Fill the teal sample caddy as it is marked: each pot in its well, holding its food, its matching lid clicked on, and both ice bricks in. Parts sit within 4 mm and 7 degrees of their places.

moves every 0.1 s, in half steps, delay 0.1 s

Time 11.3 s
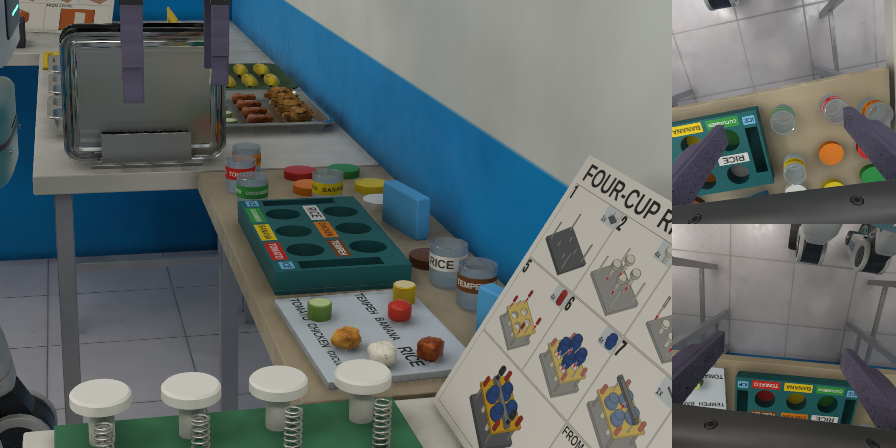C518 R436572600500600500481500598128e404496533 L455581675500600500481500598128e409511735

hold
B500500497
B501500489
B503500478
L501500498 B505500467
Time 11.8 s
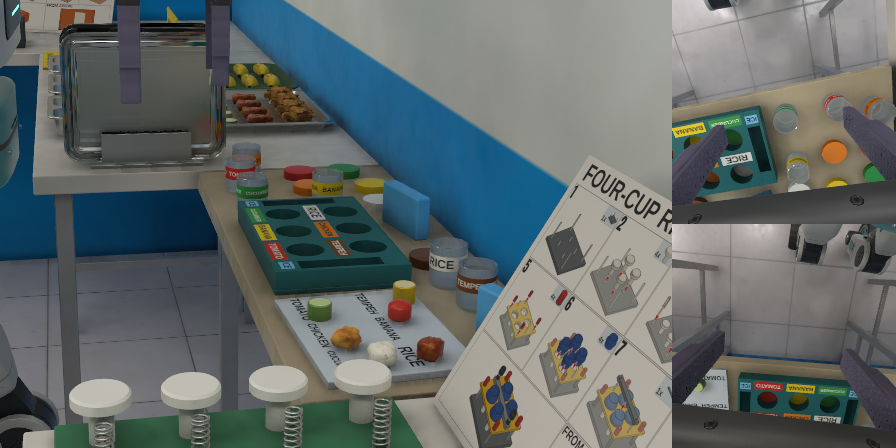C518 R435572598500600500484500599128e401496531 L456581672500600500484500599128e413511733

B506500457
R499500497 L501500498 B507500448
B508499440
B508499433
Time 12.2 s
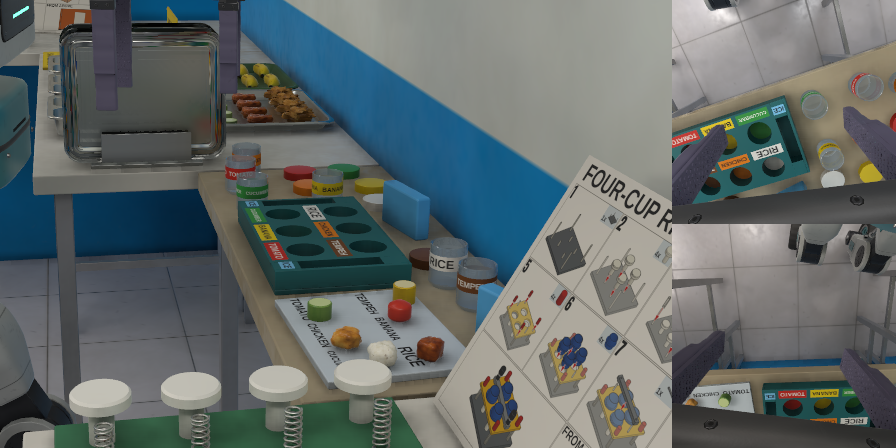C518 R430572583500600500502500600128e387496525 L464581653500600500502500600128e430511723

L501500498 B509499428
B510500424
B510500422
B510499421
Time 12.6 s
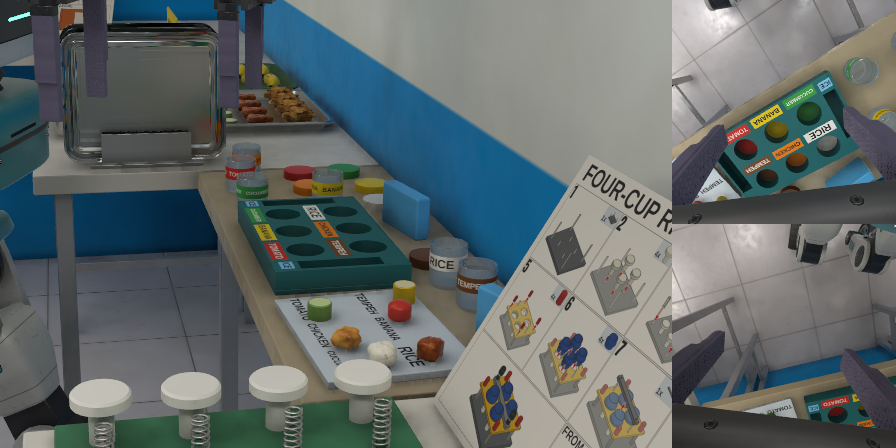C518 R421572569500600500522500598128e365496520 L469581630500600500522500598128e451511703

L498500499 B510499422
B510499425
L500500500 B509499429
B508499435
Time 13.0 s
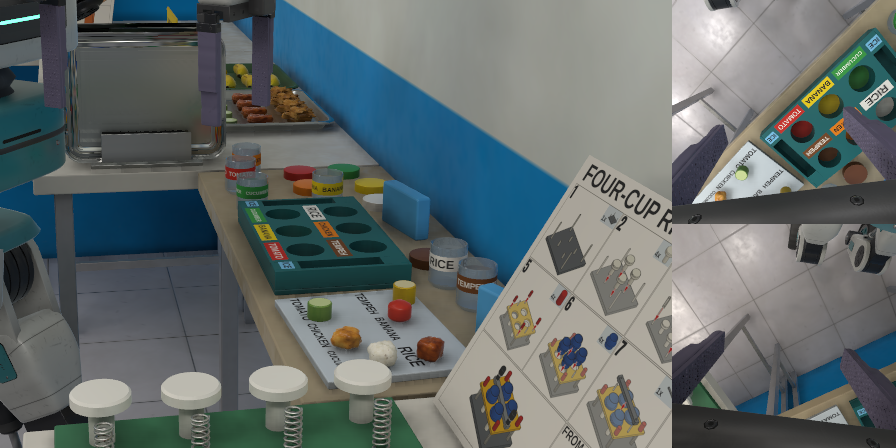C518 R408572555500600500543500590128e342497520 L468581604500600500543500590128e468511679

B507500442
B506500450
L501500503 B505500459
B504500469
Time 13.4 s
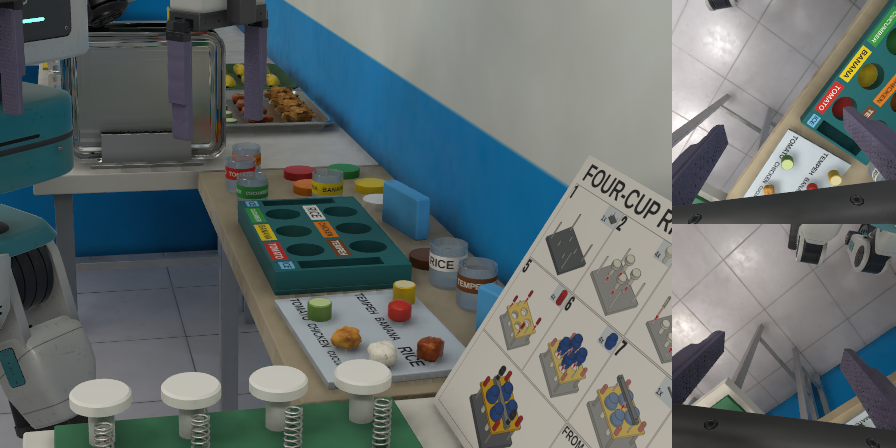C518 R397572548500600500557499582128e326496524 L464581586500600500557500582128e475511661

B503500480
R502500501 L502500501 B502500491
B502500503
R502500501 L501500503 B504500515
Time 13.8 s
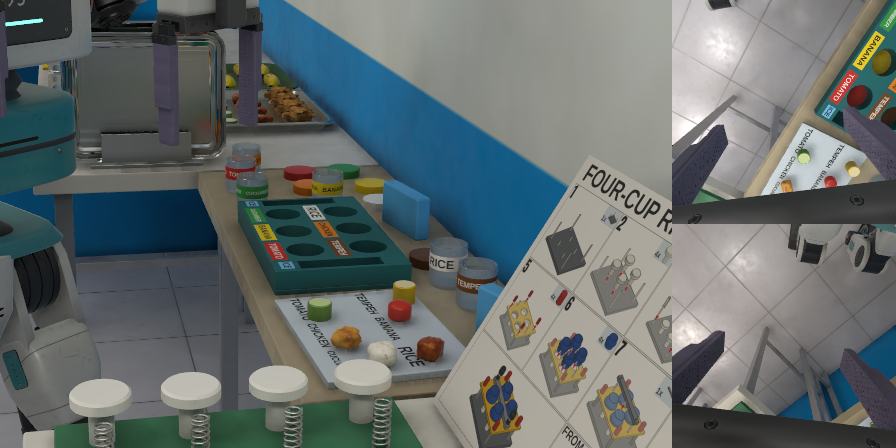C518 R395572546500600500560500580128e324496525 L463581582500600500560500580128e477511657

B508500528
B513500540
R504500500 B517501550
L502502501 B519501559
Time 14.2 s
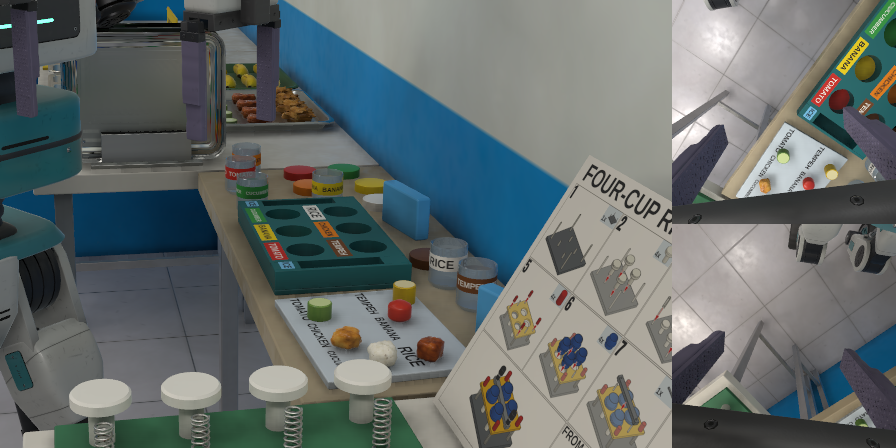C518 R409572547500600500550500586128e341496518 L473581591500600500550500586128e478511666

B521501566
L501500503 B523502572
B524502575
B525502577
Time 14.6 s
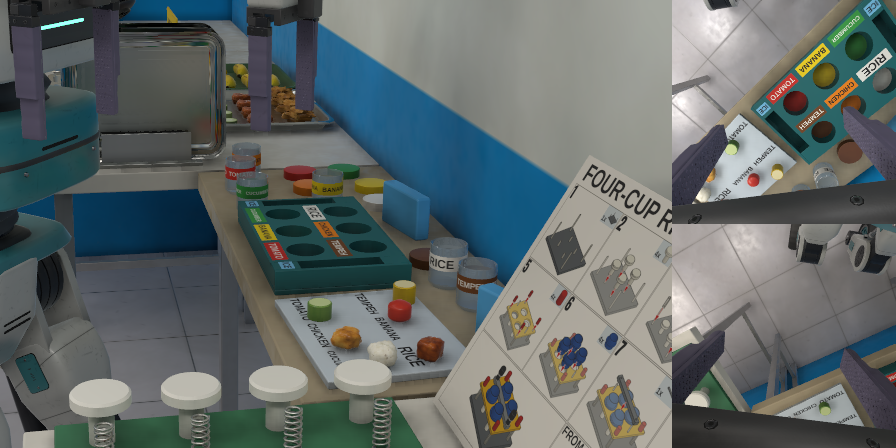C518 R436572554500600500531500595128e375496510 L488581610500600500531500595128e477511685

B524501576
B523501573
B521501567
B519502560
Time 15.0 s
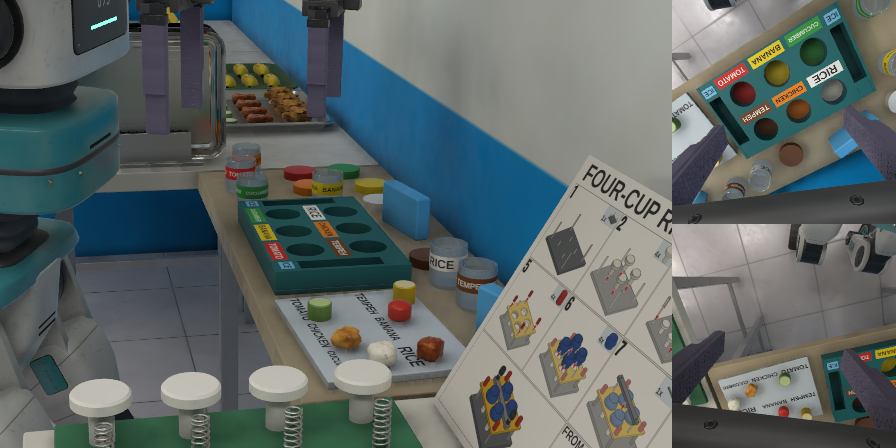C518 R461572566500600500509500600128e411496510 L499581632500600500509500600128e472511703

B517501552
B514501542
L499500497 B510500530
R498500499 B505500517
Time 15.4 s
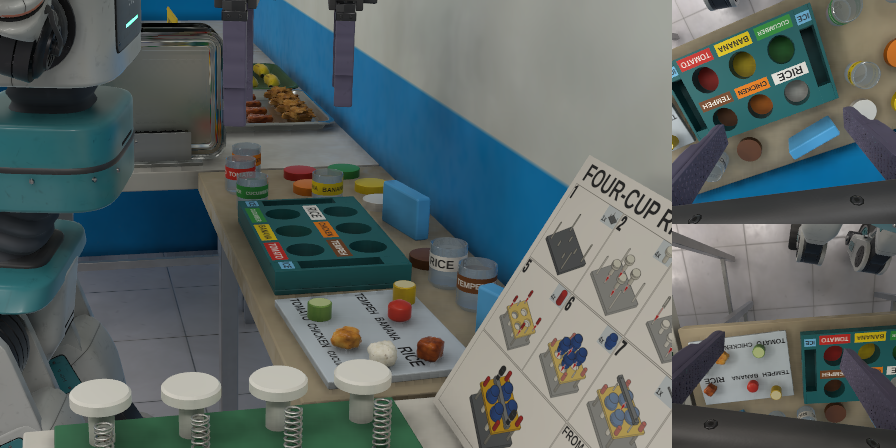C518 R475572576500600500495500600128e432496514 L504581648500600500495500600128e468511713

R496500498 L499498497
L499498497
hold
hold
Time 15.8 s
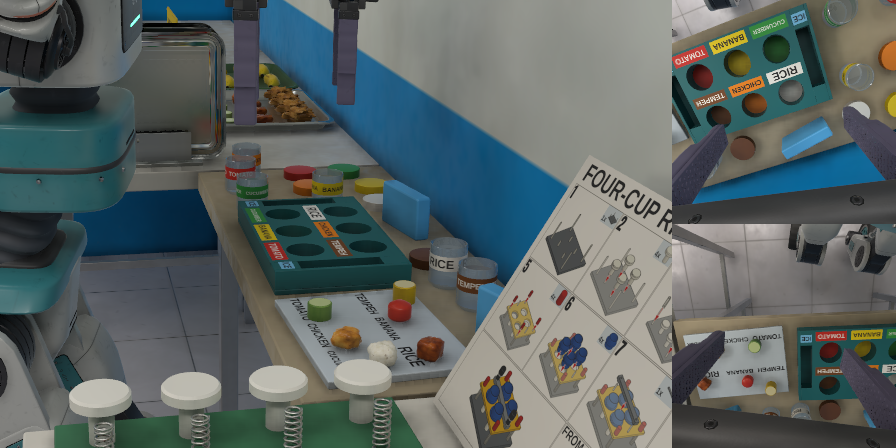C518 R474572576500600500495500600128e433496514 L504581647500600500495500600128e467511713

hold
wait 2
R501500498
R503498495501502498500
R508496486504506497500
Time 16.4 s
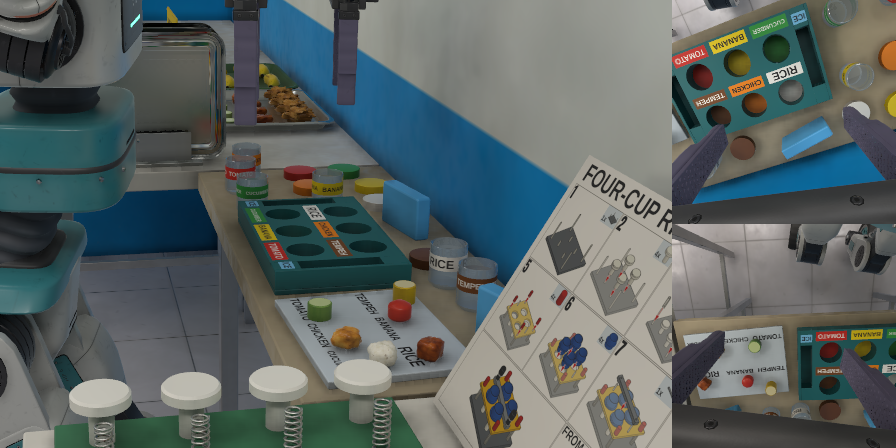C518 R475572576500600500495500600128e433497513 L504581648500600500495500600128e467511713

R512494477504510497500
R518492471506514497500e477514479
R519490465509518496500e470520472
R521492457510520494500e466530466
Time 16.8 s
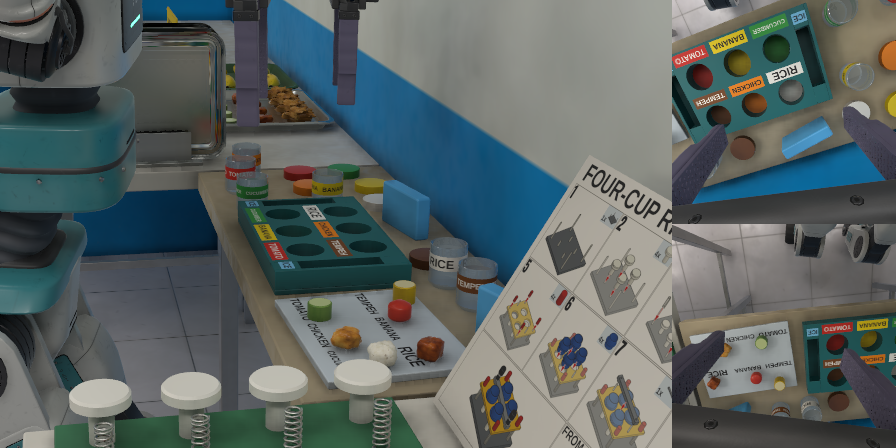C518 R478571571503600505504495600128e428501508 L504581648500600500495500600128e467511713

R520496450512522495500e464538460
R520498445514524496500e464548458
R519504444515526497500e464558458
R518512446519524499500e468568458
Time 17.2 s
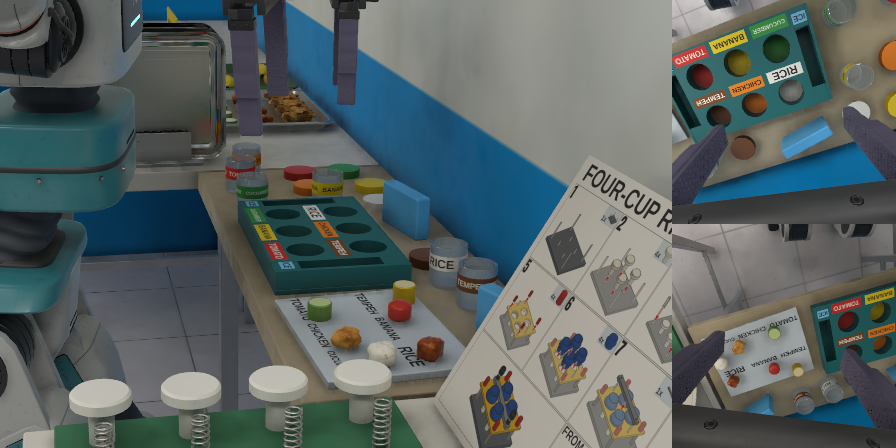C518 R482570560508599514520485597128e420511499 L504581648500600500495500600128e467511713

R515520451521522500500e473576461
R514530457521520502500e480584465
R513540471522518505500e492594468
R515548485524512506500e503596477
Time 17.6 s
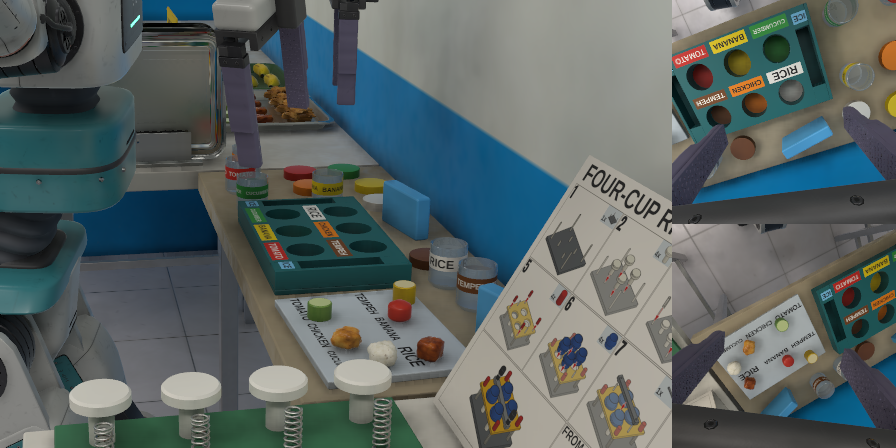C518 R485575550510595529536469588128e416531491 L504581648500600500495500600128e467511713

R517556502523506508500e516600483
R516560520522502510500e532600495
R518562539521496511500e548598503
R517562557517490511500e564592516
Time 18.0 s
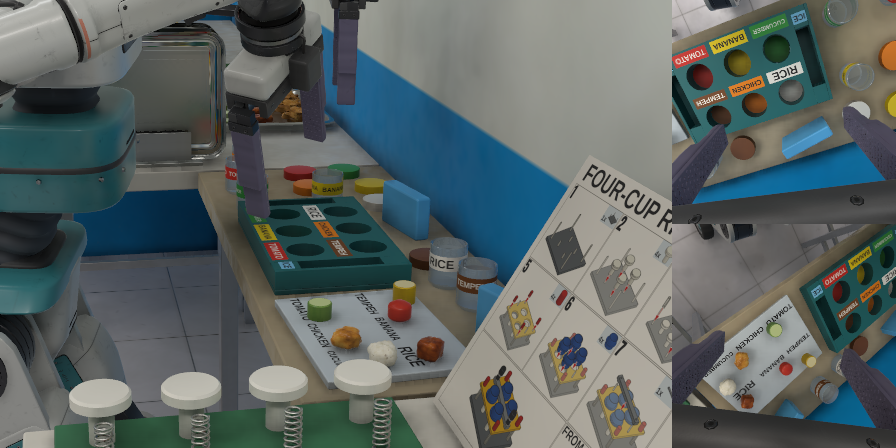C518 R489587552506589546541456580128e422553489 L504581648500600500495500600128e467511713

R518556576512482511500e579584526
R517552586509478509500e587570537
R519542592502474505500e590552544
R519534592496472503500e593532550
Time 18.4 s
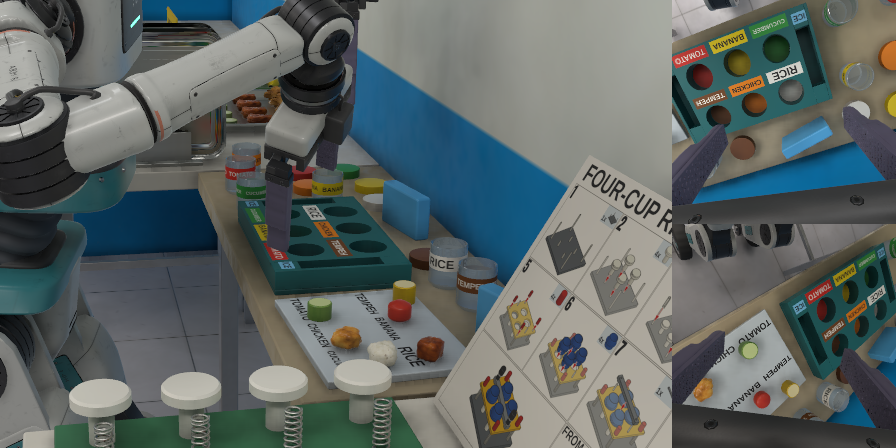C518 R493599568492584553533452581128e441569497 L504581648500600500495500600128e467511713

R519526587492472498500e592516556
R519518578488472493500e585502557
R521512566485472490500e579486556
R525508554482474488500e573472555
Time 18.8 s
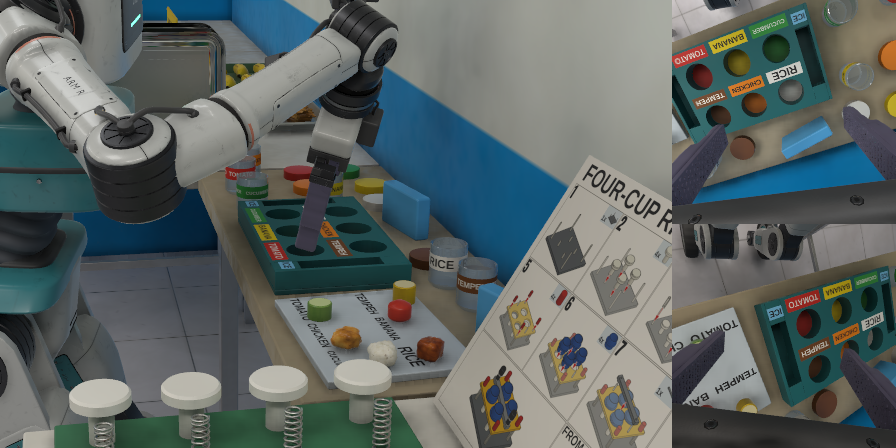C518 R497604587482588544514458590128e461569509 L504581648500600500495500600128e467511713

R526504544480476487500e563464552
R527500535479478484500e552458546
R526498528477480483500e546456545
R528496520479484484500e537456540
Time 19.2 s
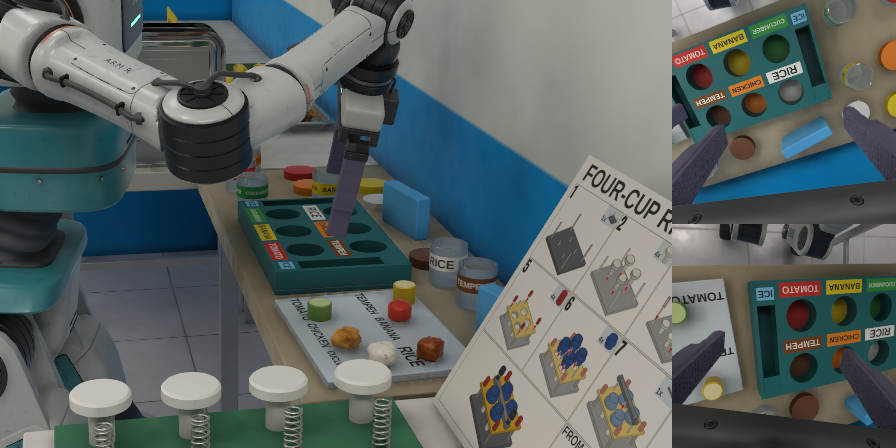C518 R503605596485596526493473596128e473561520 L504581648500600500495500600128e467511713

R528494515479486484500e530456537
R527492510481488485500e525458534
R524492506482490488500e519464528
R519492503485492490500e515470526
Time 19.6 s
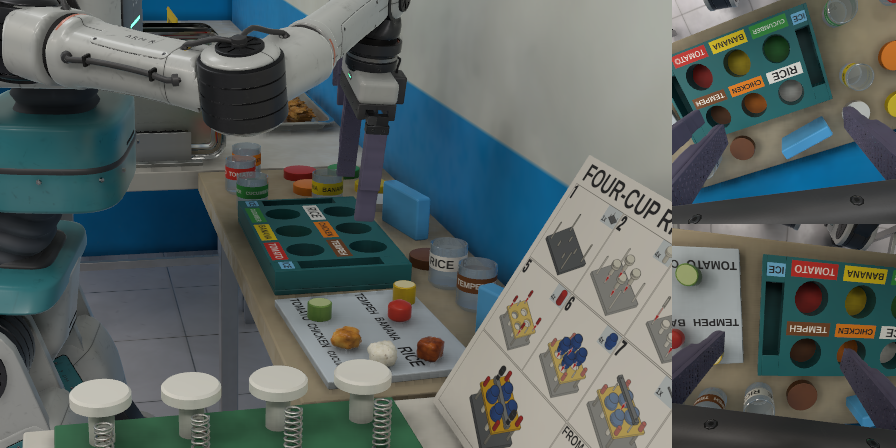C518 R509604598494599509481490598128e479552528 L504581648500600500495500600128e467512713

R515492501489494492500e511476522
R512496499492496494500e508482515
R509498500496498495500e504490509
Re501492503
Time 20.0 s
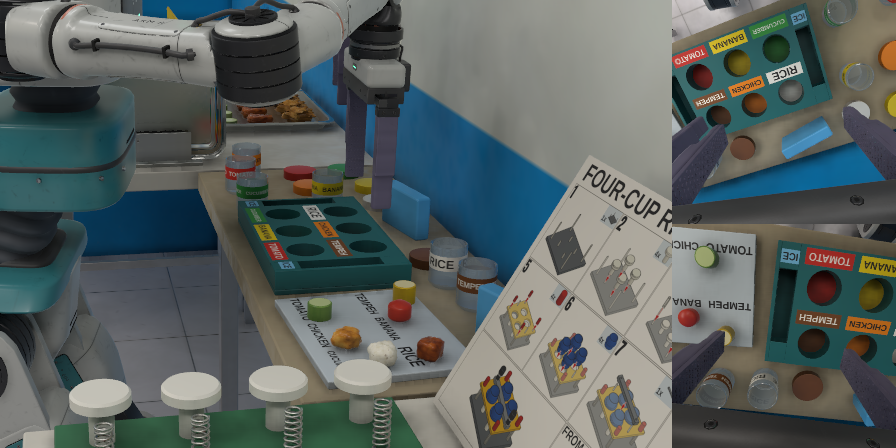C518 R512602599499600500476499597128e481548531 L504581648500600500495500600128e467511713

hold
R500498500500500500500
hold
hold
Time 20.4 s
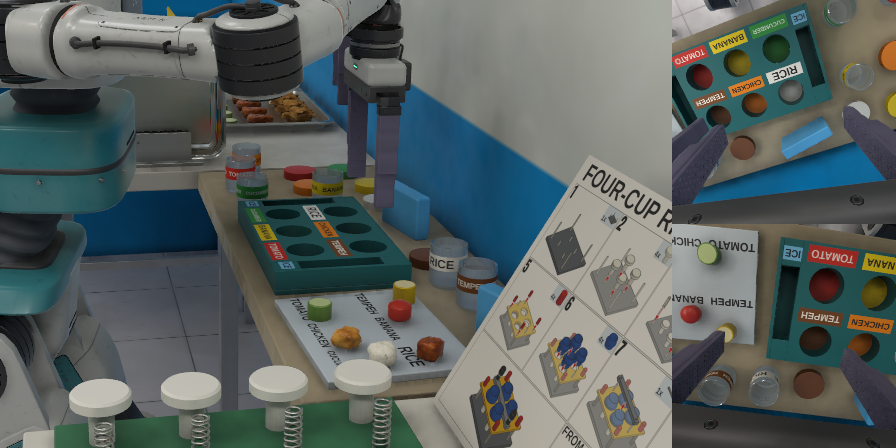C518 R512602599500600500476500597128e481547531 L504581648500600500495500600128e467511713

R517504502
R541510504500500500460
R566518504498500499460
R586524505498500499460
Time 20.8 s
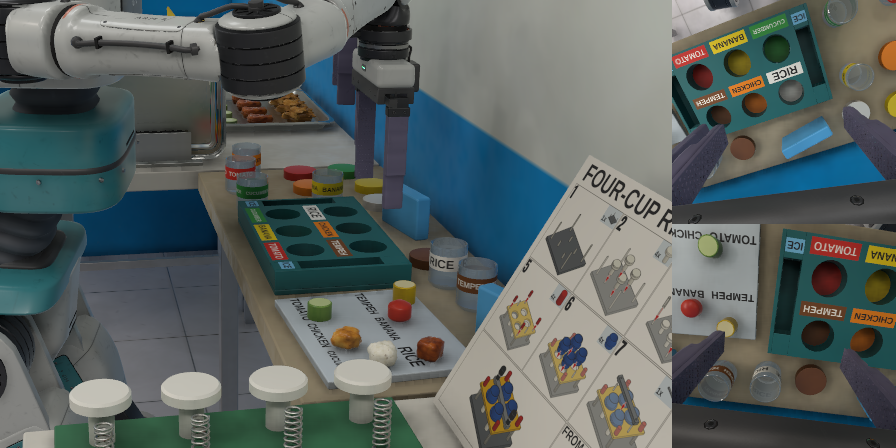C518 R518604599500600500476500597128e483548535 L504581648500600500495500600128e467511713

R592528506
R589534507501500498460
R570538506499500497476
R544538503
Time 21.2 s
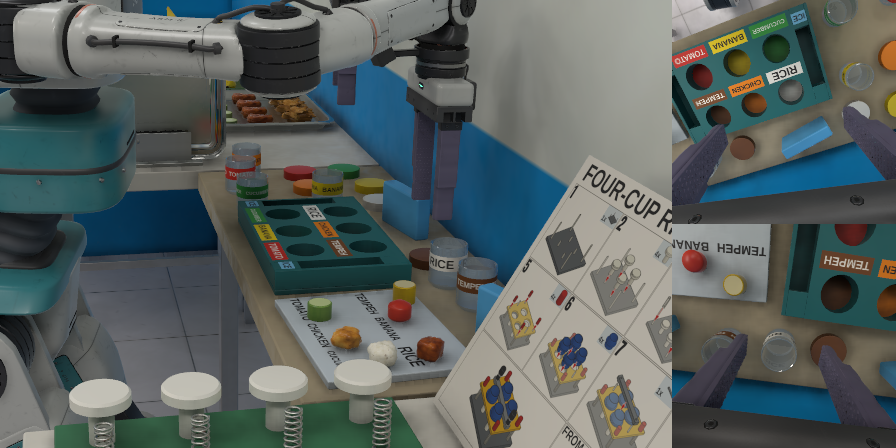C518 R537610600499600500476500597066e487550547 L504581648500600500495500600128e467511713

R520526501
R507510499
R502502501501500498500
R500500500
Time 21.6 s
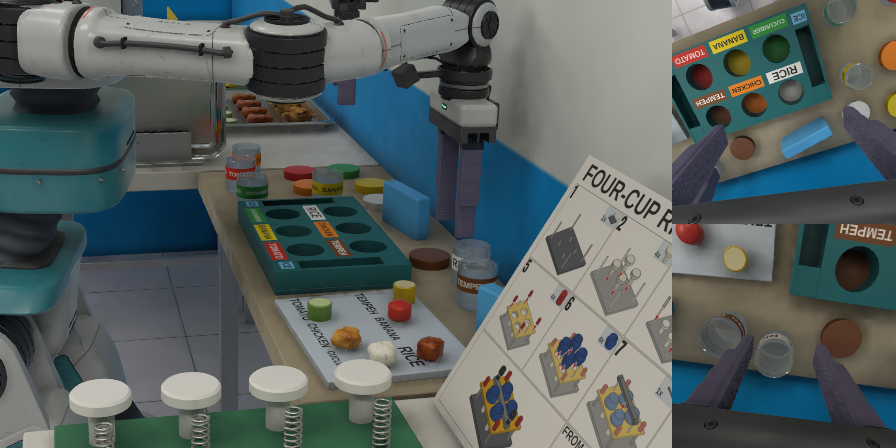C518 R541615601500600499476501597066e487551549 L504581647500600500495500600128e467511713

hold
R505492498501504498500
R514482499502508496495
R523482499501512494500
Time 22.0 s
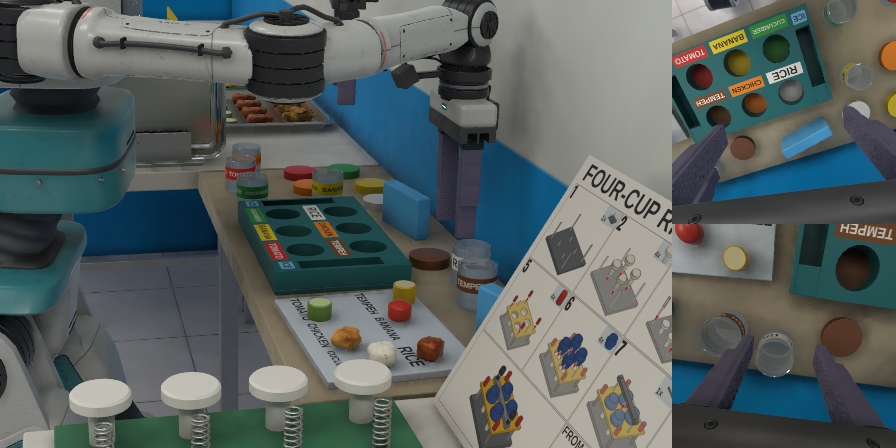C518 R542614600501600500478500598066e487551549 L504581648500600500495500600128e467511713

R526490498501514494500
R524504497500512496500
R520518497502510496500
R510518499
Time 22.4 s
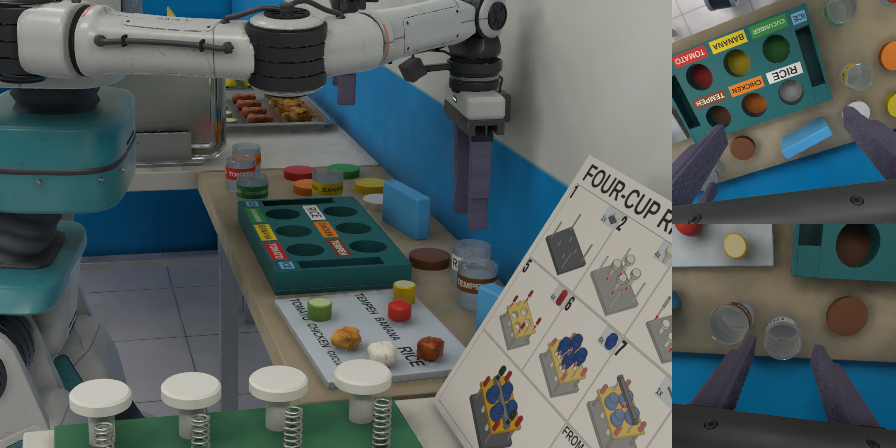C518 R547613600504600500487500599061e488551551 L504581648500600500495500600128e467511713

R503508499
hold
hold
R500514500498500499500
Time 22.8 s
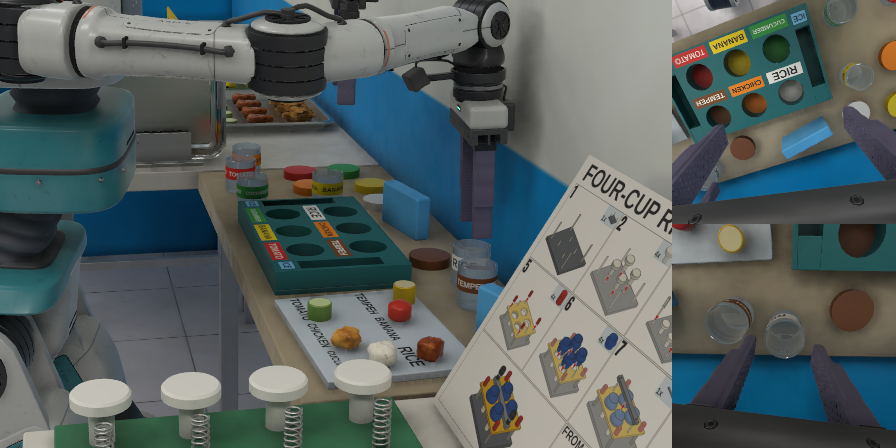C518 R548615600505600501489500599061e488551550 L504581648500600500495500600128e467511713

R498530499
R497542501
R500544500
R502538501
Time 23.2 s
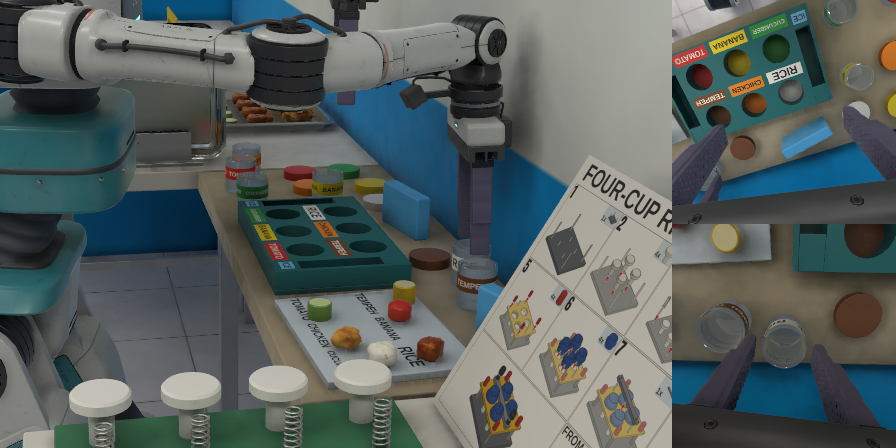C518 R548623600505600500489501599061e487555550 L504581648500600500495500600128e467511713

R500526500
R500512500
hold
hold
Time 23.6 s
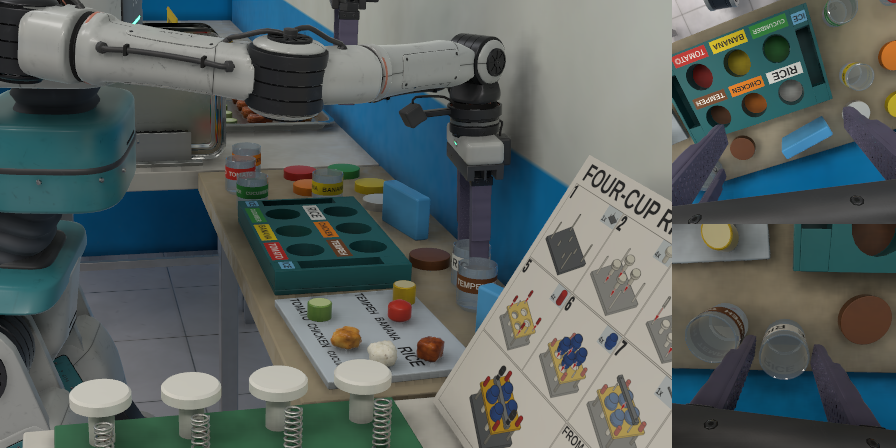C518 R548626600505600500489501599061e487557551 L504581648500600500495500600128e467511713

R500500500500500500484
hold
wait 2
R499496502 L498502504
R494484508 L489508521500498500500
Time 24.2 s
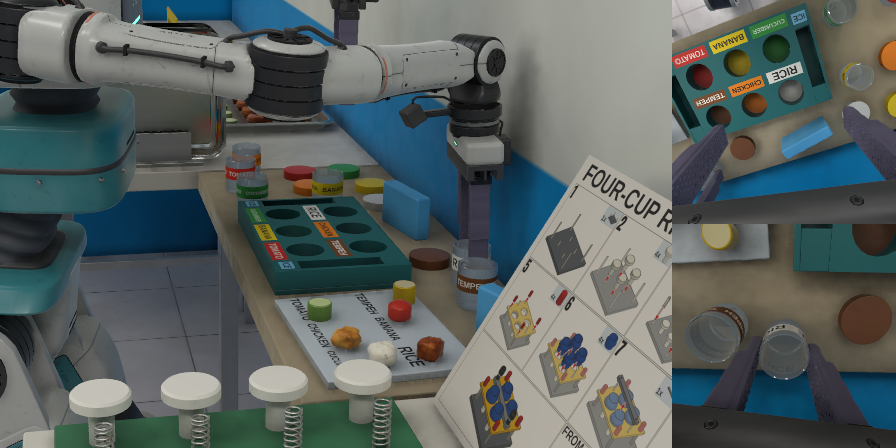C518 R548626600505600500489501599049e487557551 L504581648500600500495500600128e467511714

R486470517 L476516544500496500500
R471464532500498500500 L464524567500496500500
R458464548500496500500 L455530583500494500460e457512579
R450470559500496500500 L452534590500494500460e448518583
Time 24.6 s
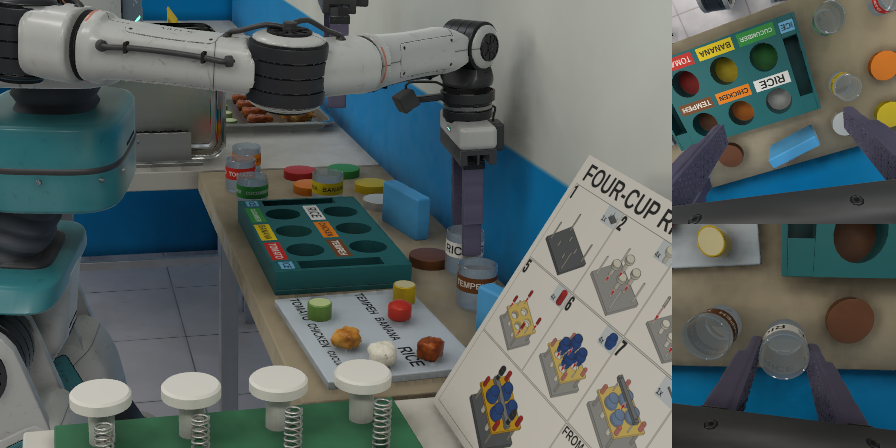C518 R543620605506600500488501599049e488553551 L498585659500600500492500600128e461514727

R445474564500496500500 L450534589499494502460e443524581
R444478565502496501500 L452534590501494503500
R445480568502494501500 L453532588502494501460
R443486567499494502500 L451534587502492501478
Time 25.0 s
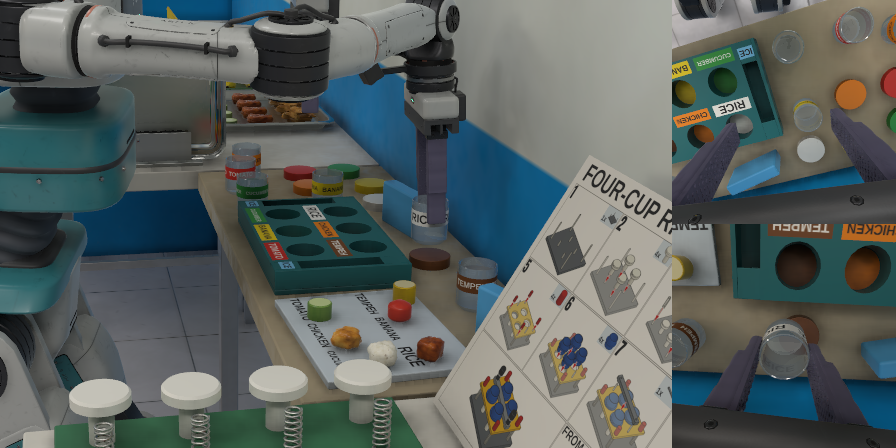C518 R532614619506600501485500599049e488551555 L488592678500600499488501599088e447521745

R442486566499494502500 L450534589502492501500
R442488566 L452534590502494501500
R443490567502496501500 L453536588502494501500
R443492567502494501500 L453538588502494501500
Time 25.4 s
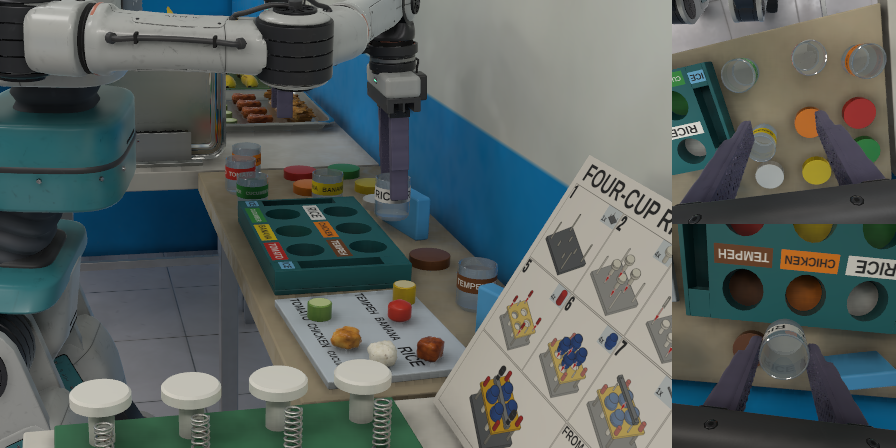C518 R519612634506600500481501598049e489550564 L477600698501600499482501598068e428533759

R444496565500494500500 L454538586502494501500
R447502560500496500500 L455540585502494501500
R456510552500496500500 L458544578502494501500
R469518536 L467542557
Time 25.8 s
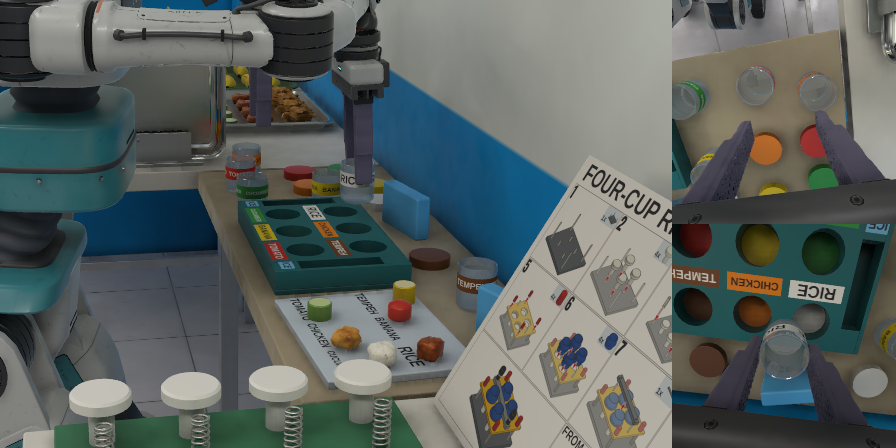C518 R508611647506600501477501597049e489550575 L467609716500600499478501598068e406549764

R484522521 L480534537502498501500
R494514508502500501500 L491518518
hold
hold
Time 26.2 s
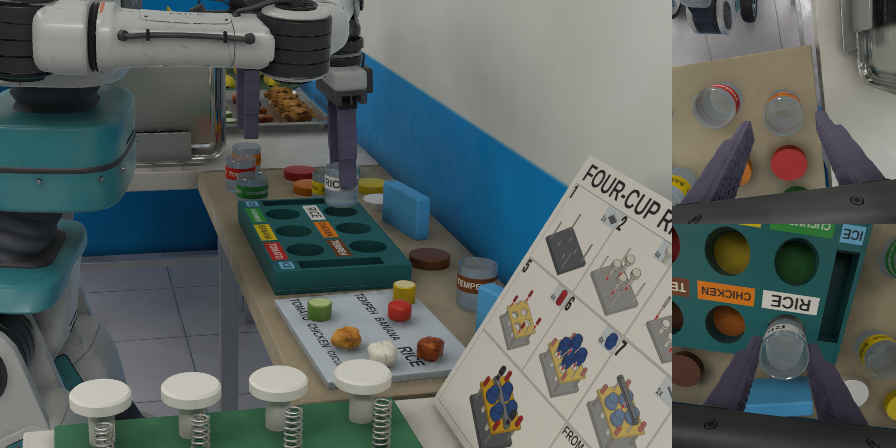C518 R504615651505600501476500597049e488551577 L463615723500600500476500597068e400553764

R500500500
R500502500 L501502498
R502510501 L501516498
R502520501 L501530498
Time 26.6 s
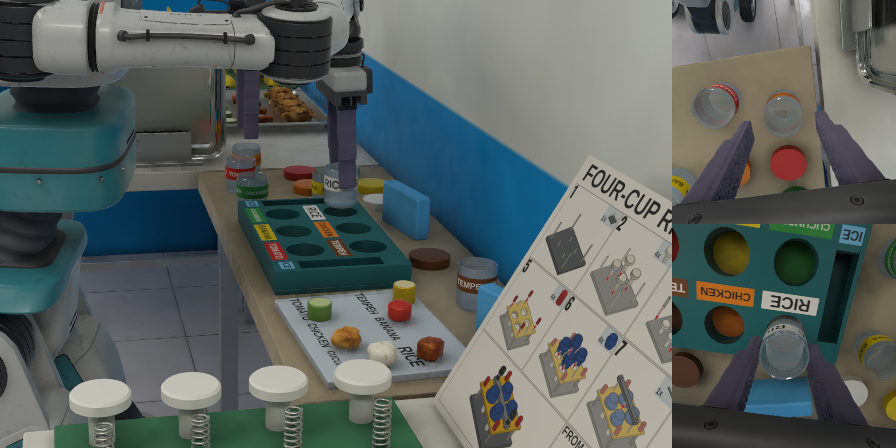C518 R504615651505600501476500597049e488552577 L464615723500600500476500597068e400553764

R502532501500498500500 L500540500
R500538500 L500544500
R500532500 L500536500
R500522500 L500526500
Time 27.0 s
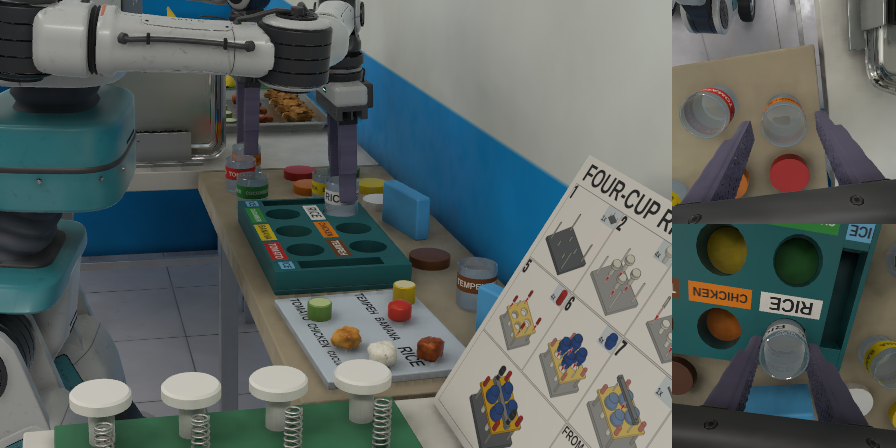C518 R504622652505600501476500597049e488556577 L463624723500600500476500597068e401553764

R500510500 L500512500
R500504500
L500500500
R500500500500500500511 L500500500500500500477
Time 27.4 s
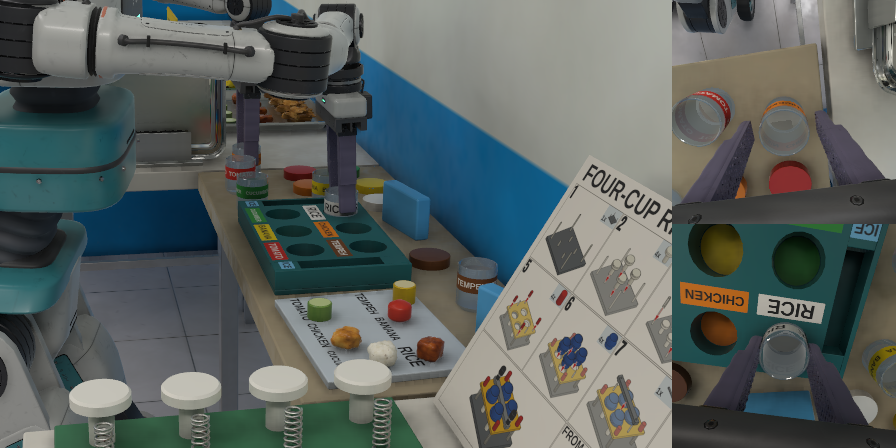C518 R504624652505600501476500597049e488556577 L464626723500600500476500597068e401553764

hold
hold
hold
hold
hold
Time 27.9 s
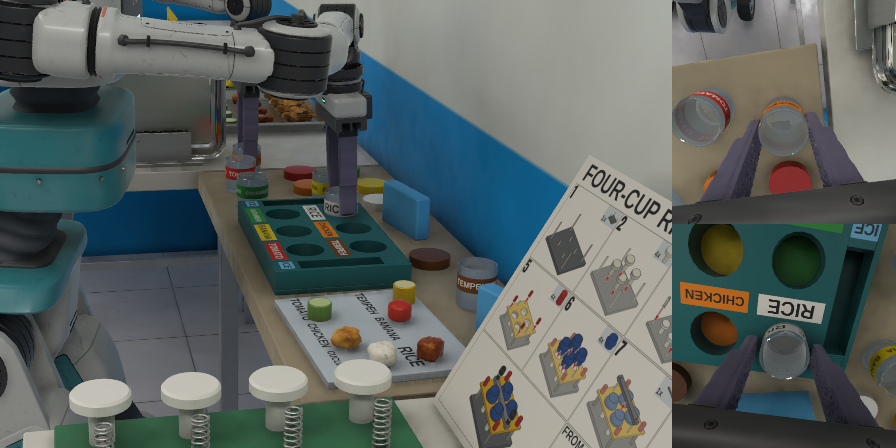C518 R505624652505600501476500597060e488556577 L463626723500600500476500597048e401553764

R500488500 L501484498
R500470500 L503460495
R503458495 L509436482
R508458486 L520420463
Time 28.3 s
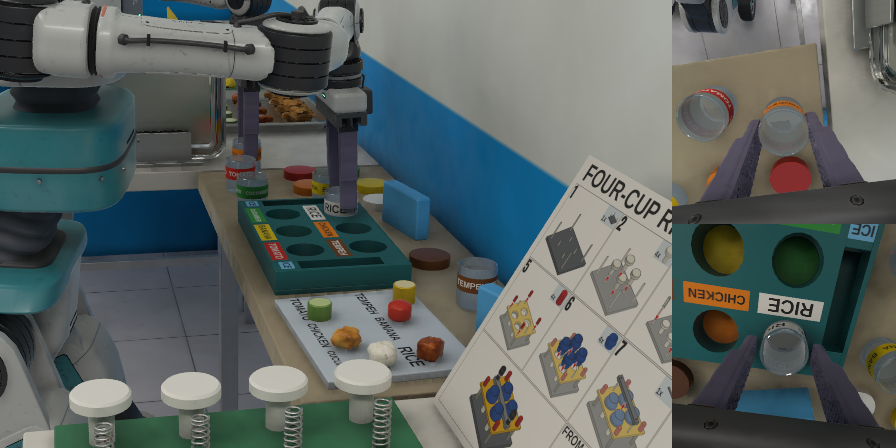C518 R505620652505600501476500597060e488553576 L464620722500600500476500597048e402552764

R518464471500502500500 L531420442
R531472451499504502500 L540434426
R541482436499504502500 L545452413e602424480
R546486427499504502500 L548468406
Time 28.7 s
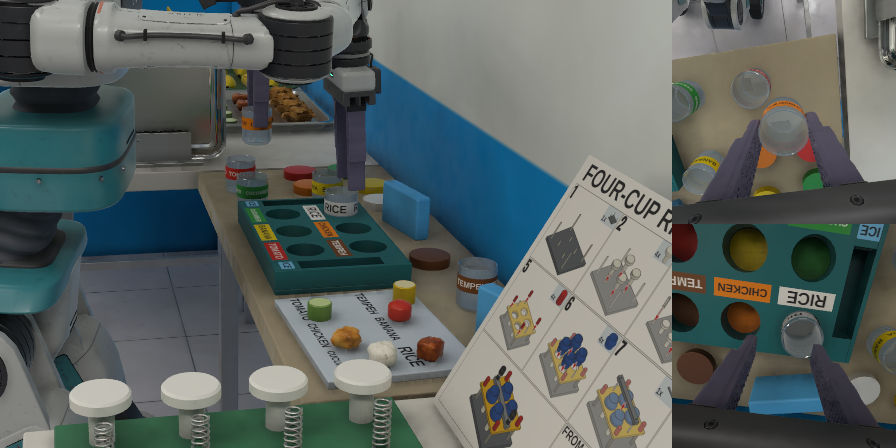C518 R509613644505600501477500597060e489550568 L471605708500600500477500597048e422539761

R548490424499504502508 L549478404
R548492424499504502500 L549486401
R549496422499504502500 L551492400
R549496422499504502500 L553498401e592462427
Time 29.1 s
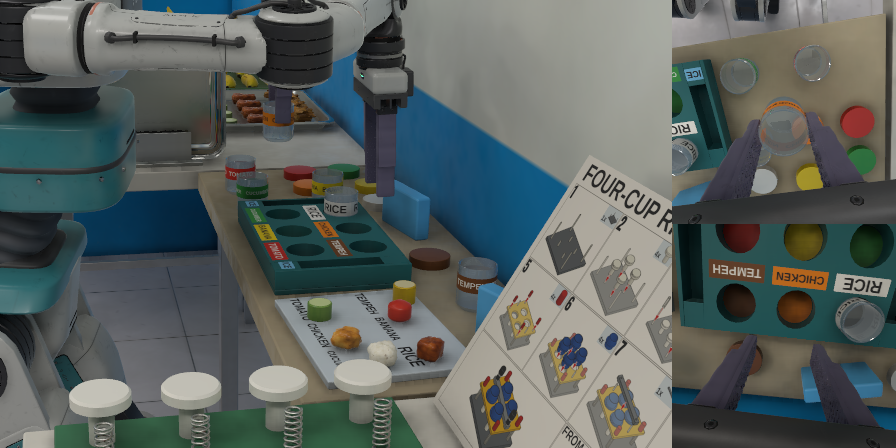C518 R520611627504600501480500598060e488549556 L481600687500600501476499597048e445526749

R549498422499504502500 L551502400498498499500e584468420
R549498422499506502500 L551504400e579480417
R549500422 L553508401e572490416
R549500422499504502500 L553512401e565498412
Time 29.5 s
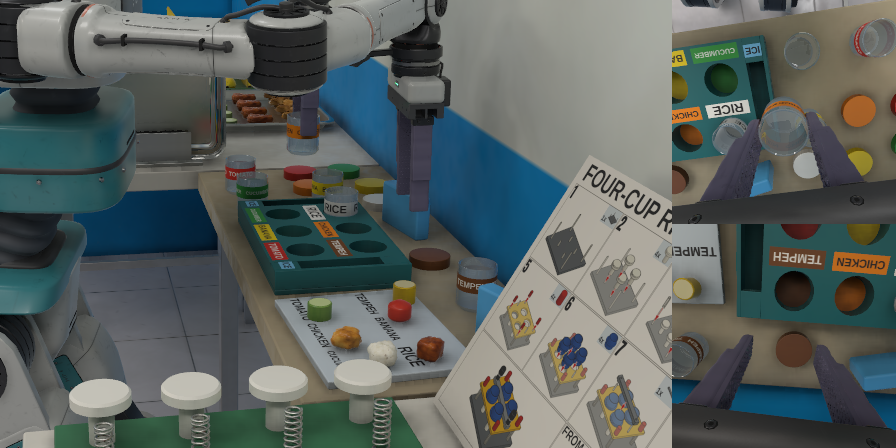C518 R532610608502600500484500599068e487549547 L494601663499600501476499597048e463521730

R549504422499504502500 L552516403e557504410
R548504424500504500500 L552520403e551512409
R546506427498504499500 L549528408e545520413
R543510432497504501500 L545540420e537526418
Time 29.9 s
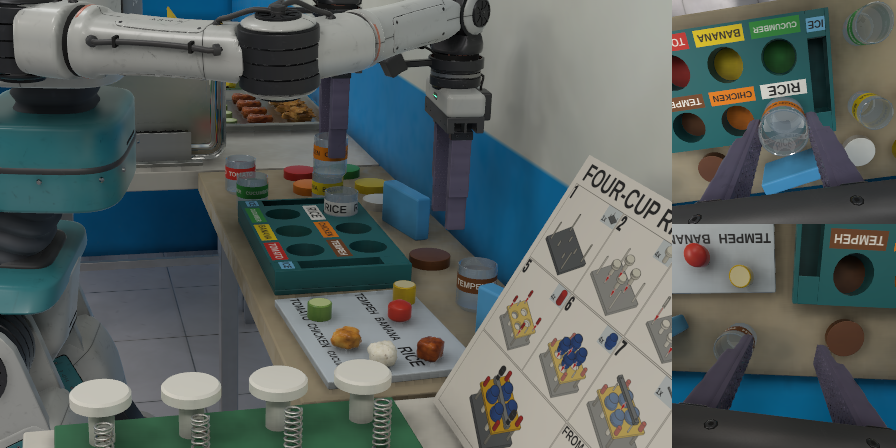C518 R541611593501600501486500599068e485549541 L503604644499600501476499597048e475523709

R535516444499504502500 L537548440
R523520462 L523550465
R513516480 L513536484
L506516497
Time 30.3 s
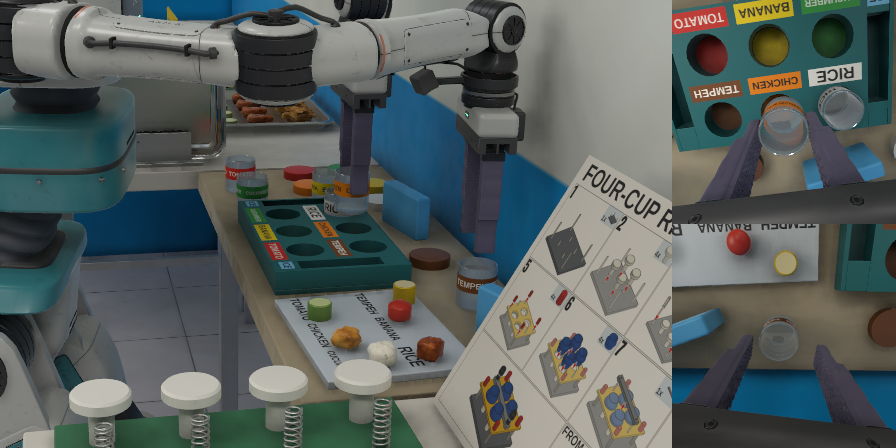C518 R547614582500600500489500599068e485551541 L509614632499600501476499597048e479529698

L502504501
R500500500
hold
R500508500 L502506501
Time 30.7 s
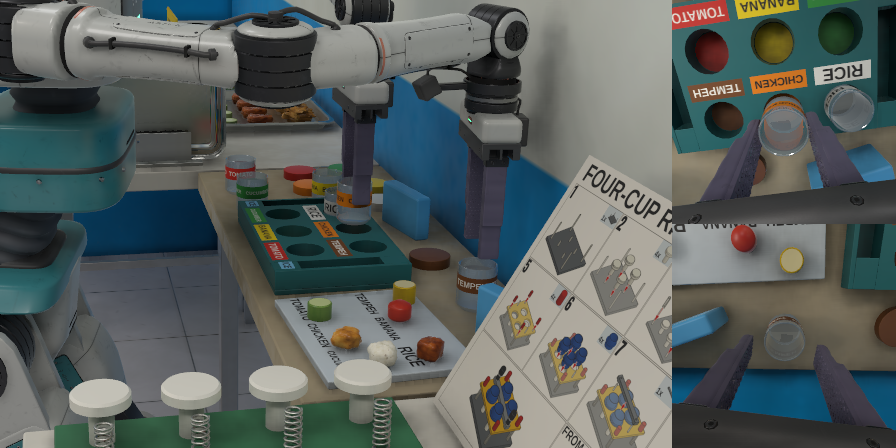C518 R548615582500600500489500599068e485551541 L509615632500600500476500597048e479529698

R499522502 L502514501498502499500
R499536502 L502526501
R502544501 L501536503
R500542500 L500536500
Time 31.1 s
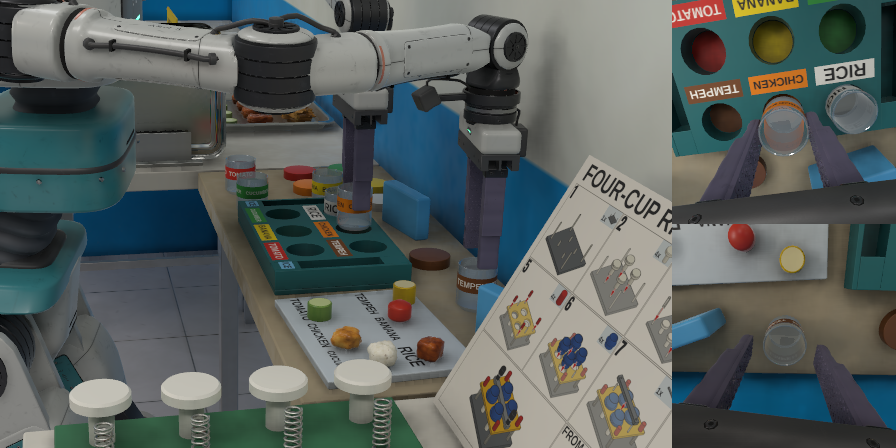C518 R548620582500600500489500599068e485554541 L509619632500600499476501597048e480532699

R500532500 L500528500
R500518500 L500514500
L500506500
R500502500
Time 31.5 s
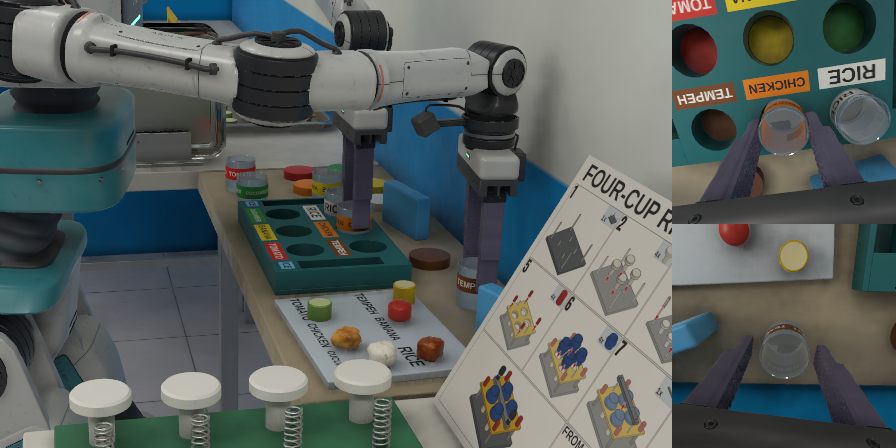C518 R548626582500600500489500599068e485556541 L509624632500600499476501597048e481535699

hold
R500500500500502500477 L500500500500500500512
hold
hold
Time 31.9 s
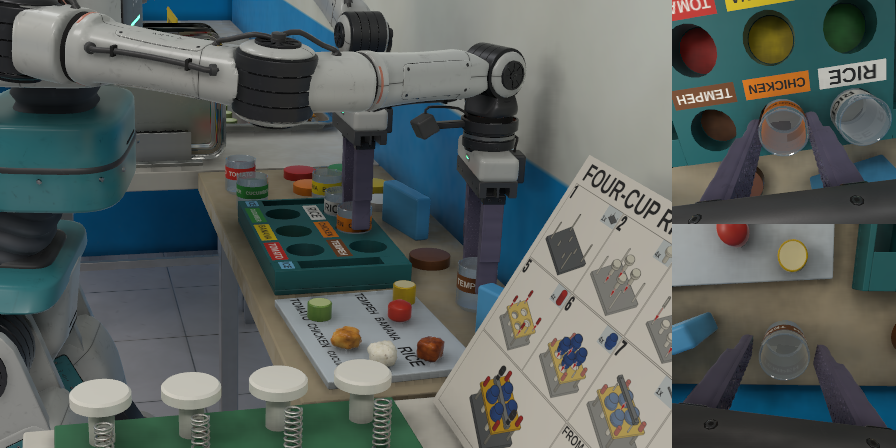C518 R548626582500600500490500599068e485556541 L509624632500600499476501597048e481535699

hold
hold
hold
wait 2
R497490501 L500486500
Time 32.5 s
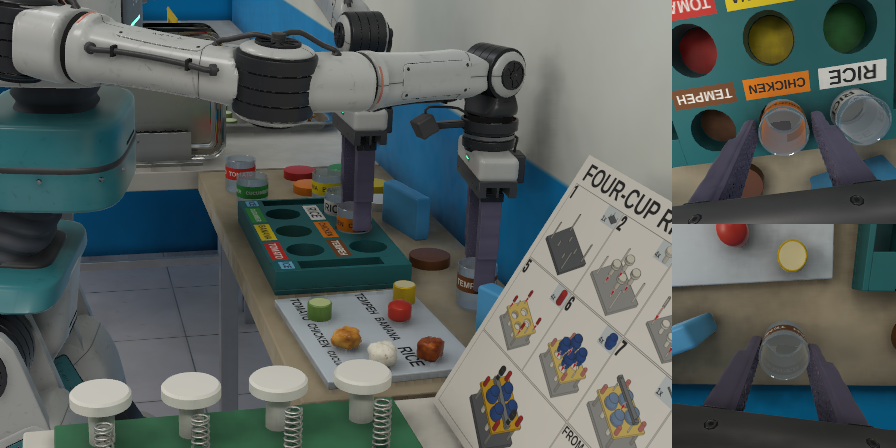C518 R548626582500600500490500599049e485556541 L509624632500600499476501597060e481535699

R494474506500498500500 L500462500e495476502
R483460516 L497444510e490464510
R467456528500496500500 L495438527
R455460542500494500500 L489448551
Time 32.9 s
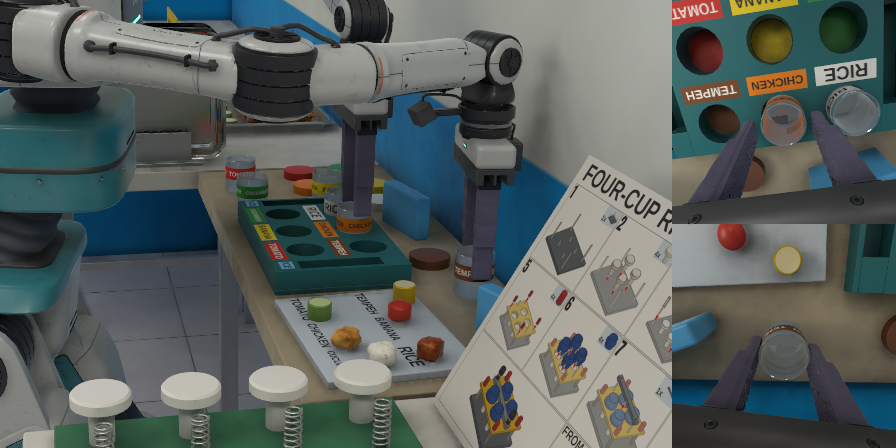C518 R545620584500600500488500599049e484553539 L509616634500600499476501597060e478528702

R445468552499494502500 L484462573
R437476557499494502500 L481478590502500501507
R435482558502494501500 L480492601e459488585
R435486558502492501500 L478504604
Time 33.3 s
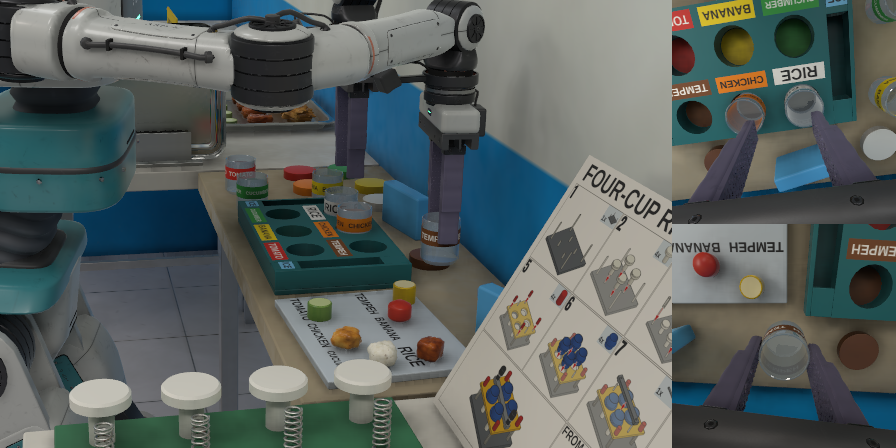C518 R533614596501600499484501599049e484551538 L506608650501600500477501597060e471525719

R435490558501492503500 L478510604
R438496555499494502500 L477516601
R447502549500494500500 L479518598
R458508536 L483520582e450512559
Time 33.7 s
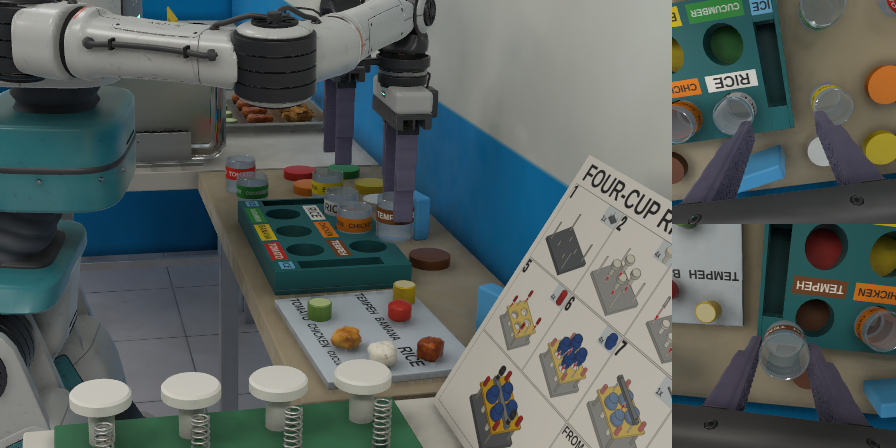C518 R519612608501600499479501598049e485551542 L501611673500600499477501597067e460528737

R471516525501496503500 L487522559
R486518513 L492518532
R495510504 L498510512
hold
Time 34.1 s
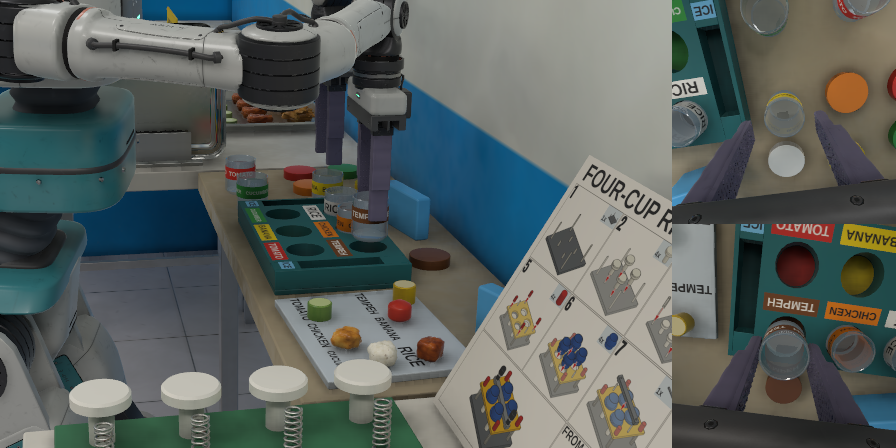C518 R514615613500600500476500597049e486553543 L499615684500600500476500597067e455530743

hold
hold
R502510501 L502514496
R502520501501500498500 L504530497
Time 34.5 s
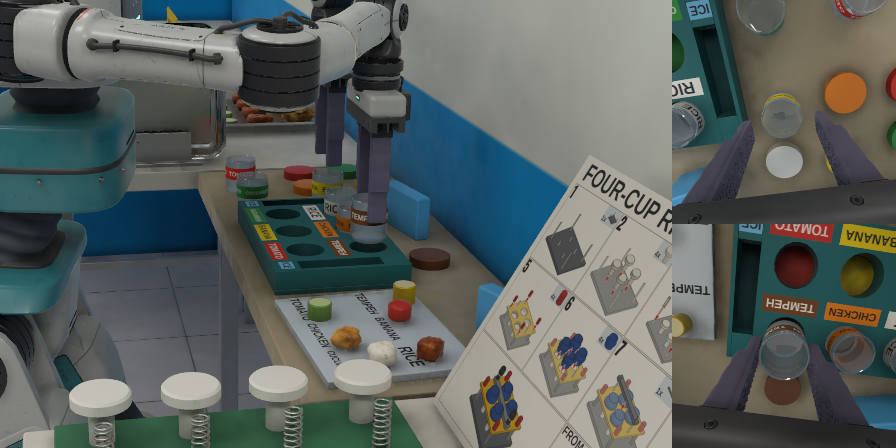C518 R514615613500600500476500597049e486553543 L499615684500600500476500597067e455530742

R502532501 L503542499
R500538500 L500544500
R500534500 L500536500
R500522500 L500524500
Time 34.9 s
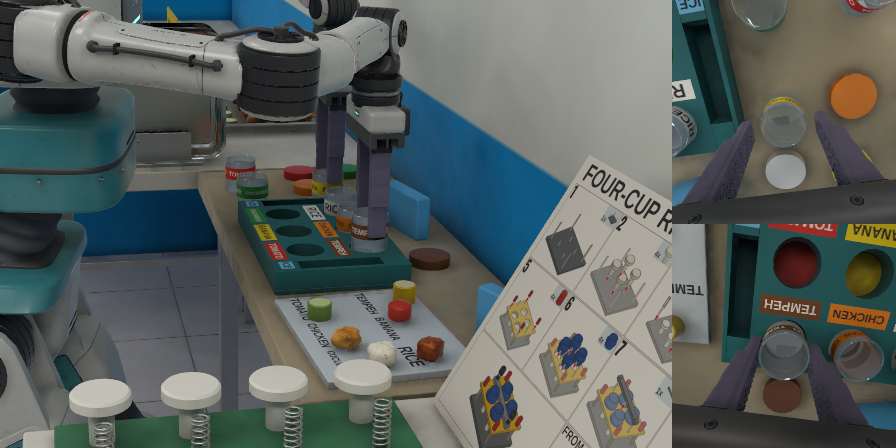C518 R514622613500600500476500597049e485556543 L499624684500600500477500597067e457534742

R500510500 L500512500
L500504500
R500500500
R500500500500500500511 L500500500500500500478
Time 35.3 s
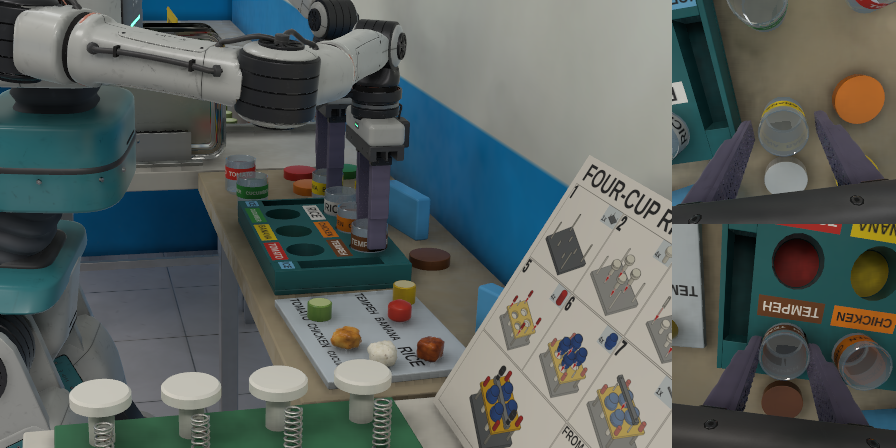C518 R514624613500600500476500597049e485557543 L499626684500600500476500597067e458535742

hold
hold
hold
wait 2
R500496500 L500496500
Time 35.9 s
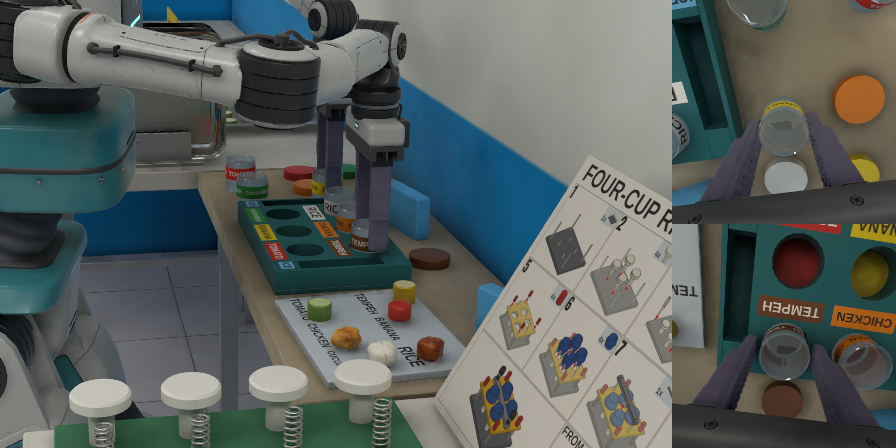C518 R514624613500600500476500597060e485557543 L499626684500600500476500597048e458535742

R500478500 L499480497
R499456497 L499460493e496480498
R499452486 L497444480e500470491
R496460469 L492438464e507468483
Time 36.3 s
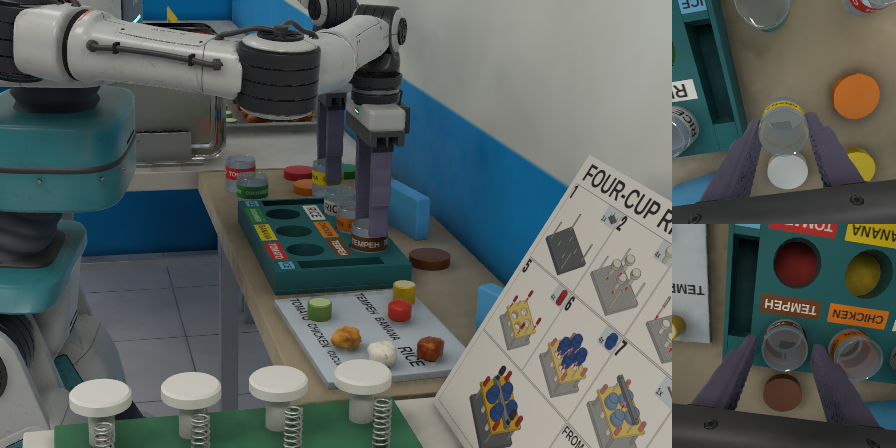C518 R514617612501600500476500597060e485553542 L499619682500600500476500597048e457531741

R495472441 L489442444e514466474
R492480418500502500483 L487450432e524466460
R490488404 L485464422
R490496399499502502500 L484474416
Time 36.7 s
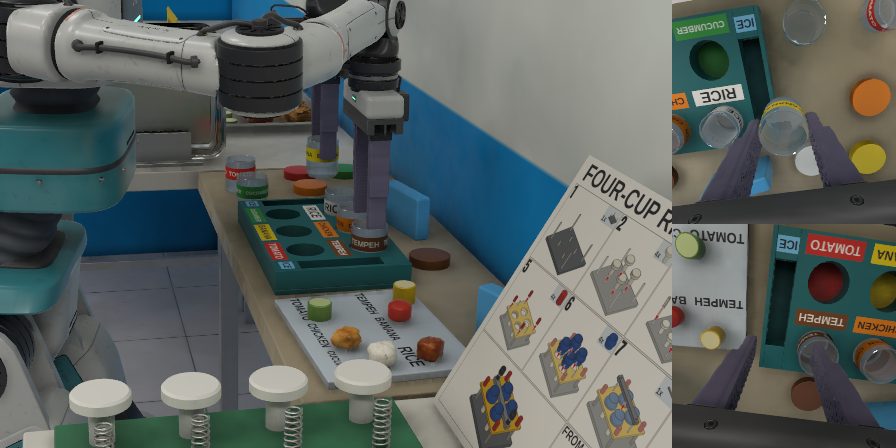C518 R512612595501600501477500597059e479552528 L496608668500600501476500597048e462524733

R490502399499502502500 L483482414
R490502399 L482488411497498501500
R491504398499502502500 L482494411e532484431
R491506398499504502500 L484500412
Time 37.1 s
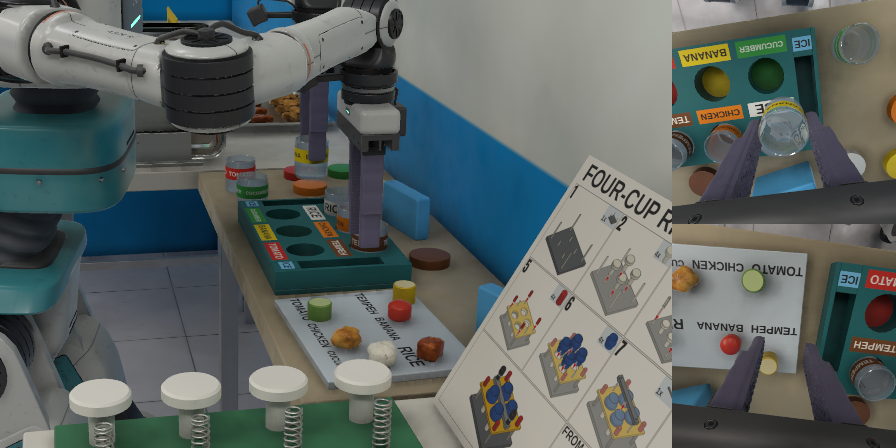C518 R510613573500600501478499598043e467552512 L492605648500600500476500597048e470521718

R490506399 L485508415
R490508401498502499500 L485516419
R490512404498502499500 L487526432
R492518414 L489534449
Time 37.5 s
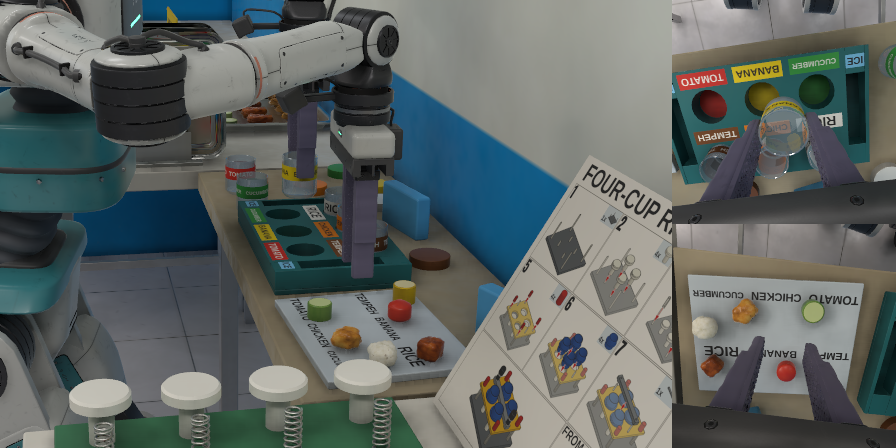C518 R508614552501600500480500598043e453552500 L488608631500600500476500597048e476522703

R496522436 L494536469e511510467
R496522461 L496534486
R498514483 L500520496
hold
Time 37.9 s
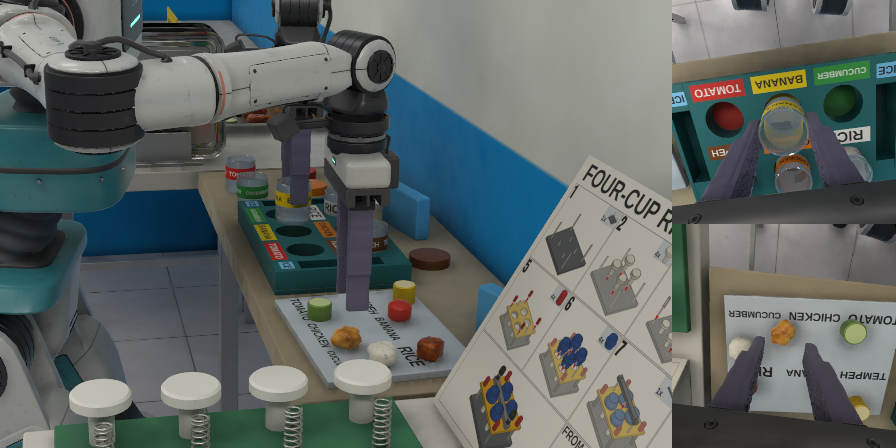C518 R507619542501600500480500598043e446553497 L487615627500600500476500597048e478524698

R501500498
hold
R500500500
R500500500500502500500
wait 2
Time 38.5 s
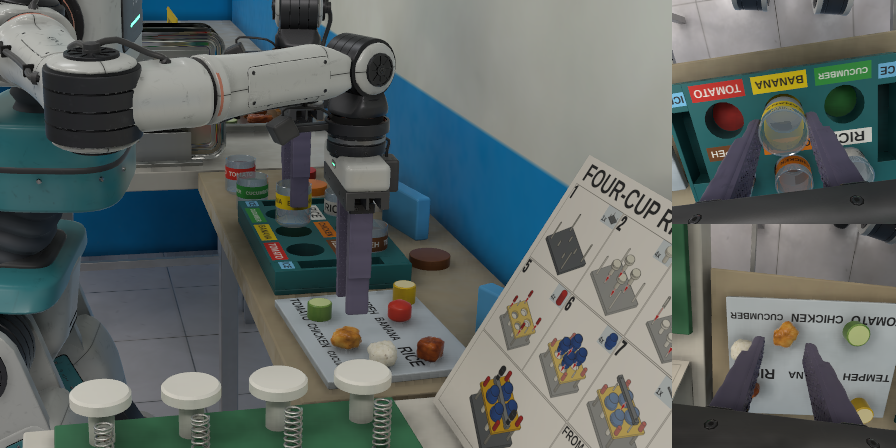C518 R507619542501600500481500598043e446553497 L488615627500600500476500597048e478524698

R497504501500508500500 L502510501
R497508501500516500497 L504522502501502498500
R497516501499520502500 L502532501
R496524500499520502500 L500538500
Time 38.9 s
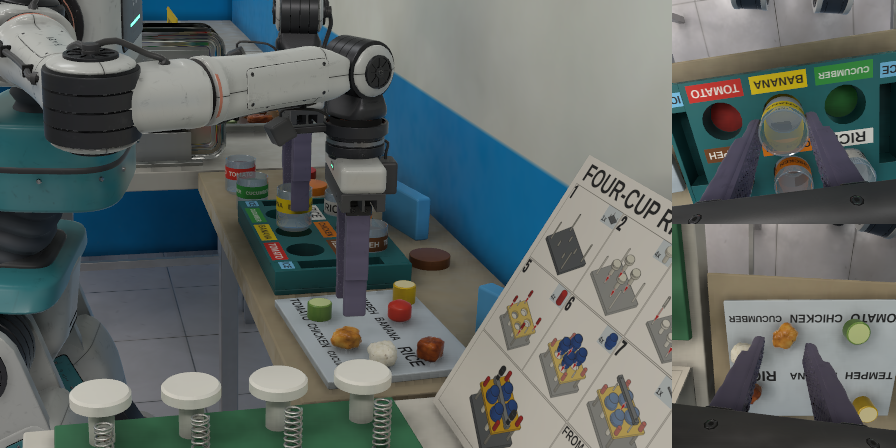C518 R507620542500600500489500599043e447554497 L488618627500600500476500597048e479526697

R498534499500512500500 L500534500
R498540499 L501522498
R500536500 L500510500
R500524500
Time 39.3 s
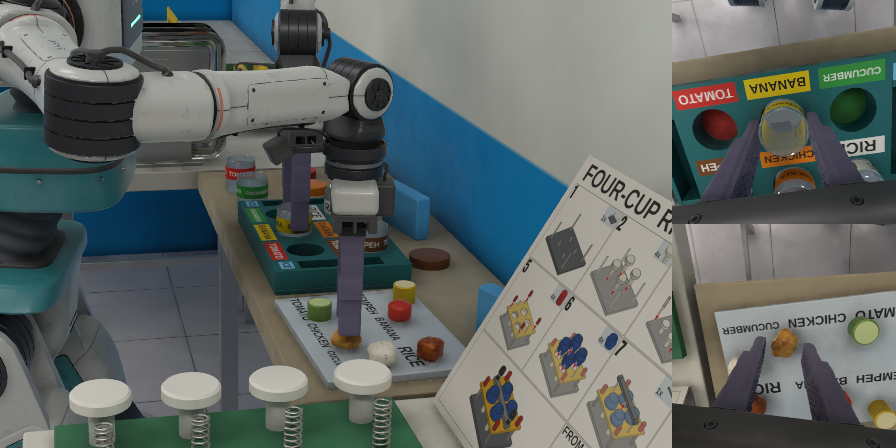C518 R506627542500600500496500600040e446556497 L488624627500600500477500597048e480529696

R500512500
R500504500
hold
R500498500500500500497 L500500500500500500512
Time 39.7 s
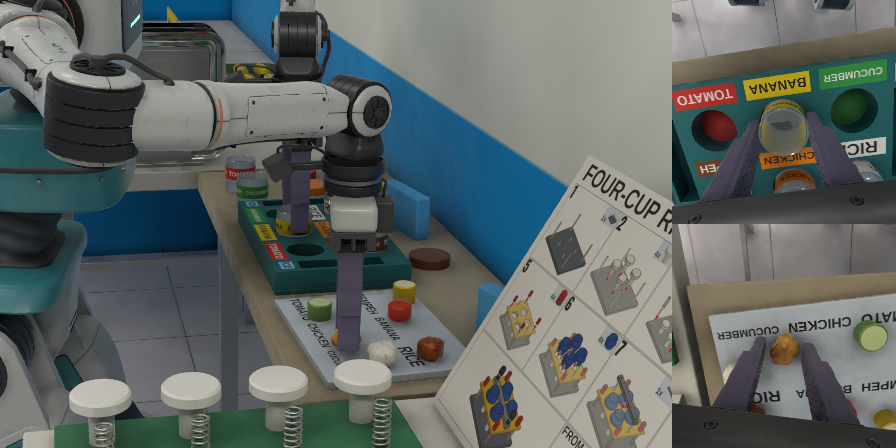C518 R506630542500600500496500600040e446556497 L488624627501600500476500597048e480529696

hold
hold
hold
R500500500500500500497
hold
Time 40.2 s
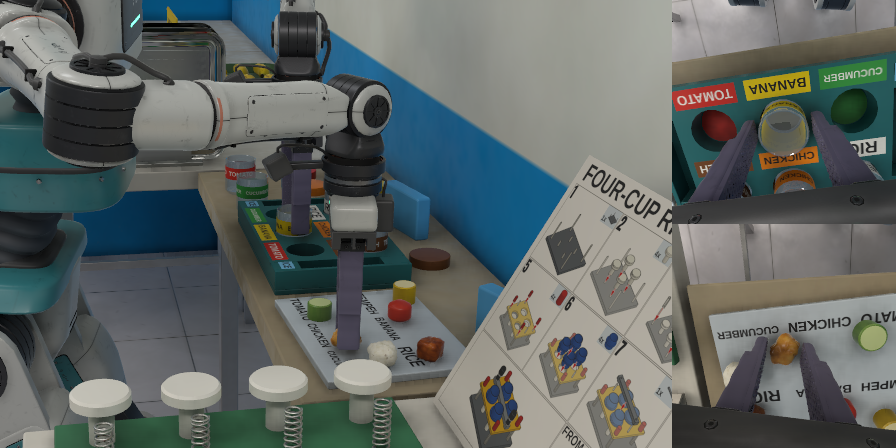C518 R506630542500600500496500600034e446556497 L488624627501600500476500597060e480529696

R500500500500500500497
hold
R500500500500500500497
hold
R501498503500500500497 L500496500
R501484514 L500478500
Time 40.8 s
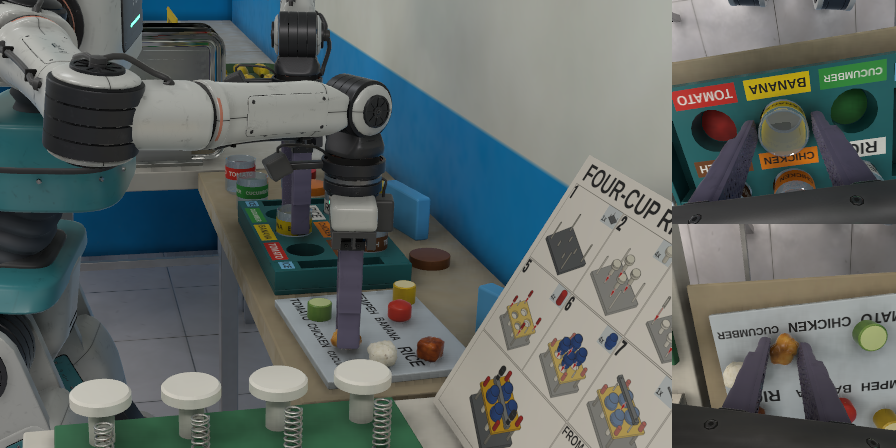C518 R506630542500600500496500600031e446556497 L488624627501600500476500597060e479529696

R502468530 L501458503
R502462556500496500500 L495452513
R500464580500494500497 L490458527e485470528
R503468592500494500500 L481468551
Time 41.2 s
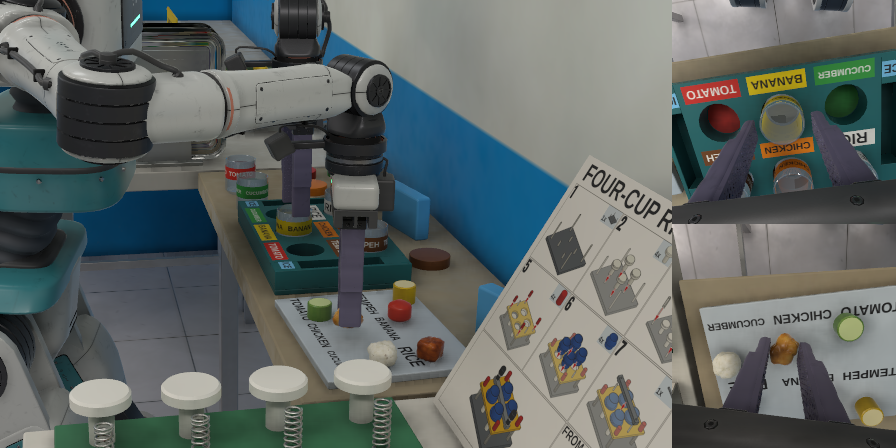C518 R506623551500600500494500600030e453555500 L487616629501600500477500597060e477524701

R504472598500494500500e562492545 L475476573502500501508
R503476599500494500500e565488553 L470484586
R502478598500494500500e559496555 L469490592
R502480598502494501500e558496561 L468494594
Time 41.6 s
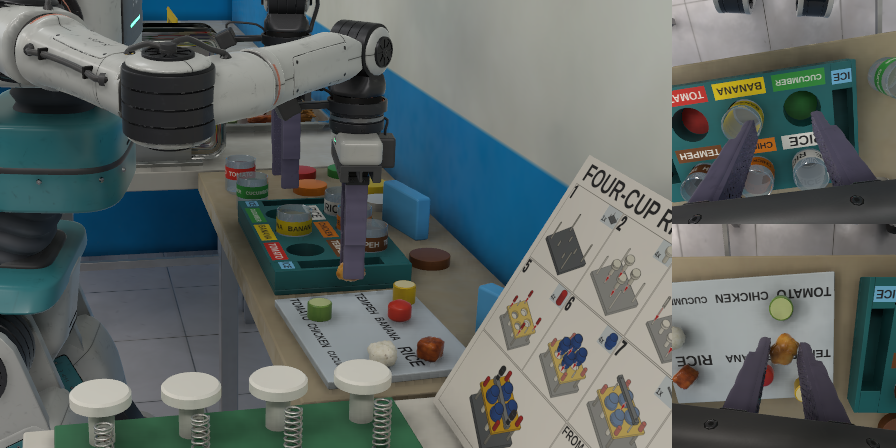C518 R507617572500600499490501599030e467554512 L482611645501600500476500597060e470520718

R503484599502494501500 L469498592
R503484599500492500500 L466500593
R503482599500492500500 L469498592e431510586
R503486599501494498500 L469498592e423516584
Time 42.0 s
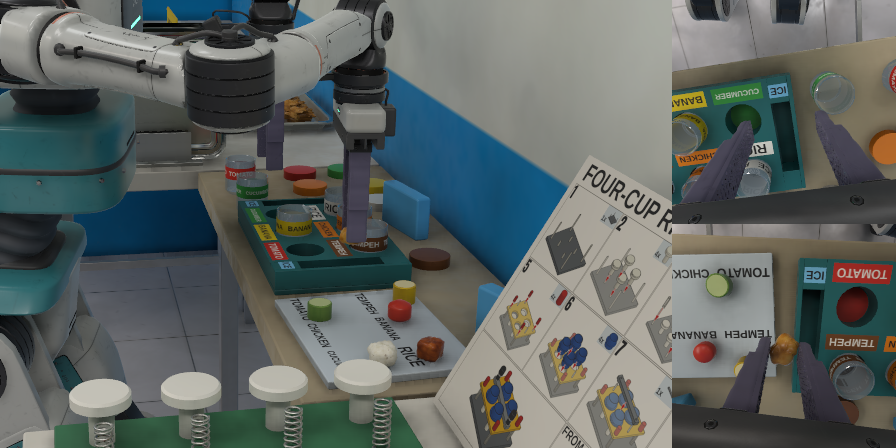C518 R508613594500600499485501599030e479552528 L475610665501600500477500597068e456523738

R503488599503494499500 L466500593e413526581
R503490599502494501500 L466502593e406538577
R503492599500494500500 L469504592e400544567
R502498594501494498500 L471508587e399550557
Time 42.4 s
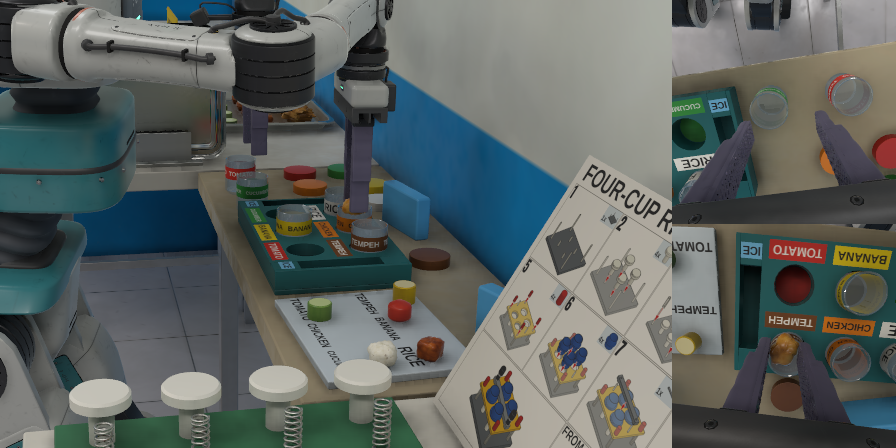C518 R509611615499600499480500598030e487551547 L468610685501600500477500597068e435531755

R501506582501494498500 L474512579e404552544
R502514560 L480516558
R502520538503498499500 L487520536
R502514517503498499500 L495514518
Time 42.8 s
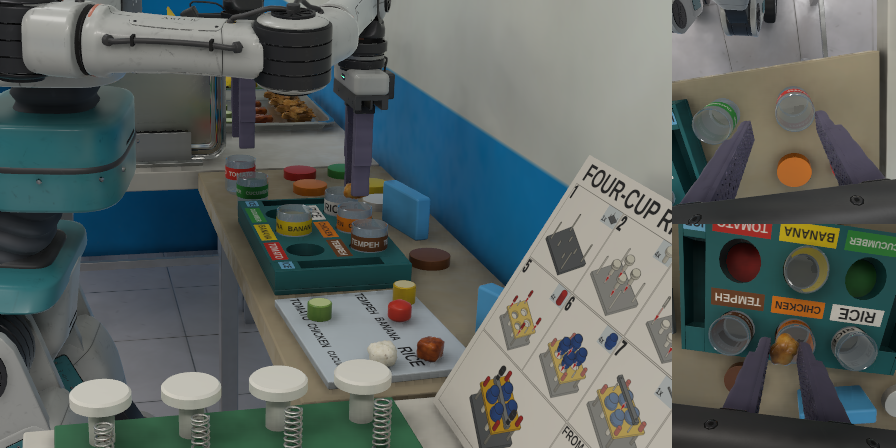C518 R509613631500600499477501597030e489552560 L463614700501600500477500597068e419541762

hold
R500500500
hold
R501502498 L500502500
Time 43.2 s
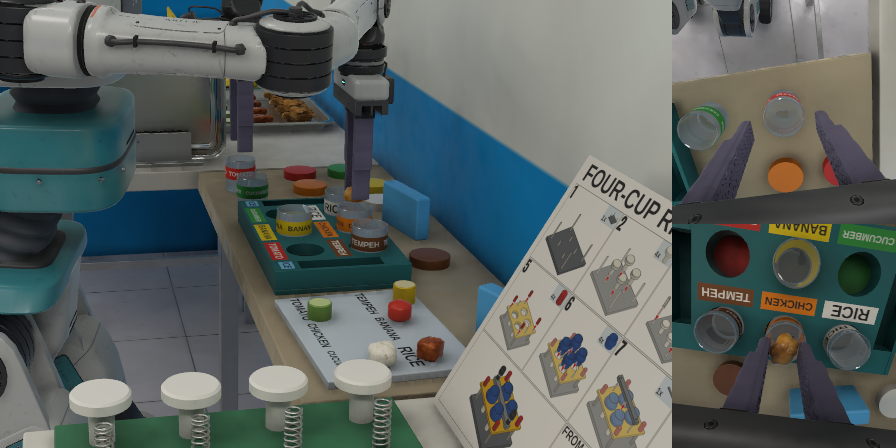C518 R509614632500600500476500597030e489552560 L463615702501600501477500597068e419541762

R502512501 L500514500499500502500
R502522501 L500530500
R502520501 L502540501
R500510500 L500544500
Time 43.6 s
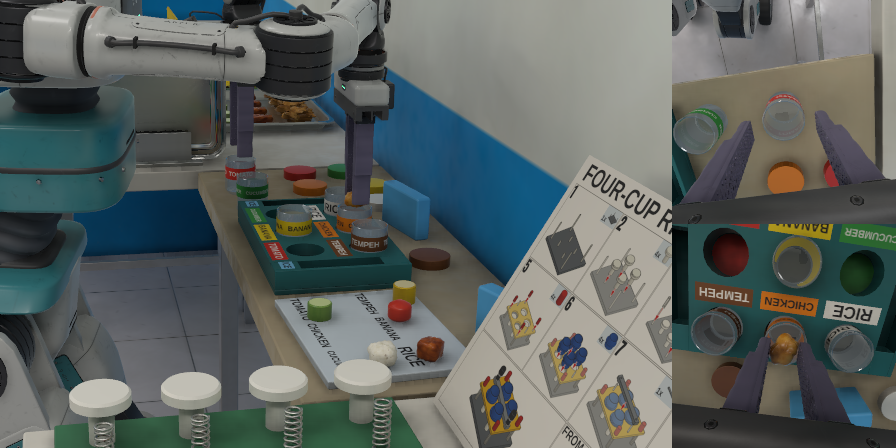C518 R510617632500600500476500597030e489554560 L463620702500600500477500597068e420542762

L500536500e504518502
L500524500
L500512500
hold
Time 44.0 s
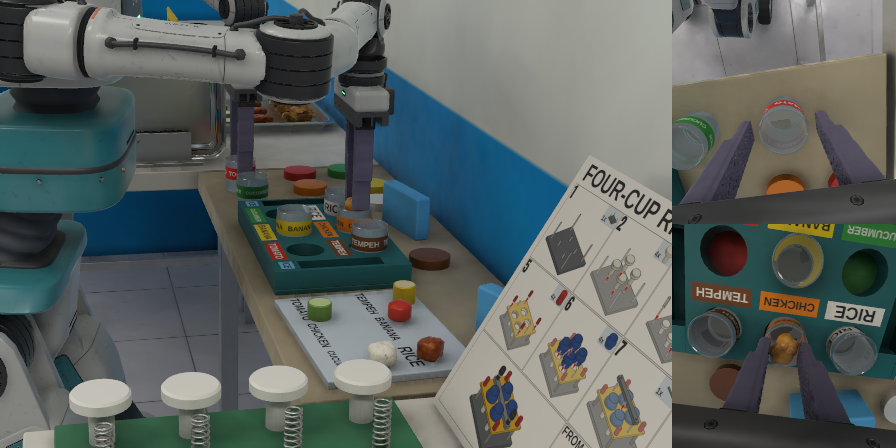C518 R509618632500600500476500597030e489554560 L463626702499600500476500597068e421545762

L500500500
R500500500500500500509 L500500500498498499477
hold
L500500500500500500500
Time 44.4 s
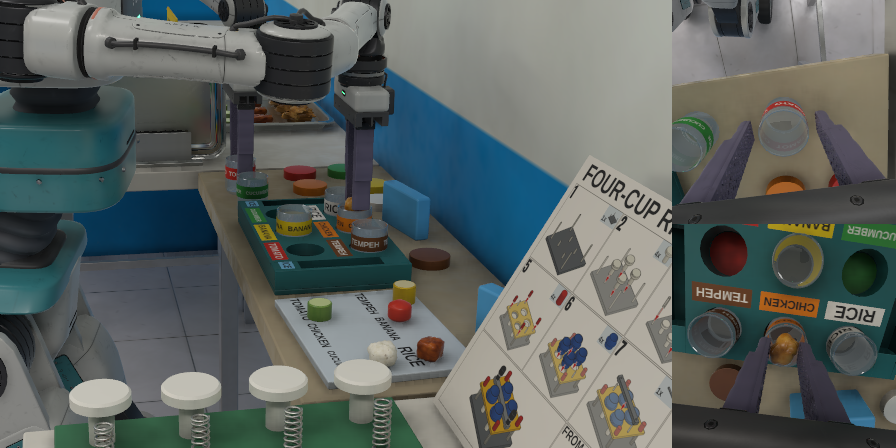C518 R509618632500600500476500597030e489554560 L463626702500600500476500597068e420545762

hold
hold
hold
R501498498 L500496500
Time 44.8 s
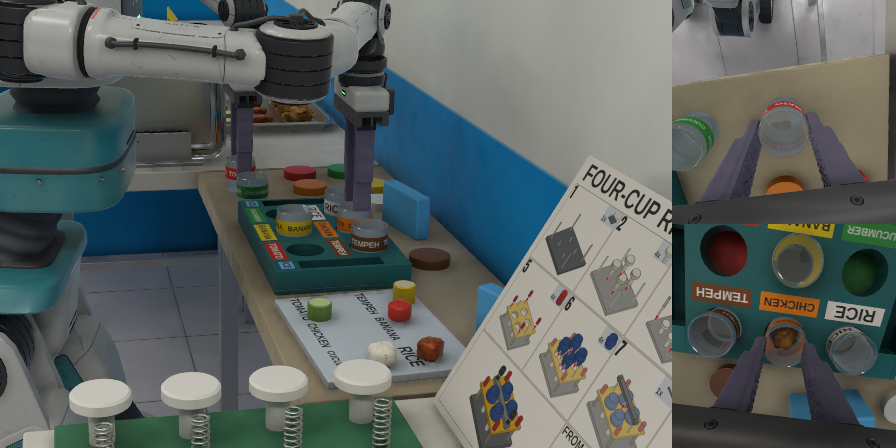C518 R509618632500600500476500597039e489554560 L463626702500600500476500597049e420545762

R501490489 L502474496
R503480477 L504448488
R508480459 L510434469
R511484445 L517430448
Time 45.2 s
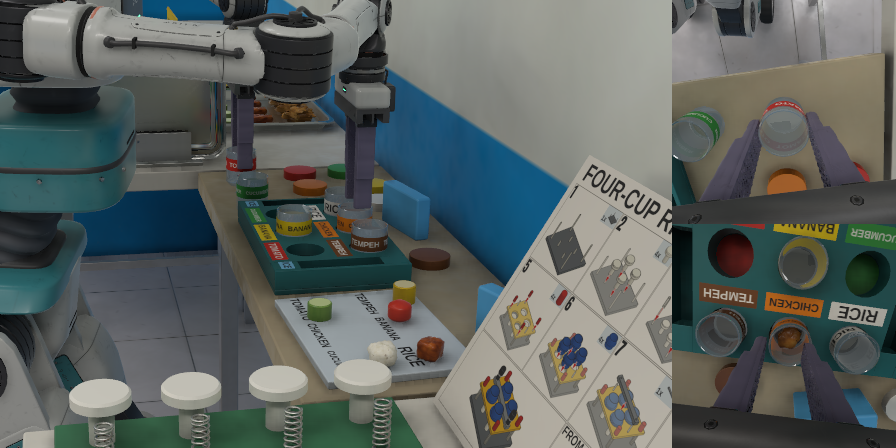C518 R510615629500600500476500597039e488552556 L463619700500600500476500597049e423542761

R515490431 L524440426
R515492422499500502505 L529456411e601434448
R514496419 L531470403e602436432
R513498421 L533480400
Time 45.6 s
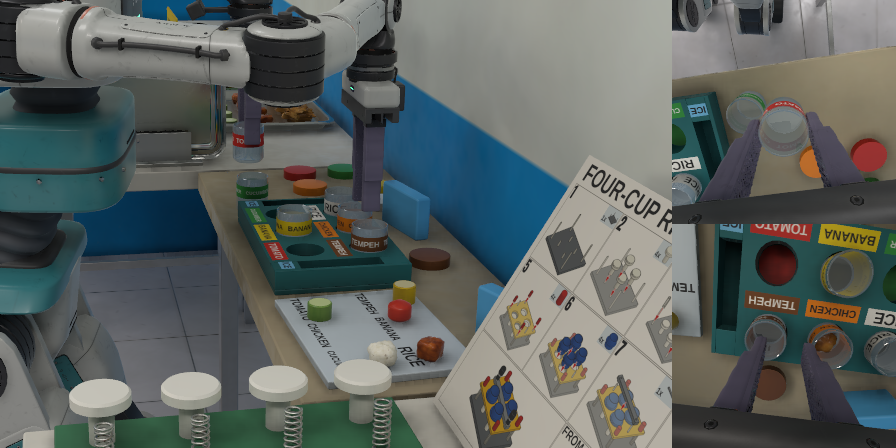C518 R513613614500600500476500597039e485552542 L469607683500600501476499597049e444528750

R515502422 L533488397
R516502420 L533492397
R516502420 L535492396
R514502419 L534492398e563480404
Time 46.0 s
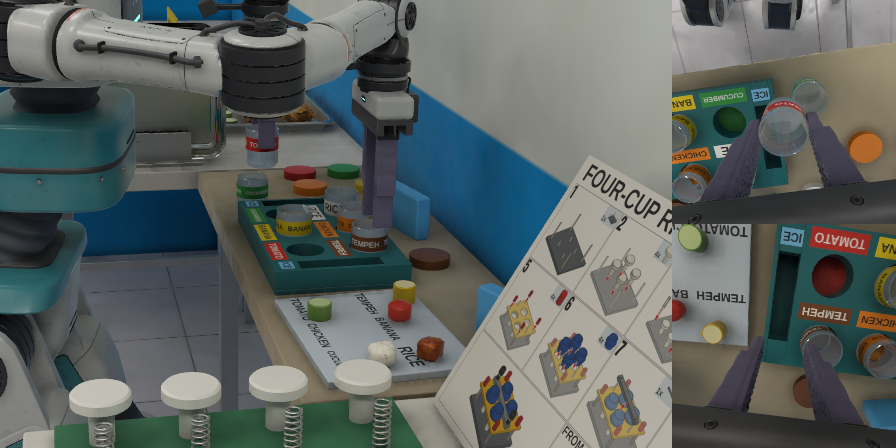C518 R516613596500600500476500597044e480552529 L476604661499600501476499597049e463522730

R514504419 L534492398e552482403
R515506422 L534494398
R515510422 L534498398
R515510422 L534502398
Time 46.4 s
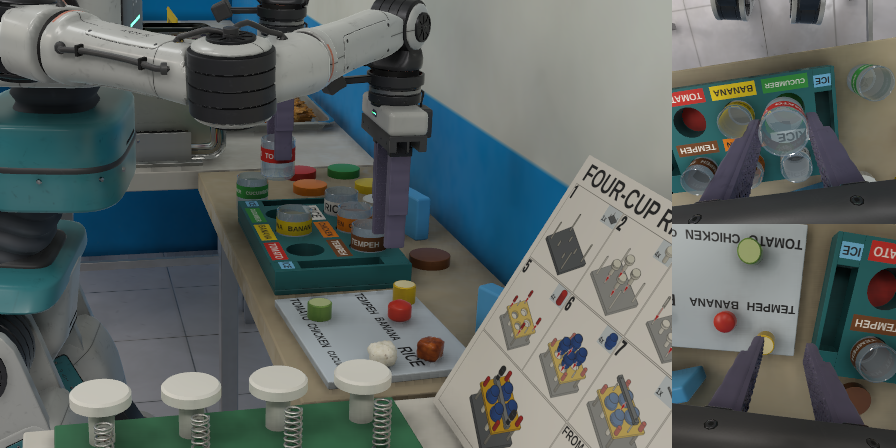C518 R519614579500600500476500597044e473553518 L483603638499600500476499597049e474520708

R513514430 L534510398
R512516440 L533518400499500497500e521514402
R508518459 L531530412e514520410
R504518475 L526540430e511528429
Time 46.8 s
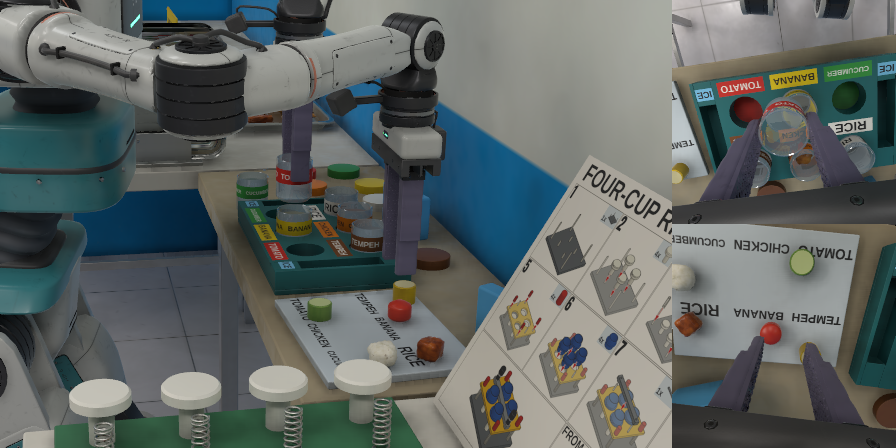C518 R522617564500600500476500597044e468554512 L489605616499600501476499597049e478523686

R502512488 L517546455e509530455
L511544479e506524476
L506528494
R499500502
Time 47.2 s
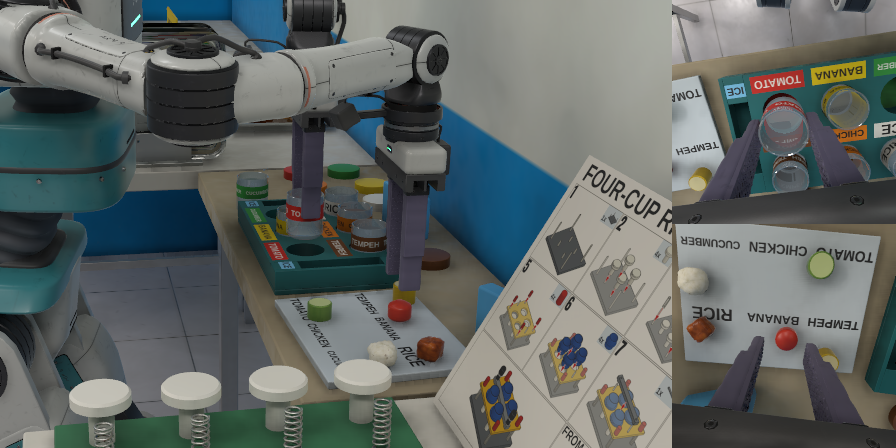C518 R522619562499600500476500597044e467554512 L492615607500600500476500597049e480529679

hold
hold
R501514503500500500497 L500510500
R501530503 L502522501
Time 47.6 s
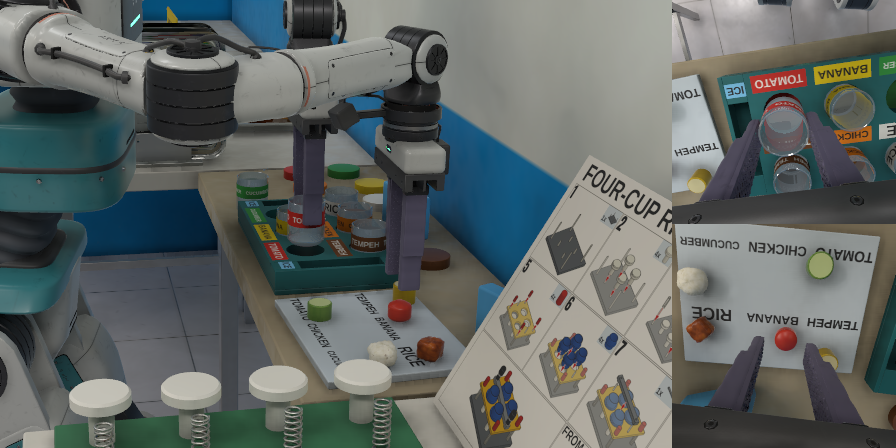C518 R522619562500600500476500597044e467555512 L493615607500600500476500597049e480529679

R501540503 L502532501
R502542501 L500538500
R500536500 L500532500
R498526499501500498497 L500522500
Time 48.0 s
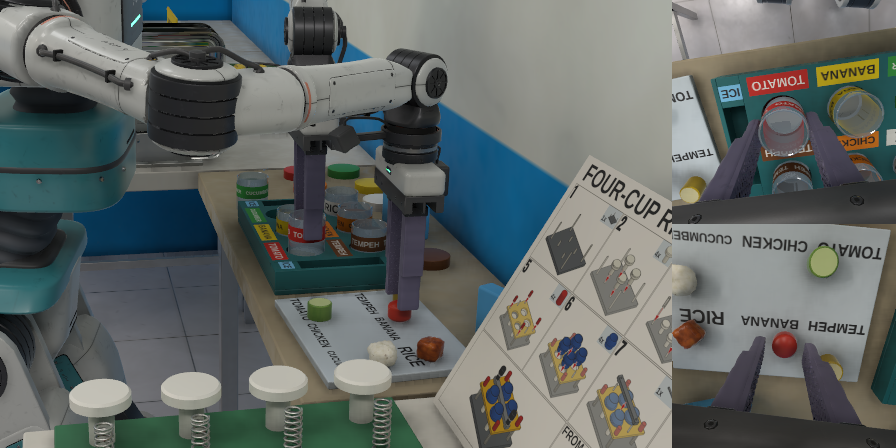C518 R522628563499600500476500597041e467558512 L493622607500600500476500597049e481533678

R500512500 L500510500
R500502500500500500497
hold
R500500500500500500497 L500500500500500500511
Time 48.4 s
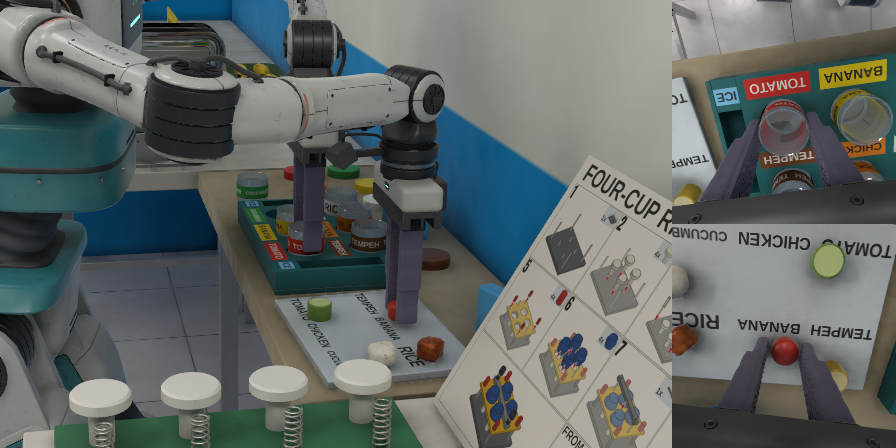C518 R522630563500600500476500597035e467559512 L493624607500600500476500597049e481534678

hold
R500500500500500500497
hold
R500500500500500500497
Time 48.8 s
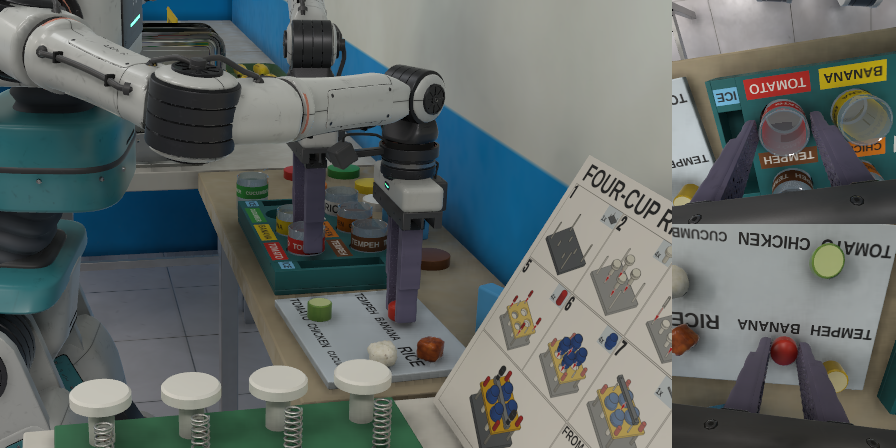C518 R522630563500600500476500597029e467559512 L493624607500600500476500597060e481534678

hold
R500498500 L500496500
R498484504500500500497 L500476500
R494470511 L499456502
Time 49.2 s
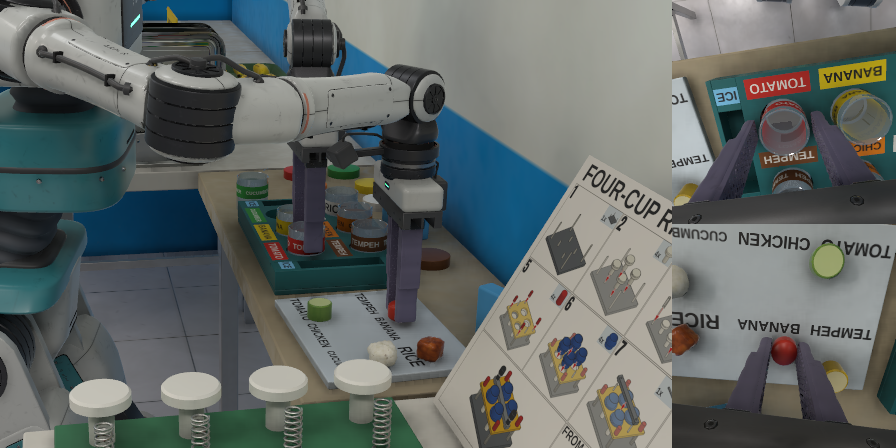C518 R522629563500600500476500597027e467558512 L493622607500600500476500597060e481533678

R486462522500500500497 L496450512
R477460535 L490454527e493466530
R468462546 L483464552e491466554
R463466555500500500497 L475476575500500500505e490472574
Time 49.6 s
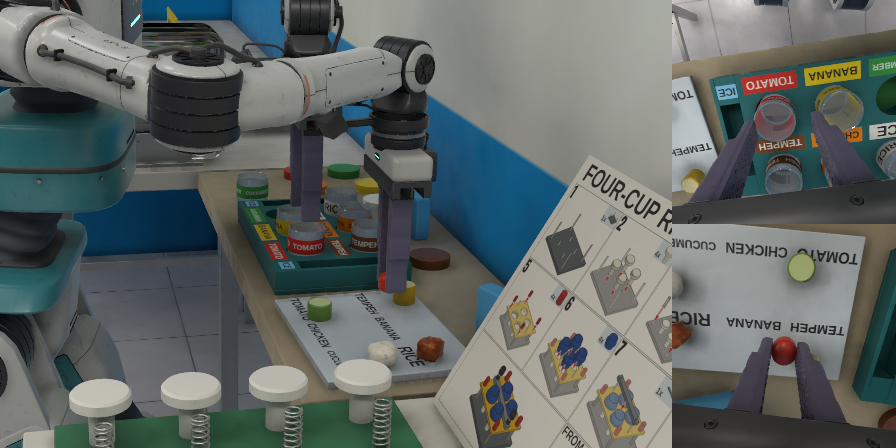C518 R518621570500600500476500597026e468555513 L491612613501600500476500597060e479526686

R460474558 L468486589e485476587
R459478560 L468492594
R458480561 L466498597501500503500
R459482564 L466500597
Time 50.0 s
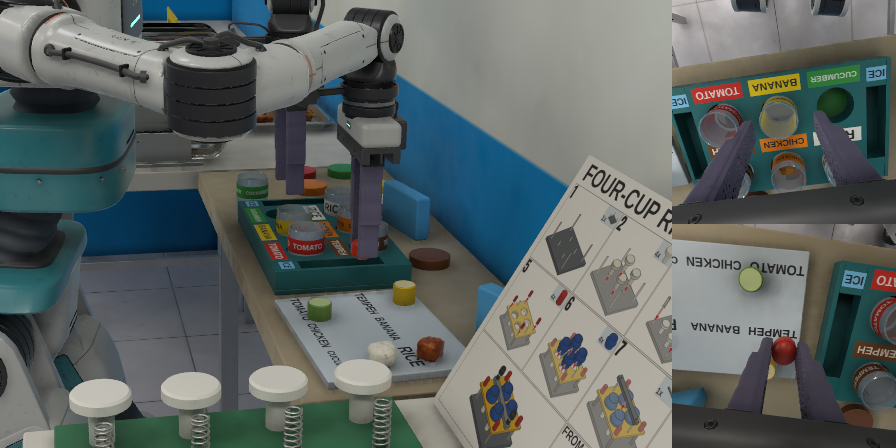C518 R509615583500600500476500597026e472554517 L484610634501600499476501597065e475522706

R457486563 L466502597
R458486561 L468504598e454494589
R458488561 L468504598e447498590
R461492561 L466506597
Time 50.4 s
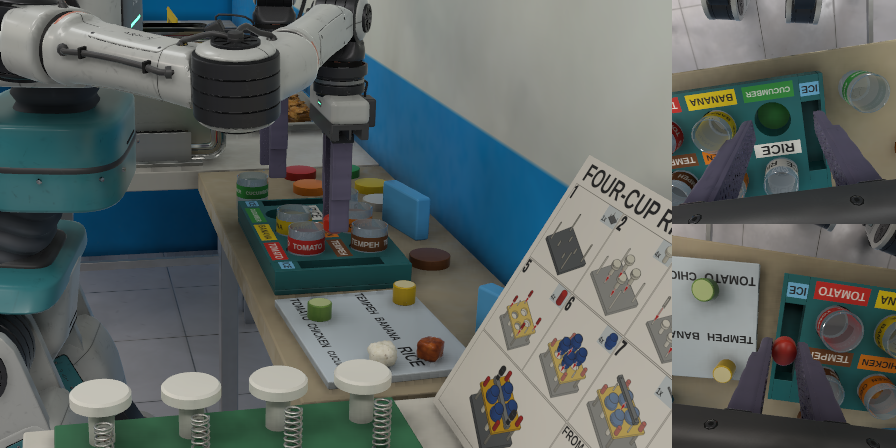C518 R499612597500600500476500597026e478553525 L477611655500600499476501597065e465522727

R464498554 L466510593
R470504543 L470512586
R479510530 L478514566
R488514518 L484516542
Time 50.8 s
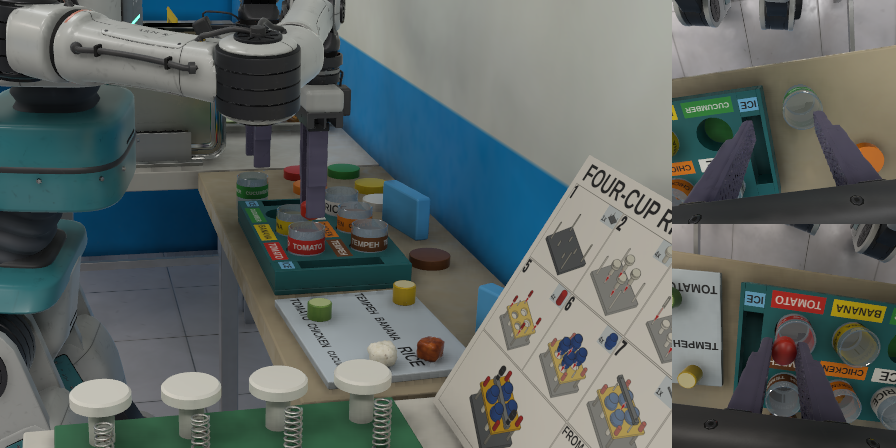C518 R493613606500600500476500597026e481554533 L471613673500600499476501597065e452527744

R495512509 L491510520
hold
hold
hold
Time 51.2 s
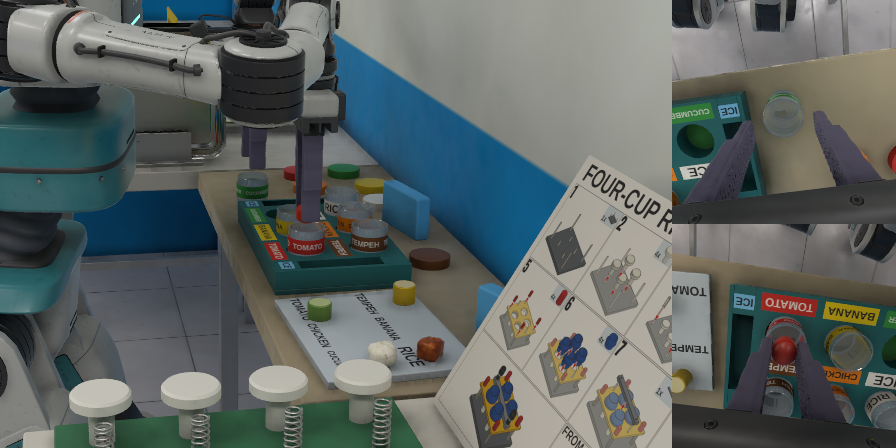C518 R492615607500600500476500597026e482555533 L469615676500600500476500597065e450529746

R501510498e498498495 L502516501
R500518500 L500532500e510506494
R500516500 L500542500
R500508500 L500544500
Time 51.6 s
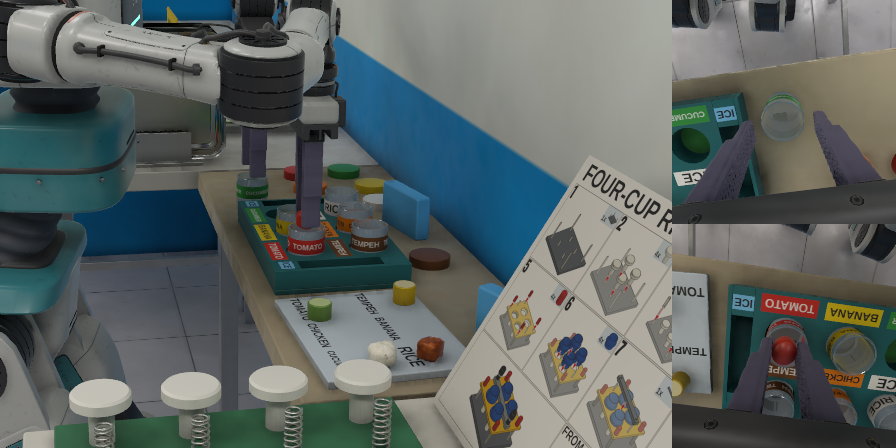C518 R492617607500600500476500597026e482555533 L470620676500600500476500597065e452530745

L500536500
R500502500 L500524500
L500512500
hold
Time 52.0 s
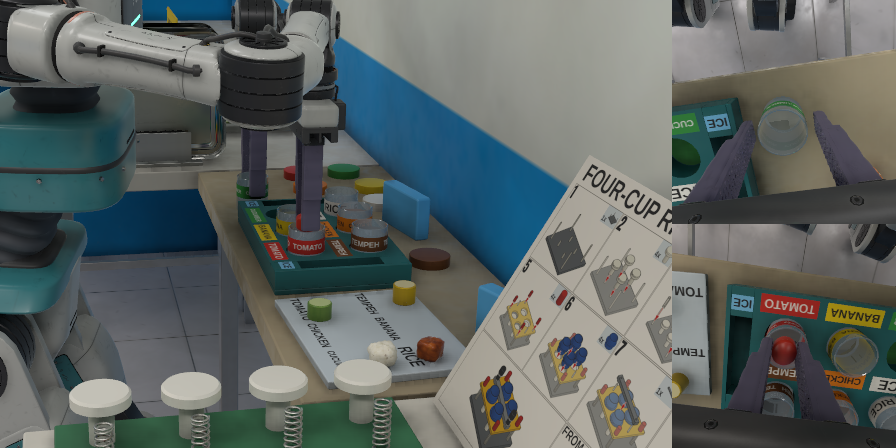C518 R492618607500600500476500597026e482555533 L470626676500600500476500597065e454533745

hold
R500500500500500500512 L500500500500500500480
hold
hold
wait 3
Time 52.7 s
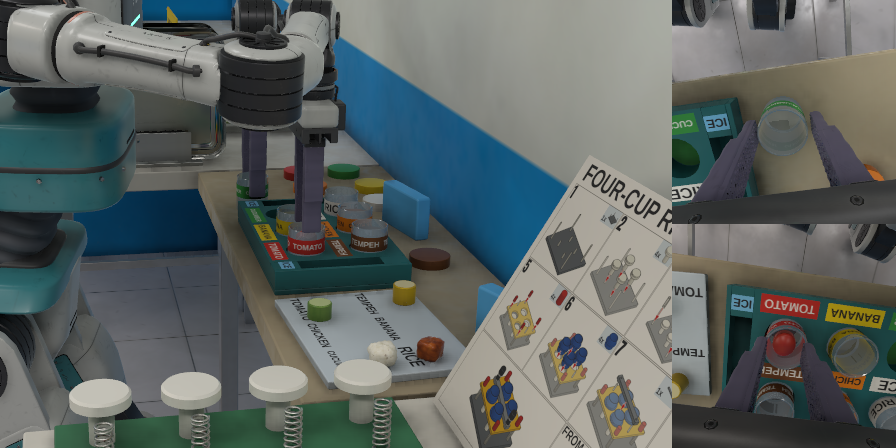C518 R492618607500600500476500597038e482555533 L470626676500600500476500597048e454533745

R504498497 L499496497
R514488487 L500474496
R529478472 L506450489
R551480452 L514440474
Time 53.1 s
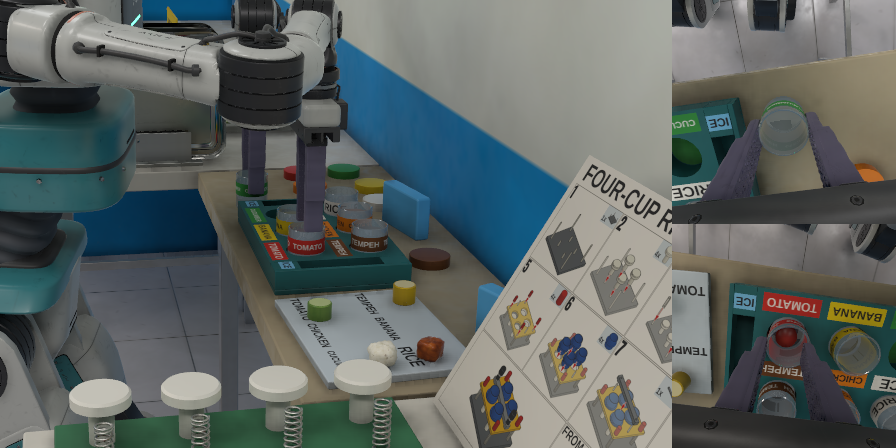C518 R495616605500600500476500597038e481554531 L470622675500600500476500597048e453531744

R571488436500500500507 L522444455
R580496427 L532460433e548462435
R581500425 L538478416
R578504426 L539494410
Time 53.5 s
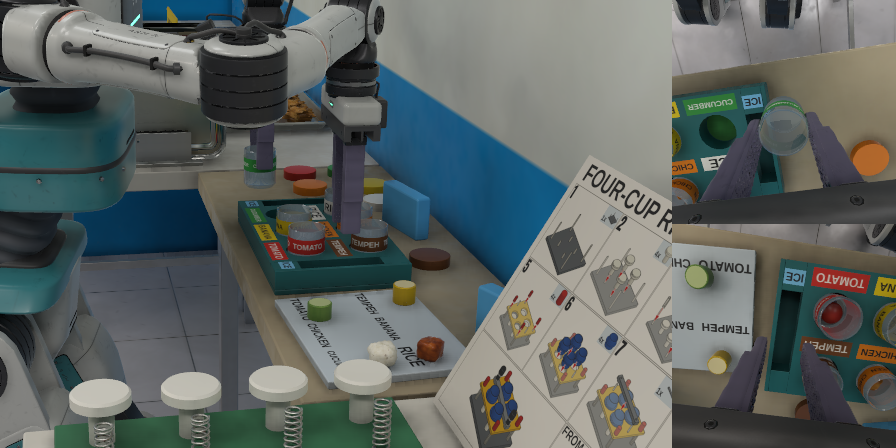C518 R510614592499600500476500597038e476553523 L475612664500600500476499597048e463523732

R573510432 L538506416
R554516450 L530516436
R536520467 L519520460
R517512484 L509514482
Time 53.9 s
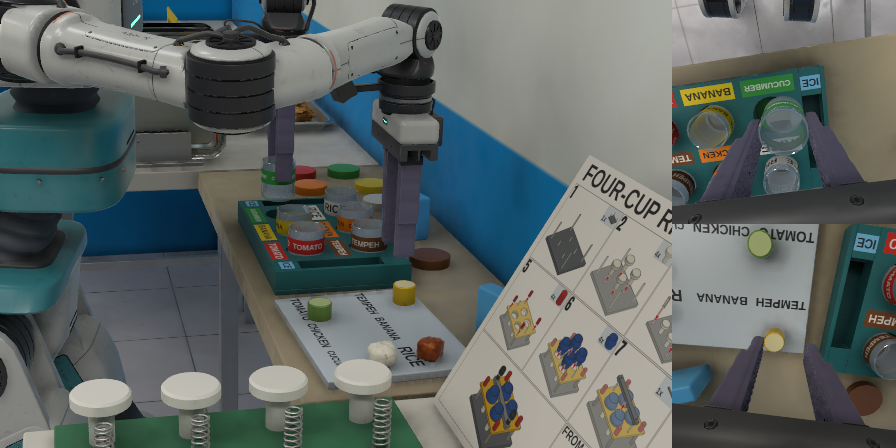C518 R524617578499600500476499597045e475554521 L482614647499600500476499597048e472525718

R505504496
hold
hold
R499514502500500500497 L502510501
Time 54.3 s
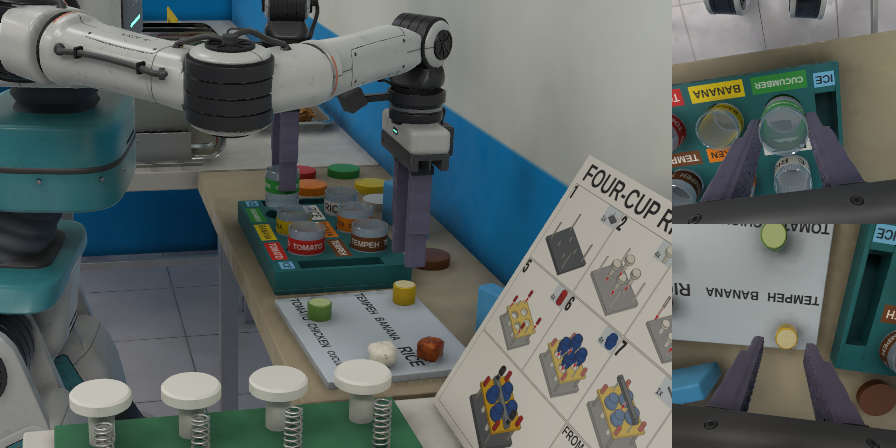C518 R525617577500600500476500597045e475554521 L483615646500600500476500597048e472525717

R500528504 L504520502
R500540504 L504532502501500498500
R501542503 L502538501
R500536500500500500497 L500532500e506510492
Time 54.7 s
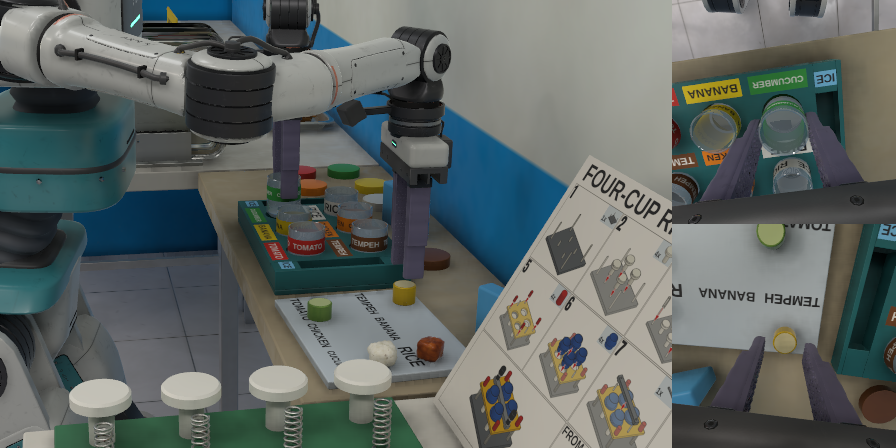C518 R525624578500600500476500597042e475557522 L483620646500600500476500597048e474528716

R500524500 L500522500
R500512500499500497497 L500510500500500500500
hold
R498500499500500500500
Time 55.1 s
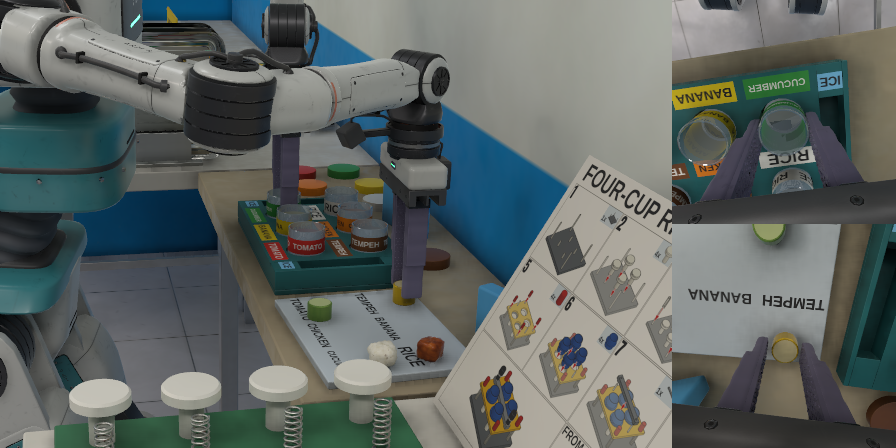C518 R525629578501600500476500597036e475559522 L483624646500600500476500597048e474529716

R500500500502500501497 L500500500500500500512
hold
R500500500500500500497
hold
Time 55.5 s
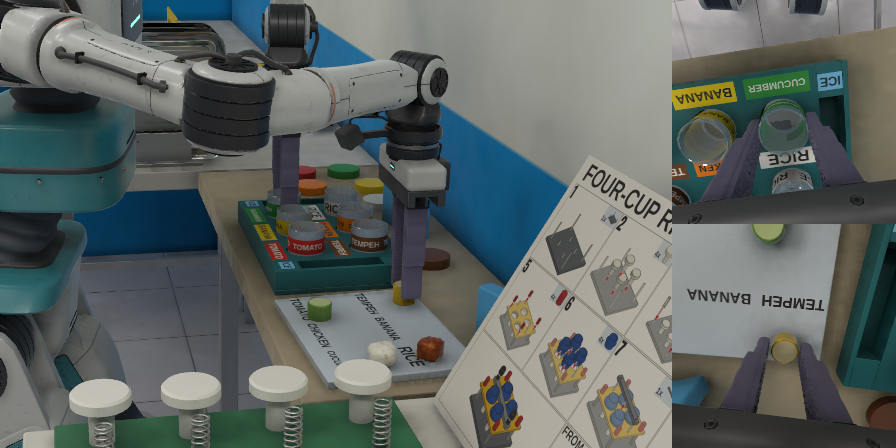C518 R525629578500600500476500597030e474559521 L483624646500600500476500597048e474529716

R500500500500500500497
hold
R500500500500500500497
hold
R500496500500500500497 L500496500
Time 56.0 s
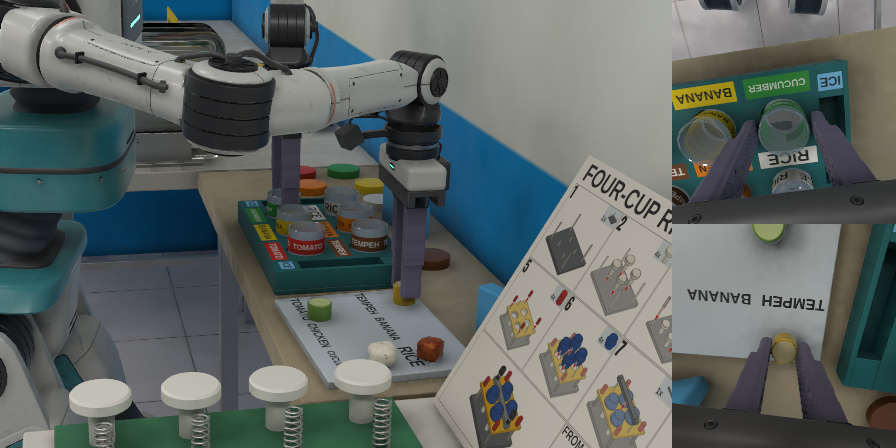C518 R525629578500600500476500597027e474559521 L483624646500600500476500597060e474529716

R495482504 L500478500
R491468513500500500497 L501458503
R480460528 L507454513
R468458542 L514462528
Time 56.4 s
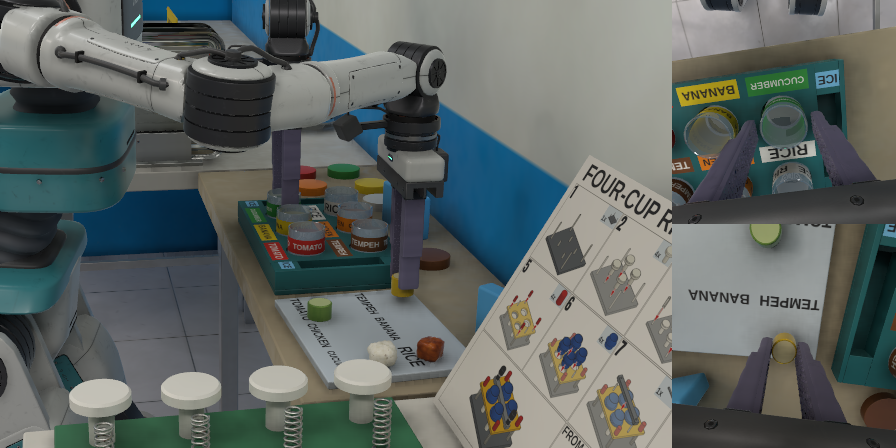C518 R523624580500600500476500597026e475557522 L484618647500600500476500597060e472526718

R460460553 L528474554
R454466559 L540484574500500500516e466498554
R452472565 L544494587
R452476565 L547498591
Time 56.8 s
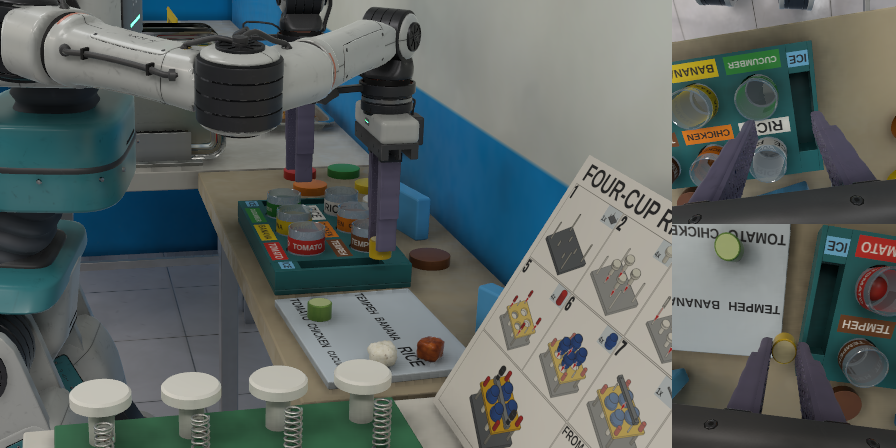C518 R514616592501600500476500597026e478554527 L490613660500600500476500597060e465526730

R452480565 L548502592
R451482567 L548506592
R450484568 L548508592
R449484566e521486550 L548508592e472512530
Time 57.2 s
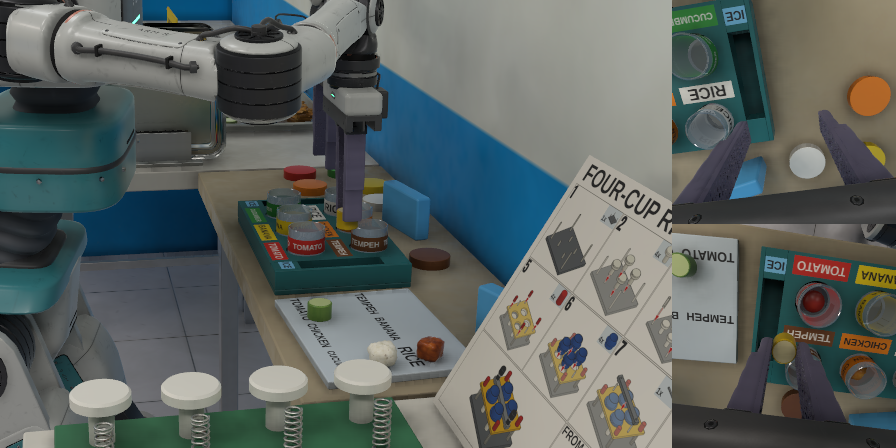C518 R503611606501600500476500597026e483553536 L501614679500600500476500597076e457531740

R449488566 L548510592e479510523
R452492565 L547512589e483512518
R457500559 L545516585
R463508548 L542520577
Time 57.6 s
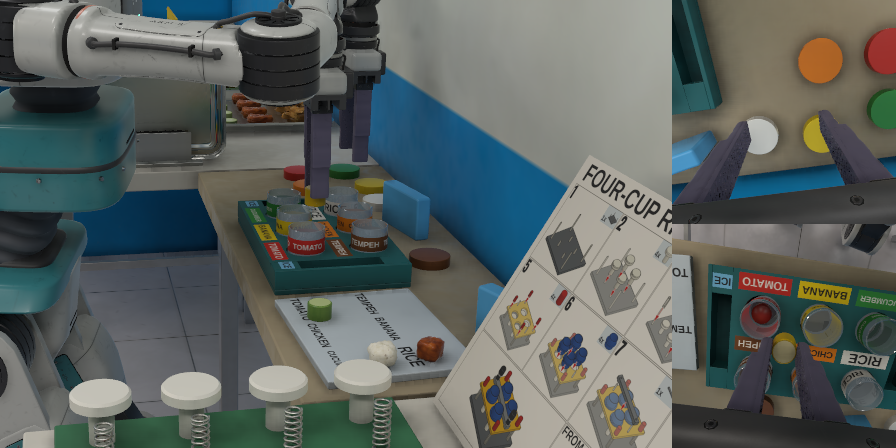C518 R493609620501600500476500597026e487551547 L512616699500600500476500597076e453534745

R474516531 L531524557
R485520519 L520524535
R493514510 L509514516
hold
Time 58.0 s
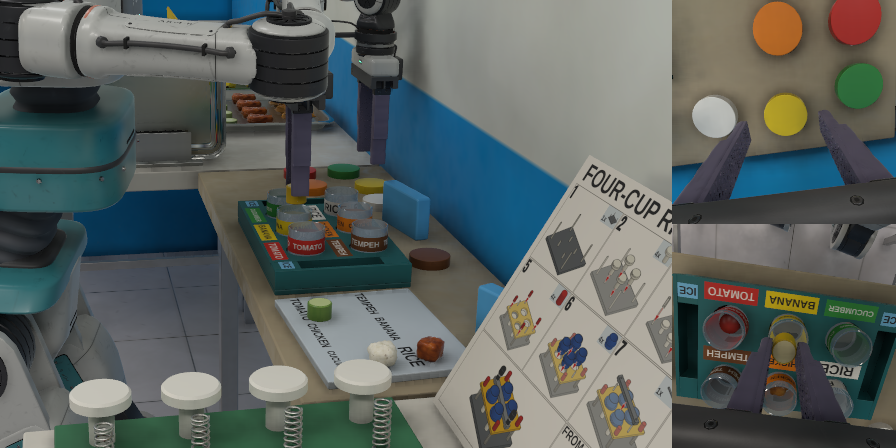C518 R488613627500600500476500597026e488552552 L518621710500600500476500597076e453537746

hold
hold
R503516499 L502518496
R504530500 L503536495
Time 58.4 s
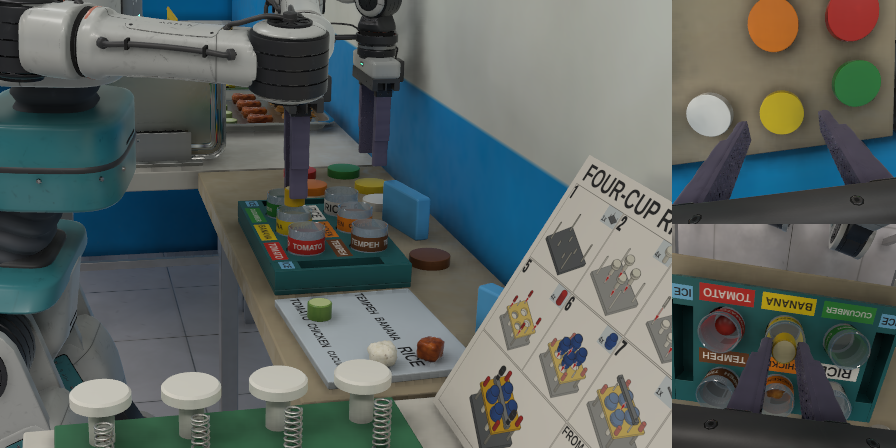C518 R488613627500600500476500597026e488553552 L518621710501600500476500597076e454537746

R503526499 L502548496
R500514500 L500550500
L500542500e511508492
L500528500500500500500e507506495
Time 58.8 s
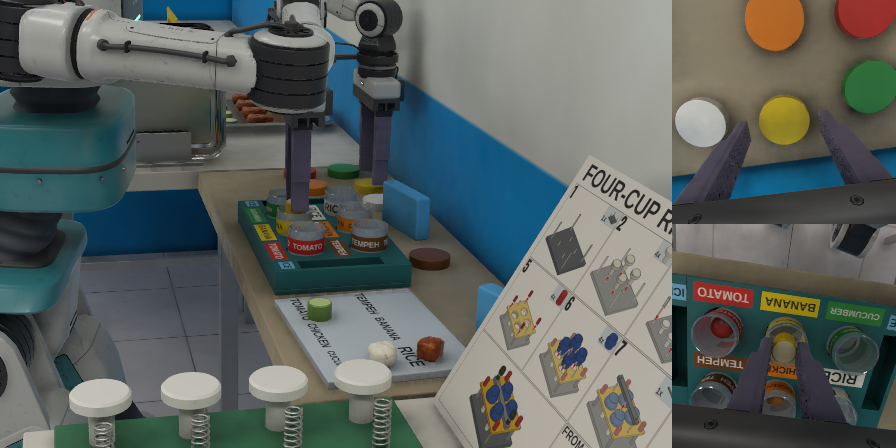C518 R488618627500600500476500597026e488555552 L518632710500600500476500597076e456541744

L500512500e504502497
L500504500e500500500
Le500502500
R500500500500500500511 L500500500500500500460
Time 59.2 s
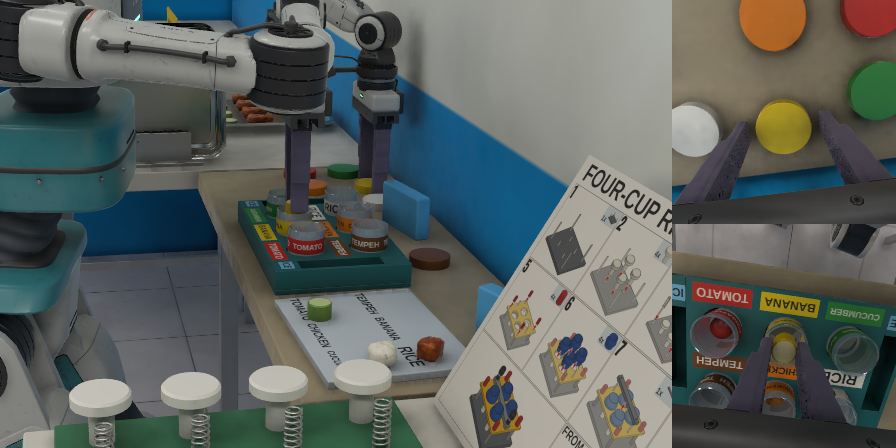C518 R488618627500600500476500597026e488555552 L518634710500600500476500597076e456541744

L500500500500500500460
L500498500500500500460
L500500500500500500460
L500500500500500500490
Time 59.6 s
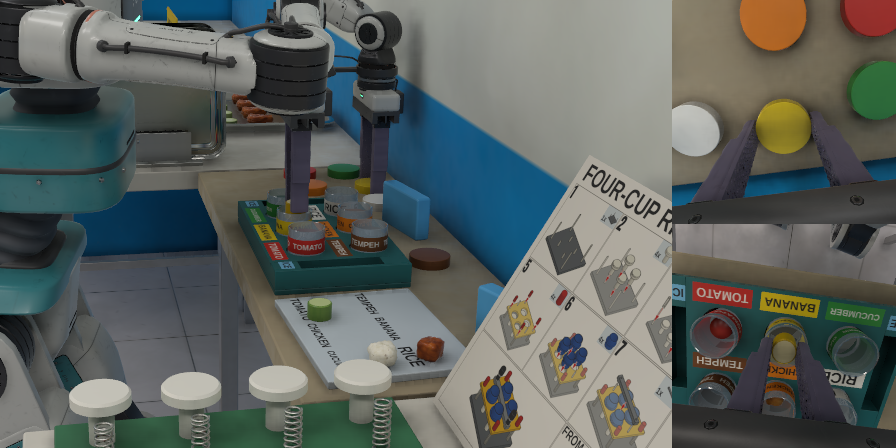C518 R488618627500600500476500597026e488555552 L518634710500600500476500597057e456541744

L500500500500500500490
L500500500500500500490
hold
R501498498 L498496499
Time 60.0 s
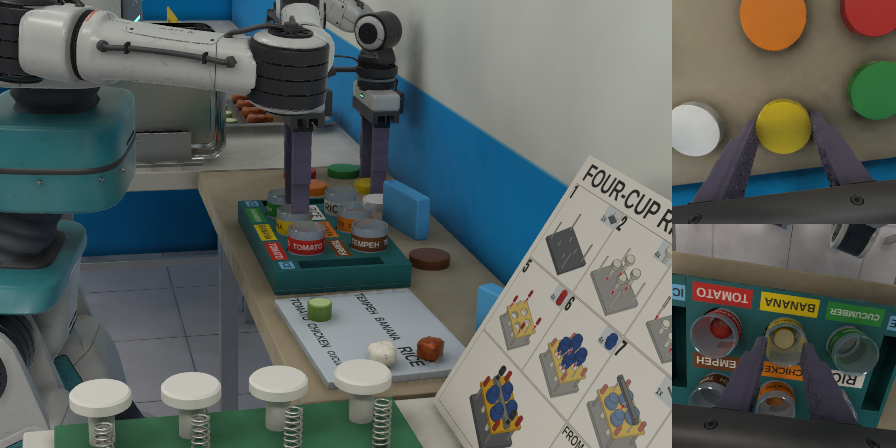C518 R488618627500600500476500597037e488555552 L518634710500600500476500597057e456541744

R505488482500502500500 L496480491
R512478461500504500500 L493460478501500498500
R519478435500504500500 L484450453500500496500
R526486414500506500513 L472452433501500494500
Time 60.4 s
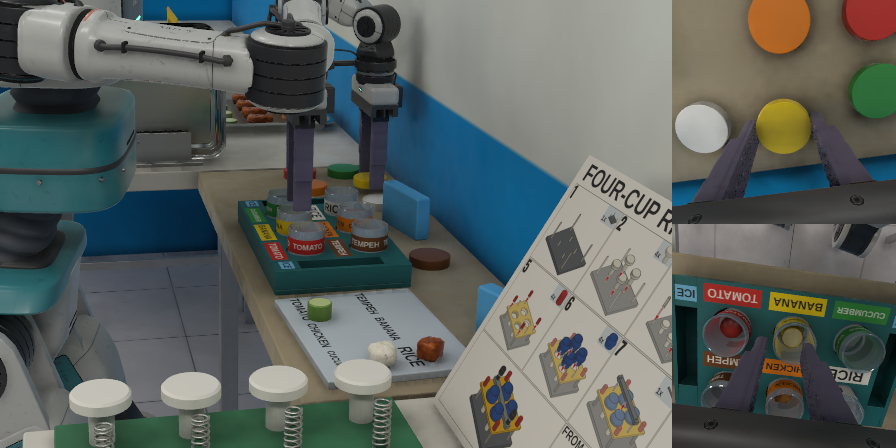C518 R490614621500600500478500598037e486553544 L517629706501600501476500597057e455538745

R528492402500508500500 L468458419502500492500e507470488
R530494398499508502500 L468462412502500492500e517468477
R531496396499508502500 L465468409502500492500e522472471
R531500396498508499500 L465474409502500492500e524472468
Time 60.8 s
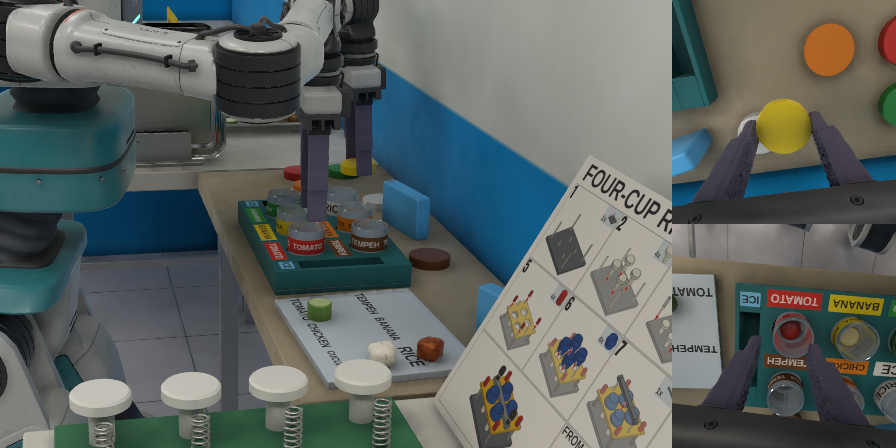C518 R496613600500600501483499599050e477553524 L510620689508600503476499597057e458532741

R530502398498508499500 L465478409502500492500
R530500398498508499500 L464478406500500491500
R531502396499510502500 L464480406500500491500
R531502396499508502500 L466480407502500492500e538472434
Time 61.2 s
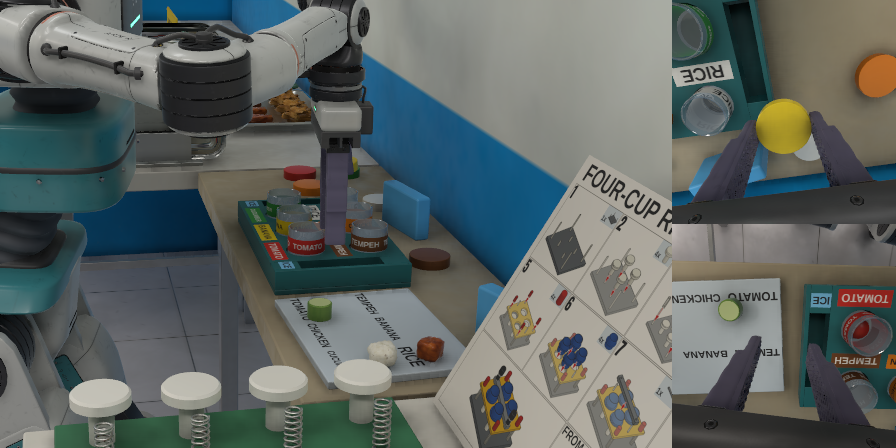C518 R502613577500600500489500599050e465553510 L502614668515599504476500597057e465526730

R530504398498508499500 L466482407502500492500e536468424
R530506398498508499500 L464484406502500492500
R532506399498508499500 L464486406500500491500
R532508399498508499500 L464490406500500491500
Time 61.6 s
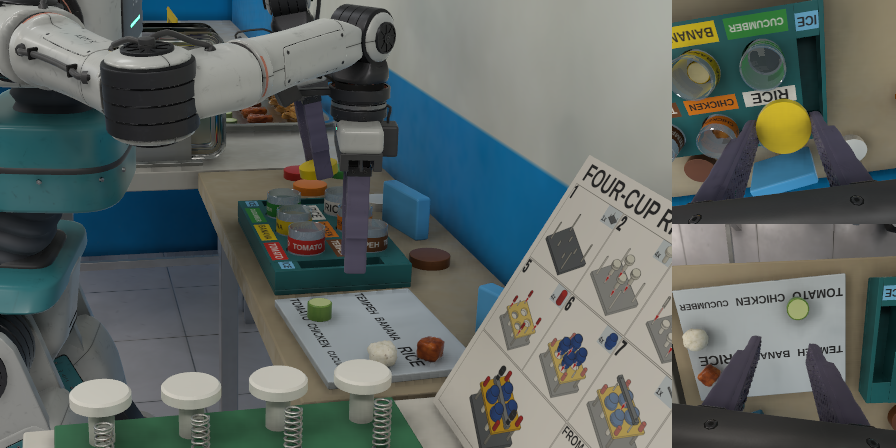C518 R509614555500600500496499600050e455553501 L494611648521597506476499597057e472520712

R530512402498508499500 L466496411500500491500
R526516409500508500500 L470502420501500494500e515488408
R521520432500506500500 L479512441500500496500
R513520455498504499500 L488518464
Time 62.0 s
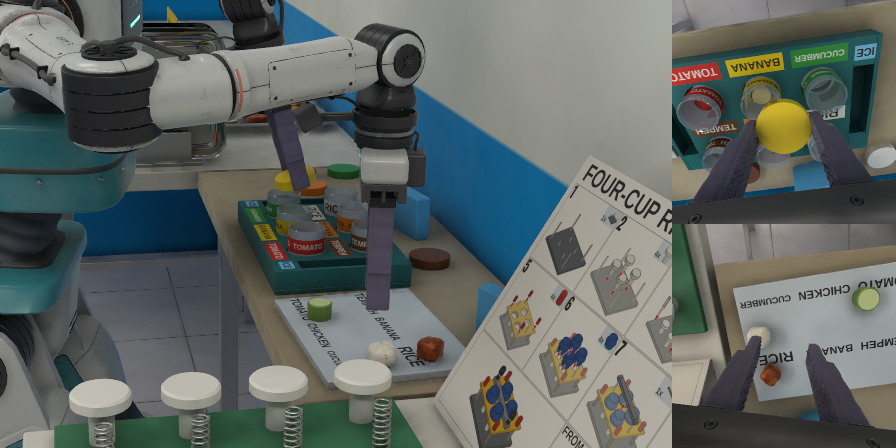C518 R515617535500600501502499600050e449553498 L487610630527596508475499597057e476518693

R507514479 L495514484
R503504495
hold
L499500502501500498500
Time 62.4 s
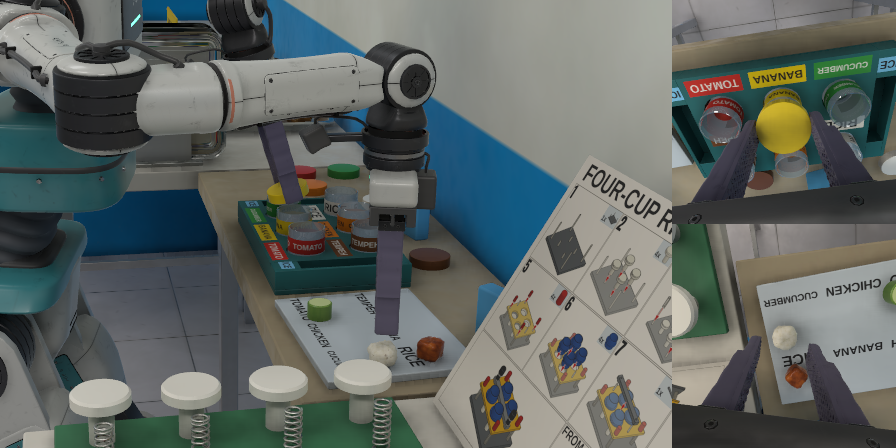C518 R516619530500600500503500600050e449554498 L486613626528596507475500597057e477519690

hold
hold
R500514500500500500497 L504516502500502500500
R500528500 L506530501
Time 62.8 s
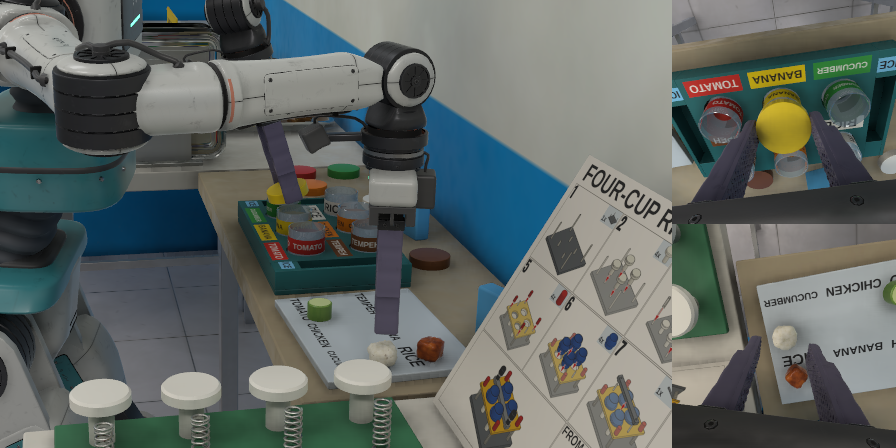C518 R516619531500600500503500600050e449554498 L486613626528596507476500597057e477520690

R500540500 L512524502
R500544500 L518510505
R498536499500500500497 L513506505499500502500
R500524500 L506508501498500504500
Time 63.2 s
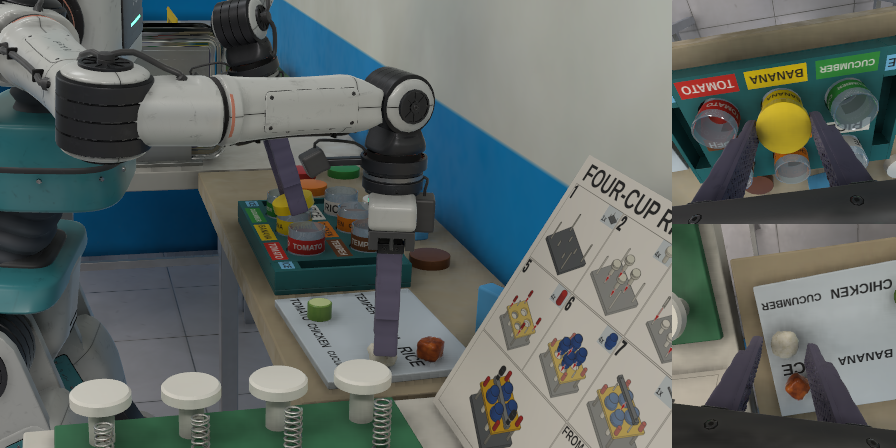C518 R516628530500600500503500600044e449556498 L488617627528596507476500597057e478522691

R500512500500500500497 L502508501496500516500
R500504500 L502508501493500530500
L498510499490500535500
L495508497489500533500
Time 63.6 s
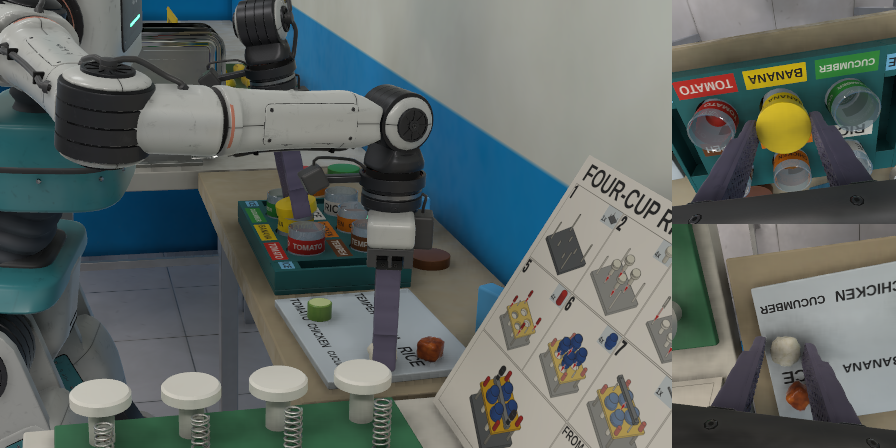C518 R516630530500600500503500600041e449557498 L489619627512599503476500597057e479528697

L494504499494500520500
hold
R500500500500500500497
L500500500
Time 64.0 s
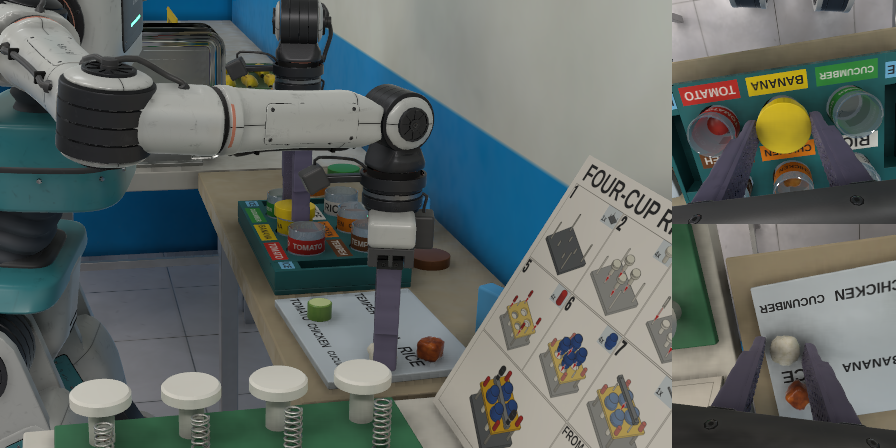C518 R516630530500600500503500600041e449557498 L488620627500600500476500597057e480531699

R500500500
hold
hold
hold
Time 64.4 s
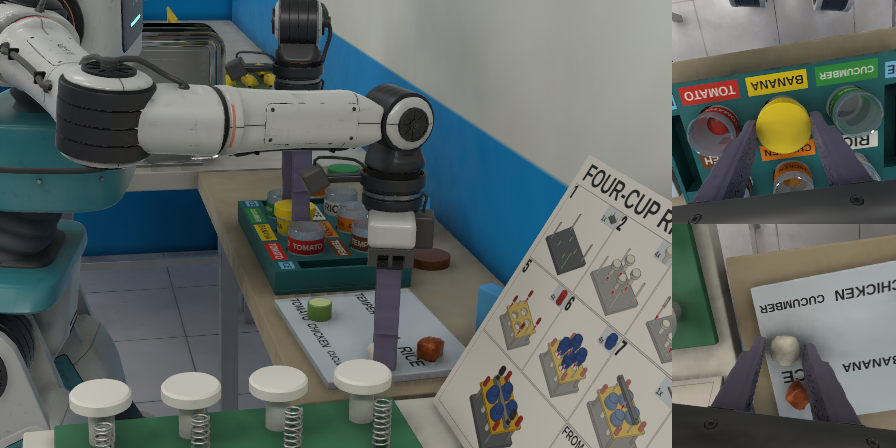C518 R516630530500600500503500600038e449557498 L488620627500600500476500597057e480531699

hold
hold
L498506499
L498512499
L496518498
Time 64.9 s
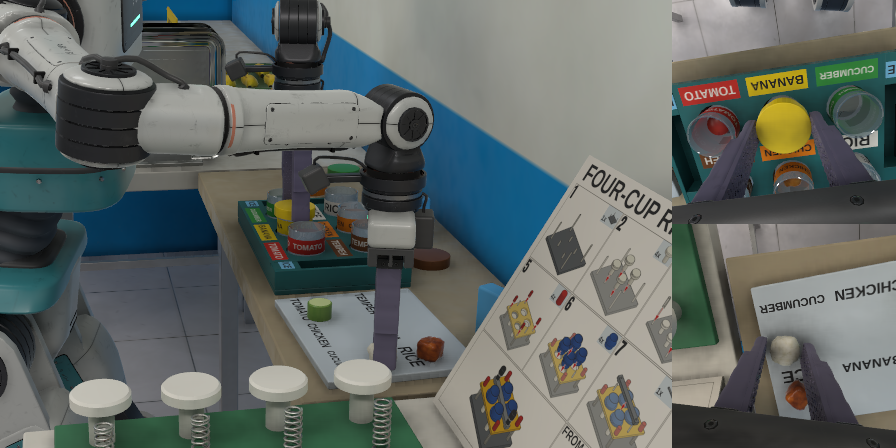C518 R516630530500600500503500600038e449557498 L488620627501600500476500597057e480531699

L496524498
L496526498
hold
hold
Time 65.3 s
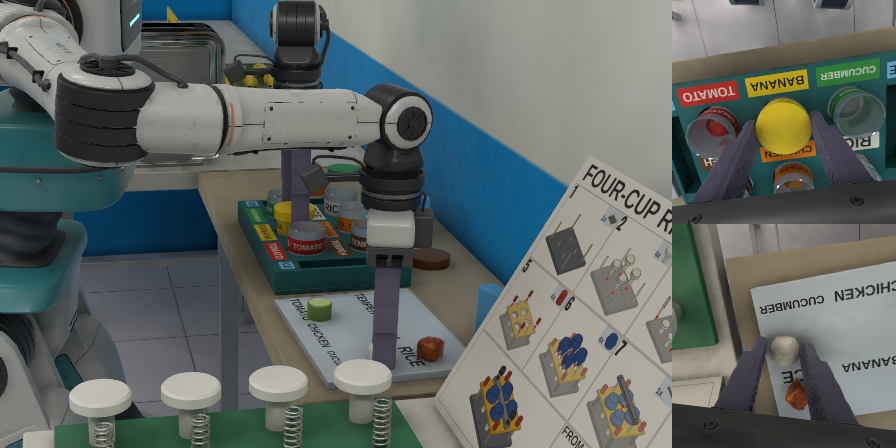C518 R516630531500600500503500600038e449557498 L488621627501600500477500597057e480532698

hold
L498508499
R502500501500500500497 L498498499499500502510e498494499
L496496498
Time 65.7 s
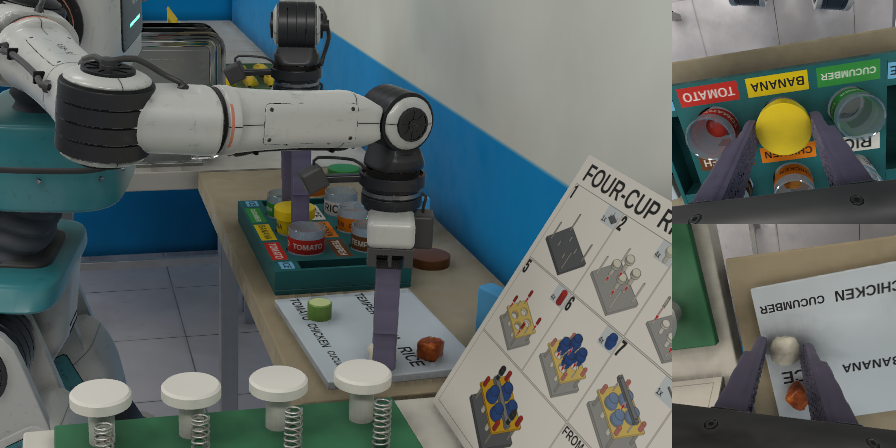C518 R516630531500600500503500600038e449557498 L488621627501600500476500597057e480532698

L498496499
hold
hold
hold
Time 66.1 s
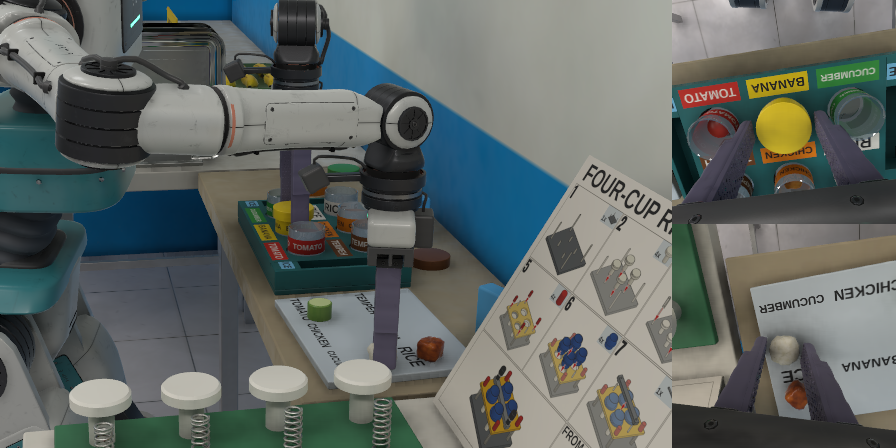C518 R516630531500600500503500600035e449557498 L488620627500600500476500597067e480531698

R498500499500500500497
hold
R500502500500500500497
hold
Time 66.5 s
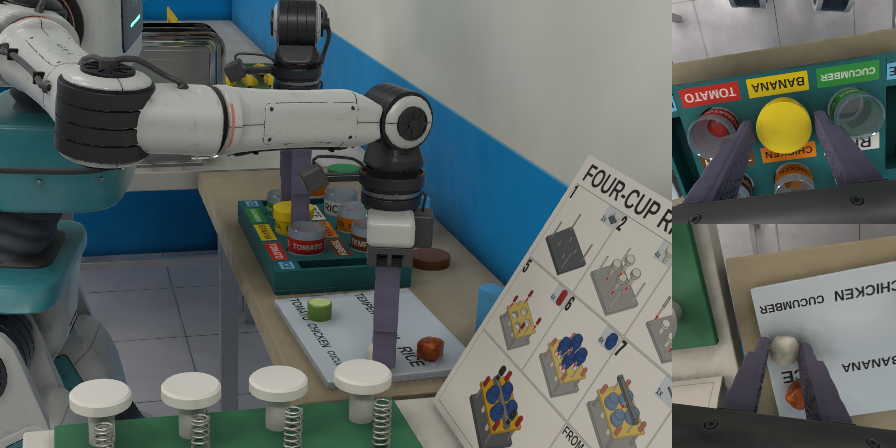C518 R516630531500600500503500600031e449557498 L488620627500600500476500597067e480531699

R500502500500500500497
hold
R501498503500498500497 L500498500
R500484513e504490502 L499480502
R498466533e510482503 L499464506
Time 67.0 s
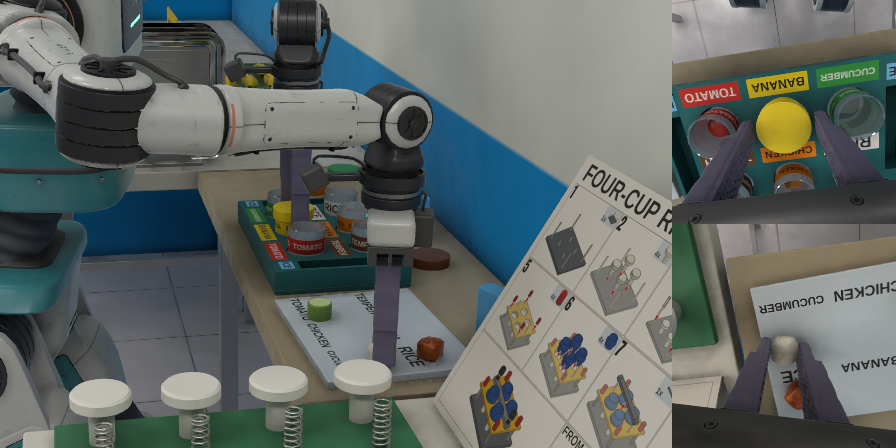C518 R516629532500600500502500600029e449556498 L488619627500600500476500597067e479530699

R495460561501496498497e519490510 L500462525
R491464584500494500500e531498519 L500468546
R490468599500494500500 L501474566
R490474603500494500500 L497486585501500503509
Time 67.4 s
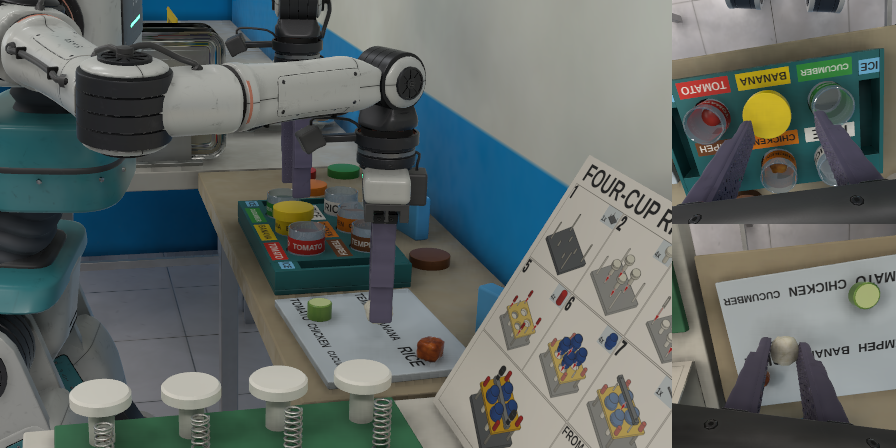C518 R514621548500600500498500600029e455554502 L488612636501600500476501597067e476527709

R489478605502494501500 L500492593
R489482605502494501500 L499498595e457496584
R491484606500492500500 L498500597e452500581
R489484605500492500500 L497502594e449506577
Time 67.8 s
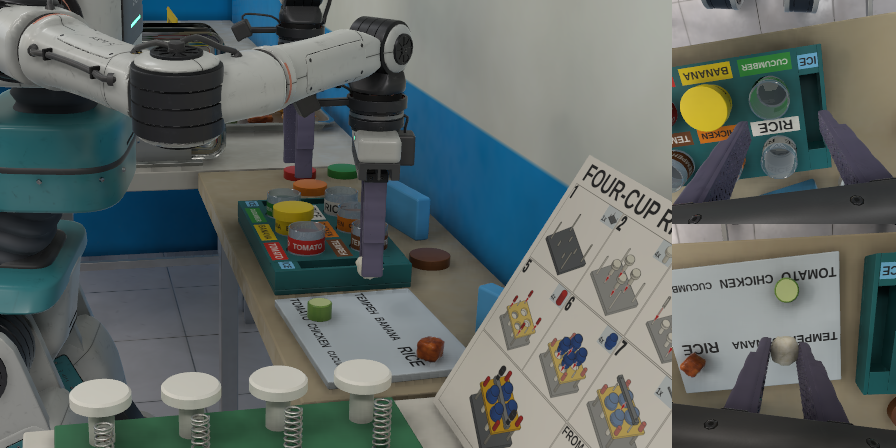C518 R512616571500600500493500600029e467554512 L487610657500600499476501597076e467527728

R489486605502494501500 L499506595
R489488605502494501500 L499506595
R491490606500494500500 L499508595
R490488608500494500500 L497508594
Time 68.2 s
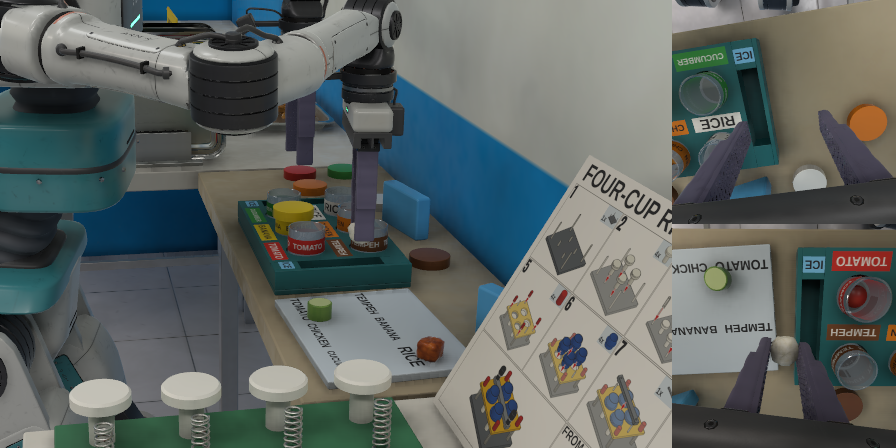C518 R510614594500600499489500599029e478554527 L487612677500600499476501597076e454531744

R488490607503492499500 L497510594
R489490605503492499500e534486584 L499510595
R491492606500494500500e529488590 L499510595e433518541
R490492608500494500500 L499510595
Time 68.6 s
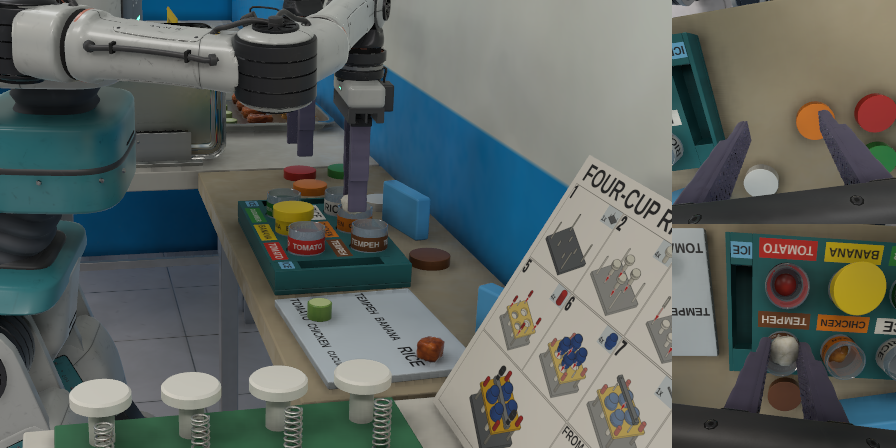C518 R508611618500600499483501599029e487551546 L487614698500600499476500597076e439536755

R488496607503494499500 L499514595
R489500605503492499500 L498518592
R491502602501492498500 L498518588
R491506593500494500500 L499520579
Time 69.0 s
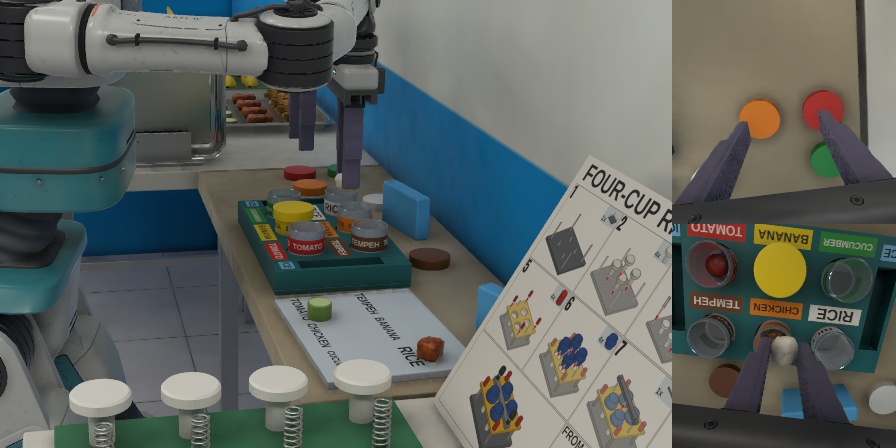C518 R505611641500600500478500598029e489551568 L487617718500600499476500597076e426542761

R493514569 L498522558
R495520543503498499500 L501520537
R499516520 L502512517
L500504504
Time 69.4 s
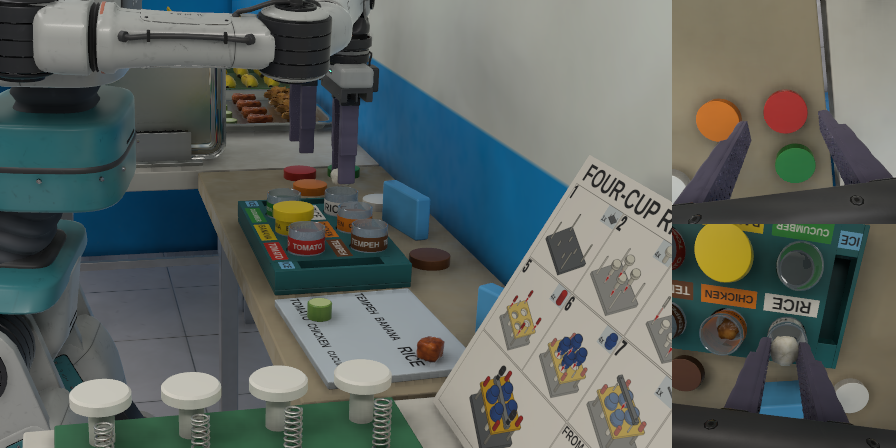C518 R504614651500600500476500597029e488552578 L487621727500600500476500597076e421545762

hold
hold
R501510498 L500516500
R502520501500498500500 L500534500
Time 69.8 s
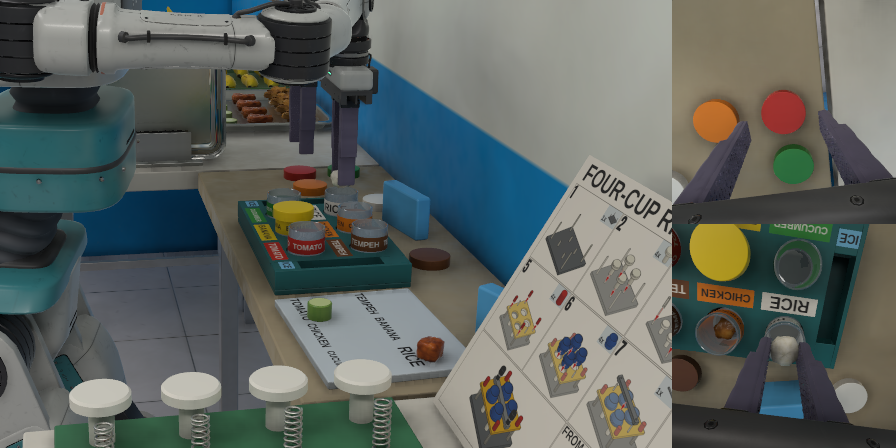C518 R504615651500600501476499597029e488552578 L487623727500600500476500597076e421545762

R502518501 L500548500
R500508500 L501550498
L500542500e508500498
R500502500 L500528500
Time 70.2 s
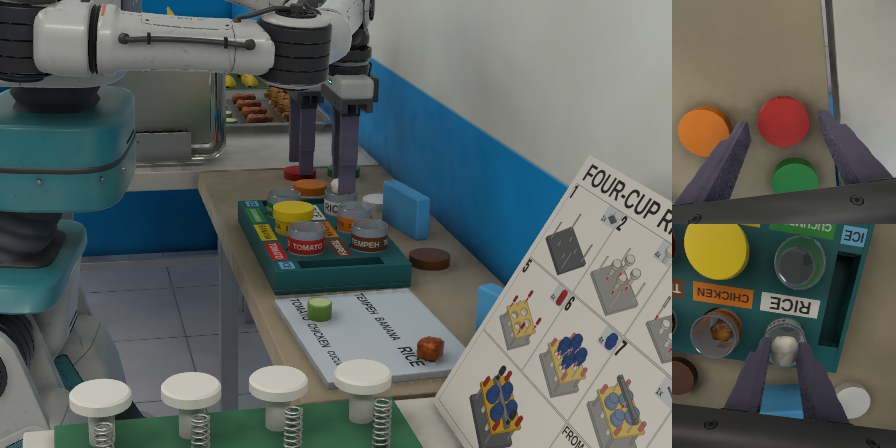C518 R505618652500600500475500597029e488554578 L487633727499600500476500597076e423546762

L500512500
hold
hold
R500500500498500499514 L500500500501500498460
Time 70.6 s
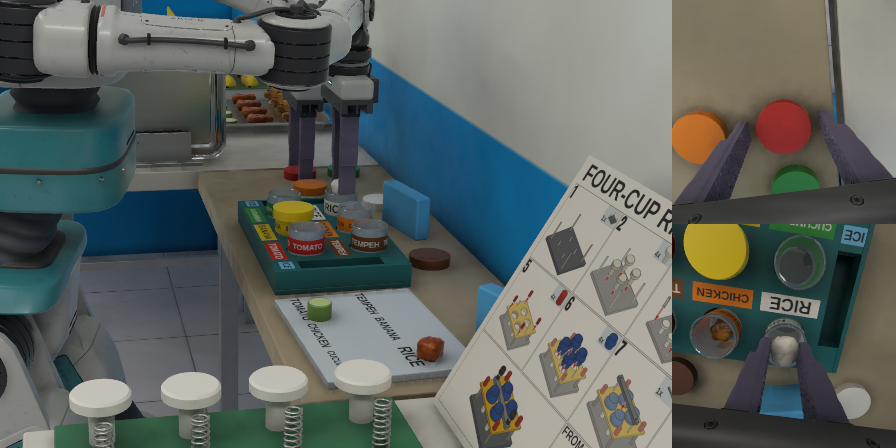C518 R505618652500600500475500597029e488554578 L487634727500600500476500597076e423546762

L500500500500500500460
L500500500500500500460
L500500500500500500460
L500500500500500500490
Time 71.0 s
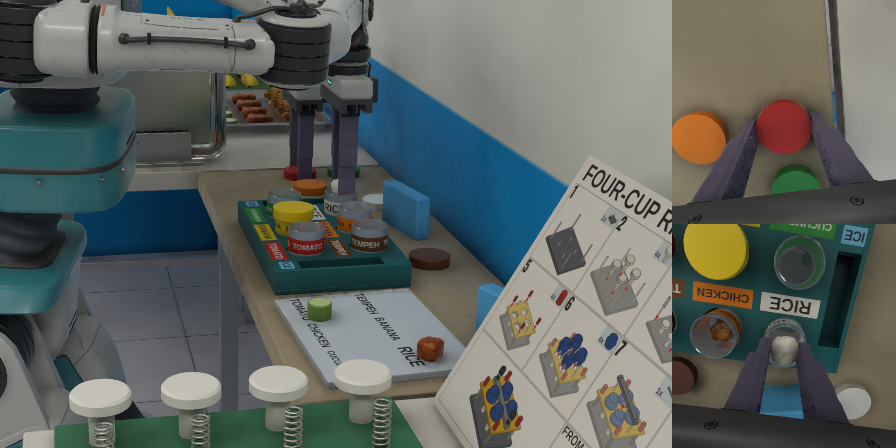C518 R505618652500600500475500597042e488554578 L487634727500600500476500597057e423546762

L500500500500500500490
R502498496 L501496498500500500490
R505488482500504500500 L501478489
R508480464502508501500 L501460473499500497500
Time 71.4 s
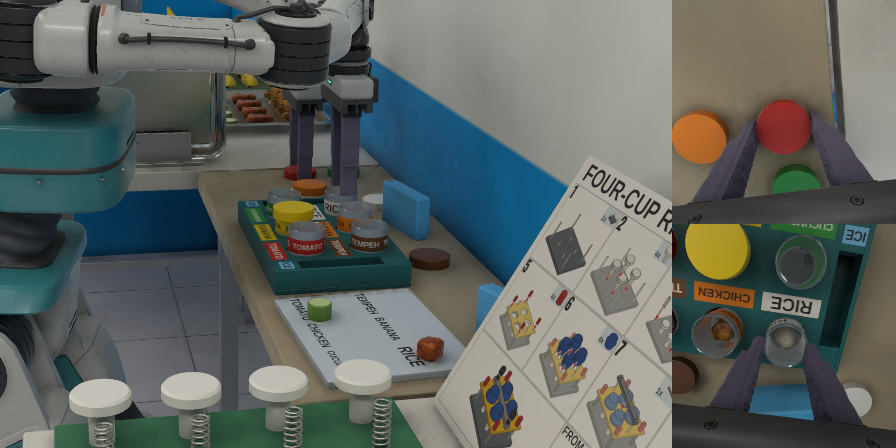C518 R505617650500600500476500597043e488553577 L487632726500600500476500597057e423546762

R514480437502512501500 L503452445500500496500
R519484415500516500500 L503452422503500495500
R522488405500520500500 L505458405503500495500e552472483
R522492400499520502500 L505466398501500494500e560466478
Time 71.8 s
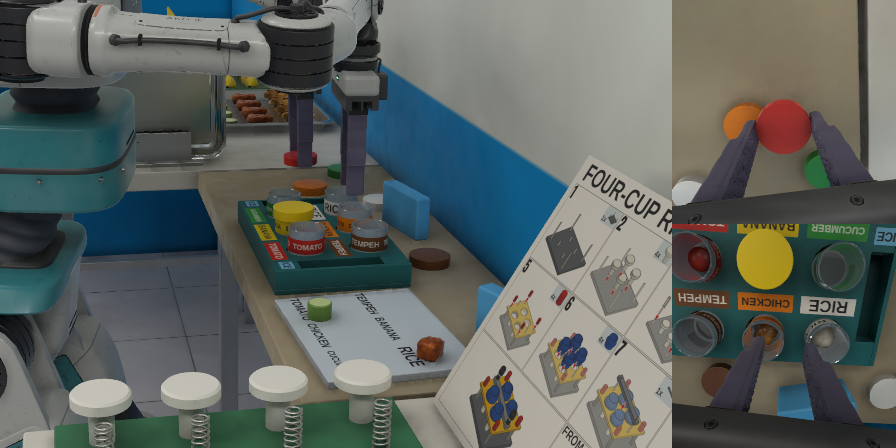C518 R509613633501600501488499599043e489552560 L487622711504600502476499597057e430542759

R523496399499520502500 L504474395499500493500e570470467
R523498399499520502500 L504478395499500493500e574470460
R522498400500520500500 L504482395501500494500e577468453
R520500399498518499500 L504482395501500494500e581470442
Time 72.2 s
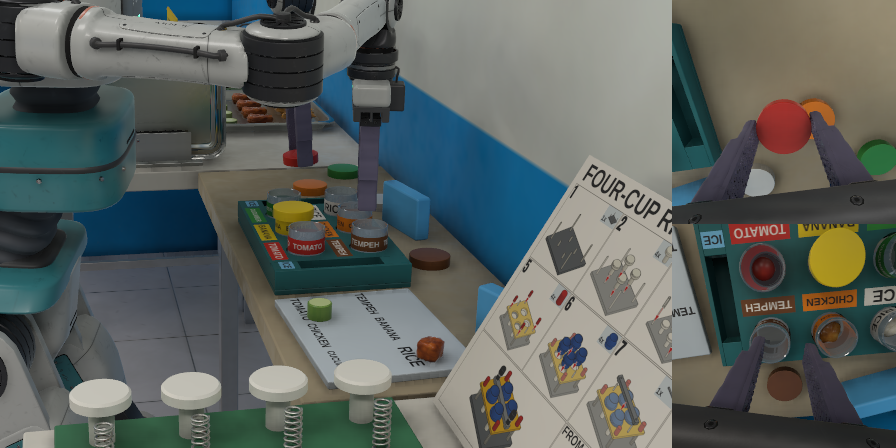C518 R513612611500600501503499600043e485552541 L488617688510599503476499597057e446535750

R523500399497518501500 L505484394499500493500e580472432
R523500399499520502500 L505486394499500493500
R522502400500520500500 L505488394500500491500
R522502400498520499500 L505488394502500492500
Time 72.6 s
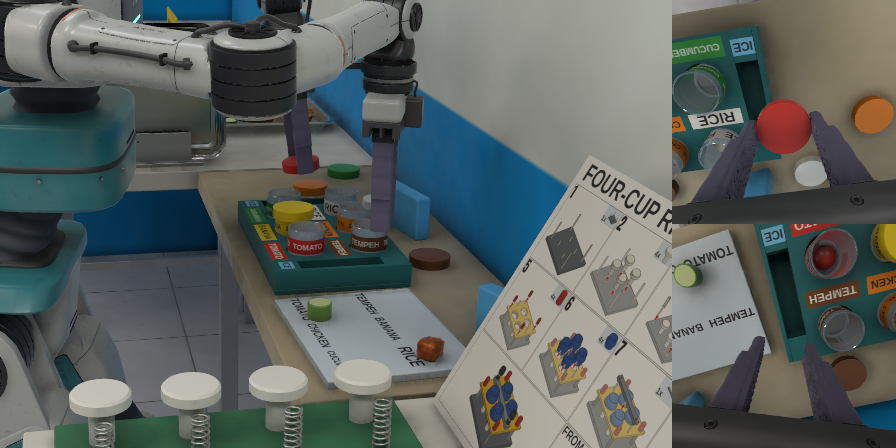C518 R518612589500600501518499598043e478552526 L489614665515599504476499597057e464529733

R523502399497520501500 L505488394501500494500e560482401
R523502399499520502500 L505488394499500493500e549480397
R522504400500518500500 L505490394499500493500e540484396
R522504400500520500500 L505490394500500491500e533490393
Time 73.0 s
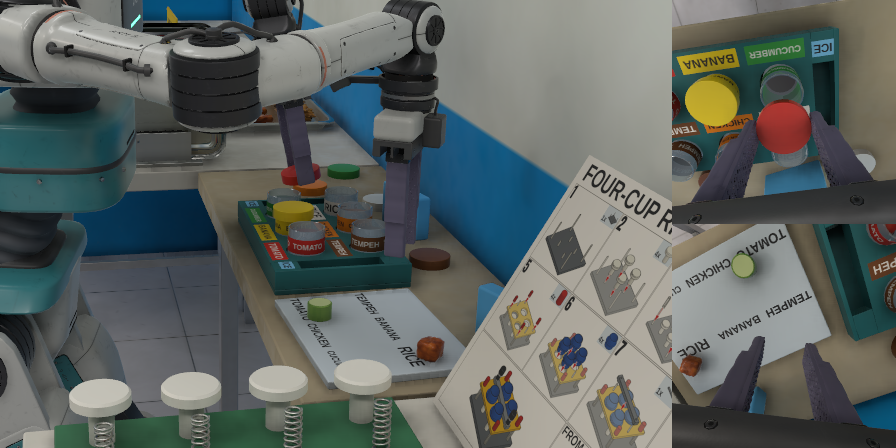C518 R523613567500600500532500595043e470552514 L490612642520598506476499597057e475525710

R522506400498520499500 L505492394500500491500e525494391
R522508400498520499500 L505494394499502493500e517498393
R523512403500518500500 L505498398501502494500e508502396
R521514411500516500500 L504502404499500493500
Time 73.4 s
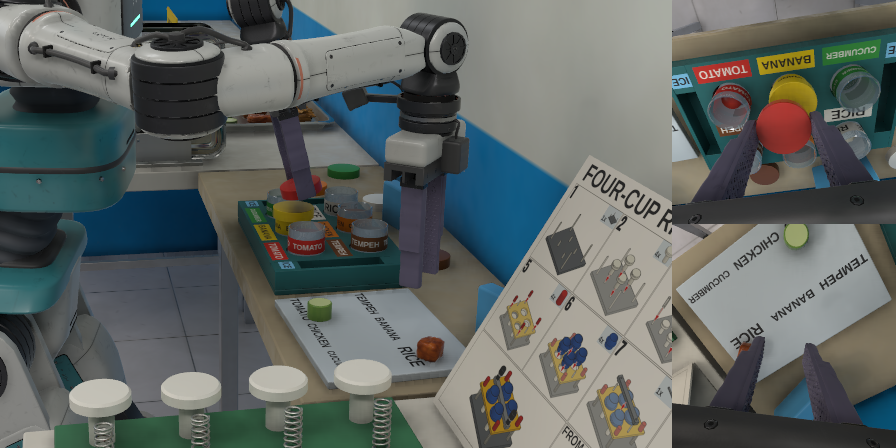C518 R528615546500600501546500589043e463552508 L490610619525596507476499597057e479524686

R515516433498512499500 L503508427499500493500
R509518457498508499500 L502512454
R504512480 L502510479
R503504495498502499500
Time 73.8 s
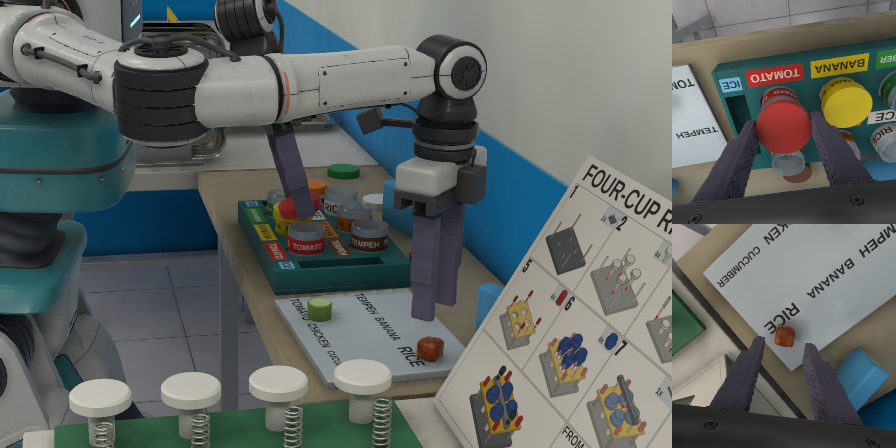C518 R530618535500600500551500586043e461553506 L491612607528596507476500597057e478527674

hold
hold
R500514504500500500497 L501516503
R498530508 L505530503
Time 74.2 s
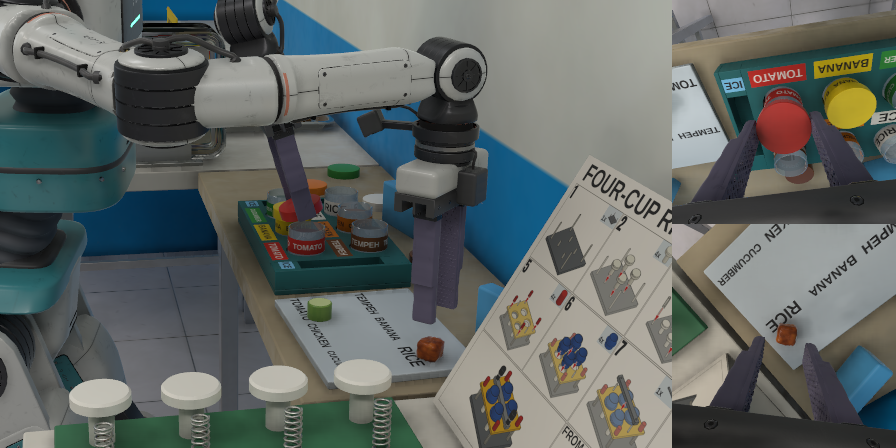C518 R530619535500600500552500585043e461554506 L491614607528596507476500597057e479527674

R497542505 L512526504
R499542502500500500497 L518510505
R500534500500500500497 L513506505
R500524500 L508506502499500502500
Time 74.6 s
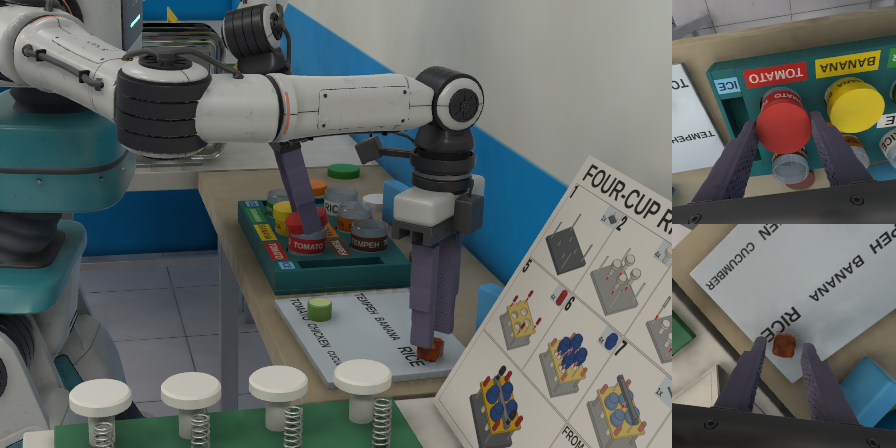C518 R530628536500600500552500586037e461557506 L493617608528596507476500597057e480530675

R500514500500500500497 L504508502497500514500
L504510502494500528500
L500512500490500535500
L496512500491500534500
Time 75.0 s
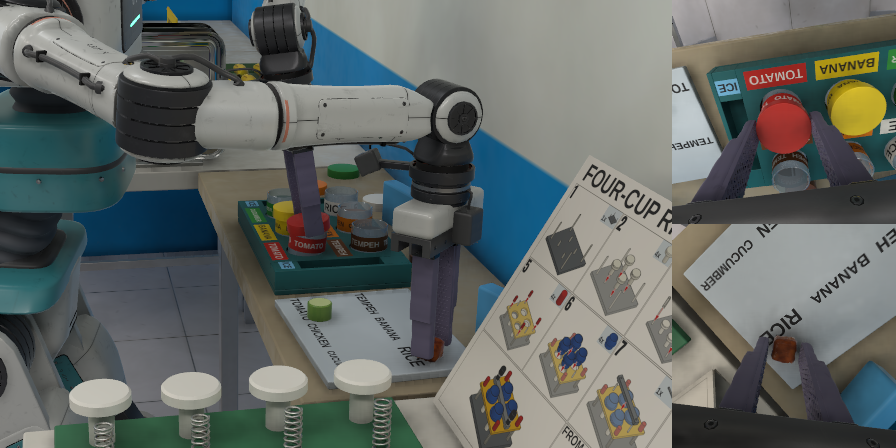C518 R530629536500600500552500586034e461557506 L493619608510599502476500597057e481536679

L495512497495500522500
L495512497e501506498
L495518497
L496524498
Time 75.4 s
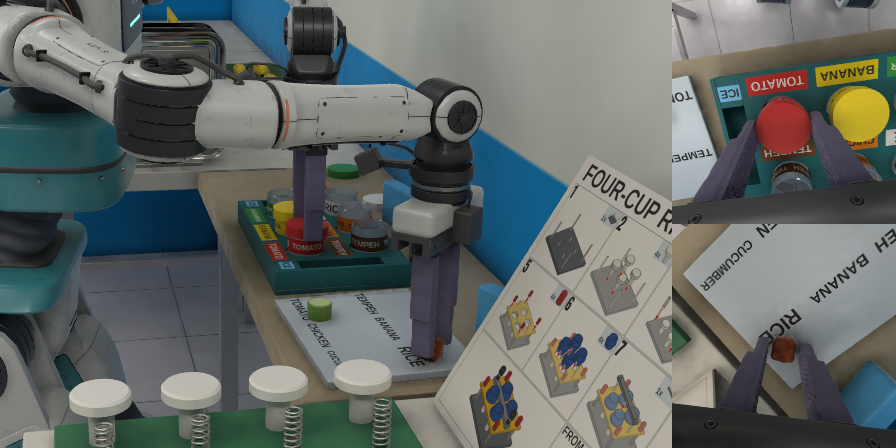C518 R529629536500600500552500586034e461557506 L493620608500600500476500597057e482538680

L498524499
hold
L498522499
hold
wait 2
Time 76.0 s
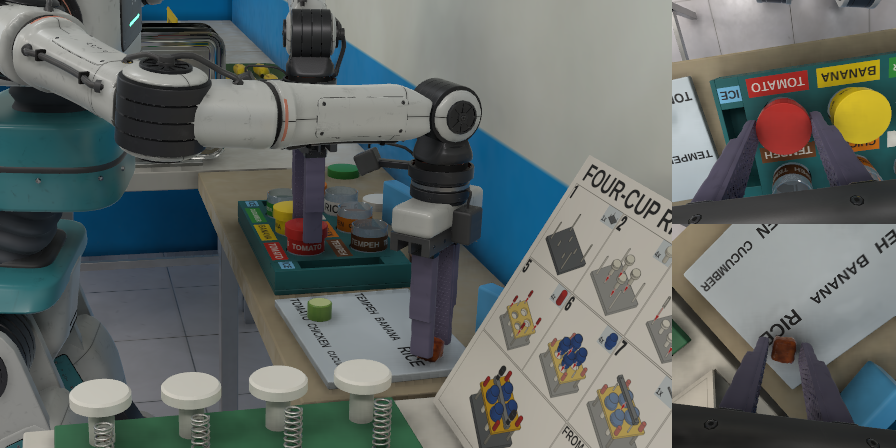C518 R529629536500600500552500586034e461557506 L492621607500600500476500597057e482538680

R504500497
R504502497
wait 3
L498508499
R503500499500500500497 L498498499500500500510
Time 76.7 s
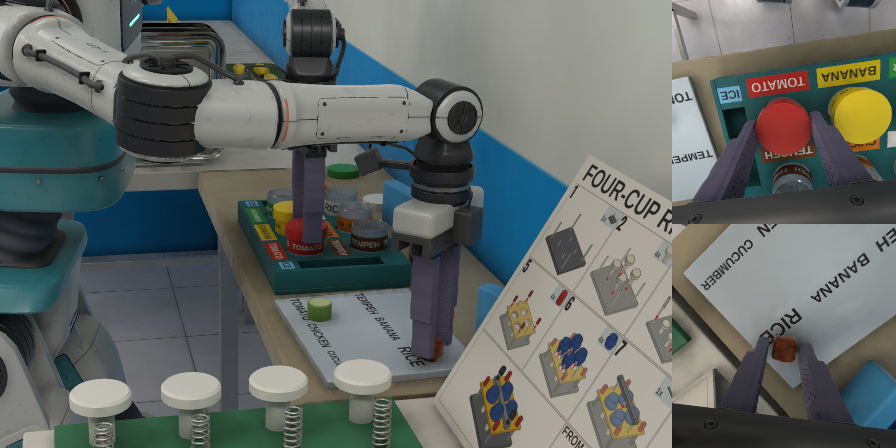C518 R530629536500600500552500586034e461557506 L492621607500600500476500597057e482538680

L498498499500500500509
L498498499
hold
R500502500500500500497
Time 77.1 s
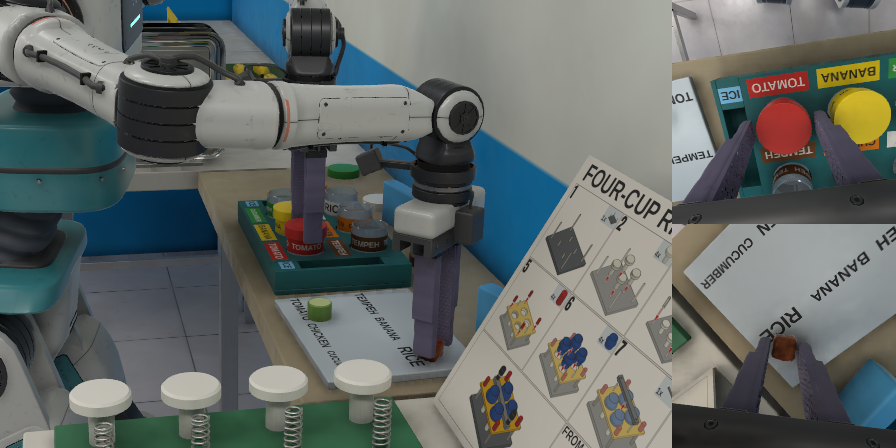C518 R530629536500600500552500586031e461557506 L492620607500600500476500597066e482538680

hold
R500502500500500500497
R500500500
R499498502500500500497 L500496500
R497488514500496500500 L501478503
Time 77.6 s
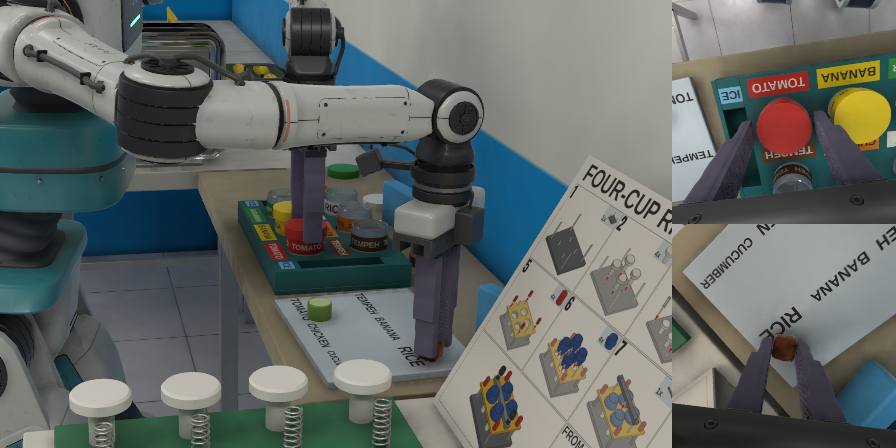C518 R530629536500600500552500586026e461557506 L492620607500600500476500597066e482538680

R494478528500492500497 L503458511
R489474551500486500500 L512454533
R486474568500480500500 L520460556
R485474578502476501500 L528470579e492480573
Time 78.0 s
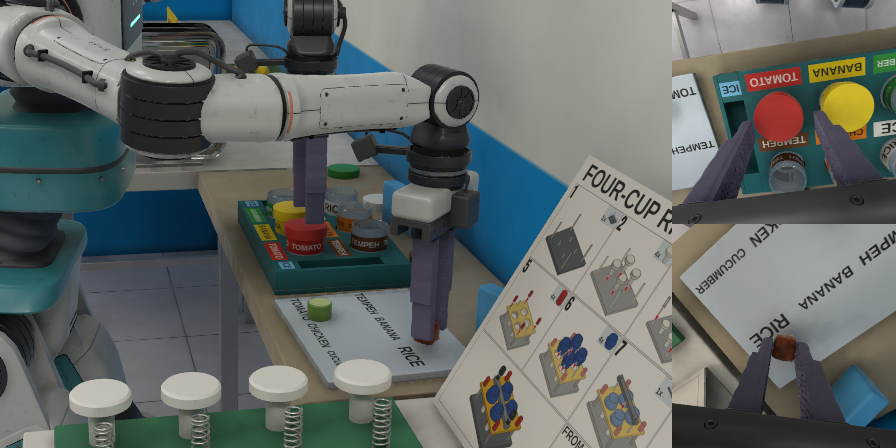C518 R528625544501600500545500589025e463556508 L494612612500600500476500597066e481534687

R484476580501476503500 L534478593500500500510e489486585
R483478582500476500500 L535486600e486494585
R482480584500476500500 L536492601e481498581
R482480584500476500500 L535496600e478504579
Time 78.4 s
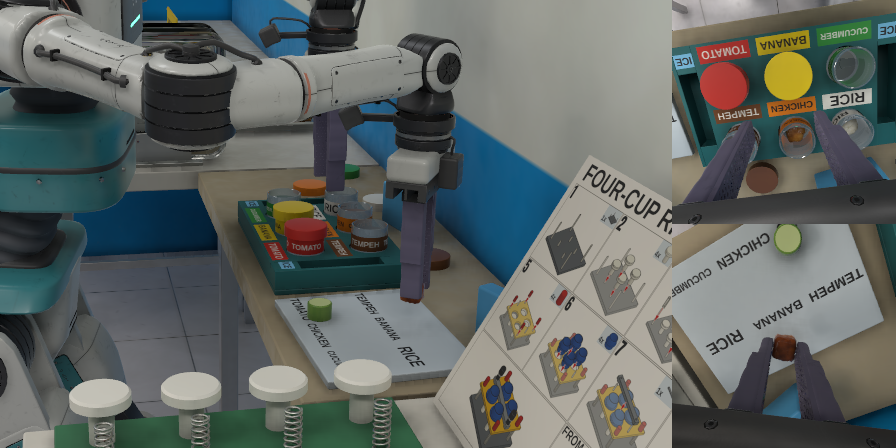C518 R525619562500600500528500596025e469555513 L501608632501600500476501597066e478532706

R482482584500474500500 L535498600e475508575
R482482584502474501500 L535502600e473504567
R482484584502476501500 L536504601502500501500
R482484584502476501500 L537504600
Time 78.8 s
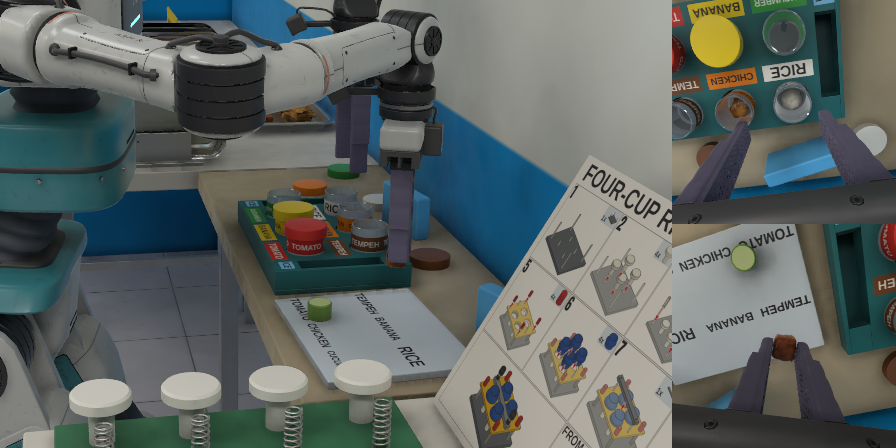C518 R521615580500600500509500600025e476554522 L509608654500600500476501597076e472533722

R482484584500476500500 L536510599
R484486585500474500500e532486558 L536516599
R484490585502476501500 L533522595
R484494576502478501500 L526534578
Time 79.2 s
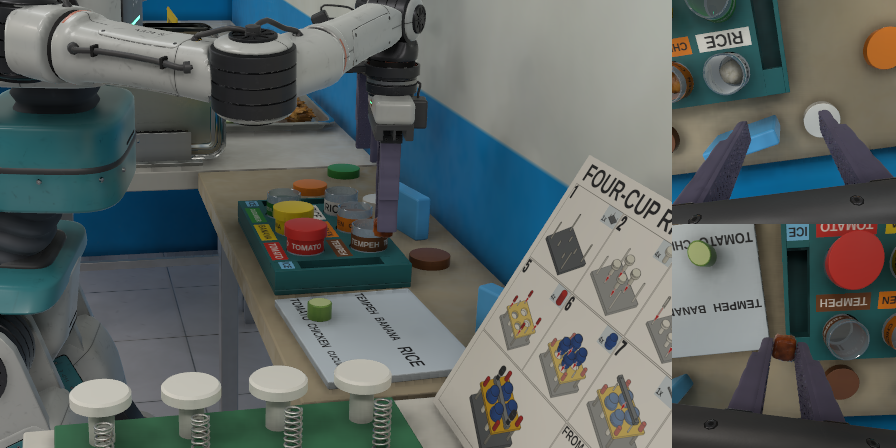C518 R517612599500600500490500599025e482552534 L517610676500600500476500597076e466537733

R486500565500480500500 L520542556e487516520
R491508547500486500500 L511546531e495514509
R493512530502492501500 L505542512e502514501
R497510514502496501500 L502526501
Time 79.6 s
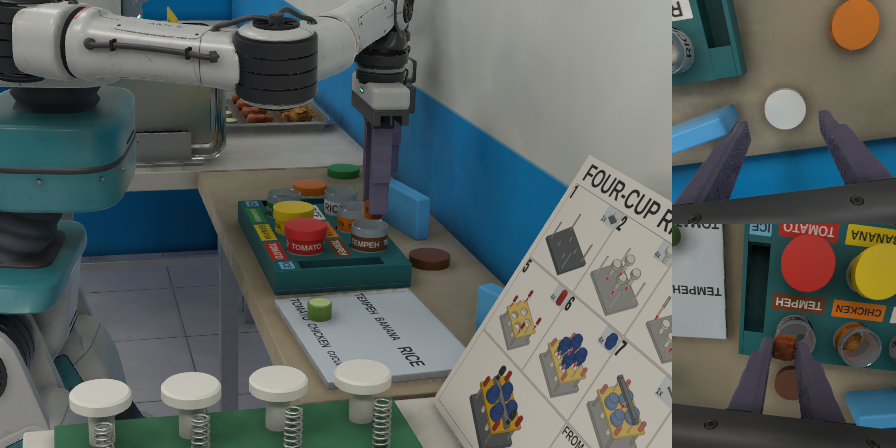C518 R515613611500600500478500597025e485552543 L521619686500600500476500597076e465541735

L501508498
hold
hold
hold
hold
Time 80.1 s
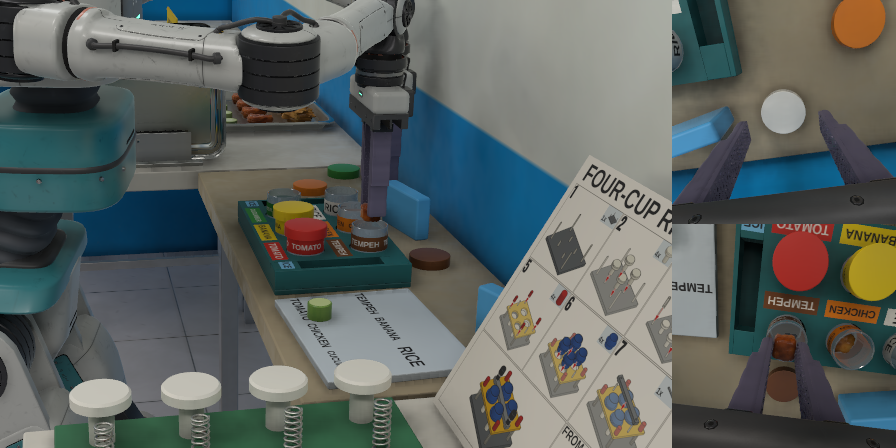C518 R515614612499600500476499597025e486552543 L521621686500600500476500597076e465541735

R497498501
hold
hold
hold
R502502501498498499500 L500518500
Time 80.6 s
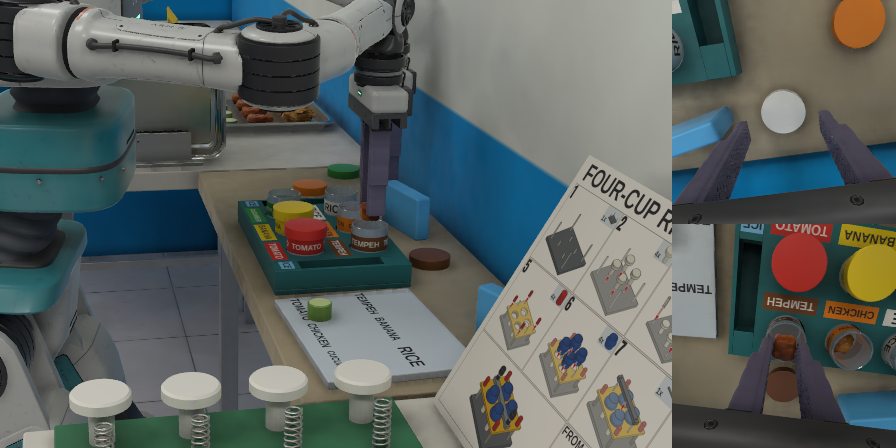C518 R514613612499600500477499597025e486552543 L521621686500600500476500597076e465541735

R505504503 L500534500
R505514503 L500548500
R502524501 L498552499
R500520500 L498542499
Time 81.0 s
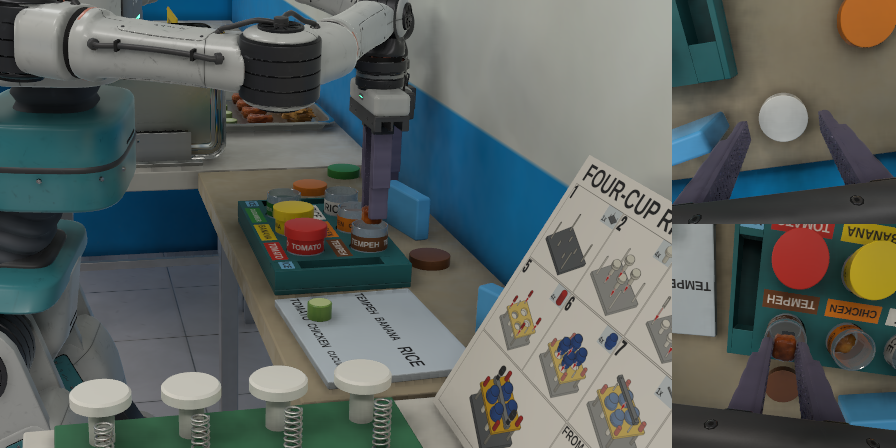C518 R515616613500600500476500597025e486553544 L521630686500600500476500597076e466546735

R500512500 L500528500
L500514500
hold
hold
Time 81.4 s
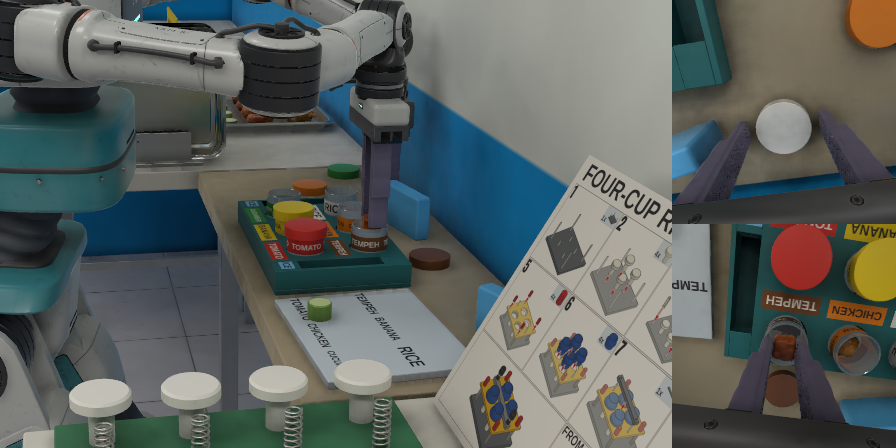C518 R515618613500600500476500597025e486554544 L521634686500600500476500597076e466548734

R500500500501500498512 L500500500500500500460
L502500501500500500460
R500500500500500500500 L500500500500500500460
hold
L499500502500500500460
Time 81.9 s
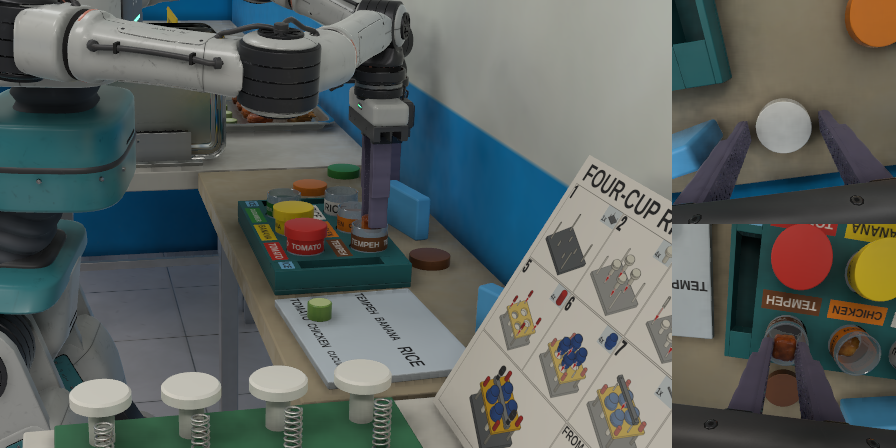C518 R515618613500600500476500597035e486554543 L521634686500600500476500597058e466548734

L499500502500500500490
R499498497500502500500 L500496500500500500490
R496490486500508500500 L501482498500500500490
R491482470500514500500 L499464497
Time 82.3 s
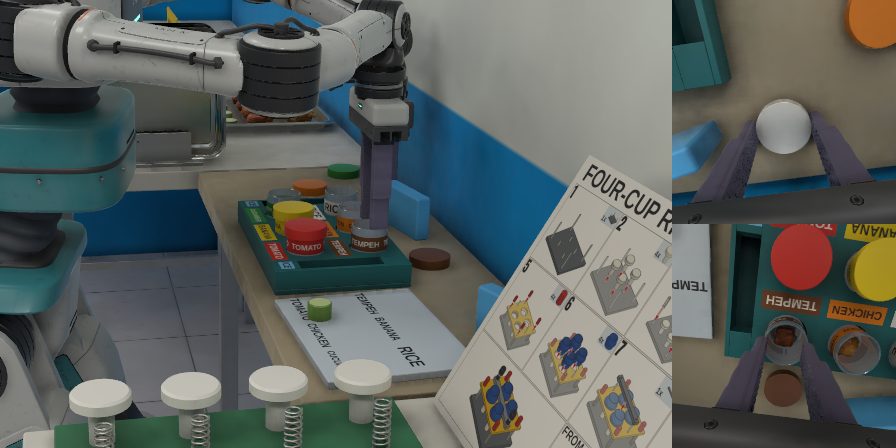C518 R515617612500600500477500597037e485554542 L521634686500600500476500597057e466547735

R484482453500524500500 L495444493501500498500e493468505
R479486441500532500511 L492432485502500496500e495460502
R479490434500534500500 L488430475501500494500
R477494433500536500500 L480436465501500494500
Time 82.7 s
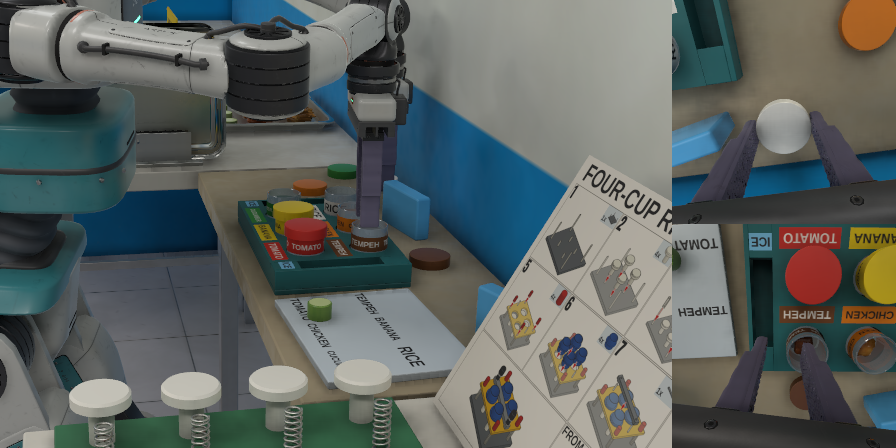C518 R511614602501600500496500600037e481553531 L520621684503600501476500597057e465540735

R477500433499536502500 L474450452503500490500
R478500431499536502500 L470462441504500488500
R478500431499536502500 L467476435503500486500
R477500433500536500500 L464486431504500484500
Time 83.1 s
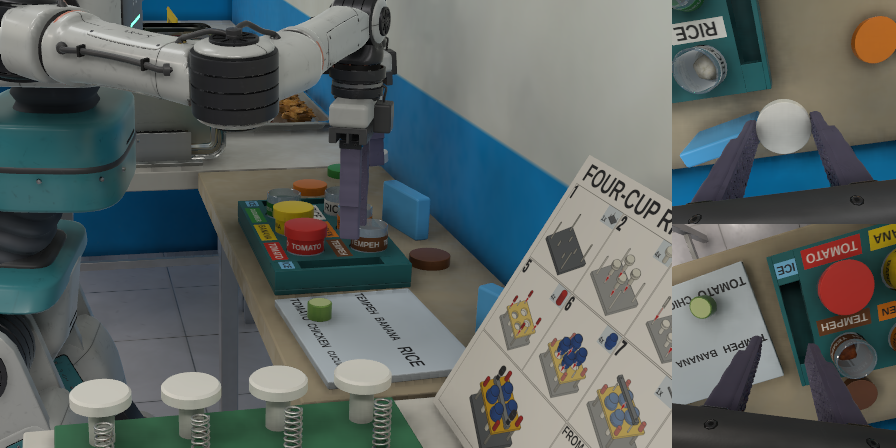C518 R506613587501600500524500597048e472553518 L514611673511599503476500597057e466535733

R477502433500536500500 L464490428504500484500e520474463
R477506433499534502500 L464494431504500484500
R479510434499534502500 L469502440503500486500
R480514439500532500500 L473508449501500489500
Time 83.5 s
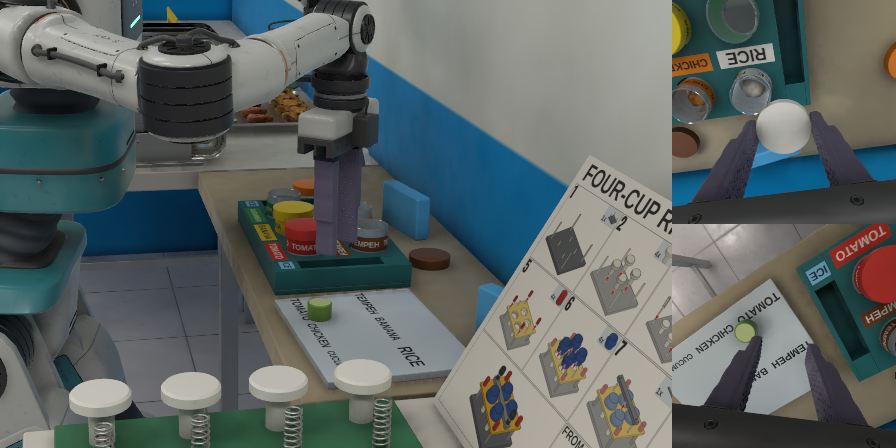C518 R501614572500600500548500587048e461553507 L506609658524597506476499597057e470531724

R483520455500524500500 L480516465501500494500
R491522470499516502500 L489518478500502496500
R496514486499508502500 L496514491
hold
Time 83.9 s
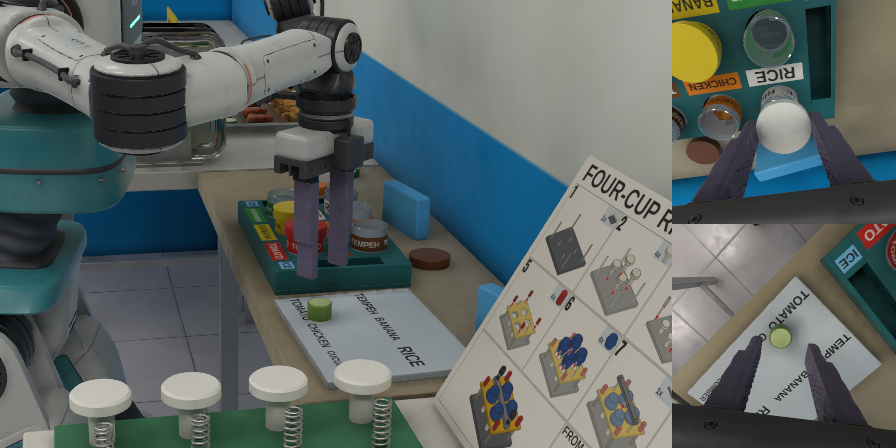C518 R498618563500600500562500578048e455554502 L502612651529596507476500597057e473531719

R500500500
hold
R501502498500500500497 L502502501
R501514498 L504516500
R499528497 L506530501
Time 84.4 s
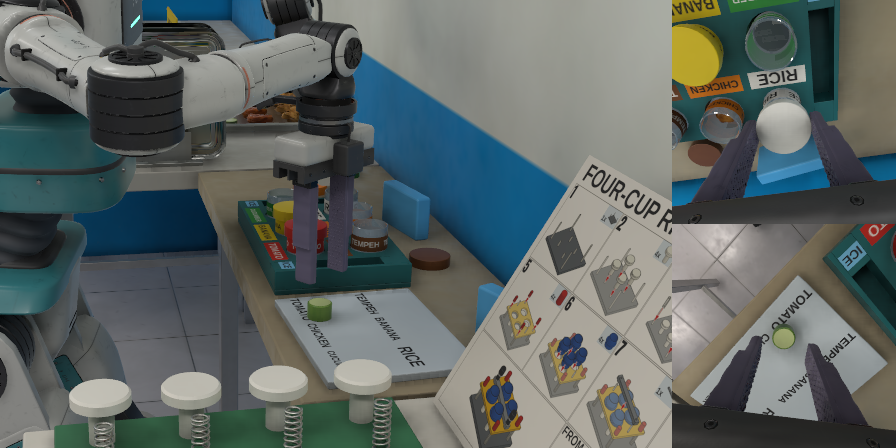C518 R498619563500600500562500578048e455555502 L502613651528596507476500597057e473532719

R501540498 L512524502
R500544500 L518510505
R500534500501500498497 L514506503
R498524499 L506508501500498504500
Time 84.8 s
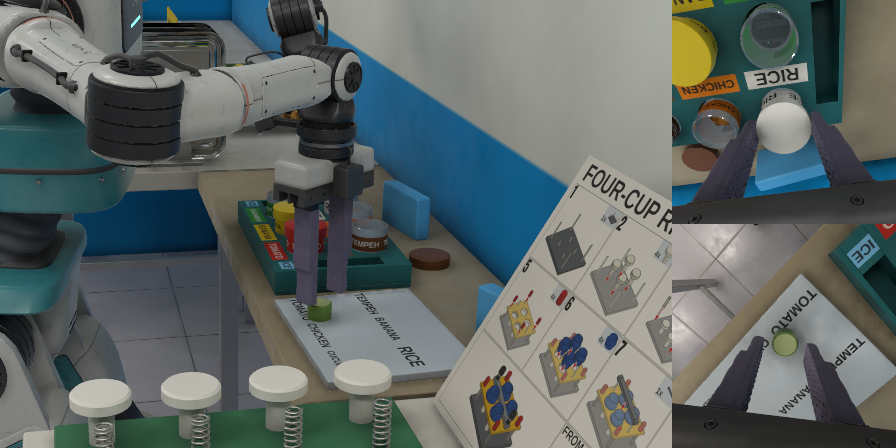C518 R498627563500600500562500578042e455558502 L505617652528596507476500597057e474535719

R500512500500500500497 L502508501496500516500
L502508501494500528500
L498510499490500535500
L495512497491500534500e505516496
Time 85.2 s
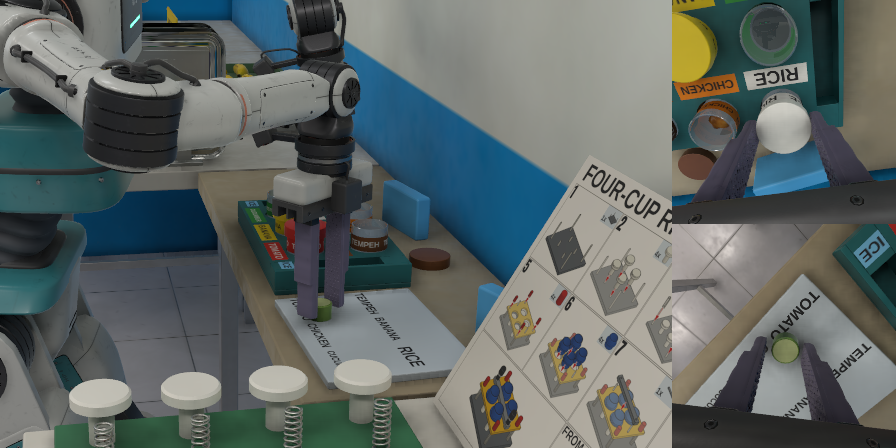C518 R498630563500600500562500578039e455558502 L505619652513599504476500597057e474538720

Re502492501 L494512499494500520500
L496512498
R500500500500500500497 L496518500
L496524500
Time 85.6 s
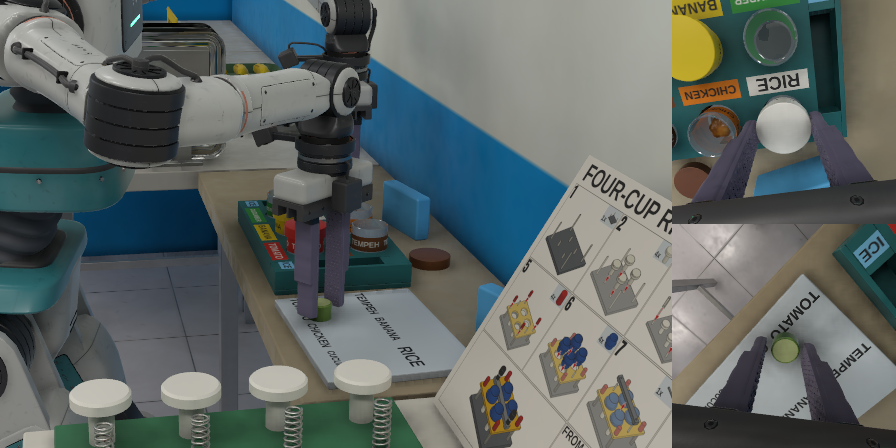C518 R498629563500600500562500578039e455557502 L505620651501600500476500597057e475539719

L496526500501500503500
hold
hold
hold
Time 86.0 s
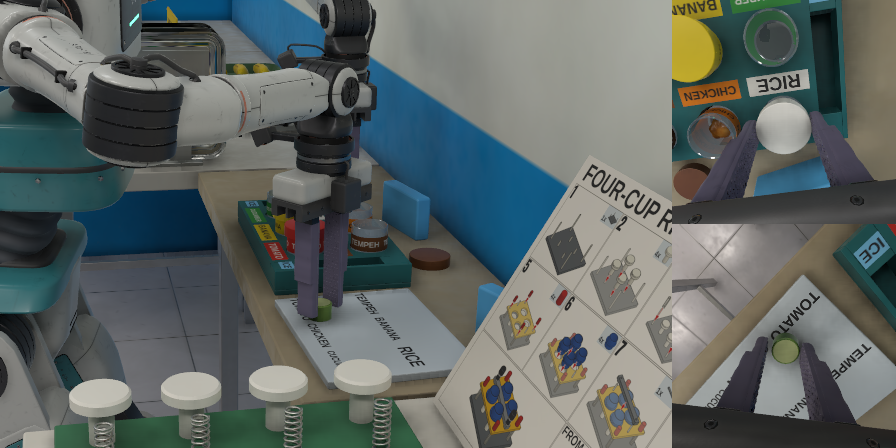C518 R498629563500600500562500578036e455557502 L505621651501600500476500597057e475539719

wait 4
R504500500
hold
hold
hold
L497510501
R502502501500500500497 L496500503499500502510
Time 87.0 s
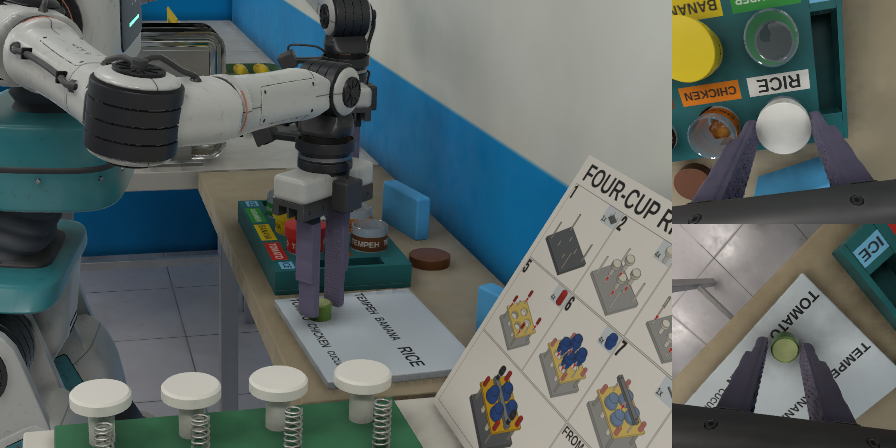C518 R498629563500600500562500578036e455557502 L505620651501600500476500597057e475539719

L496500500499500502509
L497500501
L498500499
R500500500
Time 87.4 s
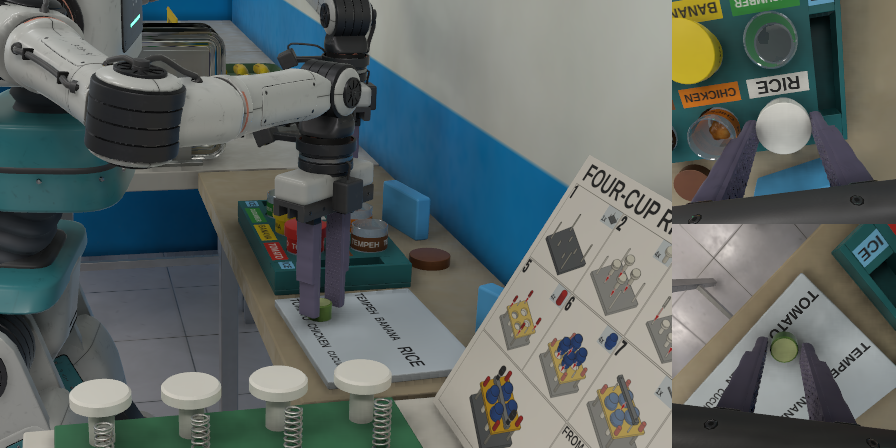C518 R498630563500600500562500578033e455557502 L504620651500600500476500597066e475539719

R500500500500500500497
hold
R500500500500500500497
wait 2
R500500500500500500497
hold
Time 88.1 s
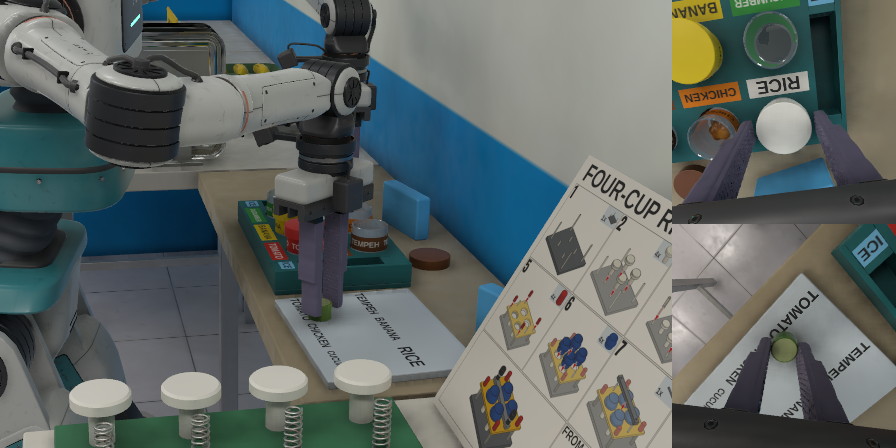C518 R498629563500600500562500578028e455557502 L504620651500600500476500597066e475539719

R499496502 L500496500
R498476508500498500500 L500478504
R495454522500494500497 L501458512
R490444549500484500500 L500456534
R487444575500476500500 L500466559
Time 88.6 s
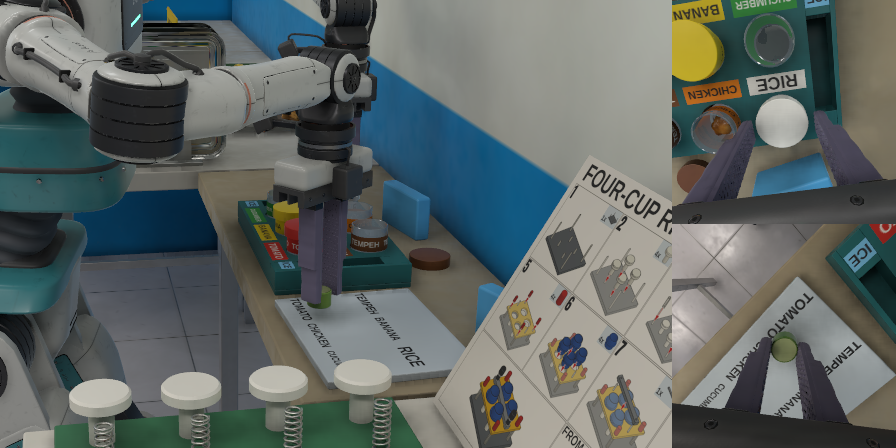C518 R498623566500600500560500580028e458555504 L504614653500600500476500597066e473536723

R485452592500472500500 L502480585
R482462601500468500500 L502490601502500501510
R480472605500466500500 L501498607e445502568
R479480607499466502500 L501504607e444504563
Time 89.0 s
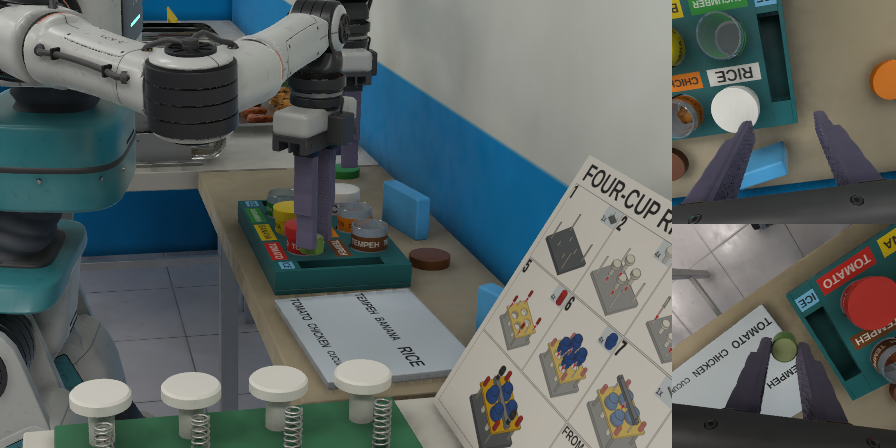C518 R494613587501600500540500592028e472553518 L505610672500600500476500597066e462536737

R481484608502468501500 L501508607500500500500e441510559
R480486609502466501500 L501510607e442516553
R480488609500466500500 L501510607e444514545
R480490609500466500500 L501512607e444514540
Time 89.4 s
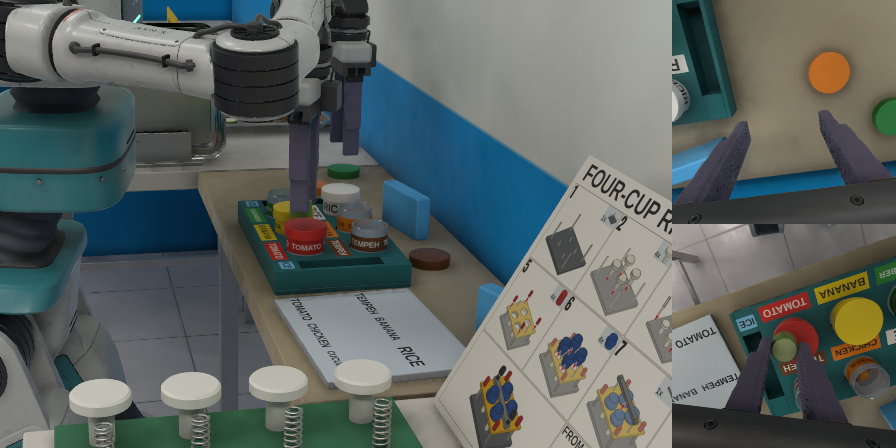C518 R490609610500600500515500599028e484551539 L505612696500600500476500597076e449539749

R480494609503466499500 L502516606e451514533
R481500608503466499500 L502518606e456514526
R482508601502468501500 L502520601e458514523
R482514593502472501500 L502524594e465514518
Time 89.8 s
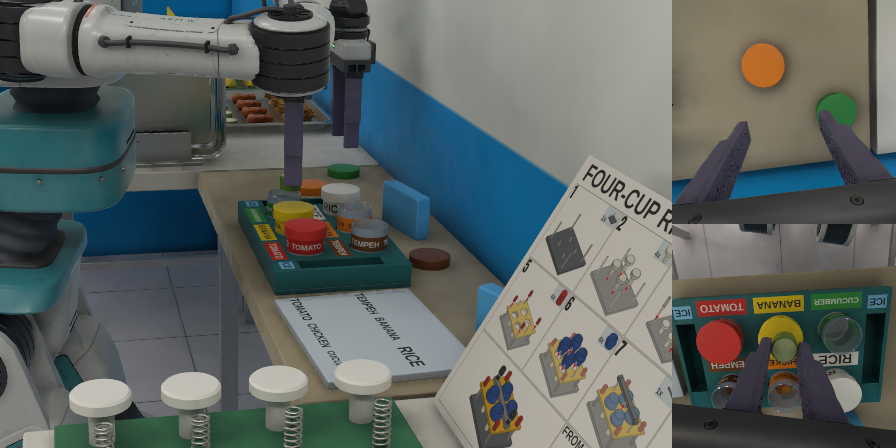C518 R486609634500600500490500599028e489551562 L506615719500600500476500597076e439542756

R486524568501480498500 L501528571
R493528539501488498500 L500526543
R499520515503494499500 L500516521
hold
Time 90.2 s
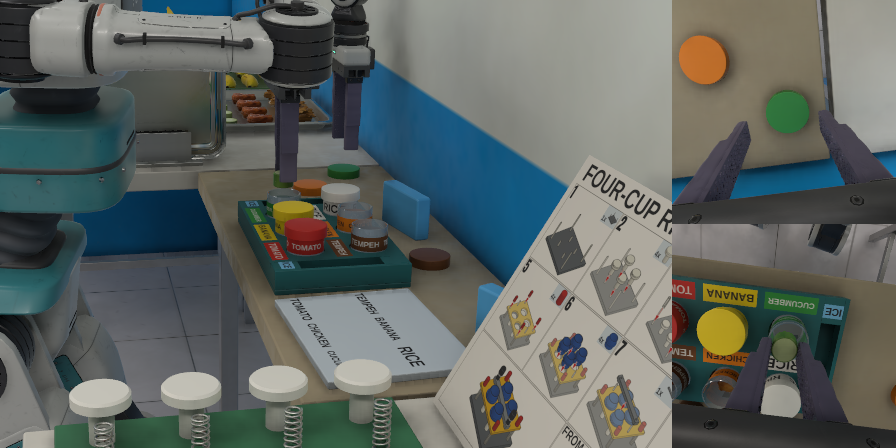C518 R483614647500600499477501597028e489553572 L506621732500600500476500597076e435545758

R500500500
hold
R500502500 L501502498
R503512499 L501516498
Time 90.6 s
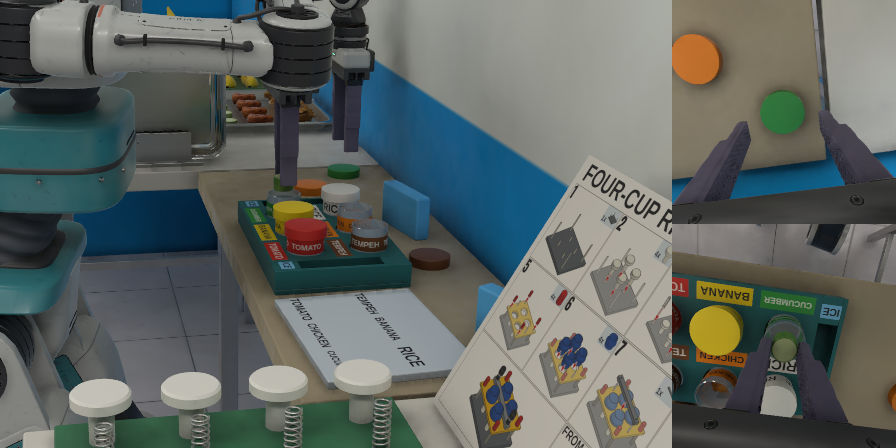C518 R483614647500600500476500597028e489553572 L506621733500600500476500597076e436545758

R504522500 L501534498
R504520502 L501546498
L500550500
R500504500 L500542500
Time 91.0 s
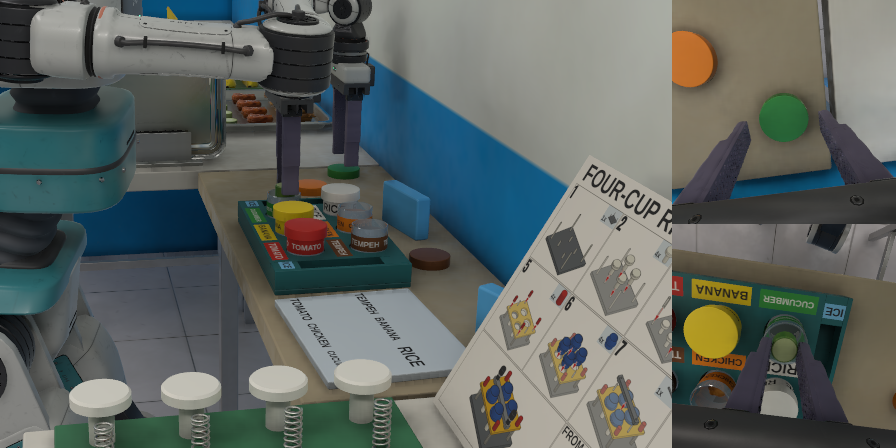C518 R484617647500600500476500597028e489555572 L506630732500600500476500597076e437547757

L498530499
L500514500
hold
hold
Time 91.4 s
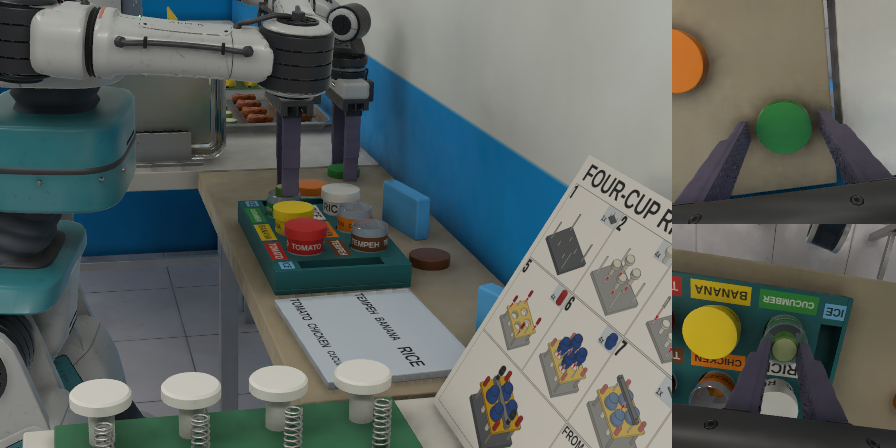C518 R484618647500600500476500597028e489555572 L506634732500600500476500597076e437548757

R500500500499500502513 L500500500500500500460
L500500500500500500460
L500500500500500500460
L500500500500500500460
L500500500500500500490
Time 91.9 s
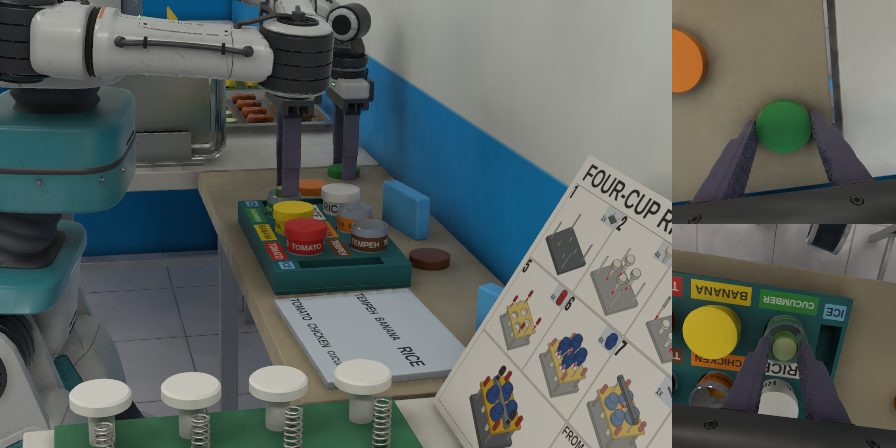C518 R484618647500600500476500597041e489555572 L506634732500600500476500597057e437548757

L500500500500500500490
R500498500 L499498497500500500490
R507488495 L497484485
R519478490 L492470468499500497500
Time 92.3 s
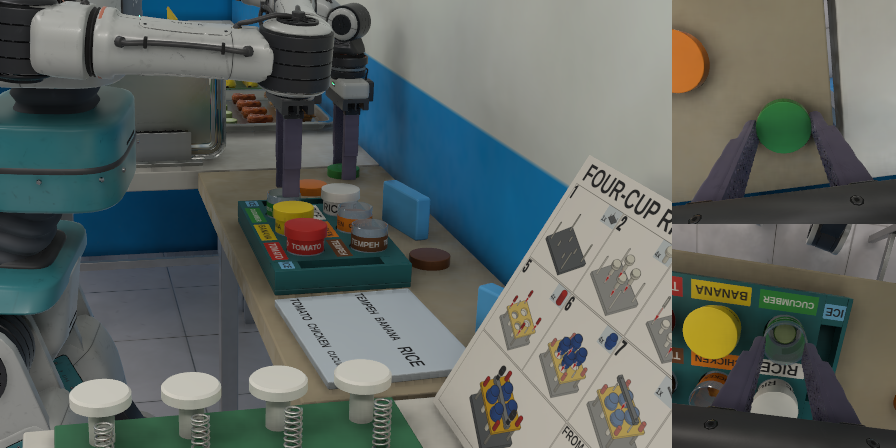C518 R484617647500600500476500597041e489554572 L506633731500600500476500597057e437548757

R534480484 L485464444501500494500e492482502
R546484477 L477464424502500492500
R559490470 L475466412502500492500
R568494466500500500535 L474470409501500494500
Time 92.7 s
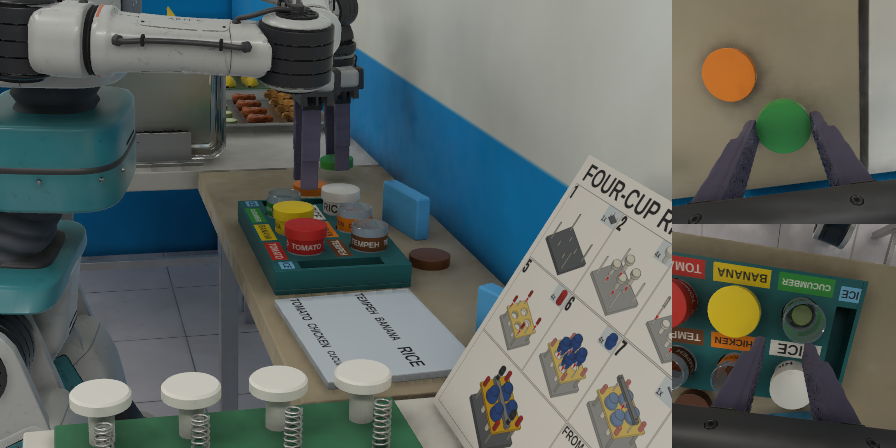C518 R494613642499600500476500597041e489552567 L501625716506600502476500597057e436545757

R571498465 L474472409501500494500
R572500464 L474474409502500492500
R569502464 L473476406500500491500e540484476
R569504464 L473478406500500491500e548480469
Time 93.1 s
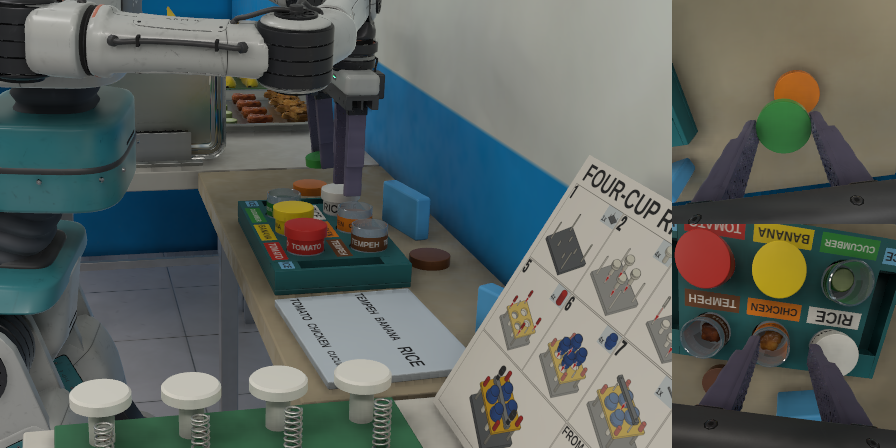C518 R509613634499600500476500597074e489552562 L496619696513599504476499597057e443542754

R571506465 L473478406502500492500e557478462
R572508464 L475478407502500492500e560478455
R571512465 L475480407499500493500e562476445
R567514468 L473480406499500493500e564480439
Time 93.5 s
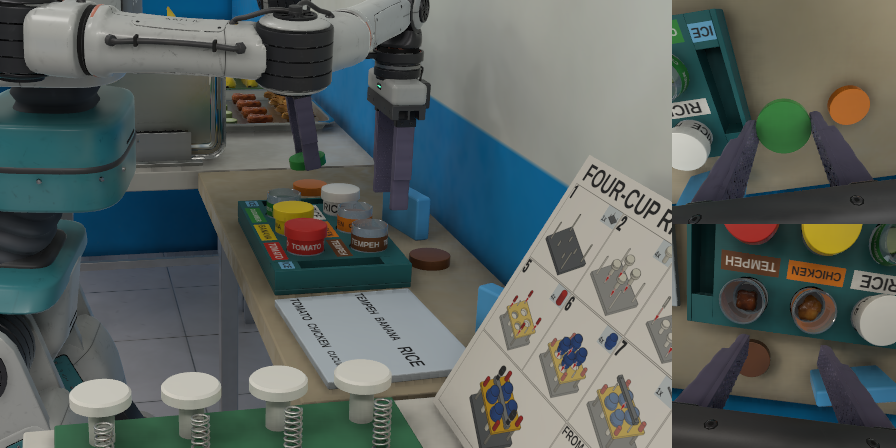C518 R525615626499600500476499597076e489552561 L490615676519598505476499597057e456537744

R558518472 L473480406502500492500e569480426
R547522475 L473484406502500492500e568478412
R532526483 L475490412502500492500e560482410
R518522492 L477494420499500493500e547486412
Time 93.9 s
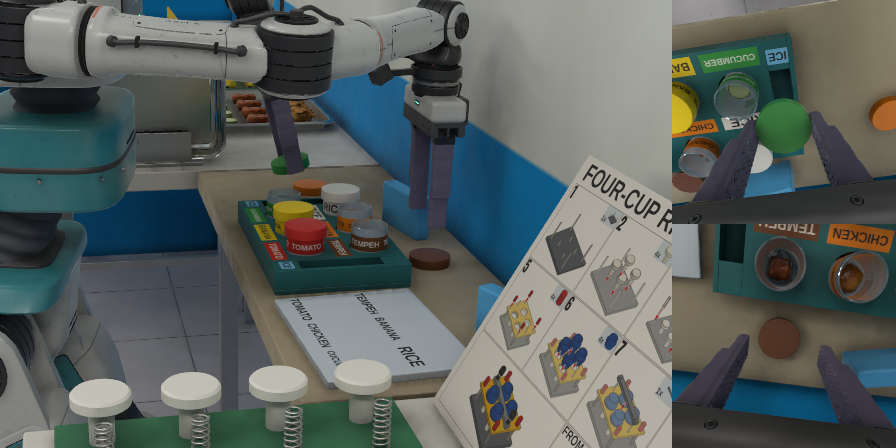C518 R535619621499600500476499597076e489554562 L484611656525596507476499597057e471533725

R505514498 L483504439498500495500
L490510460500500496500
L494510481
hold
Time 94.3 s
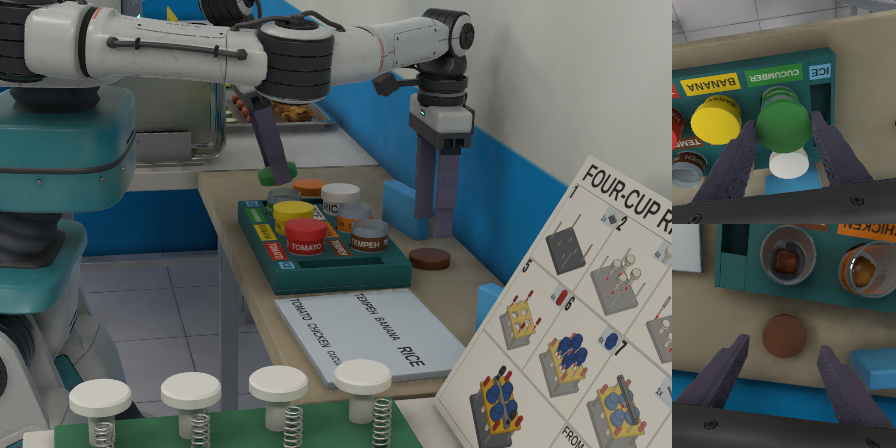C518 R536621621499600500476500597076e489554562 L481612646529596508475499597057e476532713

hold
R502500501
hold
R500500500
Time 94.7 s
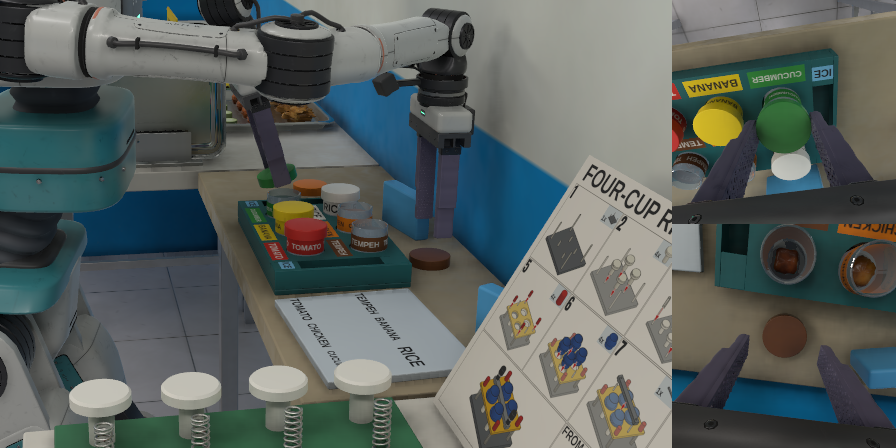C518 R536621621500600500476500597076e489554562 L481613646528596507475500597057e476532713

R500502500 L500502500
R500516500 L504516502
R500534500 L508528502500502500500
R502548501 L514522503
R500552500 L518510505
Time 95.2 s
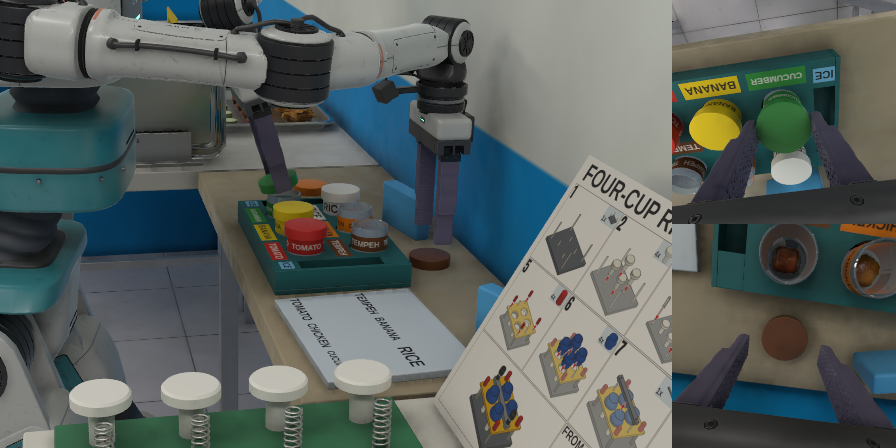C518 R536626621500600500476500597076e489557563 L482616646528596507476500597057e477535713

R500542500 L512506504499500502500
R500528500499500497500 L506506501498500504500
R500514500 L504508502494500515500
R500504500500500500500 L502510501491500529500
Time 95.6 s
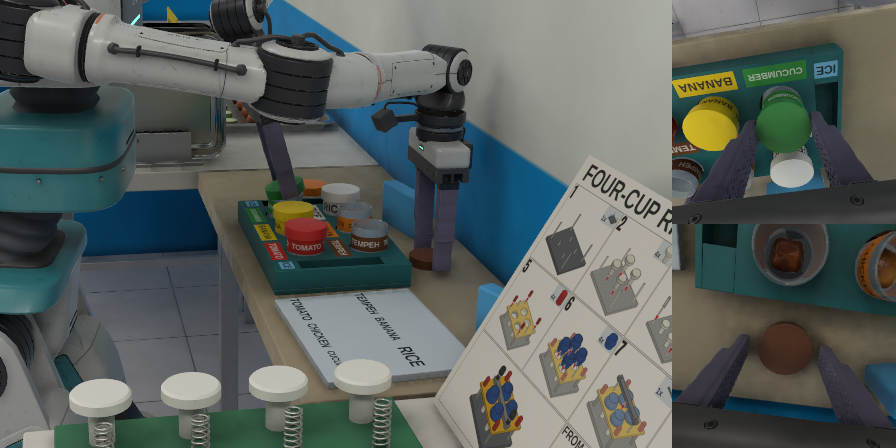C518 R536634621500600500476500597076e488561563 L484618647525597506476500597057e476537717

L497510501492500536500
L495510497494500533500
L493512496494500520500
L495512497
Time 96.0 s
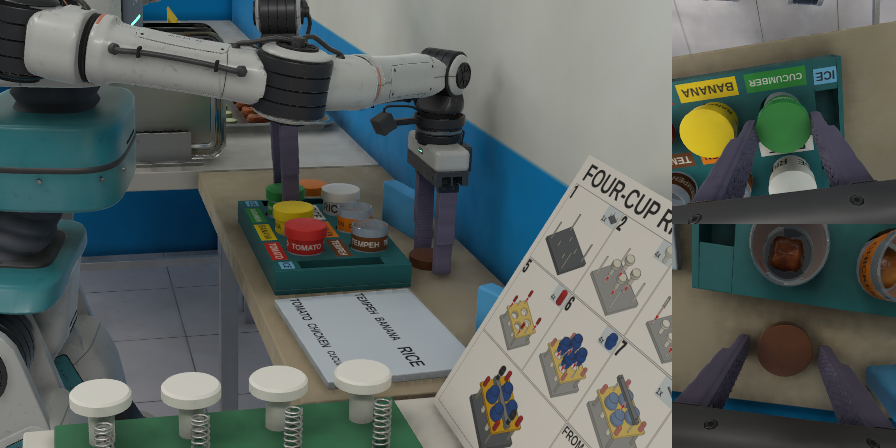C518 R536634621500600500476500597076e488561563 L484620647501600500476500597057e475541721

L495518497
L496524495
L496524498
L496522498
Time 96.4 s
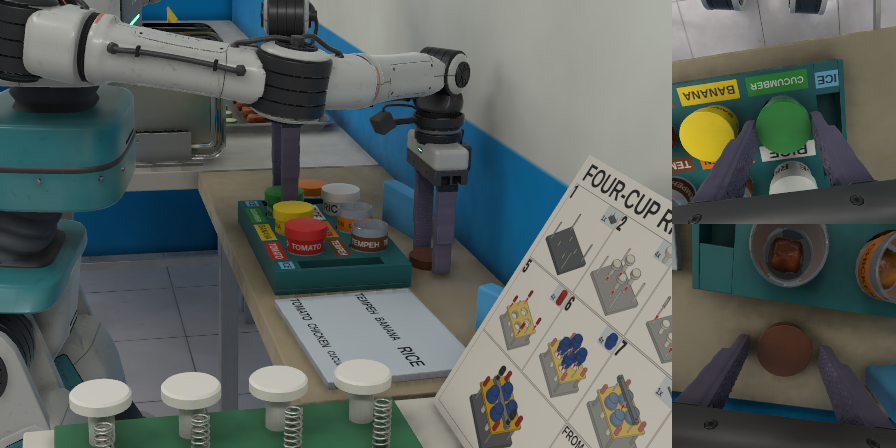C518 R536634621500600500476500597076e488561563 L483621646501600500476500597058e475542720

hold
hold
L496508498
R500500500500500500460 L496498498499500502510e500494496
R500500500500500500460 L496496498499500502509e500492496
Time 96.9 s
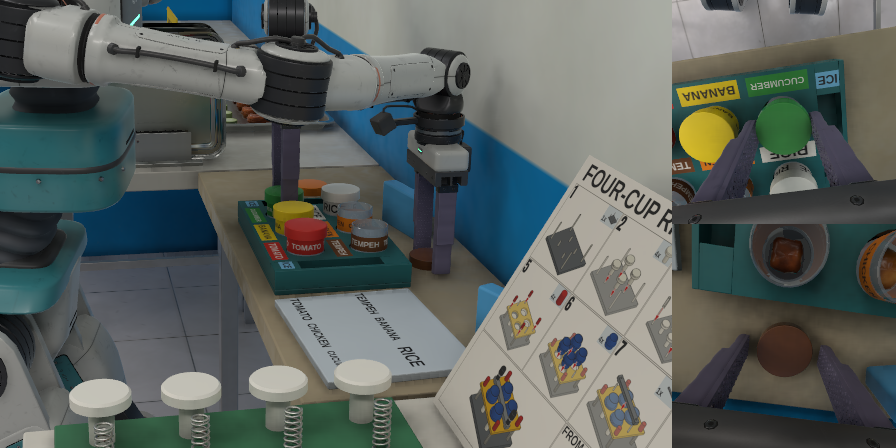C518 R536634621500600500476500597076e488561563 L483621646500600500476500597057e475542720

R501498498500500500460
R500500500500500500460 L500498500500500500500
R500500500500500500490
R500500500500500500490
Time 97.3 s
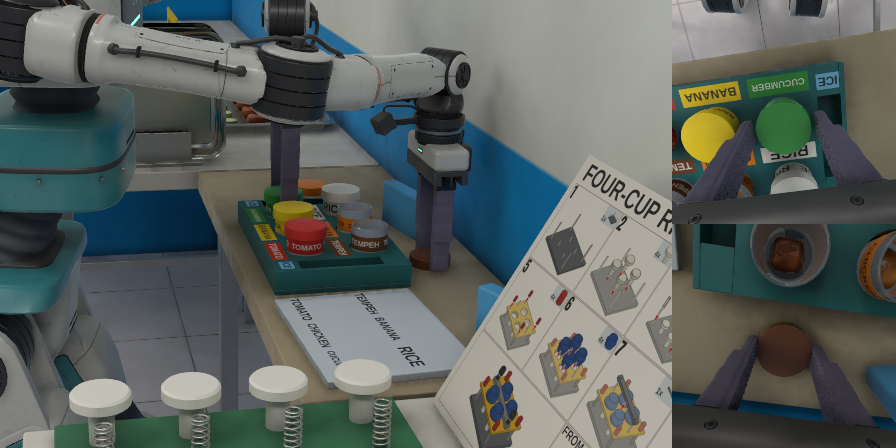C518 R536634621500600500476500597057e488561563 L483620646500600500476500597066e475541720

R500498500500500500490 L500496500
R500484500 L500478504
R497466501 L501460512
R492448498501500498500 L504462534
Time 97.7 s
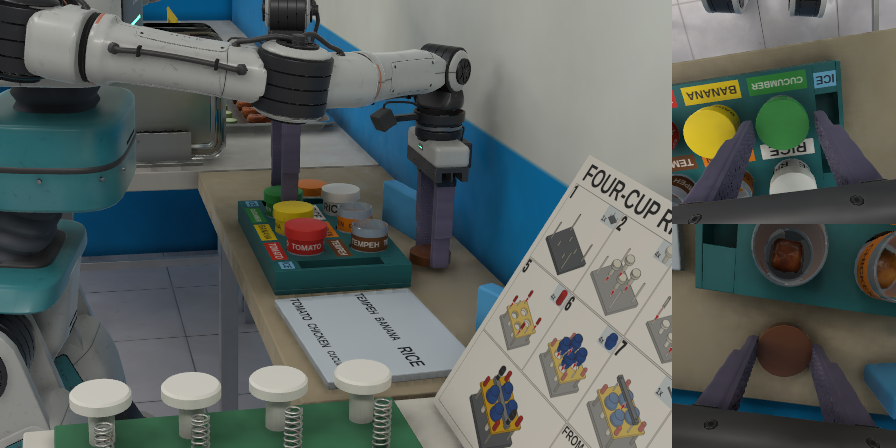C518 R536631621500600500476500597057e488559562 L483616647500600500476500597066e474539722

R487438495500500496500 L510474562500500500510
R478436490502500492500 L513486586
R468440487503500490500 L513498602
R459450483505500487500 L515508608e432506577
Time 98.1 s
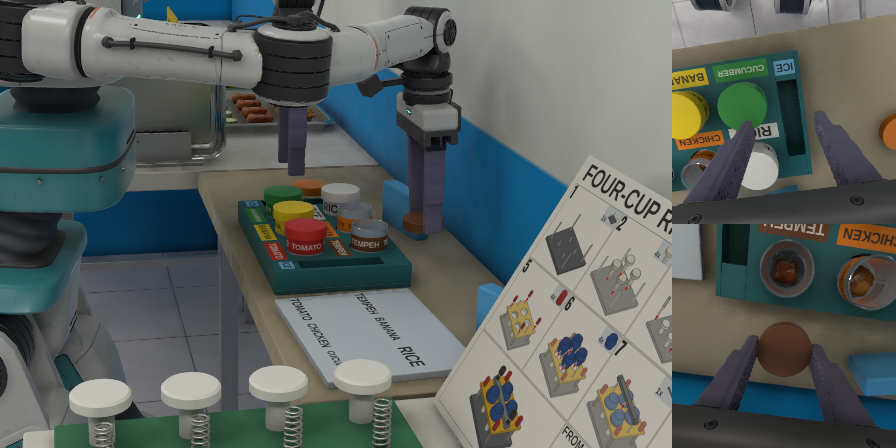C518 R531617619507600502476500597057e488553553 L486612665500600499476501597066e463539737

R450460480504500484500 L515512608
R442472478505500482500 L516514606
R440480477505500482500 L516518606
R447490481504500484500 L515522603
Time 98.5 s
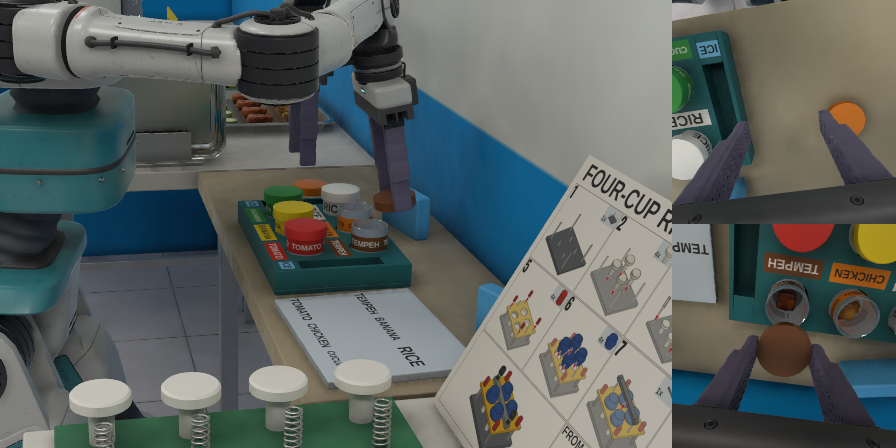C518 R518610614523597506476500597057e484550539 L490616691500600499476501597076e448542751

R458500484502500488500 L514524596
R473512490502500492500 L510526574
R485518494502500496500 L506524548
R493514496 L504514522
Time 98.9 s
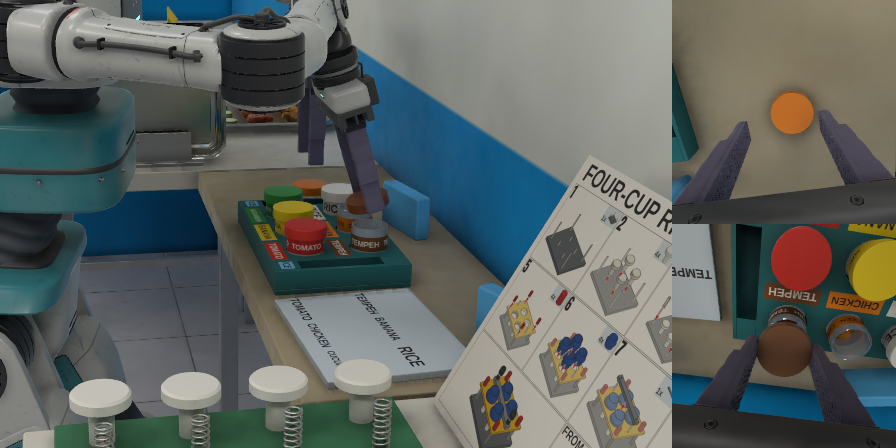C518 R513612612528596507476500597057e482551533 L492621704500600499476501597076e438546757

R498506499500500500500
hold
hold
hold
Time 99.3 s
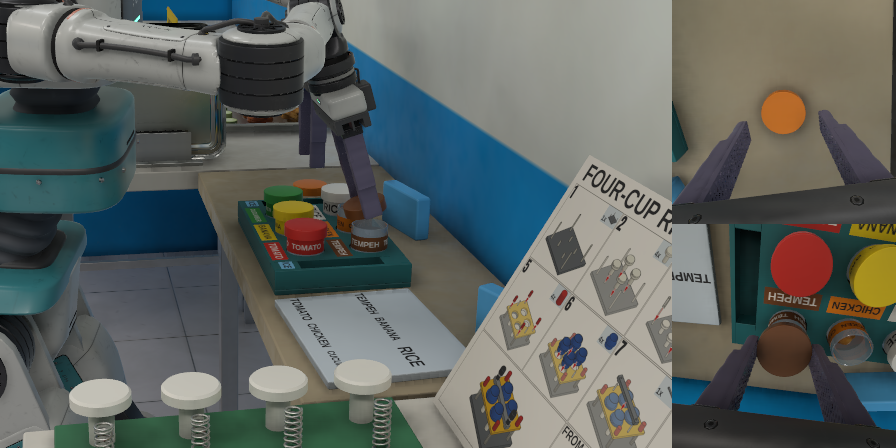C518 R512612612528596507476500597057e482552533 L492621705500600500476500597076e437546757

L500500500
R497500501
hold
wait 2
R504516502 L500516500e504494497
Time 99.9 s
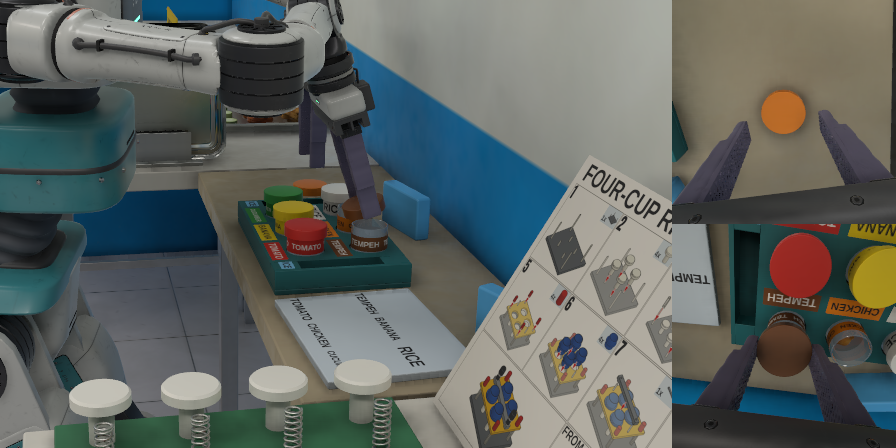C518 R512612612528596507476500597057e482552533 L492621705500600500476500597076e437546757

R507530504 L500534500e506502497
R514526503 L501548498
R519510503 L500552500
R513506505 L500542500
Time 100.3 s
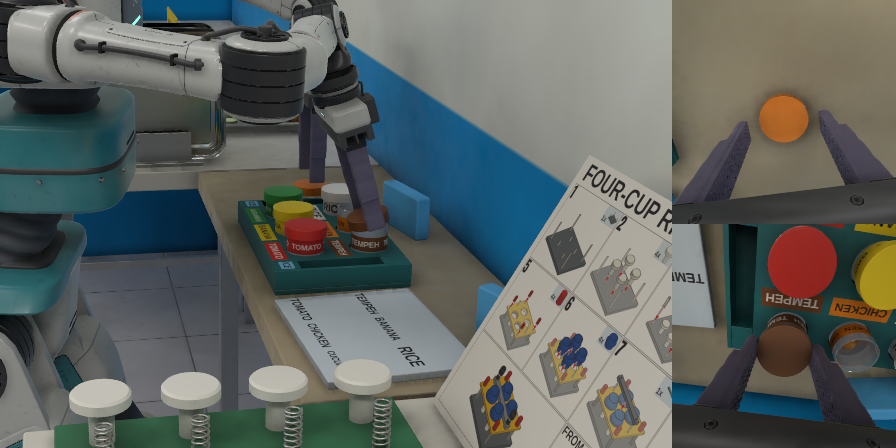C518 R514617613527596507476499597057e482554534 L492630705500600500476500597076e439548756

R509510500497500501500 L500528500
R507512499495500513500 L500514500
R503512499491500529500
R501514498490500535500
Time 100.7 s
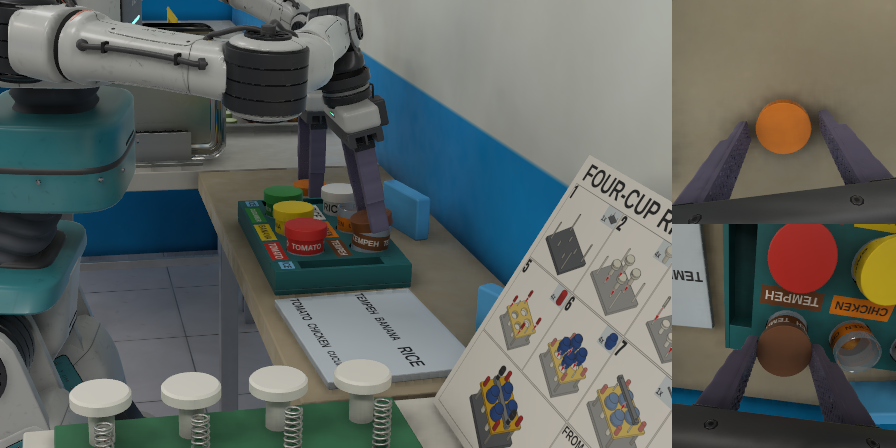C518 R515618613516599504476500597057e484554538 L492634705500600500476500597076e439549756

R495514497491500534500
R491518495493500521500
R496514500
R494518499 L500500500
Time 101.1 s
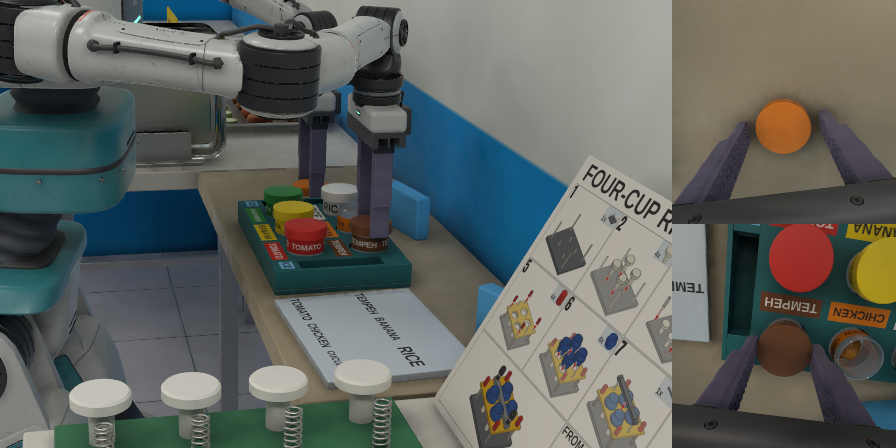C518 R514620613501600500476500597057e486554543 L492634705500600500476500597076e439549756

R495526497
hold
R495526497
hold
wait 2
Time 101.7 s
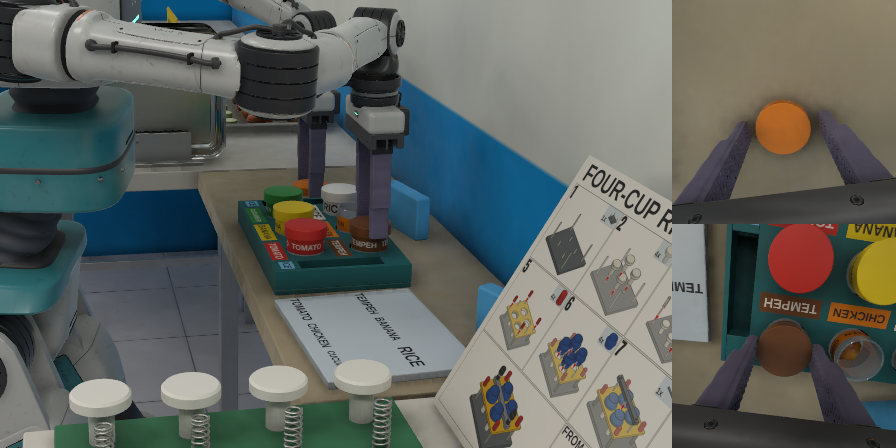C518 R514620613502600500476500597057e485555543 L492634705500600500476500597076e439549756

L503500499
L505500498
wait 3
R496514498
R496504498500500504510 L502502501500500500460
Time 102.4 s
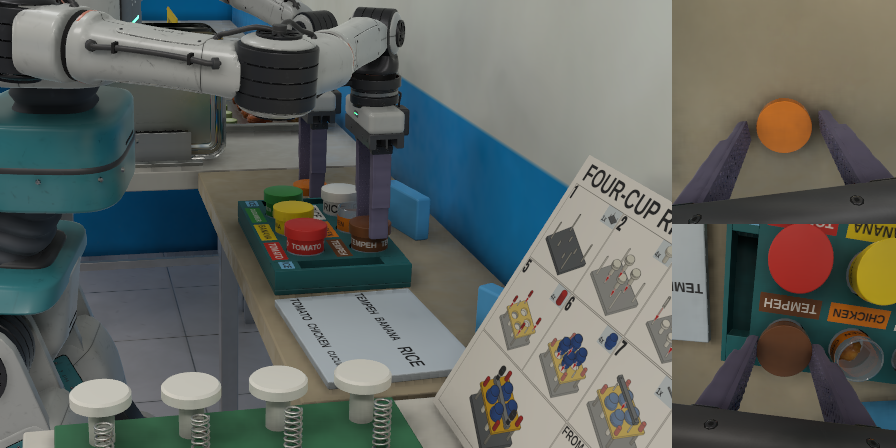C518 R514620613502600500476500597057e485555543 L492634705500600500476500597076e439549756

R496502498 L500500500500500500460
R495502497499500502500 L500500500500500500460
hold
L500500500500500500460
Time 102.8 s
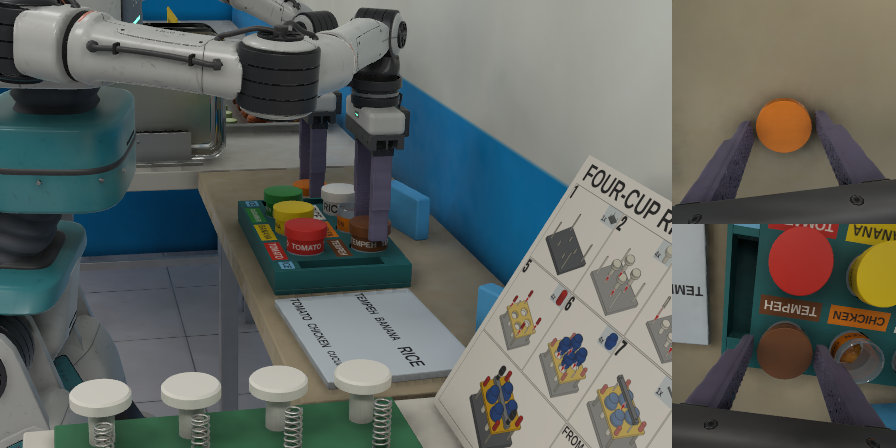C518 R514621612500600500476500597067e485555543 L492634705500600500476500597057e439549756

L500500500500500500490
R502496501 L501498498500500500490
R504476497500502500500 L501482494500500500490
R508458489500506500500 L503464486501500498500
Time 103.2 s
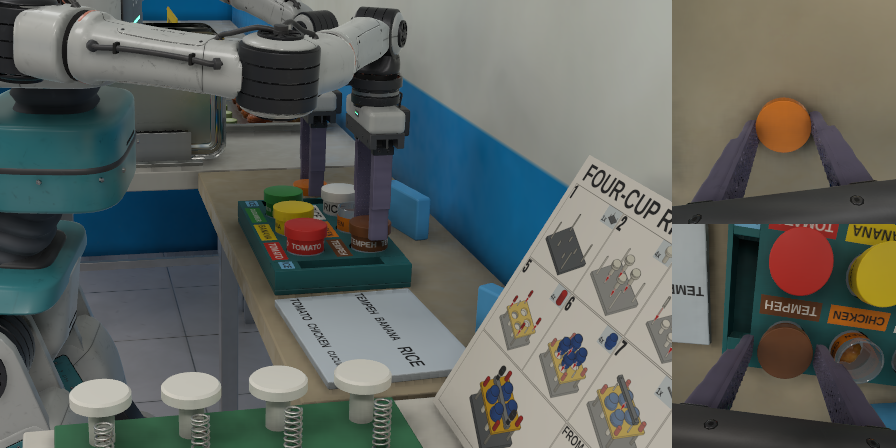C518 R514618612500600500477500597067e485554543 L492633705500600500476500597057e439549756

R520456467500518500500 L506452467502500496500
R533464447500528500500 L510448448503500495500
R541476436503534499500 L515452433501500494500
R544484431503538499475 L517460425502500492500e552474467
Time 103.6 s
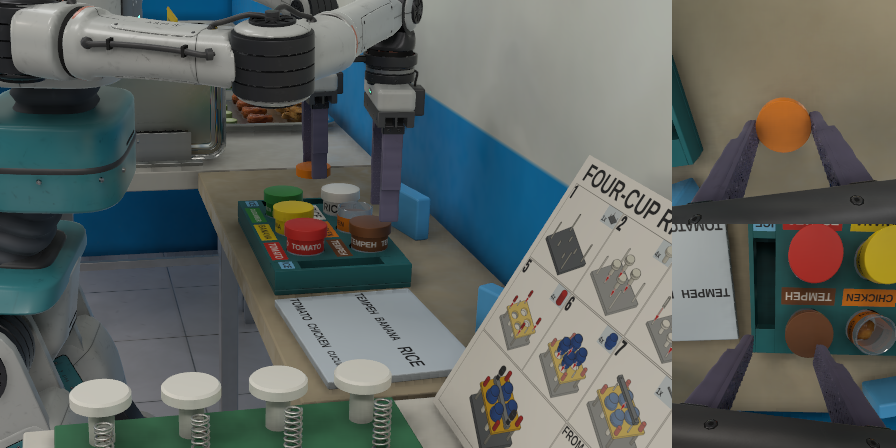C518 R520611602500600501495499600067e483550537 L494622694504600501476500597057e446546752

R544488431500538500500 L519466419502500492500
R547492430500538500500 L518472416500500491500
R547494430501538498500 L518476416500500491500
R546496432501538498500 L519478415501500489500
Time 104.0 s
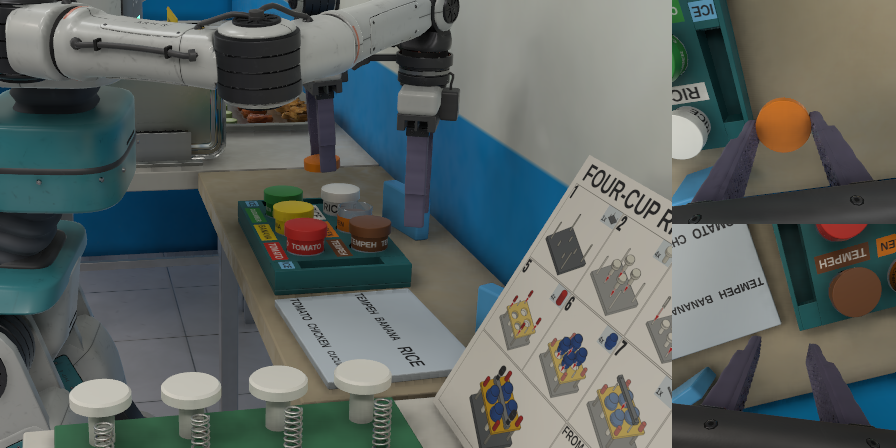C518 R530608587501600501524498597042e480549530 L498615676511599503476500597057e459541742

R544498431500538500500 L520480413503500490500
R545500429500538500500 L519482415503500490500e554478429
R547500430501538498500 L519484415501500489500e548480428
R547500430501538498500 L520486413501500489500e544482422
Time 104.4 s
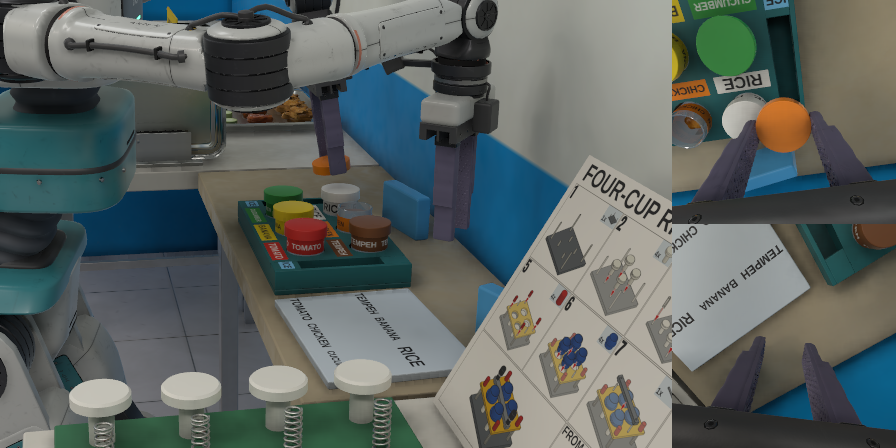C518 R540608572501600502551498586042e479549527 L502611658518598505476499597057e471537726

R544502431499538497500 L520490413501500489500
R544504431498538499500 L519492415501500489500
R544508431500536500500 L517496423500500491500
R541510436501534498500 L514504432500502491500
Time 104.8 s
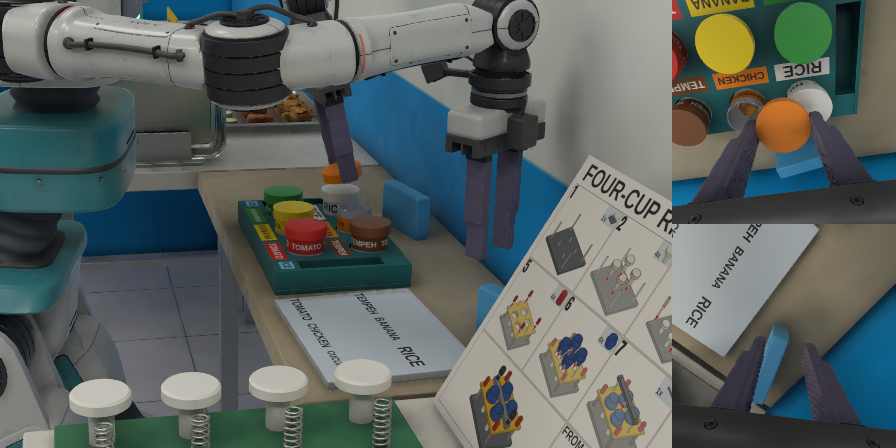C518 R550609556502600502573497568042e479549528 L506610639525597507475499597057e478535708

R533518452499526497500 L510514451501502494500
R522520468499518497500 L506518472500500496500
R510514485 L503514490
R505504496500504500500
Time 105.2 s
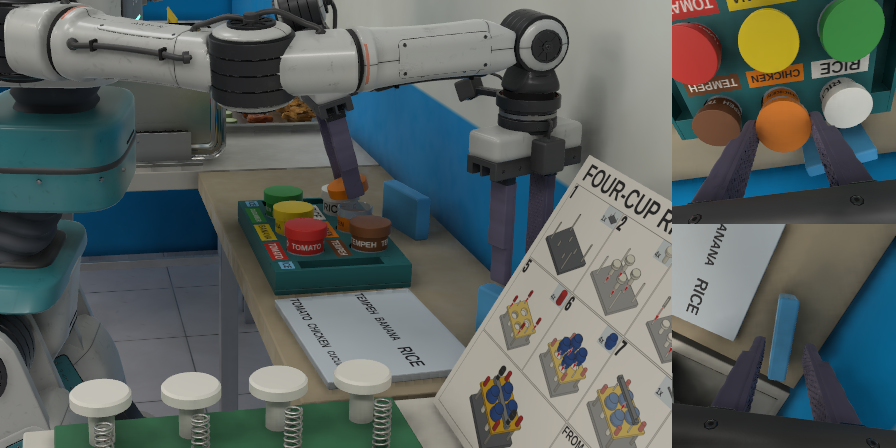C518 R555612549503600502582497557042e480550529 L507613632528596507476500597057e480537701

L500500500
hold
hold
hold
L499500502
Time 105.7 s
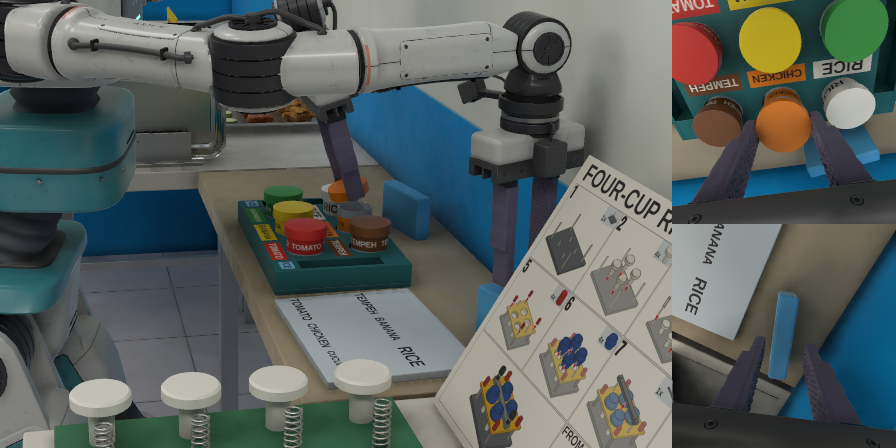C518 R555612549503600502583497556042e480550530 L507613632528596507476500597057e480537701

L497500501
hold
hold
hold
R498514499 L504516500
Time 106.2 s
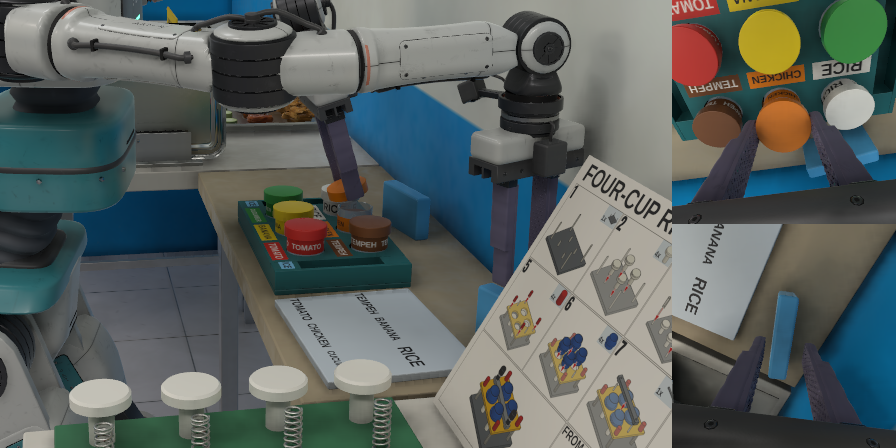C518 R555612549503600502583497556042e480550530 L507613632528596507476500597057e480537701

R498530499 L511530501
R499542497 L517524502
R499546497 L520510504
R500538500 L513506505
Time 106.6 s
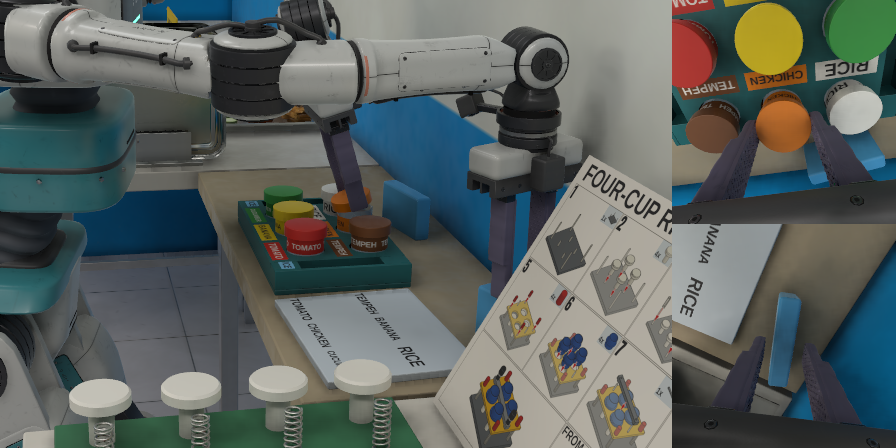C518 R555619548502600502583497556042e480553529 L510617632528596507476500597057e481540701

R500526500 L505506503500500504500
R502512501 L502508501496500516500e500506504
L500512500491500529500e501512503
L498512499490500535500e502520501
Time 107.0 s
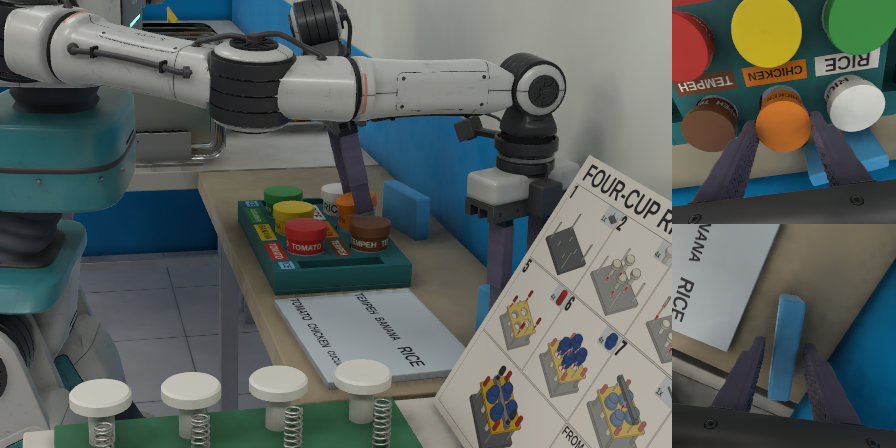C518 R555624548503600502583497556042e480555529 L511618633520598505476500597057e481541702

L496512500491500534500e503528499
L494516499495500522500
L494522499
L496520498
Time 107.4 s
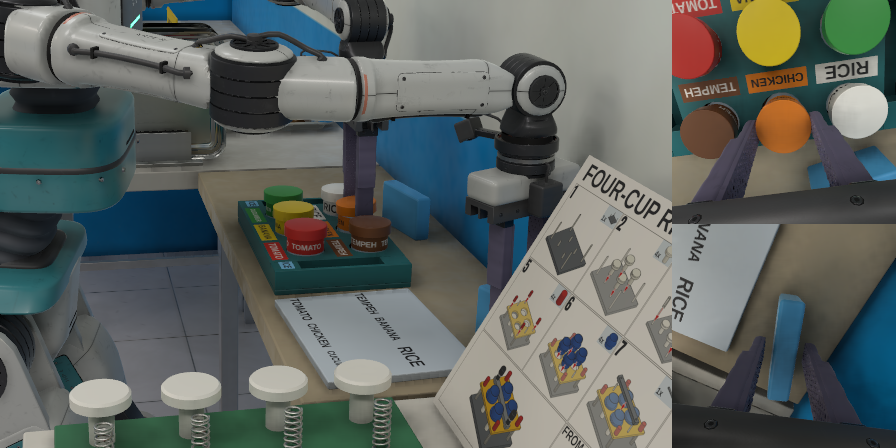C518 R555624548503600502583497556042e480555529 L510620632499600500476500597057e481545701

L496524498
L496526498
hold
hold
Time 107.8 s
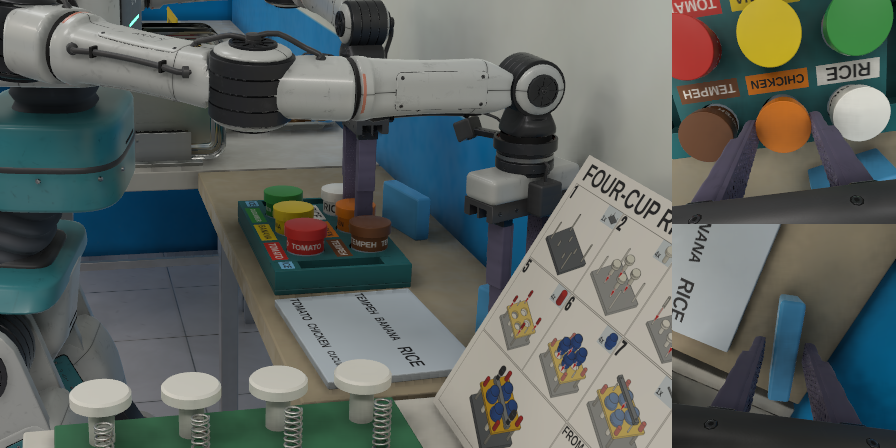C518 R554624548503600502583497556042e480555529 L510621632501600500476500597057e481546701

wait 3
R503502499
hold
hold
R503502499 L496510500
R503502499500500500476 L496500500501502503510
L496498498
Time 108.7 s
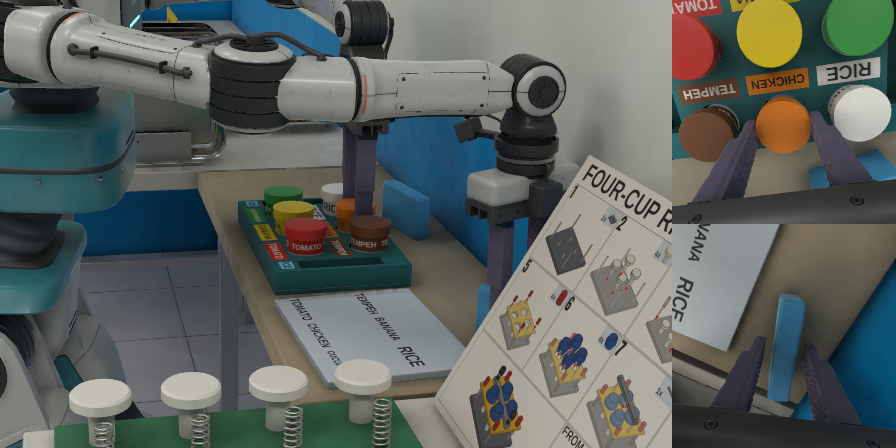C518 R555624548503600502583497556042e480555530 L510620632500600500476500597057e481546701

hold
hold
hold
hold
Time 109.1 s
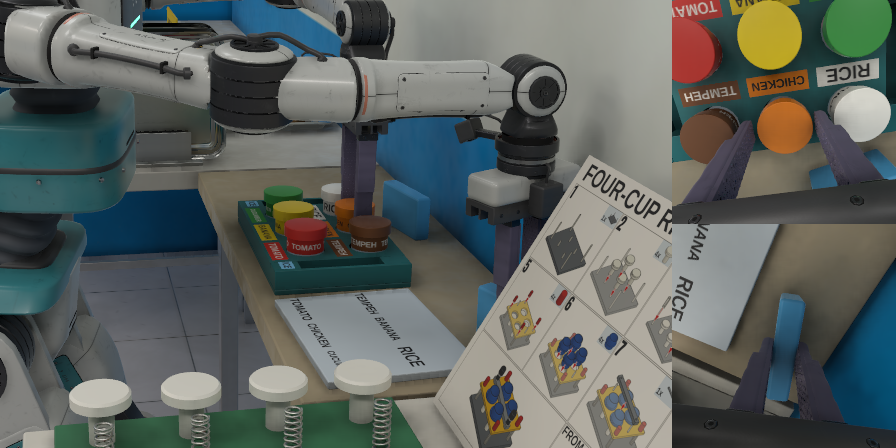C518 R555624548503600502583497556024e480555529 L509620632499600500476499597067e481546701

R499498502500498500493 L500496500
R491486509500492500504 L503478504500506500500
R482474517500486500500 L506460510501514498500
R469468529500480500500 L511458517501522498500
R459470539500472500500 L515466522501530498500
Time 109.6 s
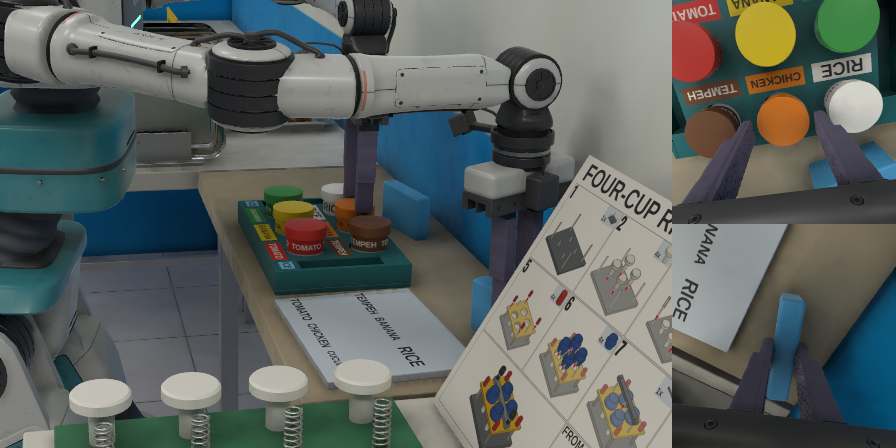C518 R552620551503600502578497562024e478554526 L510615633500600501484499599067e481543703

R454476543500468500500 L519476524503536499500
R451482544499468502500 L519482524503536499475
R450486546499466502500 L519488524503536499500e496492512
R451486544499466502500 L518490526503536499500e496492512
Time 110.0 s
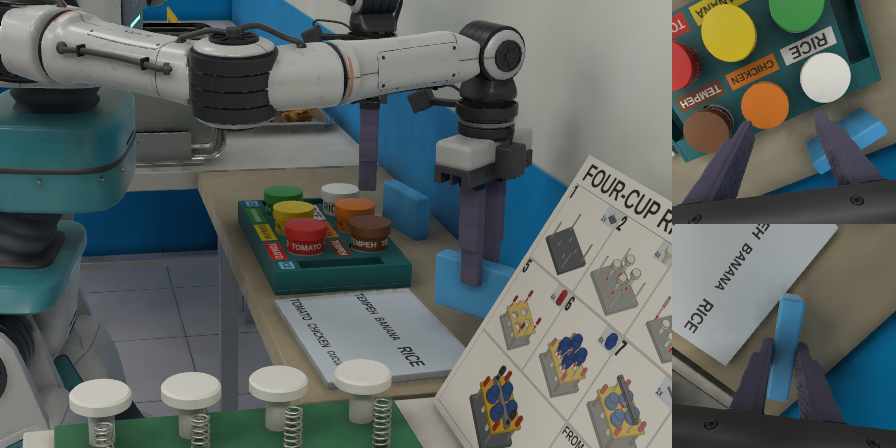C518 R542616560503600501561497579024e475552521 L514610638501600502510498600067e480541705

R453486545499468502500 L518494526503536499500e497494510
R453488545501468503500 L519496524503536499500e496498512
R453488545501466503500 L519498524503536499500e496500512
R451490544499466502500 L519498524502536501500e496500512
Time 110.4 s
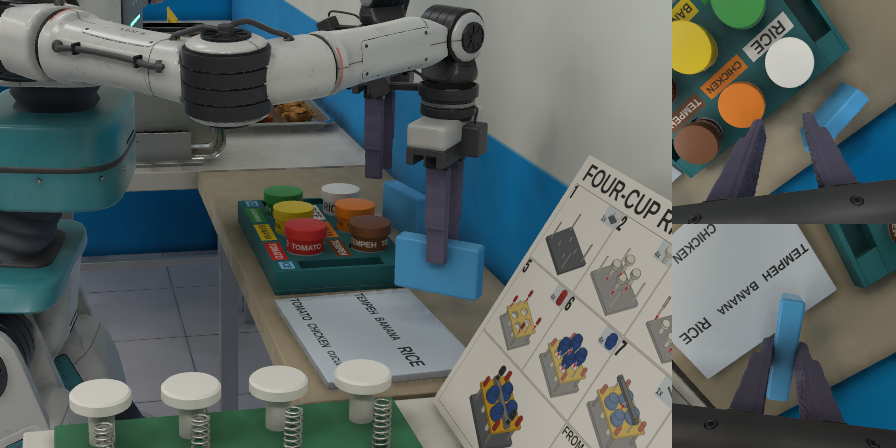C518 R532613570501600501539498592024e474551520 L518608644502600503536496593042e479540707

R451490544500468500500 L519498524503536499500
R453490545500468500500 L519500524501536498500
R453492545499468502500 L519500524501536498500
R452494547499466502500 L519500524503536499500
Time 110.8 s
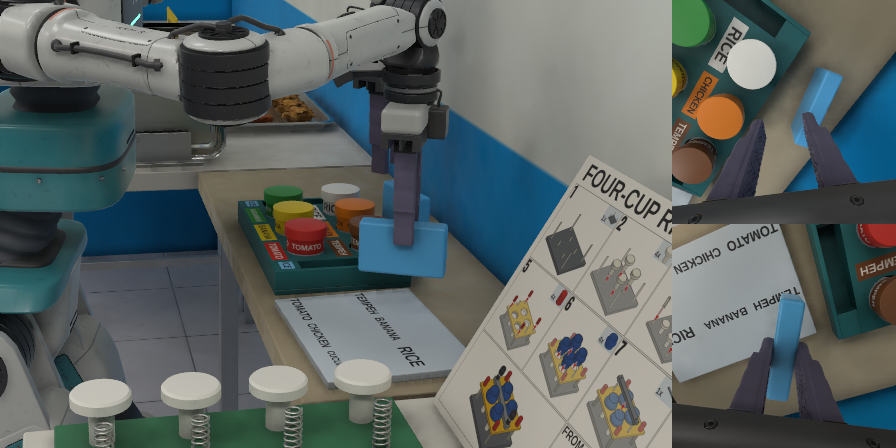C518 R521611580501600501515499599024e475551521 L523608649504600503560495580042e479541710

R451494544499466502500 L519502524503536499500
R452496542499468502500e509492512 L519504524503536499500
R455500542499470502500 L519508524501536498500
R459504539500472500500 L515512522501534498500
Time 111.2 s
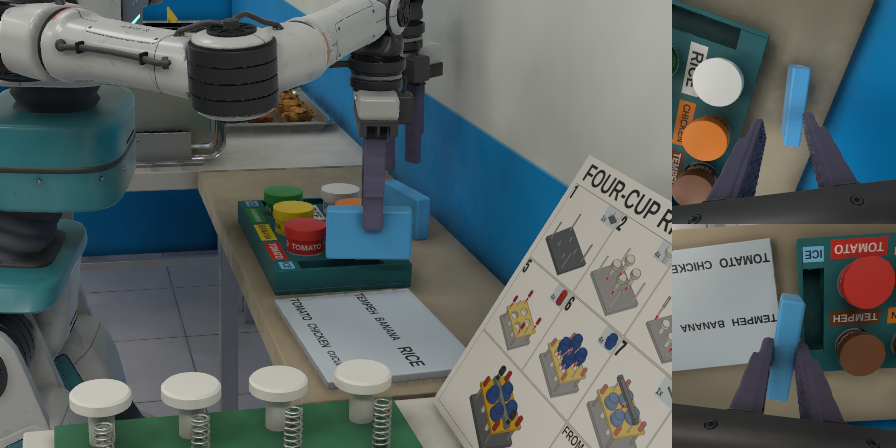C518 R511610590501600500490500600024e476550523 L527608654505600504580494560042e478542712

R470510530500478500500 L512516516501526498500
R481514519499486502500 L508520511503516499500
R491510509501494503500 L506514506502508501500
R496504503 L502504501
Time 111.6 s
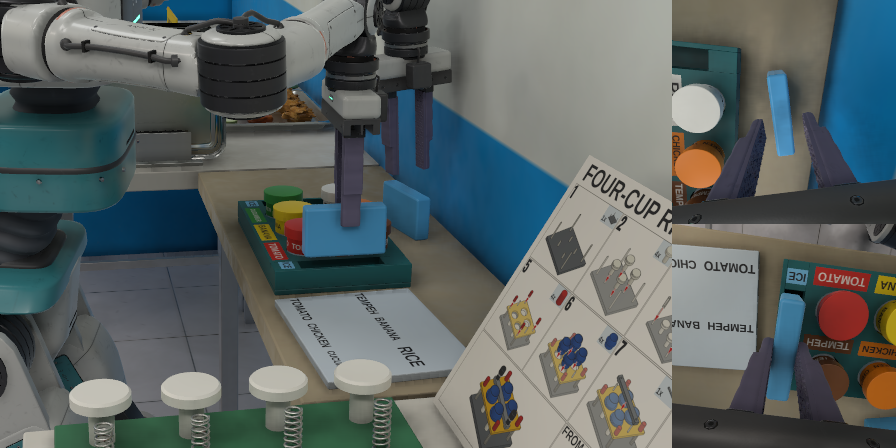C518 R505612595500600500476500597024e478551526 L529612657506600504589493545042e478544713

hold
hold
hold
hold
R500498500
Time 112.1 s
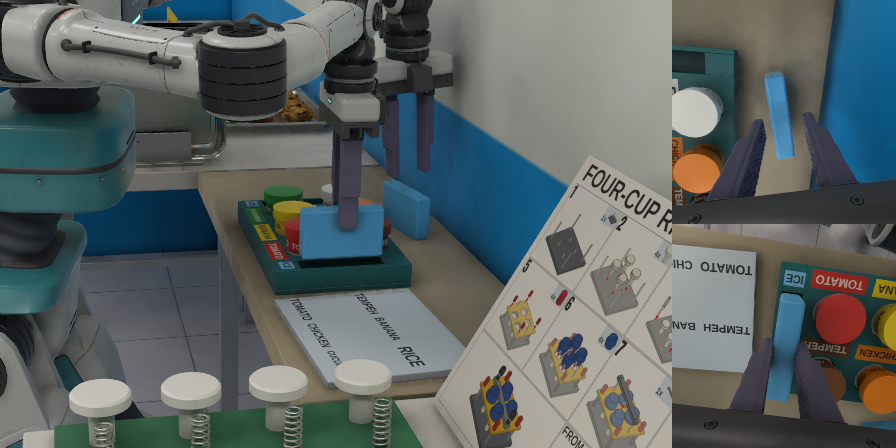C518 R505613595500600500476500597024e478551525 L529612657506600504589493545042e478544713

hold
R497498501
hold
R500498500
hold
R502500501 L501508498500502500500
R504504502 L500522496e502506496
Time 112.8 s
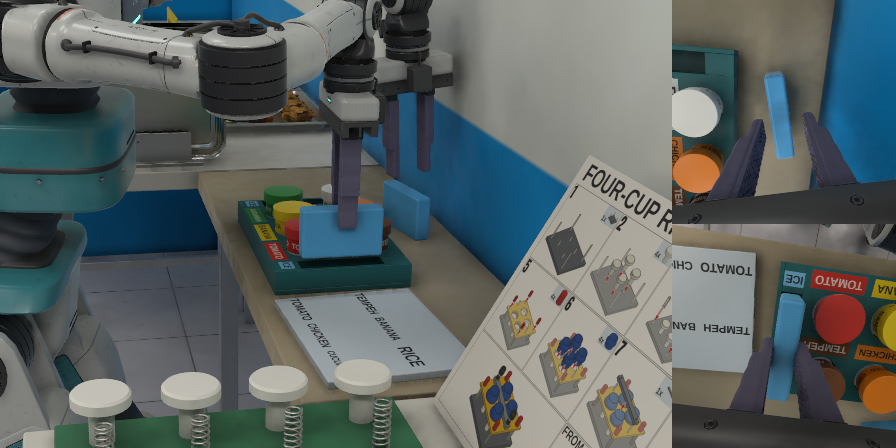C518 R505612595500600500476500597024e478551525 L529613657506600504589493545042e478544713

R504508502 L498536495498502499500e500508500
R502508501 L497546496
R499510502 L500542500
R499512502 L500530500
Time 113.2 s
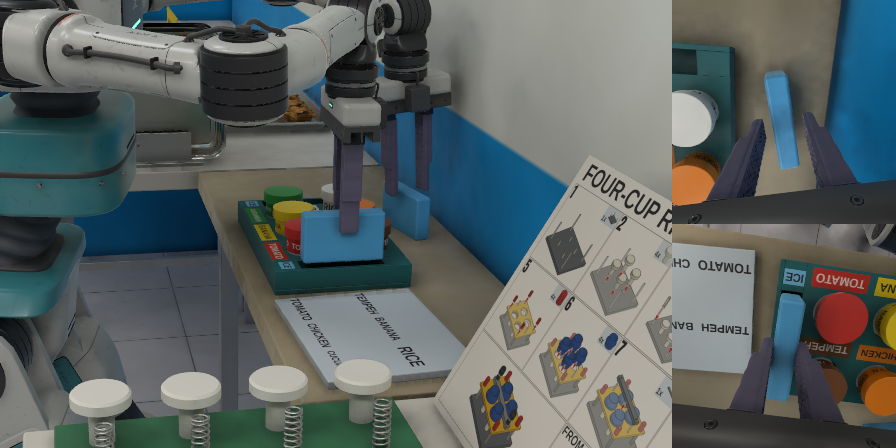C518 R505614596500600500476500597024e478553526 L529621657507600503589493544042e478547713

R500522500 L500518500
R501528498 L500508500
R501528498e497504496
R500520500
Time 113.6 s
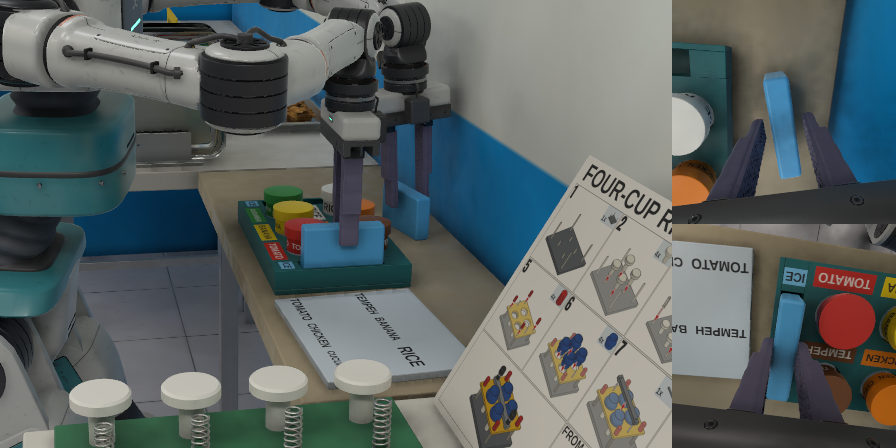C518 R505620596500600500476499597024e478555526 L529624657506600503590493544042e478548713

R500512500
R500506500498500499500
hold
hold
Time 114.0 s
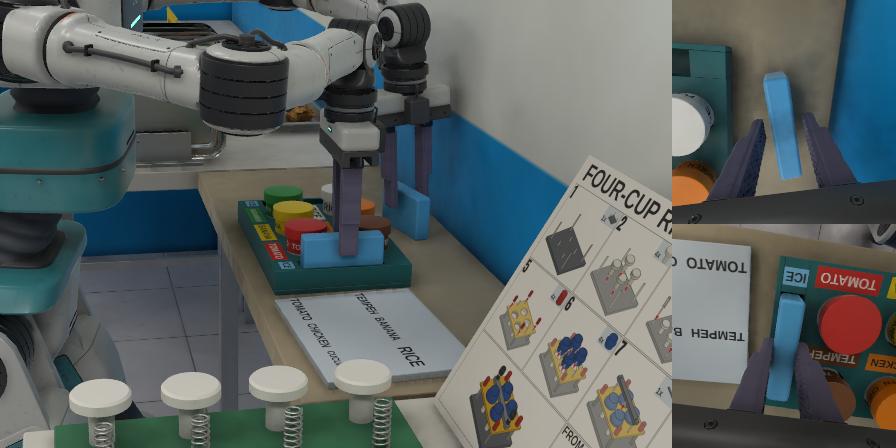C518 R505622596500600500476500597024e478555526 L529624657506600503590493544042e478548713

R500498500500500500510 L500498500500500500475
hold
L500500500
hold
hold
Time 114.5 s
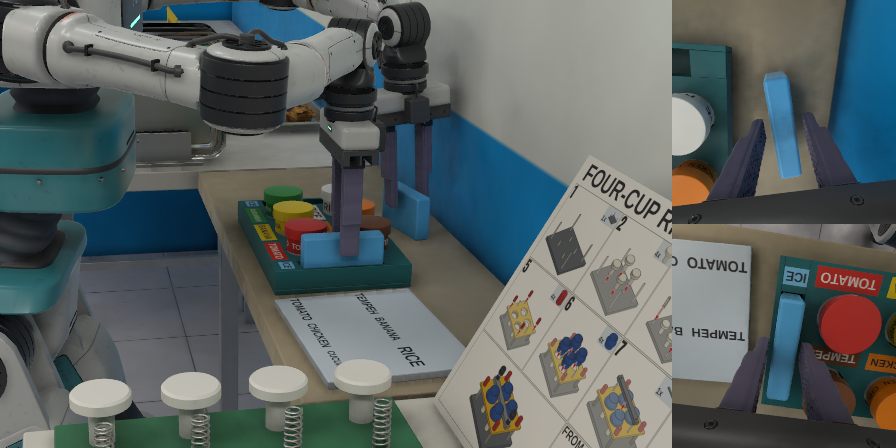C518 R505622596500600500476500597034e478555526 L529624657506600503590493544025e478548713

hold
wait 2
R500494500 L500488500
R500482500 L500462500500500500504
R499466497 L495434502500494500500
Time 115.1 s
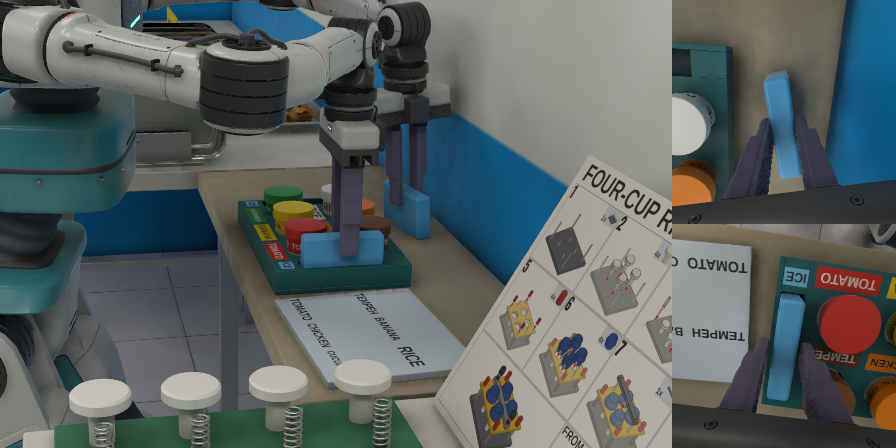C518 R505621596500600500476500597034e478554526 L529622657506600503590493544024e478546713

R501454494 L483416502500484500500
R506446489 L471416503500474500500
R509440482 L464432503499468502500
R511444474500500500540 L460452506499464502500
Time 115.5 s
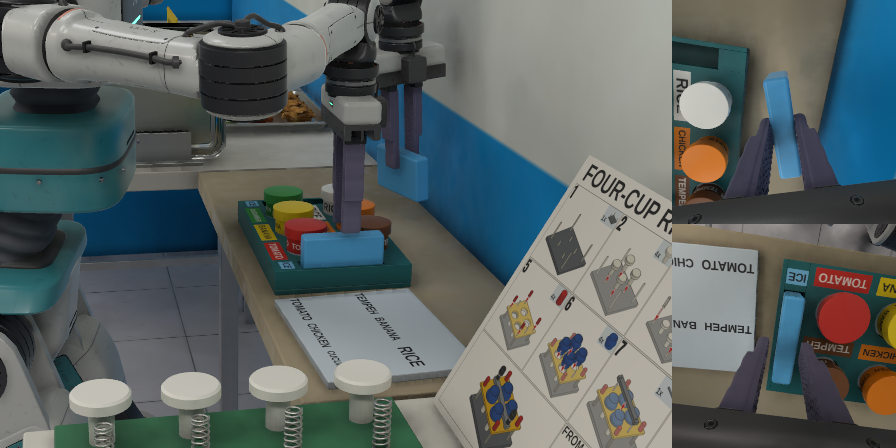C518 R506610594500600500476500597034e477549525 L525605657506600503582493556024e476539716

R515448467500500500540 L460462506499464502500
R520456459500500500540 L463468505499464502500
R523462453500500500540 L461472504496464503500e490482515
R523470453500500500540 L461478504497464501500e488484518
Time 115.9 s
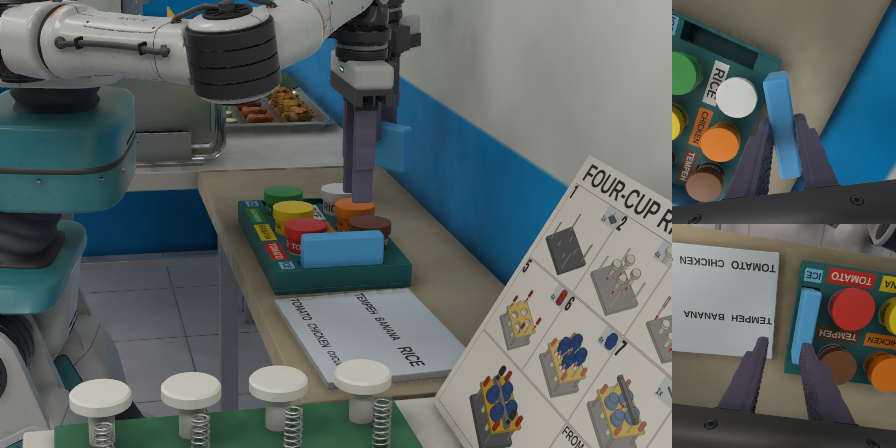C518 R510600586500600500476500597056e474545520 L517597658504600504564494577024e474535720

R520474459500500500523 L460480506499464502500e486482517
R515480467 L461480504499464502500
R513484475 L461482504499464502500
R509490484 L461486504497464501500
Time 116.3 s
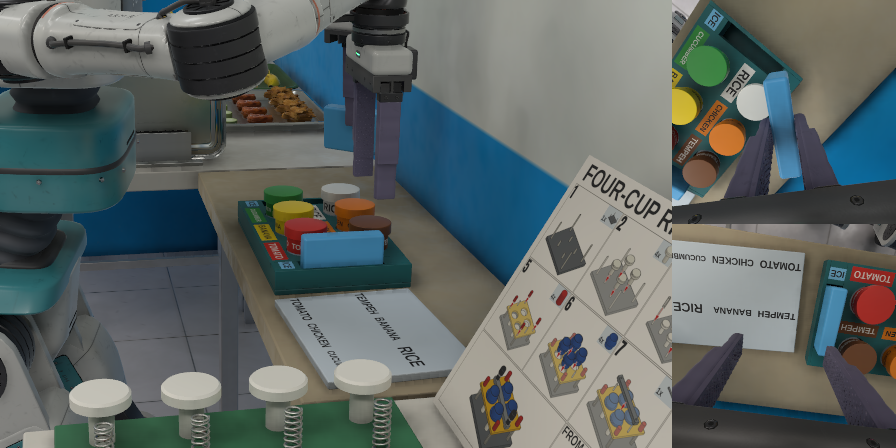C518 R514594578500600501476499597090e472544517 L508593659503600503541496591024e471532724

L463488505496464503500
L463490505496464503500
L461494504499464502500
L461500504499464502500
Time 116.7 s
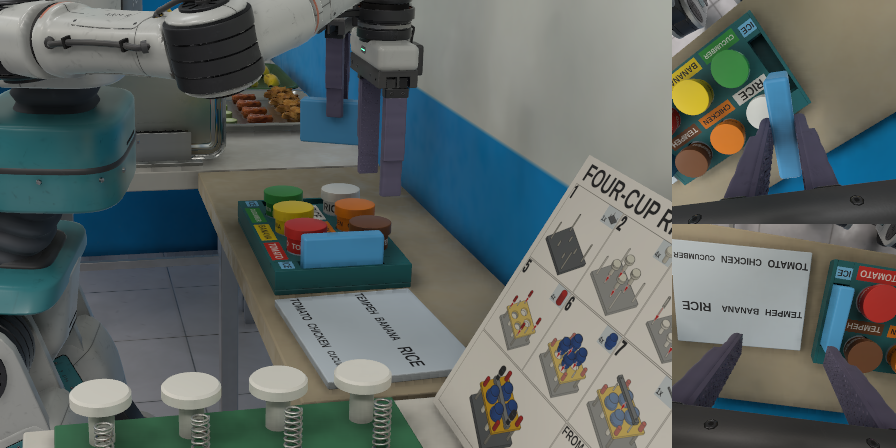C518 R514593577500600500476500597090e471543517 L500591661501600502515498599024e468531728

L463506505499464502500
L464518503497466501500
L466532504497468501500
L471552503499474502500e494516515
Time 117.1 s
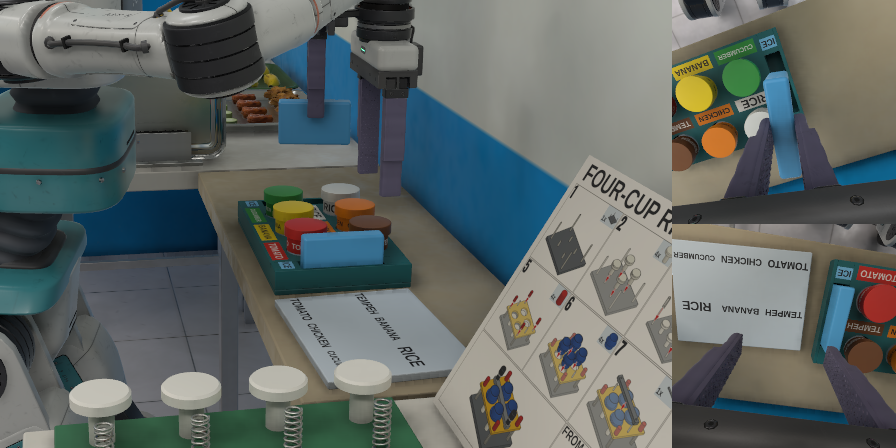C518 R514593577500600500476500597090e471543517 L492593662501600501488499599024e465532732

L480576503499482502500e500526509
L490580501499490502500e503532506
L496564500
L498538499
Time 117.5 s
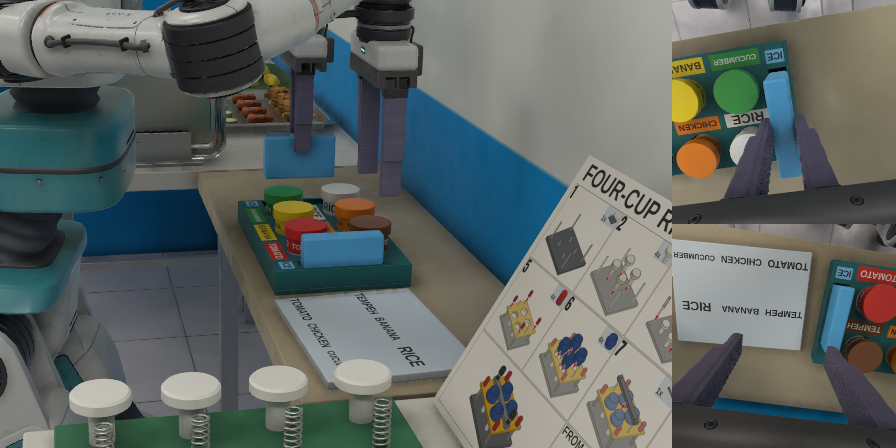C518 R514593577500600500476500597090e471543517 L488609662499600500476500597024e466538734

L500516500
hold
hold
L500498500
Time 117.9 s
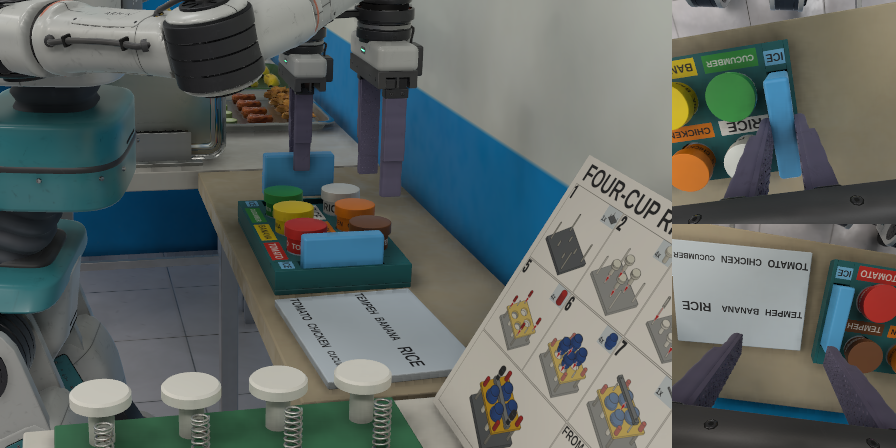C518 R514593577500600500476500597090e471543517 L488612662499600500477500597024e466539734

L500502500501498498500
L503510499
L503516499
L503516499
L502520501
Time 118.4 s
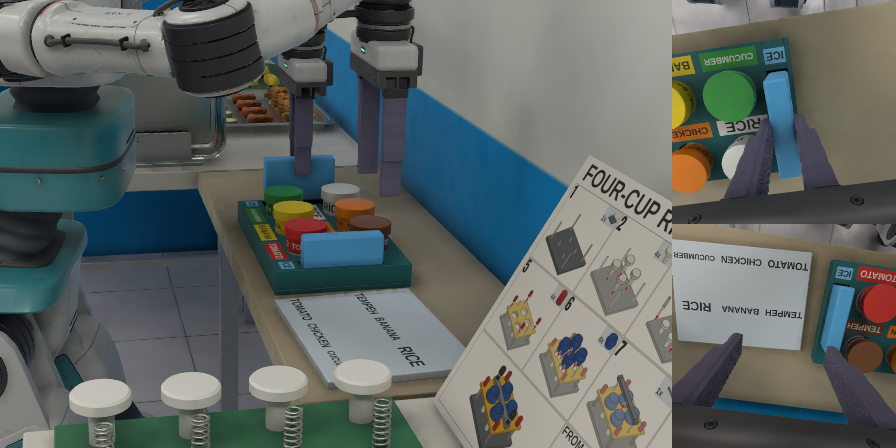C518 R514593577500600500476500597090e471543517 L488615662500600500476500597024e466540733

L500526500
L500528500
L500522500
L500512500
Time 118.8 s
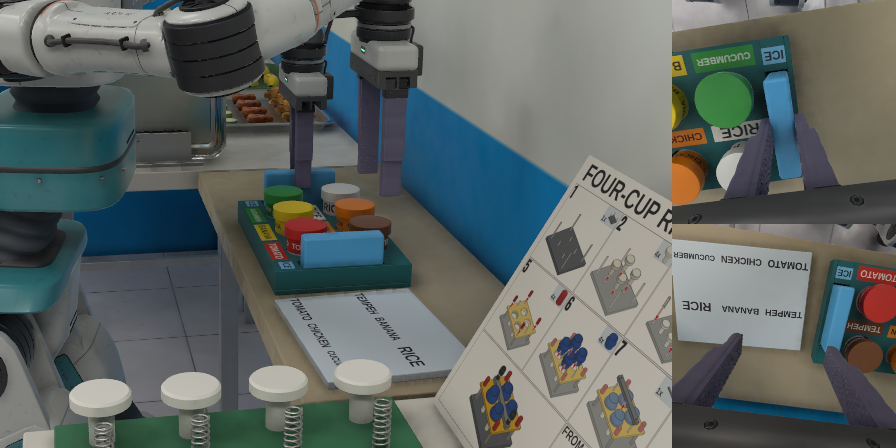C518 R514593577500600500476500597090e471543517 L489621662500600500476500597024e467543733

hold
hold
hold
L500500500500498500510
hold
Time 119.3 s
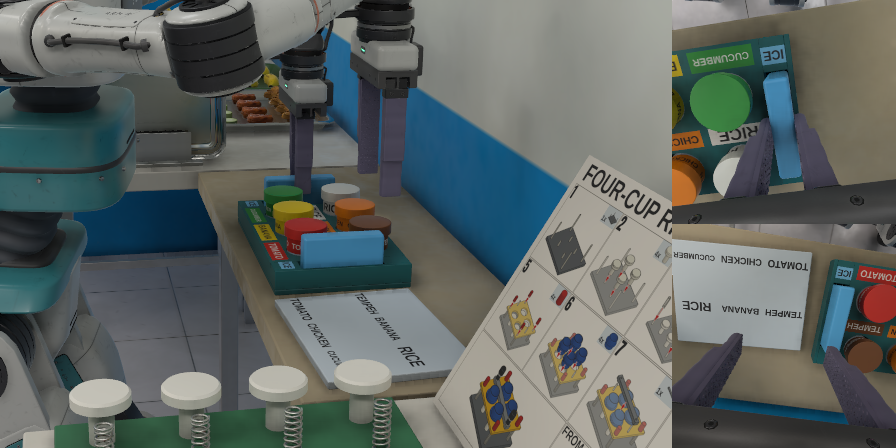C518 R514593577500600500476500597090e471543517 L489622662500600500476500597024e467544733

L500500500500500500500
hold
hold
hold
hold
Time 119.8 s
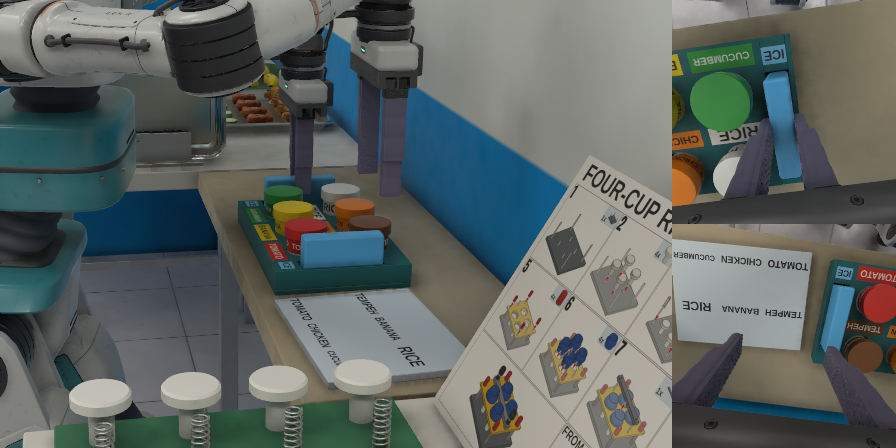C518 R514593577500600500476500597090e471543517 L489622662500600500475500597029e467544733

hold
L500488500
L499468502
L500446509
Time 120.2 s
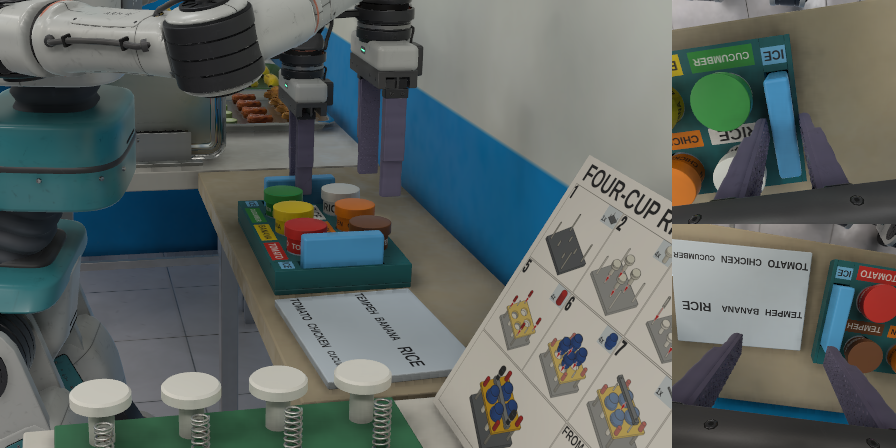C518 R514593577500600500476500597090e471543517 L489620662500600500475500597034e466542734

L499428518e482460513
L499422531
L498428546
L499440561499500502540
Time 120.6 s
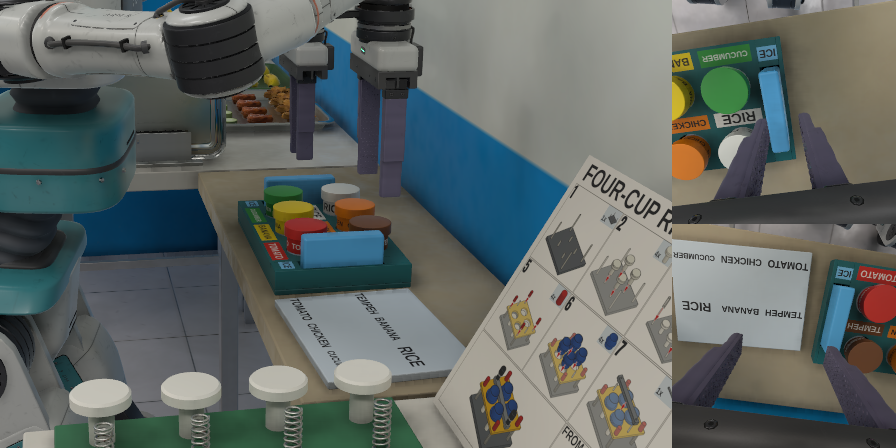C518 R514593577500600500476500597090e471544517 L488604667501600500475500597034e460535739

L499452570499500502540
L498464563502500501540
L499474549502500501540
L500484530500500500540
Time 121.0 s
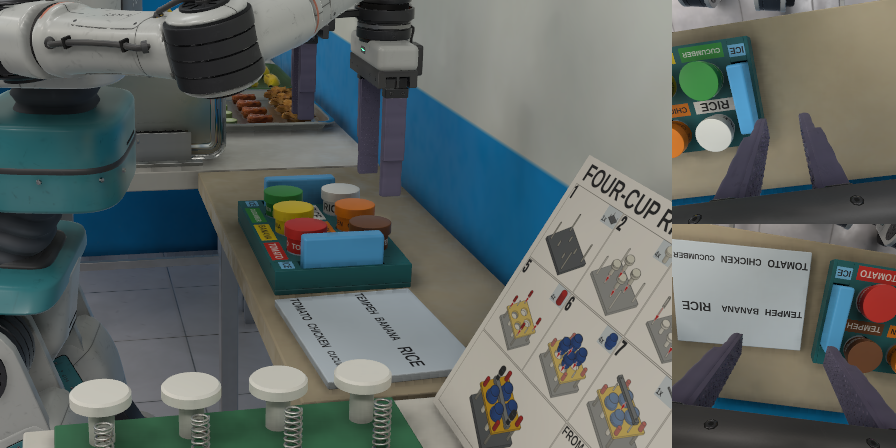C518 R514593577500600500476500597090e471543517 L488595681500600500475500597054e451535747

L501494512500500500525
hold
hold
hold
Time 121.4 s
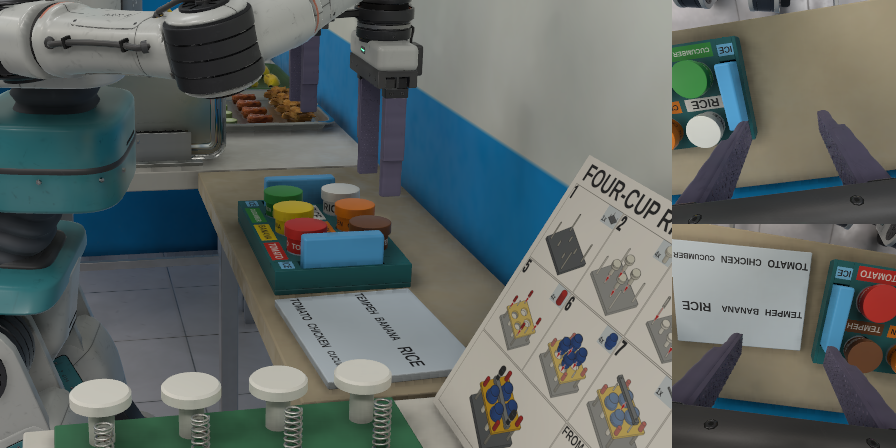C518 R514593577500600500476500597090e471544517 L488593683500600499475501597079e450535748

hold
hold
hold
hold
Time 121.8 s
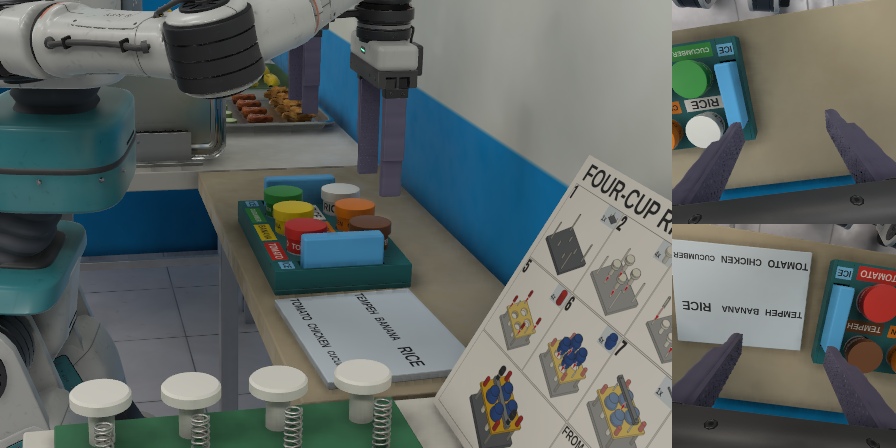C518 R514593577500600500476500597090e471543517 L488593683500600500475500597090e450535748

hold
hold
hold
hold
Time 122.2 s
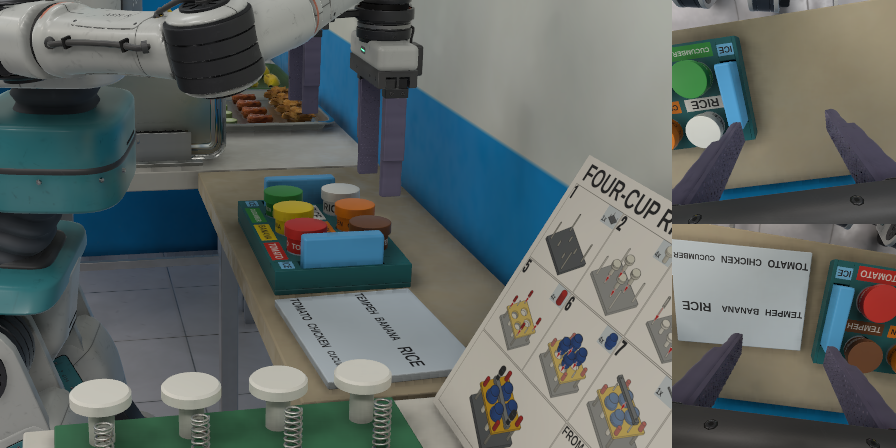C518 R514593577500600500476500597090e471543517 L488593683500600500475500597090e450535748

done
